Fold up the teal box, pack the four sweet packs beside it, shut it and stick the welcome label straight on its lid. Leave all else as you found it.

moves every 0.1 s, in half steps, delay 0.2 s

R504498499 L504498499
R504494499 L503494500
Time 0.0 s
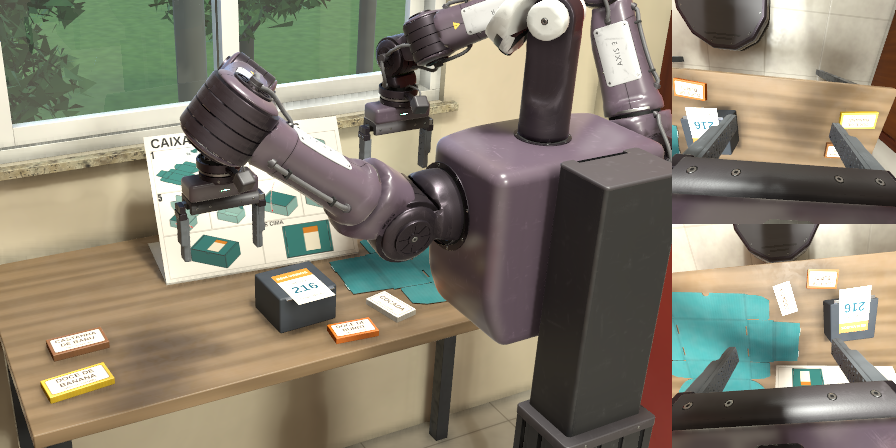C526 R534665643500600500411500455110e608570614 L462675578500600500411500455110e475592505

R503484500e496488501 L501484499e499484504
R503470500e494472503 L503470497e497470503
R504460499e496462501 L504458499e497460503
R503450497e499460499 L504448499e501454504
R501450499e499460499 L504448499e501454504
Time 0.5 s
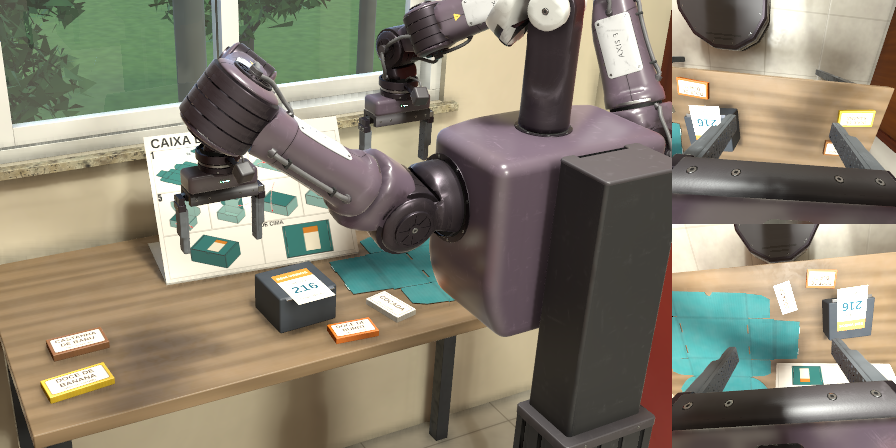C526 R534661644500600500411500455110e608567614 L462670578500600500411500455110e476589505

R503456500e496462501 L501456499e499458504
R503460500e496462501 L501460499e499460504
R501462499e496462501 L503462500e499460504
R504460499e496462501 L504460499e499460504
R504458499e496462501 L503458497e499460504
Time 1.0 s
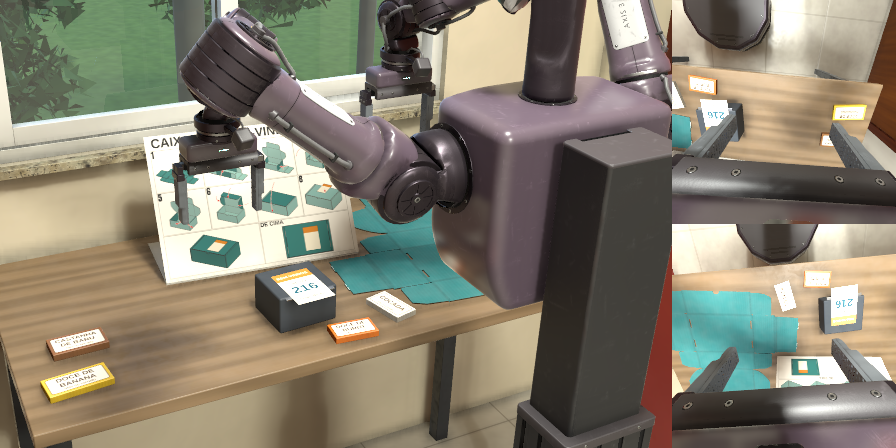C526 R533647643500600500411500455110e608553613 L462656579500600500411500455110e476575505

R504458499e496462501 L504458499e499460504
R504462499e494462503 L504460499e496460504
R503462500e494462503 L501460499e496460504
R503464500e493462504 L501464499e496460504
R501474499e492468506 L504476499e494468506
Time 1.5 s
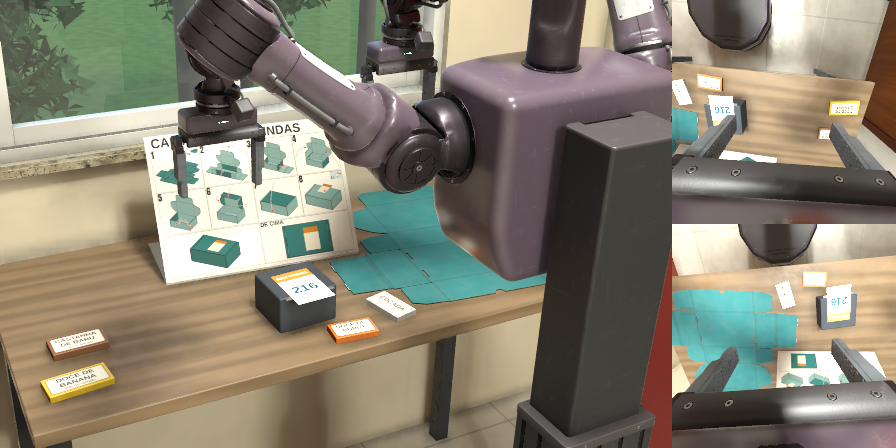C526 R534636644500600500411500455110e608542613 L462645578500600500411500455110e476564505

L504488499
R504498499
hold
hold
hold
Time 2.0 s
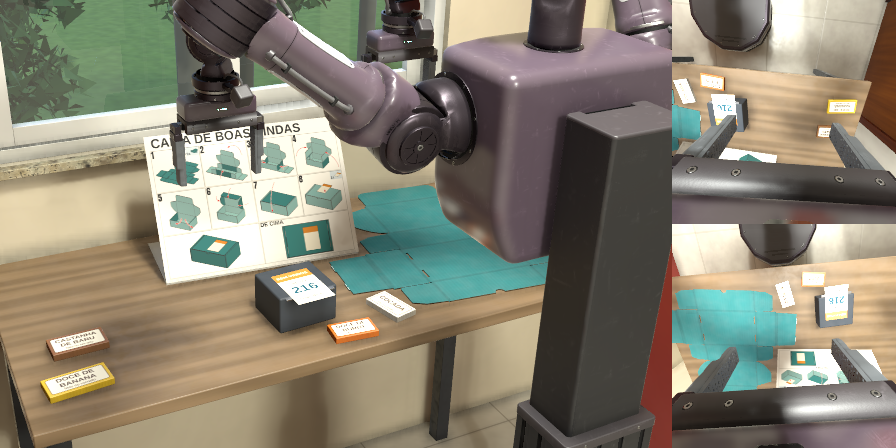C526 R533633644500600500411500455110e608538614 L462642578501600500411500455110e475560505

hold
B504494498
B511483494
B518472490
B524462487
B529454484
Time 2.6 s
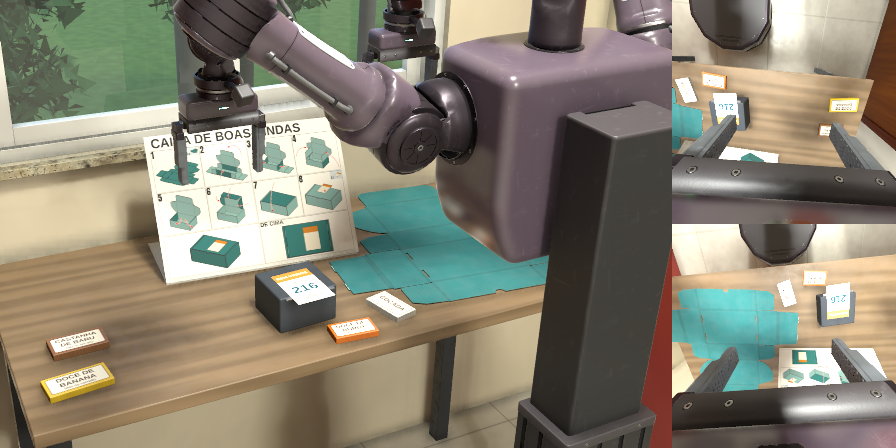C526 R535632645501600501411501455110e610538617 L463642581501600501410501456110e477560510

B532450482
B533450482
B531452483
B528456485
B523463487
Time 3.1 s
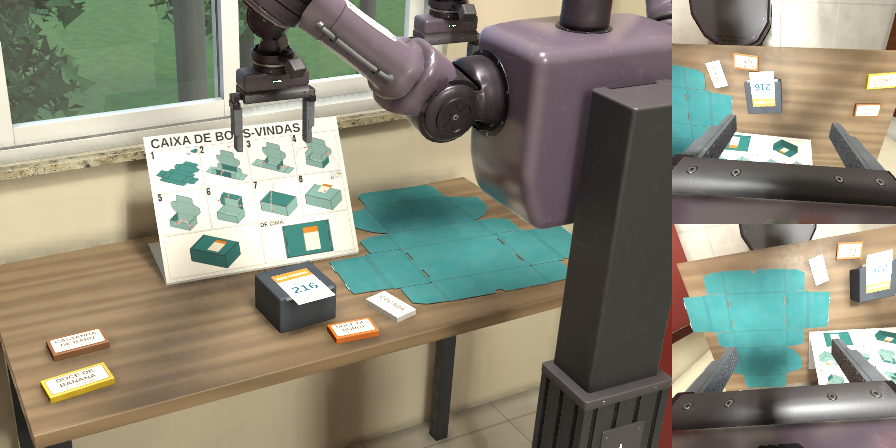C526 R559633676500600499408500461110e630538641 L482642616500600500408500461110e490560542

B517473490
B510484494
hold
hold
hold
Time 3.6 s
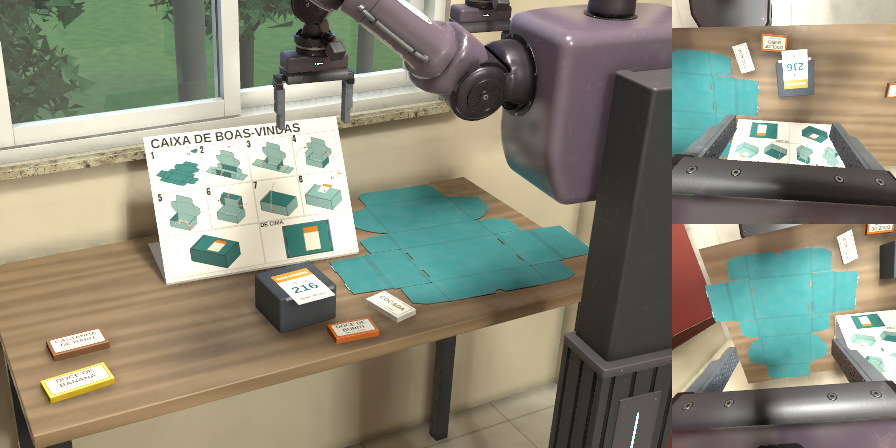C526 R576633696500600499406500465110e645538657 L497642639500600500406500465110e501560563

hold
hold
hold
R508500503
hold
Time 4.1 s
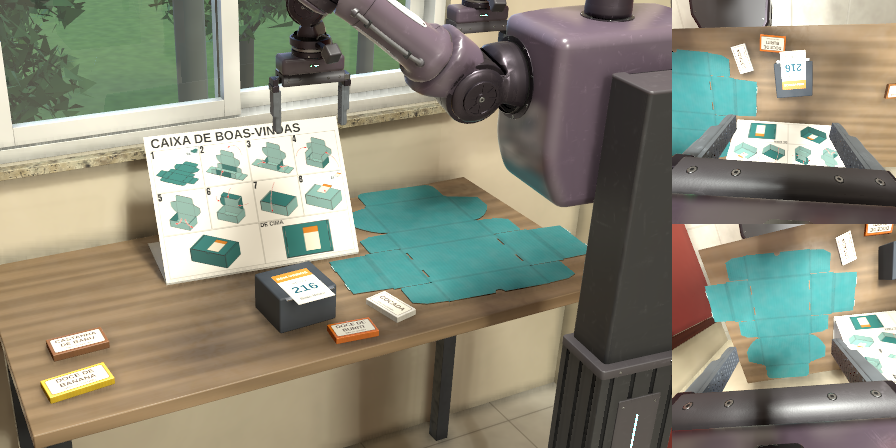C526 R574633694501600500406501465110e645538657 L495642637501600500406501465110e501560564

hold
hold
hold
R504500501500502500500
R504502501499504501500
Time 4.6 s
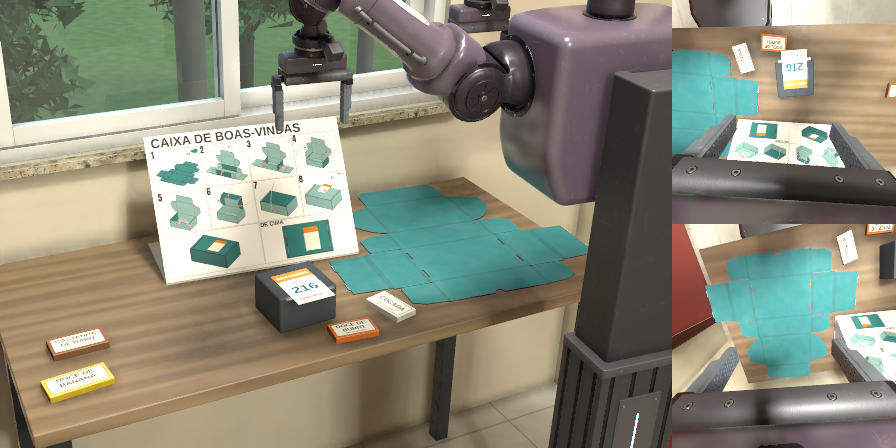C526 R574633694500600500406500465110e645538657 L496642638500600500406500465110e501560564

R504504499499508501500
R503504497499510501500
R501506496499514501500
R501508496499518501500
R501512496499522501500
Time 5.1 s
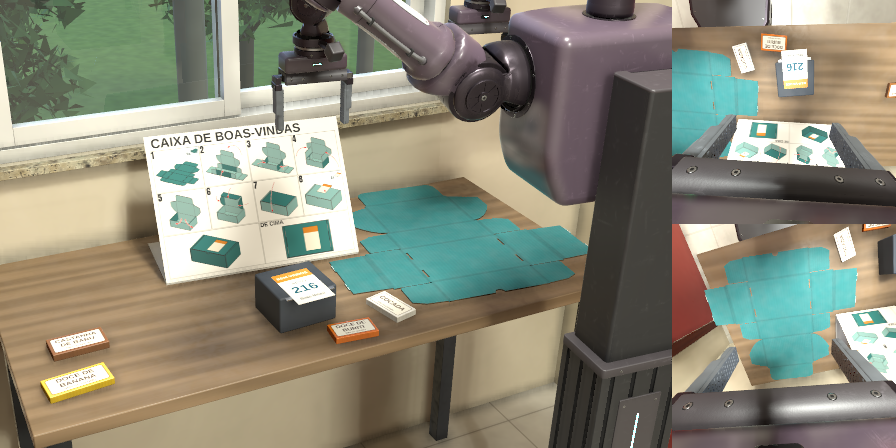C526 R575634694500600499404499471110e646539659 L496642638500600500406500465110e501560564

R501514496497526503500
R501516496497530503500e503508517
R501516496497532503500e500508517
R503516494494536503500e501512521
R501518493494540503500
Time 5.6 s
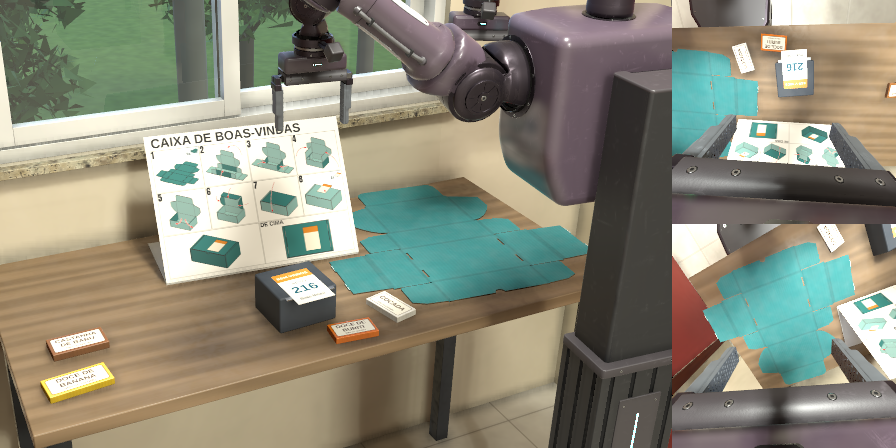C526 R574638694498600497400497493110e646540662 L496642638500600500406500465110e501560564

R500522494494542503500
R501522493494546503500
R503524494493548501500
R503524494493550501500e503518525
R504524493492554500500
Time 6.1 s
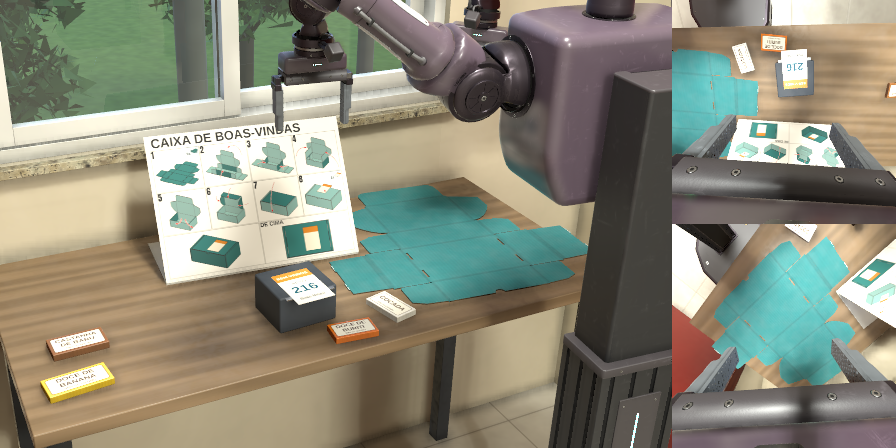C526 R574643692494600494405496532110e649544669 L496642638500600500406500465110e501560564

R503524492492558500500
R503528492490560499500
R506528492490562499500
R506528492489564500500e511526528
R507528493487566499500
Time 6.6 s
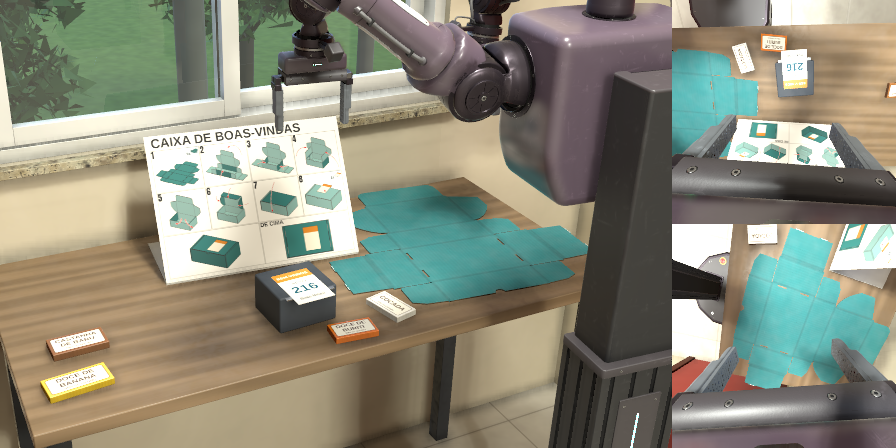C526 R574651691490599490435501576110e651550677 L496642638500600500406500465110e501560564

R509528492487568496500
R509528492487572496500
R510528493486572494500
R510528493486574494500
R513530493484576493500
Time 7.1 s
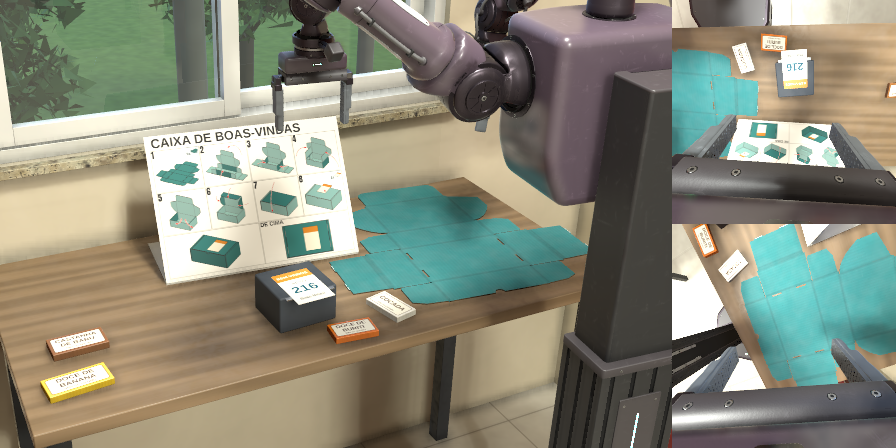C526 R575659689485598487494513599110e656558686 L496642638500600500406500465110e501560564

R514530492484576493500
R516530493484576493500
R516528493483578491500
R517528494483578491500
R520530494484578490500
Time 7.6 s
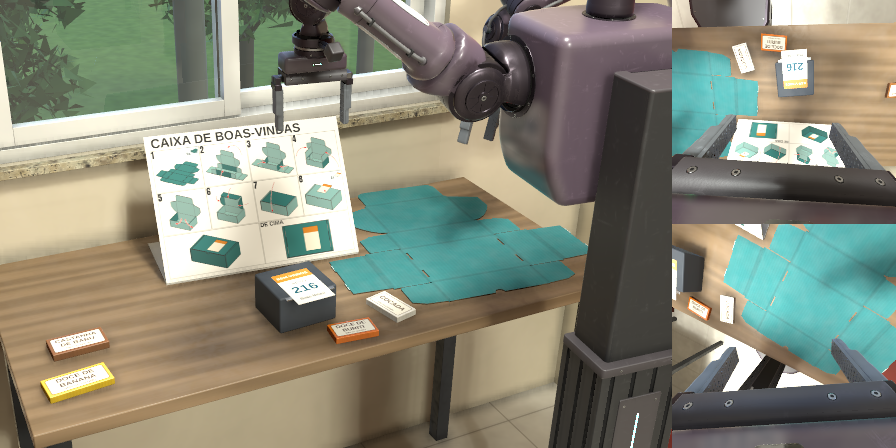C526 R578669687481597485567525570110e662571695 L496642638500600500406500465110e501560564

R520530494484578490500
R521528496483578489500
R523528494483578489500
R525528494483578489500
R527528496484578490500
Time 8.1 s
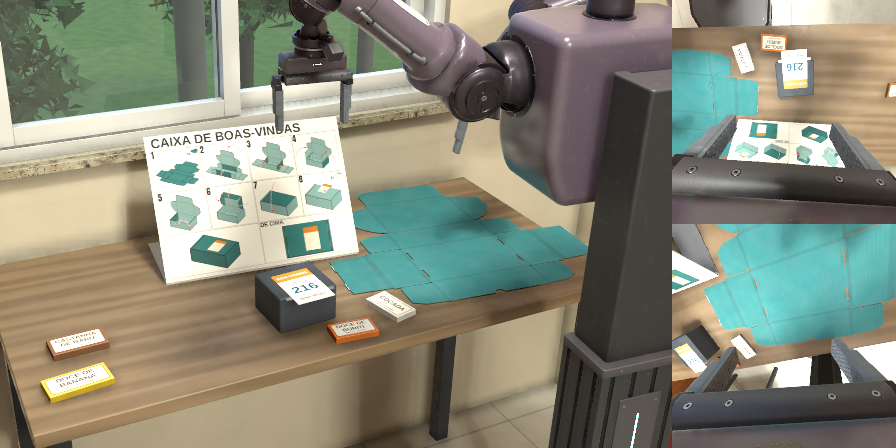C526 R582676687479596485597523508110e667580698 L496642638500600500406500465110e501560564

R527528499486578489500e523546509
R528528497486576489500e524548507
R530526496486574489500
R530526496486572489500
R530526496487570490500
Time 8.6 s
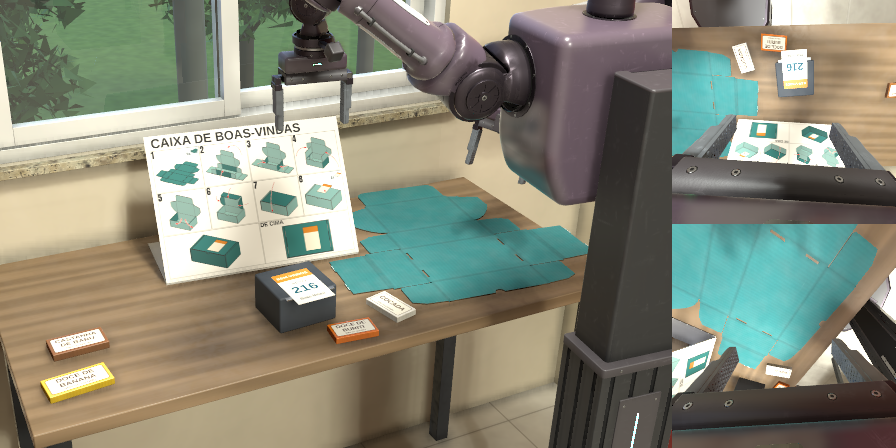C526 R589684686478597487577509437110e674592700 L496642638500600500406500465110e501560564

R531524497487568490500e523540497
R531522497489568489500e524540499
R533522499490566490500
R531522497490564490500
R533522496490560490500
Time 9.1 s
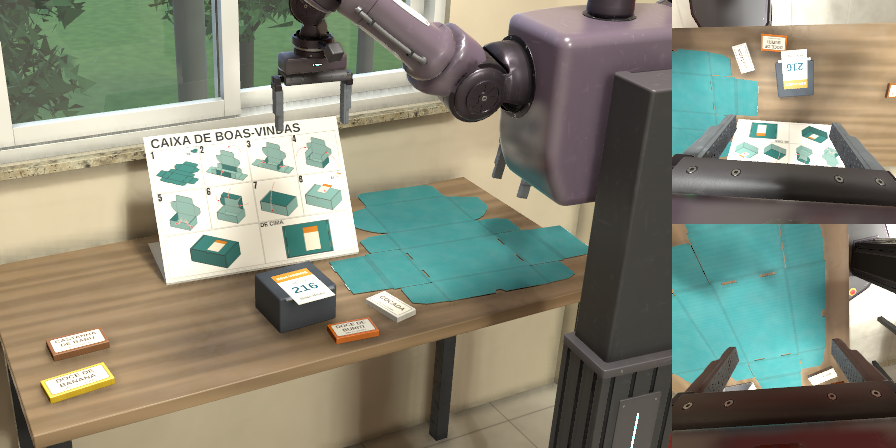C526 R596691685480597489520493402110e681602700 L496642638500600500406500465110e501560564

R531518497493558490500e521530493
R531516497494556492500
R530518496494552492500
R530518496496548493500
R528514497496546493500e518518493
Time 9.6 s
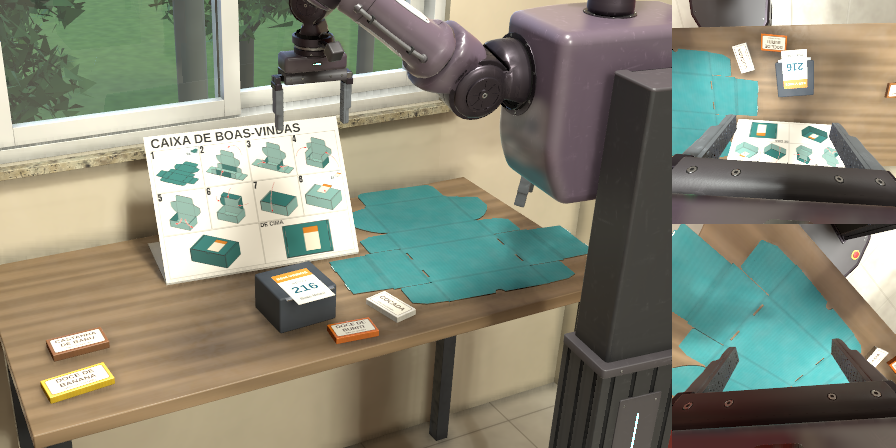C526 R605697685483598492463486408110e687609698 L496642638500600500406500465110e501559564

R527512496496544493500e516520493
R525512497497540494500e514520492
R523510497499536496500
R521510496499532496500
R520508497499530496500
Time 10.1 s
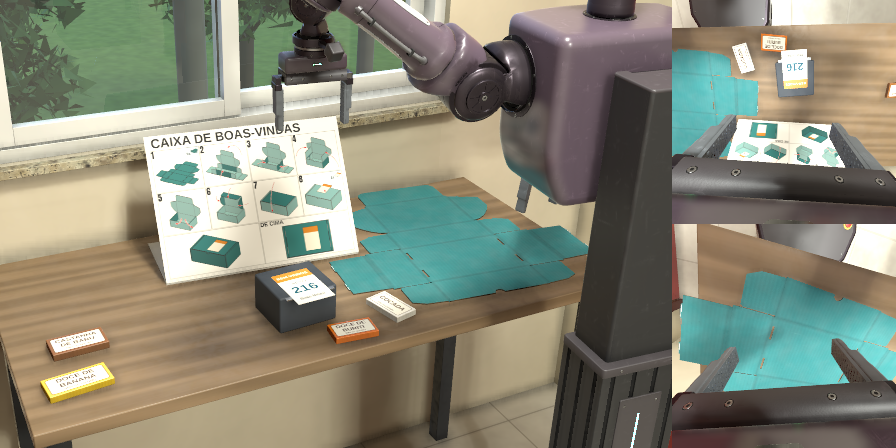C526 R612702684487599495424487436110e692615695 L496642638500600500406500465110e501560564

R517508497499526496500
R516506499499522496500
R514504497500518497500e506514494
R511502497499514499500e506512494
R510502499499512499500
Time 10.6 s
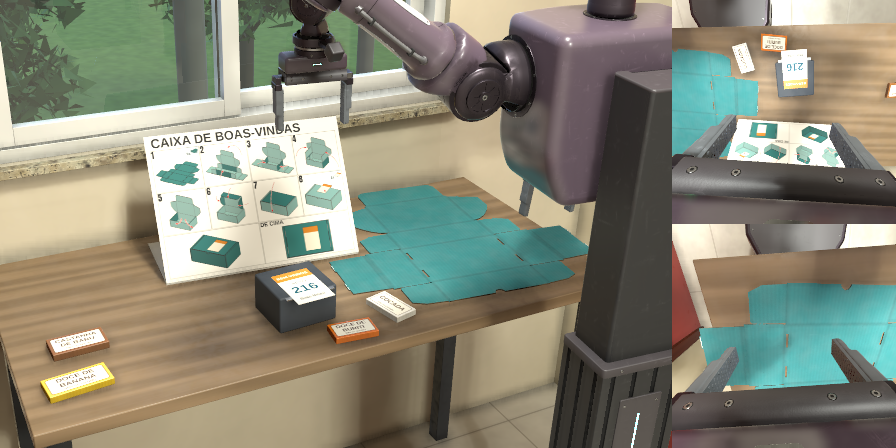C526 R617704684490599496411489456110e694616694 L496642638500600500406500465110e501560564

R506502500
R504502499500504500500
hold
R501498499
hold
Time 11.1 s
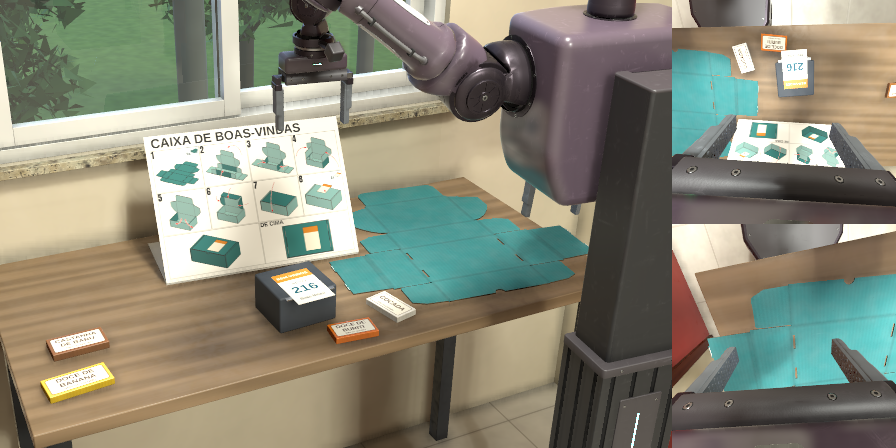C526 R618705684491600496407490465110e695618693 L496642638500600500406500465110e501560564

hold
hold
hold
R503498497
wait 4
L500504497501498499500
L497510494503494497500
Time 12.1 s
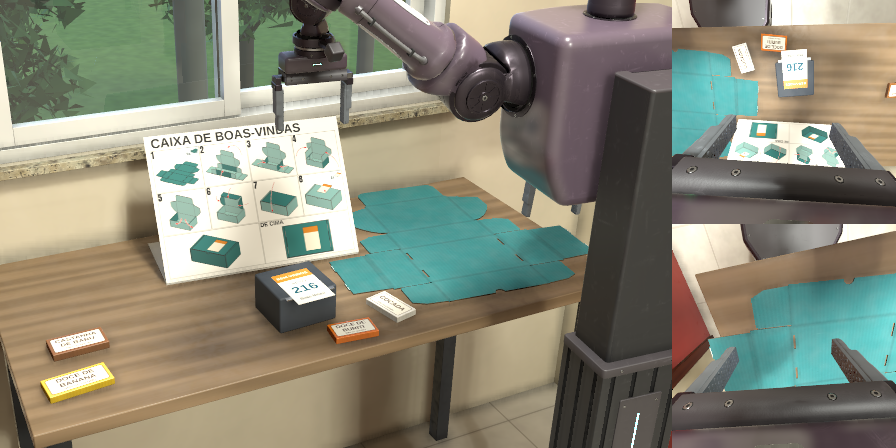C526 R619704684491600496407490465110e696618693 L496642638500600500406500465110e501560564

L494518494504490496500
L494526494506486494500
L496534493506484492500e477542483
L500542494507484490500e475552483
L504550499507482487500e472560486
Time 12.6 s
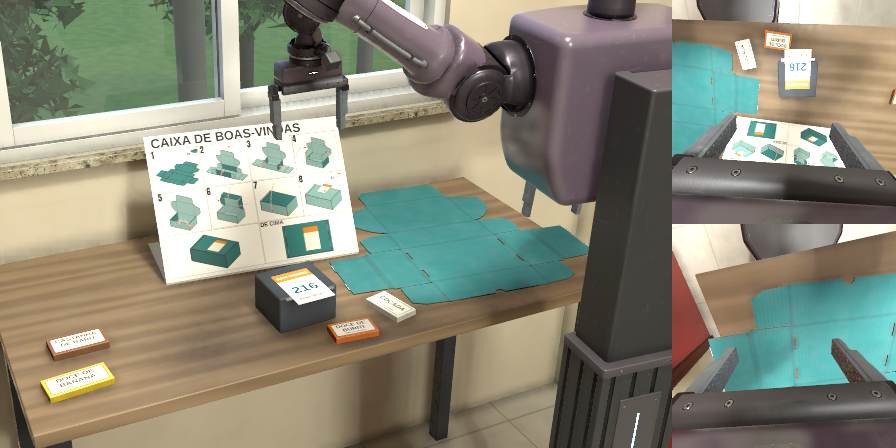C526 R619704684491600496407490465110e696618693 L494647637504600504410506457110e498567560

L511558503507482487500e472566491
L523566509506484486500e470574496
L537570514504486484500e469582506
L547572521503488483500e470584518
L559574528501492484500e470588527
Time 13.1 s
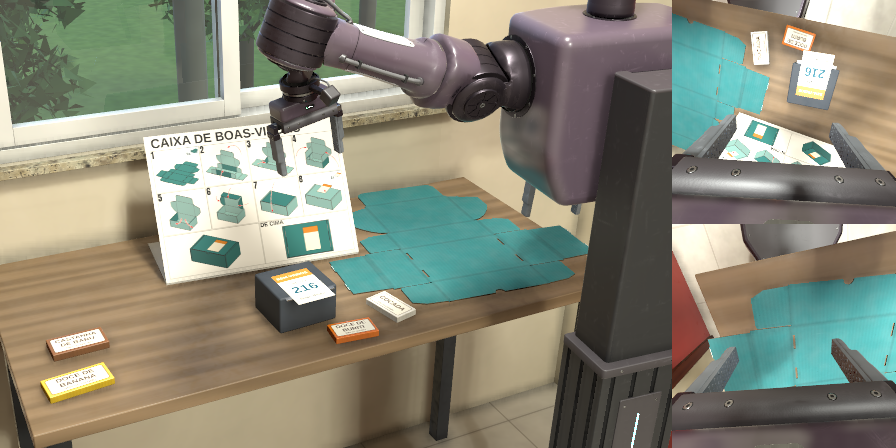C526 R618704684491600496407490465110e696618693 L496661638515598511418519445110e492582557

L572572533500496486500e472588540
L582566537499500490500
R504500499 L588562537499504493500e479578564
L592556533497506494500e486566571
L589546533497510497500e490552581
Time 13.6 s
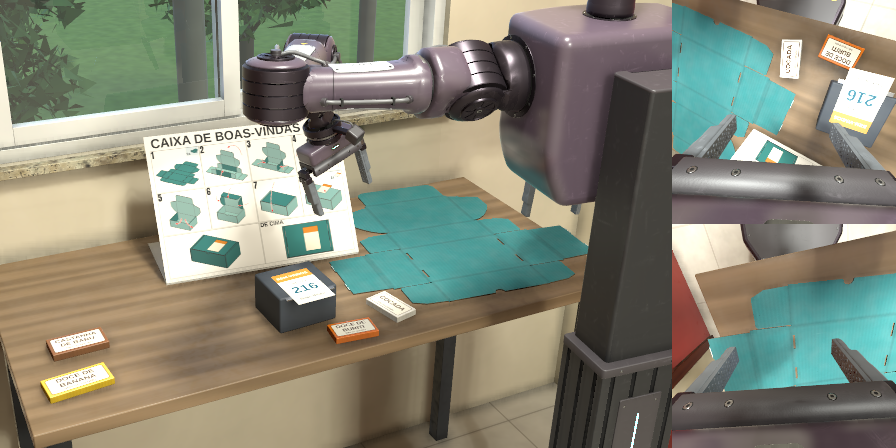C526 R618704684491600496407490465110e696618693 L513682647528595513426530440110e484604566

L586542527497514503500e494542585
L581538521499514507500e500530588
L572534516499516510500e503520585
L561528510499516513500e507514583
L548524506500514514500e510502578
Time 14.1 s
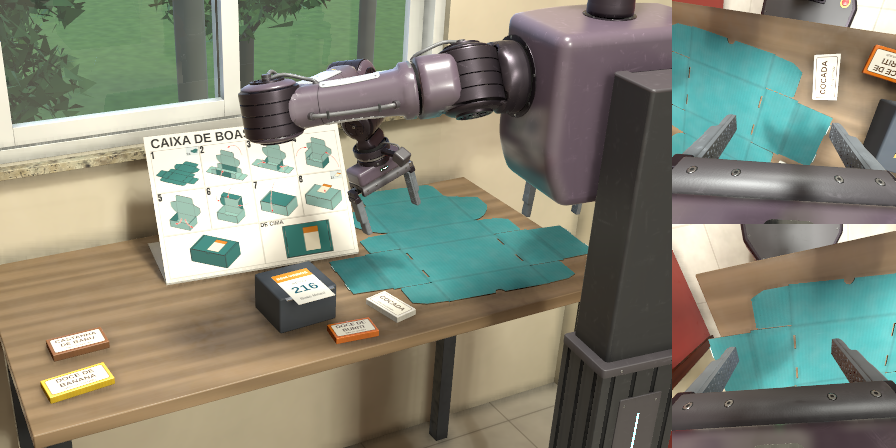C526 R619704684491600496407490465110e696618693 L537695656529595507420528447110e482618587

L535520504500514514500e511494571
L525516503500514514500e511496559
L517514500501512513500e513494550
L511512500503508511500e513488544
L507508501501506510500e510490535
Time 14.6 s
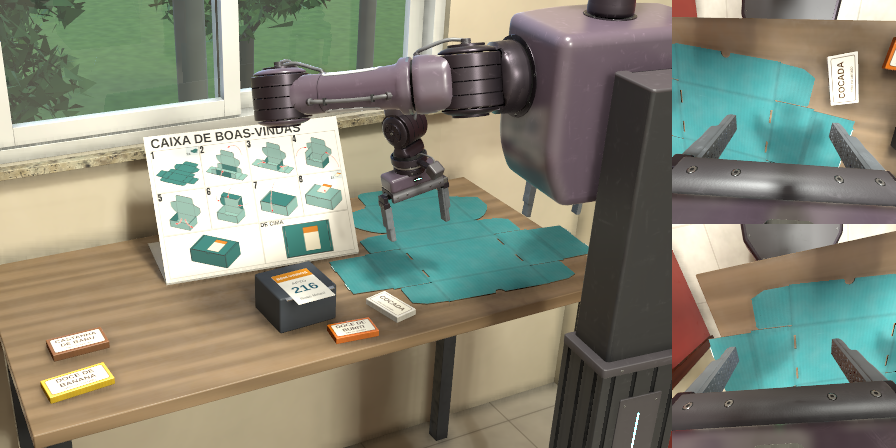C526 R619704684491600496407490465110e696617693 L549703658516599503409516461110e485618610

L504504499501506507500e508498523
L501502499501504504500
hold
hold
hold
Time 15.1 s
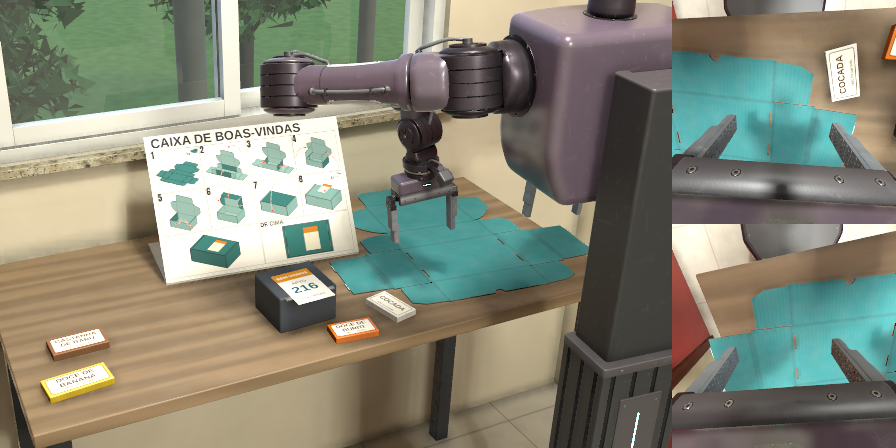C526 R619705684491600496407490465110e696618693 L551705659509600503407510465110e487617615

hold
hold
L503498497
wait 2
R501500499501500499487 L500500497500500500487
R507512499 L496512496
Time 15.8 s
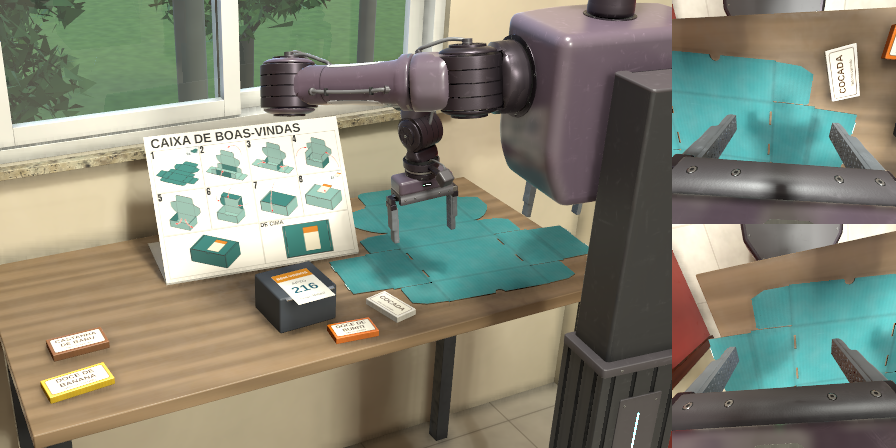C526 R619705684491600496407490465110e696618693 L551705658509600503407510465110e487617615

R513524501500500500467 L490524493500500500467
R520536503 L487534490
R524542504500500500460 L486542489500500500460
R524544501 L483544489501500501464
R523544503500500500472 L483544489501500501462e499510490
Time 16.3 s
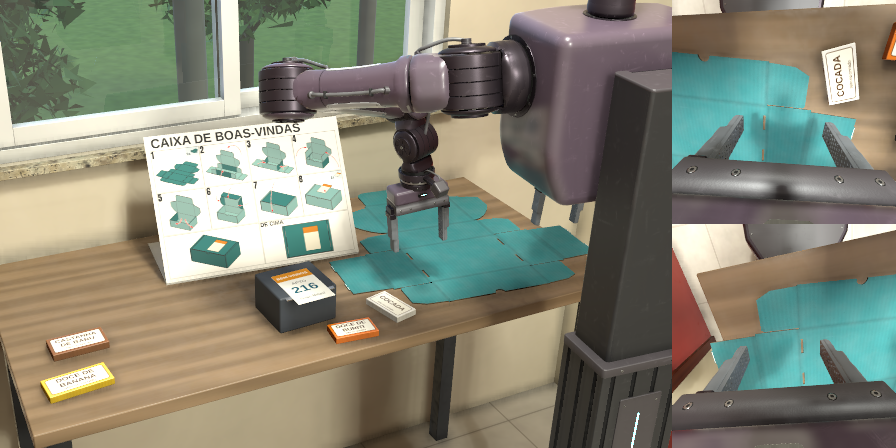C526 R622711685491600497407491465076e698619692 L548711657509600503407510465086e487619613

R523544503 L486544489e500510492
R520544503501500501496 L487544493500500500490e500512494
R511546500 L492544494
R504546499 L499544496
R500540500 L501542499
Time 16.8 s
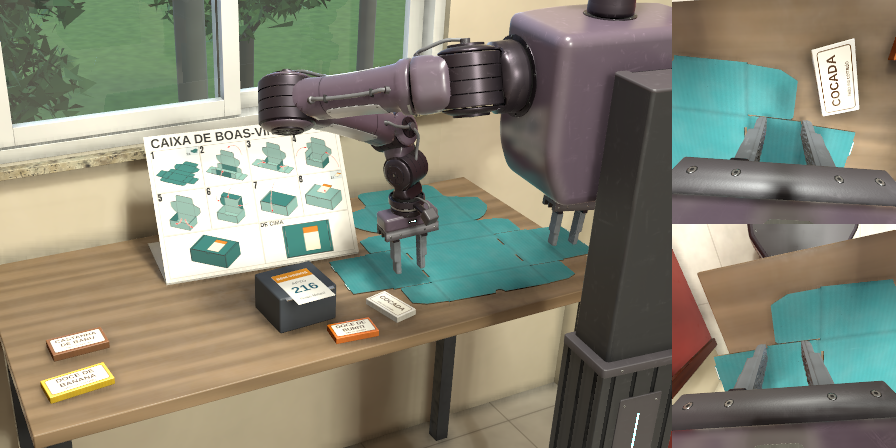C526 R628724686491600497407490465040e701623688 L544724655509600503407509465040e486622610

R499536499 L501538499
R500528497 L501528499
R500518497 L501518499
R500514497e489502506 L501514499
R500512497 L501510499
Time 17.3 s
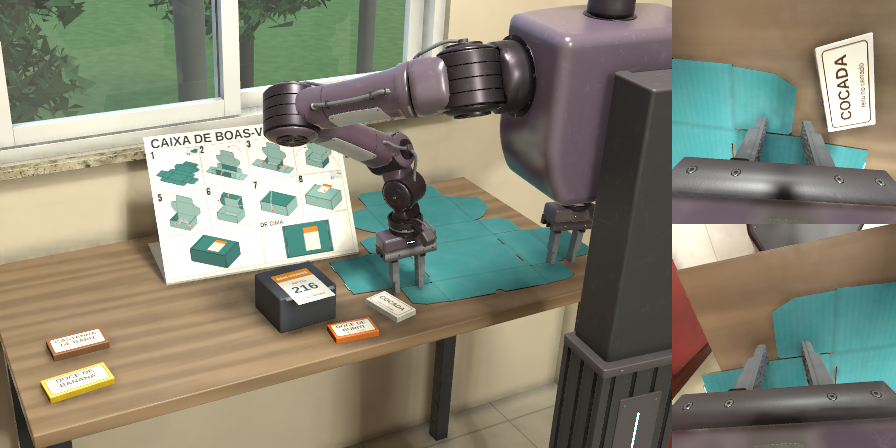C526 R628734686491600497407490465040e700628688 L544734655509600503407509465040e488627611

L501508499
hold
hold
hold
L501506499
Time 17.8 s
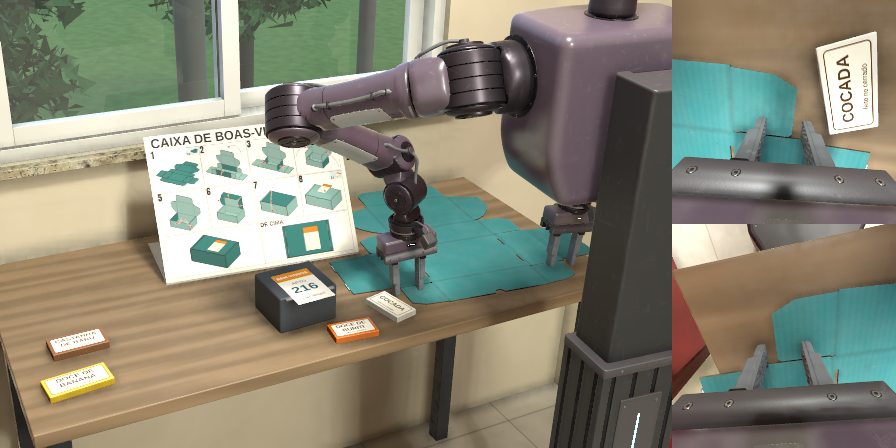C526 R628735686492600497407491465040e698628689 L544735655508600503407508465040e489628612

R499504499
R499502499 L503504497
L503502497
R499500499 L504500499
R492500497 L510500501
R486500494 L517500503
R482500493 L520500506
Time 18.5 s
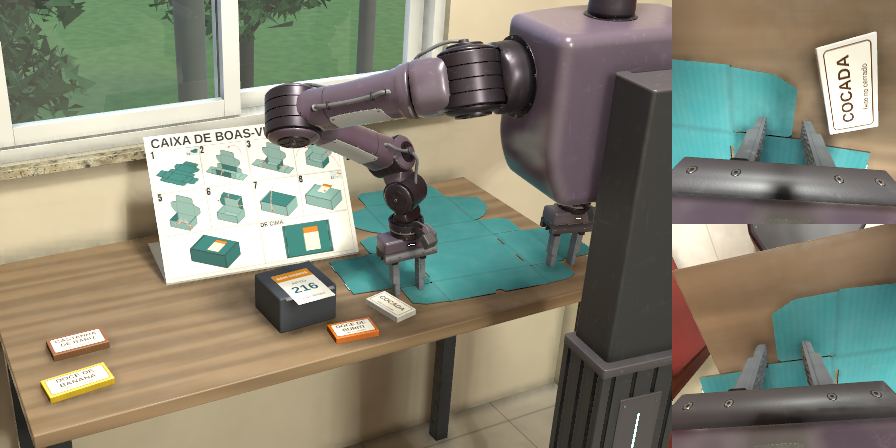C526 R627735686492600497407491465040e698628689 L544735655508600503407508465040e489628612

R483498491 L518498504
R489490494 L511490503
R492478494 L511478503
R484458493 L518460504e497482508
R472444489 L531444509e500480517
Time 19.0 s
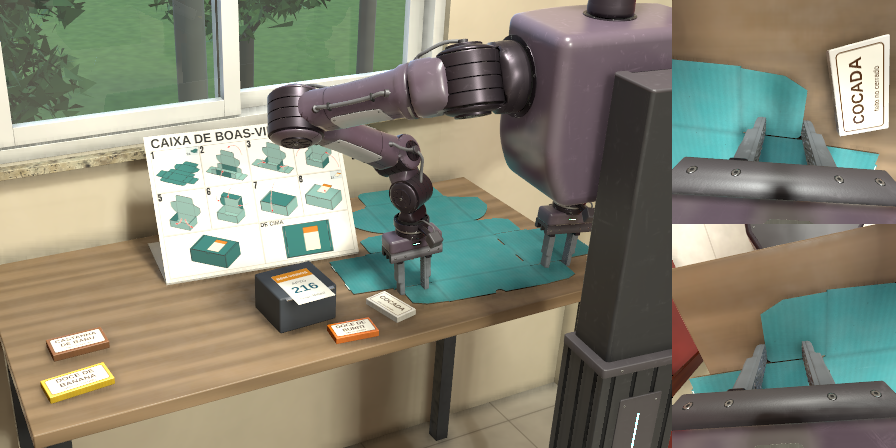C526 R625734685492600497407492465041e696629690 L547734656508600503407508465041e490629613

R452438480 L549438516e508484534
R432444474 L568442526
R417464467 L585464531
R408490464496498507494 L592492533503500492494
R414526467491498520500e460530503 L586526530507500479500
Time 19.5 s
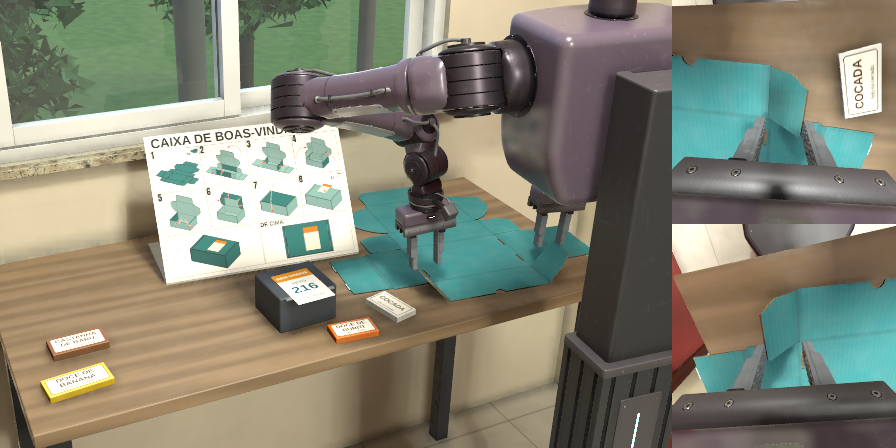C526 R615719681493600498406493465042e686626695 L557718659506600502407507465042e494625625

R429554472487500533490e513536484 L572554524513500465490
R465568484484502541500e561538465 L537570511514500458500
R482554493484500544500 L518554507517500458500
R497528497493500530500 L504526499513500473500
R503510497499500513500 L501508496
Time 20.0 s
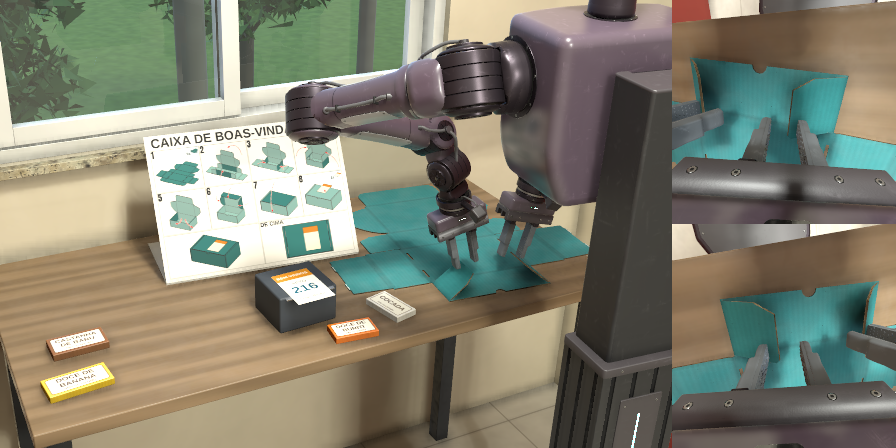C526 R597726674473596489410471467030e685633693 L575726666528596509411530466030e496633623

L500504497503500497500
R503502500500500500503 L499504499501500499503
R507494501501500496500 L492494497500500503500
R517478506503500492510 L482476493497500508510
R542450514509500480500 L460450483493500521500e490462513
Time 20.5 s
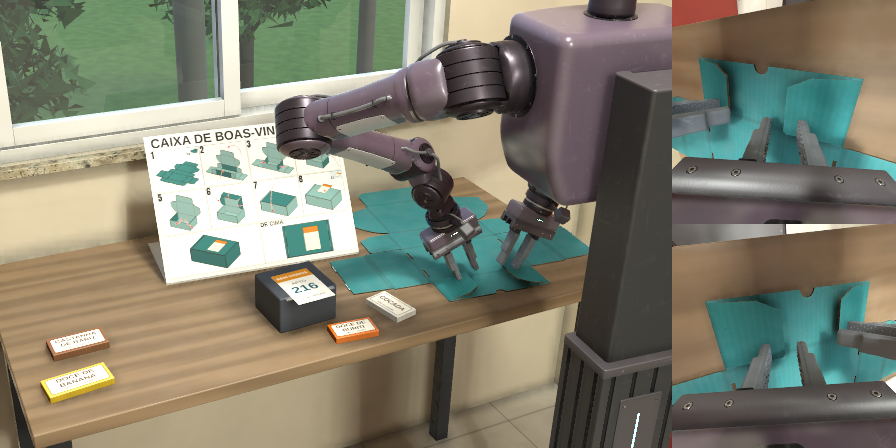C526 R597730674461591486415458468030e692635689 L575730666539591515415542468030e493635615

R565430520511500469500 L439430476489500531500e487448518
R569430524511500469500 L431432473487500533500e489450517
R564446524510500473500 L435446474489500528500
R540470514506500483500 L460470483494500517500
R514488503 L487490493497500506500
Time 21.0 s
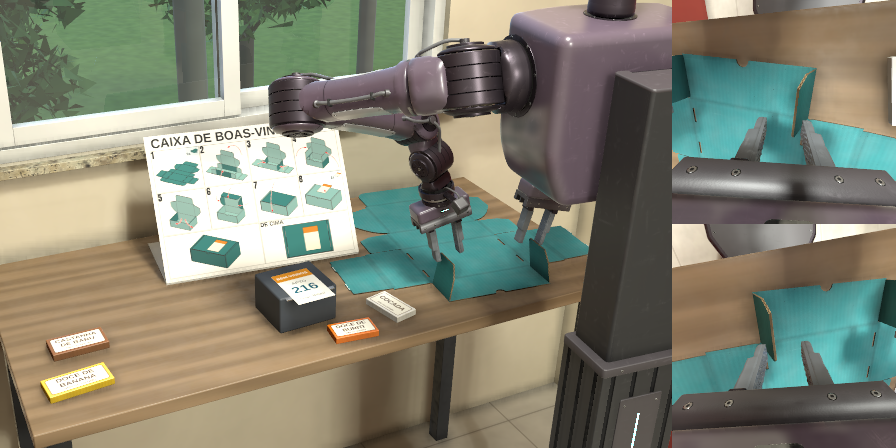C526 R609717679480598493409478465040e694626692 L563716662520598508409522466040e490625617

R503498497500500497500
hold
hold
hold
hold
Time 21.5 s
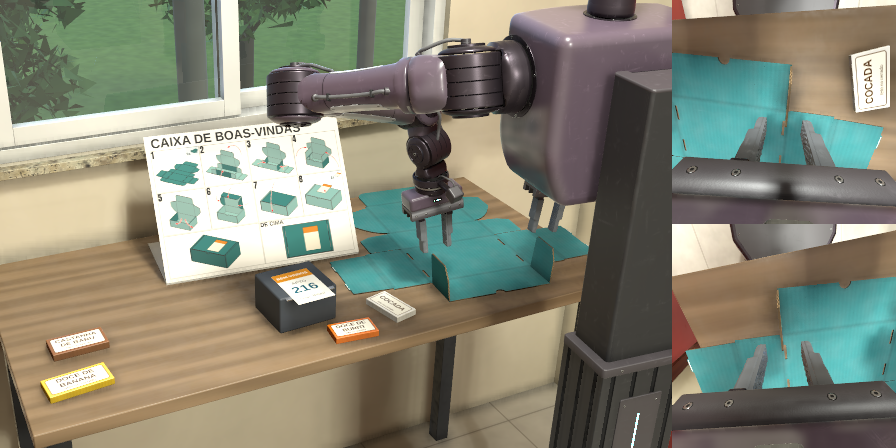C526 R614713681487599495407487465040e693623693 L557713660513599505407514466040e489622618

hold
R500500497
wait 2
R500498497
hold
R501500516501500499500 L489500511500500503500
R504502550501500496500 L466502534499500504500
R504508581503500494500e489490508 L445508558499500504500
R501516600504500496500e483488511 L435518576500500506500
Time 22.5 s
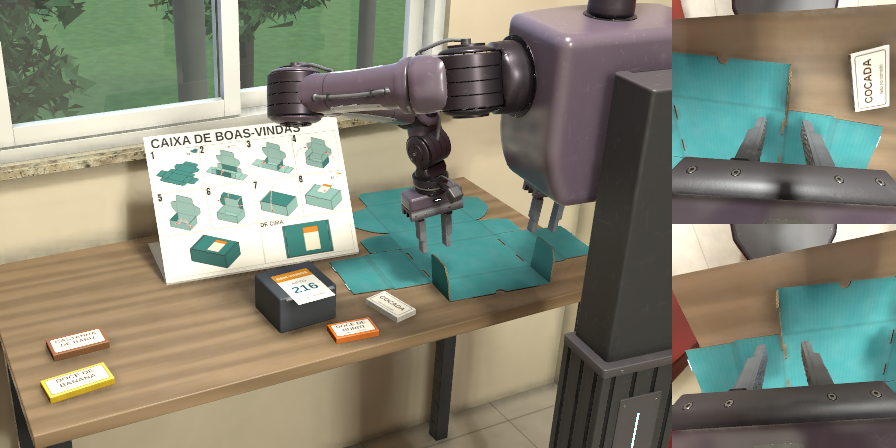C526 R614713682488599496407487465040e693623693 L557713661512599505407513466040e489622618

R496526609507500499500e475496511 L433526586503500506500
R490532609507502501500e470508510 L439532589507500504500
R488536602507502501500e465512510 L445536586508500503500
R487538595508500503500e458512511 L448538581507500504500
R487542578 L456542566506500503500
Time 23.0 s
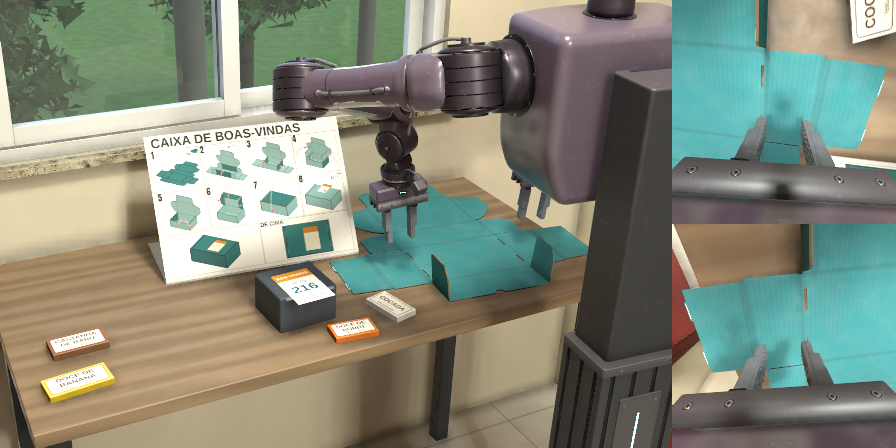C526 R613719709490600499407491465040e688622696 L540719682508599506407510466040e492622623

R489548557504500501500 L472548548
R493546533 L484546530
R497536511 L494536511
R500524500 L499524501
R500510497 L503512497
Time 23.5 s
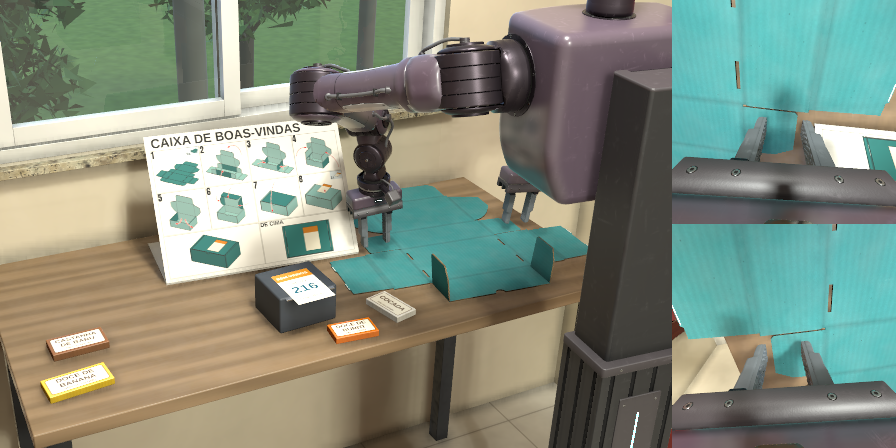C526 R610731729489599503407491465040e677627697 L529731699507599509406510466040e499627631

R496502496 L506502500
R490500493 L513502501
R489500494 L516502501
R493498496 L517500503
R494490497 L517492503
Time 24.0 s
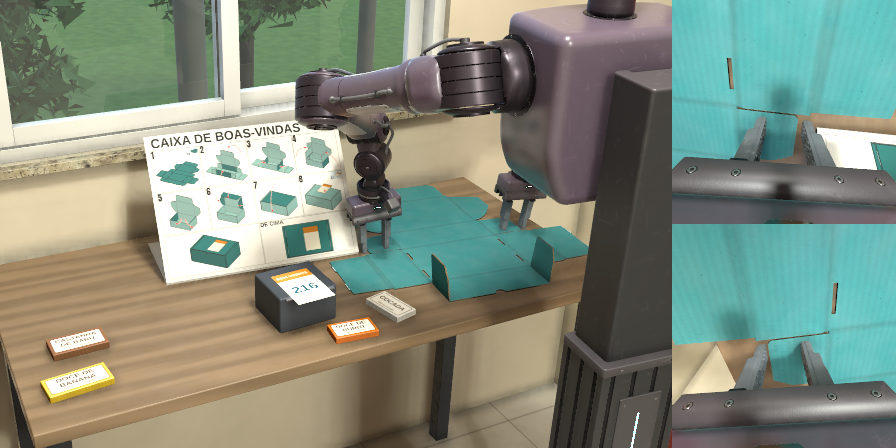C526 R609735729489599504407491465040e675629697 L529734700506599510406509466041e501629633

R493476496 L514478503
R483458491 L520458506e499480510
R469442486 L531442509
R451438479e477476511 L551438514
R432444472 L571444523
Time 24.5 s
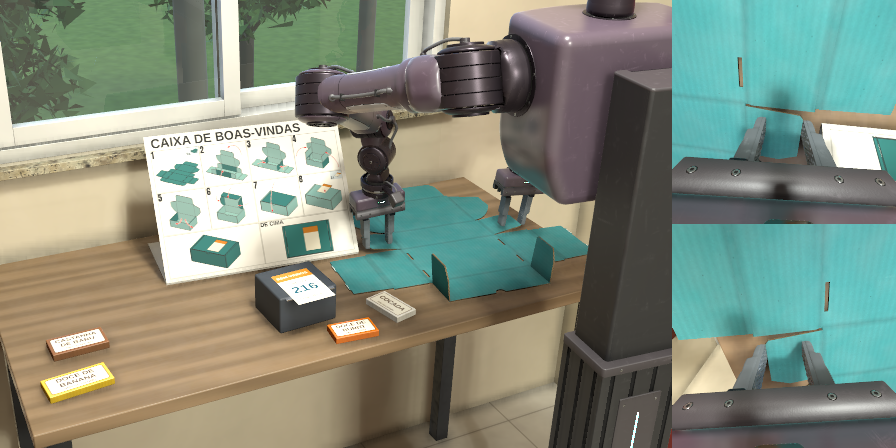C526 R608730728490599504407492465041e675628698 L531730700505599509406508466042e500626634

R417464467 L585464528
R412492466497500506500 L593492531501500493500
R419524467493500516494 L588524528506500483493
R434554473486498534500 L571556523511500466500e507542490
R460568483484498541492 L541570510514500460492
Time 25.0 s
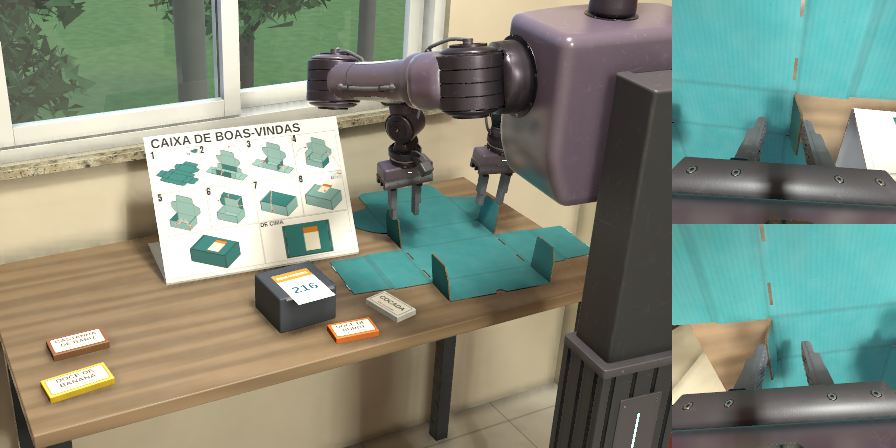C526 R591717722490599504407492465040e665623700 L548716706506599510406509466040e507623642

R482554493487498541500 L521554507516502459500
R494526494491500531500 L508526500514502469500
R501510493496500516500 L503510494
R501504496 L504504493
R501504499
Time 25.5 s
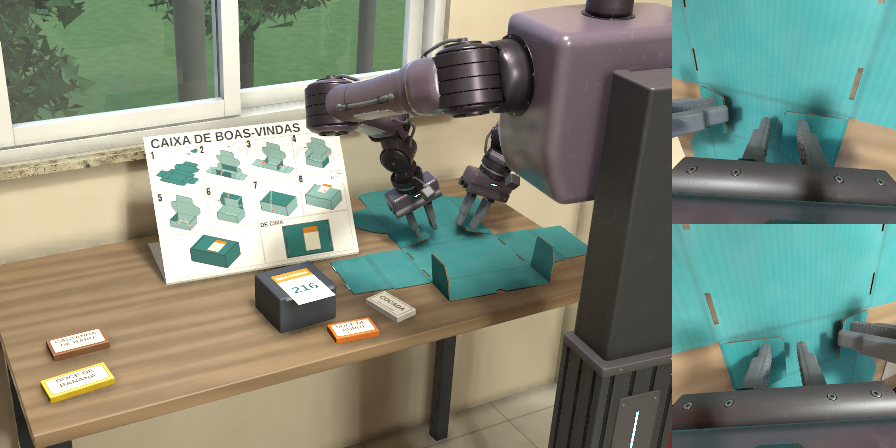C526 R580729719460591493415460467030e671634696 L558729711536591520414540470030e505633635

R506496500500500497504 L496496496499500501503
R514482503503500492500e493482510 L486482494497500506500
R531460511506500483510e500464514 L469460489493500516510
R555438518506500472500e500450517 L446438477486500525500
R568430523504500467500e493446518 L434430473483500528500
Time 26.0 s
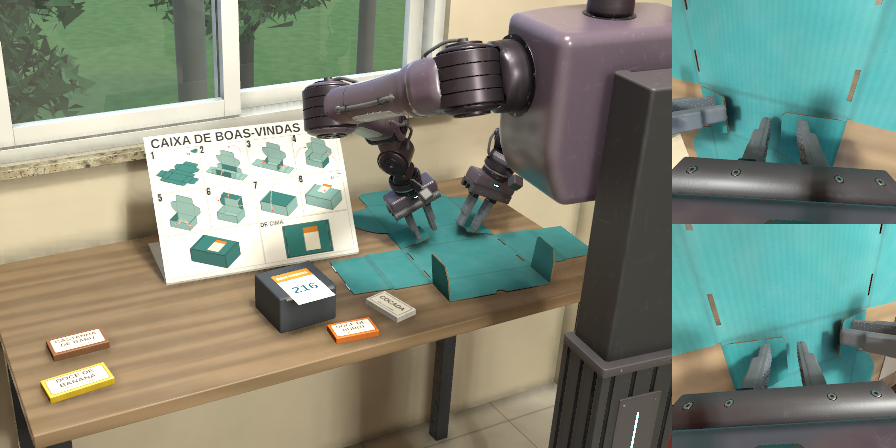C526 R582728719461592492414461466030e672633696 L558728710535591520413540470030e504633634

R568438523501500467500 L432438474480500525500
R552458516500500475500 L451458479483500520500
R524480507 L477480489
L496494496497500503500
hold
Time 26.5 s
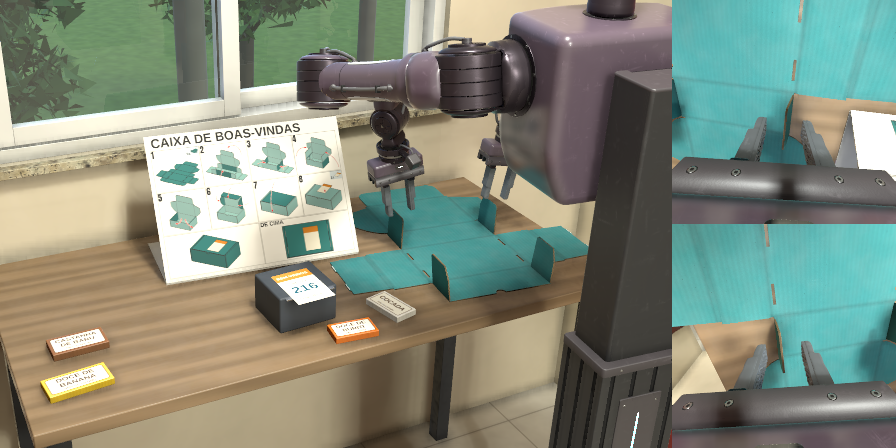C526 R598713725487599496407486466040e672621700 L541713704513599506407514466040e501620637

L501498499
hold
hold
R531498480 L490498465
R562500463 L477500432
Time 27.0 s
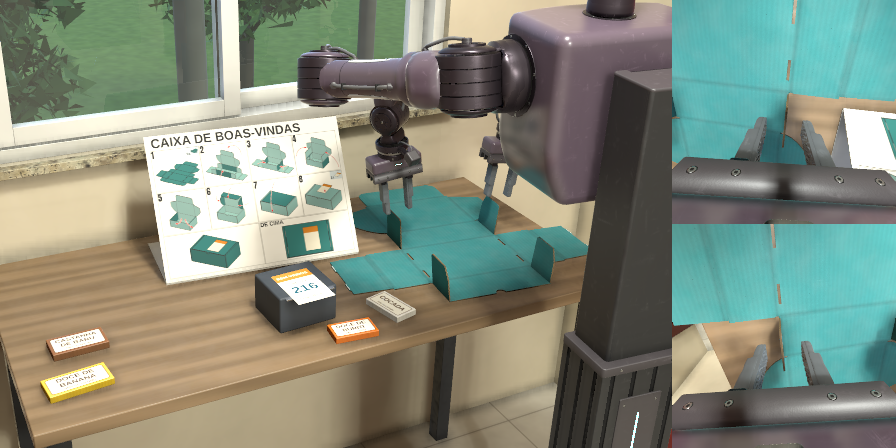C526 R598713725487599496407486466040e672620700 L541713704513599505407514466040e501620637

R585506461501500499500 L462508414e455496441
R598516465500500497500 L449516409500500503500
R605530478500500497500 L435528415499500504500
R605538489501500496500e568496469 L427538423497500503500
R602546495501500496500 L427548429497500503500
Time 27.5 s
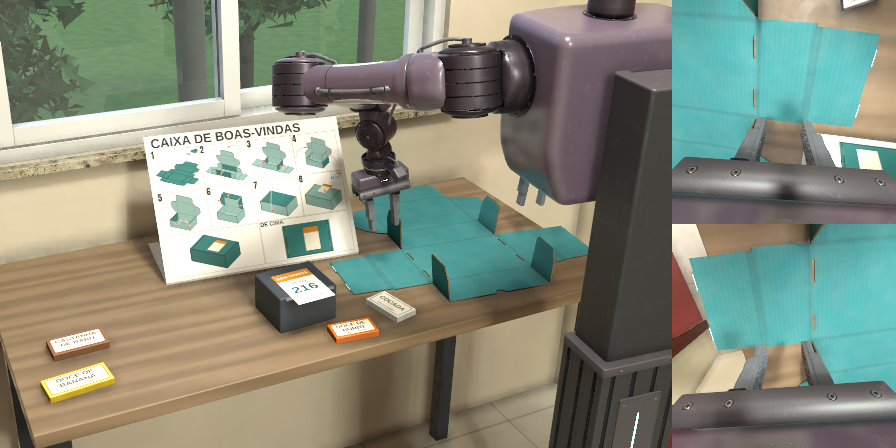C526 R618715717488599496407488465040e689620696 L531715685511599505407512466040e491619623

R593552497501500496500 L432554438499500504500
R571560497 L449560455
R542560500 L469560472
R518546501 L487544490
R501524499 L500524500
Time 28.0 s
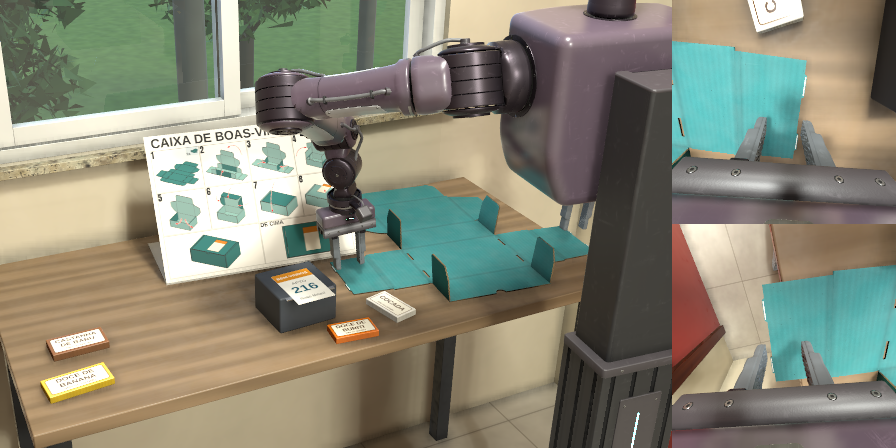C526 R642731716491600497407491465040e704623687 L514732668509600503407510465040e486623607

R490508496 L511508503e506502517
R484502493 L517502503
R483500491 L524502504
R486498494 L523502506
R492492497 L518496504
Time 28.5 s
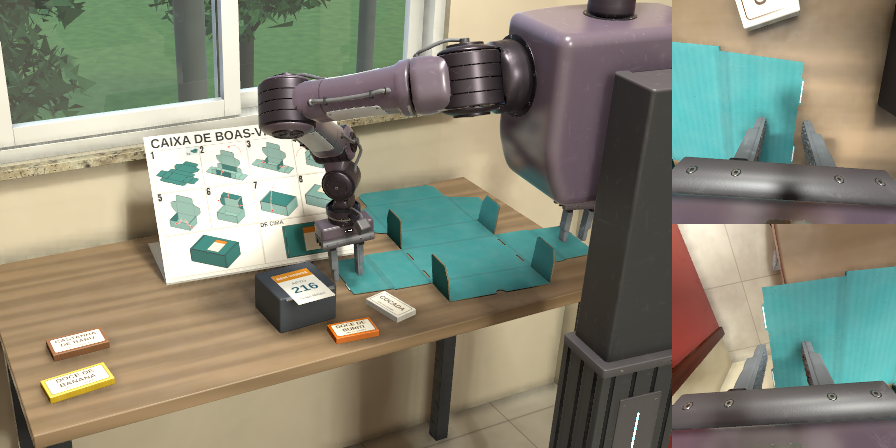C526 R640735715491600497407491465040e702625688 L514735669508600503407508465041e486624609

R497484497 L516486504
R492468494 L516468504
R483452491e500480506 L520450506
R468440484e496476510 L533438510
R452434480 L549434516
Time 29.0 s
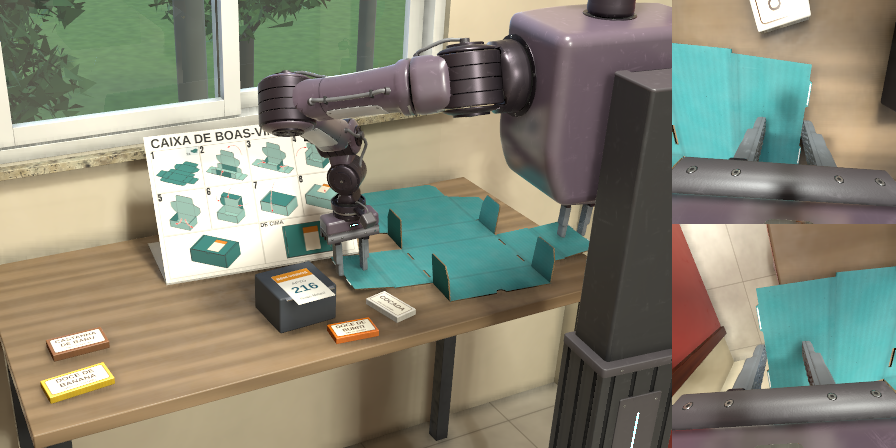C526 R639730715493600498406492466042e702624688 L517731670507600503407508465042e486623609

R435444474 L568444523
R422462470 L581460530
R421484469 L583482530e523506554
R428494473 L578494527501500496503e525506554
R453492482 L555496516
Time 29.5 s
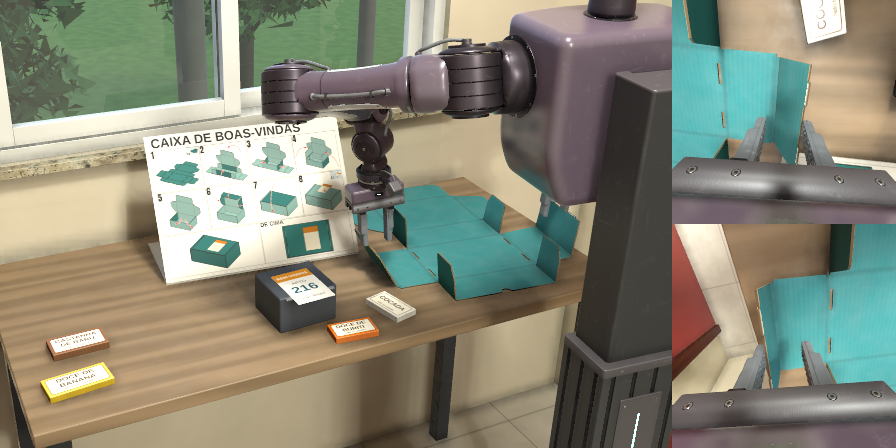C526 R623716709492600497407492465040e695621693 L533716676507600503407508465041e489620617

R483484491500500503507 L524492504501500496506
R521476504499500507500 L483486489503500492500
R552476516496500510510 L452480477506500489503
R565482520494500514500 L438482472506500486500
R561492518494500514500 L441490474506502486500
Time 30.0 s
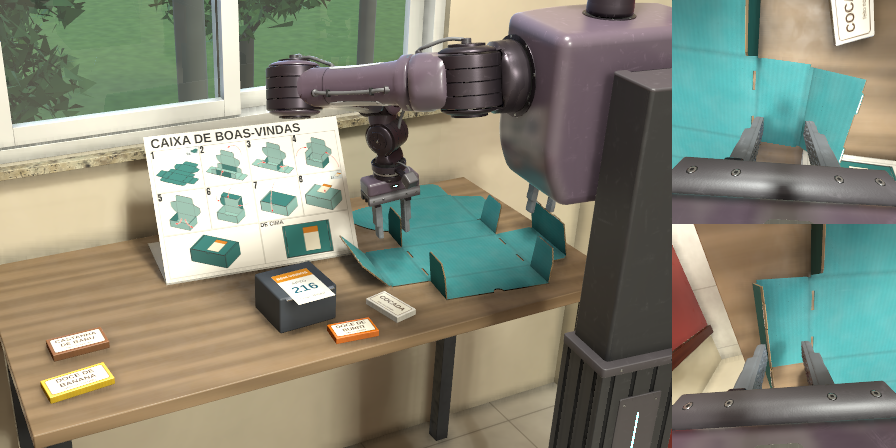C526 R620713708489599496407488466040e694620694 L536713677511599504407512465050e489619619

R540498511497500508500 L463496486504500490500
R514500506
hold
hold
R504524496499504504500 L480512497500502500500
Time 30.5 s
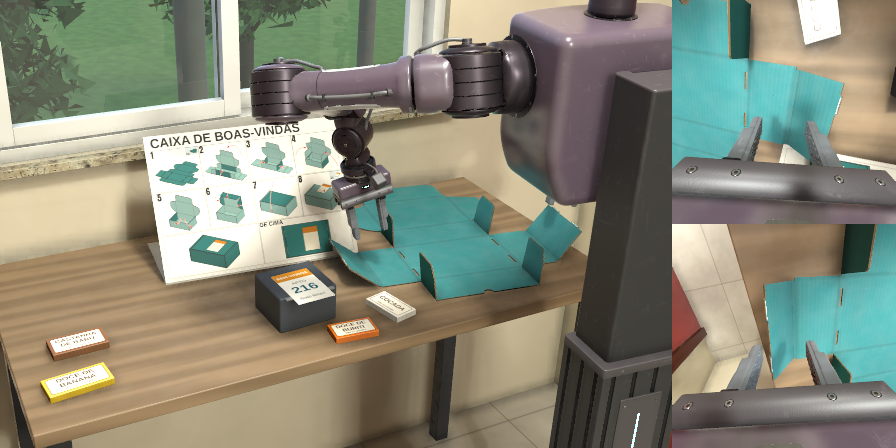C526 R630711712481598493408480466050e706618686 L525711673520598508408521466050e484617604

R504546493497508508496 L456526496500504497500
R494548492497506508500e494516500 L443538497501506496500
R479538490499502507480e483516508 L443544500503506494500
R470522490e479512513 L469546503503504494500
R472508489500500497466 L501542504503502494490
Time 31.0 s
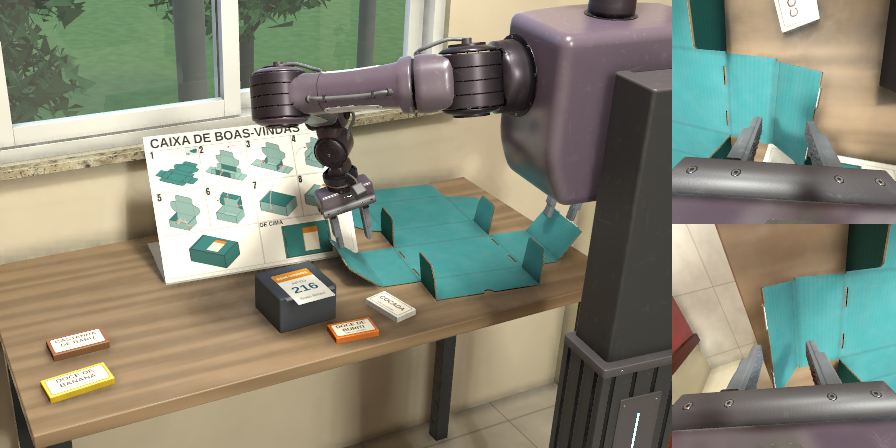C526 R630720711476597492408474470050e707620686 L516718673522597507408523469050e484618603

R484510493503502494500 L528512509501500496500
R496518496503500494500 L541482510501500499479
R503512497501500496500 L540480511500500503500e504494521
L531496509499500504482
R501500499 L516510504499500507500
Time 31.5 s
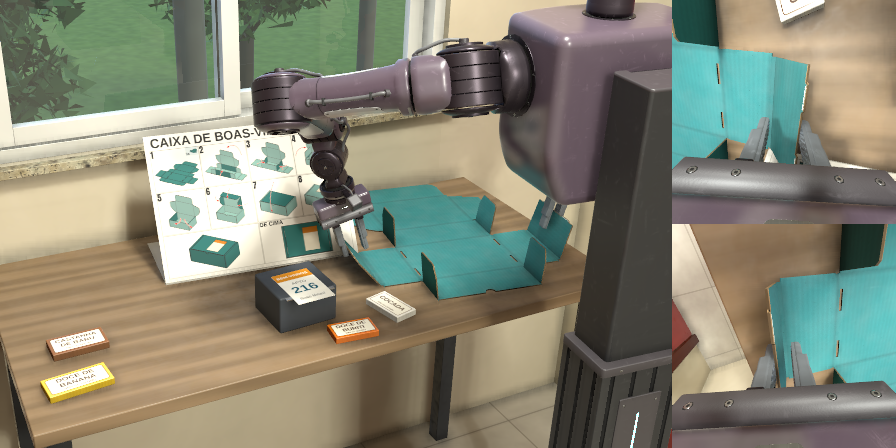C526 R625725709479597493407478470016e701623689 L520722676526596508408527471029e485620606

R499500499500500500484 L504518499499500507484
L500514497
R501498499
L499504496
hold
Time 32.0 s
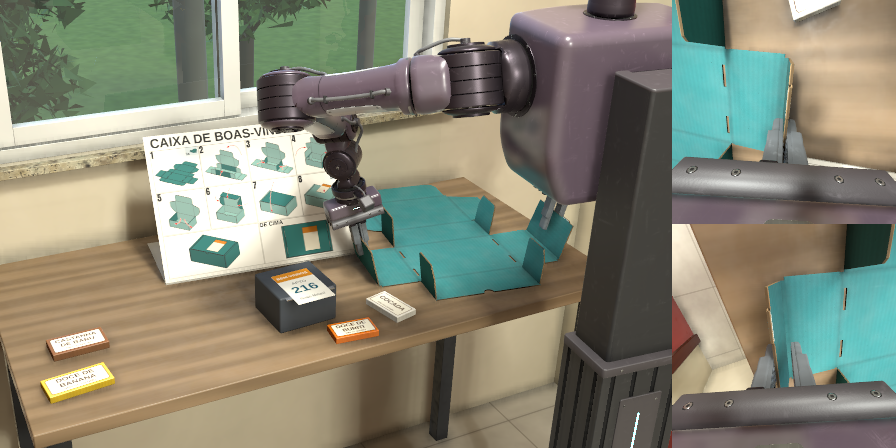C526 R625725709479598493407478470014e701623689 L522725677522597507407523471002e486621609

hold
R501496499501500499500 L499502496499500504500
R496486496506500486500 L504490499494500517500
R489472494509500472500 L510474499490498527500
R482462493511500466500 L517462503489500534500
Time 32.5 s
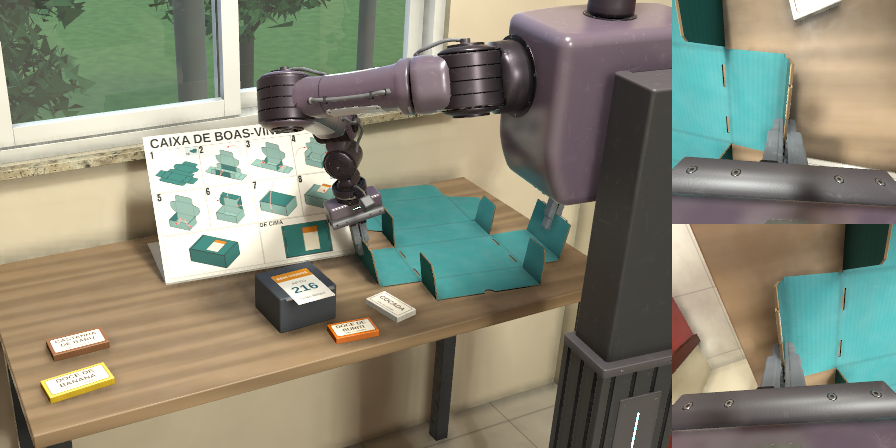C526 R624725709480598494407479470002e701623689 L523724677520598507407521471002e486622609

R477456491511500466500 L523456506489500534500
R472454489509498472500e408470538 L531454509491500528500e535478578
R465454487507498479500e409452534 L538454510493500521500e537466574
R459458482504500487500e419448524 L542456511496500513500e537454568
R456464482503500494500e429450517 L545462511497500506500e538452558
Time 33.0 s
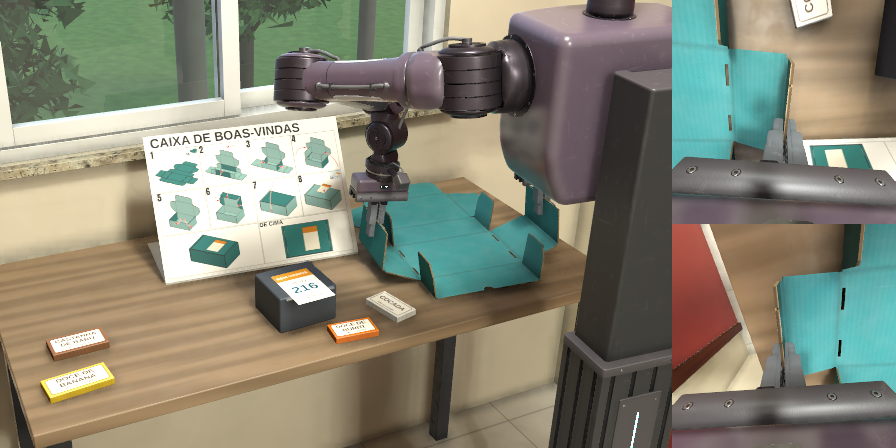C526 R619714708511599504405512470002e681620698 L528714678489599497405489469002e492618625

R460470483e442456510 L542468511497500503500e535460547
R466476486500498500500e453464504 L538476507e530466538
R484486490e476476501 L528486500e517476523
R503494494501496501500e497482500 L521494493500498497500e510488513
R514498497501494501500e508486500 L524498487501496499500
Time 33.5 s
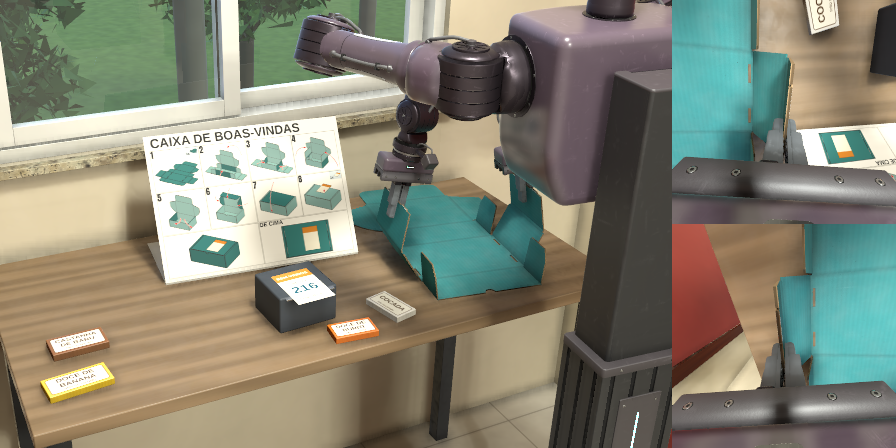C526 R609705704517598505406518470002e663606703 L538705681483598495406482470002e502605640

R518498496501494501500 L525500483500494500500
R517500494499496501500 L524500484499494499500
R511500497499496501500 L517500489
R506498497 L508500494
hold
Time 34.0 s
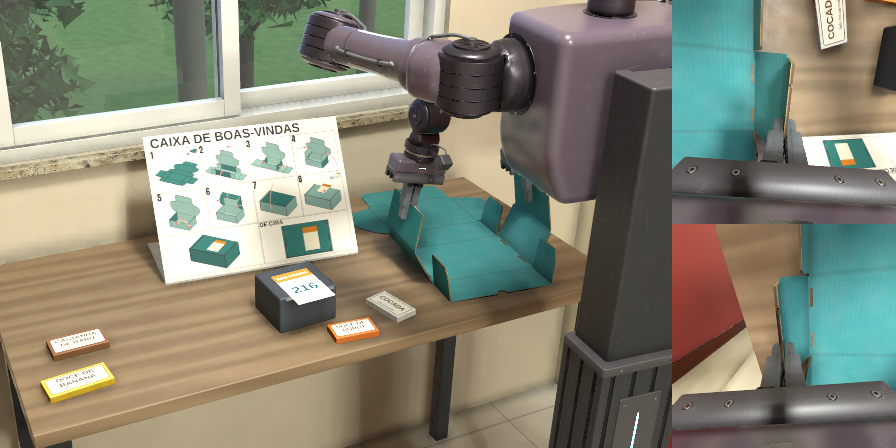C526 R613705704517598506408518466002e665604702 L543705678483598494408482466002e503605642

Re492494500 Le508476509
hold
L503498497
R501500499501500501511 L503498497500498500510
R501498499500500500500 L501498499500498500509
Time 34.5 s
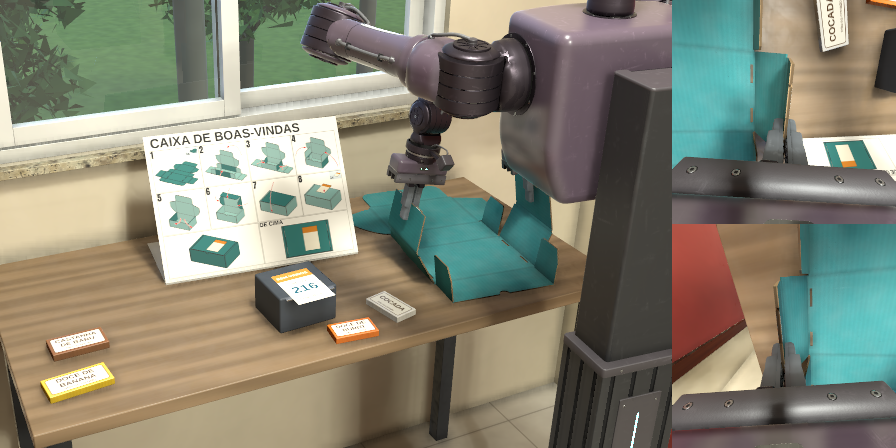C526 R613705704517598506408518466002e666603702 L544705678483598494408482466002e505602643

R504496499501500499527 L504498499499500501525
R504494499503500494500e480492500 L508496500499500504500
R506488497506500489526e466482500 L510494501499500507521e524492521
R520476503501500496500e506476497 L497482497e508480509
R540462511494500514500e579472492 L482466490500500497528e480474480
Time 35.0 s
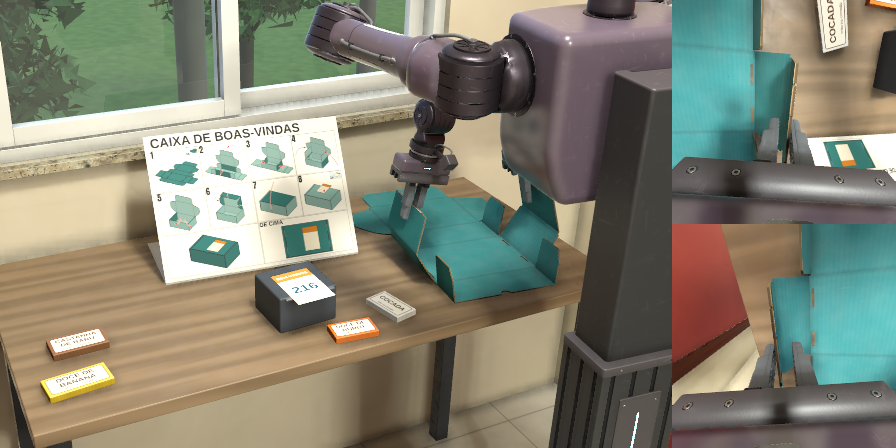C526 R614704704522597508409523466031e662601702 L545705678480598493408479466011e508601645

R541472490489500523500 L482464482503510486500
R527496453486500520500 L493470476506528477524
R507522422483502511500 L520486472504550476500
R492536404483502506500 L551502475500570483523
R487544400484500501500e479534510 L572510476499580490500e524498527
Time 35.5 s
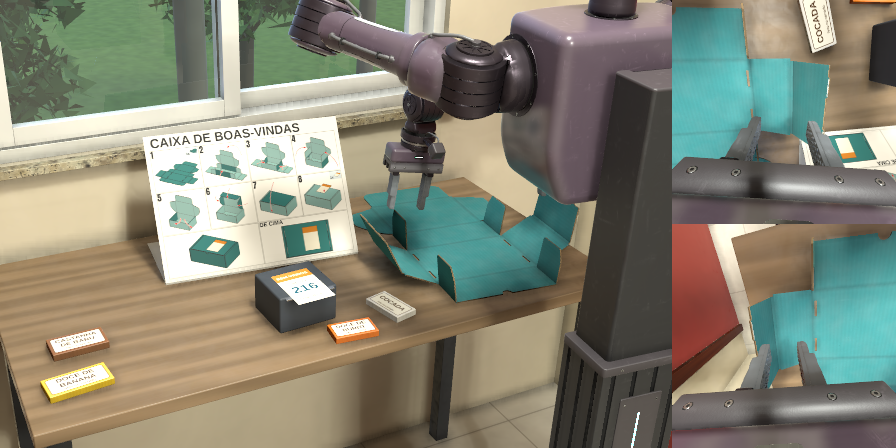C526 R621701696508600498407507465030e681600700 L544698674493600498401493486058e497596634

R489546401484500501500e470536507 L582512478500584492519e532496535
R492544415486500503500 L586518476499584493500e540506542
R496544442490500501500 L591526475497582494515e552514552
R499532467 L595534476494582494500e564520558
R500514489 L595540479494582494506e576520560
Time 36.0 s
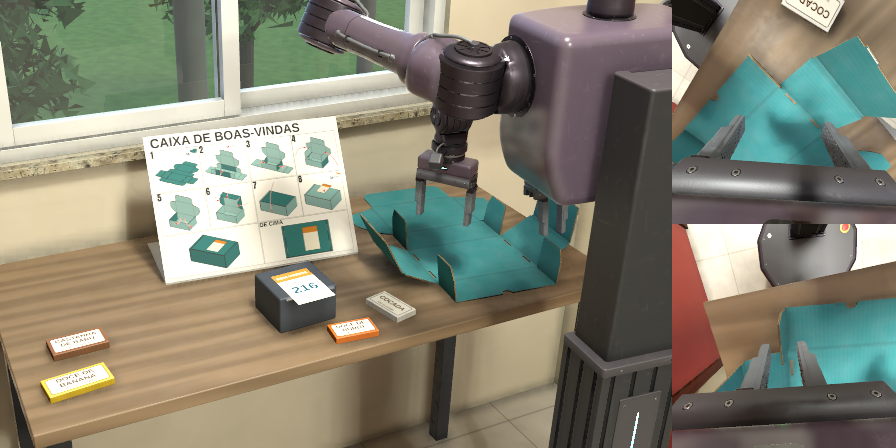C526 R618713674506599485406501465030e677608701 L564702668500600500416500555097e503596641

L579554480496570496500
L555570487499548499500
L528576492500526497500
L510570496500510497500
L497548497
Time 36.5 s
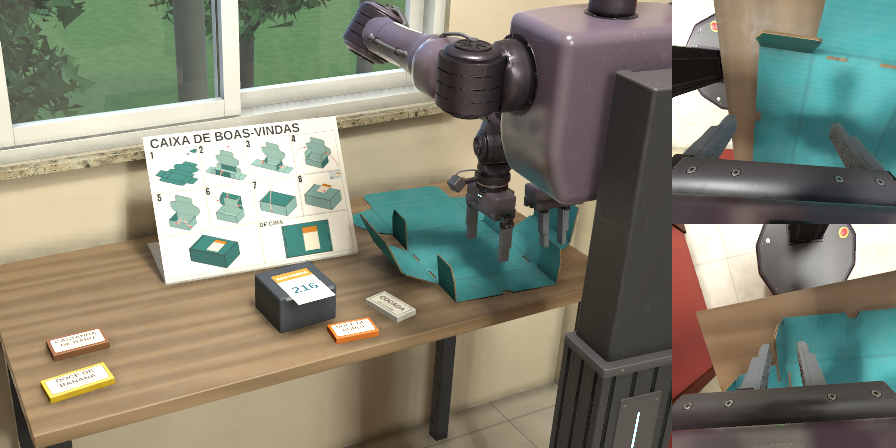C526 R619716671506599484406501465030e675611701 L585717664501600495463505593110e523605655

L497520497
hold
hold
R500502497 L500500497
R501516499e506522497 L501514499
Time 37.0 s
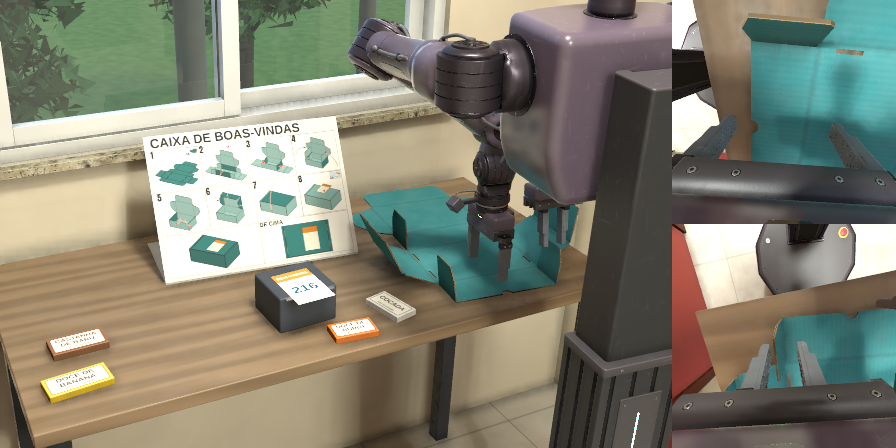C526 R618716671506599484406501465030e675611701 L585726664502600495465505594110e525612656

R503530500e507542493 L503530500
R503536500 L503536500
R504534499500500500470 L501534499e503538494
R501520499 L501528499e499534493
L499522496e501522496
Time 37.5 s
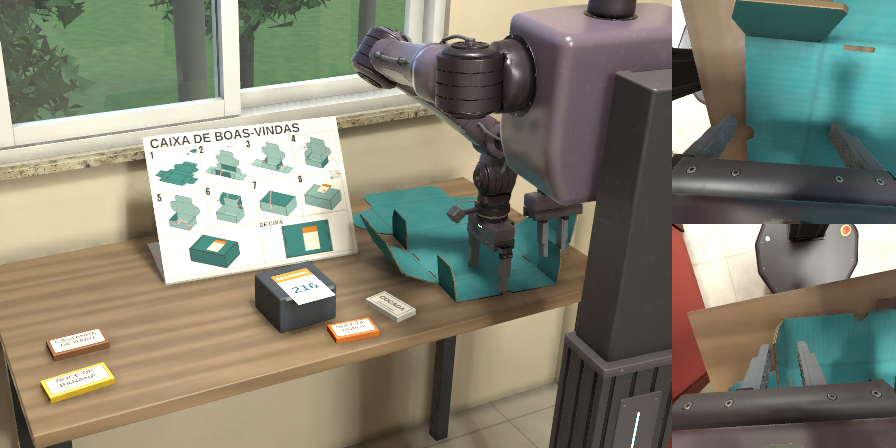C526 R619723672506599484406501465030e676617700 L586732664502600495465506594110e527616656

L499524496
R500500500 L499526496
L499526496
R500500503
R499494510497500500500
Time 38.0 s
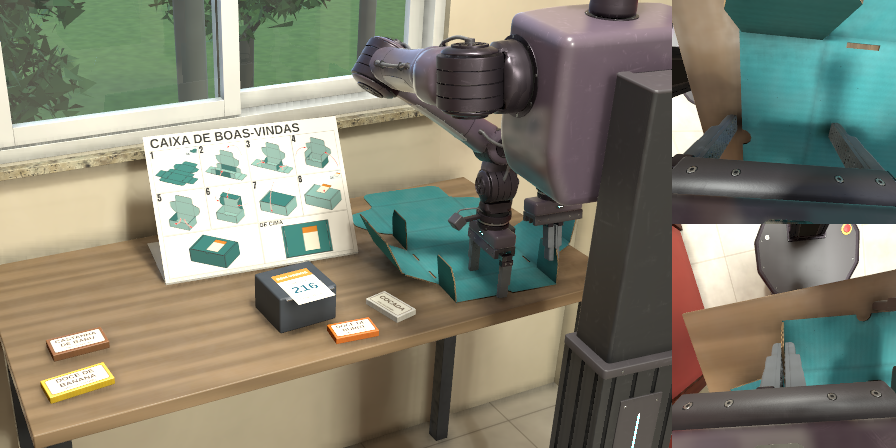C526 R619724671506599485406500465002e675619700 L586735664501600500465500594109e527620656

R496488518496500499500
R490482530497500497500
R486478534499502499500
R482478538500502500500
R480482540500504500500
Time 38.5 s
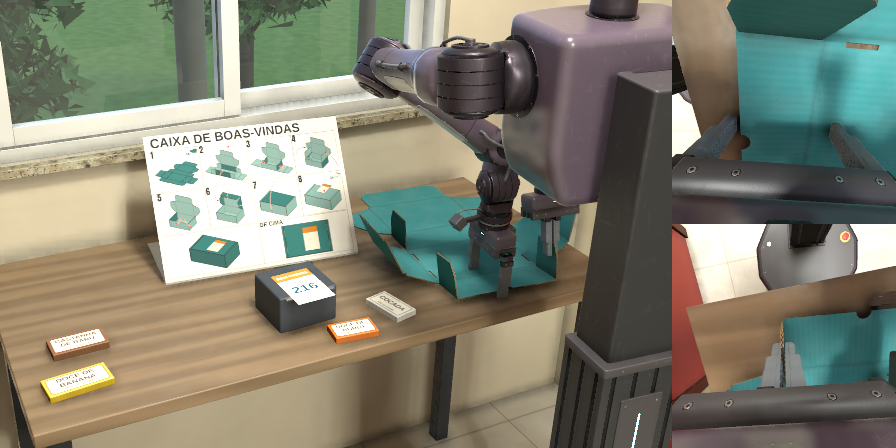C526 R618723675508597479407500464003e675618700 L586735665500600501464499593109e527620656

R479486541500504500500
R477490542500504500500
R476496547501506501500
R476504549501506501500
R476512547e477498503
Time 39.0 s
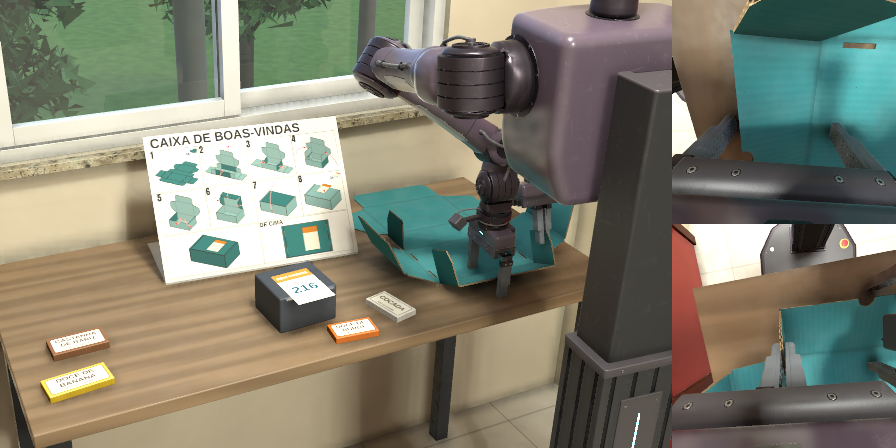C526 R616720683511596473407500463004e671616701 L586735666500600502464498593110e527620656

R479520544503504500500
R480526540501504499500
R484532535501506499500
R487536530501504499500
R489540523501504499500
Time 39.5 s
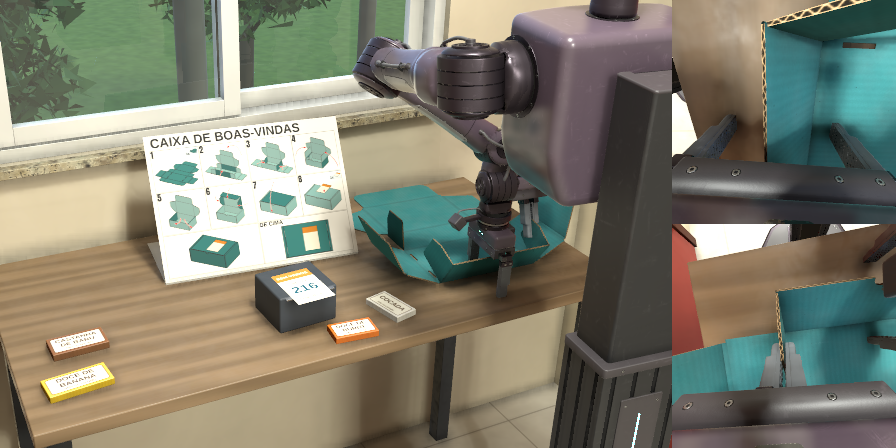C526 R611723694512594468407500464003e662617702 L586735666500600502464498593110e527620656

R493540516501504499500
R494536508
R497526500503502497500
hold
hold
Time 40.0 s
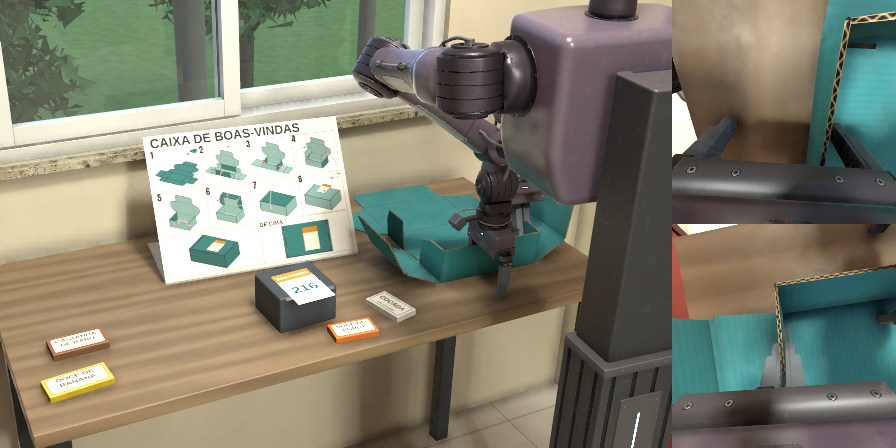C526 R609728699512593466406499465003e657620701 L586735666500600502464498593110e527620656

hold
R496520501503498500500
R493526510503494500500
R489528517506492500500
R489524520507494501500
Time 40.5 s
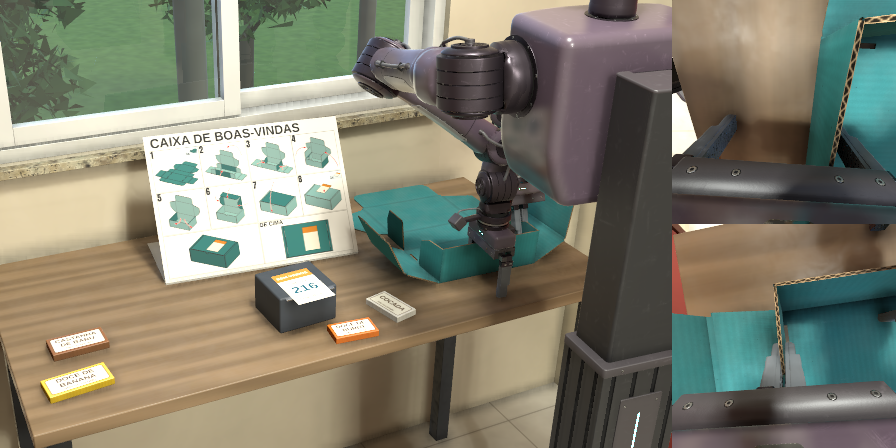C526 R609730700514592464407500462003e653622700 L586735666500600502464498593110e527620656

R490520518
hold
R491518517506498503500
hold
hold
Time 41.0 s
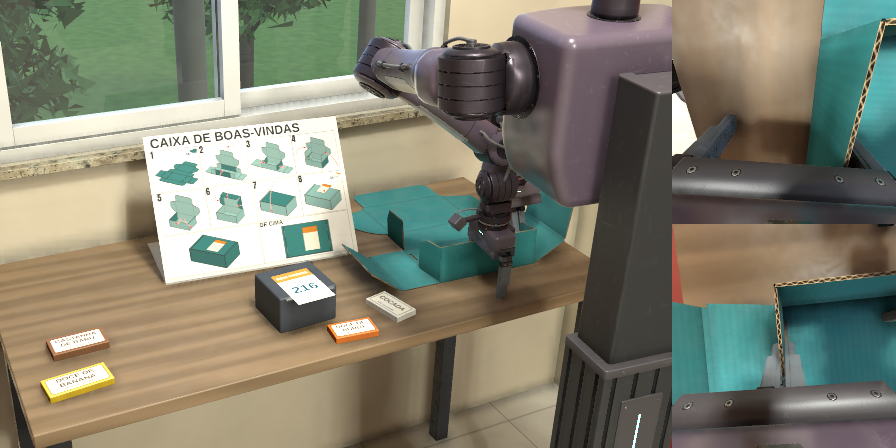C526 R608731700515593465408500460002e650623699 L586735666500600502465498593110e527620656

L501512484484498496500
L503502489484494496500
L501494499486492494500
L497486511490492496500
L486486534
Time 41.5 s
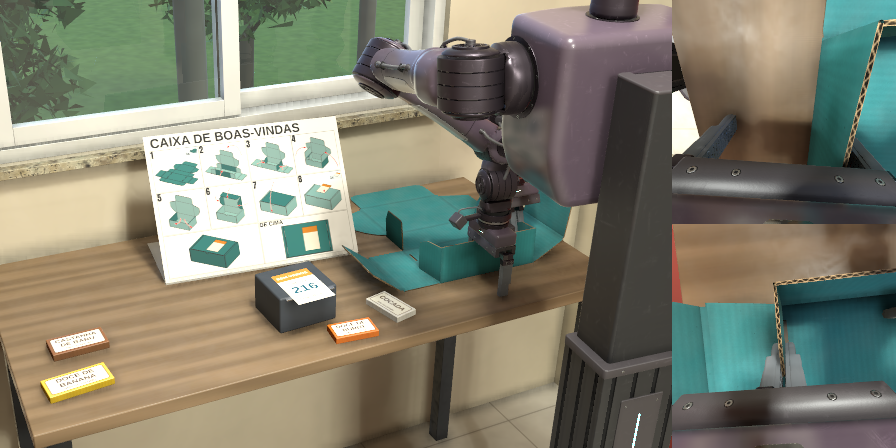C526 R607731701515593466409500458003e650623700 L586734666501600499462501592110e527620656

L479492552
L476498558
L474500557e508490506
L477500551
L482500541
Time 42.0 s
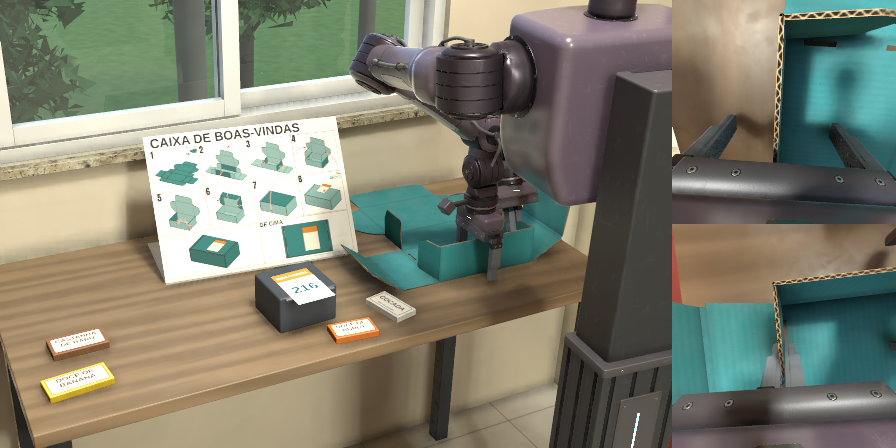C526 R607731702515593467409500459002e650622700 L581732678502600496459505591110e526619656

L487506524
L494512511
L497518503
R501514501503502500510 L500520500
R501512501503502500508 L501524499
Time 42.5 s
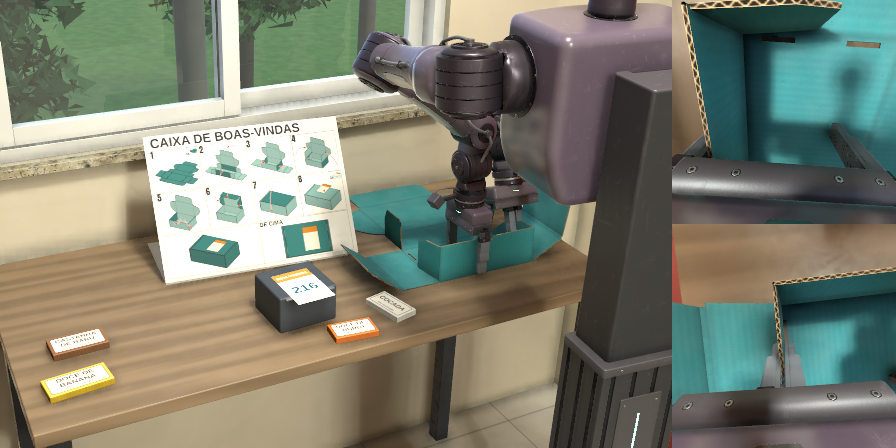C526 R607731702515593467409500459002e650622700 L577734686502600496459505591109e528618656

R501510501503500500522 L500528497
R500506500 L500528497
R500498500504500501528
R500470503507500504500
R500440503513500507500e547452516
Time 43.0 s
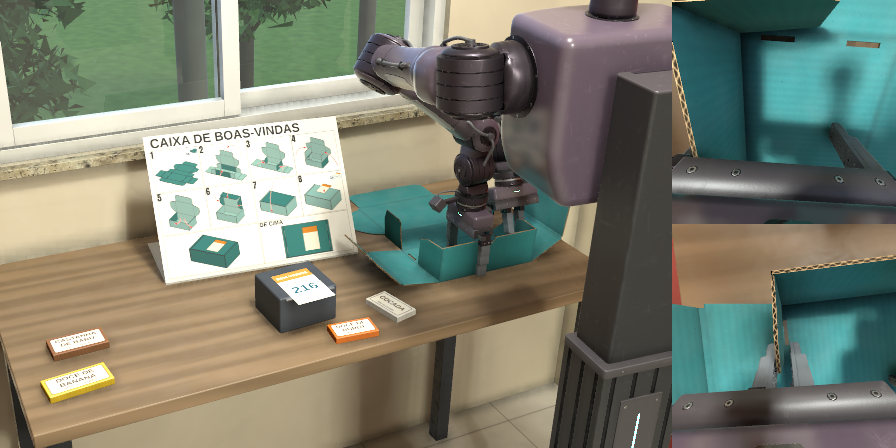C526 R607732702515593467409501459021e649623699 L578735686500600500459500591109e528619656

R500418503520500509500
R497408508523500509500
R484432535518500507500
R472464565514500509500
R460488588511500506500e463486500
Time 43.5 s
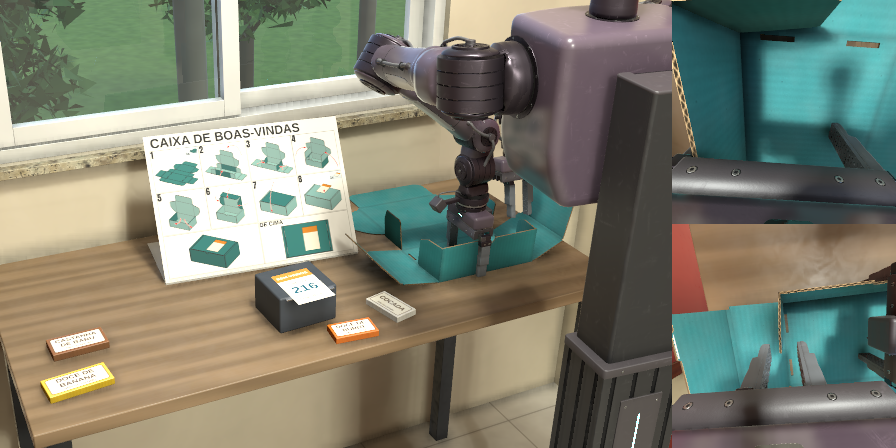C526 R606713704508598483409501459030e663611702 L578735686500600500459500591109e528619656

R455500599510500504500
R453502600511498506500 L500524497489500494500
R459508592510498504500
R472522568508500503500
R484534535
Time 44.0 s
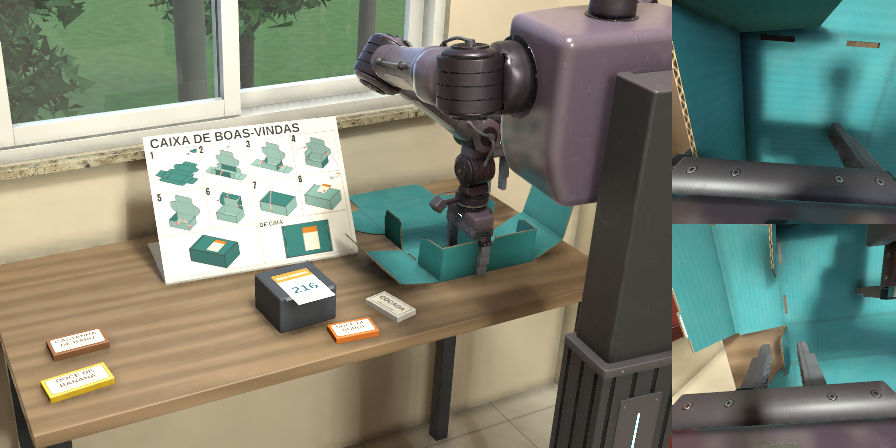C526 R594710731503600495409500458030e650609701 L578735686500600501459499591109e528619656

R494526514
R500510506501500501500
R501504501
hold
hold
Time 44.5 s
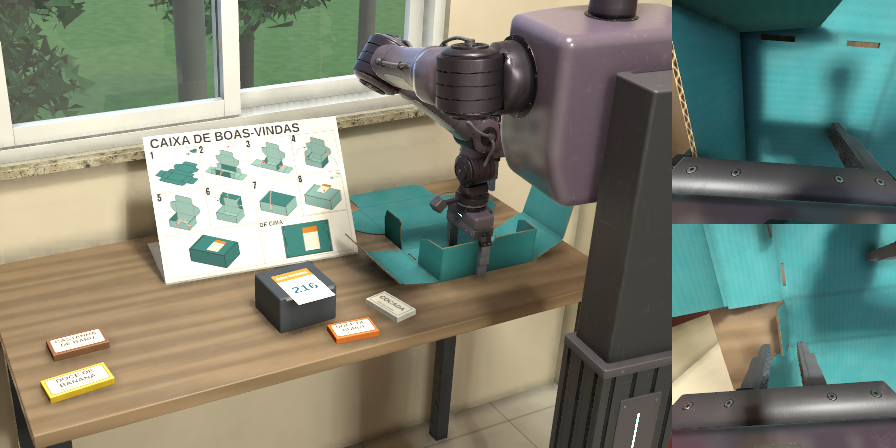C526 R592715736502600497409500459030e645612700 L578735686500600501459499591109e528619656

hold
R500502503
R500502506
R500502503
hold
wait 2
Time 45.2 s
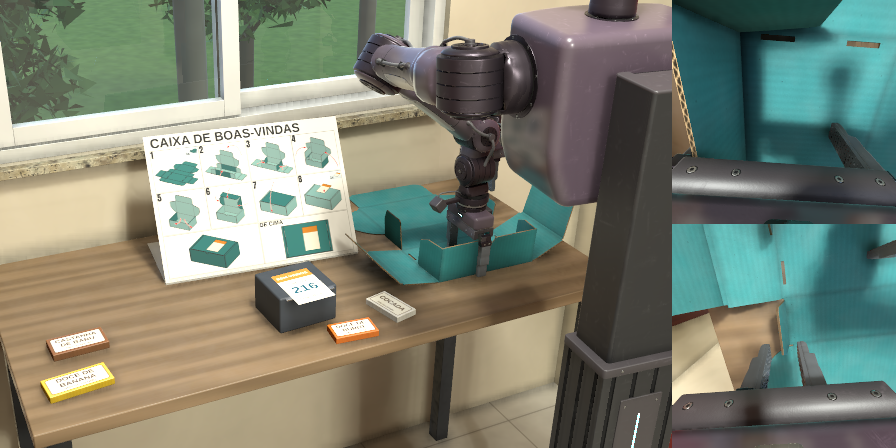C526 R592715736502600497409500459030e645613700 L578735686500600501459499591109e528619656

R496518504
R493536507500498500500
R490542507500496500500
R490536507
R496522504500498500500
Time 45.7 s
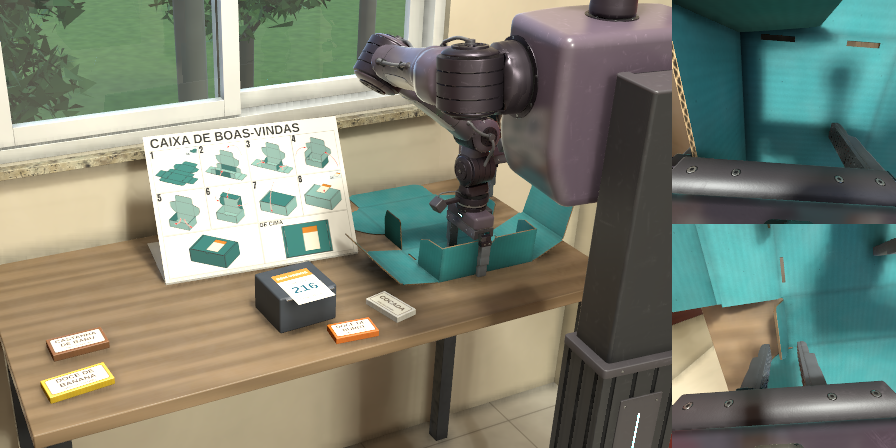C526 R591720737502600497409500458030e642615699 L578735686500600501459499591109e528619656

R500508503
hold
R500502500500500500470
hold
hold
hold
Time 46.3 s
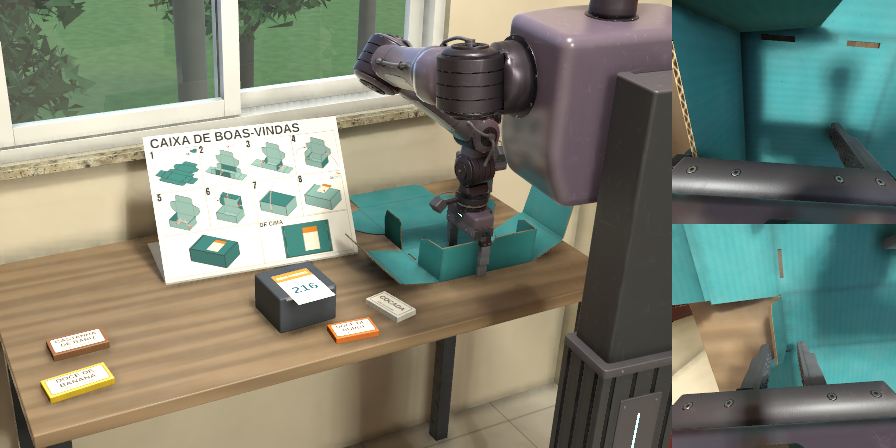C526 R590724738502600497410500457030e638619697 L578735686500600501459499591109e528619656

hold
hold
hold
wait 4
R507496496504500501500
R509488489511500503500e549474516
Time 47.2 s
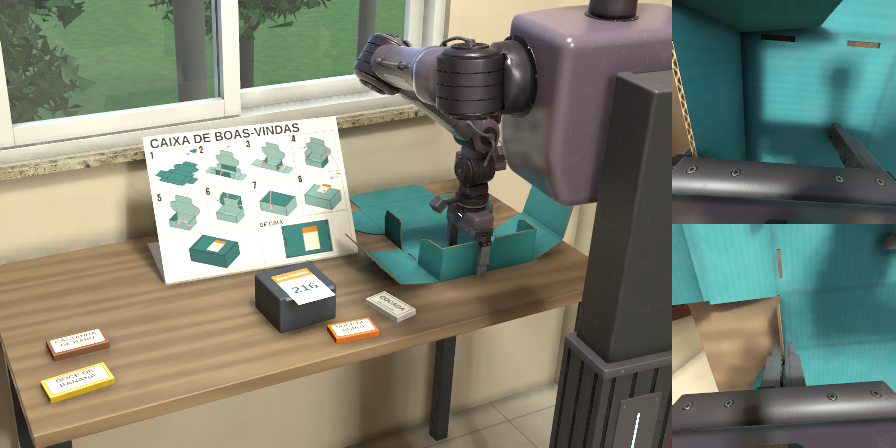C526 R590724738501600497410500457002e638619697 L578735686500600501459499591109e528619656

R513482482514500506500
R516478473513500507500
R517478469513500507500
R517482466513500504500
R517486463513500504500
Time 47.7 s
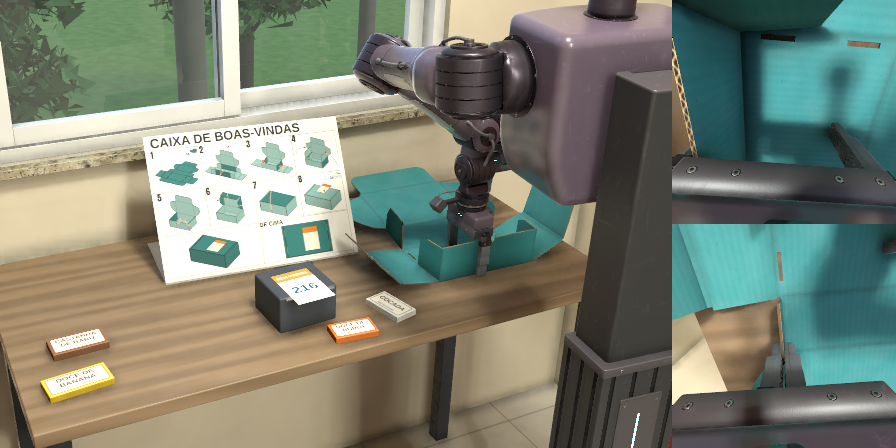C526 R591721735495599510410500457003e653614701 L578735686500600501459499591109e528619656

R516488462511498506500
R516492462511498506500
R516496462513498504500e531492500
R517500460513498504500
R517506460511498506500e534514494
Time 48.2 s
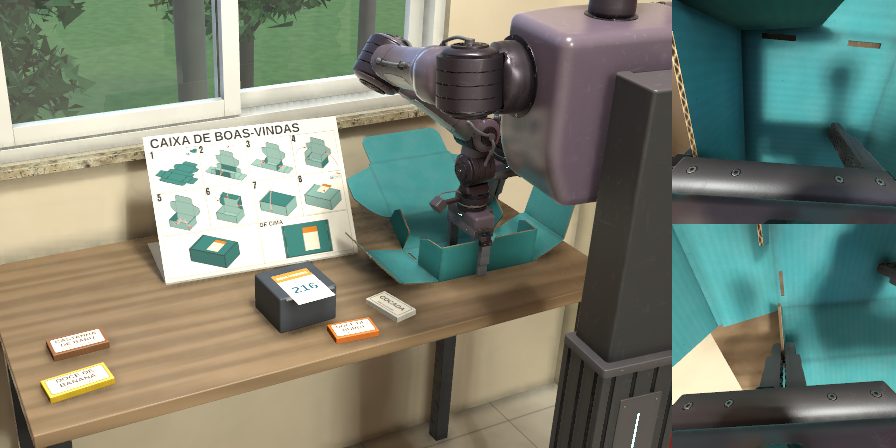C526 R596718727487595529409500458003e668611702 L578735686500600501459500591109e528619656

R516510459511498506500e537528492
R516516459511498506500
R517522460508498503500
R516526462504498501500e517526492
R514532466500496500500e523534489
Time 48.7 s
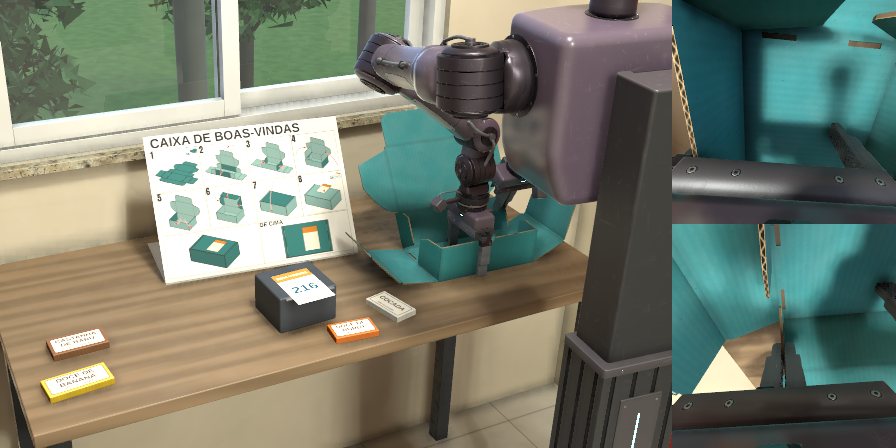C526 R599718720480588543409500458003e676615700 L578735686500600501459500591109e528619656

R513540470
R507542482
R501540496
R497534503
hold
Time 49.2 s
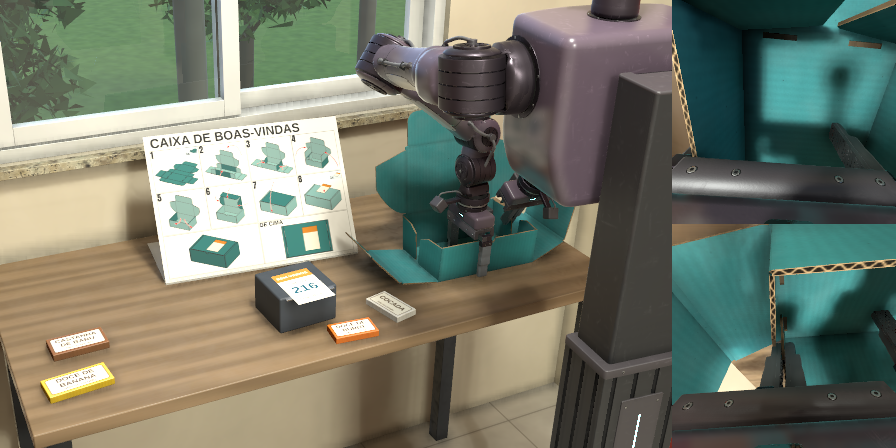C526 R602723712477585548410500457003e681621698 L578735686500600501459499591110e528619656

R494522511
hold
L497524494
R494520511499500499506
R496528513
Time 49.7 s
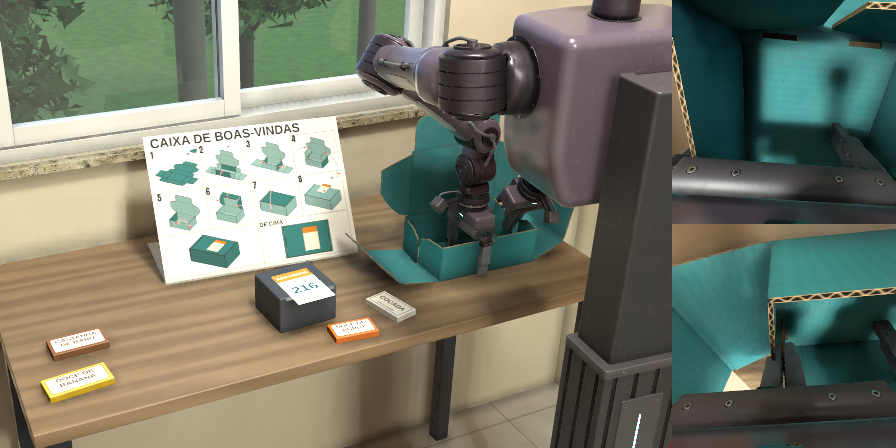C526 R603725712478586546410500457002e680622698 L578735686500600501458499591110e528619656

R496536516
R496544516
R496544513499502499500
R500546508
R501548507e480516500
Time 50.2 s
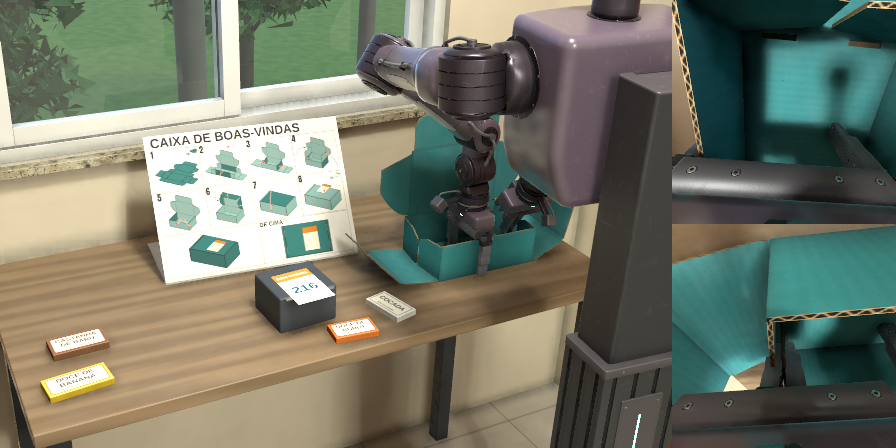C526 R602728713478586546410500457003e679623698 L578735686500600501458499591109e528619656

R503544506499500499500
R504540501
R506538500
R506534500
hold
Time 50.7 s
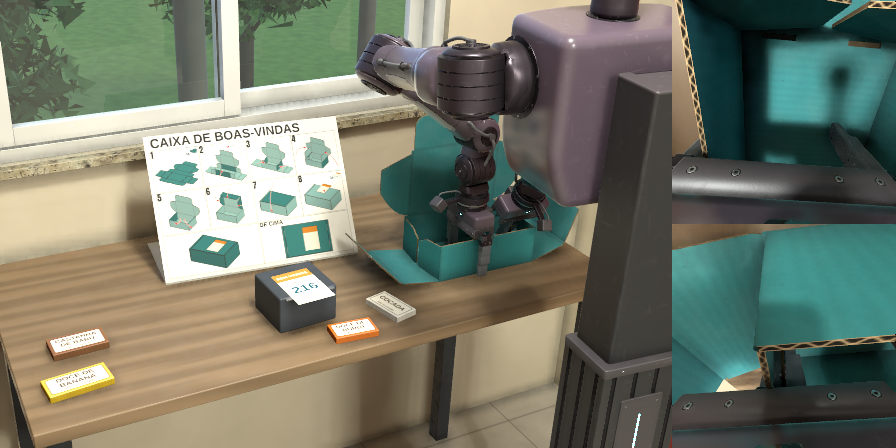C526 R601732715479587545409500458003e676625698 L578735686500600501458499591109e528619656

hold
hold
hold
L497514494
L497504497
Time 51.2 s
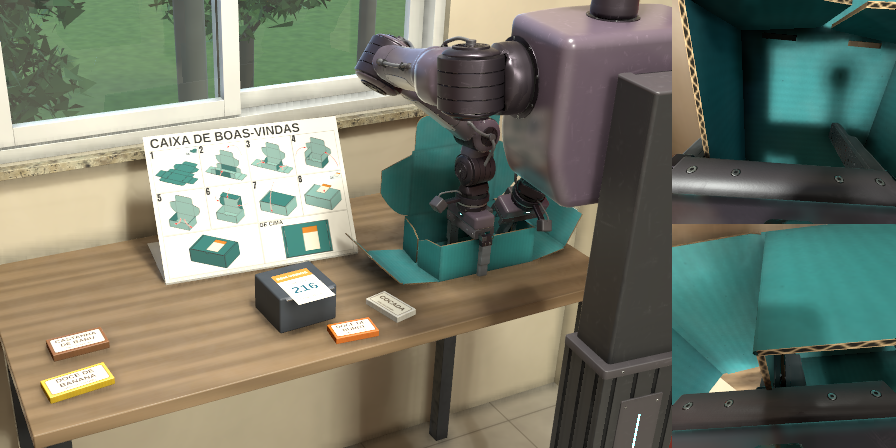C526 R601733715479587545409500458003e676625698 L578735686500600501458499591109e528619656

L499492501489500497500
L501474504
L501446504e489462500
L499422501499498499497e477450497
L492408497499496499500e469442491
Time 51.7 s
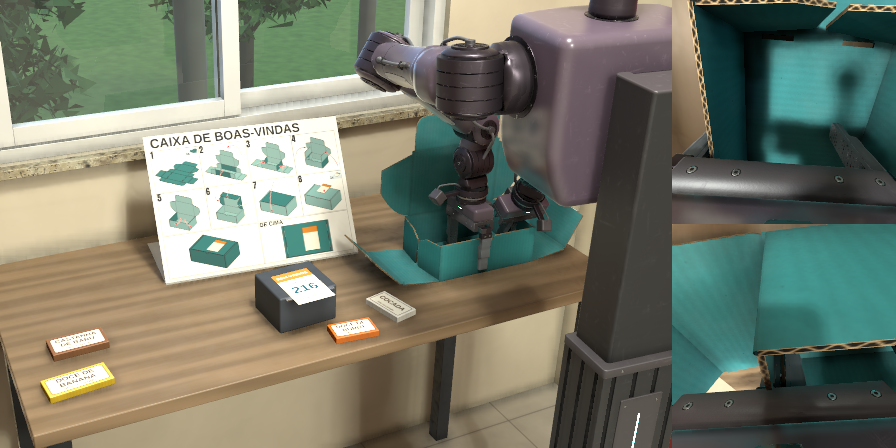C526 R601733715479587545409500458003e677625698 L578730687501600496459504591110e528618657

Re490510499 L482406493499490496477e456442482
L459430487501474493500
L435460477503456489460
L422474476503446486470
L419476476503444486463
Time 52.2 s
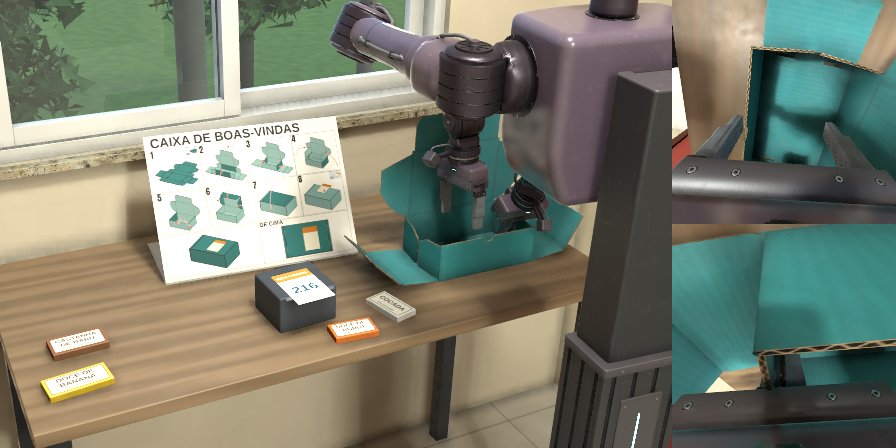C526 R601733715479587544409500458003e676625698 L571708685506600498446505584088e516604652

L419478476503444486500e415494404
L418482474503444486478
L410496474499440490500
L400512473492434494486
L395524472487430496500
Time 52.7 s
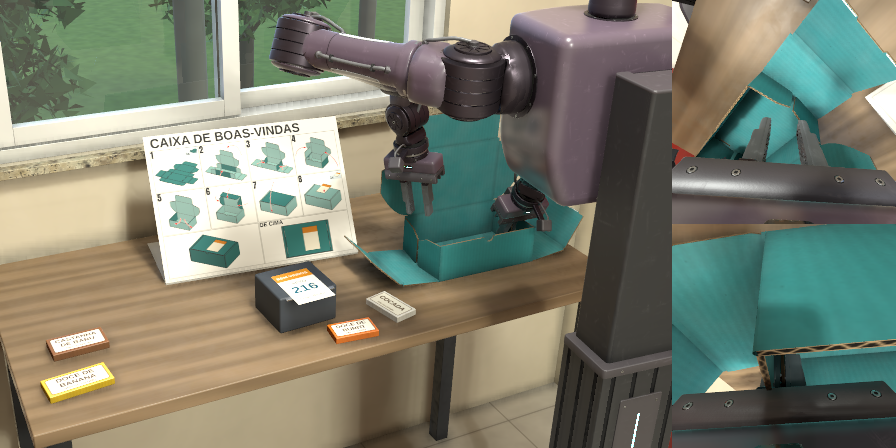C526 R601733715479587544409500458003e677625698 L548702678518598508411513544030e491603626

L395528472486428497491e477508435
L394528470484428499500e485508442
L400530473487434499495e489510449
L429540480490454499500e496510473
L460542491494474500500
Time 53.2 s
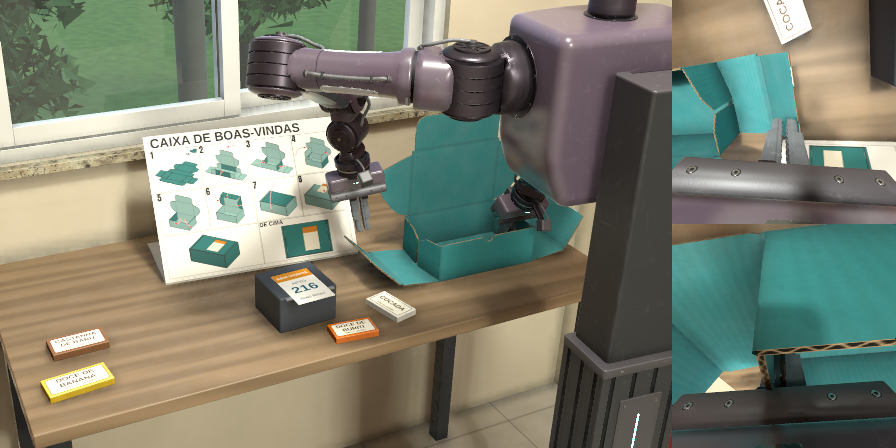C526 R601733715479587544409500458003e677625698 L519709669517598508404518476000e483606605

L486528497497488500500
L497510500
hold
hold
hold
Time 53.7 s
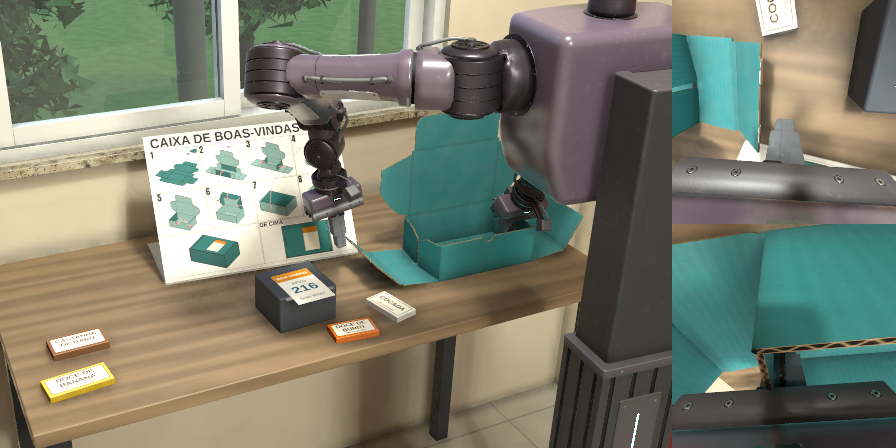C526 R601733715480587544409500458003e676624698 L510716667516598508411518459000e482608601

hold
L504500504
L506500506
hold
hold
hold
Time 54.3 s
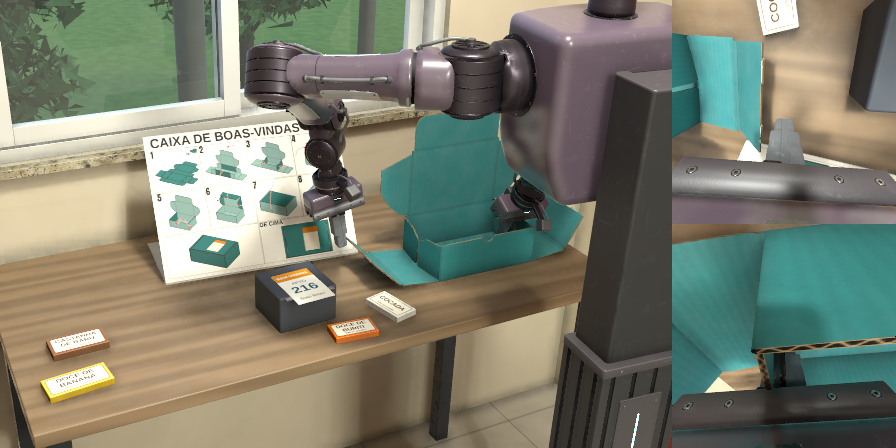C526 R601733715480587544409500458003e676624698 L511716668516598508411518459000e482609602

L510528504504500490500
L520554509510500479500
L530552513510500479500
L541536518509500483500
L552514524506500489500
L558496527503500494500
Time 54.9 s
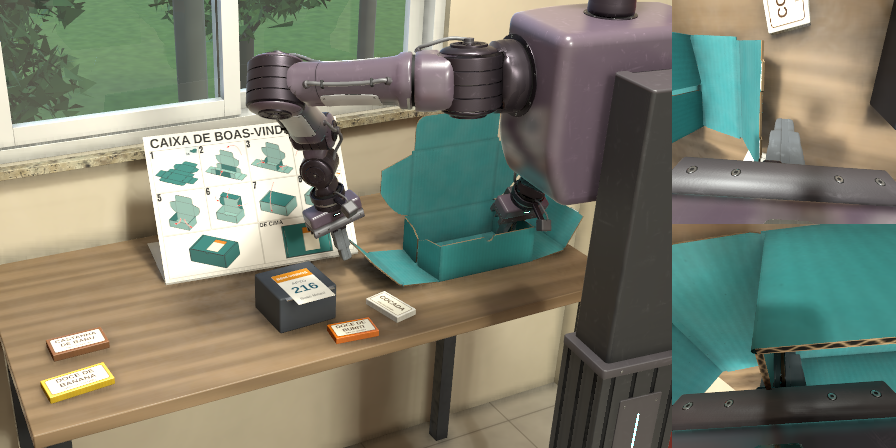C526 R601733715480587544409500458003e676624698 L514725669527595513413530460000e483613602

L562486528503500494500e506500525
L559484528503500494522
L552480524504500490500
L548468523509500483540
R506530497 L531466514507500484540
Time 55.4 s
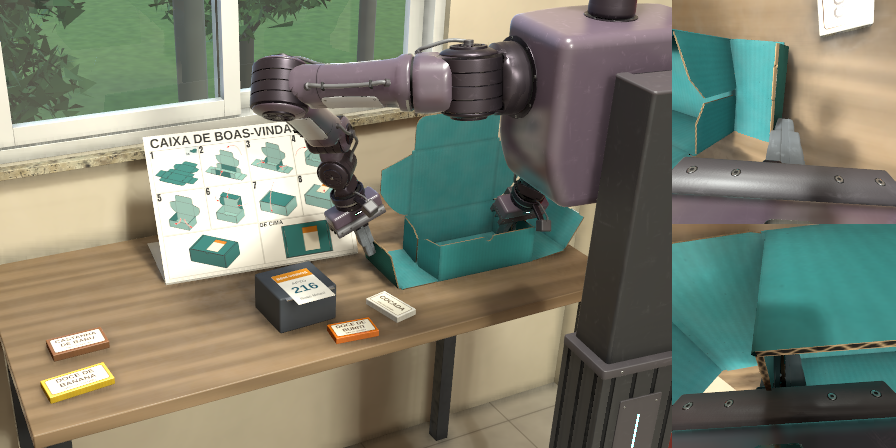C526 R601733715480587545409500458003e676625698 L527723675534593516416538461000e484615607

L528470514507500487540
L542472520
L559476528
L568490531e514502545
L566506530
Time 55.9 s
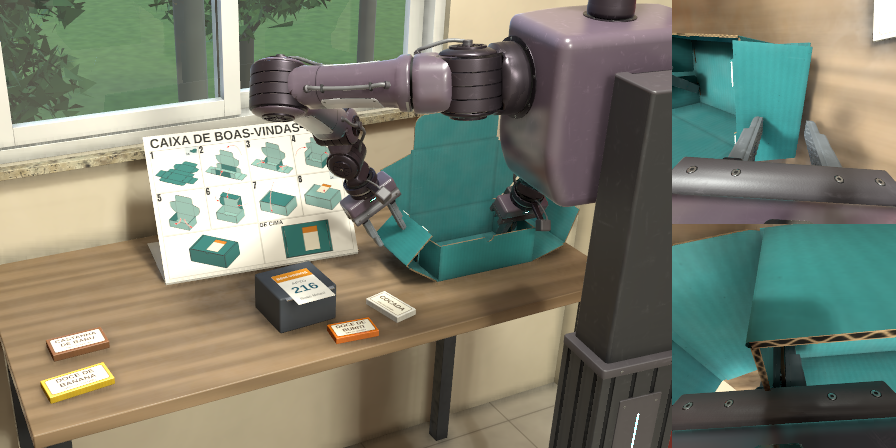C526 R601733716480587545409500459003e676625698 L540714681545587521421550464052e485615608

L557516526500500506500
L545522520500498517500
L530522513500496537500
L514522506500494554500
L504524501500492562500e563498595
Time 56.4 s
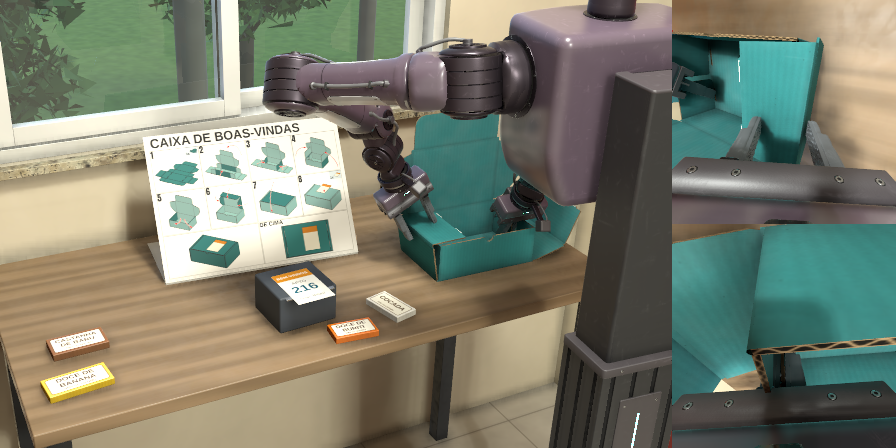C526 R601733716480587545409500459003e676625698 L554717688540589522419545463053e489618619

L500524500504492561491e572512589
L497524500515496547500e551540545
L492528497524498533477e520556503
L487530493525498520500e501554479
L489528491523500511490e490542470
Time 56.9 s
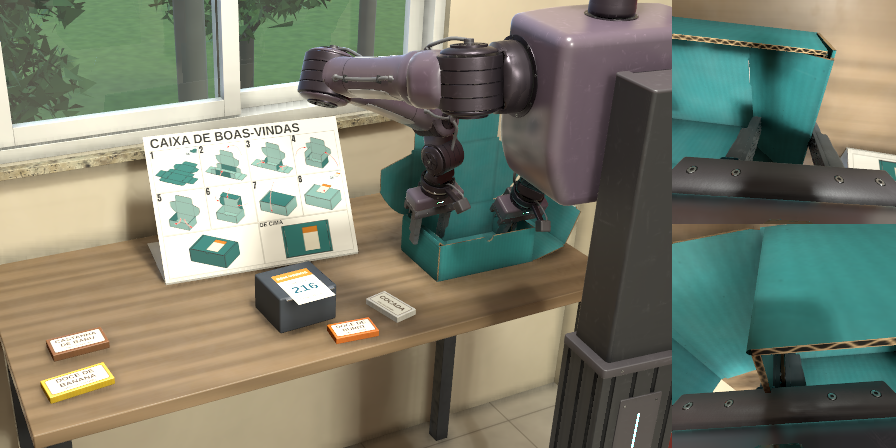C526 R601733716480587545409500459003e676625698 L556723689491596528409504458053e503622638

L489526491513500507490e487528473
L482522490503500503469e487516476
L484512493
L489508494499500501500
hold
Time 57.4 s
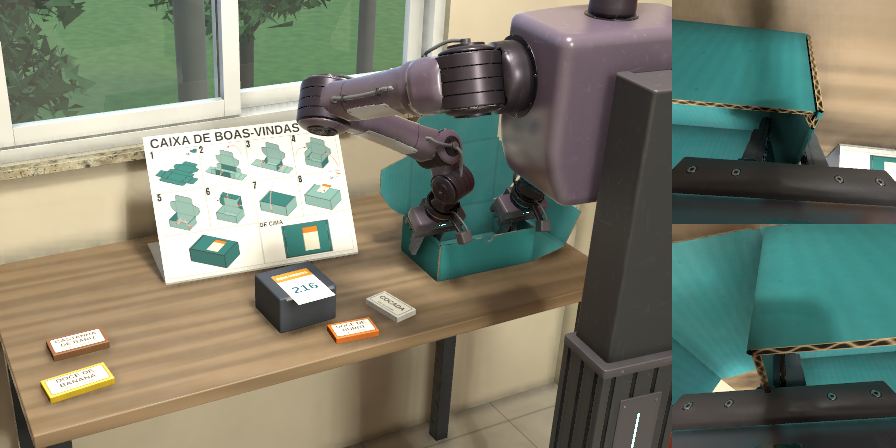C526 R601733716480587545409500459003e676625698 L553728687481588543409501458030e501631632

hold
hold
hold
hold
L500502500500500500497
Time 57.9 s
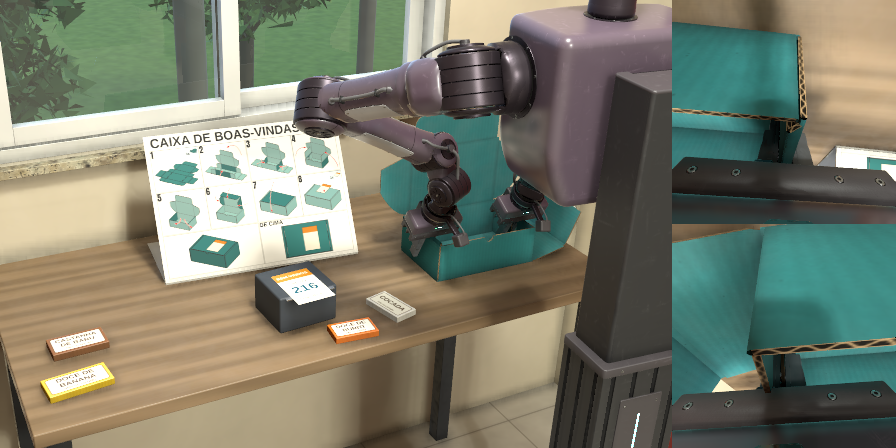C526 R601733716480587545409500458003e676625698 L551729687481588543409500458009e501631632

L500508500
L497514500
L497522500
L497530500
L497536500500500500509
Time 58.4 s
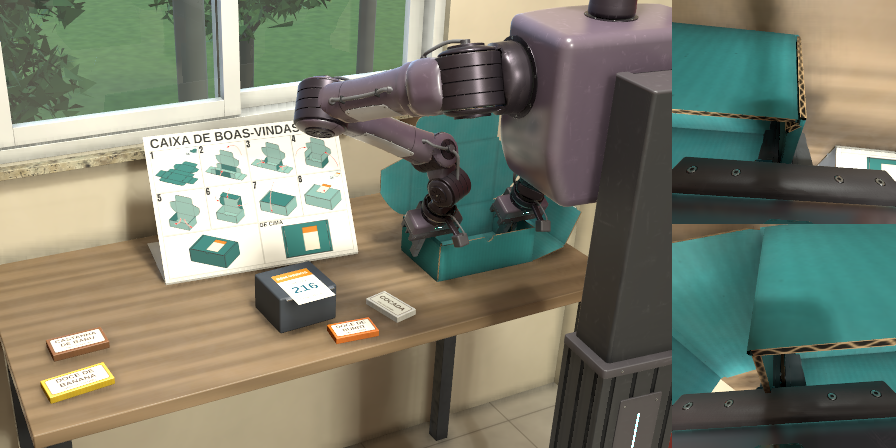C526 R601733716480587545409500458003e676625698 L551729687481588543409500458008e501631631

L499540499
L497532500501500501500
hold
hold
hold
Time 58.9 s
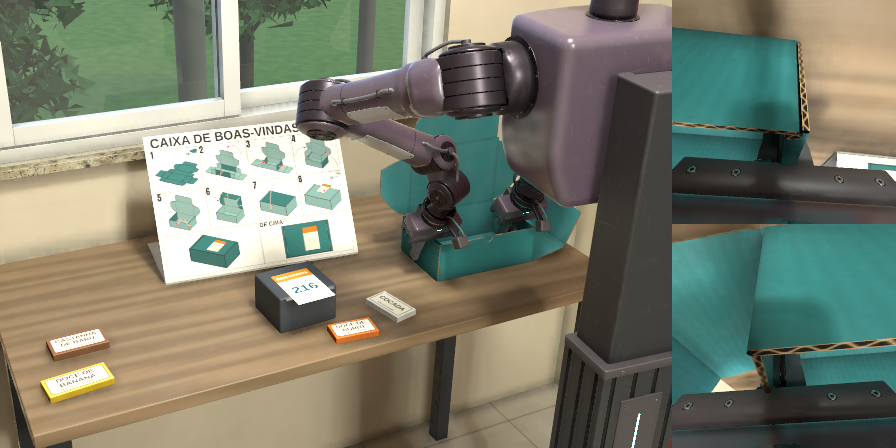C526 R601733716480587545409500459003e676625698 L552731686481589541409500458010e501632631

hold
R500502503500500500500
hold
hold
hold
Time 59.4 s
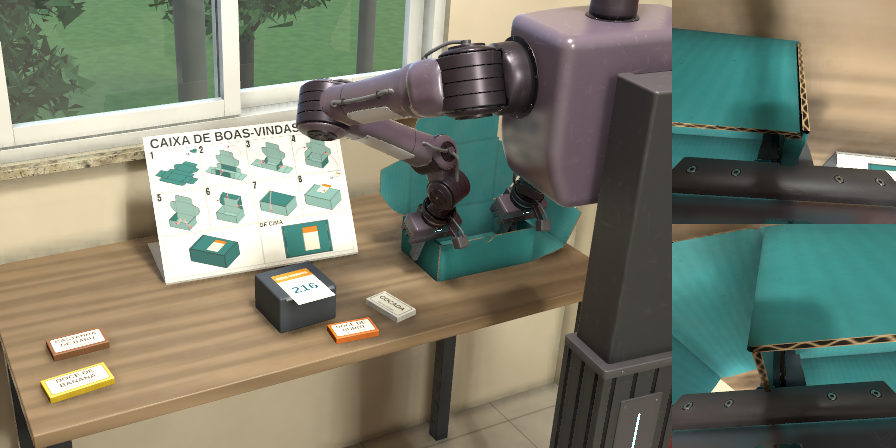C526 R601733716480588543409500458003e676625698 L552731686481590540409500458010e501632631

R500500500500500500500
hold
hold
hold
R500500500500500500513 L497526503506500503490
hold
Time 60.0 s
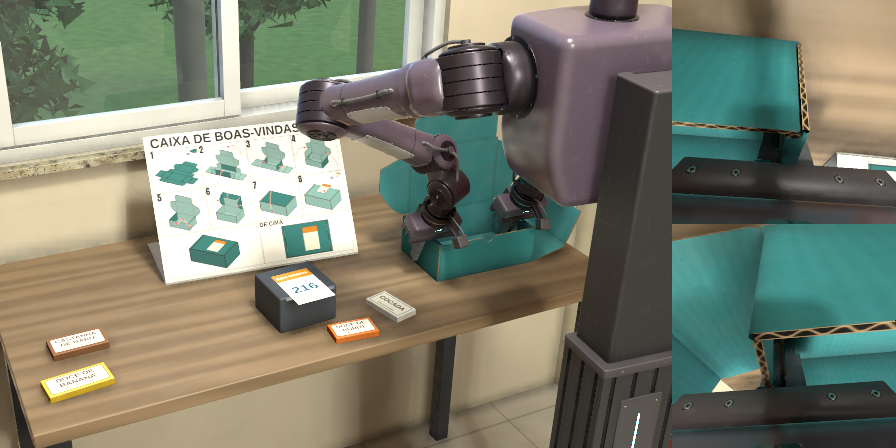C526 R601733716480588543409500458003e676625698 L552731686481590540409500458010e501632631

hold
hold
hold
hold
R501498499503500500500 L496526504
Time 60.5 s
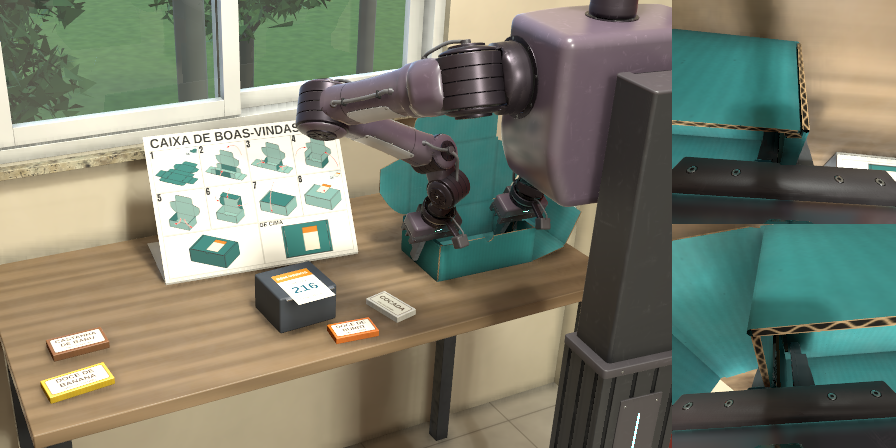C526 R601733715480588543409500458016e676625698 L552731686481590540409500458010e501632631

R507482490507500501500 L494520506
R514458480504500501500 L496516507
R517428475492500497500e533464501 L496514507
R520406475482500493496e527452501
R533410490475498491500e544450496
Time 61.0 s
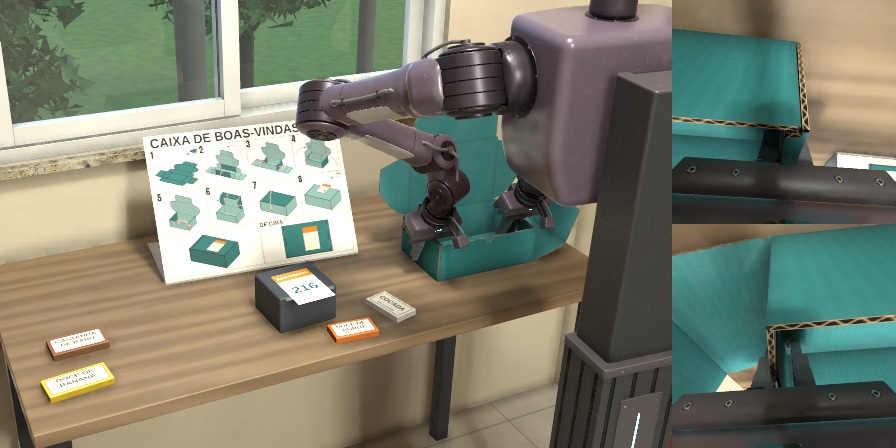C526 R604726712480587545409500458016e682621698 L552731686481590540409500458009e501632631

R549424507467498496484e562450483
R568442526463498500500e576456472
R582456543462496501500e574462466
R589474552463496500500
R588490554467498499500
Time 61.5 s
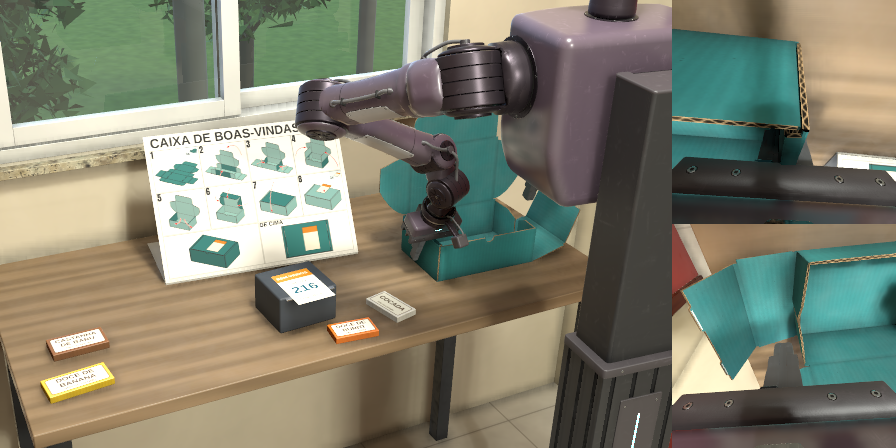C526 R614706712482596522410493457000e695610695 L552731686482590540409500458009e501632631

R576500548473498496500
R559502540480498494500
R531500520
R508500506
hold
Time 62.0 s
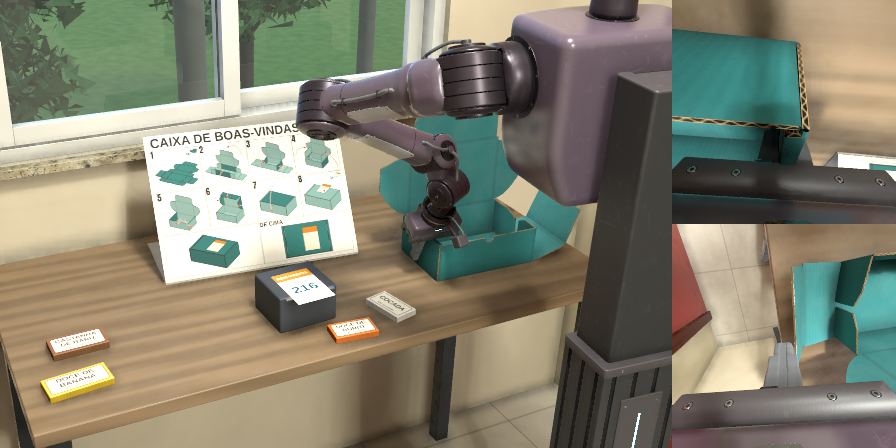C526 R636703726484598494411483458000e703607690 L552731686482590540409500459009e501632631

hold
hold
hold
R497500497
hold
R496500499
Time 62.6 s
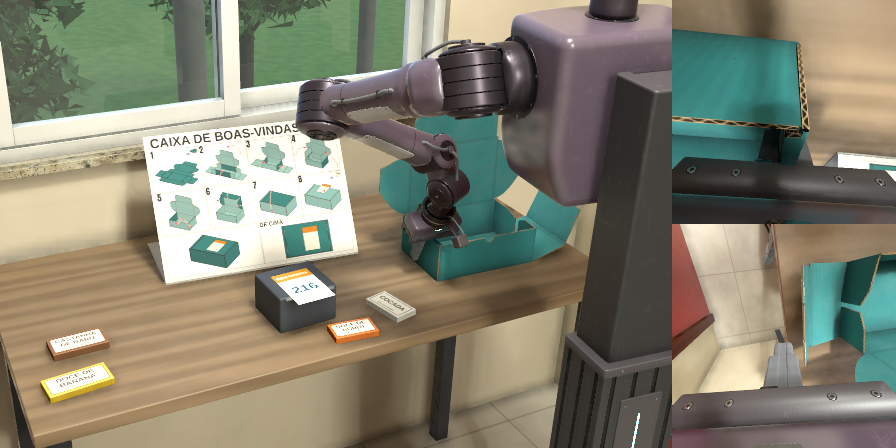C526 R638703727484599493411483458000e703607690 L552731686482590540409500459009e501632631

hold
hold
R499504499
R499528496497502503500
R493556493496502507500
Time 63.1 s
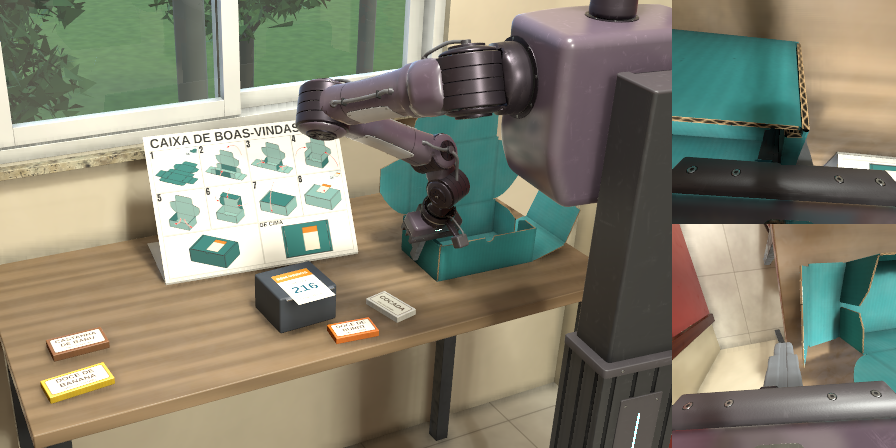C526 R637703727484599494411483459000e703607690 L552731686482590540409500459009e501632631

R484576490493500516500e489530506
R473580487490500521500
R463564483491500520500
R456538479494500517510
R452506477494500514500
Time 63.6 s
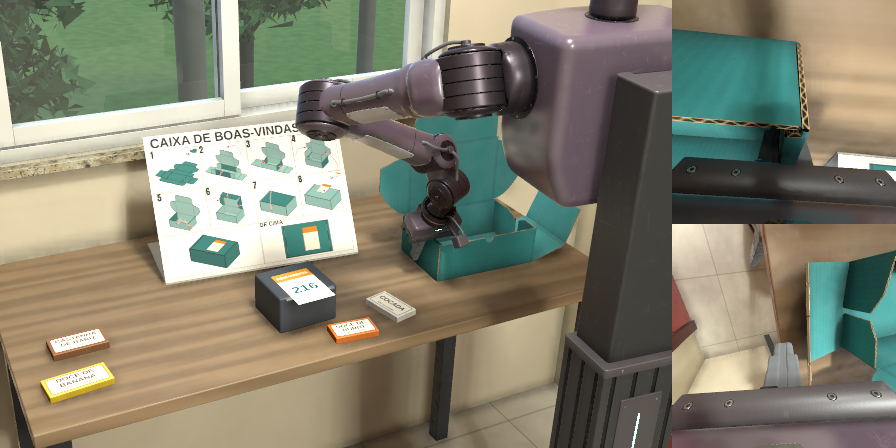C526 R634719724474596488413471461000e700614691 L552731686482590540409500459009e501632631

R452484477494500514531
R462474484494500514500
R472474489493500516534
R470472487494500511500
R463470483496500507509
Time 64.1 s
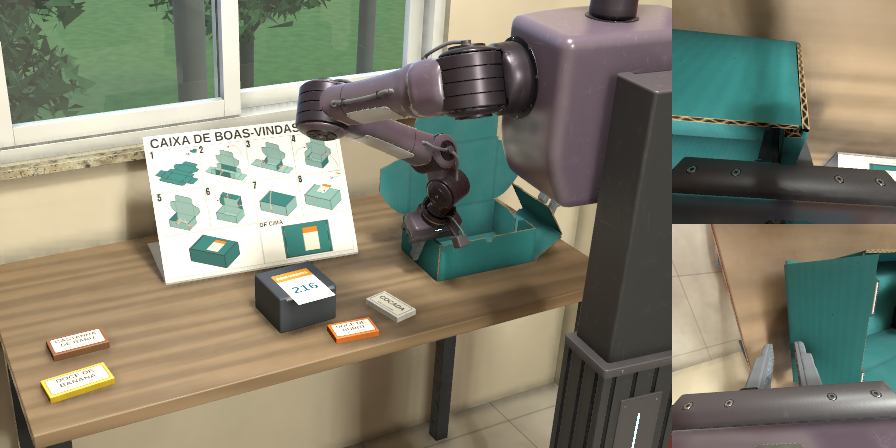C526 R623720719461590482418457463031e699618691 L552731686482590540409500459009e501632631

R448476476e486494508
R436486470e475498514
R435500472
R441514474501500499500
R453520479510502493500
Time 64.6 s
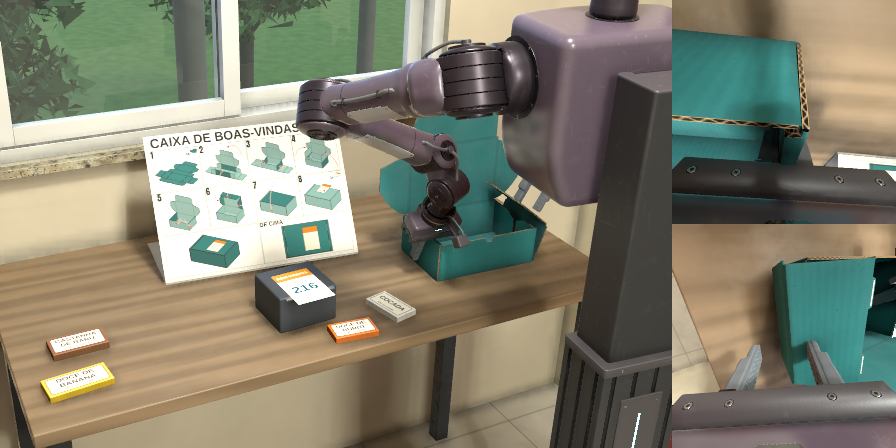C526 R611714714455587479421450464053e697617692 L552731686482590540409500459009e501632631

R466520483520504483500
R479520490531504472500
R490522496542506463497e438498523
R497522500547508462500e426500522
R501524501547506468500e425506518
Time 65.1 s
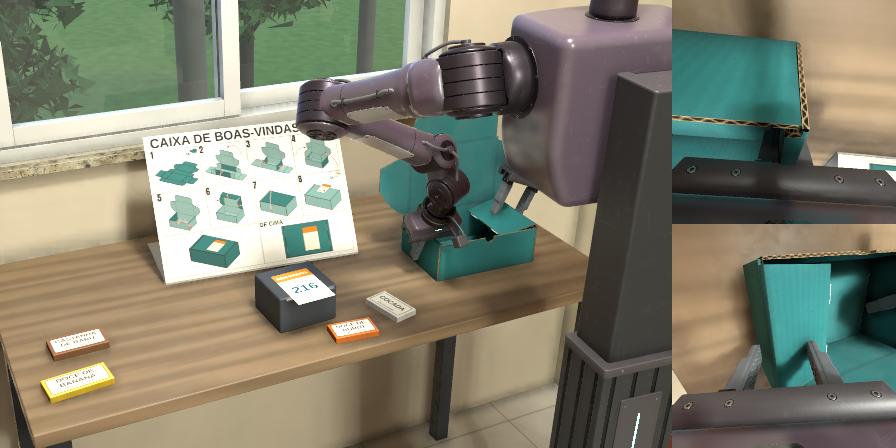C526 R599719709469595497414471459054e684620698 L552731686482590540409500459009e501632631

R504526504541504485500e456514507
R507528504535502501479e494518497
R514528506528502509500e516518493
R516526504521500510490e521512493
R516522504514500506490
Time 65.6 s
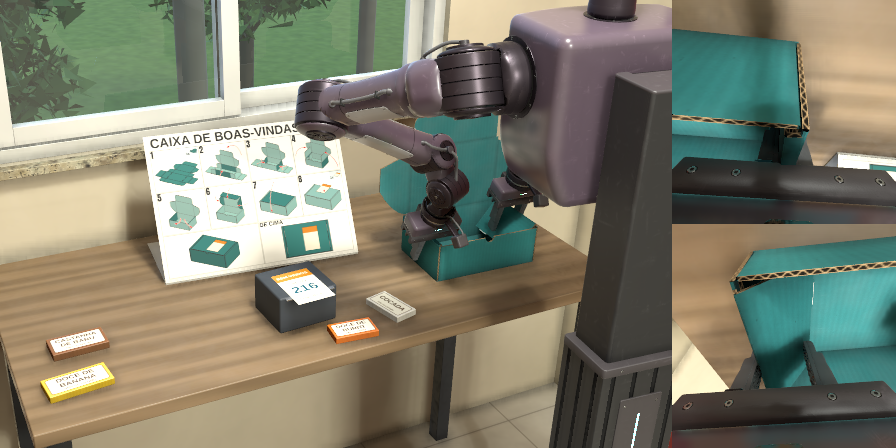C526 R600725709485593533409500459038e675622699 L552731686482590540409500459009e501632631

R520518509506500500471
R514512506
hold
hold
hold
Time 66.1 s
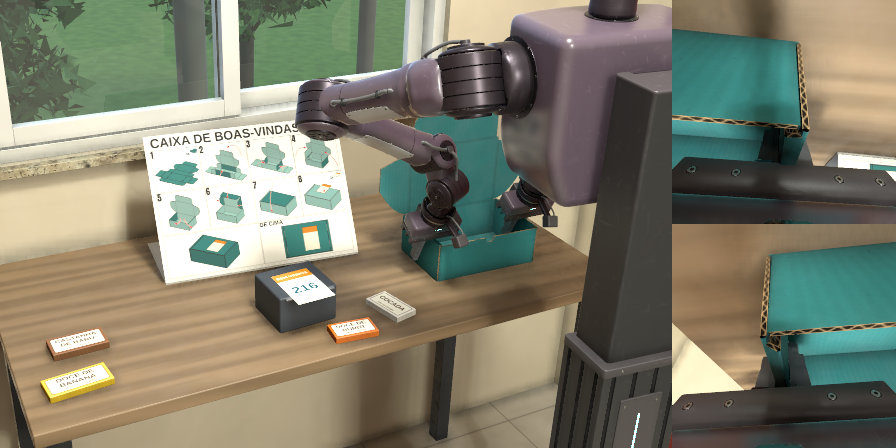C526 R603729711480588544409500459009e679623698 L552731686482590540409500459009e501632631

hold
hold
R503512500499500499509
R504518501
R504526501
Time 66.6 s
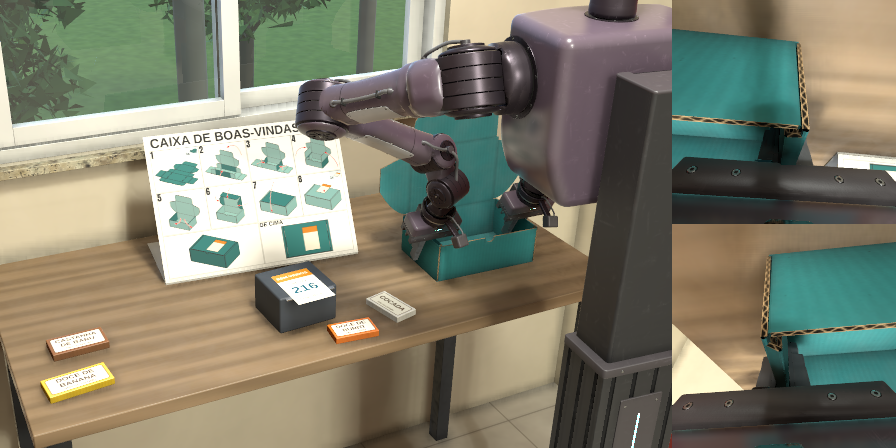C526 R603729711481588544409500459008e679623698 L552731686482590540409500459009e501632631

R504530501
R504532501
R504534504
R504532504504498501509
hold
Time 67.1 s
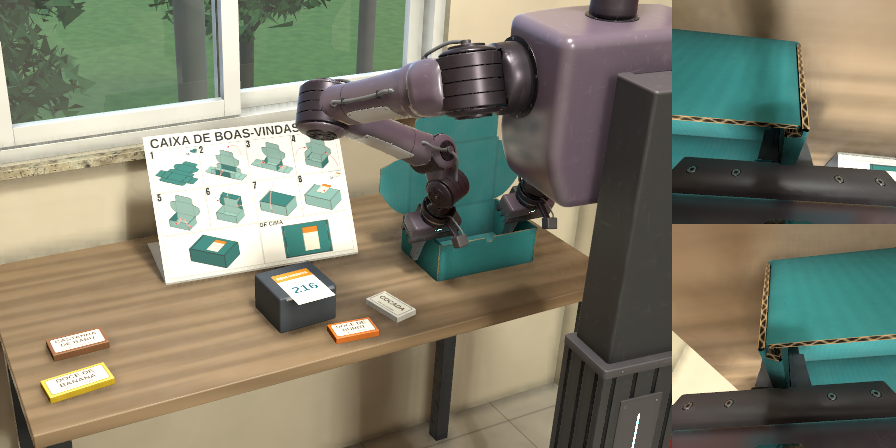C526 R604731710482589542409500459010e678625698 L552731686482590540409500459009e501632631

hold
hold
hold
R504524504506500503507 L496510504507498504508
R506520503506500503511 L497508503507498504511
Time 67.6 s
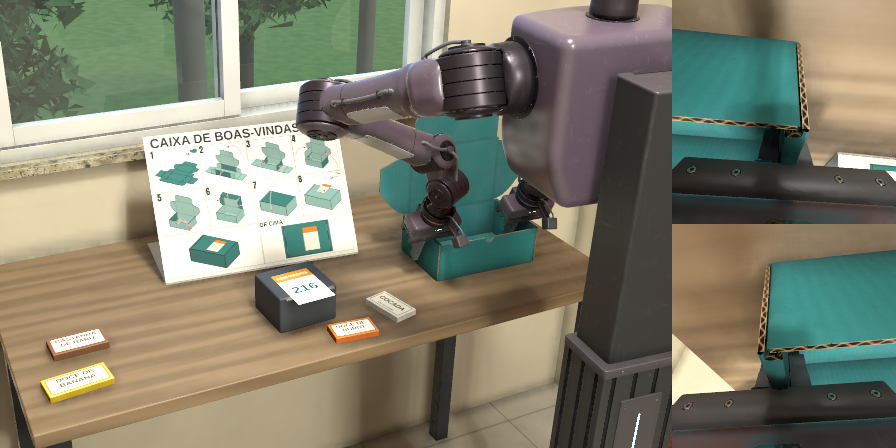C526 R604732710482590541409500459010e678625698 L552731686482590540409500459009e501632631

R507510499 L499500499
R509496492507500501515e506496500 L501486493507500504516
R516464476e518482499 L511460477506500503500e487514473
R517428460506498503523e530470499 L516430462504500501506e483532449
R509410452500496500500e518468501 L511412455e487534450
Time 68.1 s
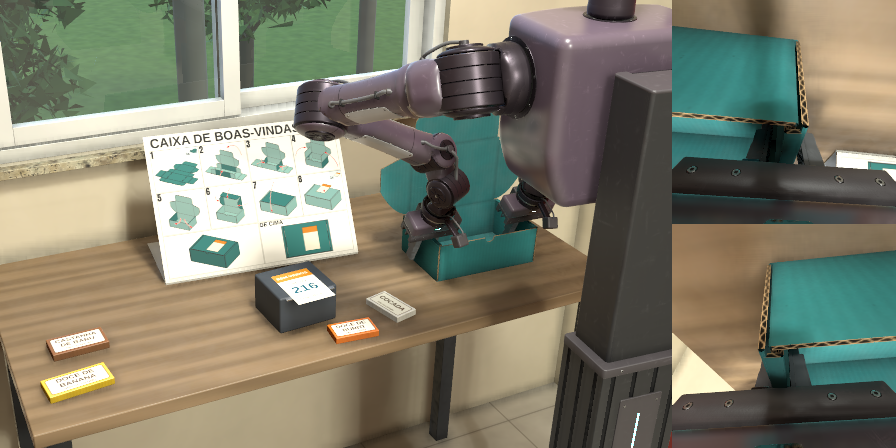C526 R604731710482590540409500459010e679625698 L552730686481589541409500459025e500632631

R494412452490496493523e491472508 L496412456501500501518e490514470
R470422462477492486500e452470517 L469428469501498501500
R453434470468488479527 L445448479501498501524
R446438469462486476500 L438466480
R445440465460488477516e411444515 L445476476500500500515
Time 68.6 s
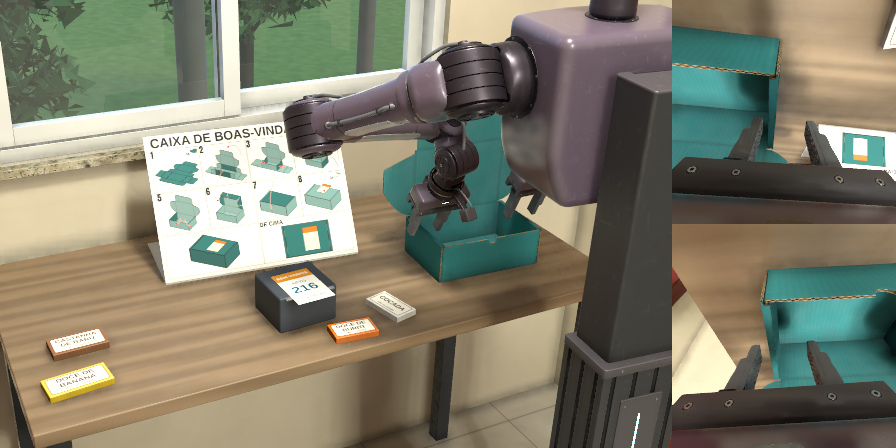C526 R604710698484593533411501455054e680616699 L551709676481588543409500458049e495636619

R456448467466490483500e422434507 L459480473
R472462477476492487500e445454501 L473482479
R489480489e472476500 L489490489
R500494497496498499500
hold
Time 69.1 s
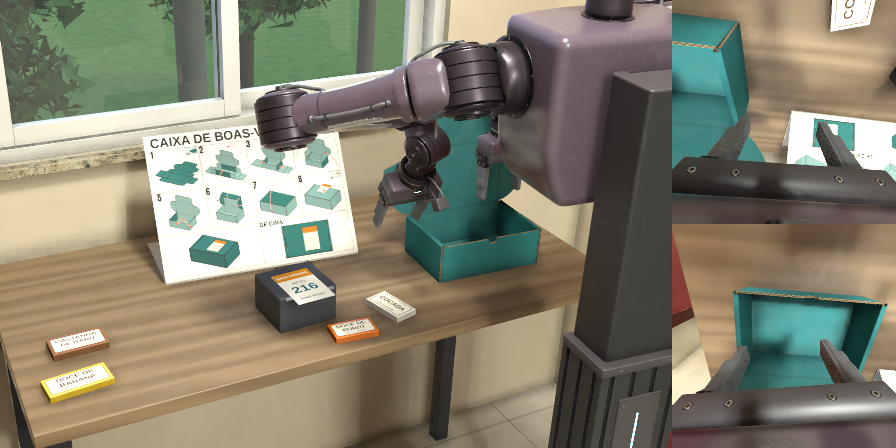C526 R591695690500600501417501445083e659602702 L537702670481588543409500458078e486627604

hold
hold
hold
L501498496
R506498497 L500498494
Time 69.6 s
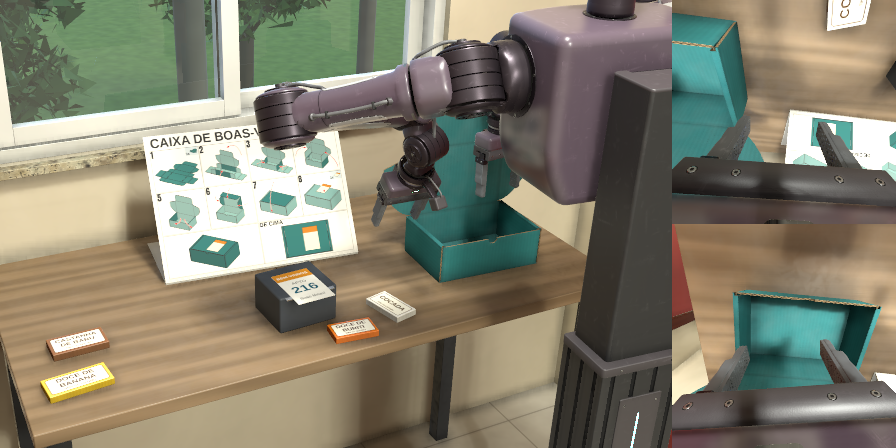C526 R591695691501600500417500445083e659602702 L537702670480588543409500458078e486627604

hold
L503500497
hold
hold
B500501500
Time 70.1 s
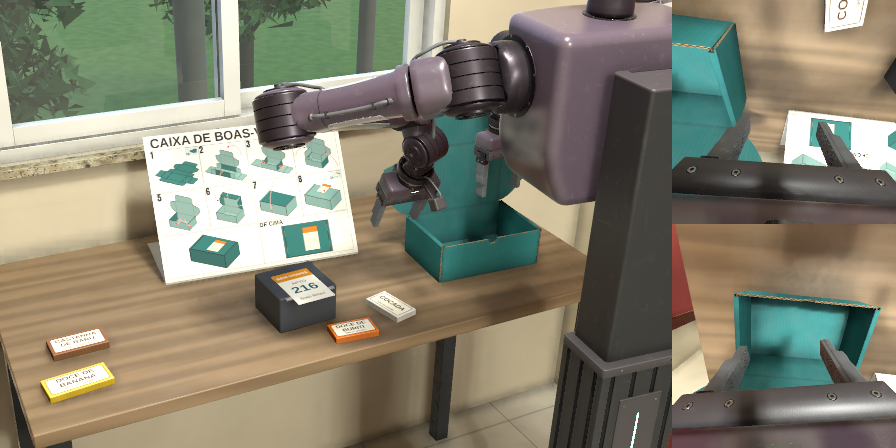C526 R591695690500600500417500444083e659602702 L537702669480588543409500458078e486627603

B498506502
B494517505
B491529509
B488539512
B485546514
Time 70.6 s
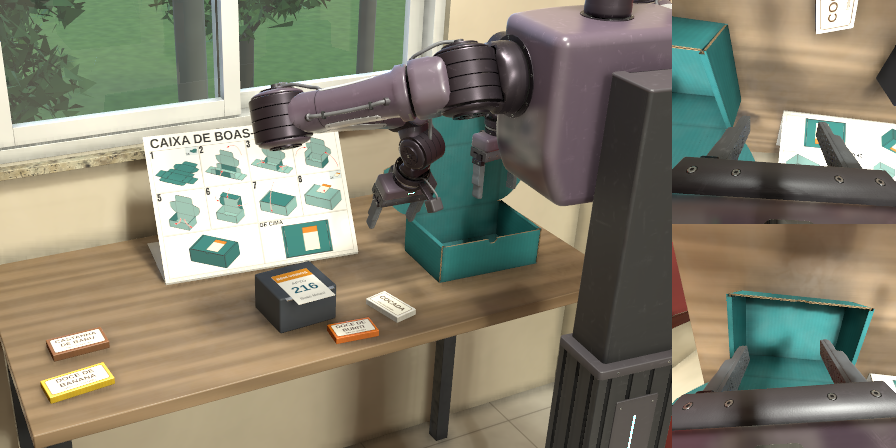C526 R588695688500600500417500444083e656602701 L533702666479588542410499457078e483627600

B483551515
B483553516
B483552516
B484547514
B487540512
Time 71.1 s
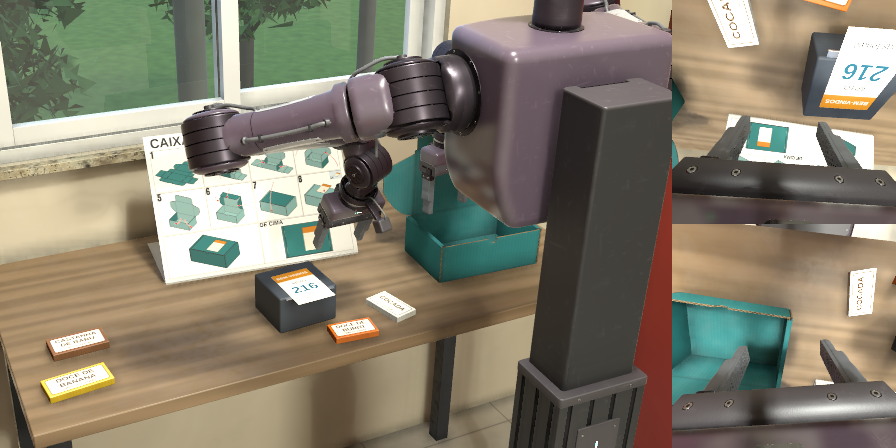C526 R556695665501600500421501438083e623602682 L503702640477588541412500452078e457627570

B490532510
B493521507
B497509503
hold
R507500501
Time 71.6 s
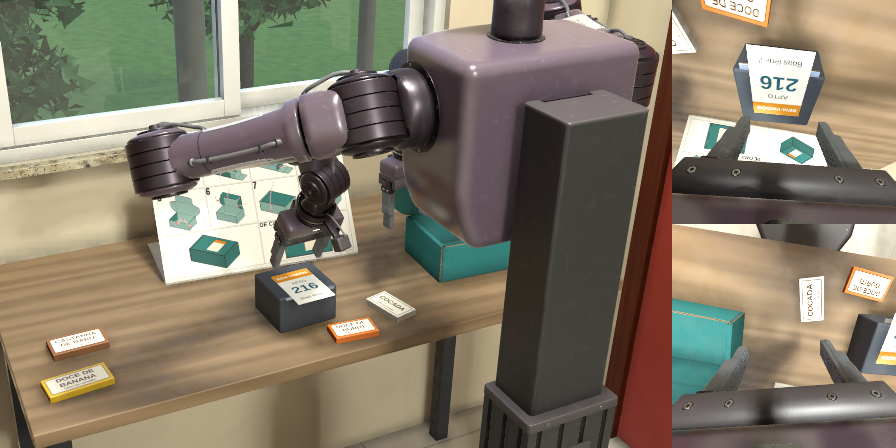C526 R541695653501600500423501436083e609602673 L488703626476588541414500449078e446627556

hold
hold
L497498492
hold
hold
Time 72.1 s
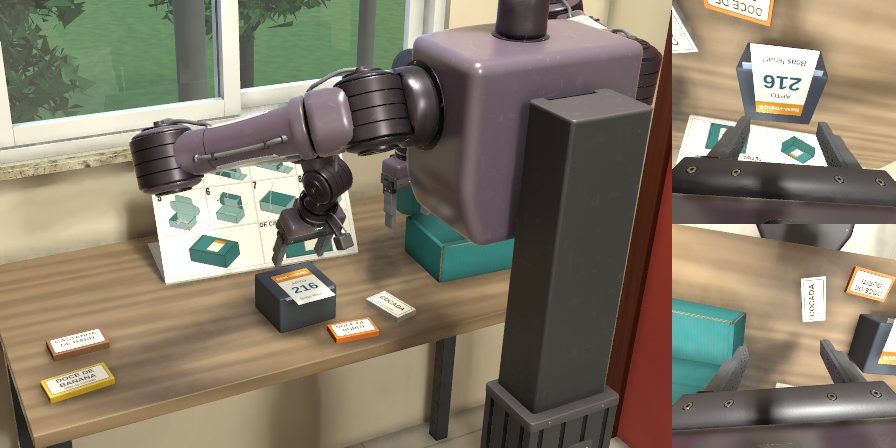C526 R542695653500600500423500436083e608602673 L490702627476588540414500449078e446627555

hold
R497516489 L483500494494510503500
R486536472 L455504486489520506500
R473558453 L424508477483532508500
R465572445 L401510472479542510500
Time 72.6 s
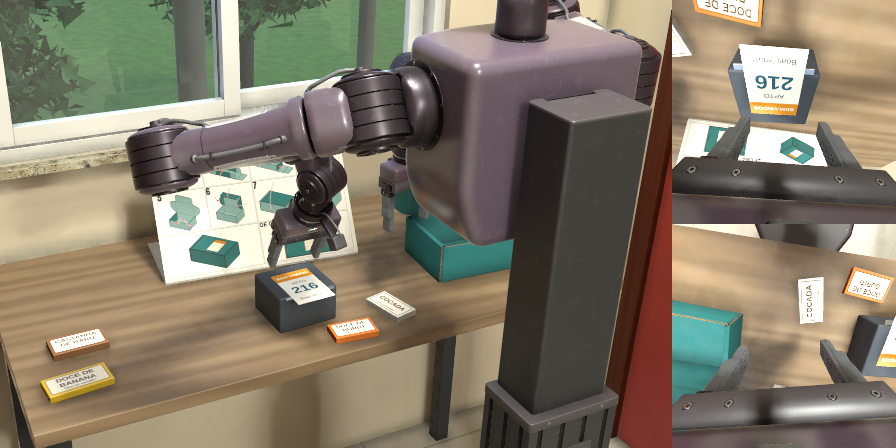C526 R540699650500600500423500436083e605605672 L485703625477589538411496455078e445624550

R469562452500502503500 L393510469477548508500
R482544467 L394510470476550507500
R496522484 L395510472476552507500
L397510473479552507500
L395510472480552506500
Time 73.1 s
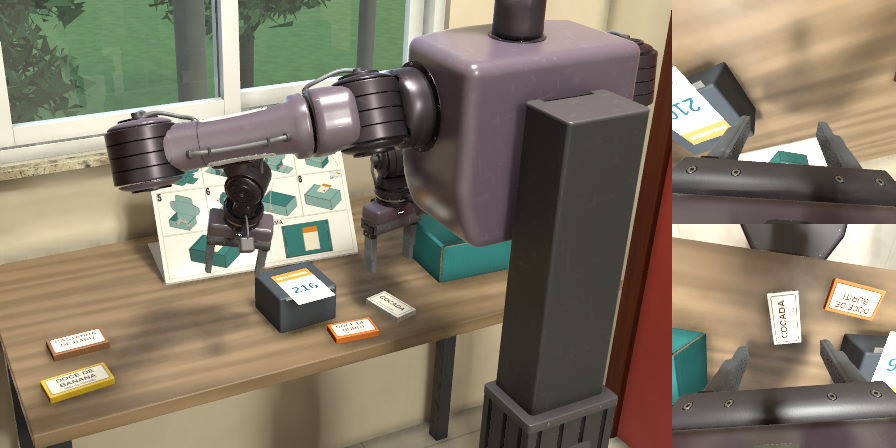C526 R533713640500600500423500437083e595615669 L455706617485595527401484501078e444614532

L393510469479552504500
L393510469480552503500
L394510470482552501500e493498530
L395510469482552501500e491502542
L394508470483552500500
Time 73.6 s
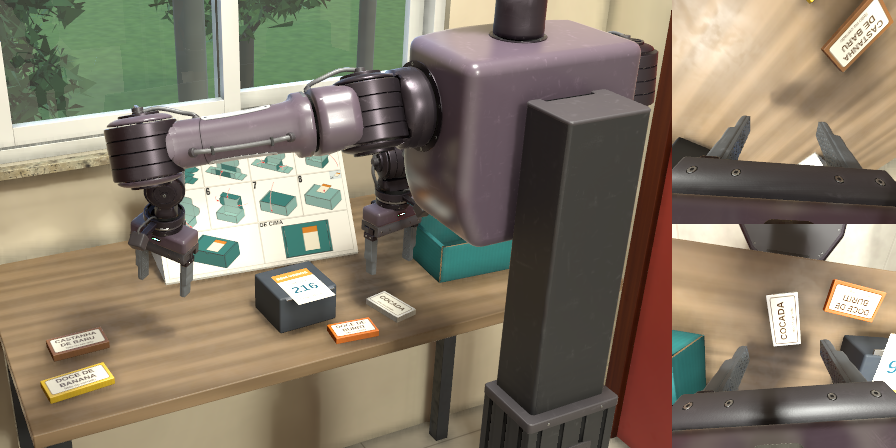C526 R533713640500600500423500437083e595615669 L428709610492598516412486546078e445613531

L400510470483552497500
L401508472486550497500
L418506477489540497500
L442502482490530499500
L472498489496516501500
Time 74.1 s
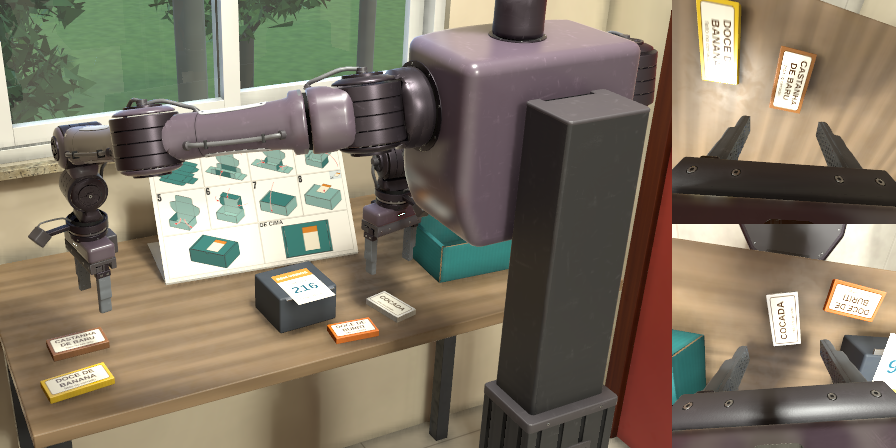C526 R533713640499600500423500437083e595615669 L399712603499600503444497583078e443615545

hold
L501498496
hold
hold
hold
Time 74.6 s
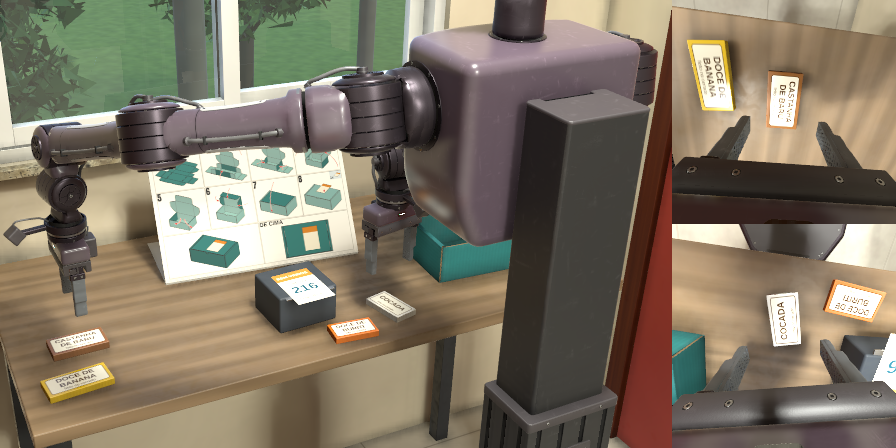C526 R533713640499600500423500437083e595615669 L393713601500600500452500588078e443616552

hold
L507496499
R503498500
hold
hold
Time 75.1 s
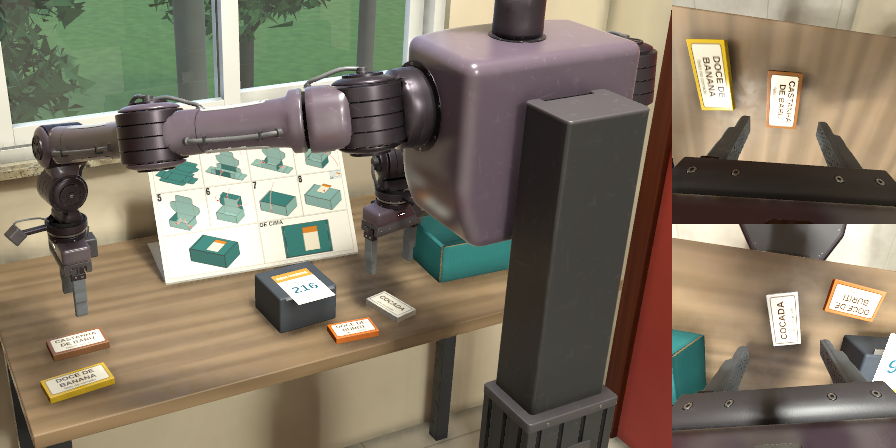C526 R533713640500600500423500437083e595615669 L393713601500600500452500588078e443616552

R503518500e490506496 L506516500
R501540499e487516493 L506536500500502500500
R501560499 L503556500
R501570499 L504568499
R501566499 L506566497
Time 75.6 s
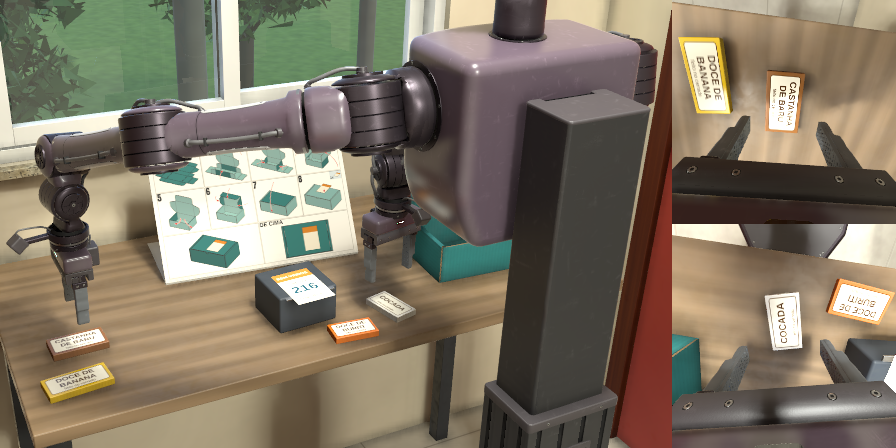C526 R533719640499600500423500437083e594616668 L394719601500600500453500588078e444618554

R501556499 L504554499
R503538497 L504536499
R504520499 L506518497
R501508499500500500500 L504506499
hold
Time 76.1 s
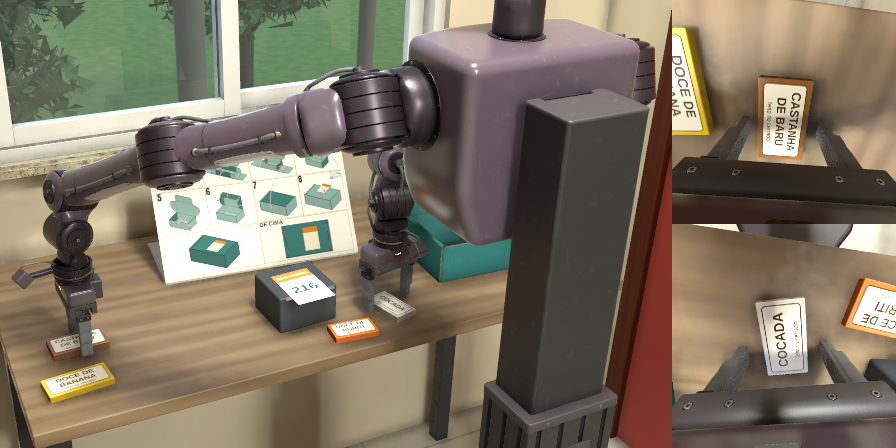C526 R533734640500600500423500437083e592626665 L394734601500600500453500588078e447627563

hold
R503498500500500500496 L506496497500500500496
hold
hold
hold
R503500500500500500496 L506496497500500500496
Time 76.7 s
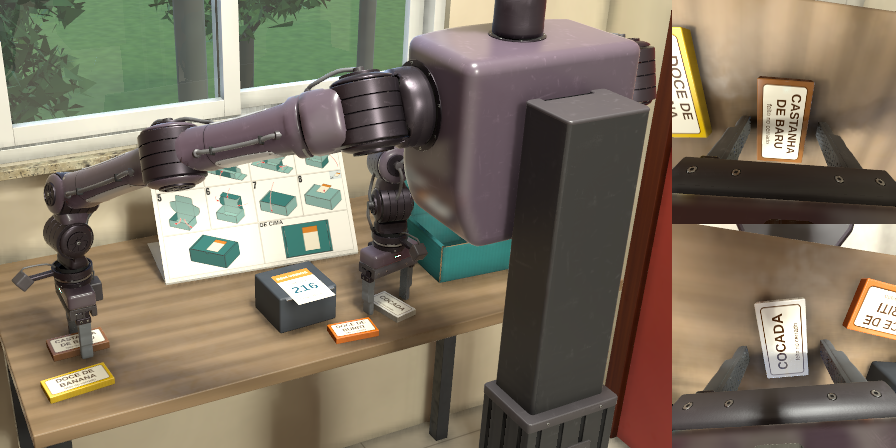C526 R533735640500600500423500437083e591627665 L394735602500600500453500588074e448628564

hold
R501498499501500501496 L504498499500500500496
hold
R503498500500500500496 L506496497500500500496
hold
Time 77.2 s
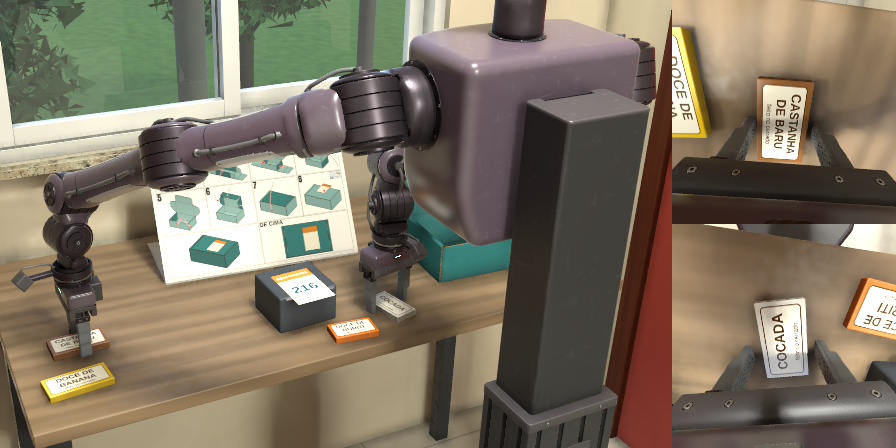C526 R533735640500600500423500437071e591627665 L393735602500600500453500588066e448628564

R501498499500500500496 L506496497499500501496
Re490494499
R504500499500500500496 L506496500500500500496
L504496499
R504500499500500500496 L506496497501500501496
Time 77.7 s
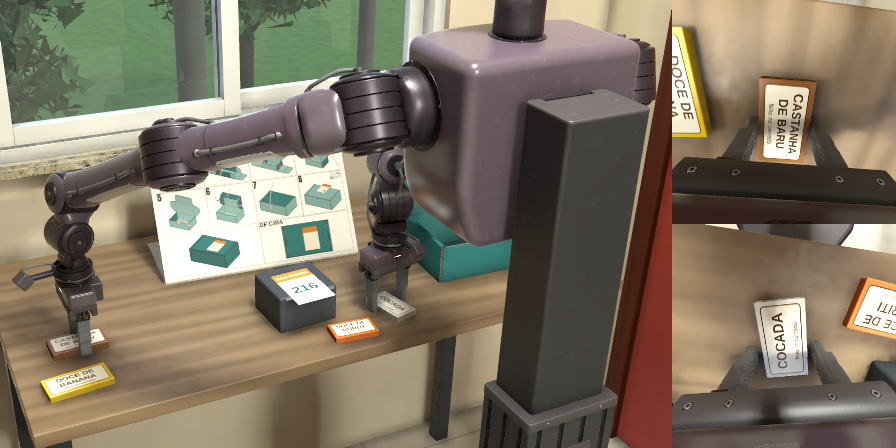C526 R533735640500600500423500437059e591626665 L394735601500600499453500588056e448628564

hold
R501498499500500500496 L506496497500500500496
hold
R503498500500500500496
hold
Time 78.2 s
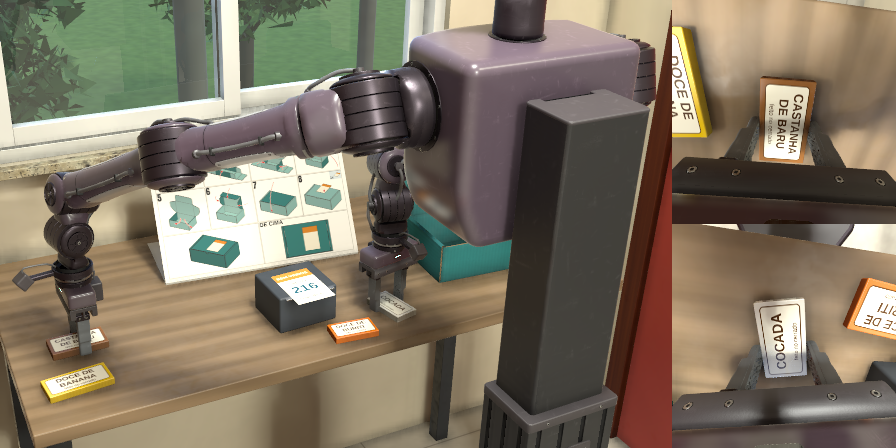C526 R533735640500600500423500437051e591626665 L394735601500600500453500588055e448628564

R503498500500500500496
hold
hold
R503500497
hold
L507496496
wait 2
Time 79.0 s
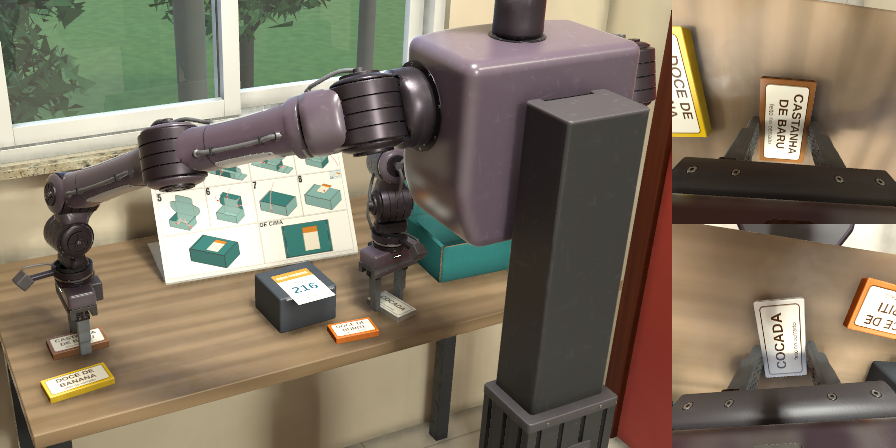C526 R533735640500600500423500437049e591626665 L394735602500600500453500588055e448628564

hold
R503470500 L506476497
R506438506 L506456497
R513408521 L506448497
R523392537e540434526 L506454497
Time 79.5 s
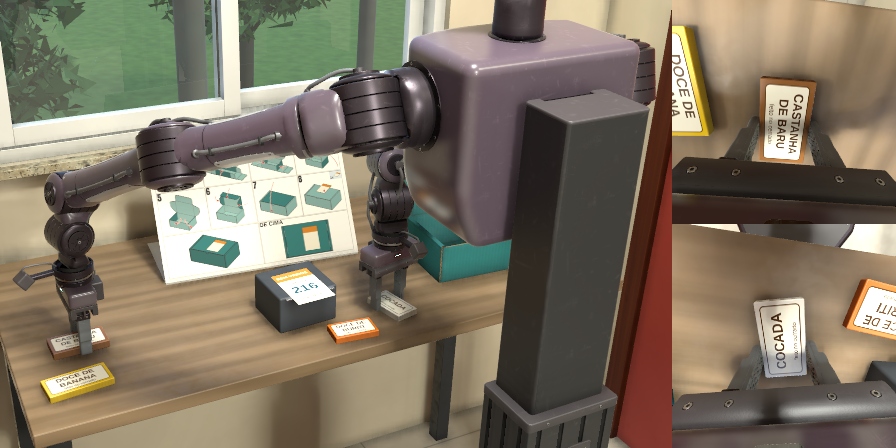C526 R533731640500600500423500437049e592622666 L394732601500600500453500588055e446625560

R530386552e549426524 L504470499
R532390555500500500500e552430518
R527410547e544444510
R520436531e527462504
R510466516
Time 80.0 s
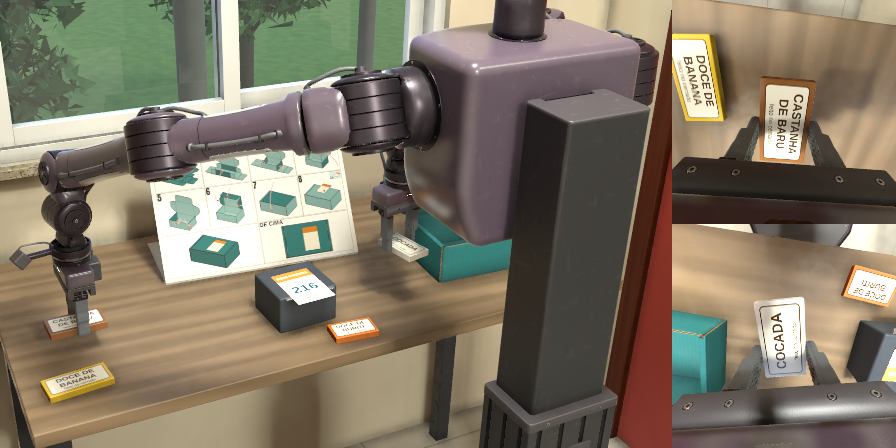C526 R539704651500600500423500437049e604607672 L394724601500600500453500588055e445622557

R504488504
L504498499
hold
hold
hold
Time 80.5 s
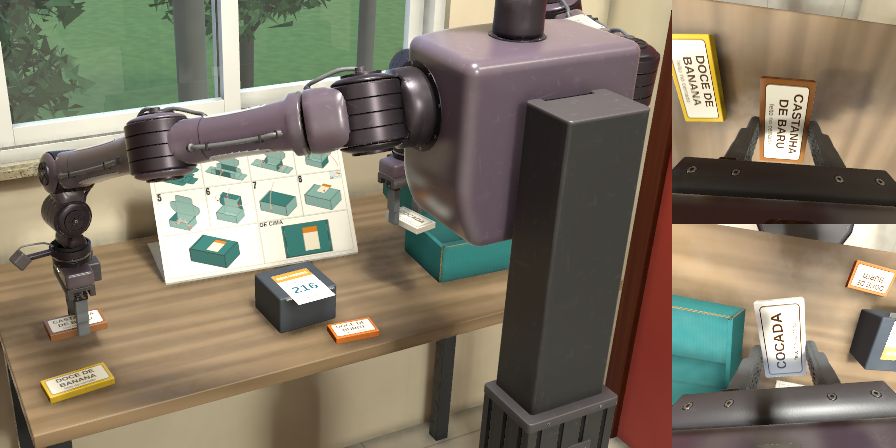C526 R541696656500600500423500437049e608602672 L394725601500600500453500588055e445622557

hold
L503496500
hold
hold
hold
B501497500
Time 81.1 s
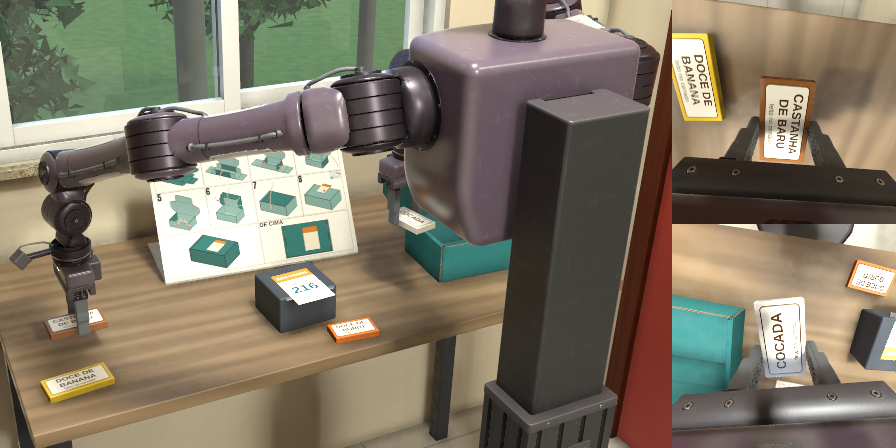C526 R541696656500600500423500437049e608602672 L394724602500600500453500588055e445622557

B503487500
B507473500
B510460500
B512450499
B514444499
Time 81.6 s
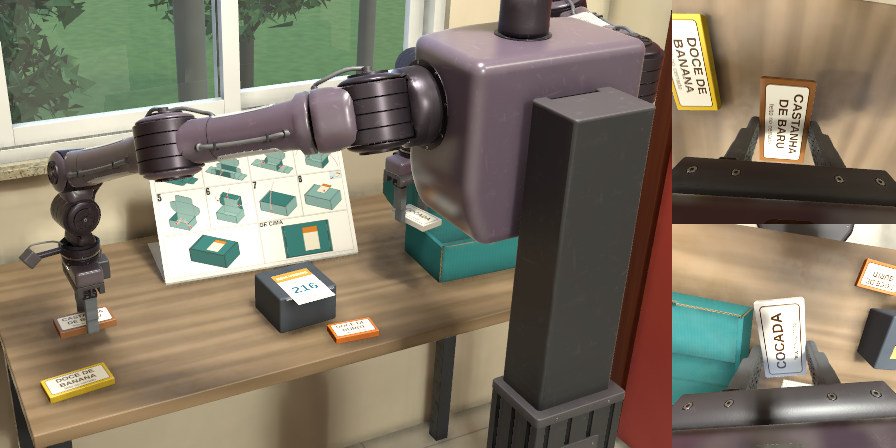C526 R546695660501600501423501436049e613602676 L399725606500600500453500588055e449622561

B514443500
B513446500
B512452500
B510462500
B507474500
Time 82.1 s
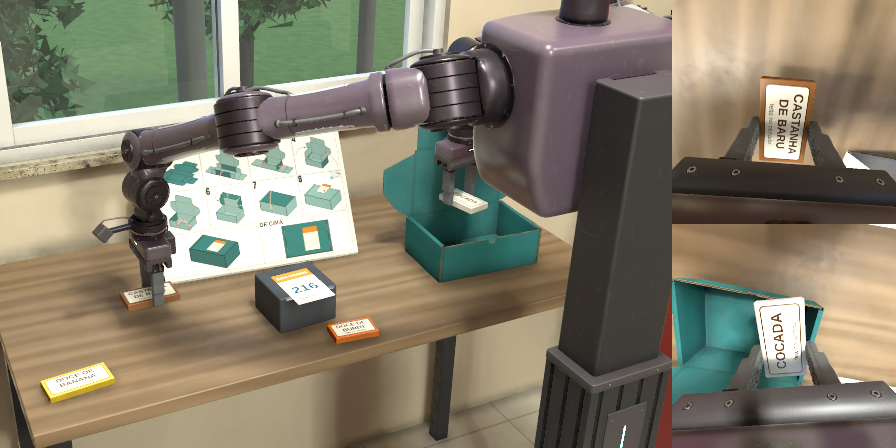C526 R571696682500600500423500437049e636602696 L424724628500600500453500588055e473622581

B503488499
hold
hold
hold
hold
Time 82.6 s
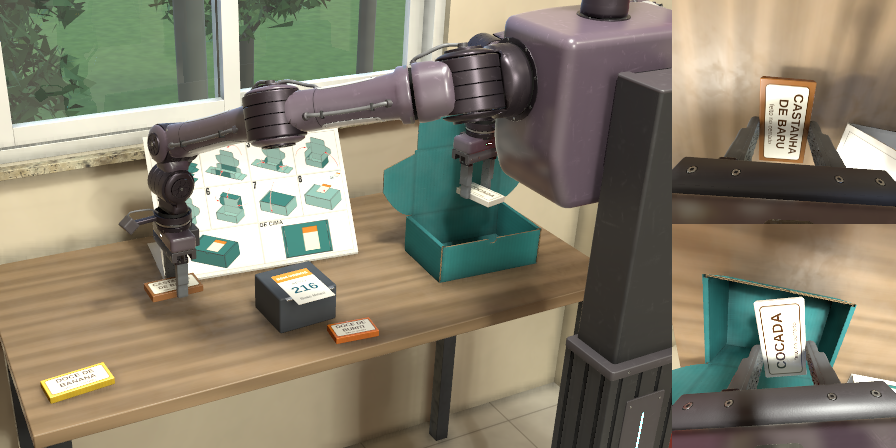C526 R579696688500600500422500437049e646602704 L432724634500600500453500588055e482622590

hold
hold
hold
hold
hold
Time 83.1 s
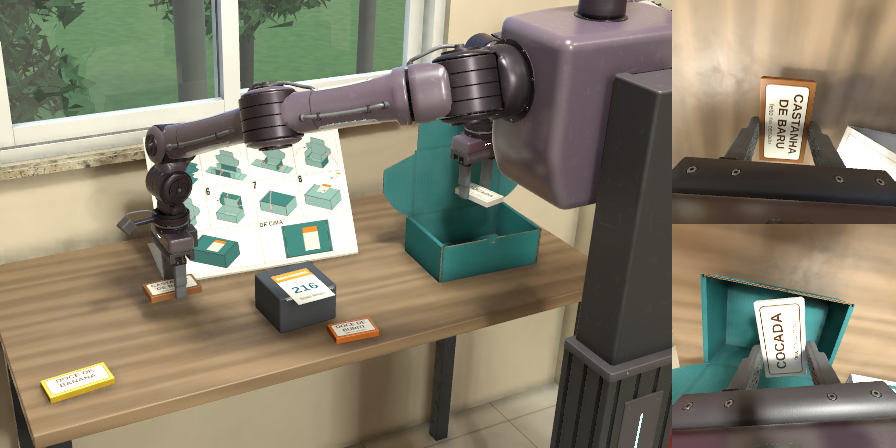C526 R579696688500600500422500437049e646602704 L431724634500600500453500588055e482622590

R510508513500506500500 L523486506500492500500
R523520531500516500500 L547474516500482500500
R535534550500526500500 L575460524500472500500
R541544561501530501500 L596454531500462500500
R535538552501526501500 L603456536500458500500
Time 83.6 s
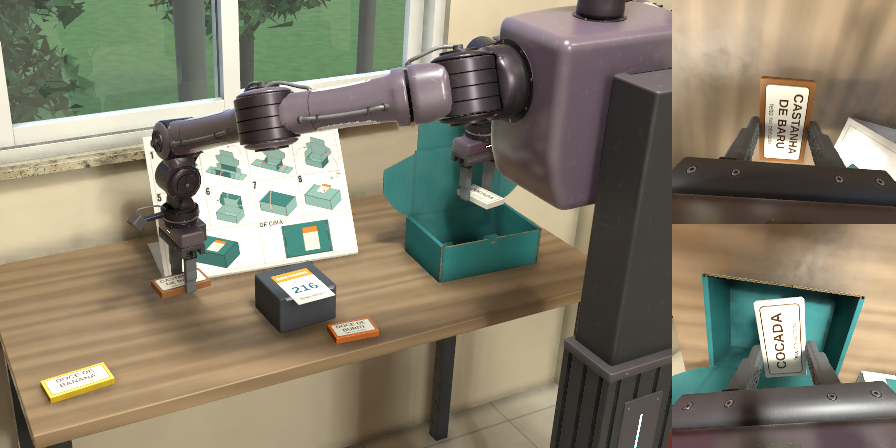C526 R582700694501600500416500446049e650604705 L440720637500600500442500582055e481619583

R523524537500518500500 L605460537500458500500
R511512517500510500500 L606466536500458500500
R504502504 L606472536501456499500
L607474537500456497500e500500525
L609476538499456499500
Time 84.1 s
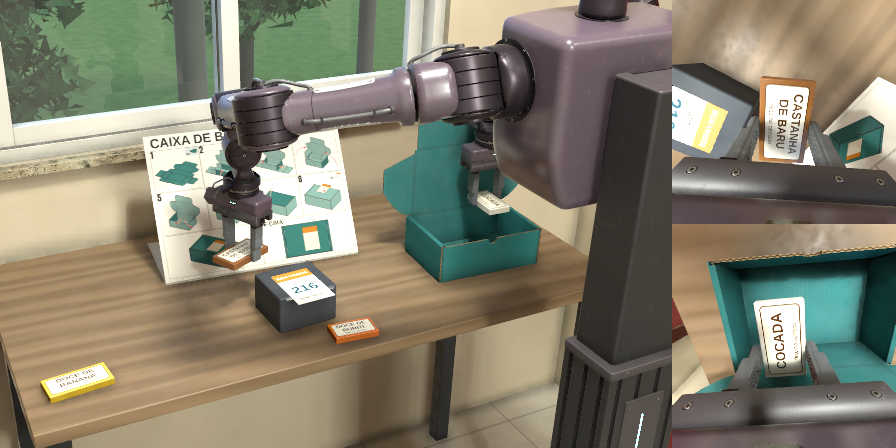C526 R587707703500600500409500459049e655608705 L466710647499600500417499556055e481618578

L610480540500456500500e501498547
L612484541500454500500e501484558
L610486540501454499500e504474569
L610488537501456499500e510472578
L610490537500456500500e515472583
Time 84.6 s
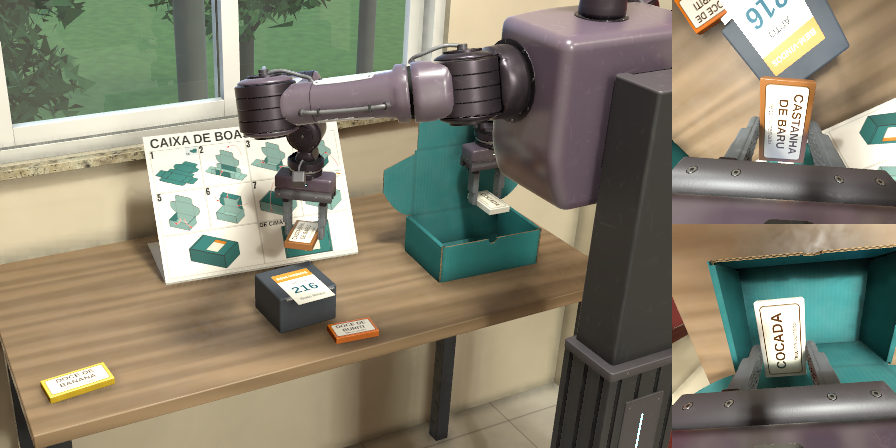C526 R587707703500600500409500459049e655608705 L495705658500600500401500517055e481616587

L610492537500454500500e524480589
L610492537500454500500e530488586
L606494533500456500500e534502579
L586494527501464499500e532508564
L561496518501474499500e525502545
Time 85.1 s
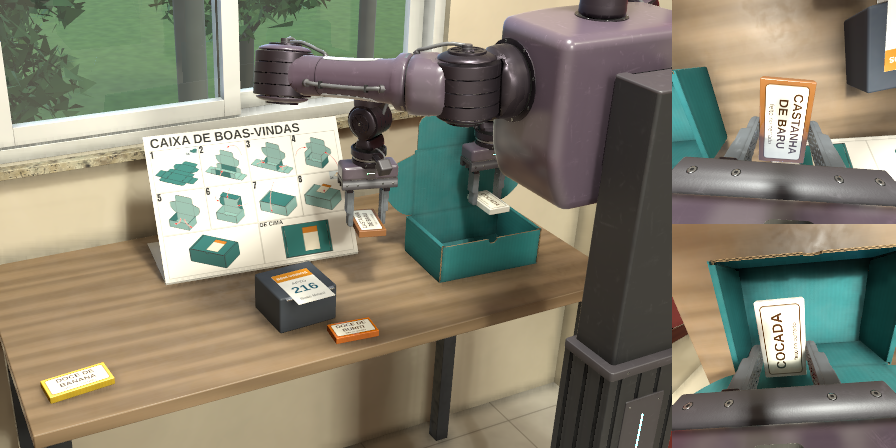C526 R587707703500600500409500459049e655608705 L525703668499600500403499474055e485610609

L530498507501486499500e517496528
L508498500
R500498497
hold
hold
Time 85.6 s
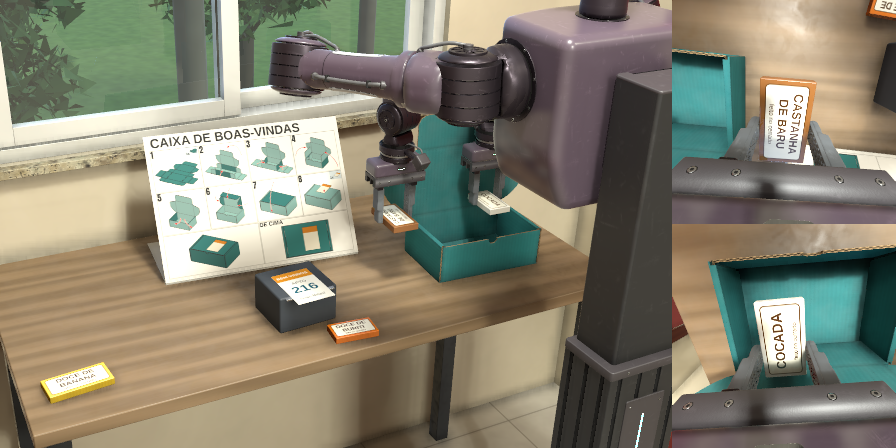C526 R587707703500600500409500459049e655608705 L536703672500600500409500459055e491610619

hold
L500500497
L499500499
L499500499
hold
hold
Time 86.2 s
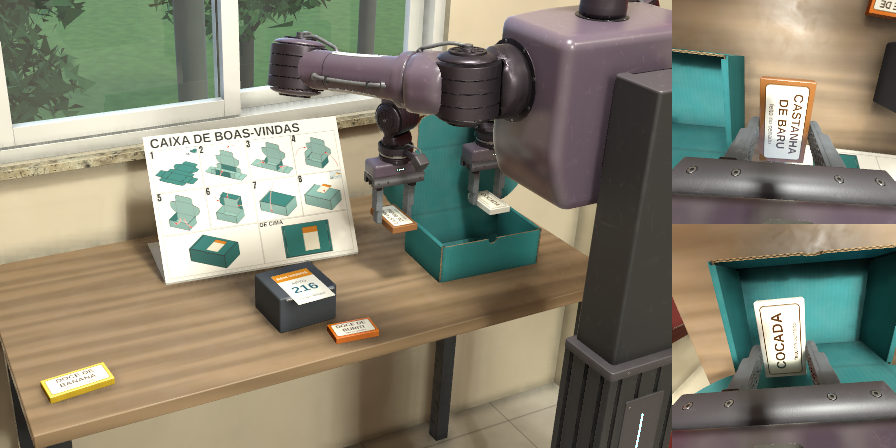C526 R587707703500600500409500459049e655608705 L536703672500600500409500459055e491610619

R507520493
R511548489500502500500e493522499
R510578493e486534497
R503592497
R503586497
R503566497
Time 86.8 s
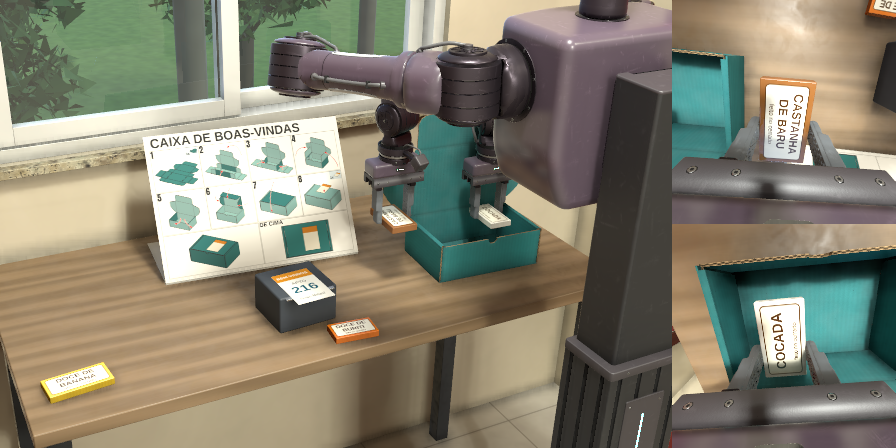C526 R589717702500600500408500460049e654612704 L536703672500600500409500459055e491610619

R500542497
R501524499500500500515
R501510499
hold
hold
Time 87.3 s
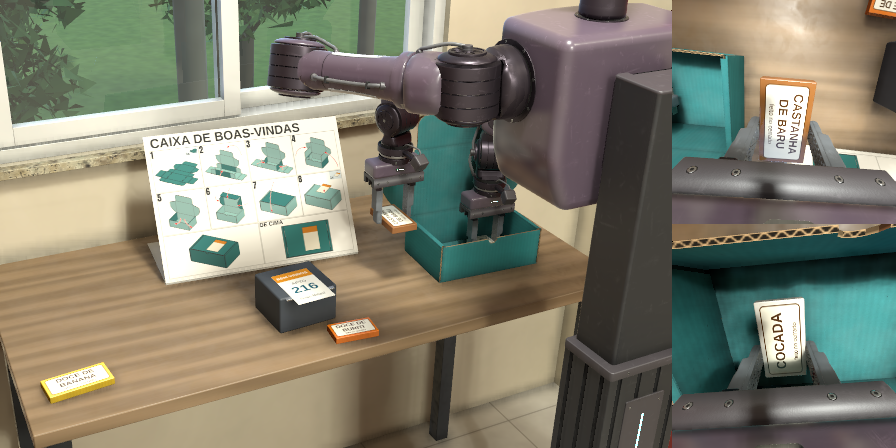C526 R589734702500600500408500460049e650622703 L536703672500600500409500459055e491610619

hold
hold
R501494499 L504498499
R501474499 L520500509
R501450499e508472506 L538504518
R501418499e514454509 L562508531
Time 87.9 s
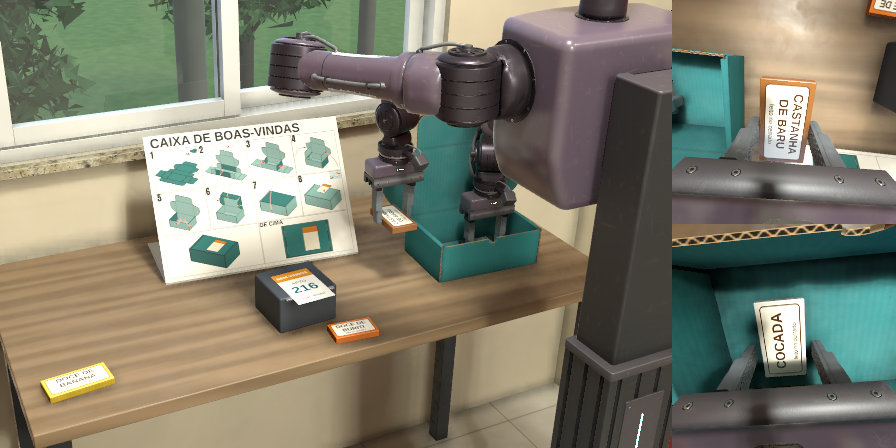C526 R589734702500600500408500460064e650622703 L536703672500600500409500459055e491610619

R507398501500500500503e525446509 L579510540
R530408504e542450506 L588510543
R555428510500500500508e558456502 L588510543
R585454517 L583512541
R606472521500500500513 L576518537
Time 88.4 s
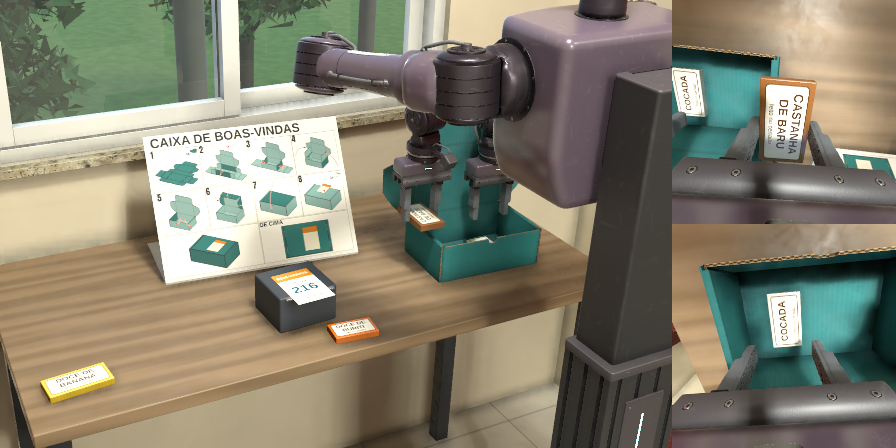C526 R593711702500600500408500460064e662608705 L556706682500600500409500459055e506614637

R613480523 L554542526500502500500e558520533
R607482523500500500503 L528566514
R583486516 L508580503
R555490510 L497584497
R527494504 L494570497
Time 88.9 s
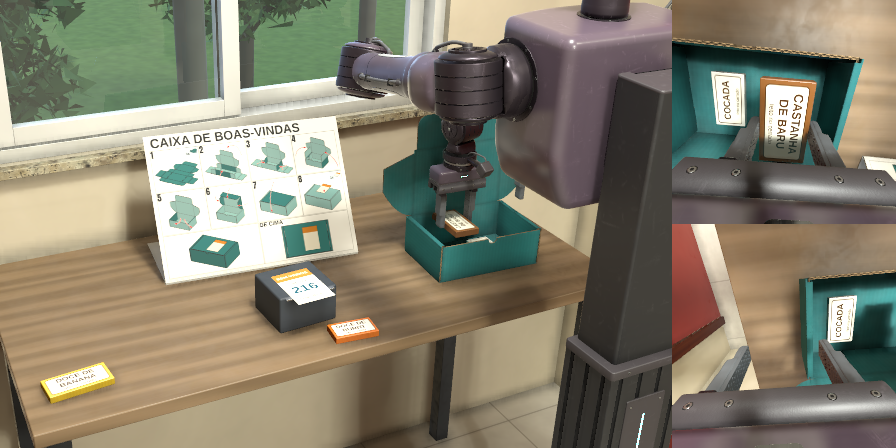C526 R619704709499600500408499460080e686604699 L571716690500600499408500460055e520620645

R508498500 L497550497
L500530497
L500516497501500501515
L499506496
hold
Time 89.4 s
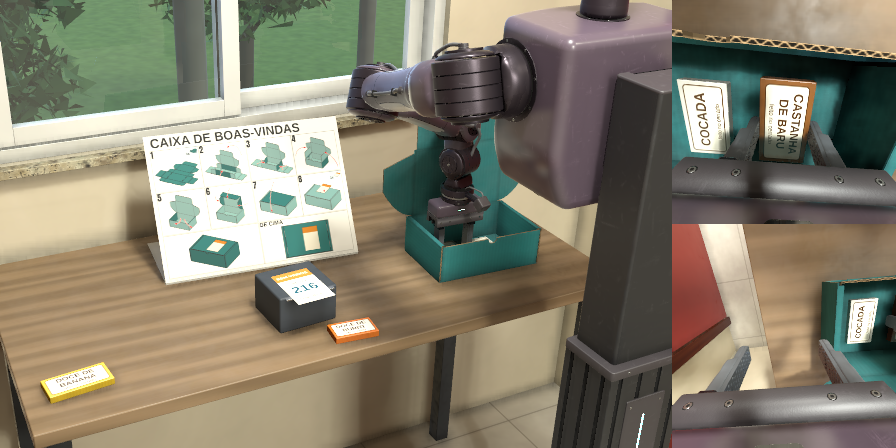C526 R627703710500600500408500460080e693604695 L570733690500600500408500460055e524629644

hold
hold
L499500499
hold
hold
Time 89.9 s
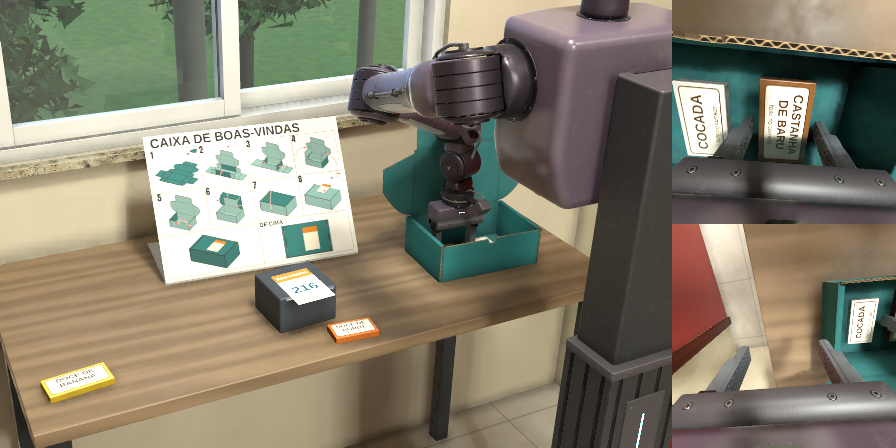C526 R627703710500600500408500460080e693604695 L570734690500600500408500460070e524630644

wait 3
R497496497 L497496497
hold
R499498496 L499498496
hold
hold
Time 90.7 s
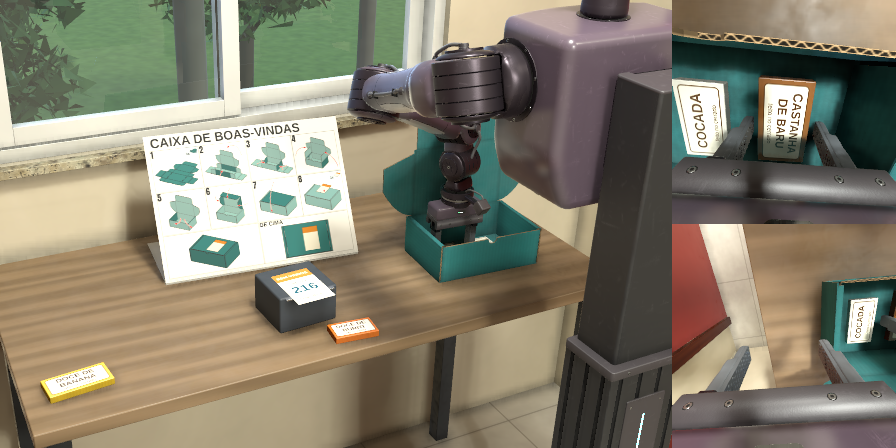C526 R626703710500600500408500460080e692604695 L570734690499600500408500460070e524629644

R483496483500484500500 L500474497e496482504
R463494466500464500500 L499444499e484464504
R442490445500442500500e446488525 L496412499e490478504
R425486431501426499500 L493396493500502500500e469446497
R418486423501418499500 L468408479500510497500
R418488421500416500500e404490525 L441432463499520499500
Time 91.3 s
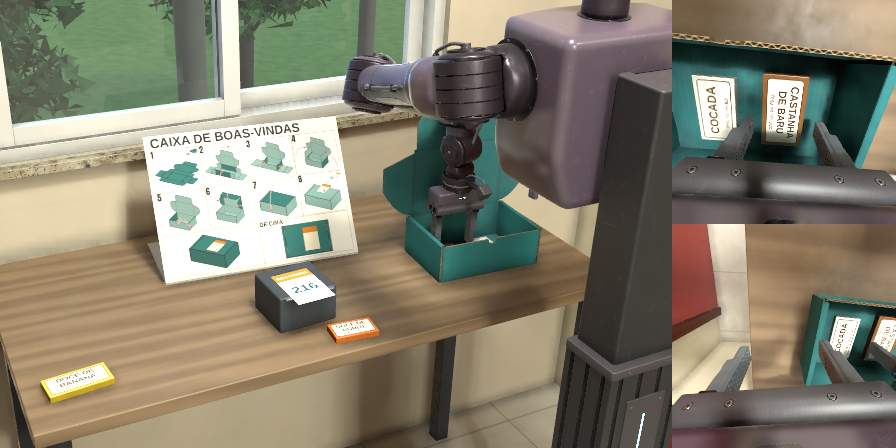C526 R619702704500600500422500437080e686603698 L570723690499600500408499460070e521625644

R417486422500416500500 L418454452500530500500
R422486425500420500500 L401472443500540500503
R439488439500438500500 L395480440499550501500e424466426
R459494459500458500500 L395482443499560501504e435464426
R480498480499478501500 L400484447499572501500e442468422
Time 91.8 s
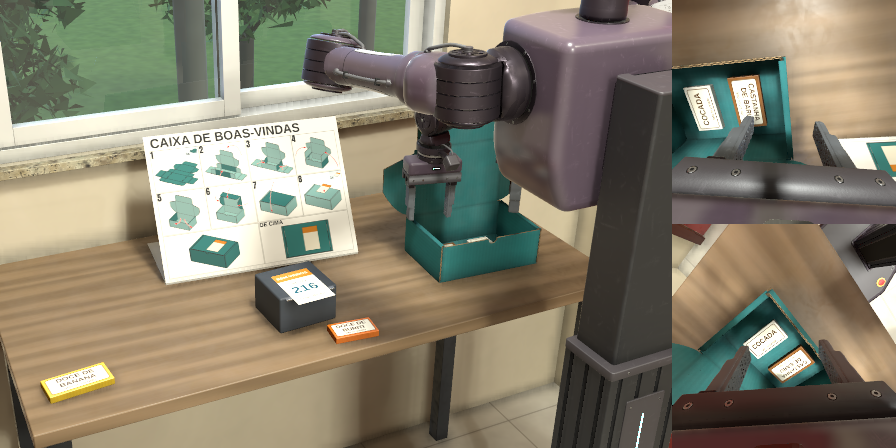C526 R595698681500600500496500400080e656599705 L549705679500600501401500487070e498610629

L404488452500584500506e451468422
R503496500 L410490463500592500500
L414494473499594501500
L408498476499594501500
L401496480500588500500
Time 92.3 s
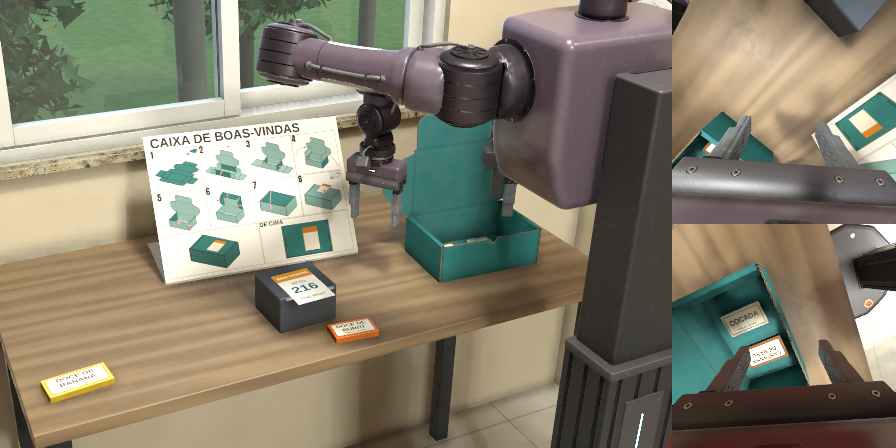C526 R591698677500600500511500401080e653599705 L522702666500600501419500559076e485602608

L415494480500566500500e489484460
L439494484499544501503e496486482
L470496493500522503500
hold
L503498500
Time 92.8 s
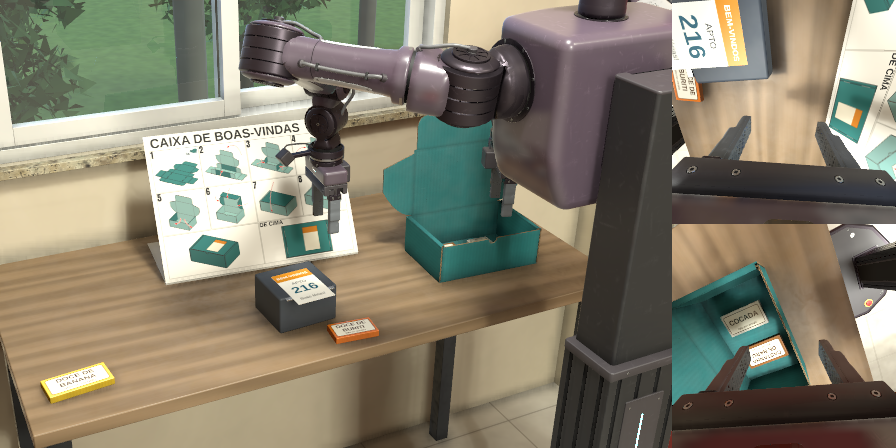C526 R591698677500600500510500401080e653599705 L501701662501600500467500594076e482598598

L503498500500500500500
L501498499
hold
hold
hold
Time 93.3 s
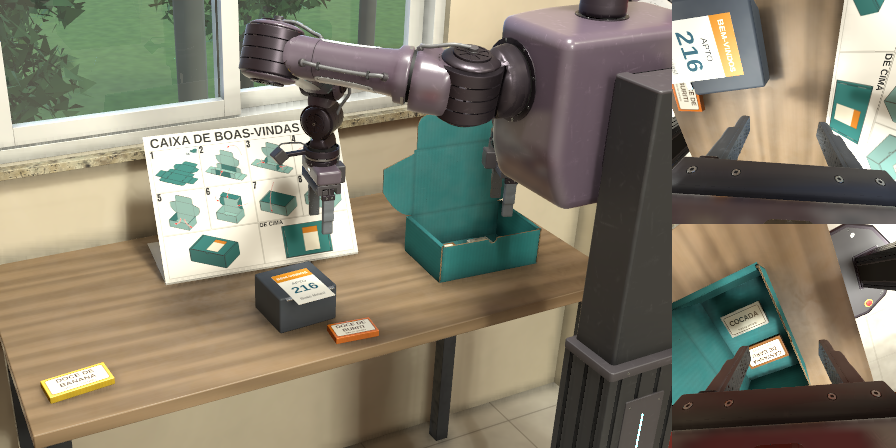C526 R591698678500600500510500401080e653599705 L500701662500600500470500595079e482598598

hold
hold
R504500499 L504498499
R506500500 L506498500
L506498500
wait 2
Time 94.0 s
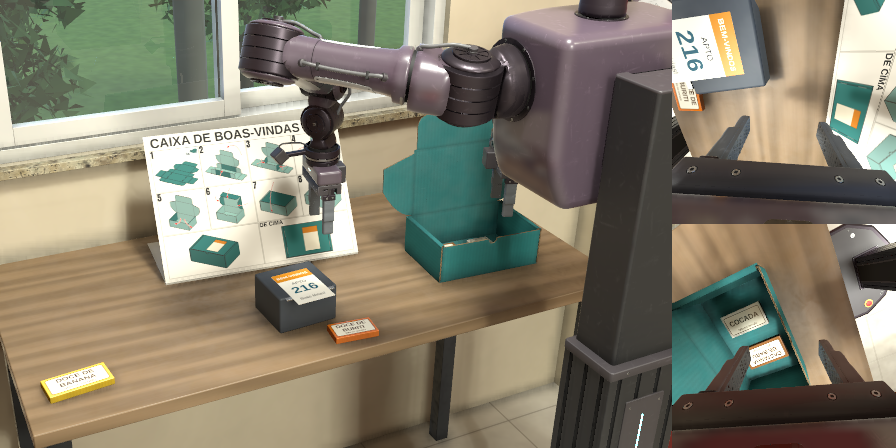C526 R591698678500600500510500401080e653599705 L500701662500600500470500595079e482598598

hold
B501507509
B502519525
B503532542
B503541554
B503545559
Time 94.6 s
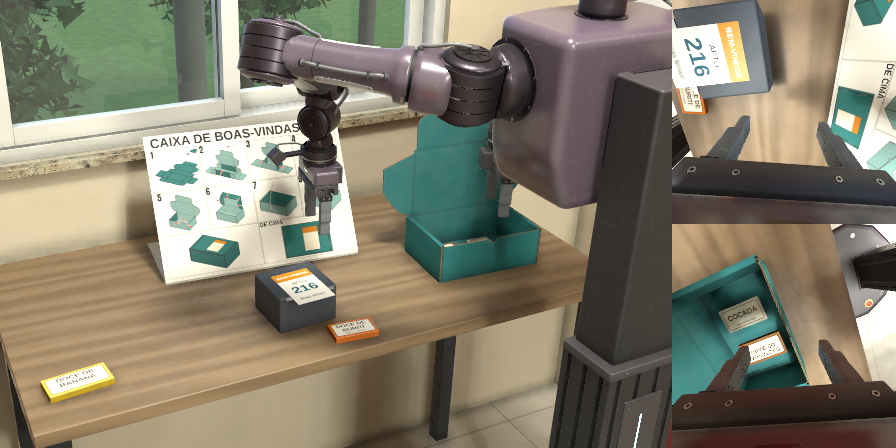C526 R584698676499600499515500401080e638599704 L494701655499600500465500594079e475598586

B503543556
B503535546
B502522531
B500508513
hold
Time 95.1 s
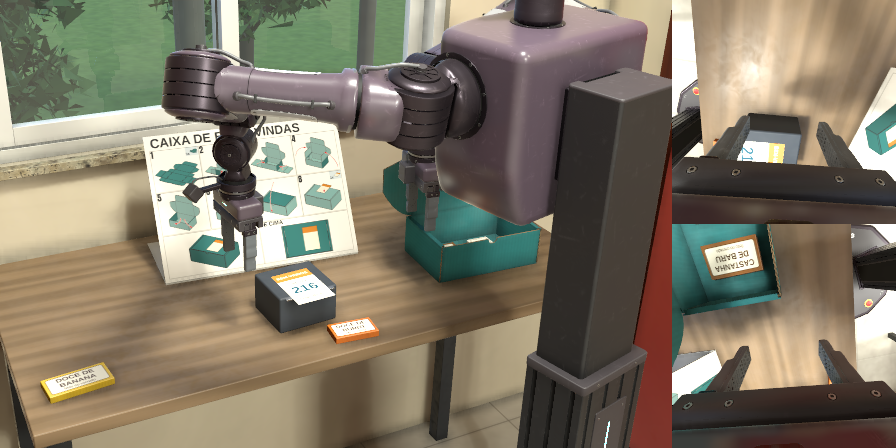C526 R546698658500600500534500406080e601599700 L461702621501600501448500585079e460598555

hold
hold
hold
hold
hold
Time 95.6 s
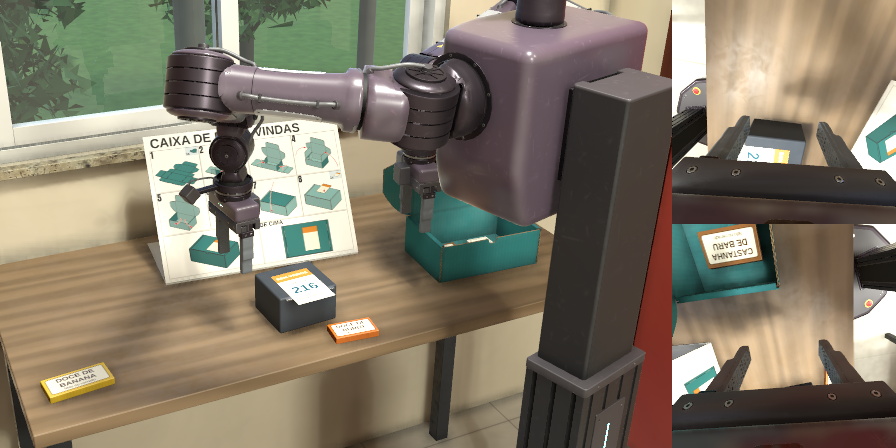C526 R545698658499600500535500406080e597599699 L461701619500600500446500584079e459598552

hold
hold
hold
R489506480 L483502486
R472514455 L460506469
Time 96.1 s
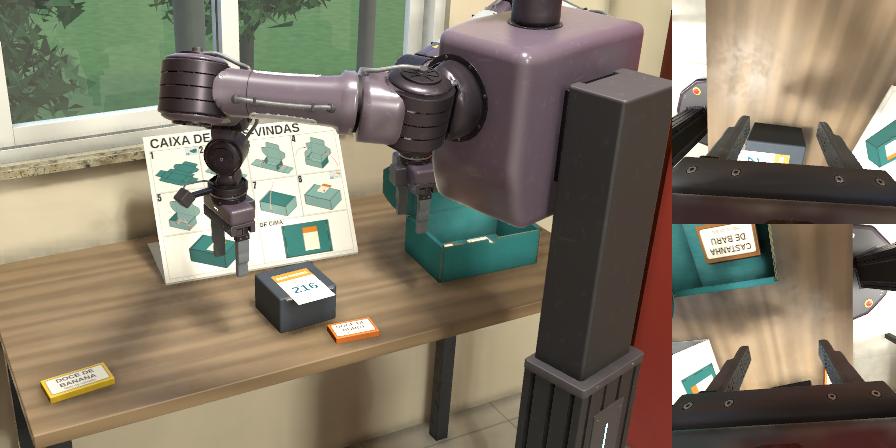C526 R544698657500600500536500407080e597599698 L460701618500600500446500584079e459598551

R455524429 L436512448
R442530414 L418516435
R438532407e398530440 L411516431
R439532405 L412514432
R441532407 L412514432
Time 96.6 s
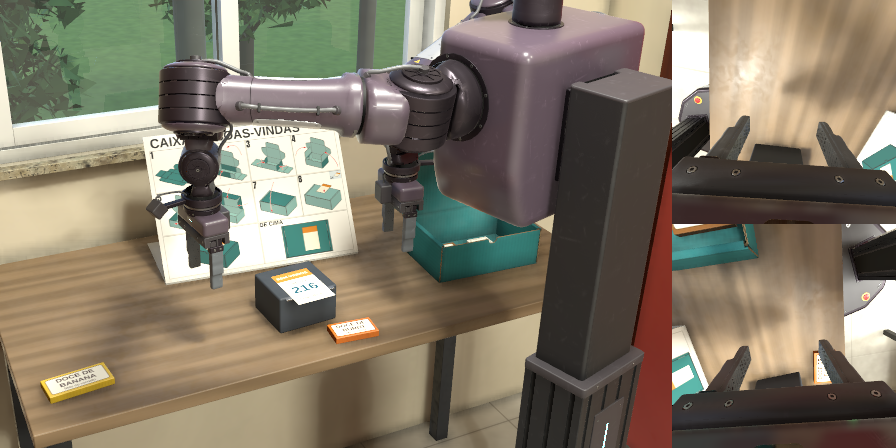C526 R535703643500600500536500407080e581604692 L447704608500600500446500584079e460600543

R442530411 L414514433
R455524429 L414514433
R470518450 L412516432499500501500
R486508475 L412516432
L417512436
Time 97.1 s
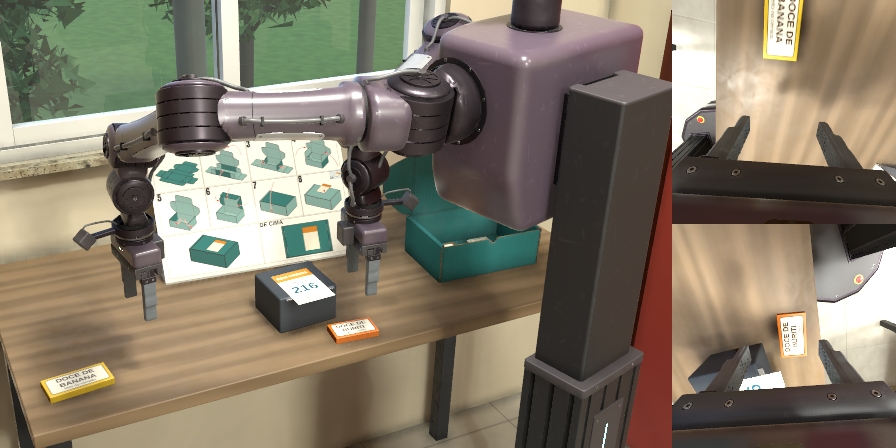C526 R518712617500600500536500407080e558614670 L419709587500600500446500584079e461604536

R503498503 L435508449
L455504466
L479502482
L497498494
hold
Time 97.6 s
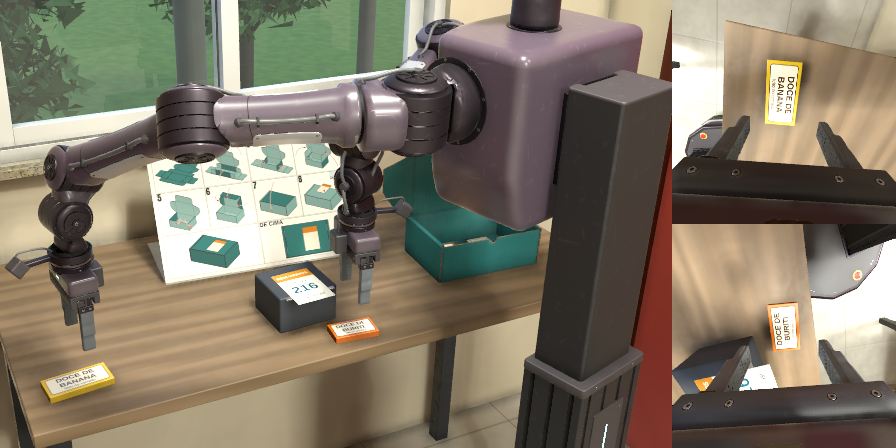C526 R516713616500600500536500407080e557615670 L401713574500600500446500584079e460607541

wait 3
L504498499
hold
hold
L504498499
hold
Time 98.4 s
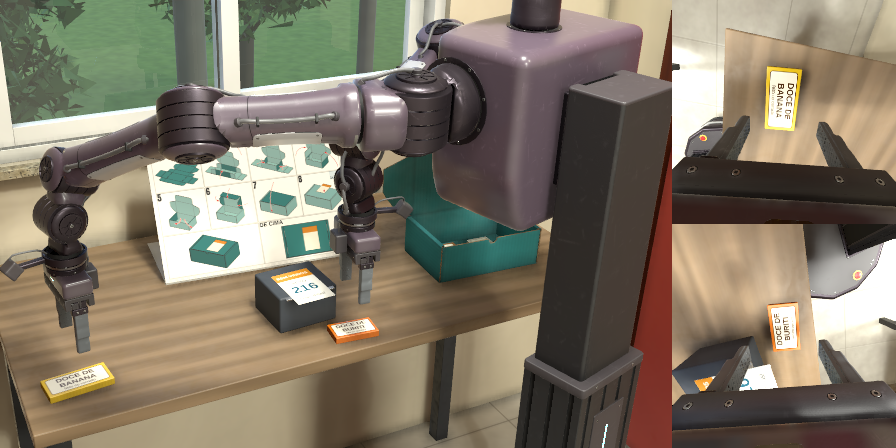C526 R516713616500600500536500407080e557615670 L400713573500600500446500584079e460607541

hold
R507518501500500500496 L504516499
R513538504 L504536496e497534520
R516558504 L504556496
R514570506 L504568496
R510568504500500500497 L506566497
R504556501 L504554499
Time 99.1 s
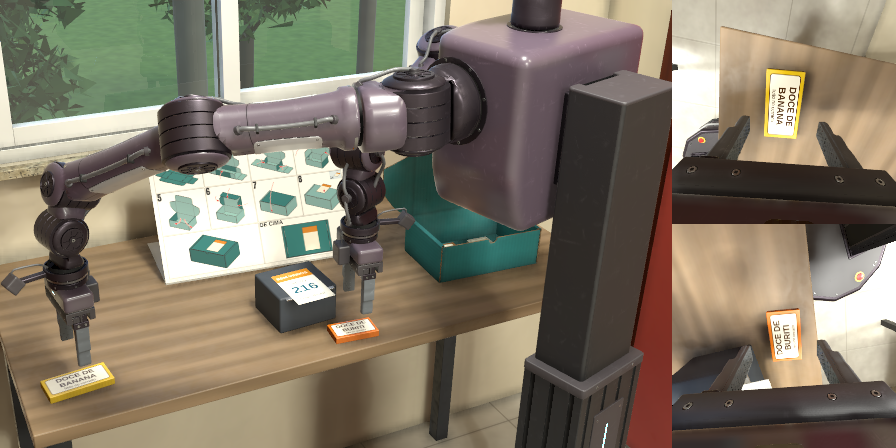C526 R518721616500600500536500407076e558619669 L400721572500600500446500584079e460613544

R503538497 L504536499
R503522497 L504520499
hold
R501500501 L506498500
R501498501500500500496 L506496500500500500496
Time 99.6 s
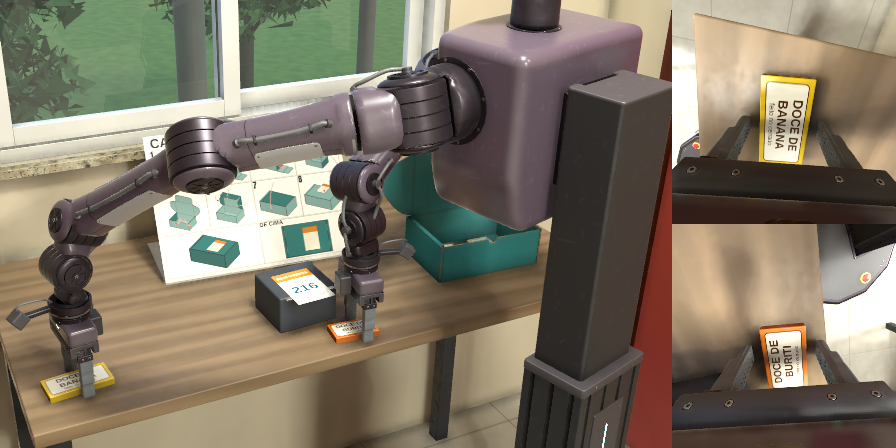C526 R519735616500600500536500407073e558627666 L400735572500600500446500584079e461622550

hold
hold
hold
R503500500501500501496
L504496499499500501496
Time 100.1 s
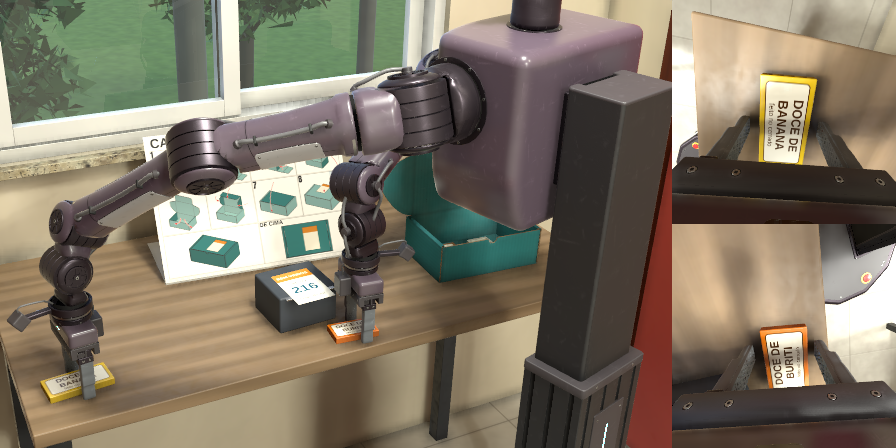C526 R519735617500600500536500407069e558627666 L400735572500600500446500584077e461622550

R504498499500500500496
L503496500500500500496
R503498500500500500496
L504498499500500500496
R503500500499500501496
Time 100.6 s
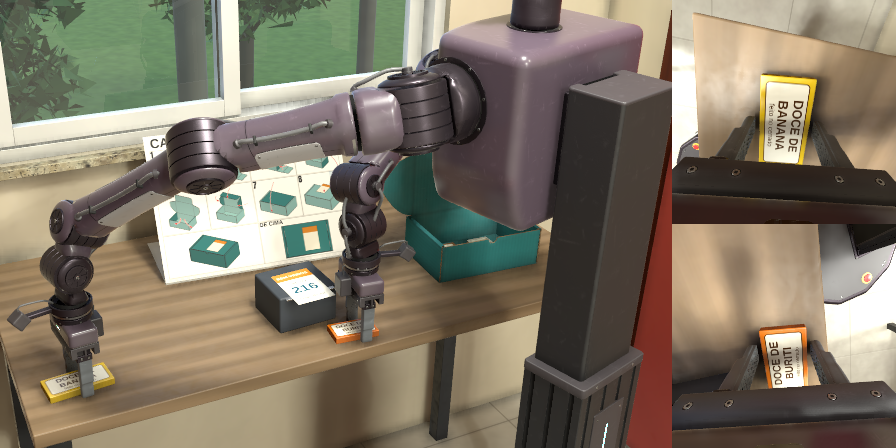C526 R519735616500600500536500407057e558627666 L400735572500600500446500584067e461622551

L504496499501500501496
R503498500500500500496
L504496499500500500496
R501498499500500500496
L506498500500500500496
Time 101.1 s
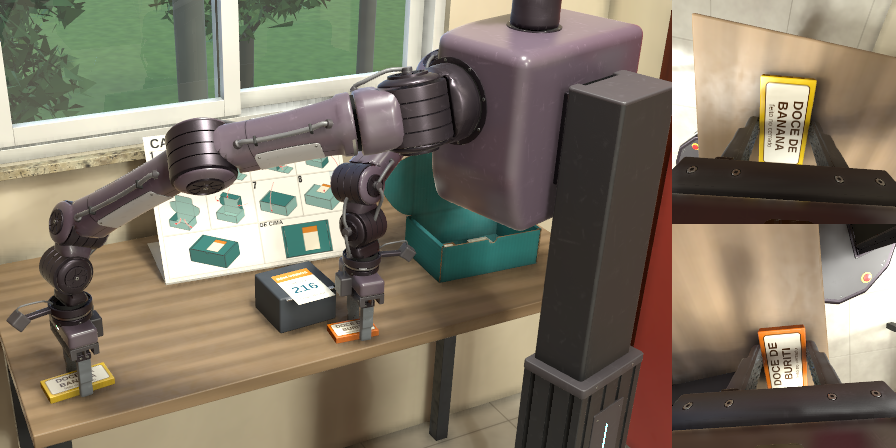C526 R519735617500600500536500407050e559627667 L400735572500600500446500584059e461622550

R503498500500500500496
hold
L504498499500500500506
hold
R503498500500500500506
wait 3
R507490501 L506478500
R517478503 L506458500
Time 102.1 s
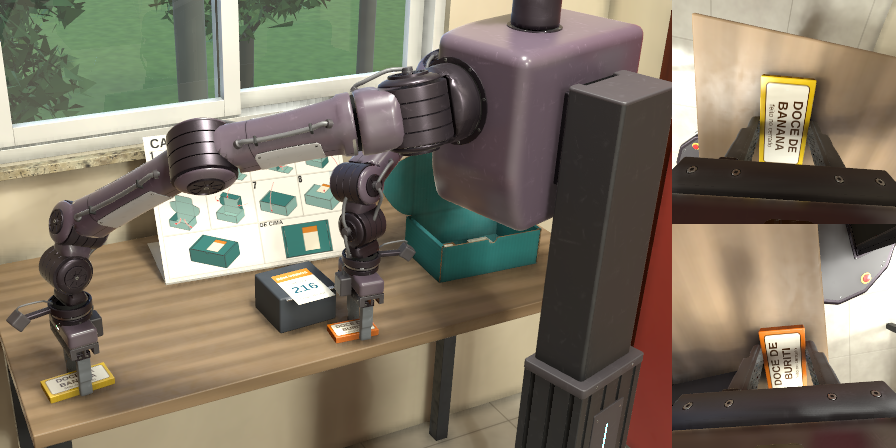C526 R519735617500600500536500407048e558627666 L400735572500600500446500584054e461622550

R538464510 L504448499
R558450518 L506452500
R557436537 L506468500
R544428555
R528422568
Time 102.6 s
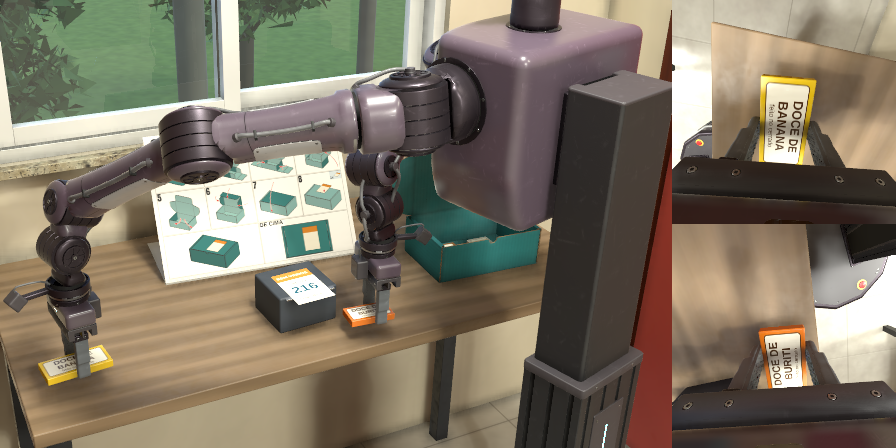C526 R528726620500600500536500407048e562623673 L400725572500600500446500584054e460616545

R517420574
R513418575
R513420572e554436537 L504496499e500504508
R511436557e540436523 Le497502511
R508456540e524446510
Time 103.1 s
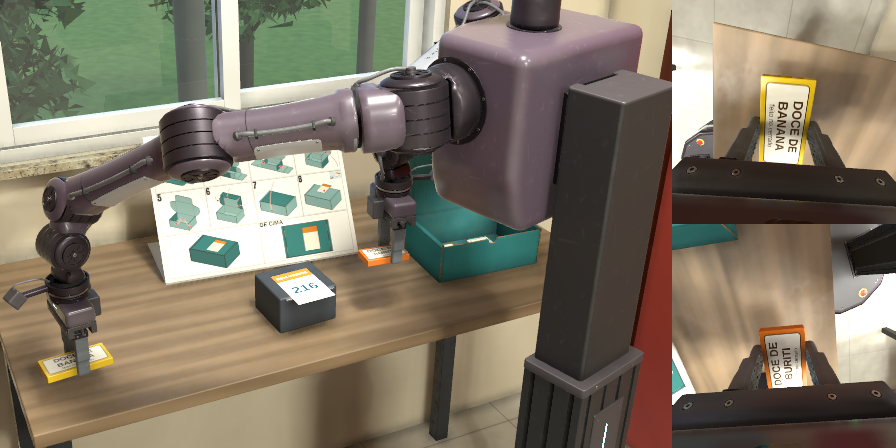C526 R534702641500600500536500407048e580605691 L400725572500600500446500584054e460615545

R506476520e511468503
Re500492500
hold
hold
hold
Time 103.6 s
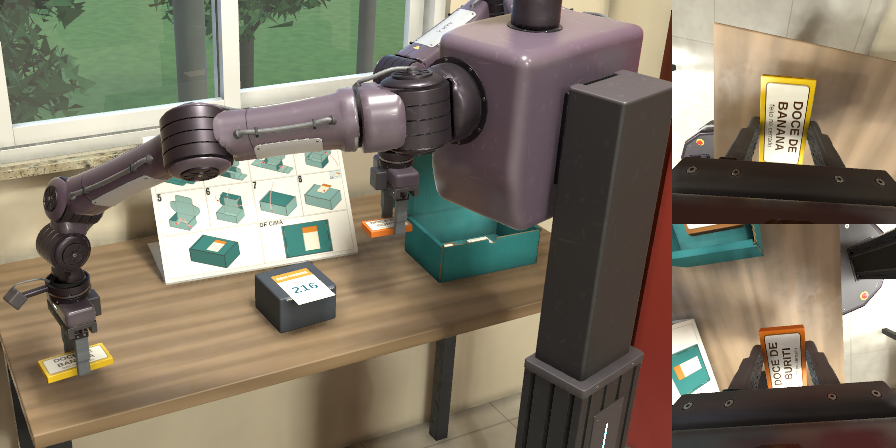C526 R534696646501600500536500407048e584597693 L400725572500600500446500584054e460614545

hold
R503498500
L503494500
hold
hold
L504496499
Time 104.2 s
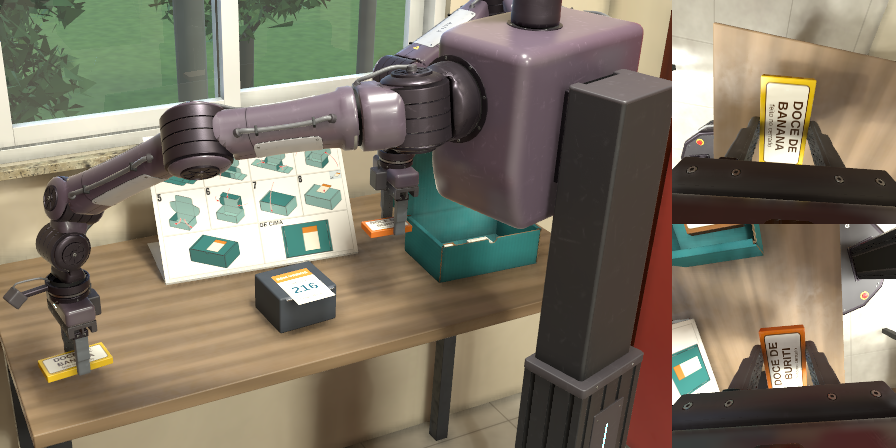C526 R534696646500600500536500407048e584597693 L400724572500600500446500584054e460614545

hold
B500497496
B498486482
B495472464
B492460450
B491454442
R510498501500500503500 B491453442
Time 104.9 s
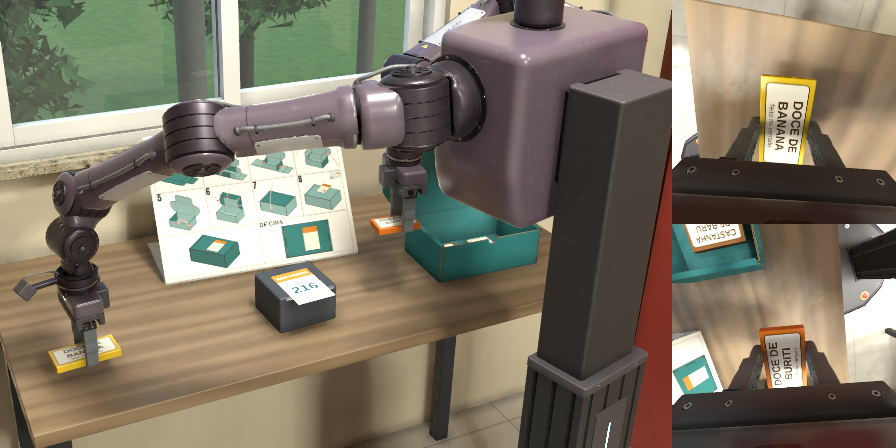C526 R545696654501600500529500404048e605597699 L406725589501600501453500588054e467614562

R500498494 B493460449
B495471463
B497486481
hold
hold
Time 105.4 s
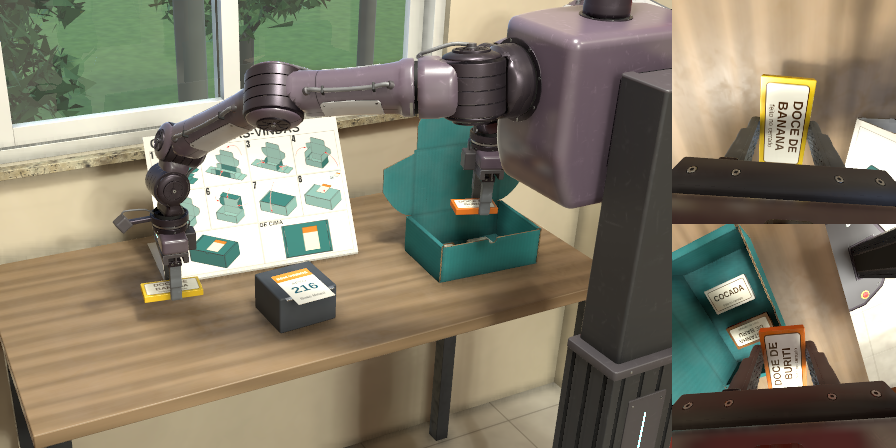C526 R583696672499600500510500401048e641597703 L434723634499600499470500595054e483615593

hold
hold
hold
hold
hold
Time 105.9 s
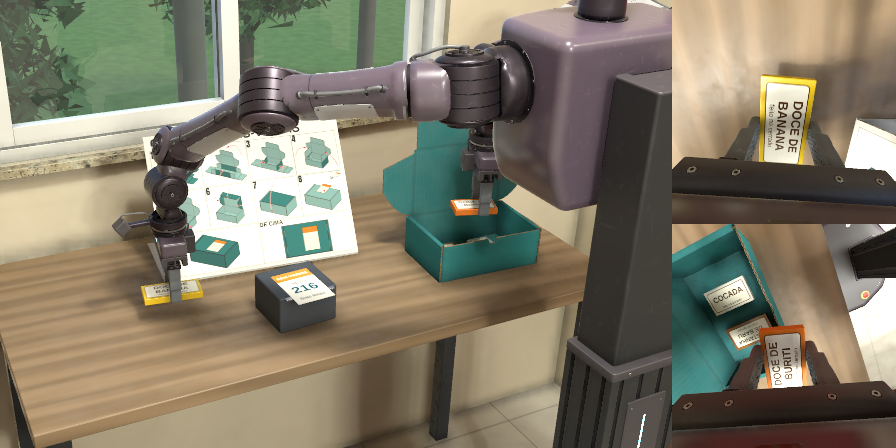C526 R580696670500600500511500401048e640597703 L431725632501600500470500595054e482614592

hold
hold
R503500500500502500500 L506496500500498500500
R508504511500516500500 L525484509500492500500
R516508524500534500500 L545472517500484500500
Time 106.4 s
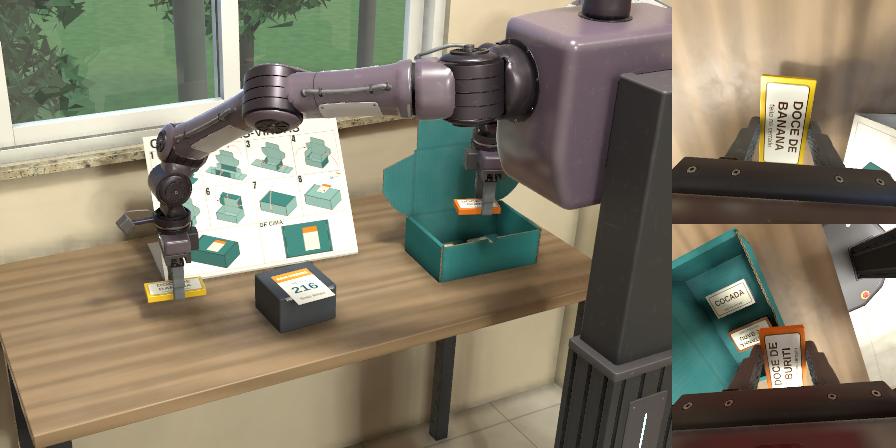C526 R581696671500600500510500401048e640597703 L432725633500600500470500595054e483614592

R521514538500556500500 L572462527500472500500
R525520551501574501500 L592456536500462500500
R527524558501582501500 L600454541500458500500
R525524559500584500500e537522506 L603458541500456500500
R527524558500584500500e531516503 L605464543500452500500
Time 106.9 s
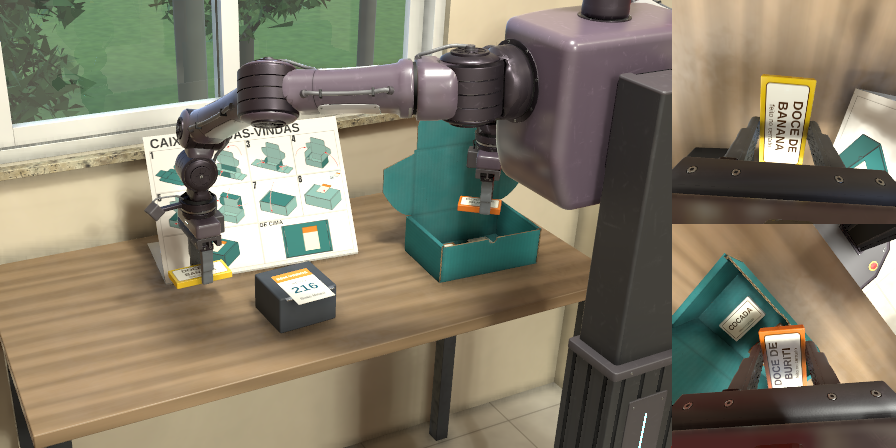C526 R584699679500600500470500405048e647602704 L446717639500600500451500587054e481610584

R525524554500580500500 L605470543499450499500
R520518542501564501500 L606476541499450499500e501496530
R514510528501544501500 L609480541500450500500
R507504513500522500500 L609482541500448500500
R503500503 L609486538501446499500
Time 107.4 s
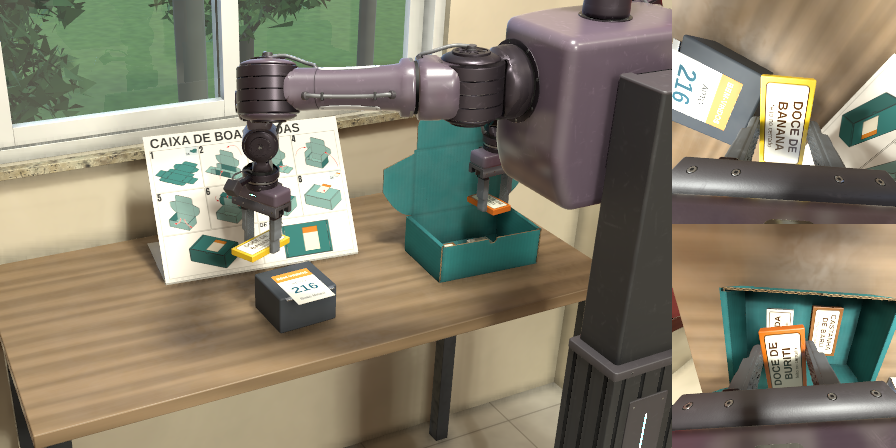C526 R591706695500600500411500454048e658608705 L478708652500600500415500553054e481608586

R501498499 L610488537501446499500
L610490537500446500500e513506564
L613492534500448500500
L613492534500448500500e524504578
L614492530500448500500e528498579
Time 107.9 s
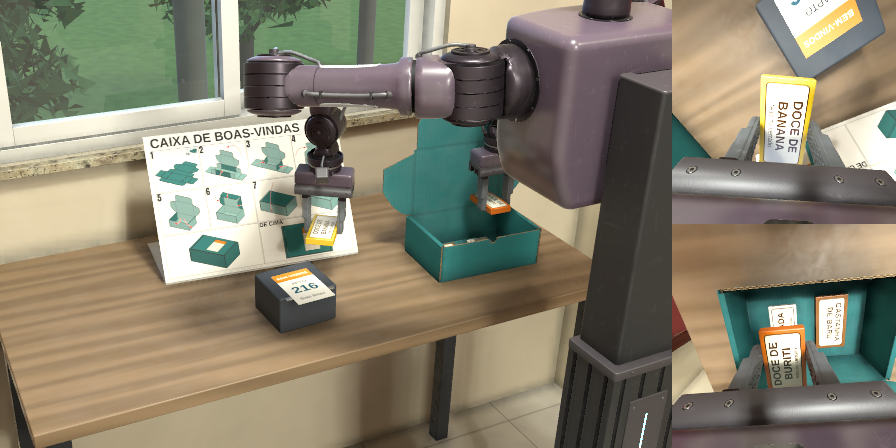C526 R591707696501600500408500460048e658608705 L508705663500600500400500505054e484611600

L609490524500452500500e532488578
L588492517501462499500e531486565
L559492511501472499500e524496544
L530494504e514504523
L510498499500496500500e506504508
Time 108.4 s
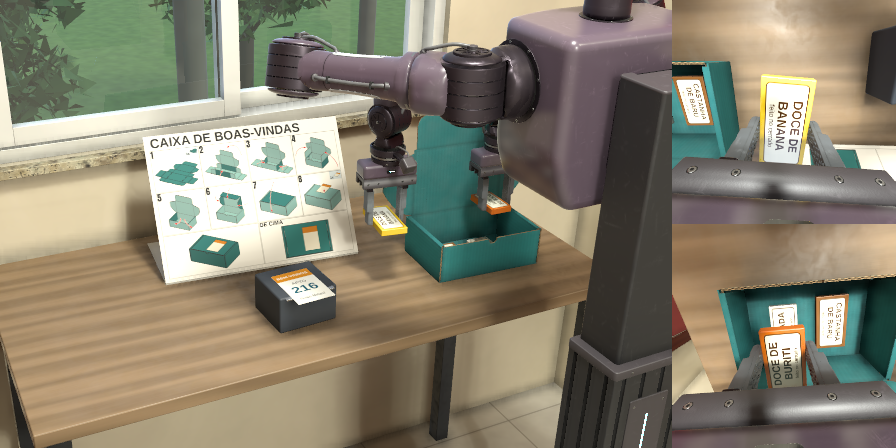C526 R591707696500600500409500460048e658609705 L534703670500600500406500466054e491609616

hold
hold
hold
hold
L500498500
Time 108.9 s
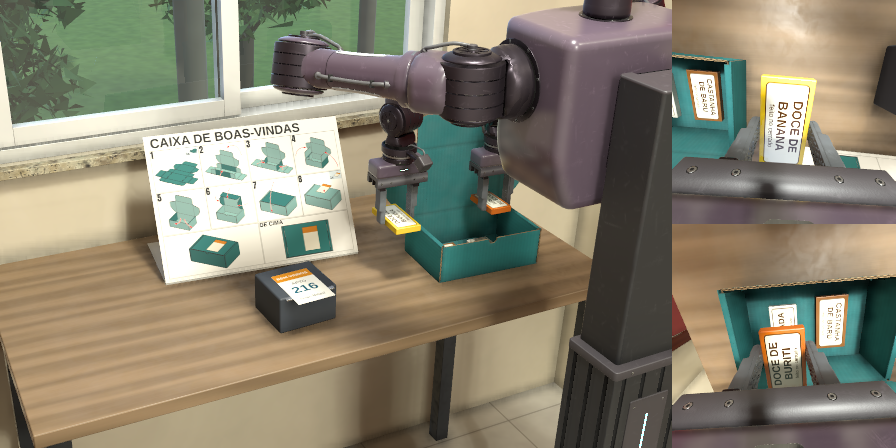C526 R591707696500600500409500459048e658608705 L537703671500600500408500460054e492609619

L500500500
hold
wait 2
R501520499
R501546499
R503570497
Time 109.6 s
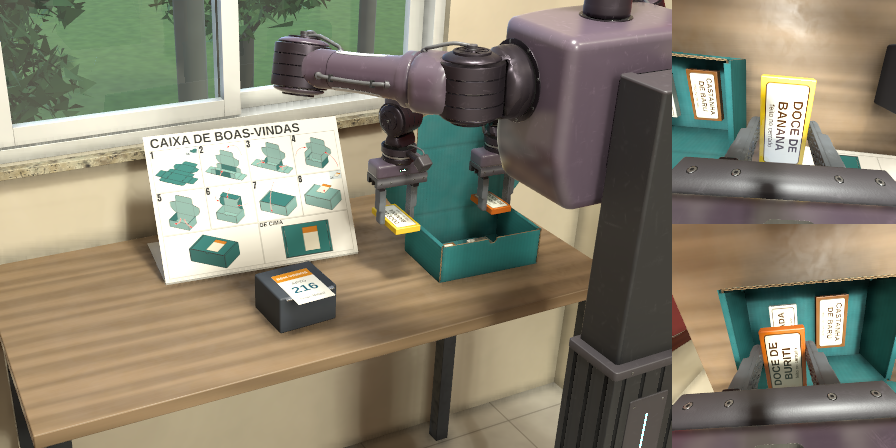C526 R591707696500600500409500459048e658608705 L537703671500600500408500460054e492609619

R501582499e482538496
R501572499501500501500
R500552497 L500498497
R501532499
R501520499500500500515
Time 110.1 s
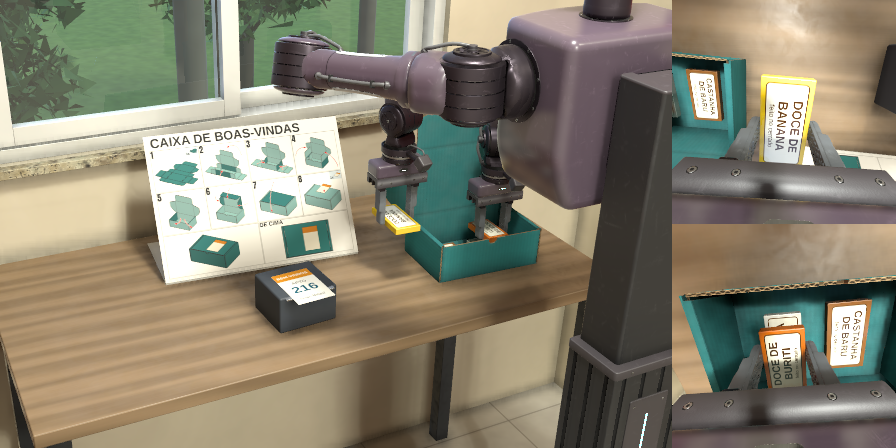C526 R591726696500600500409500460048e654619704 L537703671500600500408500460054e492609619

hold
hold
R501498499
hold
hold
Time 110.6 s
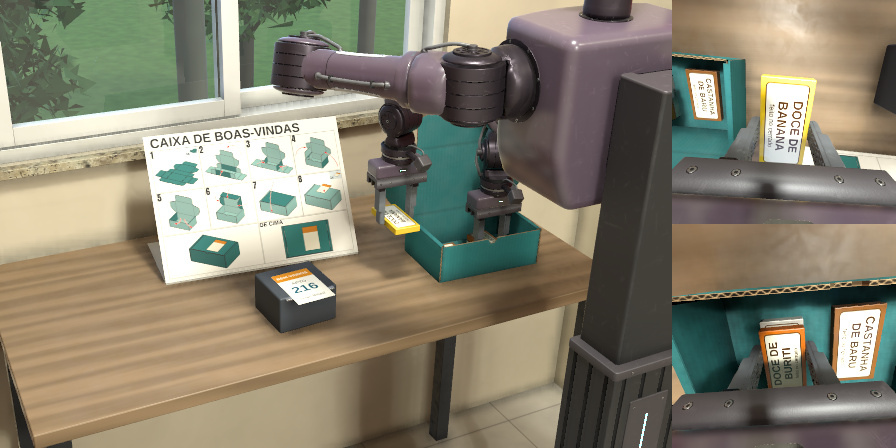C526 R591730696500600500409500459055e653621703 L537703671500600500408500460054e492609619

R501494499 L506498500
R501476499 L523502511
R501450499 L544504524
R501420499e516458507 L568508537
R507400501500500500503e521446507 L585510545
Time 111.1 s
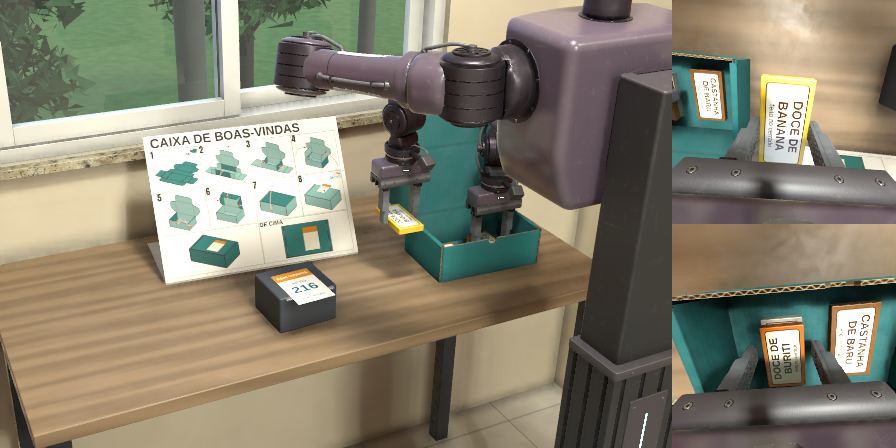C526 R591727696500600500409500460063e654620704 L540704673500600500408500460054e493610621

R527410507e538450504 L592512550
R551432517500500500509e557458500 L592514550
R578460530 L581522544
R599482537500500500511 L566534535
R606492538 L540560520e549528524
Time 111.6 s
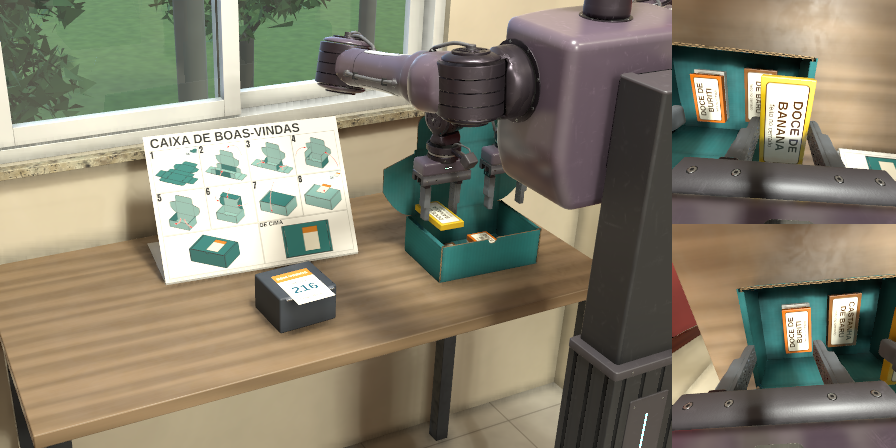C526 R602705700500600500409500459072e669606704 L565709687500600500408499460054e514616641

R602494537 L514582506
R581494530 L499578499
R554494520 L494560494
R525496509 L493538496
R508498500500500497503 L497522497500500500515
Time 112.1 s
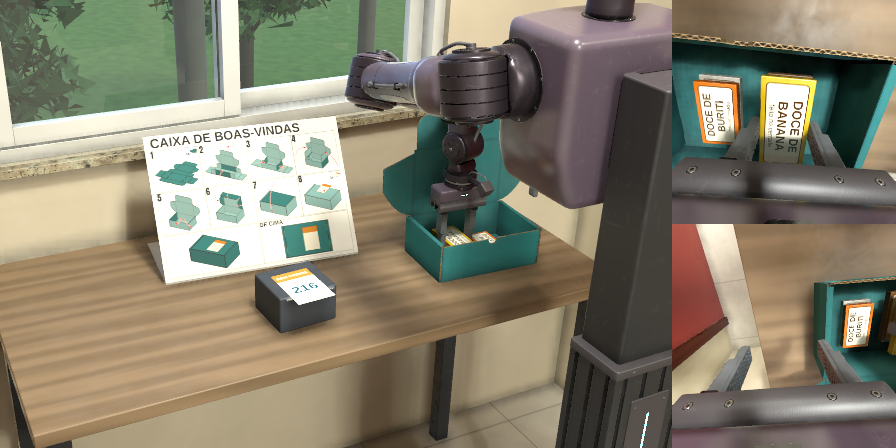C526 R625703709499600500409499459078e690604698 L571726691500600500408499460054e523624645

L500508497
L500502497
hold
hold
hold
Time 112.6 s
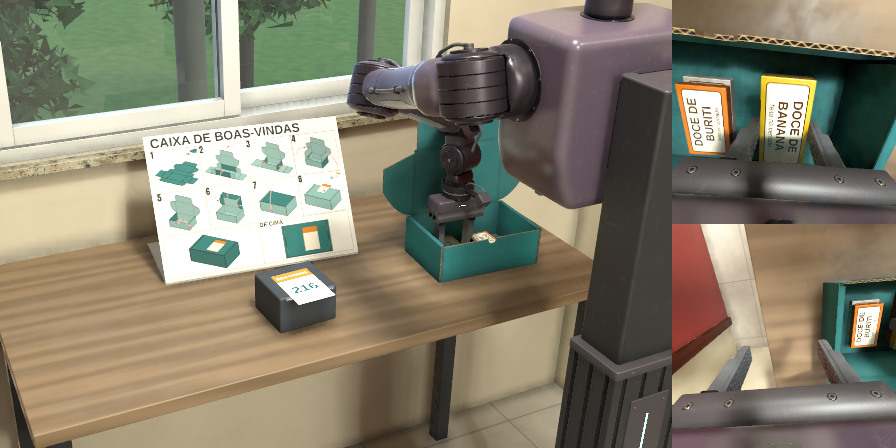C526 R627703710500600500409500459079e693604696 L570731691500600500408500460061e524627644

hold
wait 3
R496498496 L497498494
hold
hold
hold
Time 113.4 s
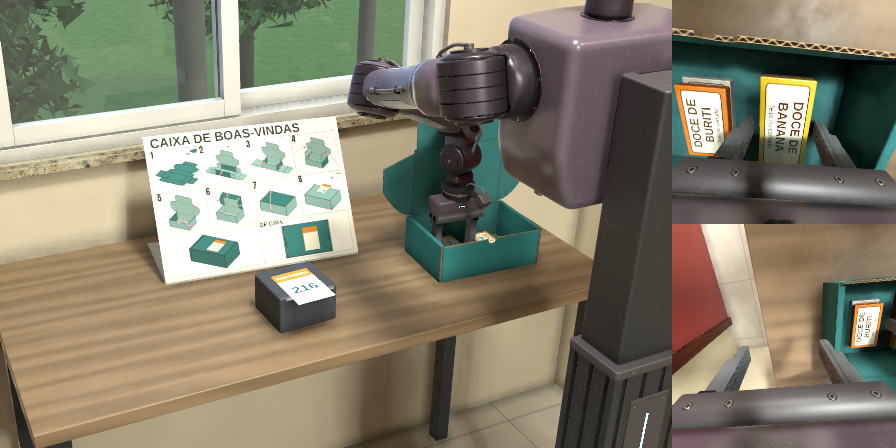C526 R627703710500600500409500459081e692604696 L570731690500600500408500460069e524627644

R493488507497486511496 L499474499
R486476520494468523490 L500444497
R480464534491448534500e531488477 L500414494501504499500e480454503
R473454544493434547490e528488480 L497398489501512499490e470438499
R469450548498430552500 L484408473500538497500
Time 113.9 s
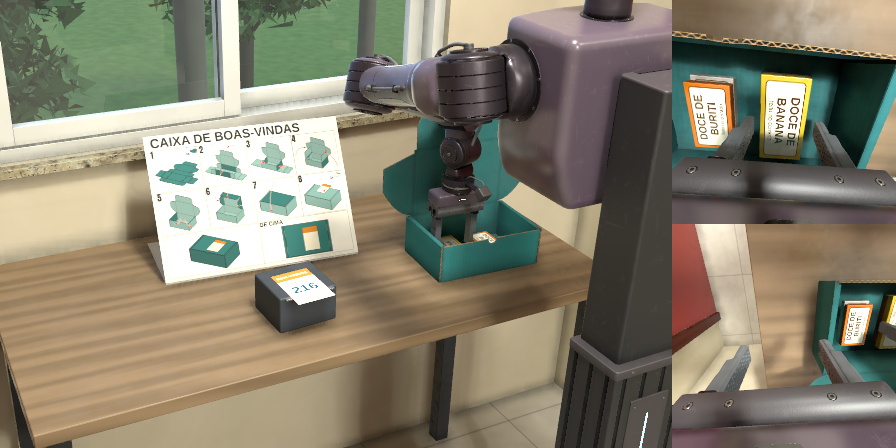C526 R625701712492600497414492449074e696604694 L570725690500600500408500460069e522624644

R469452545506430557494 L469426458497566494479
R469452540511432559500 L444438455499584493500e439440462
R466452531517434562494 L424444460499592493484e439426453
R460454520523438565500 L408446470501596493500e446426446
R456456507527446567495 L398448483503596492489e448442439
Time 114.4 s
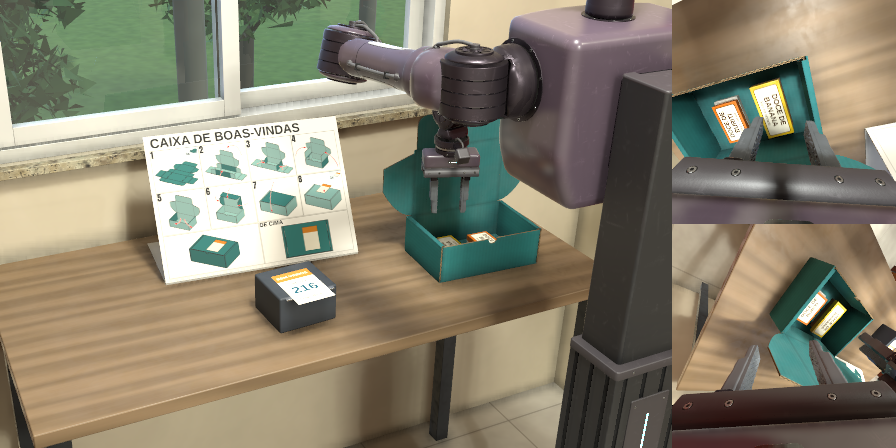C526 R617688725452585479474464410058e702602690 L563702683503600500400503504048e508608638

R448464490528454562500 L395452497503596492500e461454446
R439480476527464555500 L400462510504596490489e480458463
R427508466517478537500 L412468525507596490500
R419532462508492517500 L428476538507596490492
R431536467503498506500 L455490551509596492500
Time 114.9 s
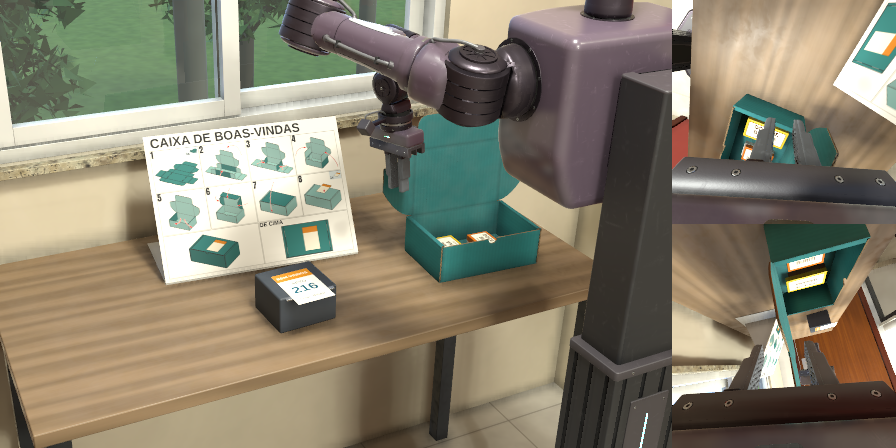C526 R602679725423553465538494408047e700608692 L534688681511599496451508587015e496590622

R452528474 L480502562510592490495e544486550
R477514486 L501508555509574492500
R496504493 L514508542508552494500
L514506520506528497500
hold
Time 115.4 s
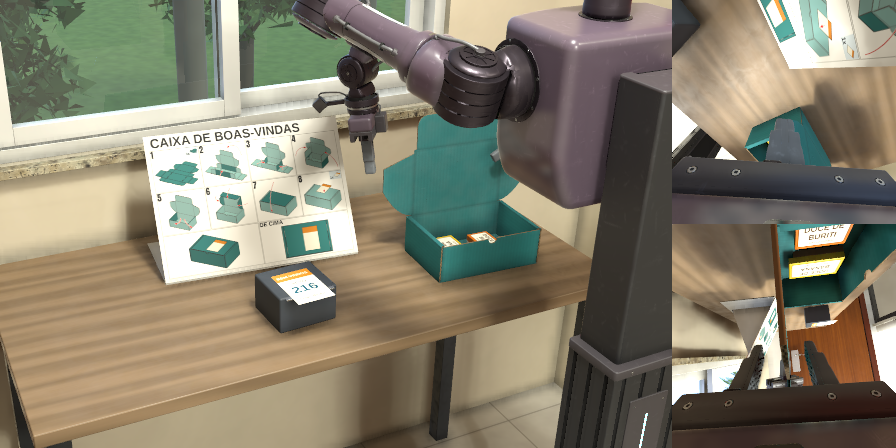C526 R588686719421550463541497409047e695613695 L526687695516599494524502597000e503587630

hold
L497500494500500500500
hold
hold
hold
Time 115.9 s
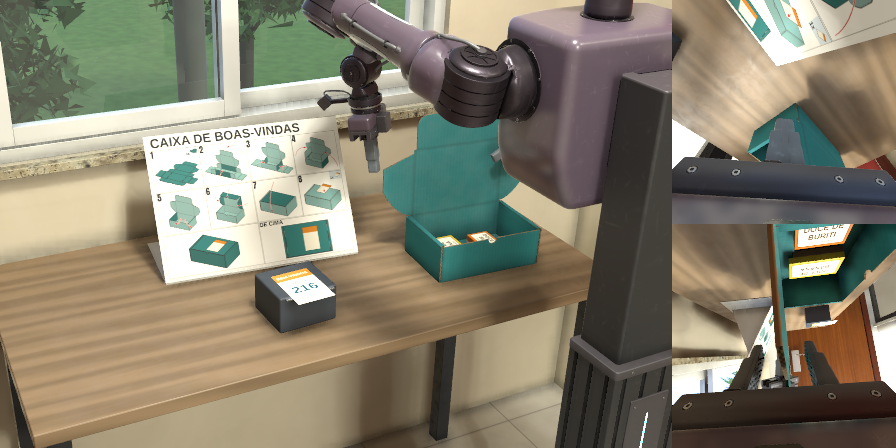C526 R588686719421550464540497409047e695613695 L527688698516598494536500593000e506587633

hold
R500498497 L500498497
hold
L500500497
hold
hold
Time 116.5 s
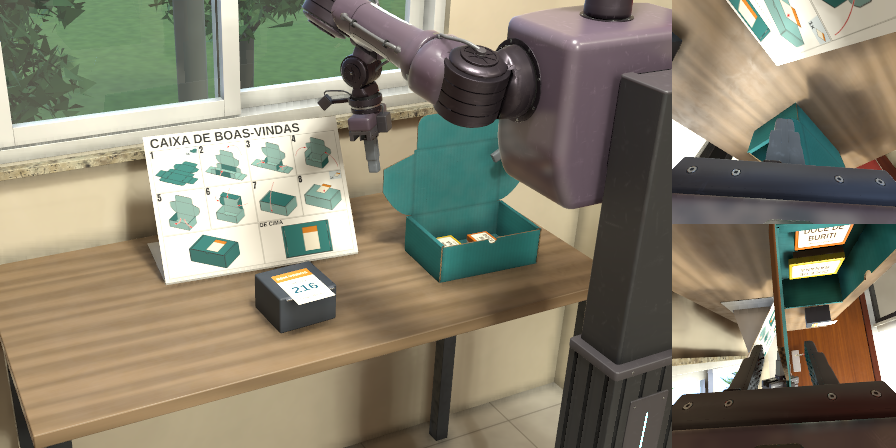C526 R588686719421550464540497409047e695613695 L528688698516598494536500593000e506587633

R501498496500500500485
R503498494500500500467
R504498493500502500500
R504498493501502499460 L501498493
R504498493 L514498480500502500500
R501498493500502500500 L528498463
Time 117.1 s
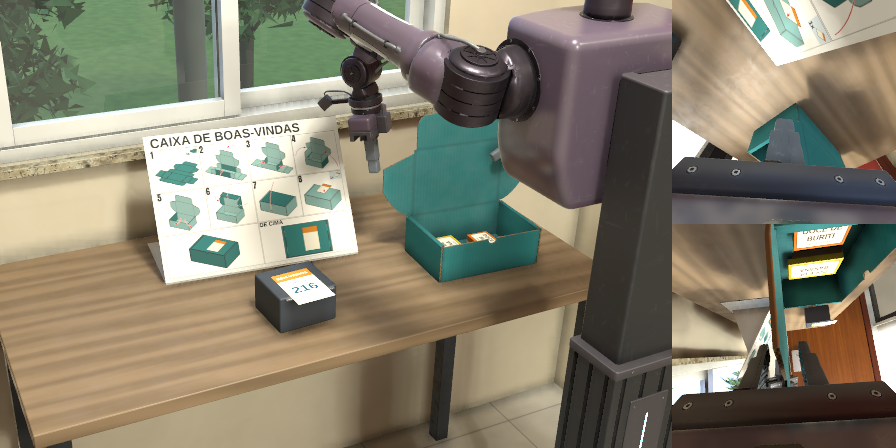C526 R589686719421550464540497408019e696612694 L528688698516598494536500593000e506587633

L543498449
L552498445500496497500
L554498461499482487500
L548500480496466479500
L541502493494454472500
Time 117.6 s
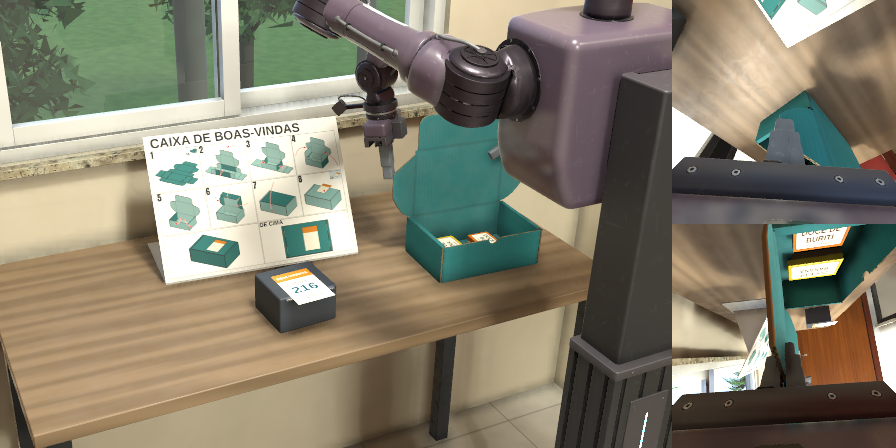C526 R590686718421550465539497408003e697612693 L537688688516598494536500593000e501587628

L538502499496450470500e470538470
L534502503500448475500
L530500507501446479515
L525500506503448480500
L520500509506452480528
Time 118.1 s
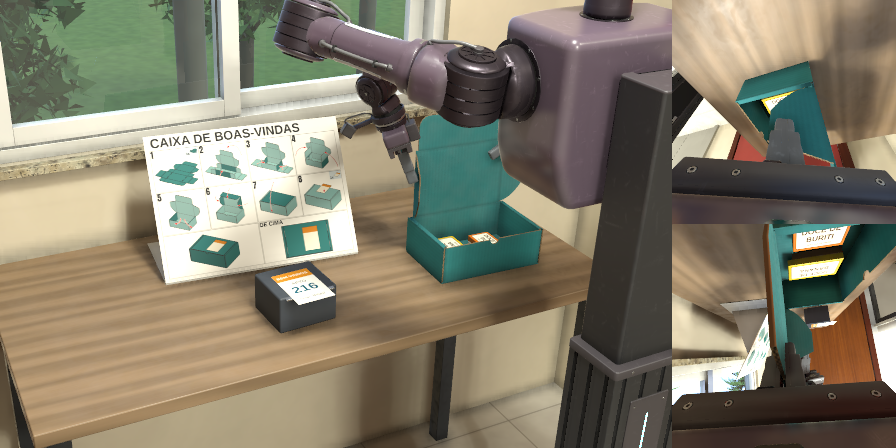C526 R590686718421550464540497408003e696612694 L548689687539592503494499600000e493596619

L510502513507470479500
L501504513507490479525
L497504514509498477500
L496502516509500477514
L497504514509502477500
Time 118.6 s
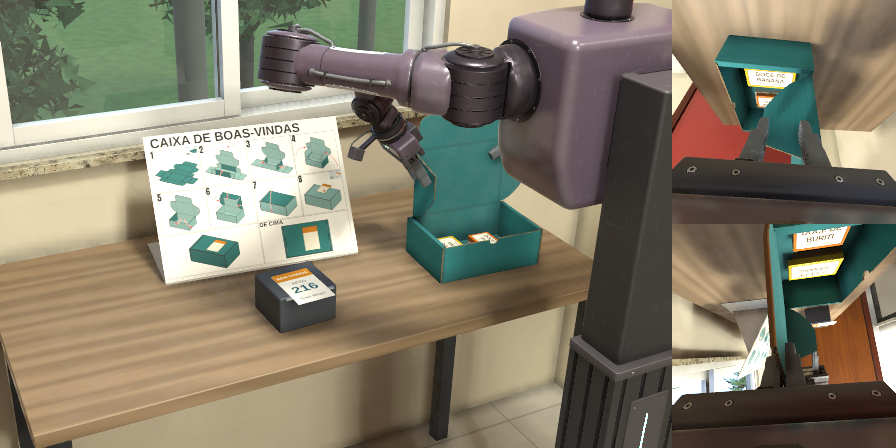C526 R590686718421550465539497408003e697612693 L552689690552583522461500592041e487605609

L499502513510502476513
L499502513510502476500
L496504513510500479509
L494504511510500479500
L493502510509500477500
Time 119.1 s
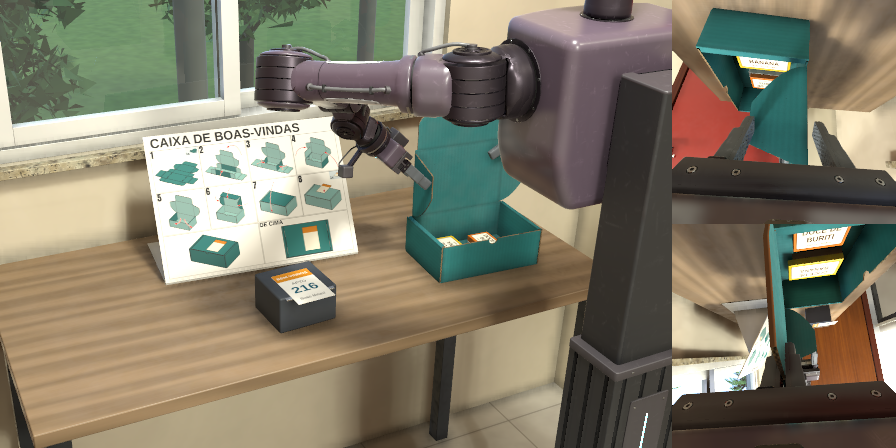C526 R590686718421550465539497408003e697612693 L550690694569567528461502592068e486612605

L493502510506500480500
L496502507506500486500e506514508
L499500504503500492500e506506506
hold
hold
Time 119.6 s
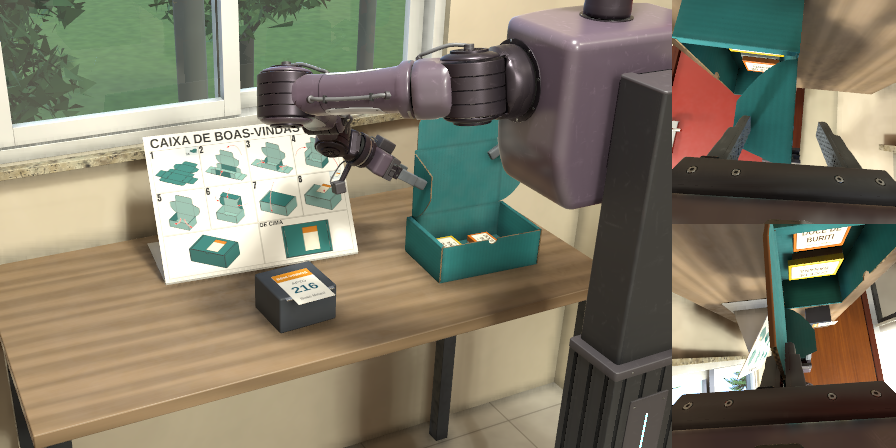C526 R590686718421550465539497408003e697612693 L548692698580551532461503592077e487618605

hold
L520498506503500500477
L537500514503500500460
L541500518500500500460
L538498518499498501460
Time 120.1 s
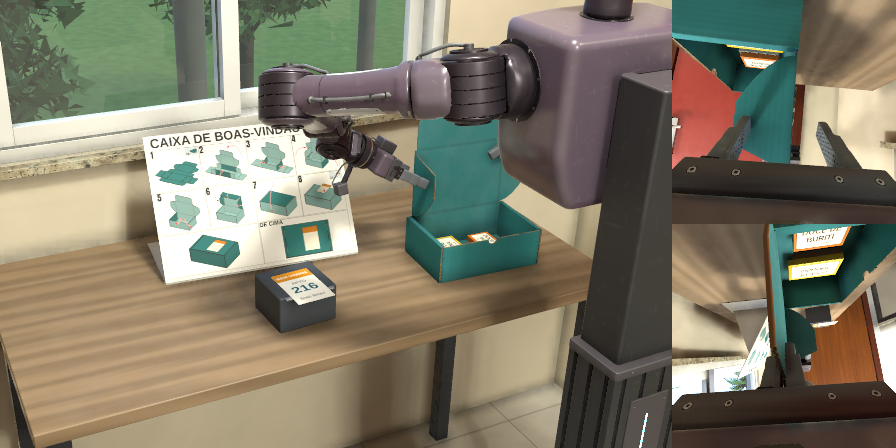C526 R590686718421550465539497408003e697612693 L551691699580550532462502592078e487619605

L528496514500498500460
L518494507500500500460
L508496503500500500462
L504496499
hold
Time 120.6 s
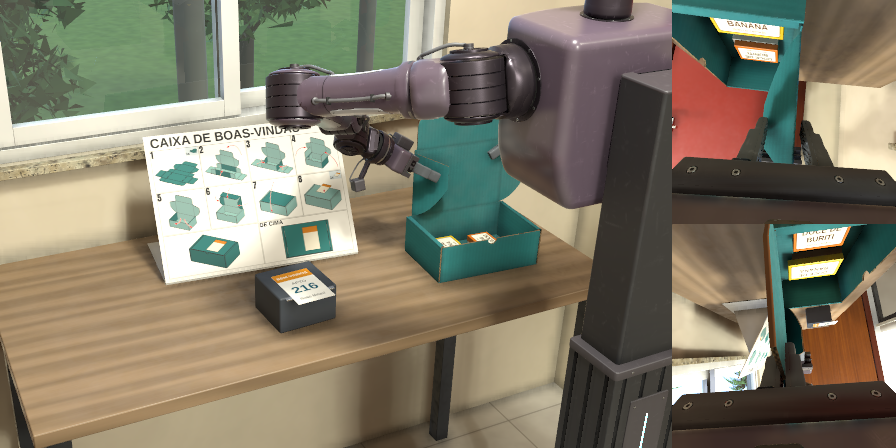C526 R590686718421550465539497408003e697612693 L559691704580550532462503592038e490621611

hold
L500498497
R501498501500502500527
R504498499
R508494500
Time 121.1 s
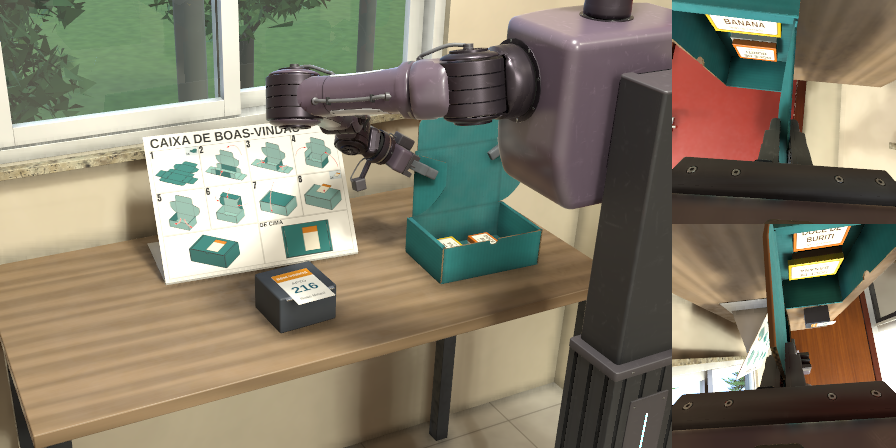C526 R589686718421550464540497408003e696612694 L559691704580550532462503592008e490621611

R520486503503502497500
R535476510504502493511
R552464518507500484500
R566458527511498475477e513452493
R561468535516498465500 L500498497
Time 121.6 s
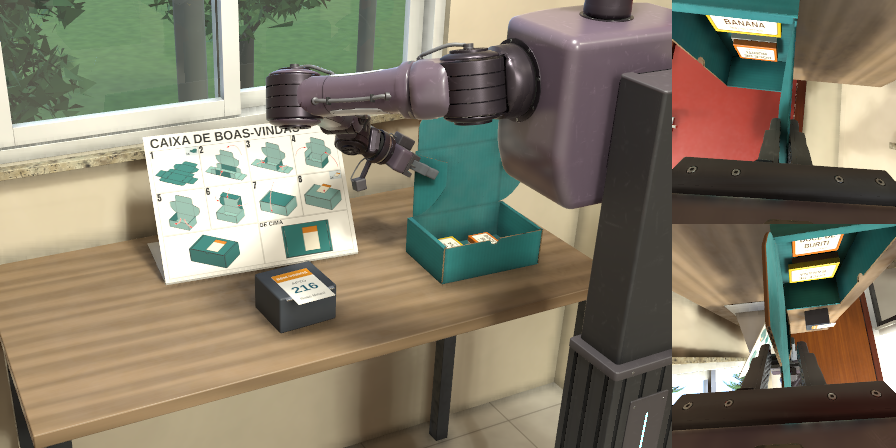C526 R595683720423554466539497408030e699610692 L559691704580550532461503592008e490621611

R547484541518496456500
R532500533523484458500
R524512524527468462495
R520522514528452466500
R517528509528442472500
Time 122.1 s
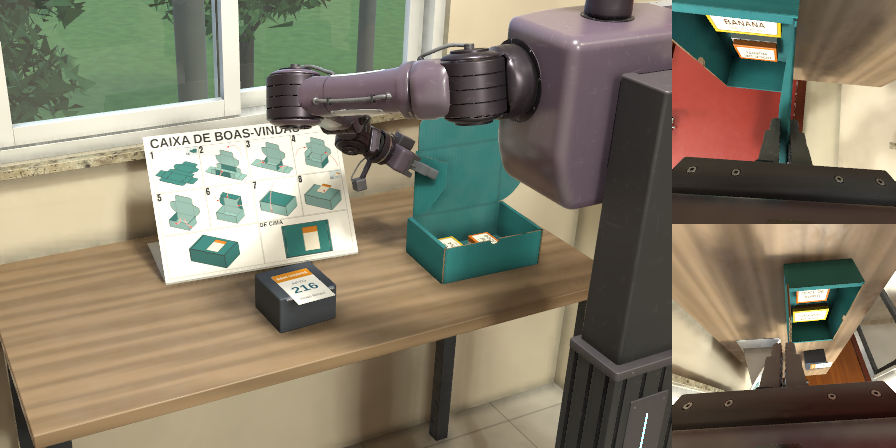C526 R609678729449582473546500411000e697598693 L559691703580550532461503592008e490621611

R517528506528438475500
R517526503527438476500
R518524490523446480500e456492513
R516518473518458484500e486506506
R513508442511478492500e514510497
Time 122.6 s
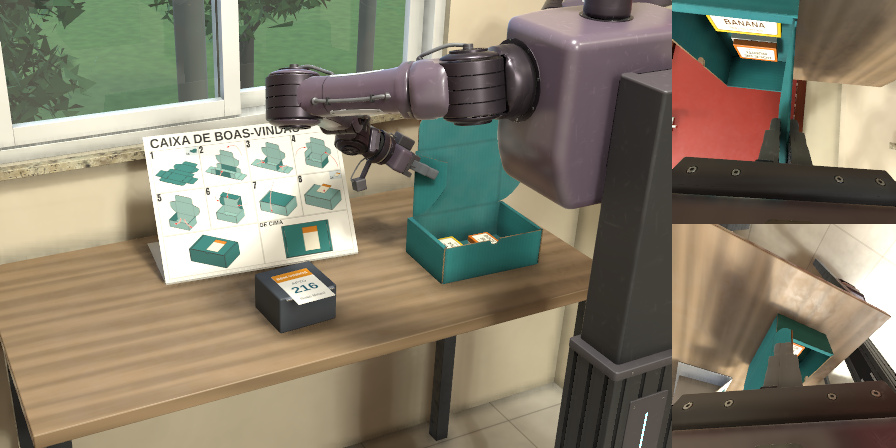C526 R614686732488597480588502453000e677589701 L559691704580550532461503592008e490621611

R503500418501498499500e531508492
R489498424487524507500
R475500443477544514500
R469502460473556518500
R468500470476562521511
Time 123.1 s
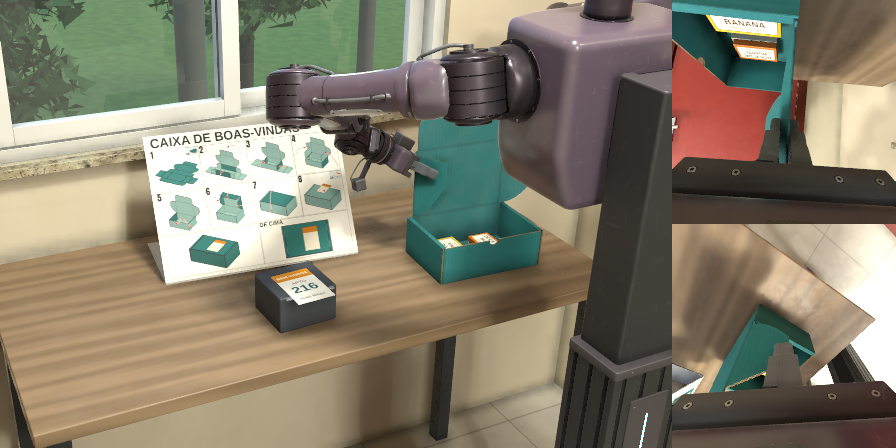C526 R614688716487597479587501451000e684592699 L559691703581550532462502593008e489621611

R469500477480566520500
R470500484484564518525
R476502493487546521500
R483502503489526523538
R487504510489512523500e511508494
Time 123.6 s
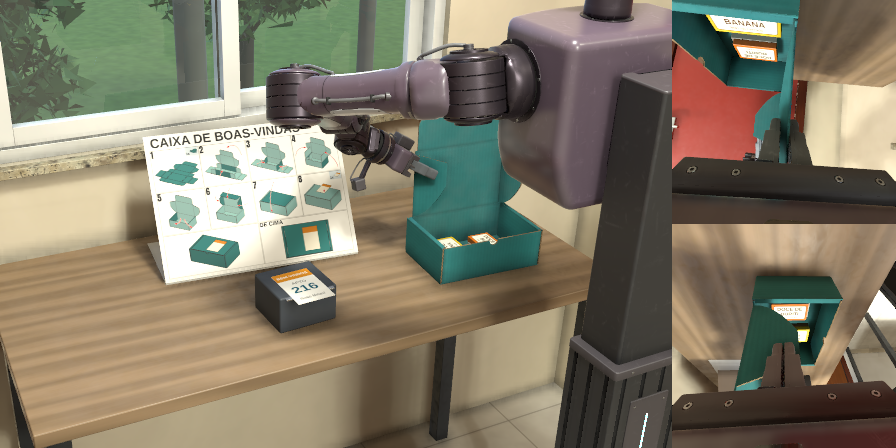C526 R605688710457587478546500411009e698602693 L559691703581550531462503593008e490621611

R490504513489502523524e500510497
R491504511489500523500e500514503
R493504510489500523515
R493502513490500524500
R493504513491500523510
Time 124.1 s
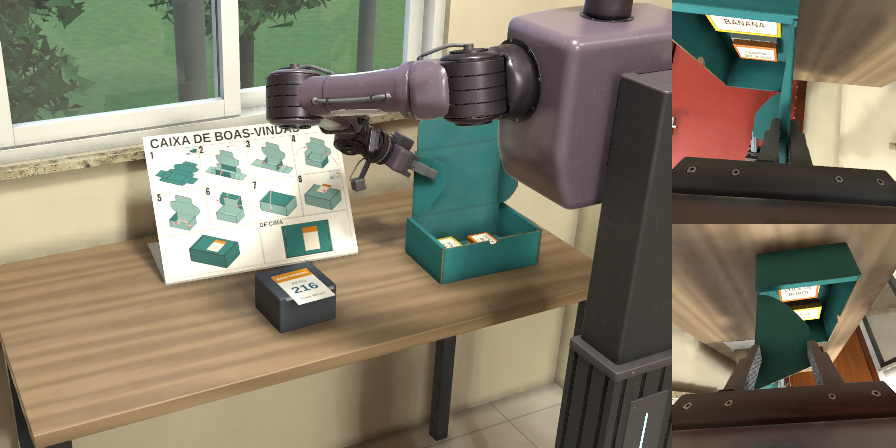C526 R603690714438573473538498408061e702606690 L559691703580550532462503592008e490621611

R494504514490500521500
R494502514490500521500
R494502511491502520500
R496502507491502517500
R497500503
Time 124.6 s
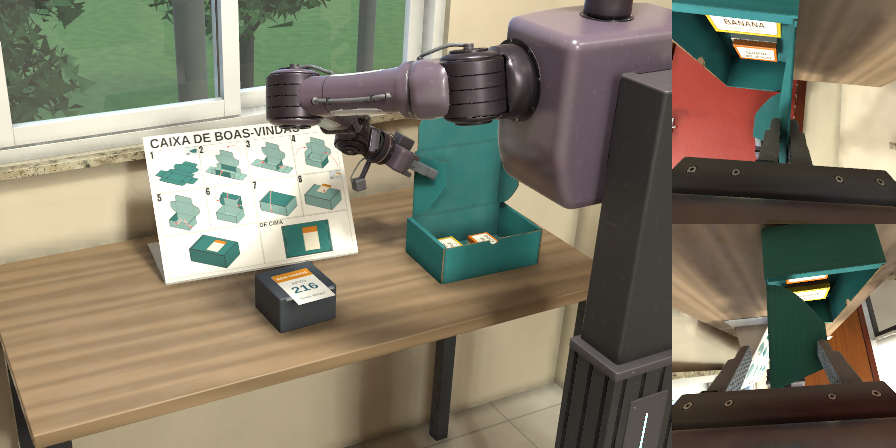C526 R601691718424556466539498408078e701610690 L559691703580550532462503592008e489621611

R499498499500500503500
hold
hold
R480498491500500500478
R462498487500500500460
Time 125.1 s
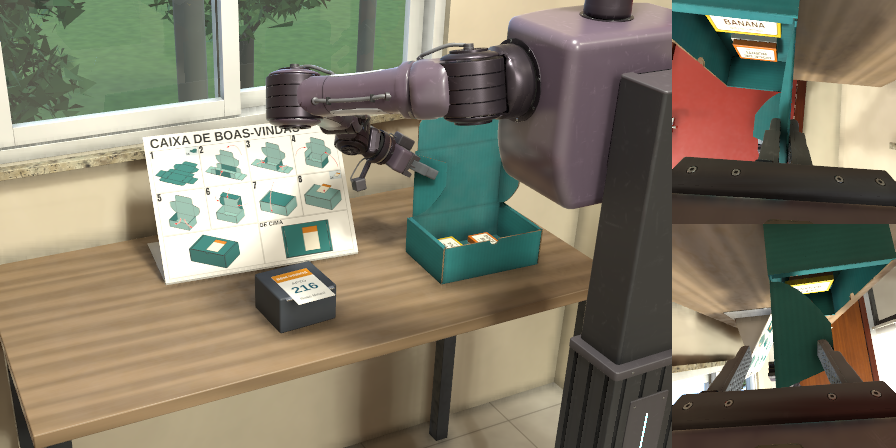C526 R600691719421550465539497408078e701613691 L559691703580550532462503592008e489621611

R453498484500498500460
R458498486500500500460
R466496489
R479496493500500500460
R490494496500500500460
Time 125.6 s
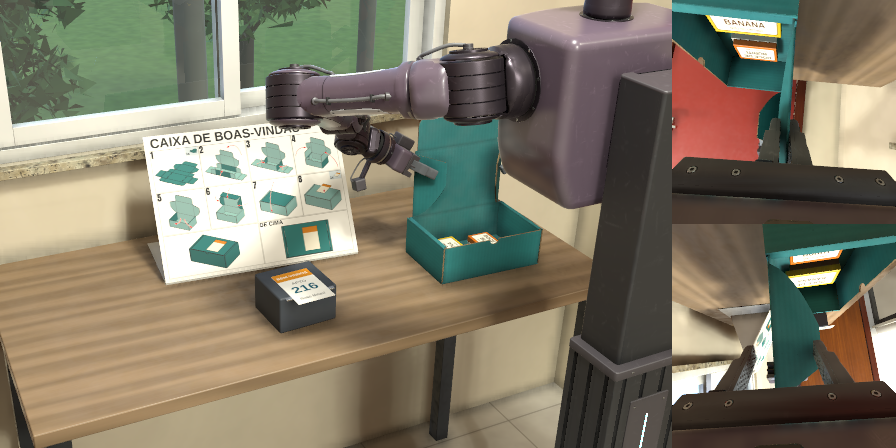C526 R591691716421550464540497408060e697614693 L559691704580550532461503592008e490621611

R497494497500502500461
R499496496
hold
hold
R500500494503500500500 L499498499503496500500
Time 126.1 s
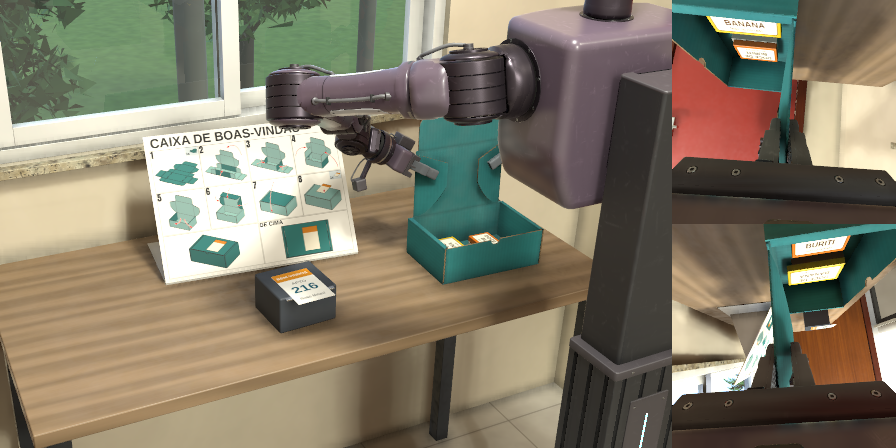C526 R589690716421550464540497408010e696615694 L559691703581550531462503593008e489621611

R503500486513500504500 L503500489513496504500
R507502476524502510500 L507500479523496509500
R511504469533502513500 L513504467533496513500e485502459
R513508465538502516500 L514506463538496516500e485504453
R513512465540502517500 L514510463541496516500e489510458
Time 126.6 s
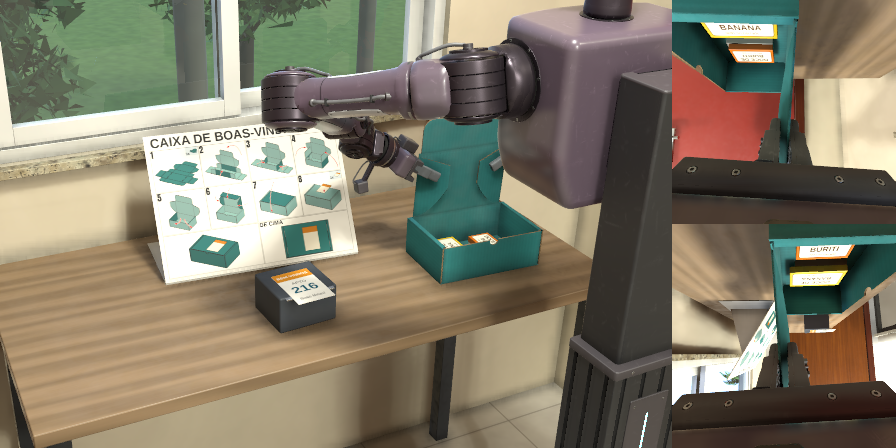C526 R590691713419550469540510409008e699614692 L561691700578550538462489592008e488621607

R514514466540502517500 L514514466540498514500e493518459
R514518469538504518500 L514516469540498514500e497520466
R513520470538502518500 L514520469540498514500
R511522472538502518500 L513522470540500514500
R511524472538502518500 L513524470538500516500
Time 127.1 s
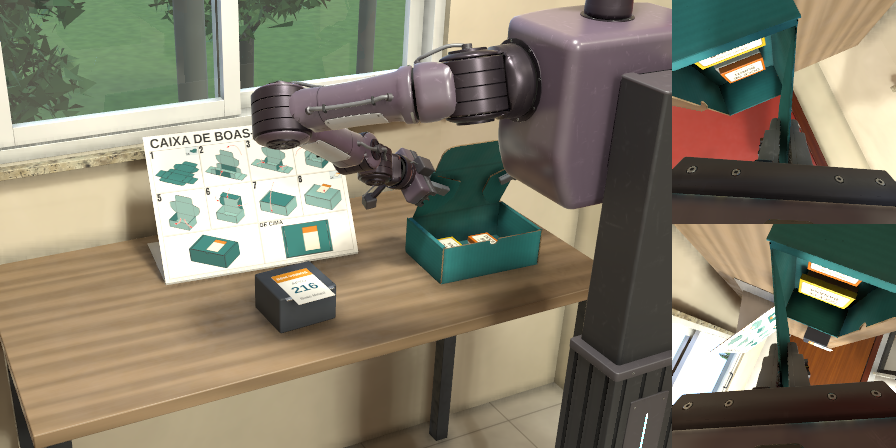C526 R594694704411544488536550421008e709615683 L564694691569544558466449579008e485623595

R510522476532502516500 L511524475533500513500
R507518482524502513500 L509520480525500509500
R504510490513502507500 L506512486514500503500
R501502496503502503500
L501502496500500497500
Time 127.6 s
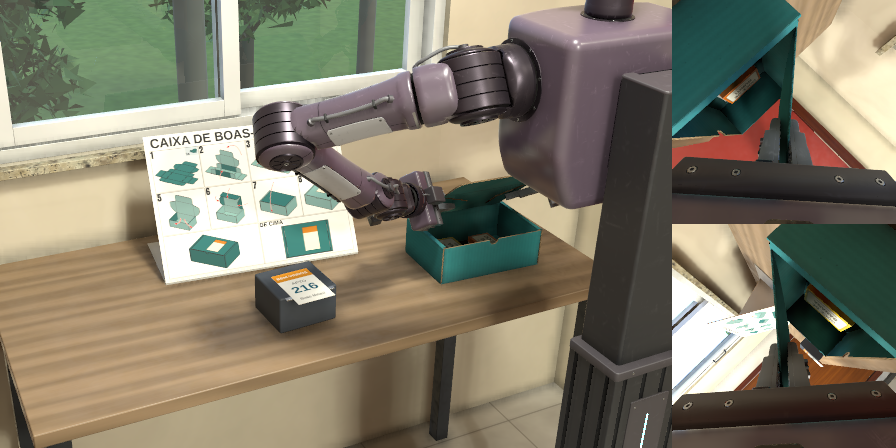C526 R596700698406533500527577441008e711619680 L567700686564533570475423559008e486629590

hold
R500500500499502501510
R501498499499502501505
R504498499499502501518
R514494500
R530490499
R559484500
R581478502499502499517
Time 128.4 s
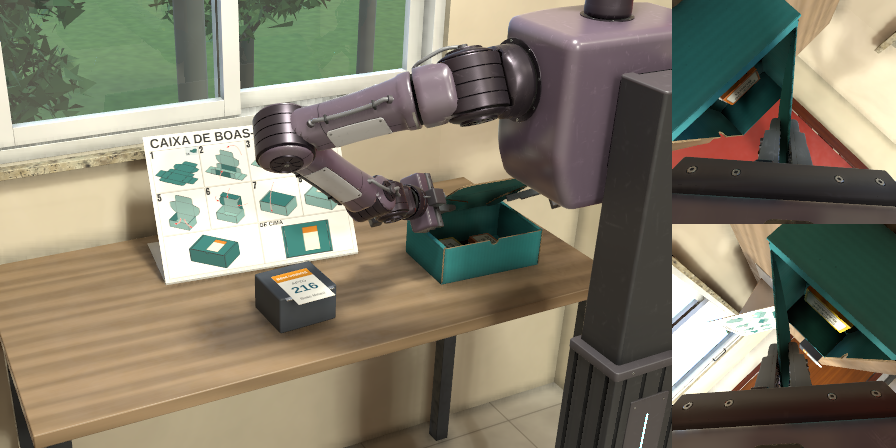C526 R597700698406533500527577442013e712619680 L567700686564533570475423558008e486630589

R574470503490508484500
R552462502480514469508
R528454497470520453500
R514450494466526441508
R511450494465526436500
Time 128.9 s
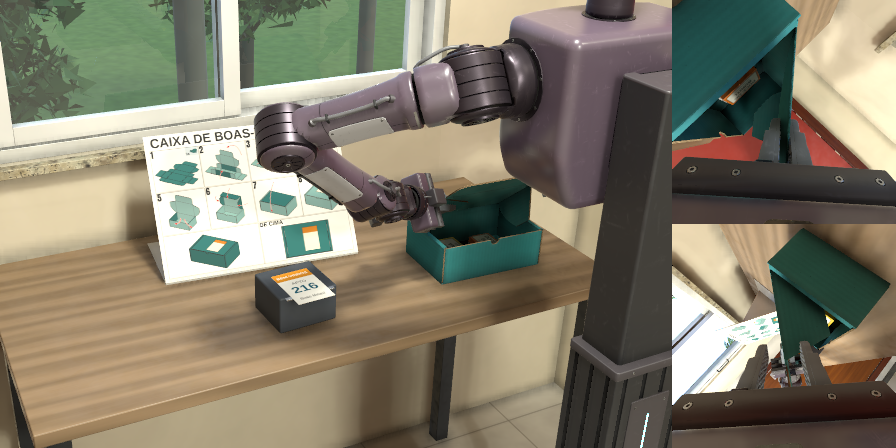C526 R615693699410544503531569434038e723608665 L567700686563533570475423558008e486630589

R510450490466526438506
R494454480476524442500
R473460467486520449504e426504613 Le501504501
R448468453499512459500
R429476443507504467503
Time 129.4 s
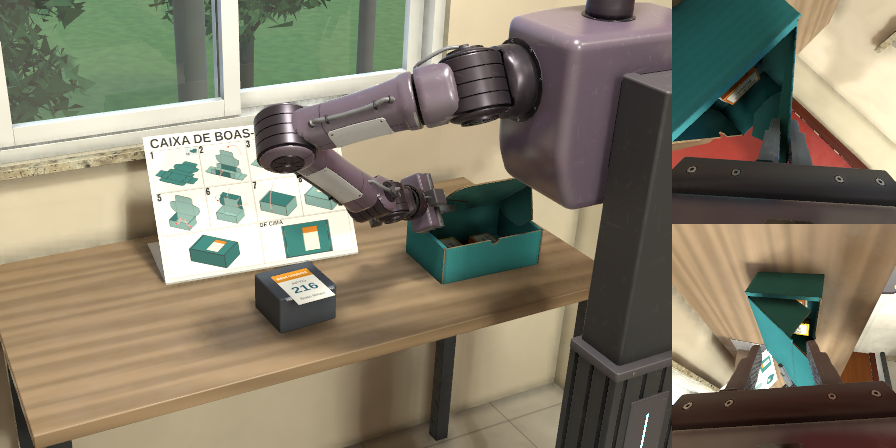C526 R618680696448585501538524411052e722606668 L567700686563532570475423558008e486630589

R422482439510502473500e344474619
R424484443510502476500e326448594
R421490455509502477500e315430563
R412498469510502479500e313430534
R411504476509502480500e327434505
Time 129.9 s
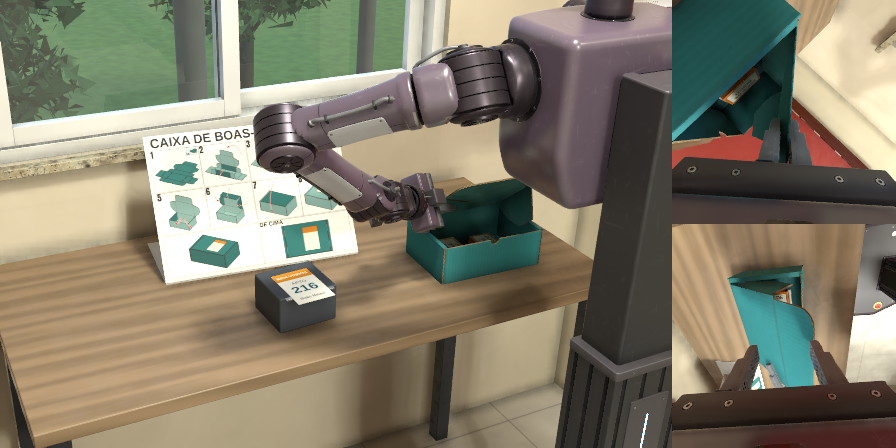C526 R600674683476597508538517409059e685599699 L567700686564532570475423558008e486630589

R421506480507502484500e359436483
R443504486504500490500e402454476
R476502493e459480487
hold
hold
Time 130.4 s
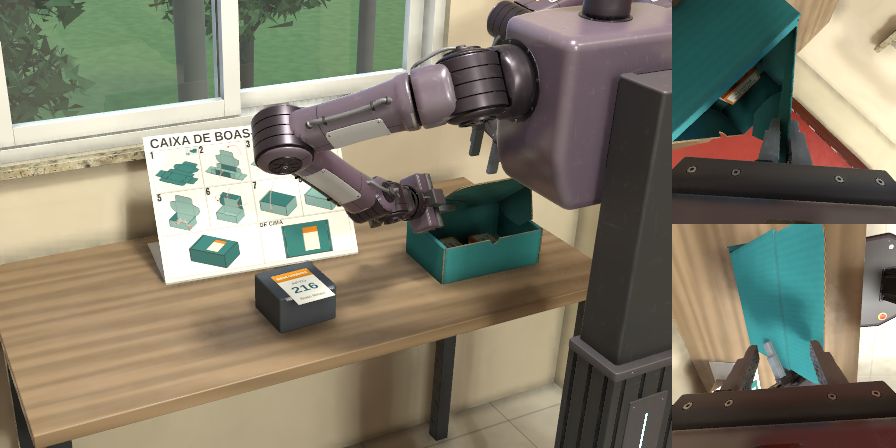C526 R578675677494599516539517410059e642581700 L567700685564532570475423558008e486630589

hold
hold
R500514497e494496497
R501528496501500501500e484494493
R506536489506500503500e477502494
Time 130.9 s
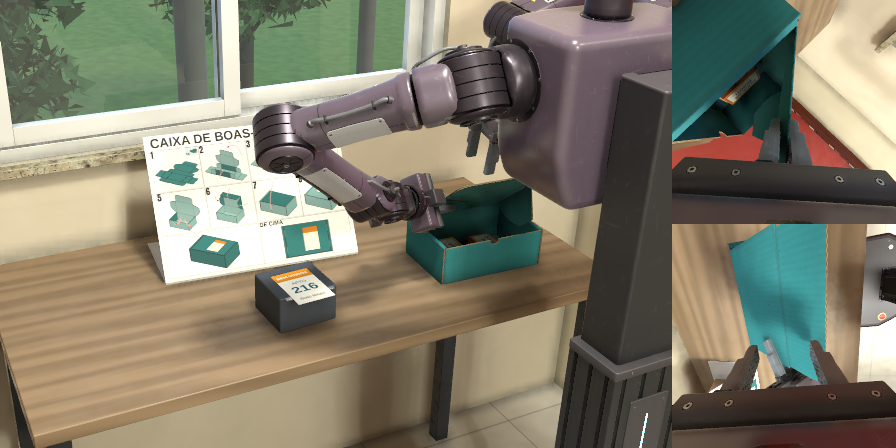C526 R578675677493599516539517410059e643581700 L567700685564532570475423558008e486630589

R509540486514498506500e472512497
R507544487520500509500e460518494
R506548492524500510505
R501544501533500513500
R499538510540500517504e412516466
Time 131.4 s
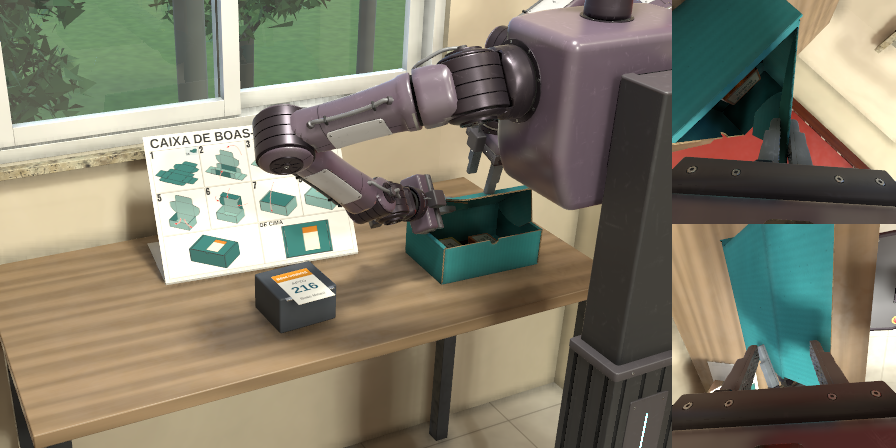C526 R579685674489596524539526412060e635582698 L567701685563532570475422558008e486631589

R494532520541500518500e403508450
R491526525537500517500e404504438
R490522527525500511493e435504452
R490516530517500506500e470510479
R494506523e493512499
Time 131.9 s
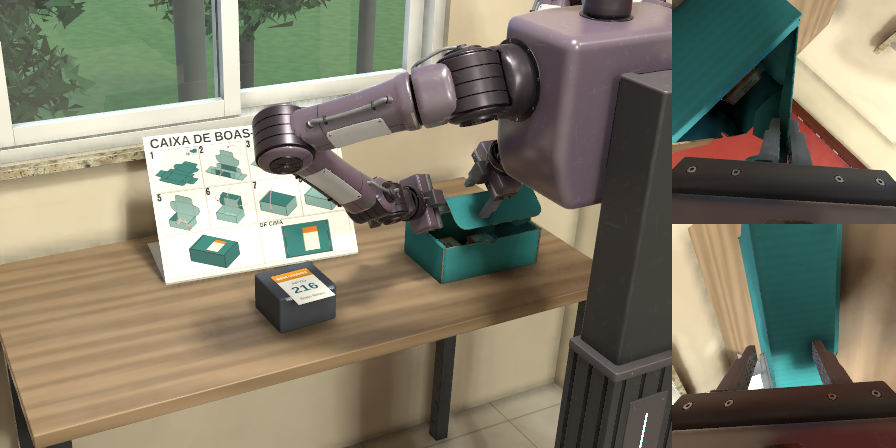C526 R578695677476581553532558425065e613585688 L566700686563532571475422558008e486630589

R500502511503500500497e501506504
R503508503e500506503 L507506490507502501500
R504518496500500500500e496516501 L510512487514502506500
R503522494e494518500 L510514484516502507500
R504522496500502500500 L509514486514502506500
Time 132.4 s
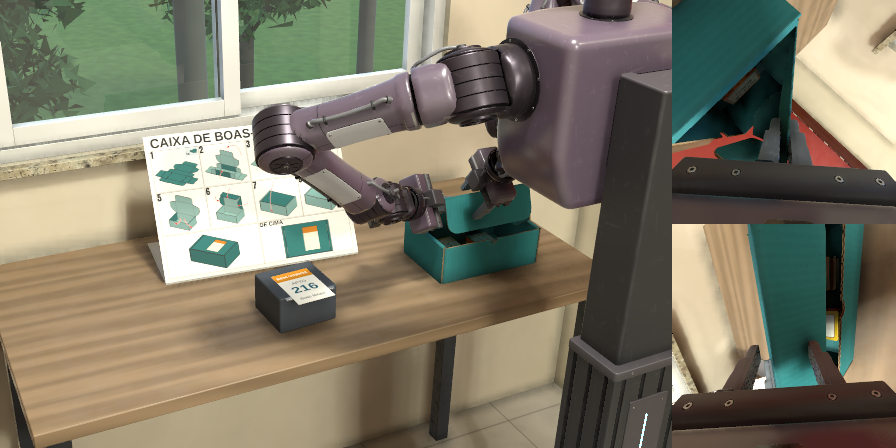C526 R576698681474577558531563429056e609587685 L566701686563531572475421556008e486631589

R503522497 L510516487516504504500
R503522497499500499497e507526513 L510516487517504506500
R503522497e511532517 L510516487516502507500
R504520499e511528514 L509516489514502506500
R503512500500502500500e506520508 L509510492508502503500
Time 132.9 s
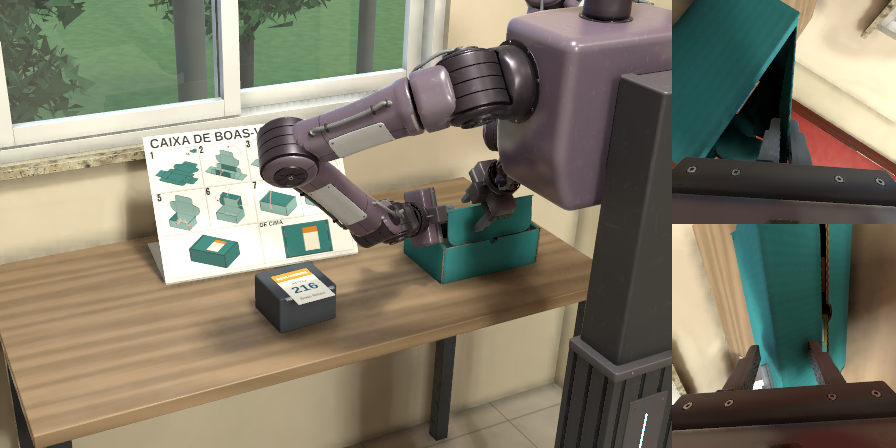C526 R577704679475578557532562428056e607593685 L567704683561523576482411542008e488636589

hold
R501498501500500500500
hold
hold
hold
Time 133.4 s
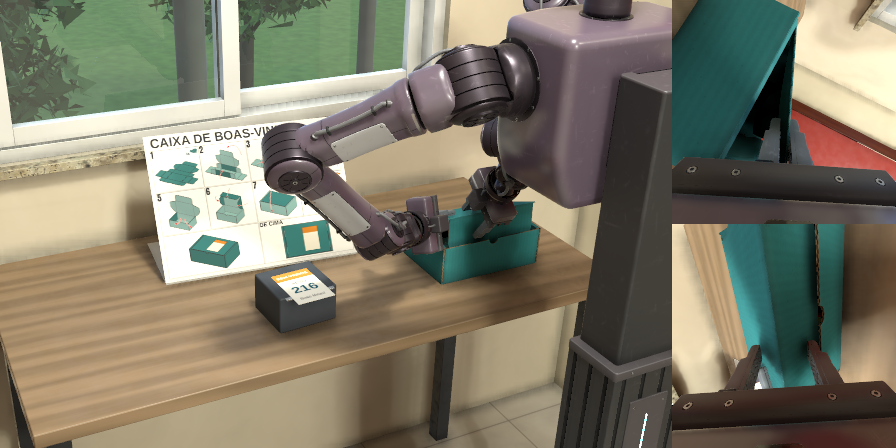C526 R577707678476579556532561428053e609597687 L568706683560520578485408535008e490638589

L504502493499502499510
L503502492499502499517
L501502487
L496500482499502499518
L479494462
L463488443
L458484432
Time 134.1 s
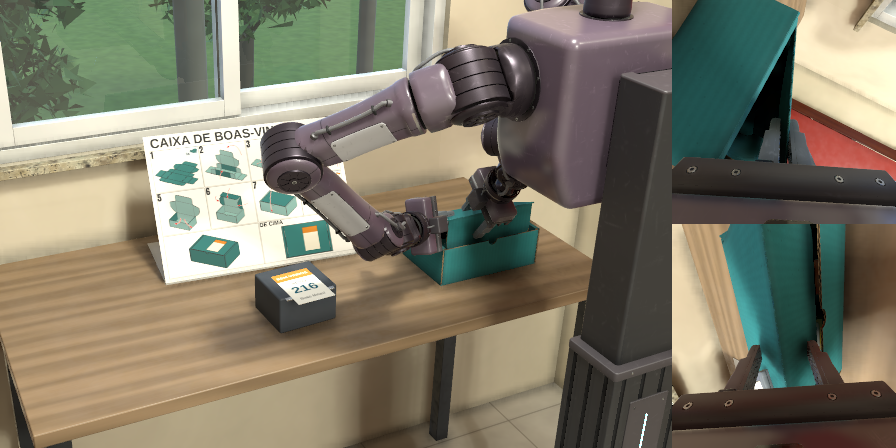C526 R577707678475579555532561427054e609597687 L566706681560520578485408535008e489638588

L453480433e482456448
L461466446
L468448459
R503504500490500496500 L479436470
R504508496477498489504 L489436480
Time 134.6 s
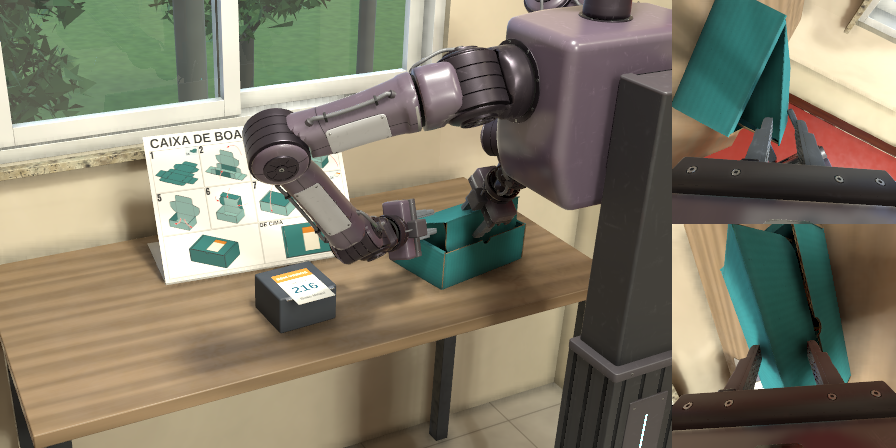C526 R577707679475579556532561428054e609597687 L553698664560520577485408536026e484624570

R506512492466496486500 L496458490
R507516487462496484510
R506522483460498483500e549494527
R506528480462498484510e537508520 L501500501
R507528484472498489500e521516513
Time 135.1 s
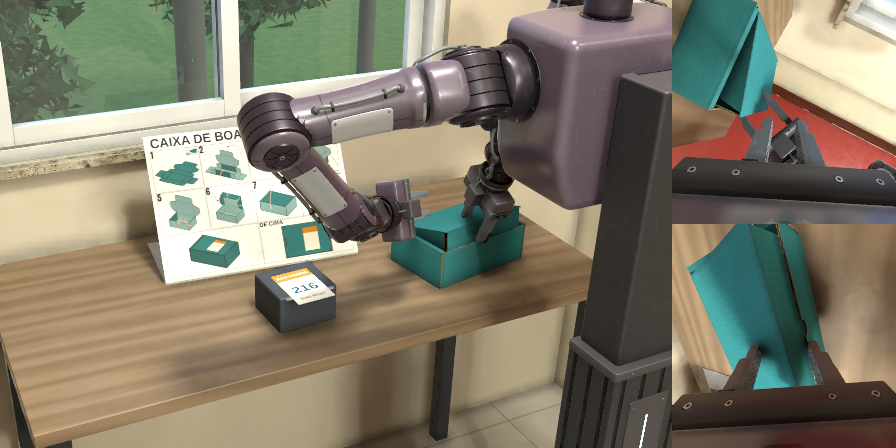C526 R578710676485593533540537416062e621594695 L551689661561520577485408536026e484617562

R506526489484500493500
R504518496493500496500
R504512496e508520506
Re508518506
hold
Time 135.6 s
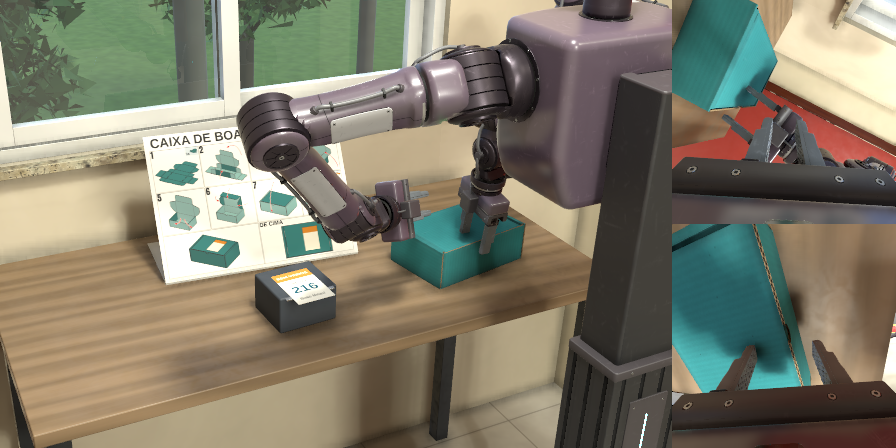C526 R579717674493598516543517411065e625597698 L551689661561520577485408536026e484617562

hold
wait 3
L503498500
L504498501
hold
hold
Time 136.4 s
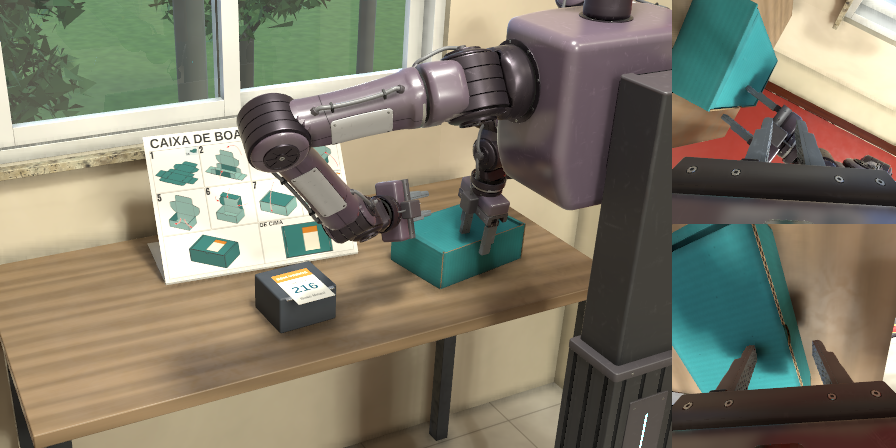C526 R579717674492598516543518411065e626599698 L551689661561520577485408536026e484618562

hold
R504484499
R504462499
R501434501
R503416500e520442497
R503426500
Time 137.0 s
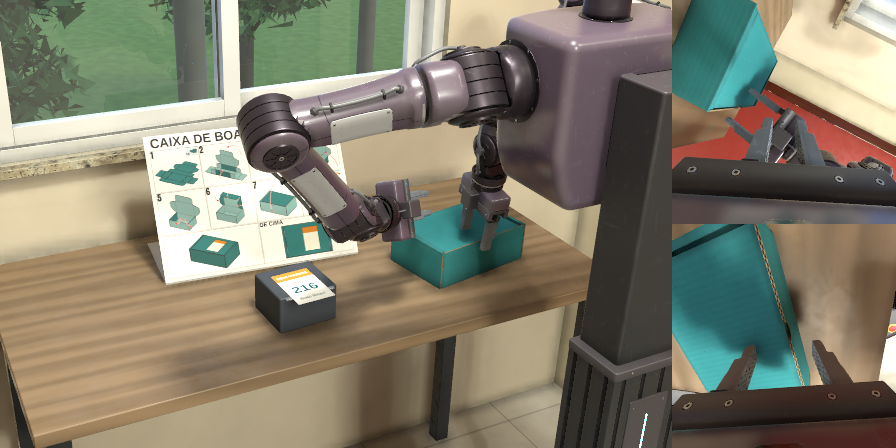C526 R579711674493598516543517411065e629593699 L551689661561520577485408536026e484618562

R501450499
R501474499
hold
hold
hold
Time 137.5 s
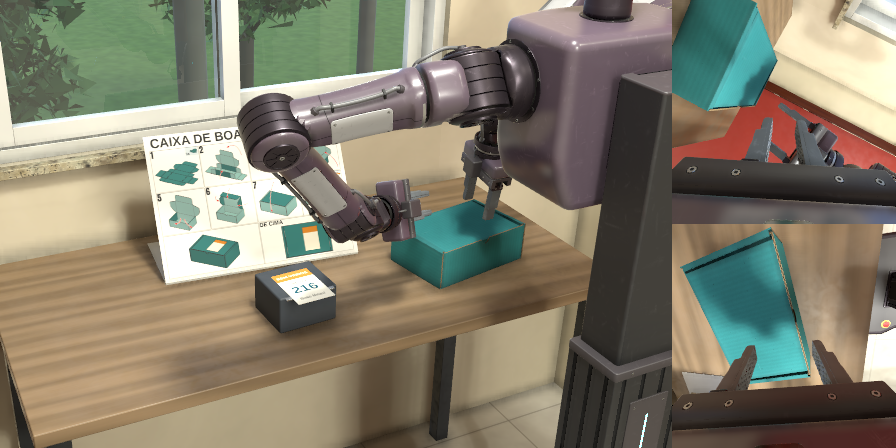C526 R579697674493598516543517411065e632585698 L551689661561520577485408536026e484618562

hold
hold
R503500500
R504500501
hold
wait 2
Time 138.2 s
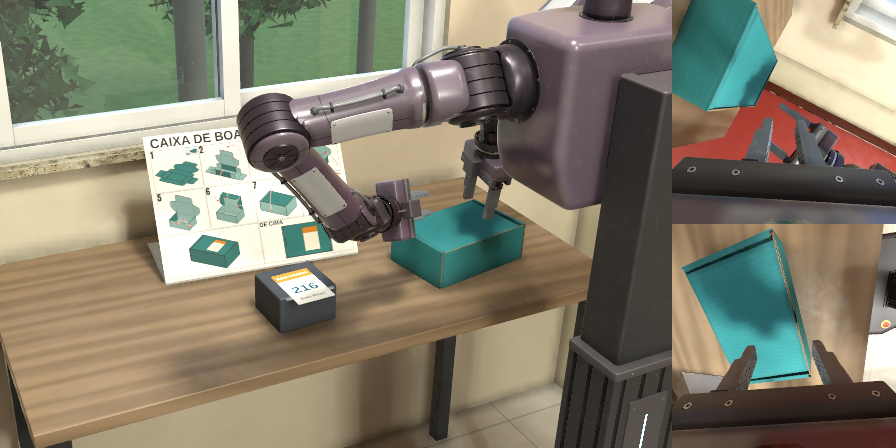C526 R579697674493598516543517411065e633585698 L551689661561520577485408536026e484618562

B498500504
B493501516
B486502533
B480503549
B475503559
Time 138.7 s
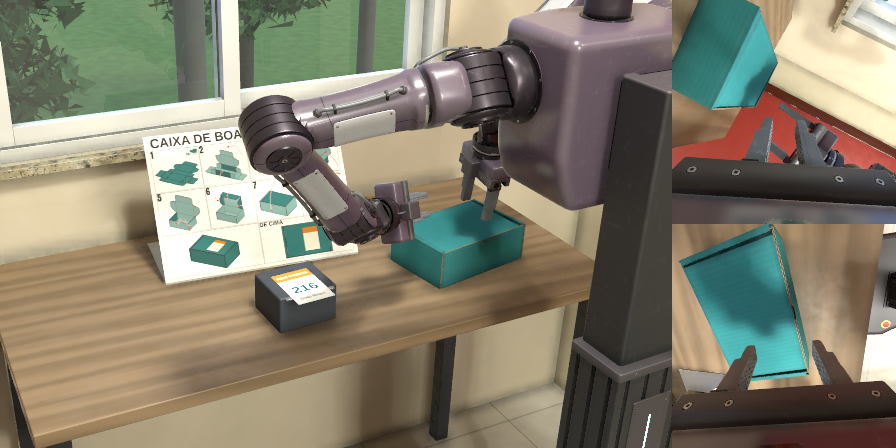C526 R577698672492599515546517413065e631585697 L550689658558520579484408536026e485618559

B472503564
B473503564
B476502558
B480502547
B486502533
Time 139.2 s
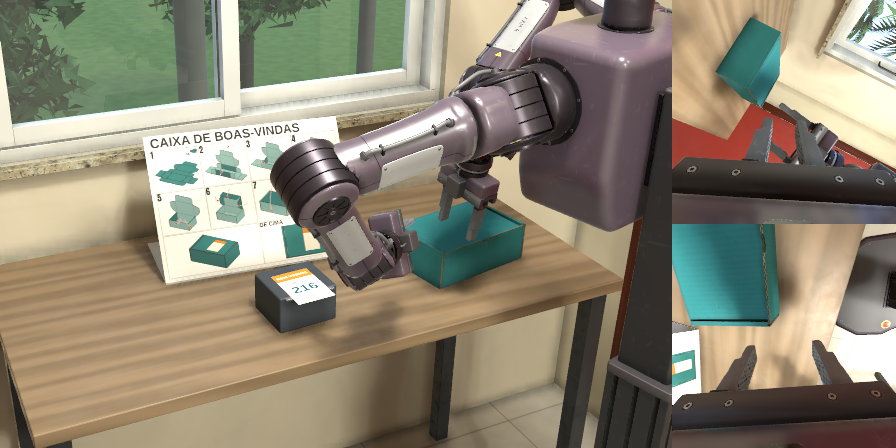C526 R565697647489598514565518426065e612585686 L541689627539520590476408530026e500618518

B494501516
hold
hold
hold
L504498496
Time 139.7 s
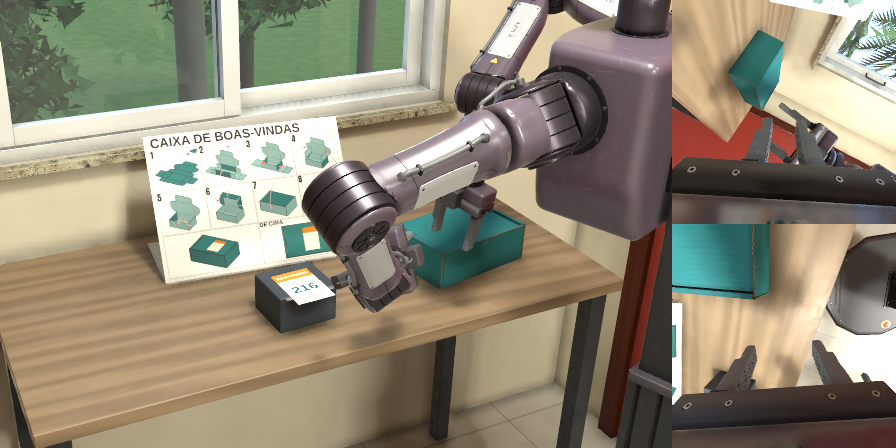C526 R561697639488598512570517431065e604585679 L540689617531520593473408528026e511618501

hold
hold
hold
hold
L479502496494500506500
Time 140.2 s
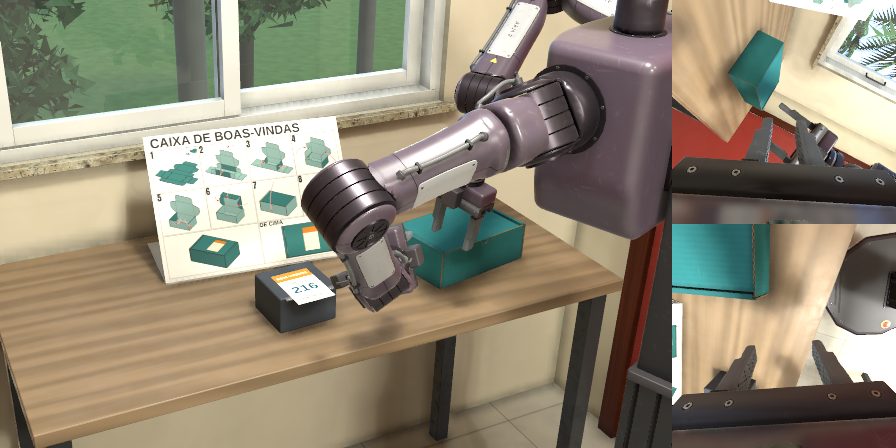C526 R562697638488598512571518431065e604585679 L540689617531520593473408528026e511618501

L452504486489500514504
L422506476483502523500
L400510470479504527506
L387512469476506530500
L386512467473506530500
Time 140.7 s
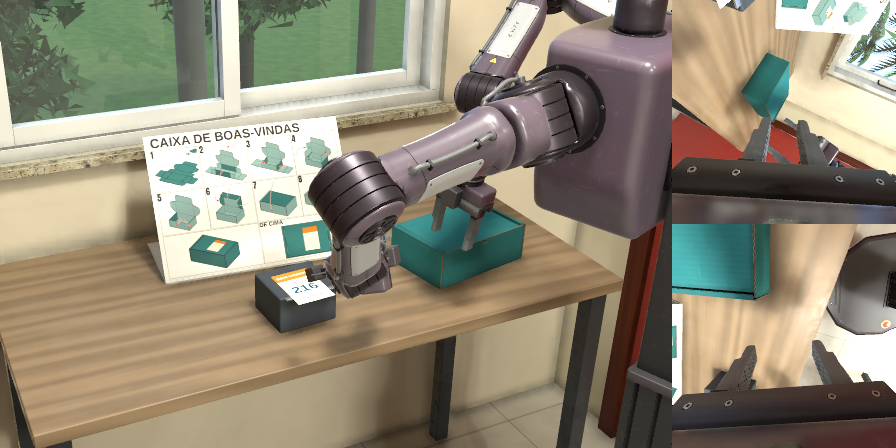C526 R562697639488598512570517431065e604585679 L527690613529533590485409538032e513613497

L387510469473506530500
L393508469474508528504
L415506474479506521500
L442504482486504514500
L472502491491502508500
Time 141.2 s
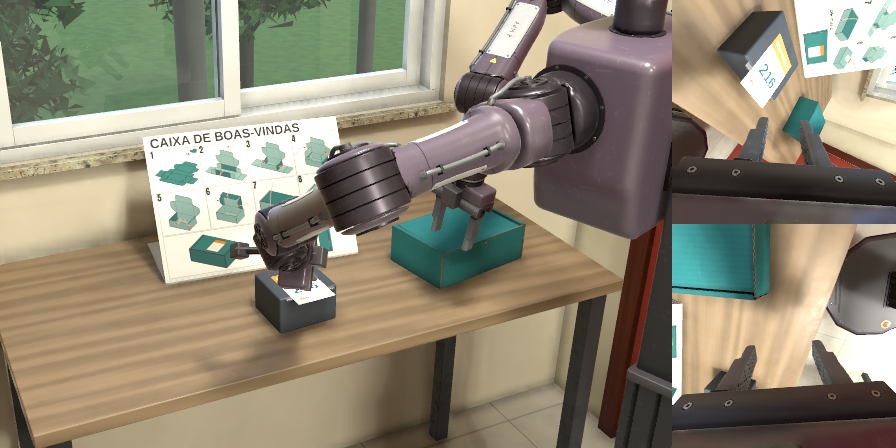C526 R562697639488598512570517431065e604585679 L493694604521561577513421560036e514609495

hold
L503498500
hold
L504502501503500500500
L504516504511500497500
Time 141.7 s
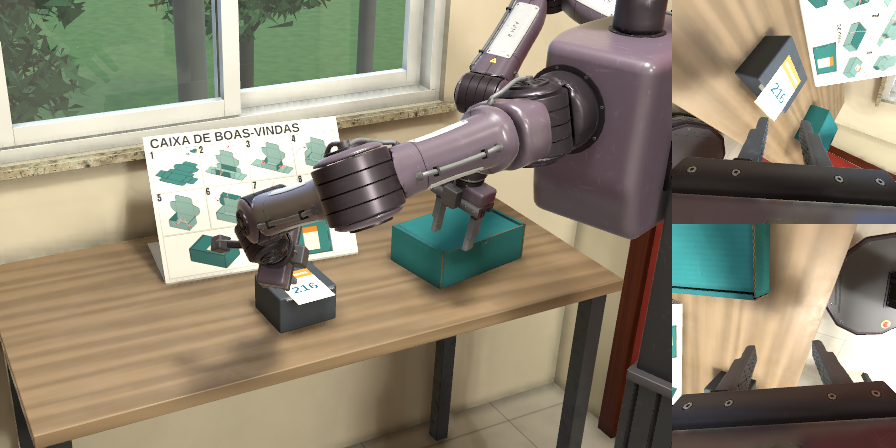C526 R562697639488598512570517431065e604585679 L489694602519564574516424562036e514609495

L506532506521500493497
L507548507531500492500
L506556508540500492500
L506558508541500490500e476566558
L507554507541500490500e486590565
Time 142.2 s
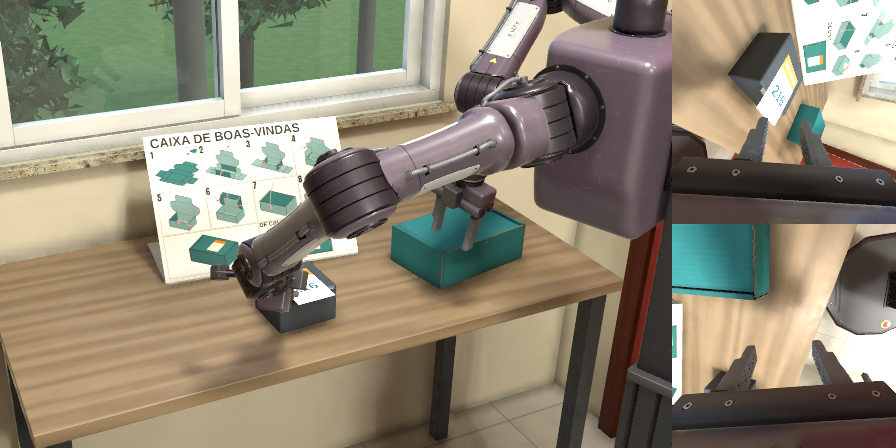C526 R562697639488598512570517431065e604585679 L490703604523548585512412547033e511613499

L510544513534500492500
L514536517525500494500
R504498499 L513520527514498497500
L514510534
L510502533
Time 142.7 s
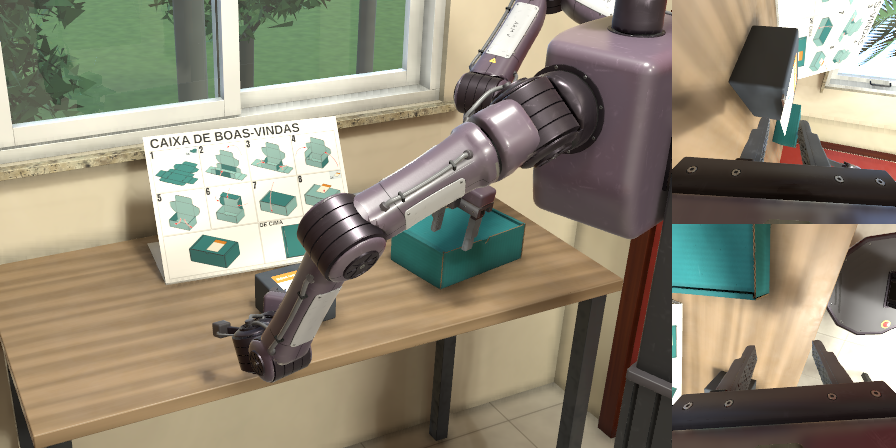C526 R561697639488598512570517431065e604585679 L492716608526519595505402518033e509634513

L508500525500500500495
L506500514
hold
L503498500
hold
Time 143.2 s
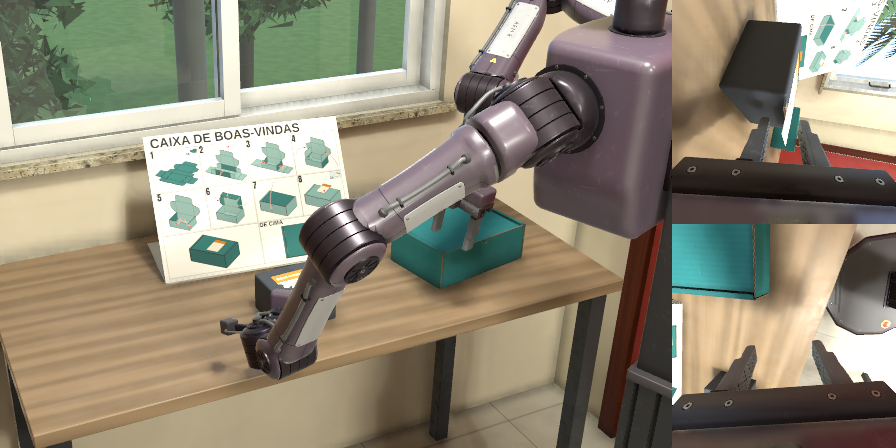C526 R562697638488598512570517431065e604585679 L493717614526518595504402517033e510638517

hold
hold
L503498500500500500495
hold
L503498500501500501495
hold
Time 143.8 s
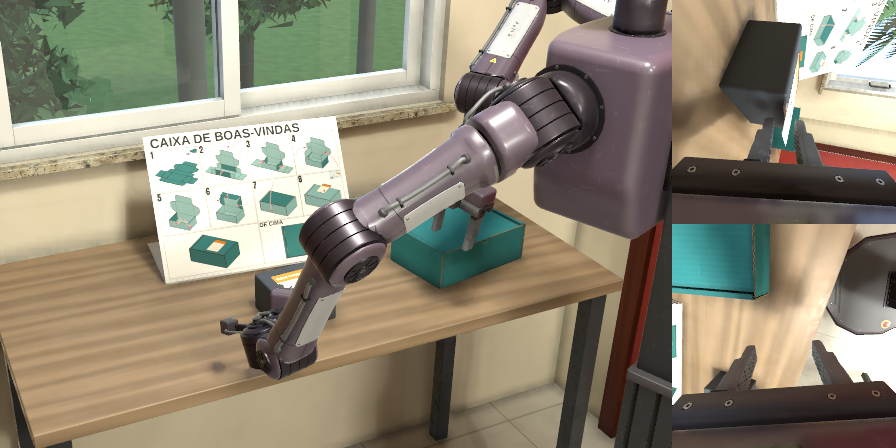C526 R562697638488598512570517431065e604585679 L493717614526518595504402517023e510638517

L503498500500500500495
L503496500
L503496500500500500496
hold
L503498500500500500497
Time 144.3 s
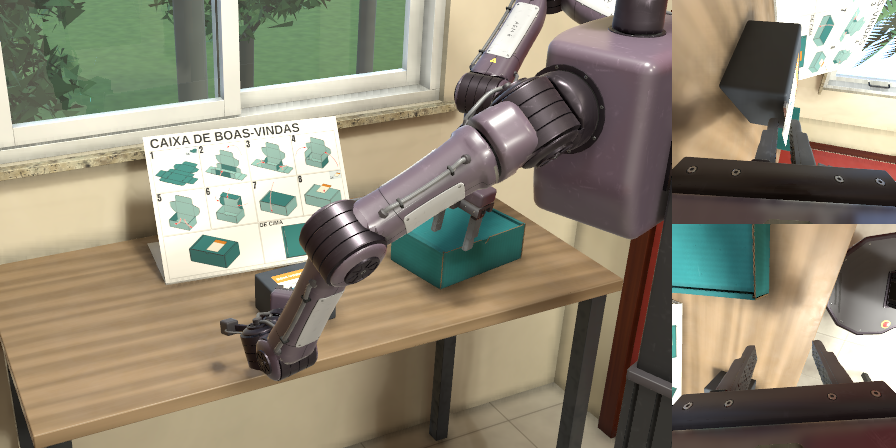C526 R562697638488598512570517431065e604585679 L493717614526517595504401517013e510638517

hold
L503502500499500501497
hold
hold
hold
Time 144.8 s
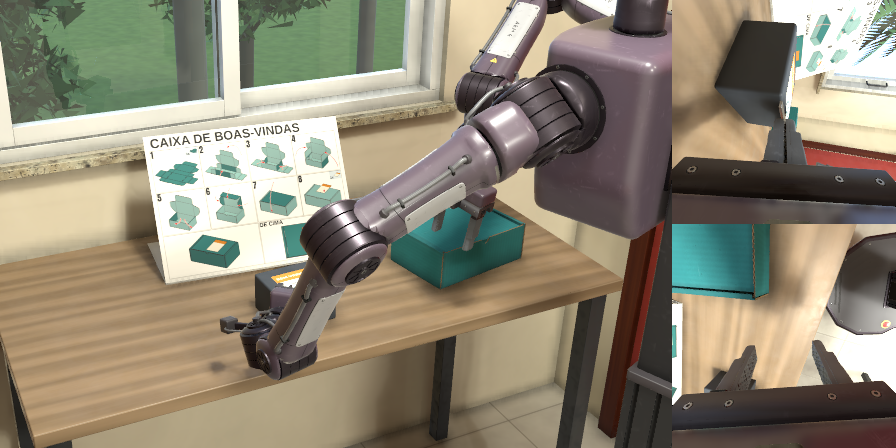C526 R562697638488598512570517431065e604585679 L493716614526516595505401515000e510638517

hold
hold
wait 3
L504500499
L504492499
L504480499
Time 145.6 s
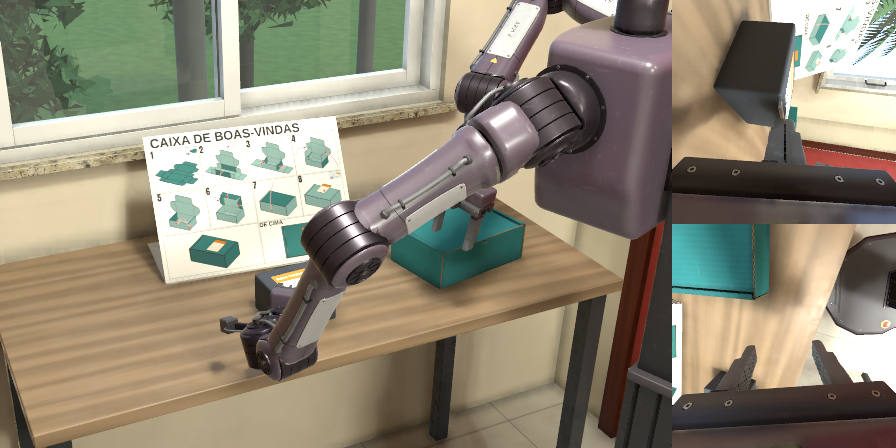C526 R562697638488598512570517431065e604585679 L493716614526515595505401515000e510639517

L503468500
L504456499
L504446499
L501438499
L501438501
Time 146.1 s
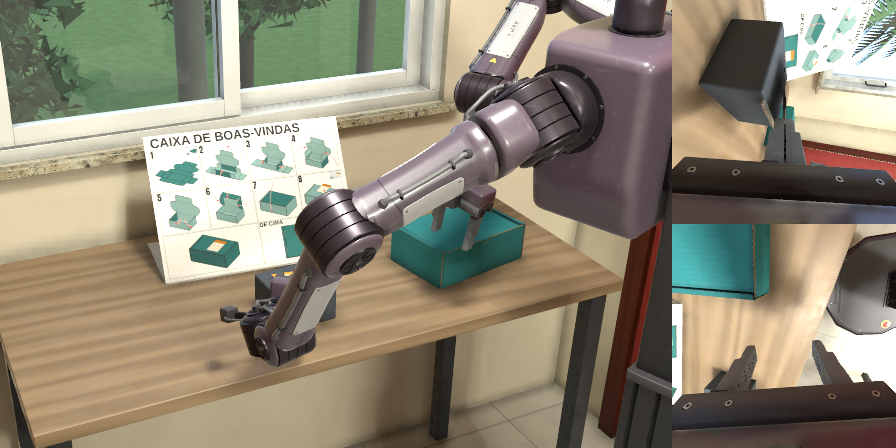C526 R562697638488598512570517431065e604585679 L493710614526517595505402517000e508632513

L501448501
L503460500
L504476499
hold
hold
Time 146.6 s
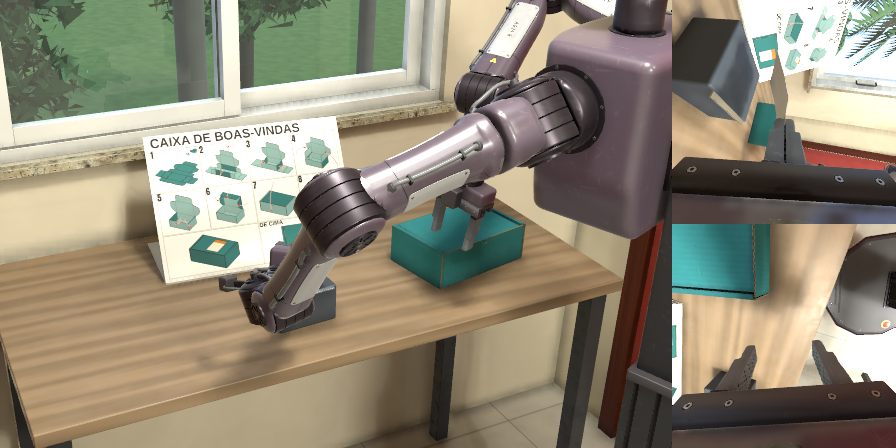C526 R562697638488598512570517431065e604585679 L493695614525518595505402517000e509621506

hold
R508502523497500503495 L521490516500500497500
R517506548493502504484 L544480533499498496500
R528508579489504506500 L572474552497496494500e494492506
R532510600484506510473e627530571 L592474567497494494500e491498514
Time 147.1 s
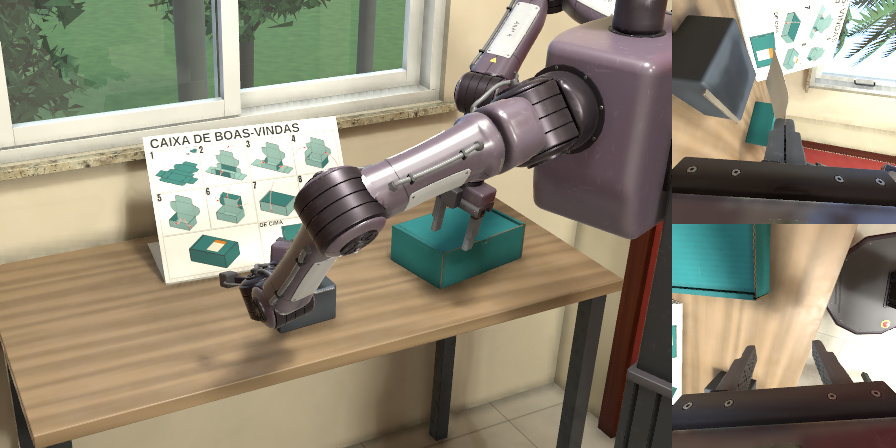C526 R562698640487598512570517431065e606585681 L495694615526517595504401517000e509621506

R535512609483506508500e650558568 L600480572497494494500e490510524
R537514610483506508487e644564546 L599486571497496494500
R534512610483506508500e627542523 L597490569497496494500
R532512609484506507490e600526507 L599494568499496496500
R532512609484504507500e579516500 L599496571499496496500
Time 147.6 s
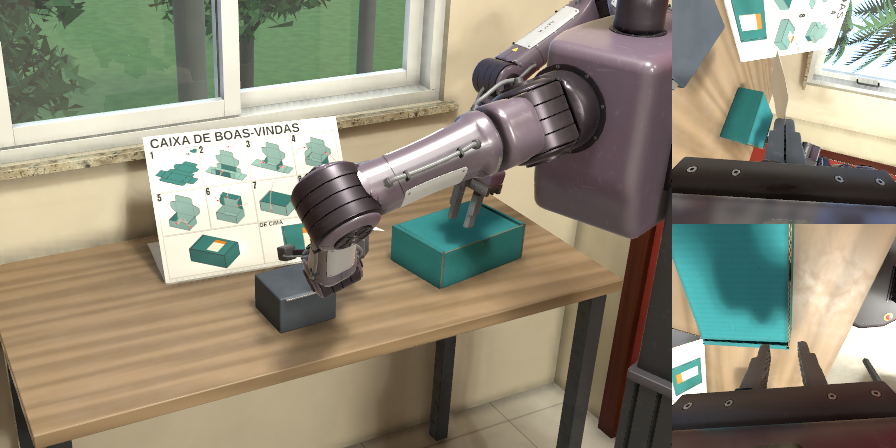C526 R570701667481598498566512425027e641595697 L518688633522518596498402519000e507622510

R532512609484504507491e559520497 L597498572499496496500
R531510608484506507500e540518497 L596498574499496496500
R532510603484506507495e524518499 L596500574497496494500
R525508582487504507500 L595498575
R517504557490504504500 L595500575497498497500
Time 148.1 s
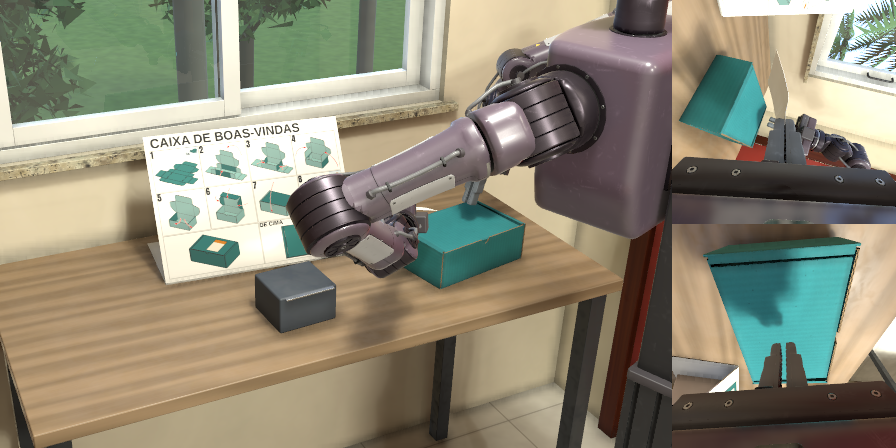C526 R578704697473595484561504421005e662601697 L545688653520519596492403521000e505635528

R507500527 L592498575499496496500
R501498504 L588502574499496496500e542546596
L575518564e545538585
L558534550500498497500e548536565
L532548527
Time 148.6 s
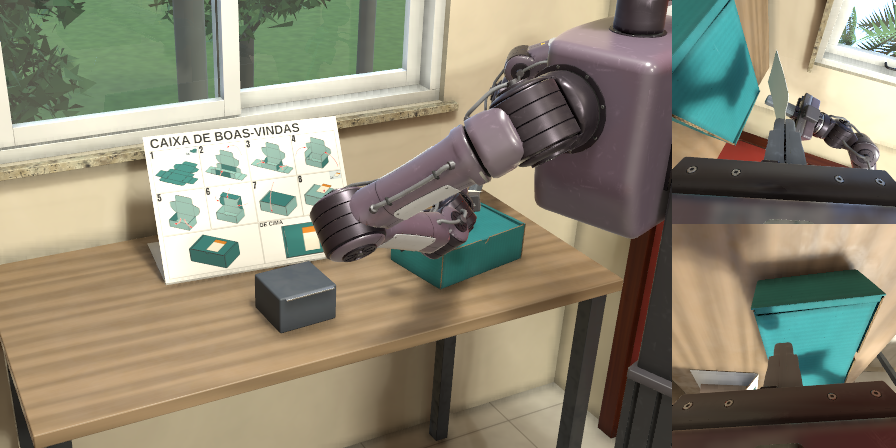C526 R582706711470593477559499419000e663603697 L571688676517520596488403523000e513649553

L511550506
L500530494
hold
L499500496
hold
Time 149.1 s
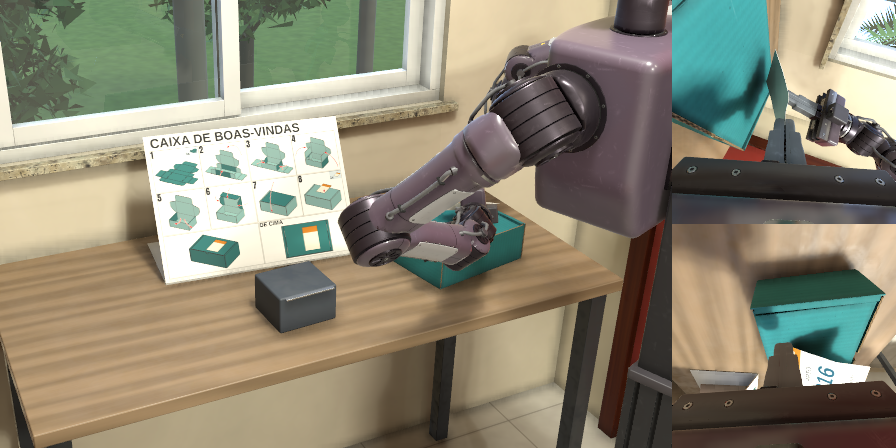C526 R582706711470593477559500419000e663603697 L579699683517520597486404523000e522657562

hold
hold
R499498496 L499498496
R497498494 L497498494
hold
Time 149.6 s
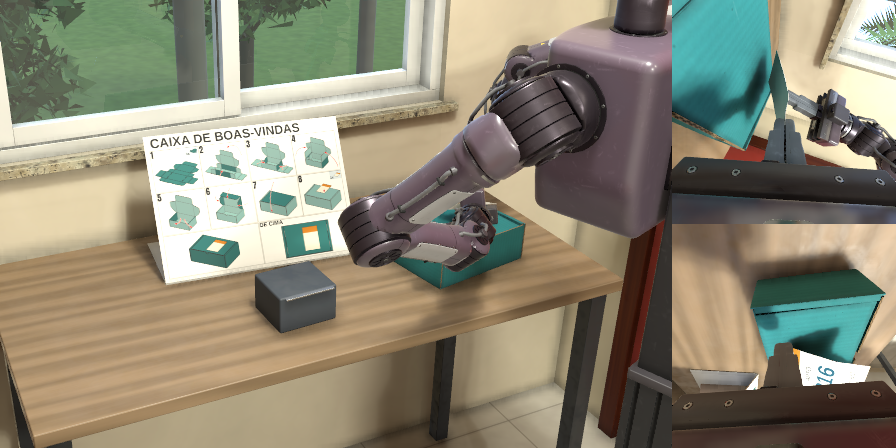C526 R582706711470593478559500419000e663603697 L579699683517520596486404523000e522657562

hold
hold
L500510497
L501524496
L503530494501498501500
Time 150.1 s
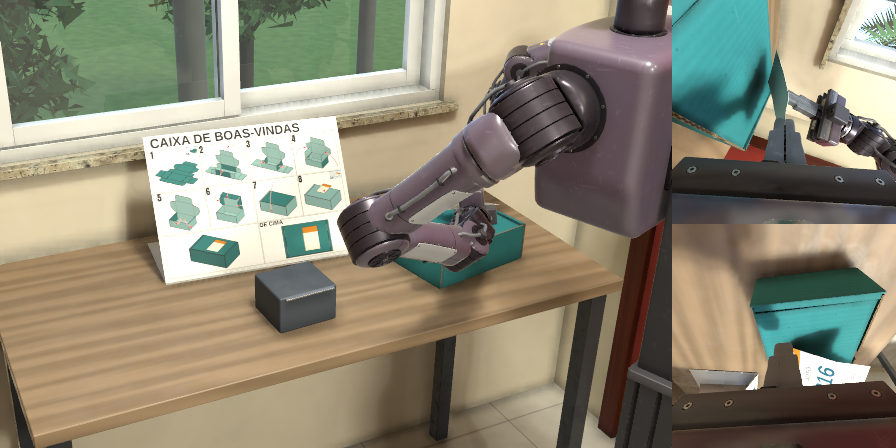C526 R582706711470593478559500419000e663603697 L579699683517520596486404523000e522657562

L501532496
L501530496503500503500
L501524496507500504500
L501520496507500504500
L501514496504500504500
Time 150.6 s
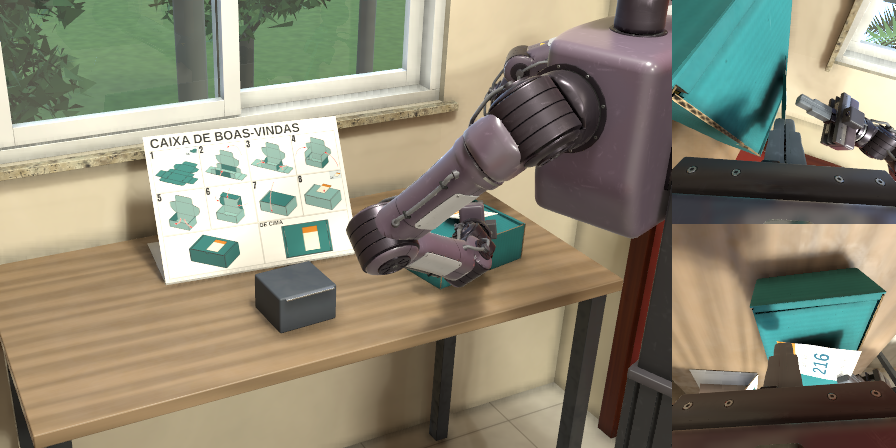C526 R582706711470593478559500419000e663603697 L579707682516519597487403521000e525660562

L500506497503500503500
hold
hold
hold
R486502486
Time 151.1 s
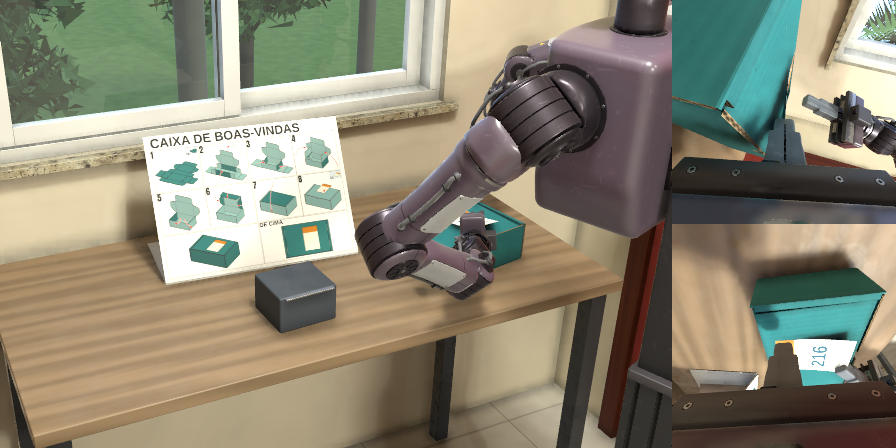C526 R582706711470593478559500419000e663603697 L579711682515516597490402518000e528662563

R469510474
R456516467500498500500
R453518465
R463518472
R480516483
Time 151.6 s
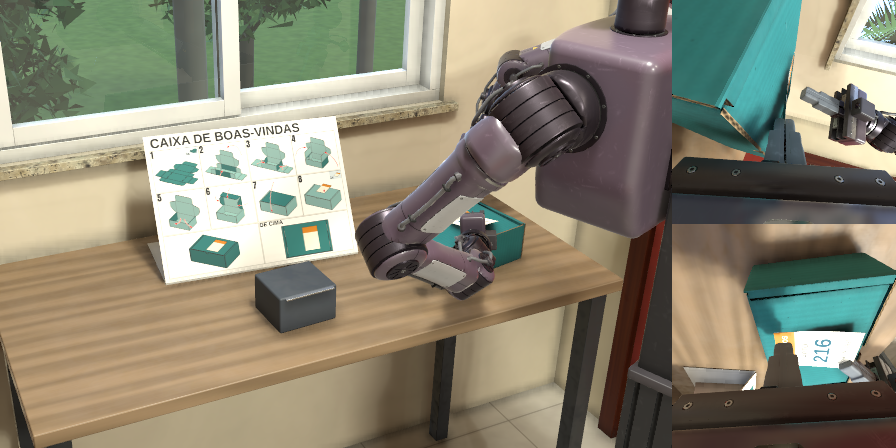C526 R575709706470593477560499420000e656605698 L579711682515516597490402518000e528662563

R494516492
R500516497
R500514497
R500512497 L500498497500500500510
L501496496500500500507
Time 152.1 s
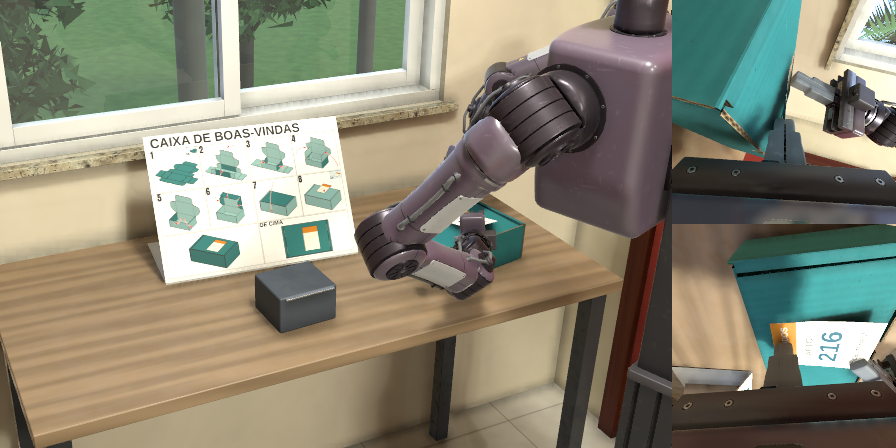C526 R571713703470593477560500420000e652608698 L579711682515516597490402518000e528662563

L501496496501500499510
L501494496
L501494493500502500510
L507494484
L514496475500500500500
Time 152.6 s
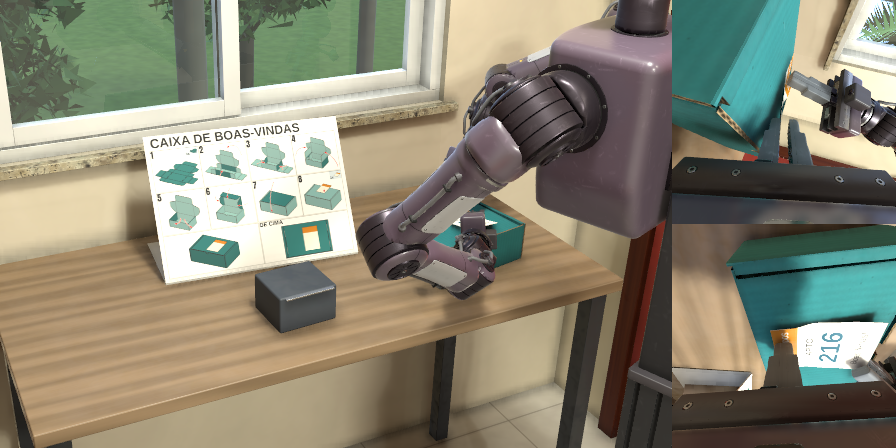C526 R571714703470592477560500420000e652608698 L579710682515516598490402517010e528662563

L524496468e500502492
R501508496 L528494458500500500512
R503498494 L530478445
R507488487 L528462435500500500508
R520486472 L526456438
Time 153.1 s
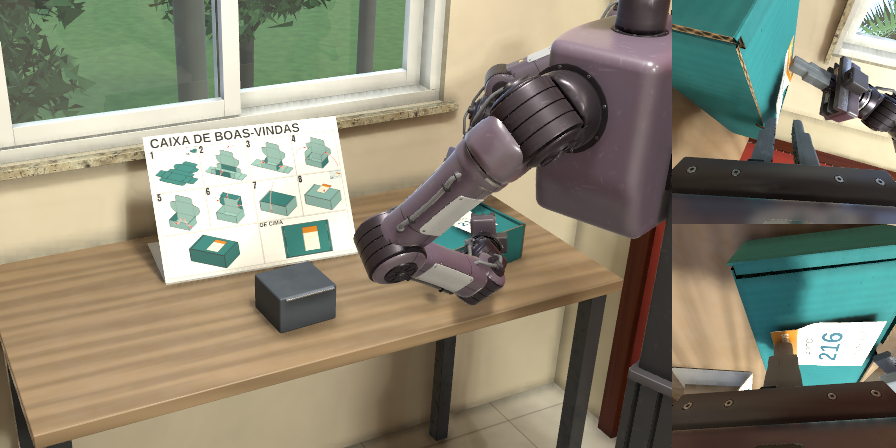C526 R570714703470593477560500420000e652608698 L584709675515516598490402518022e527662560

R530490456 L524462445
R531500458e524494499 L516476468
R521508470 L506490489
R509514486
R503518494
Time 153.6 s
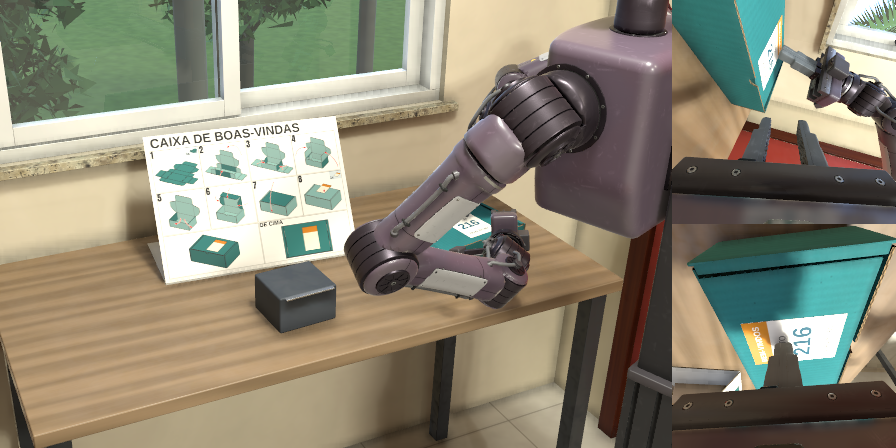C526 R576712696470593477560500420000e659607698 L590700661515516597490402518030e524662551

hold
hold
R501498496
R506488492
R518484473
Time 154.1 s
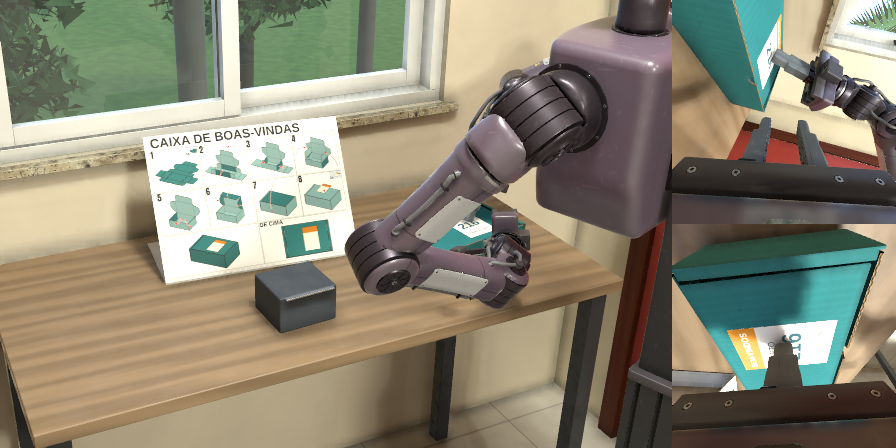C526 R577714694470593477560500420000e660607698 L590700661515516597490402518030e524662551

R530488456
R531500458
R521510470
R510516484
R503518494
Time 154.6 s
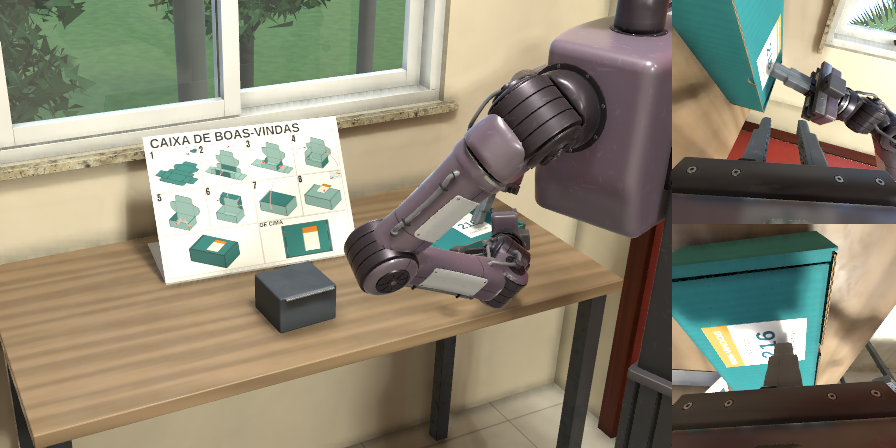C526 R583713686470593477559500420000e667607697 L591699661515516598490402518030e524662551

R499510499
R499510499
hold
hold
hold
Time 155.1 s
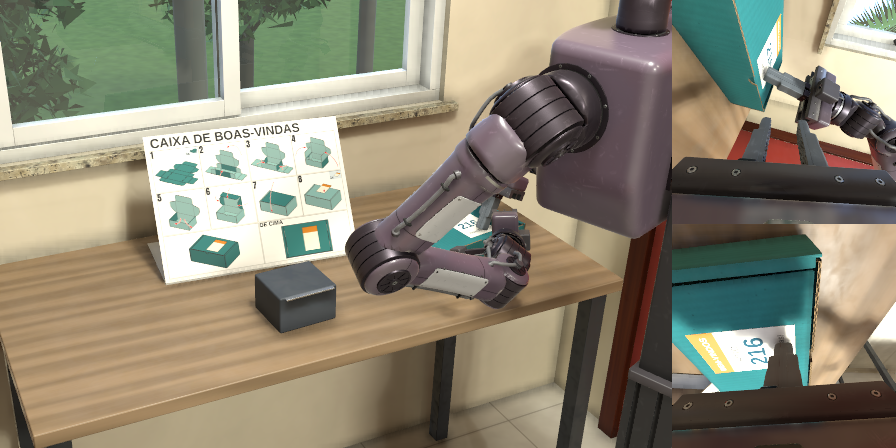C526 R584714685470593477560500420000e667608697 L590700661515516597490402518030e524661551

hold
L500500500
hold
L499500499
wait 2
R501490499 L497488492500500500503e490492501
R506468500501500499510 L493474482500500500507
R524444507503500497500 L489456469
R549432513504500496522 L489446460501500499510
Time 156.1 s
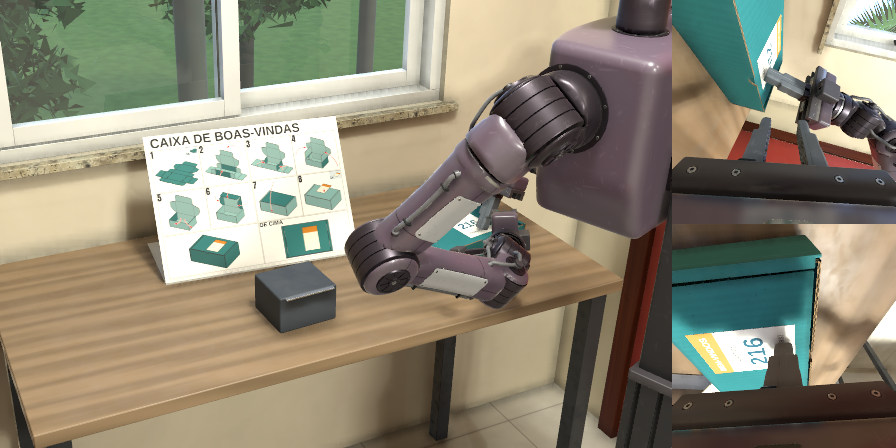C526 R584714686470593477560499420000e667607697 L590699661515516597490402518030e523661551

R571434520506500494500 L493452465
R581442524507500493523 L496468476
R583446527506500492500 L497484489
R579448528506498492505
R564458521504498493500
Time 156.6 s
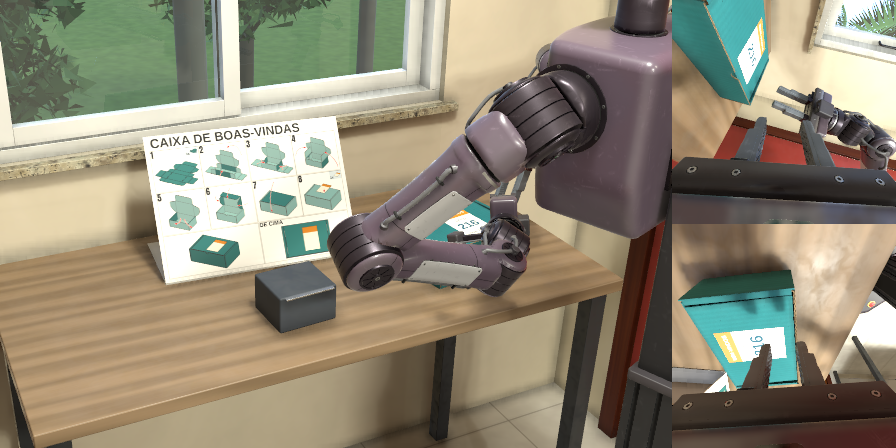C526 R601696691475595482559501420035e688604688 L587687653515516598490402518040e517656544

R544470513503500494500
R523484503
R506494500
hold
hold
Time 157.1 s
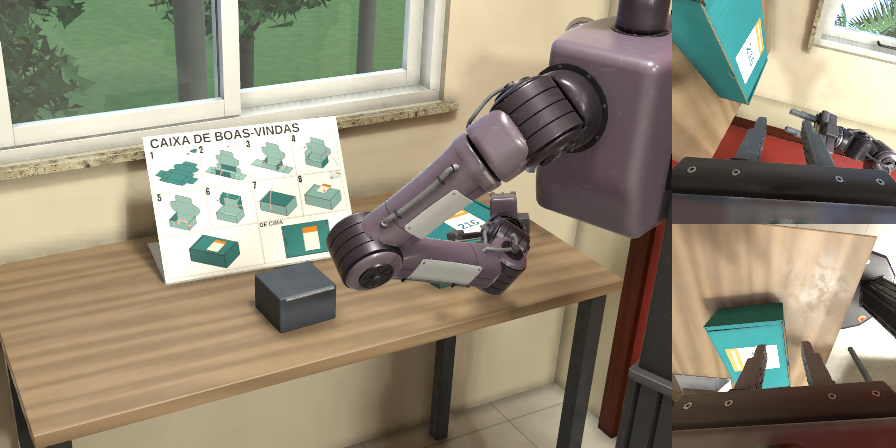C526 R613688696479596485560500420040e696605683 L587687653516516598490402517040e517656544

hold
hold
L501498496
L503498494
hold
hold
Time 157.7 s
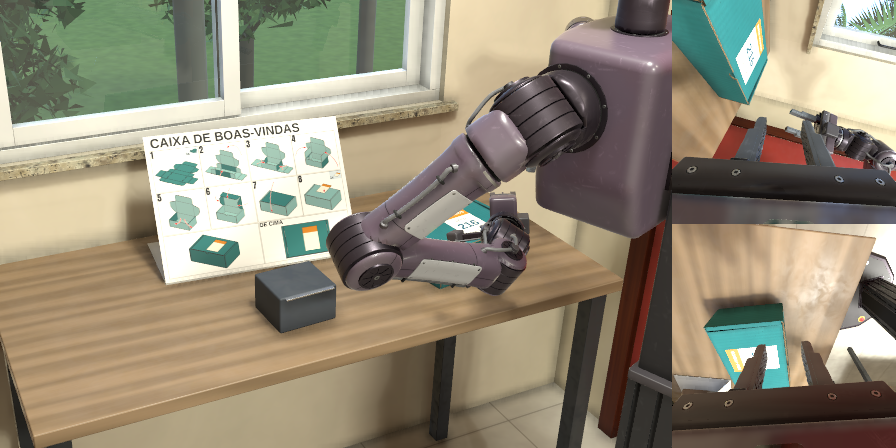C526 R613688696479597485560500420040e696605683 L587687653516516598490402517040e517656544

hold
hold
hold
hold
hold
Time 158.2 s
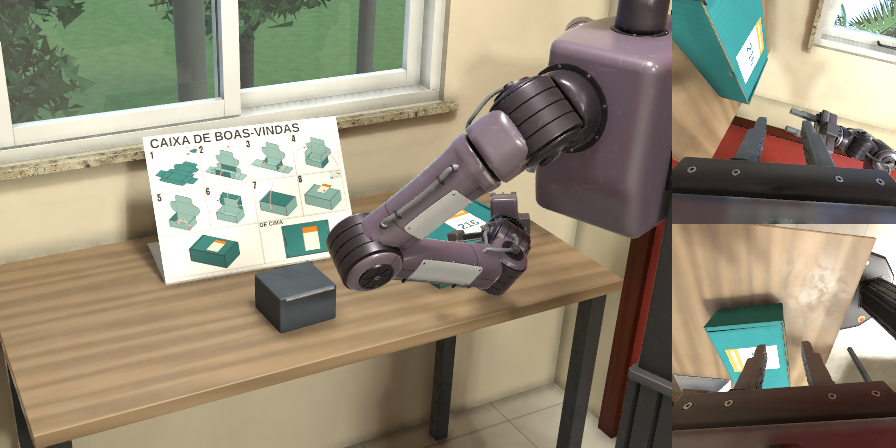C526 R613688696479597485560500420040e696605683 L587687653516516598490402517040e517656544

hold
hold
hold
hold
hold
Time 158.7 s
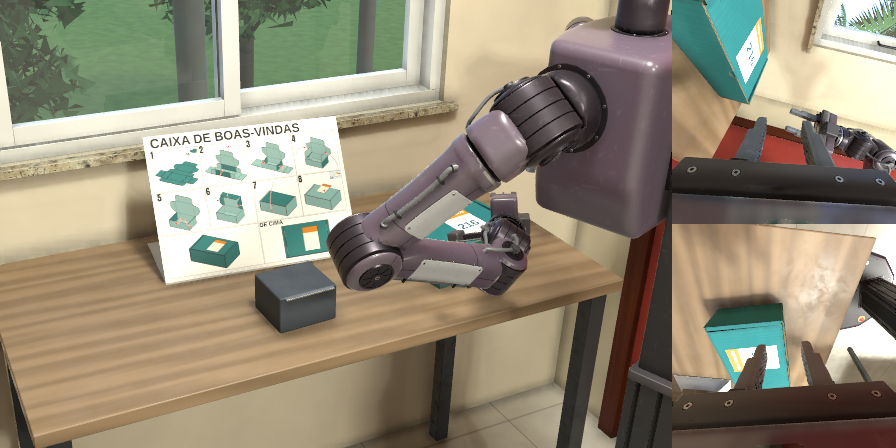C526 R613688696479597485560500420040e696605683 L587687653516516598490402517040e517656544

done
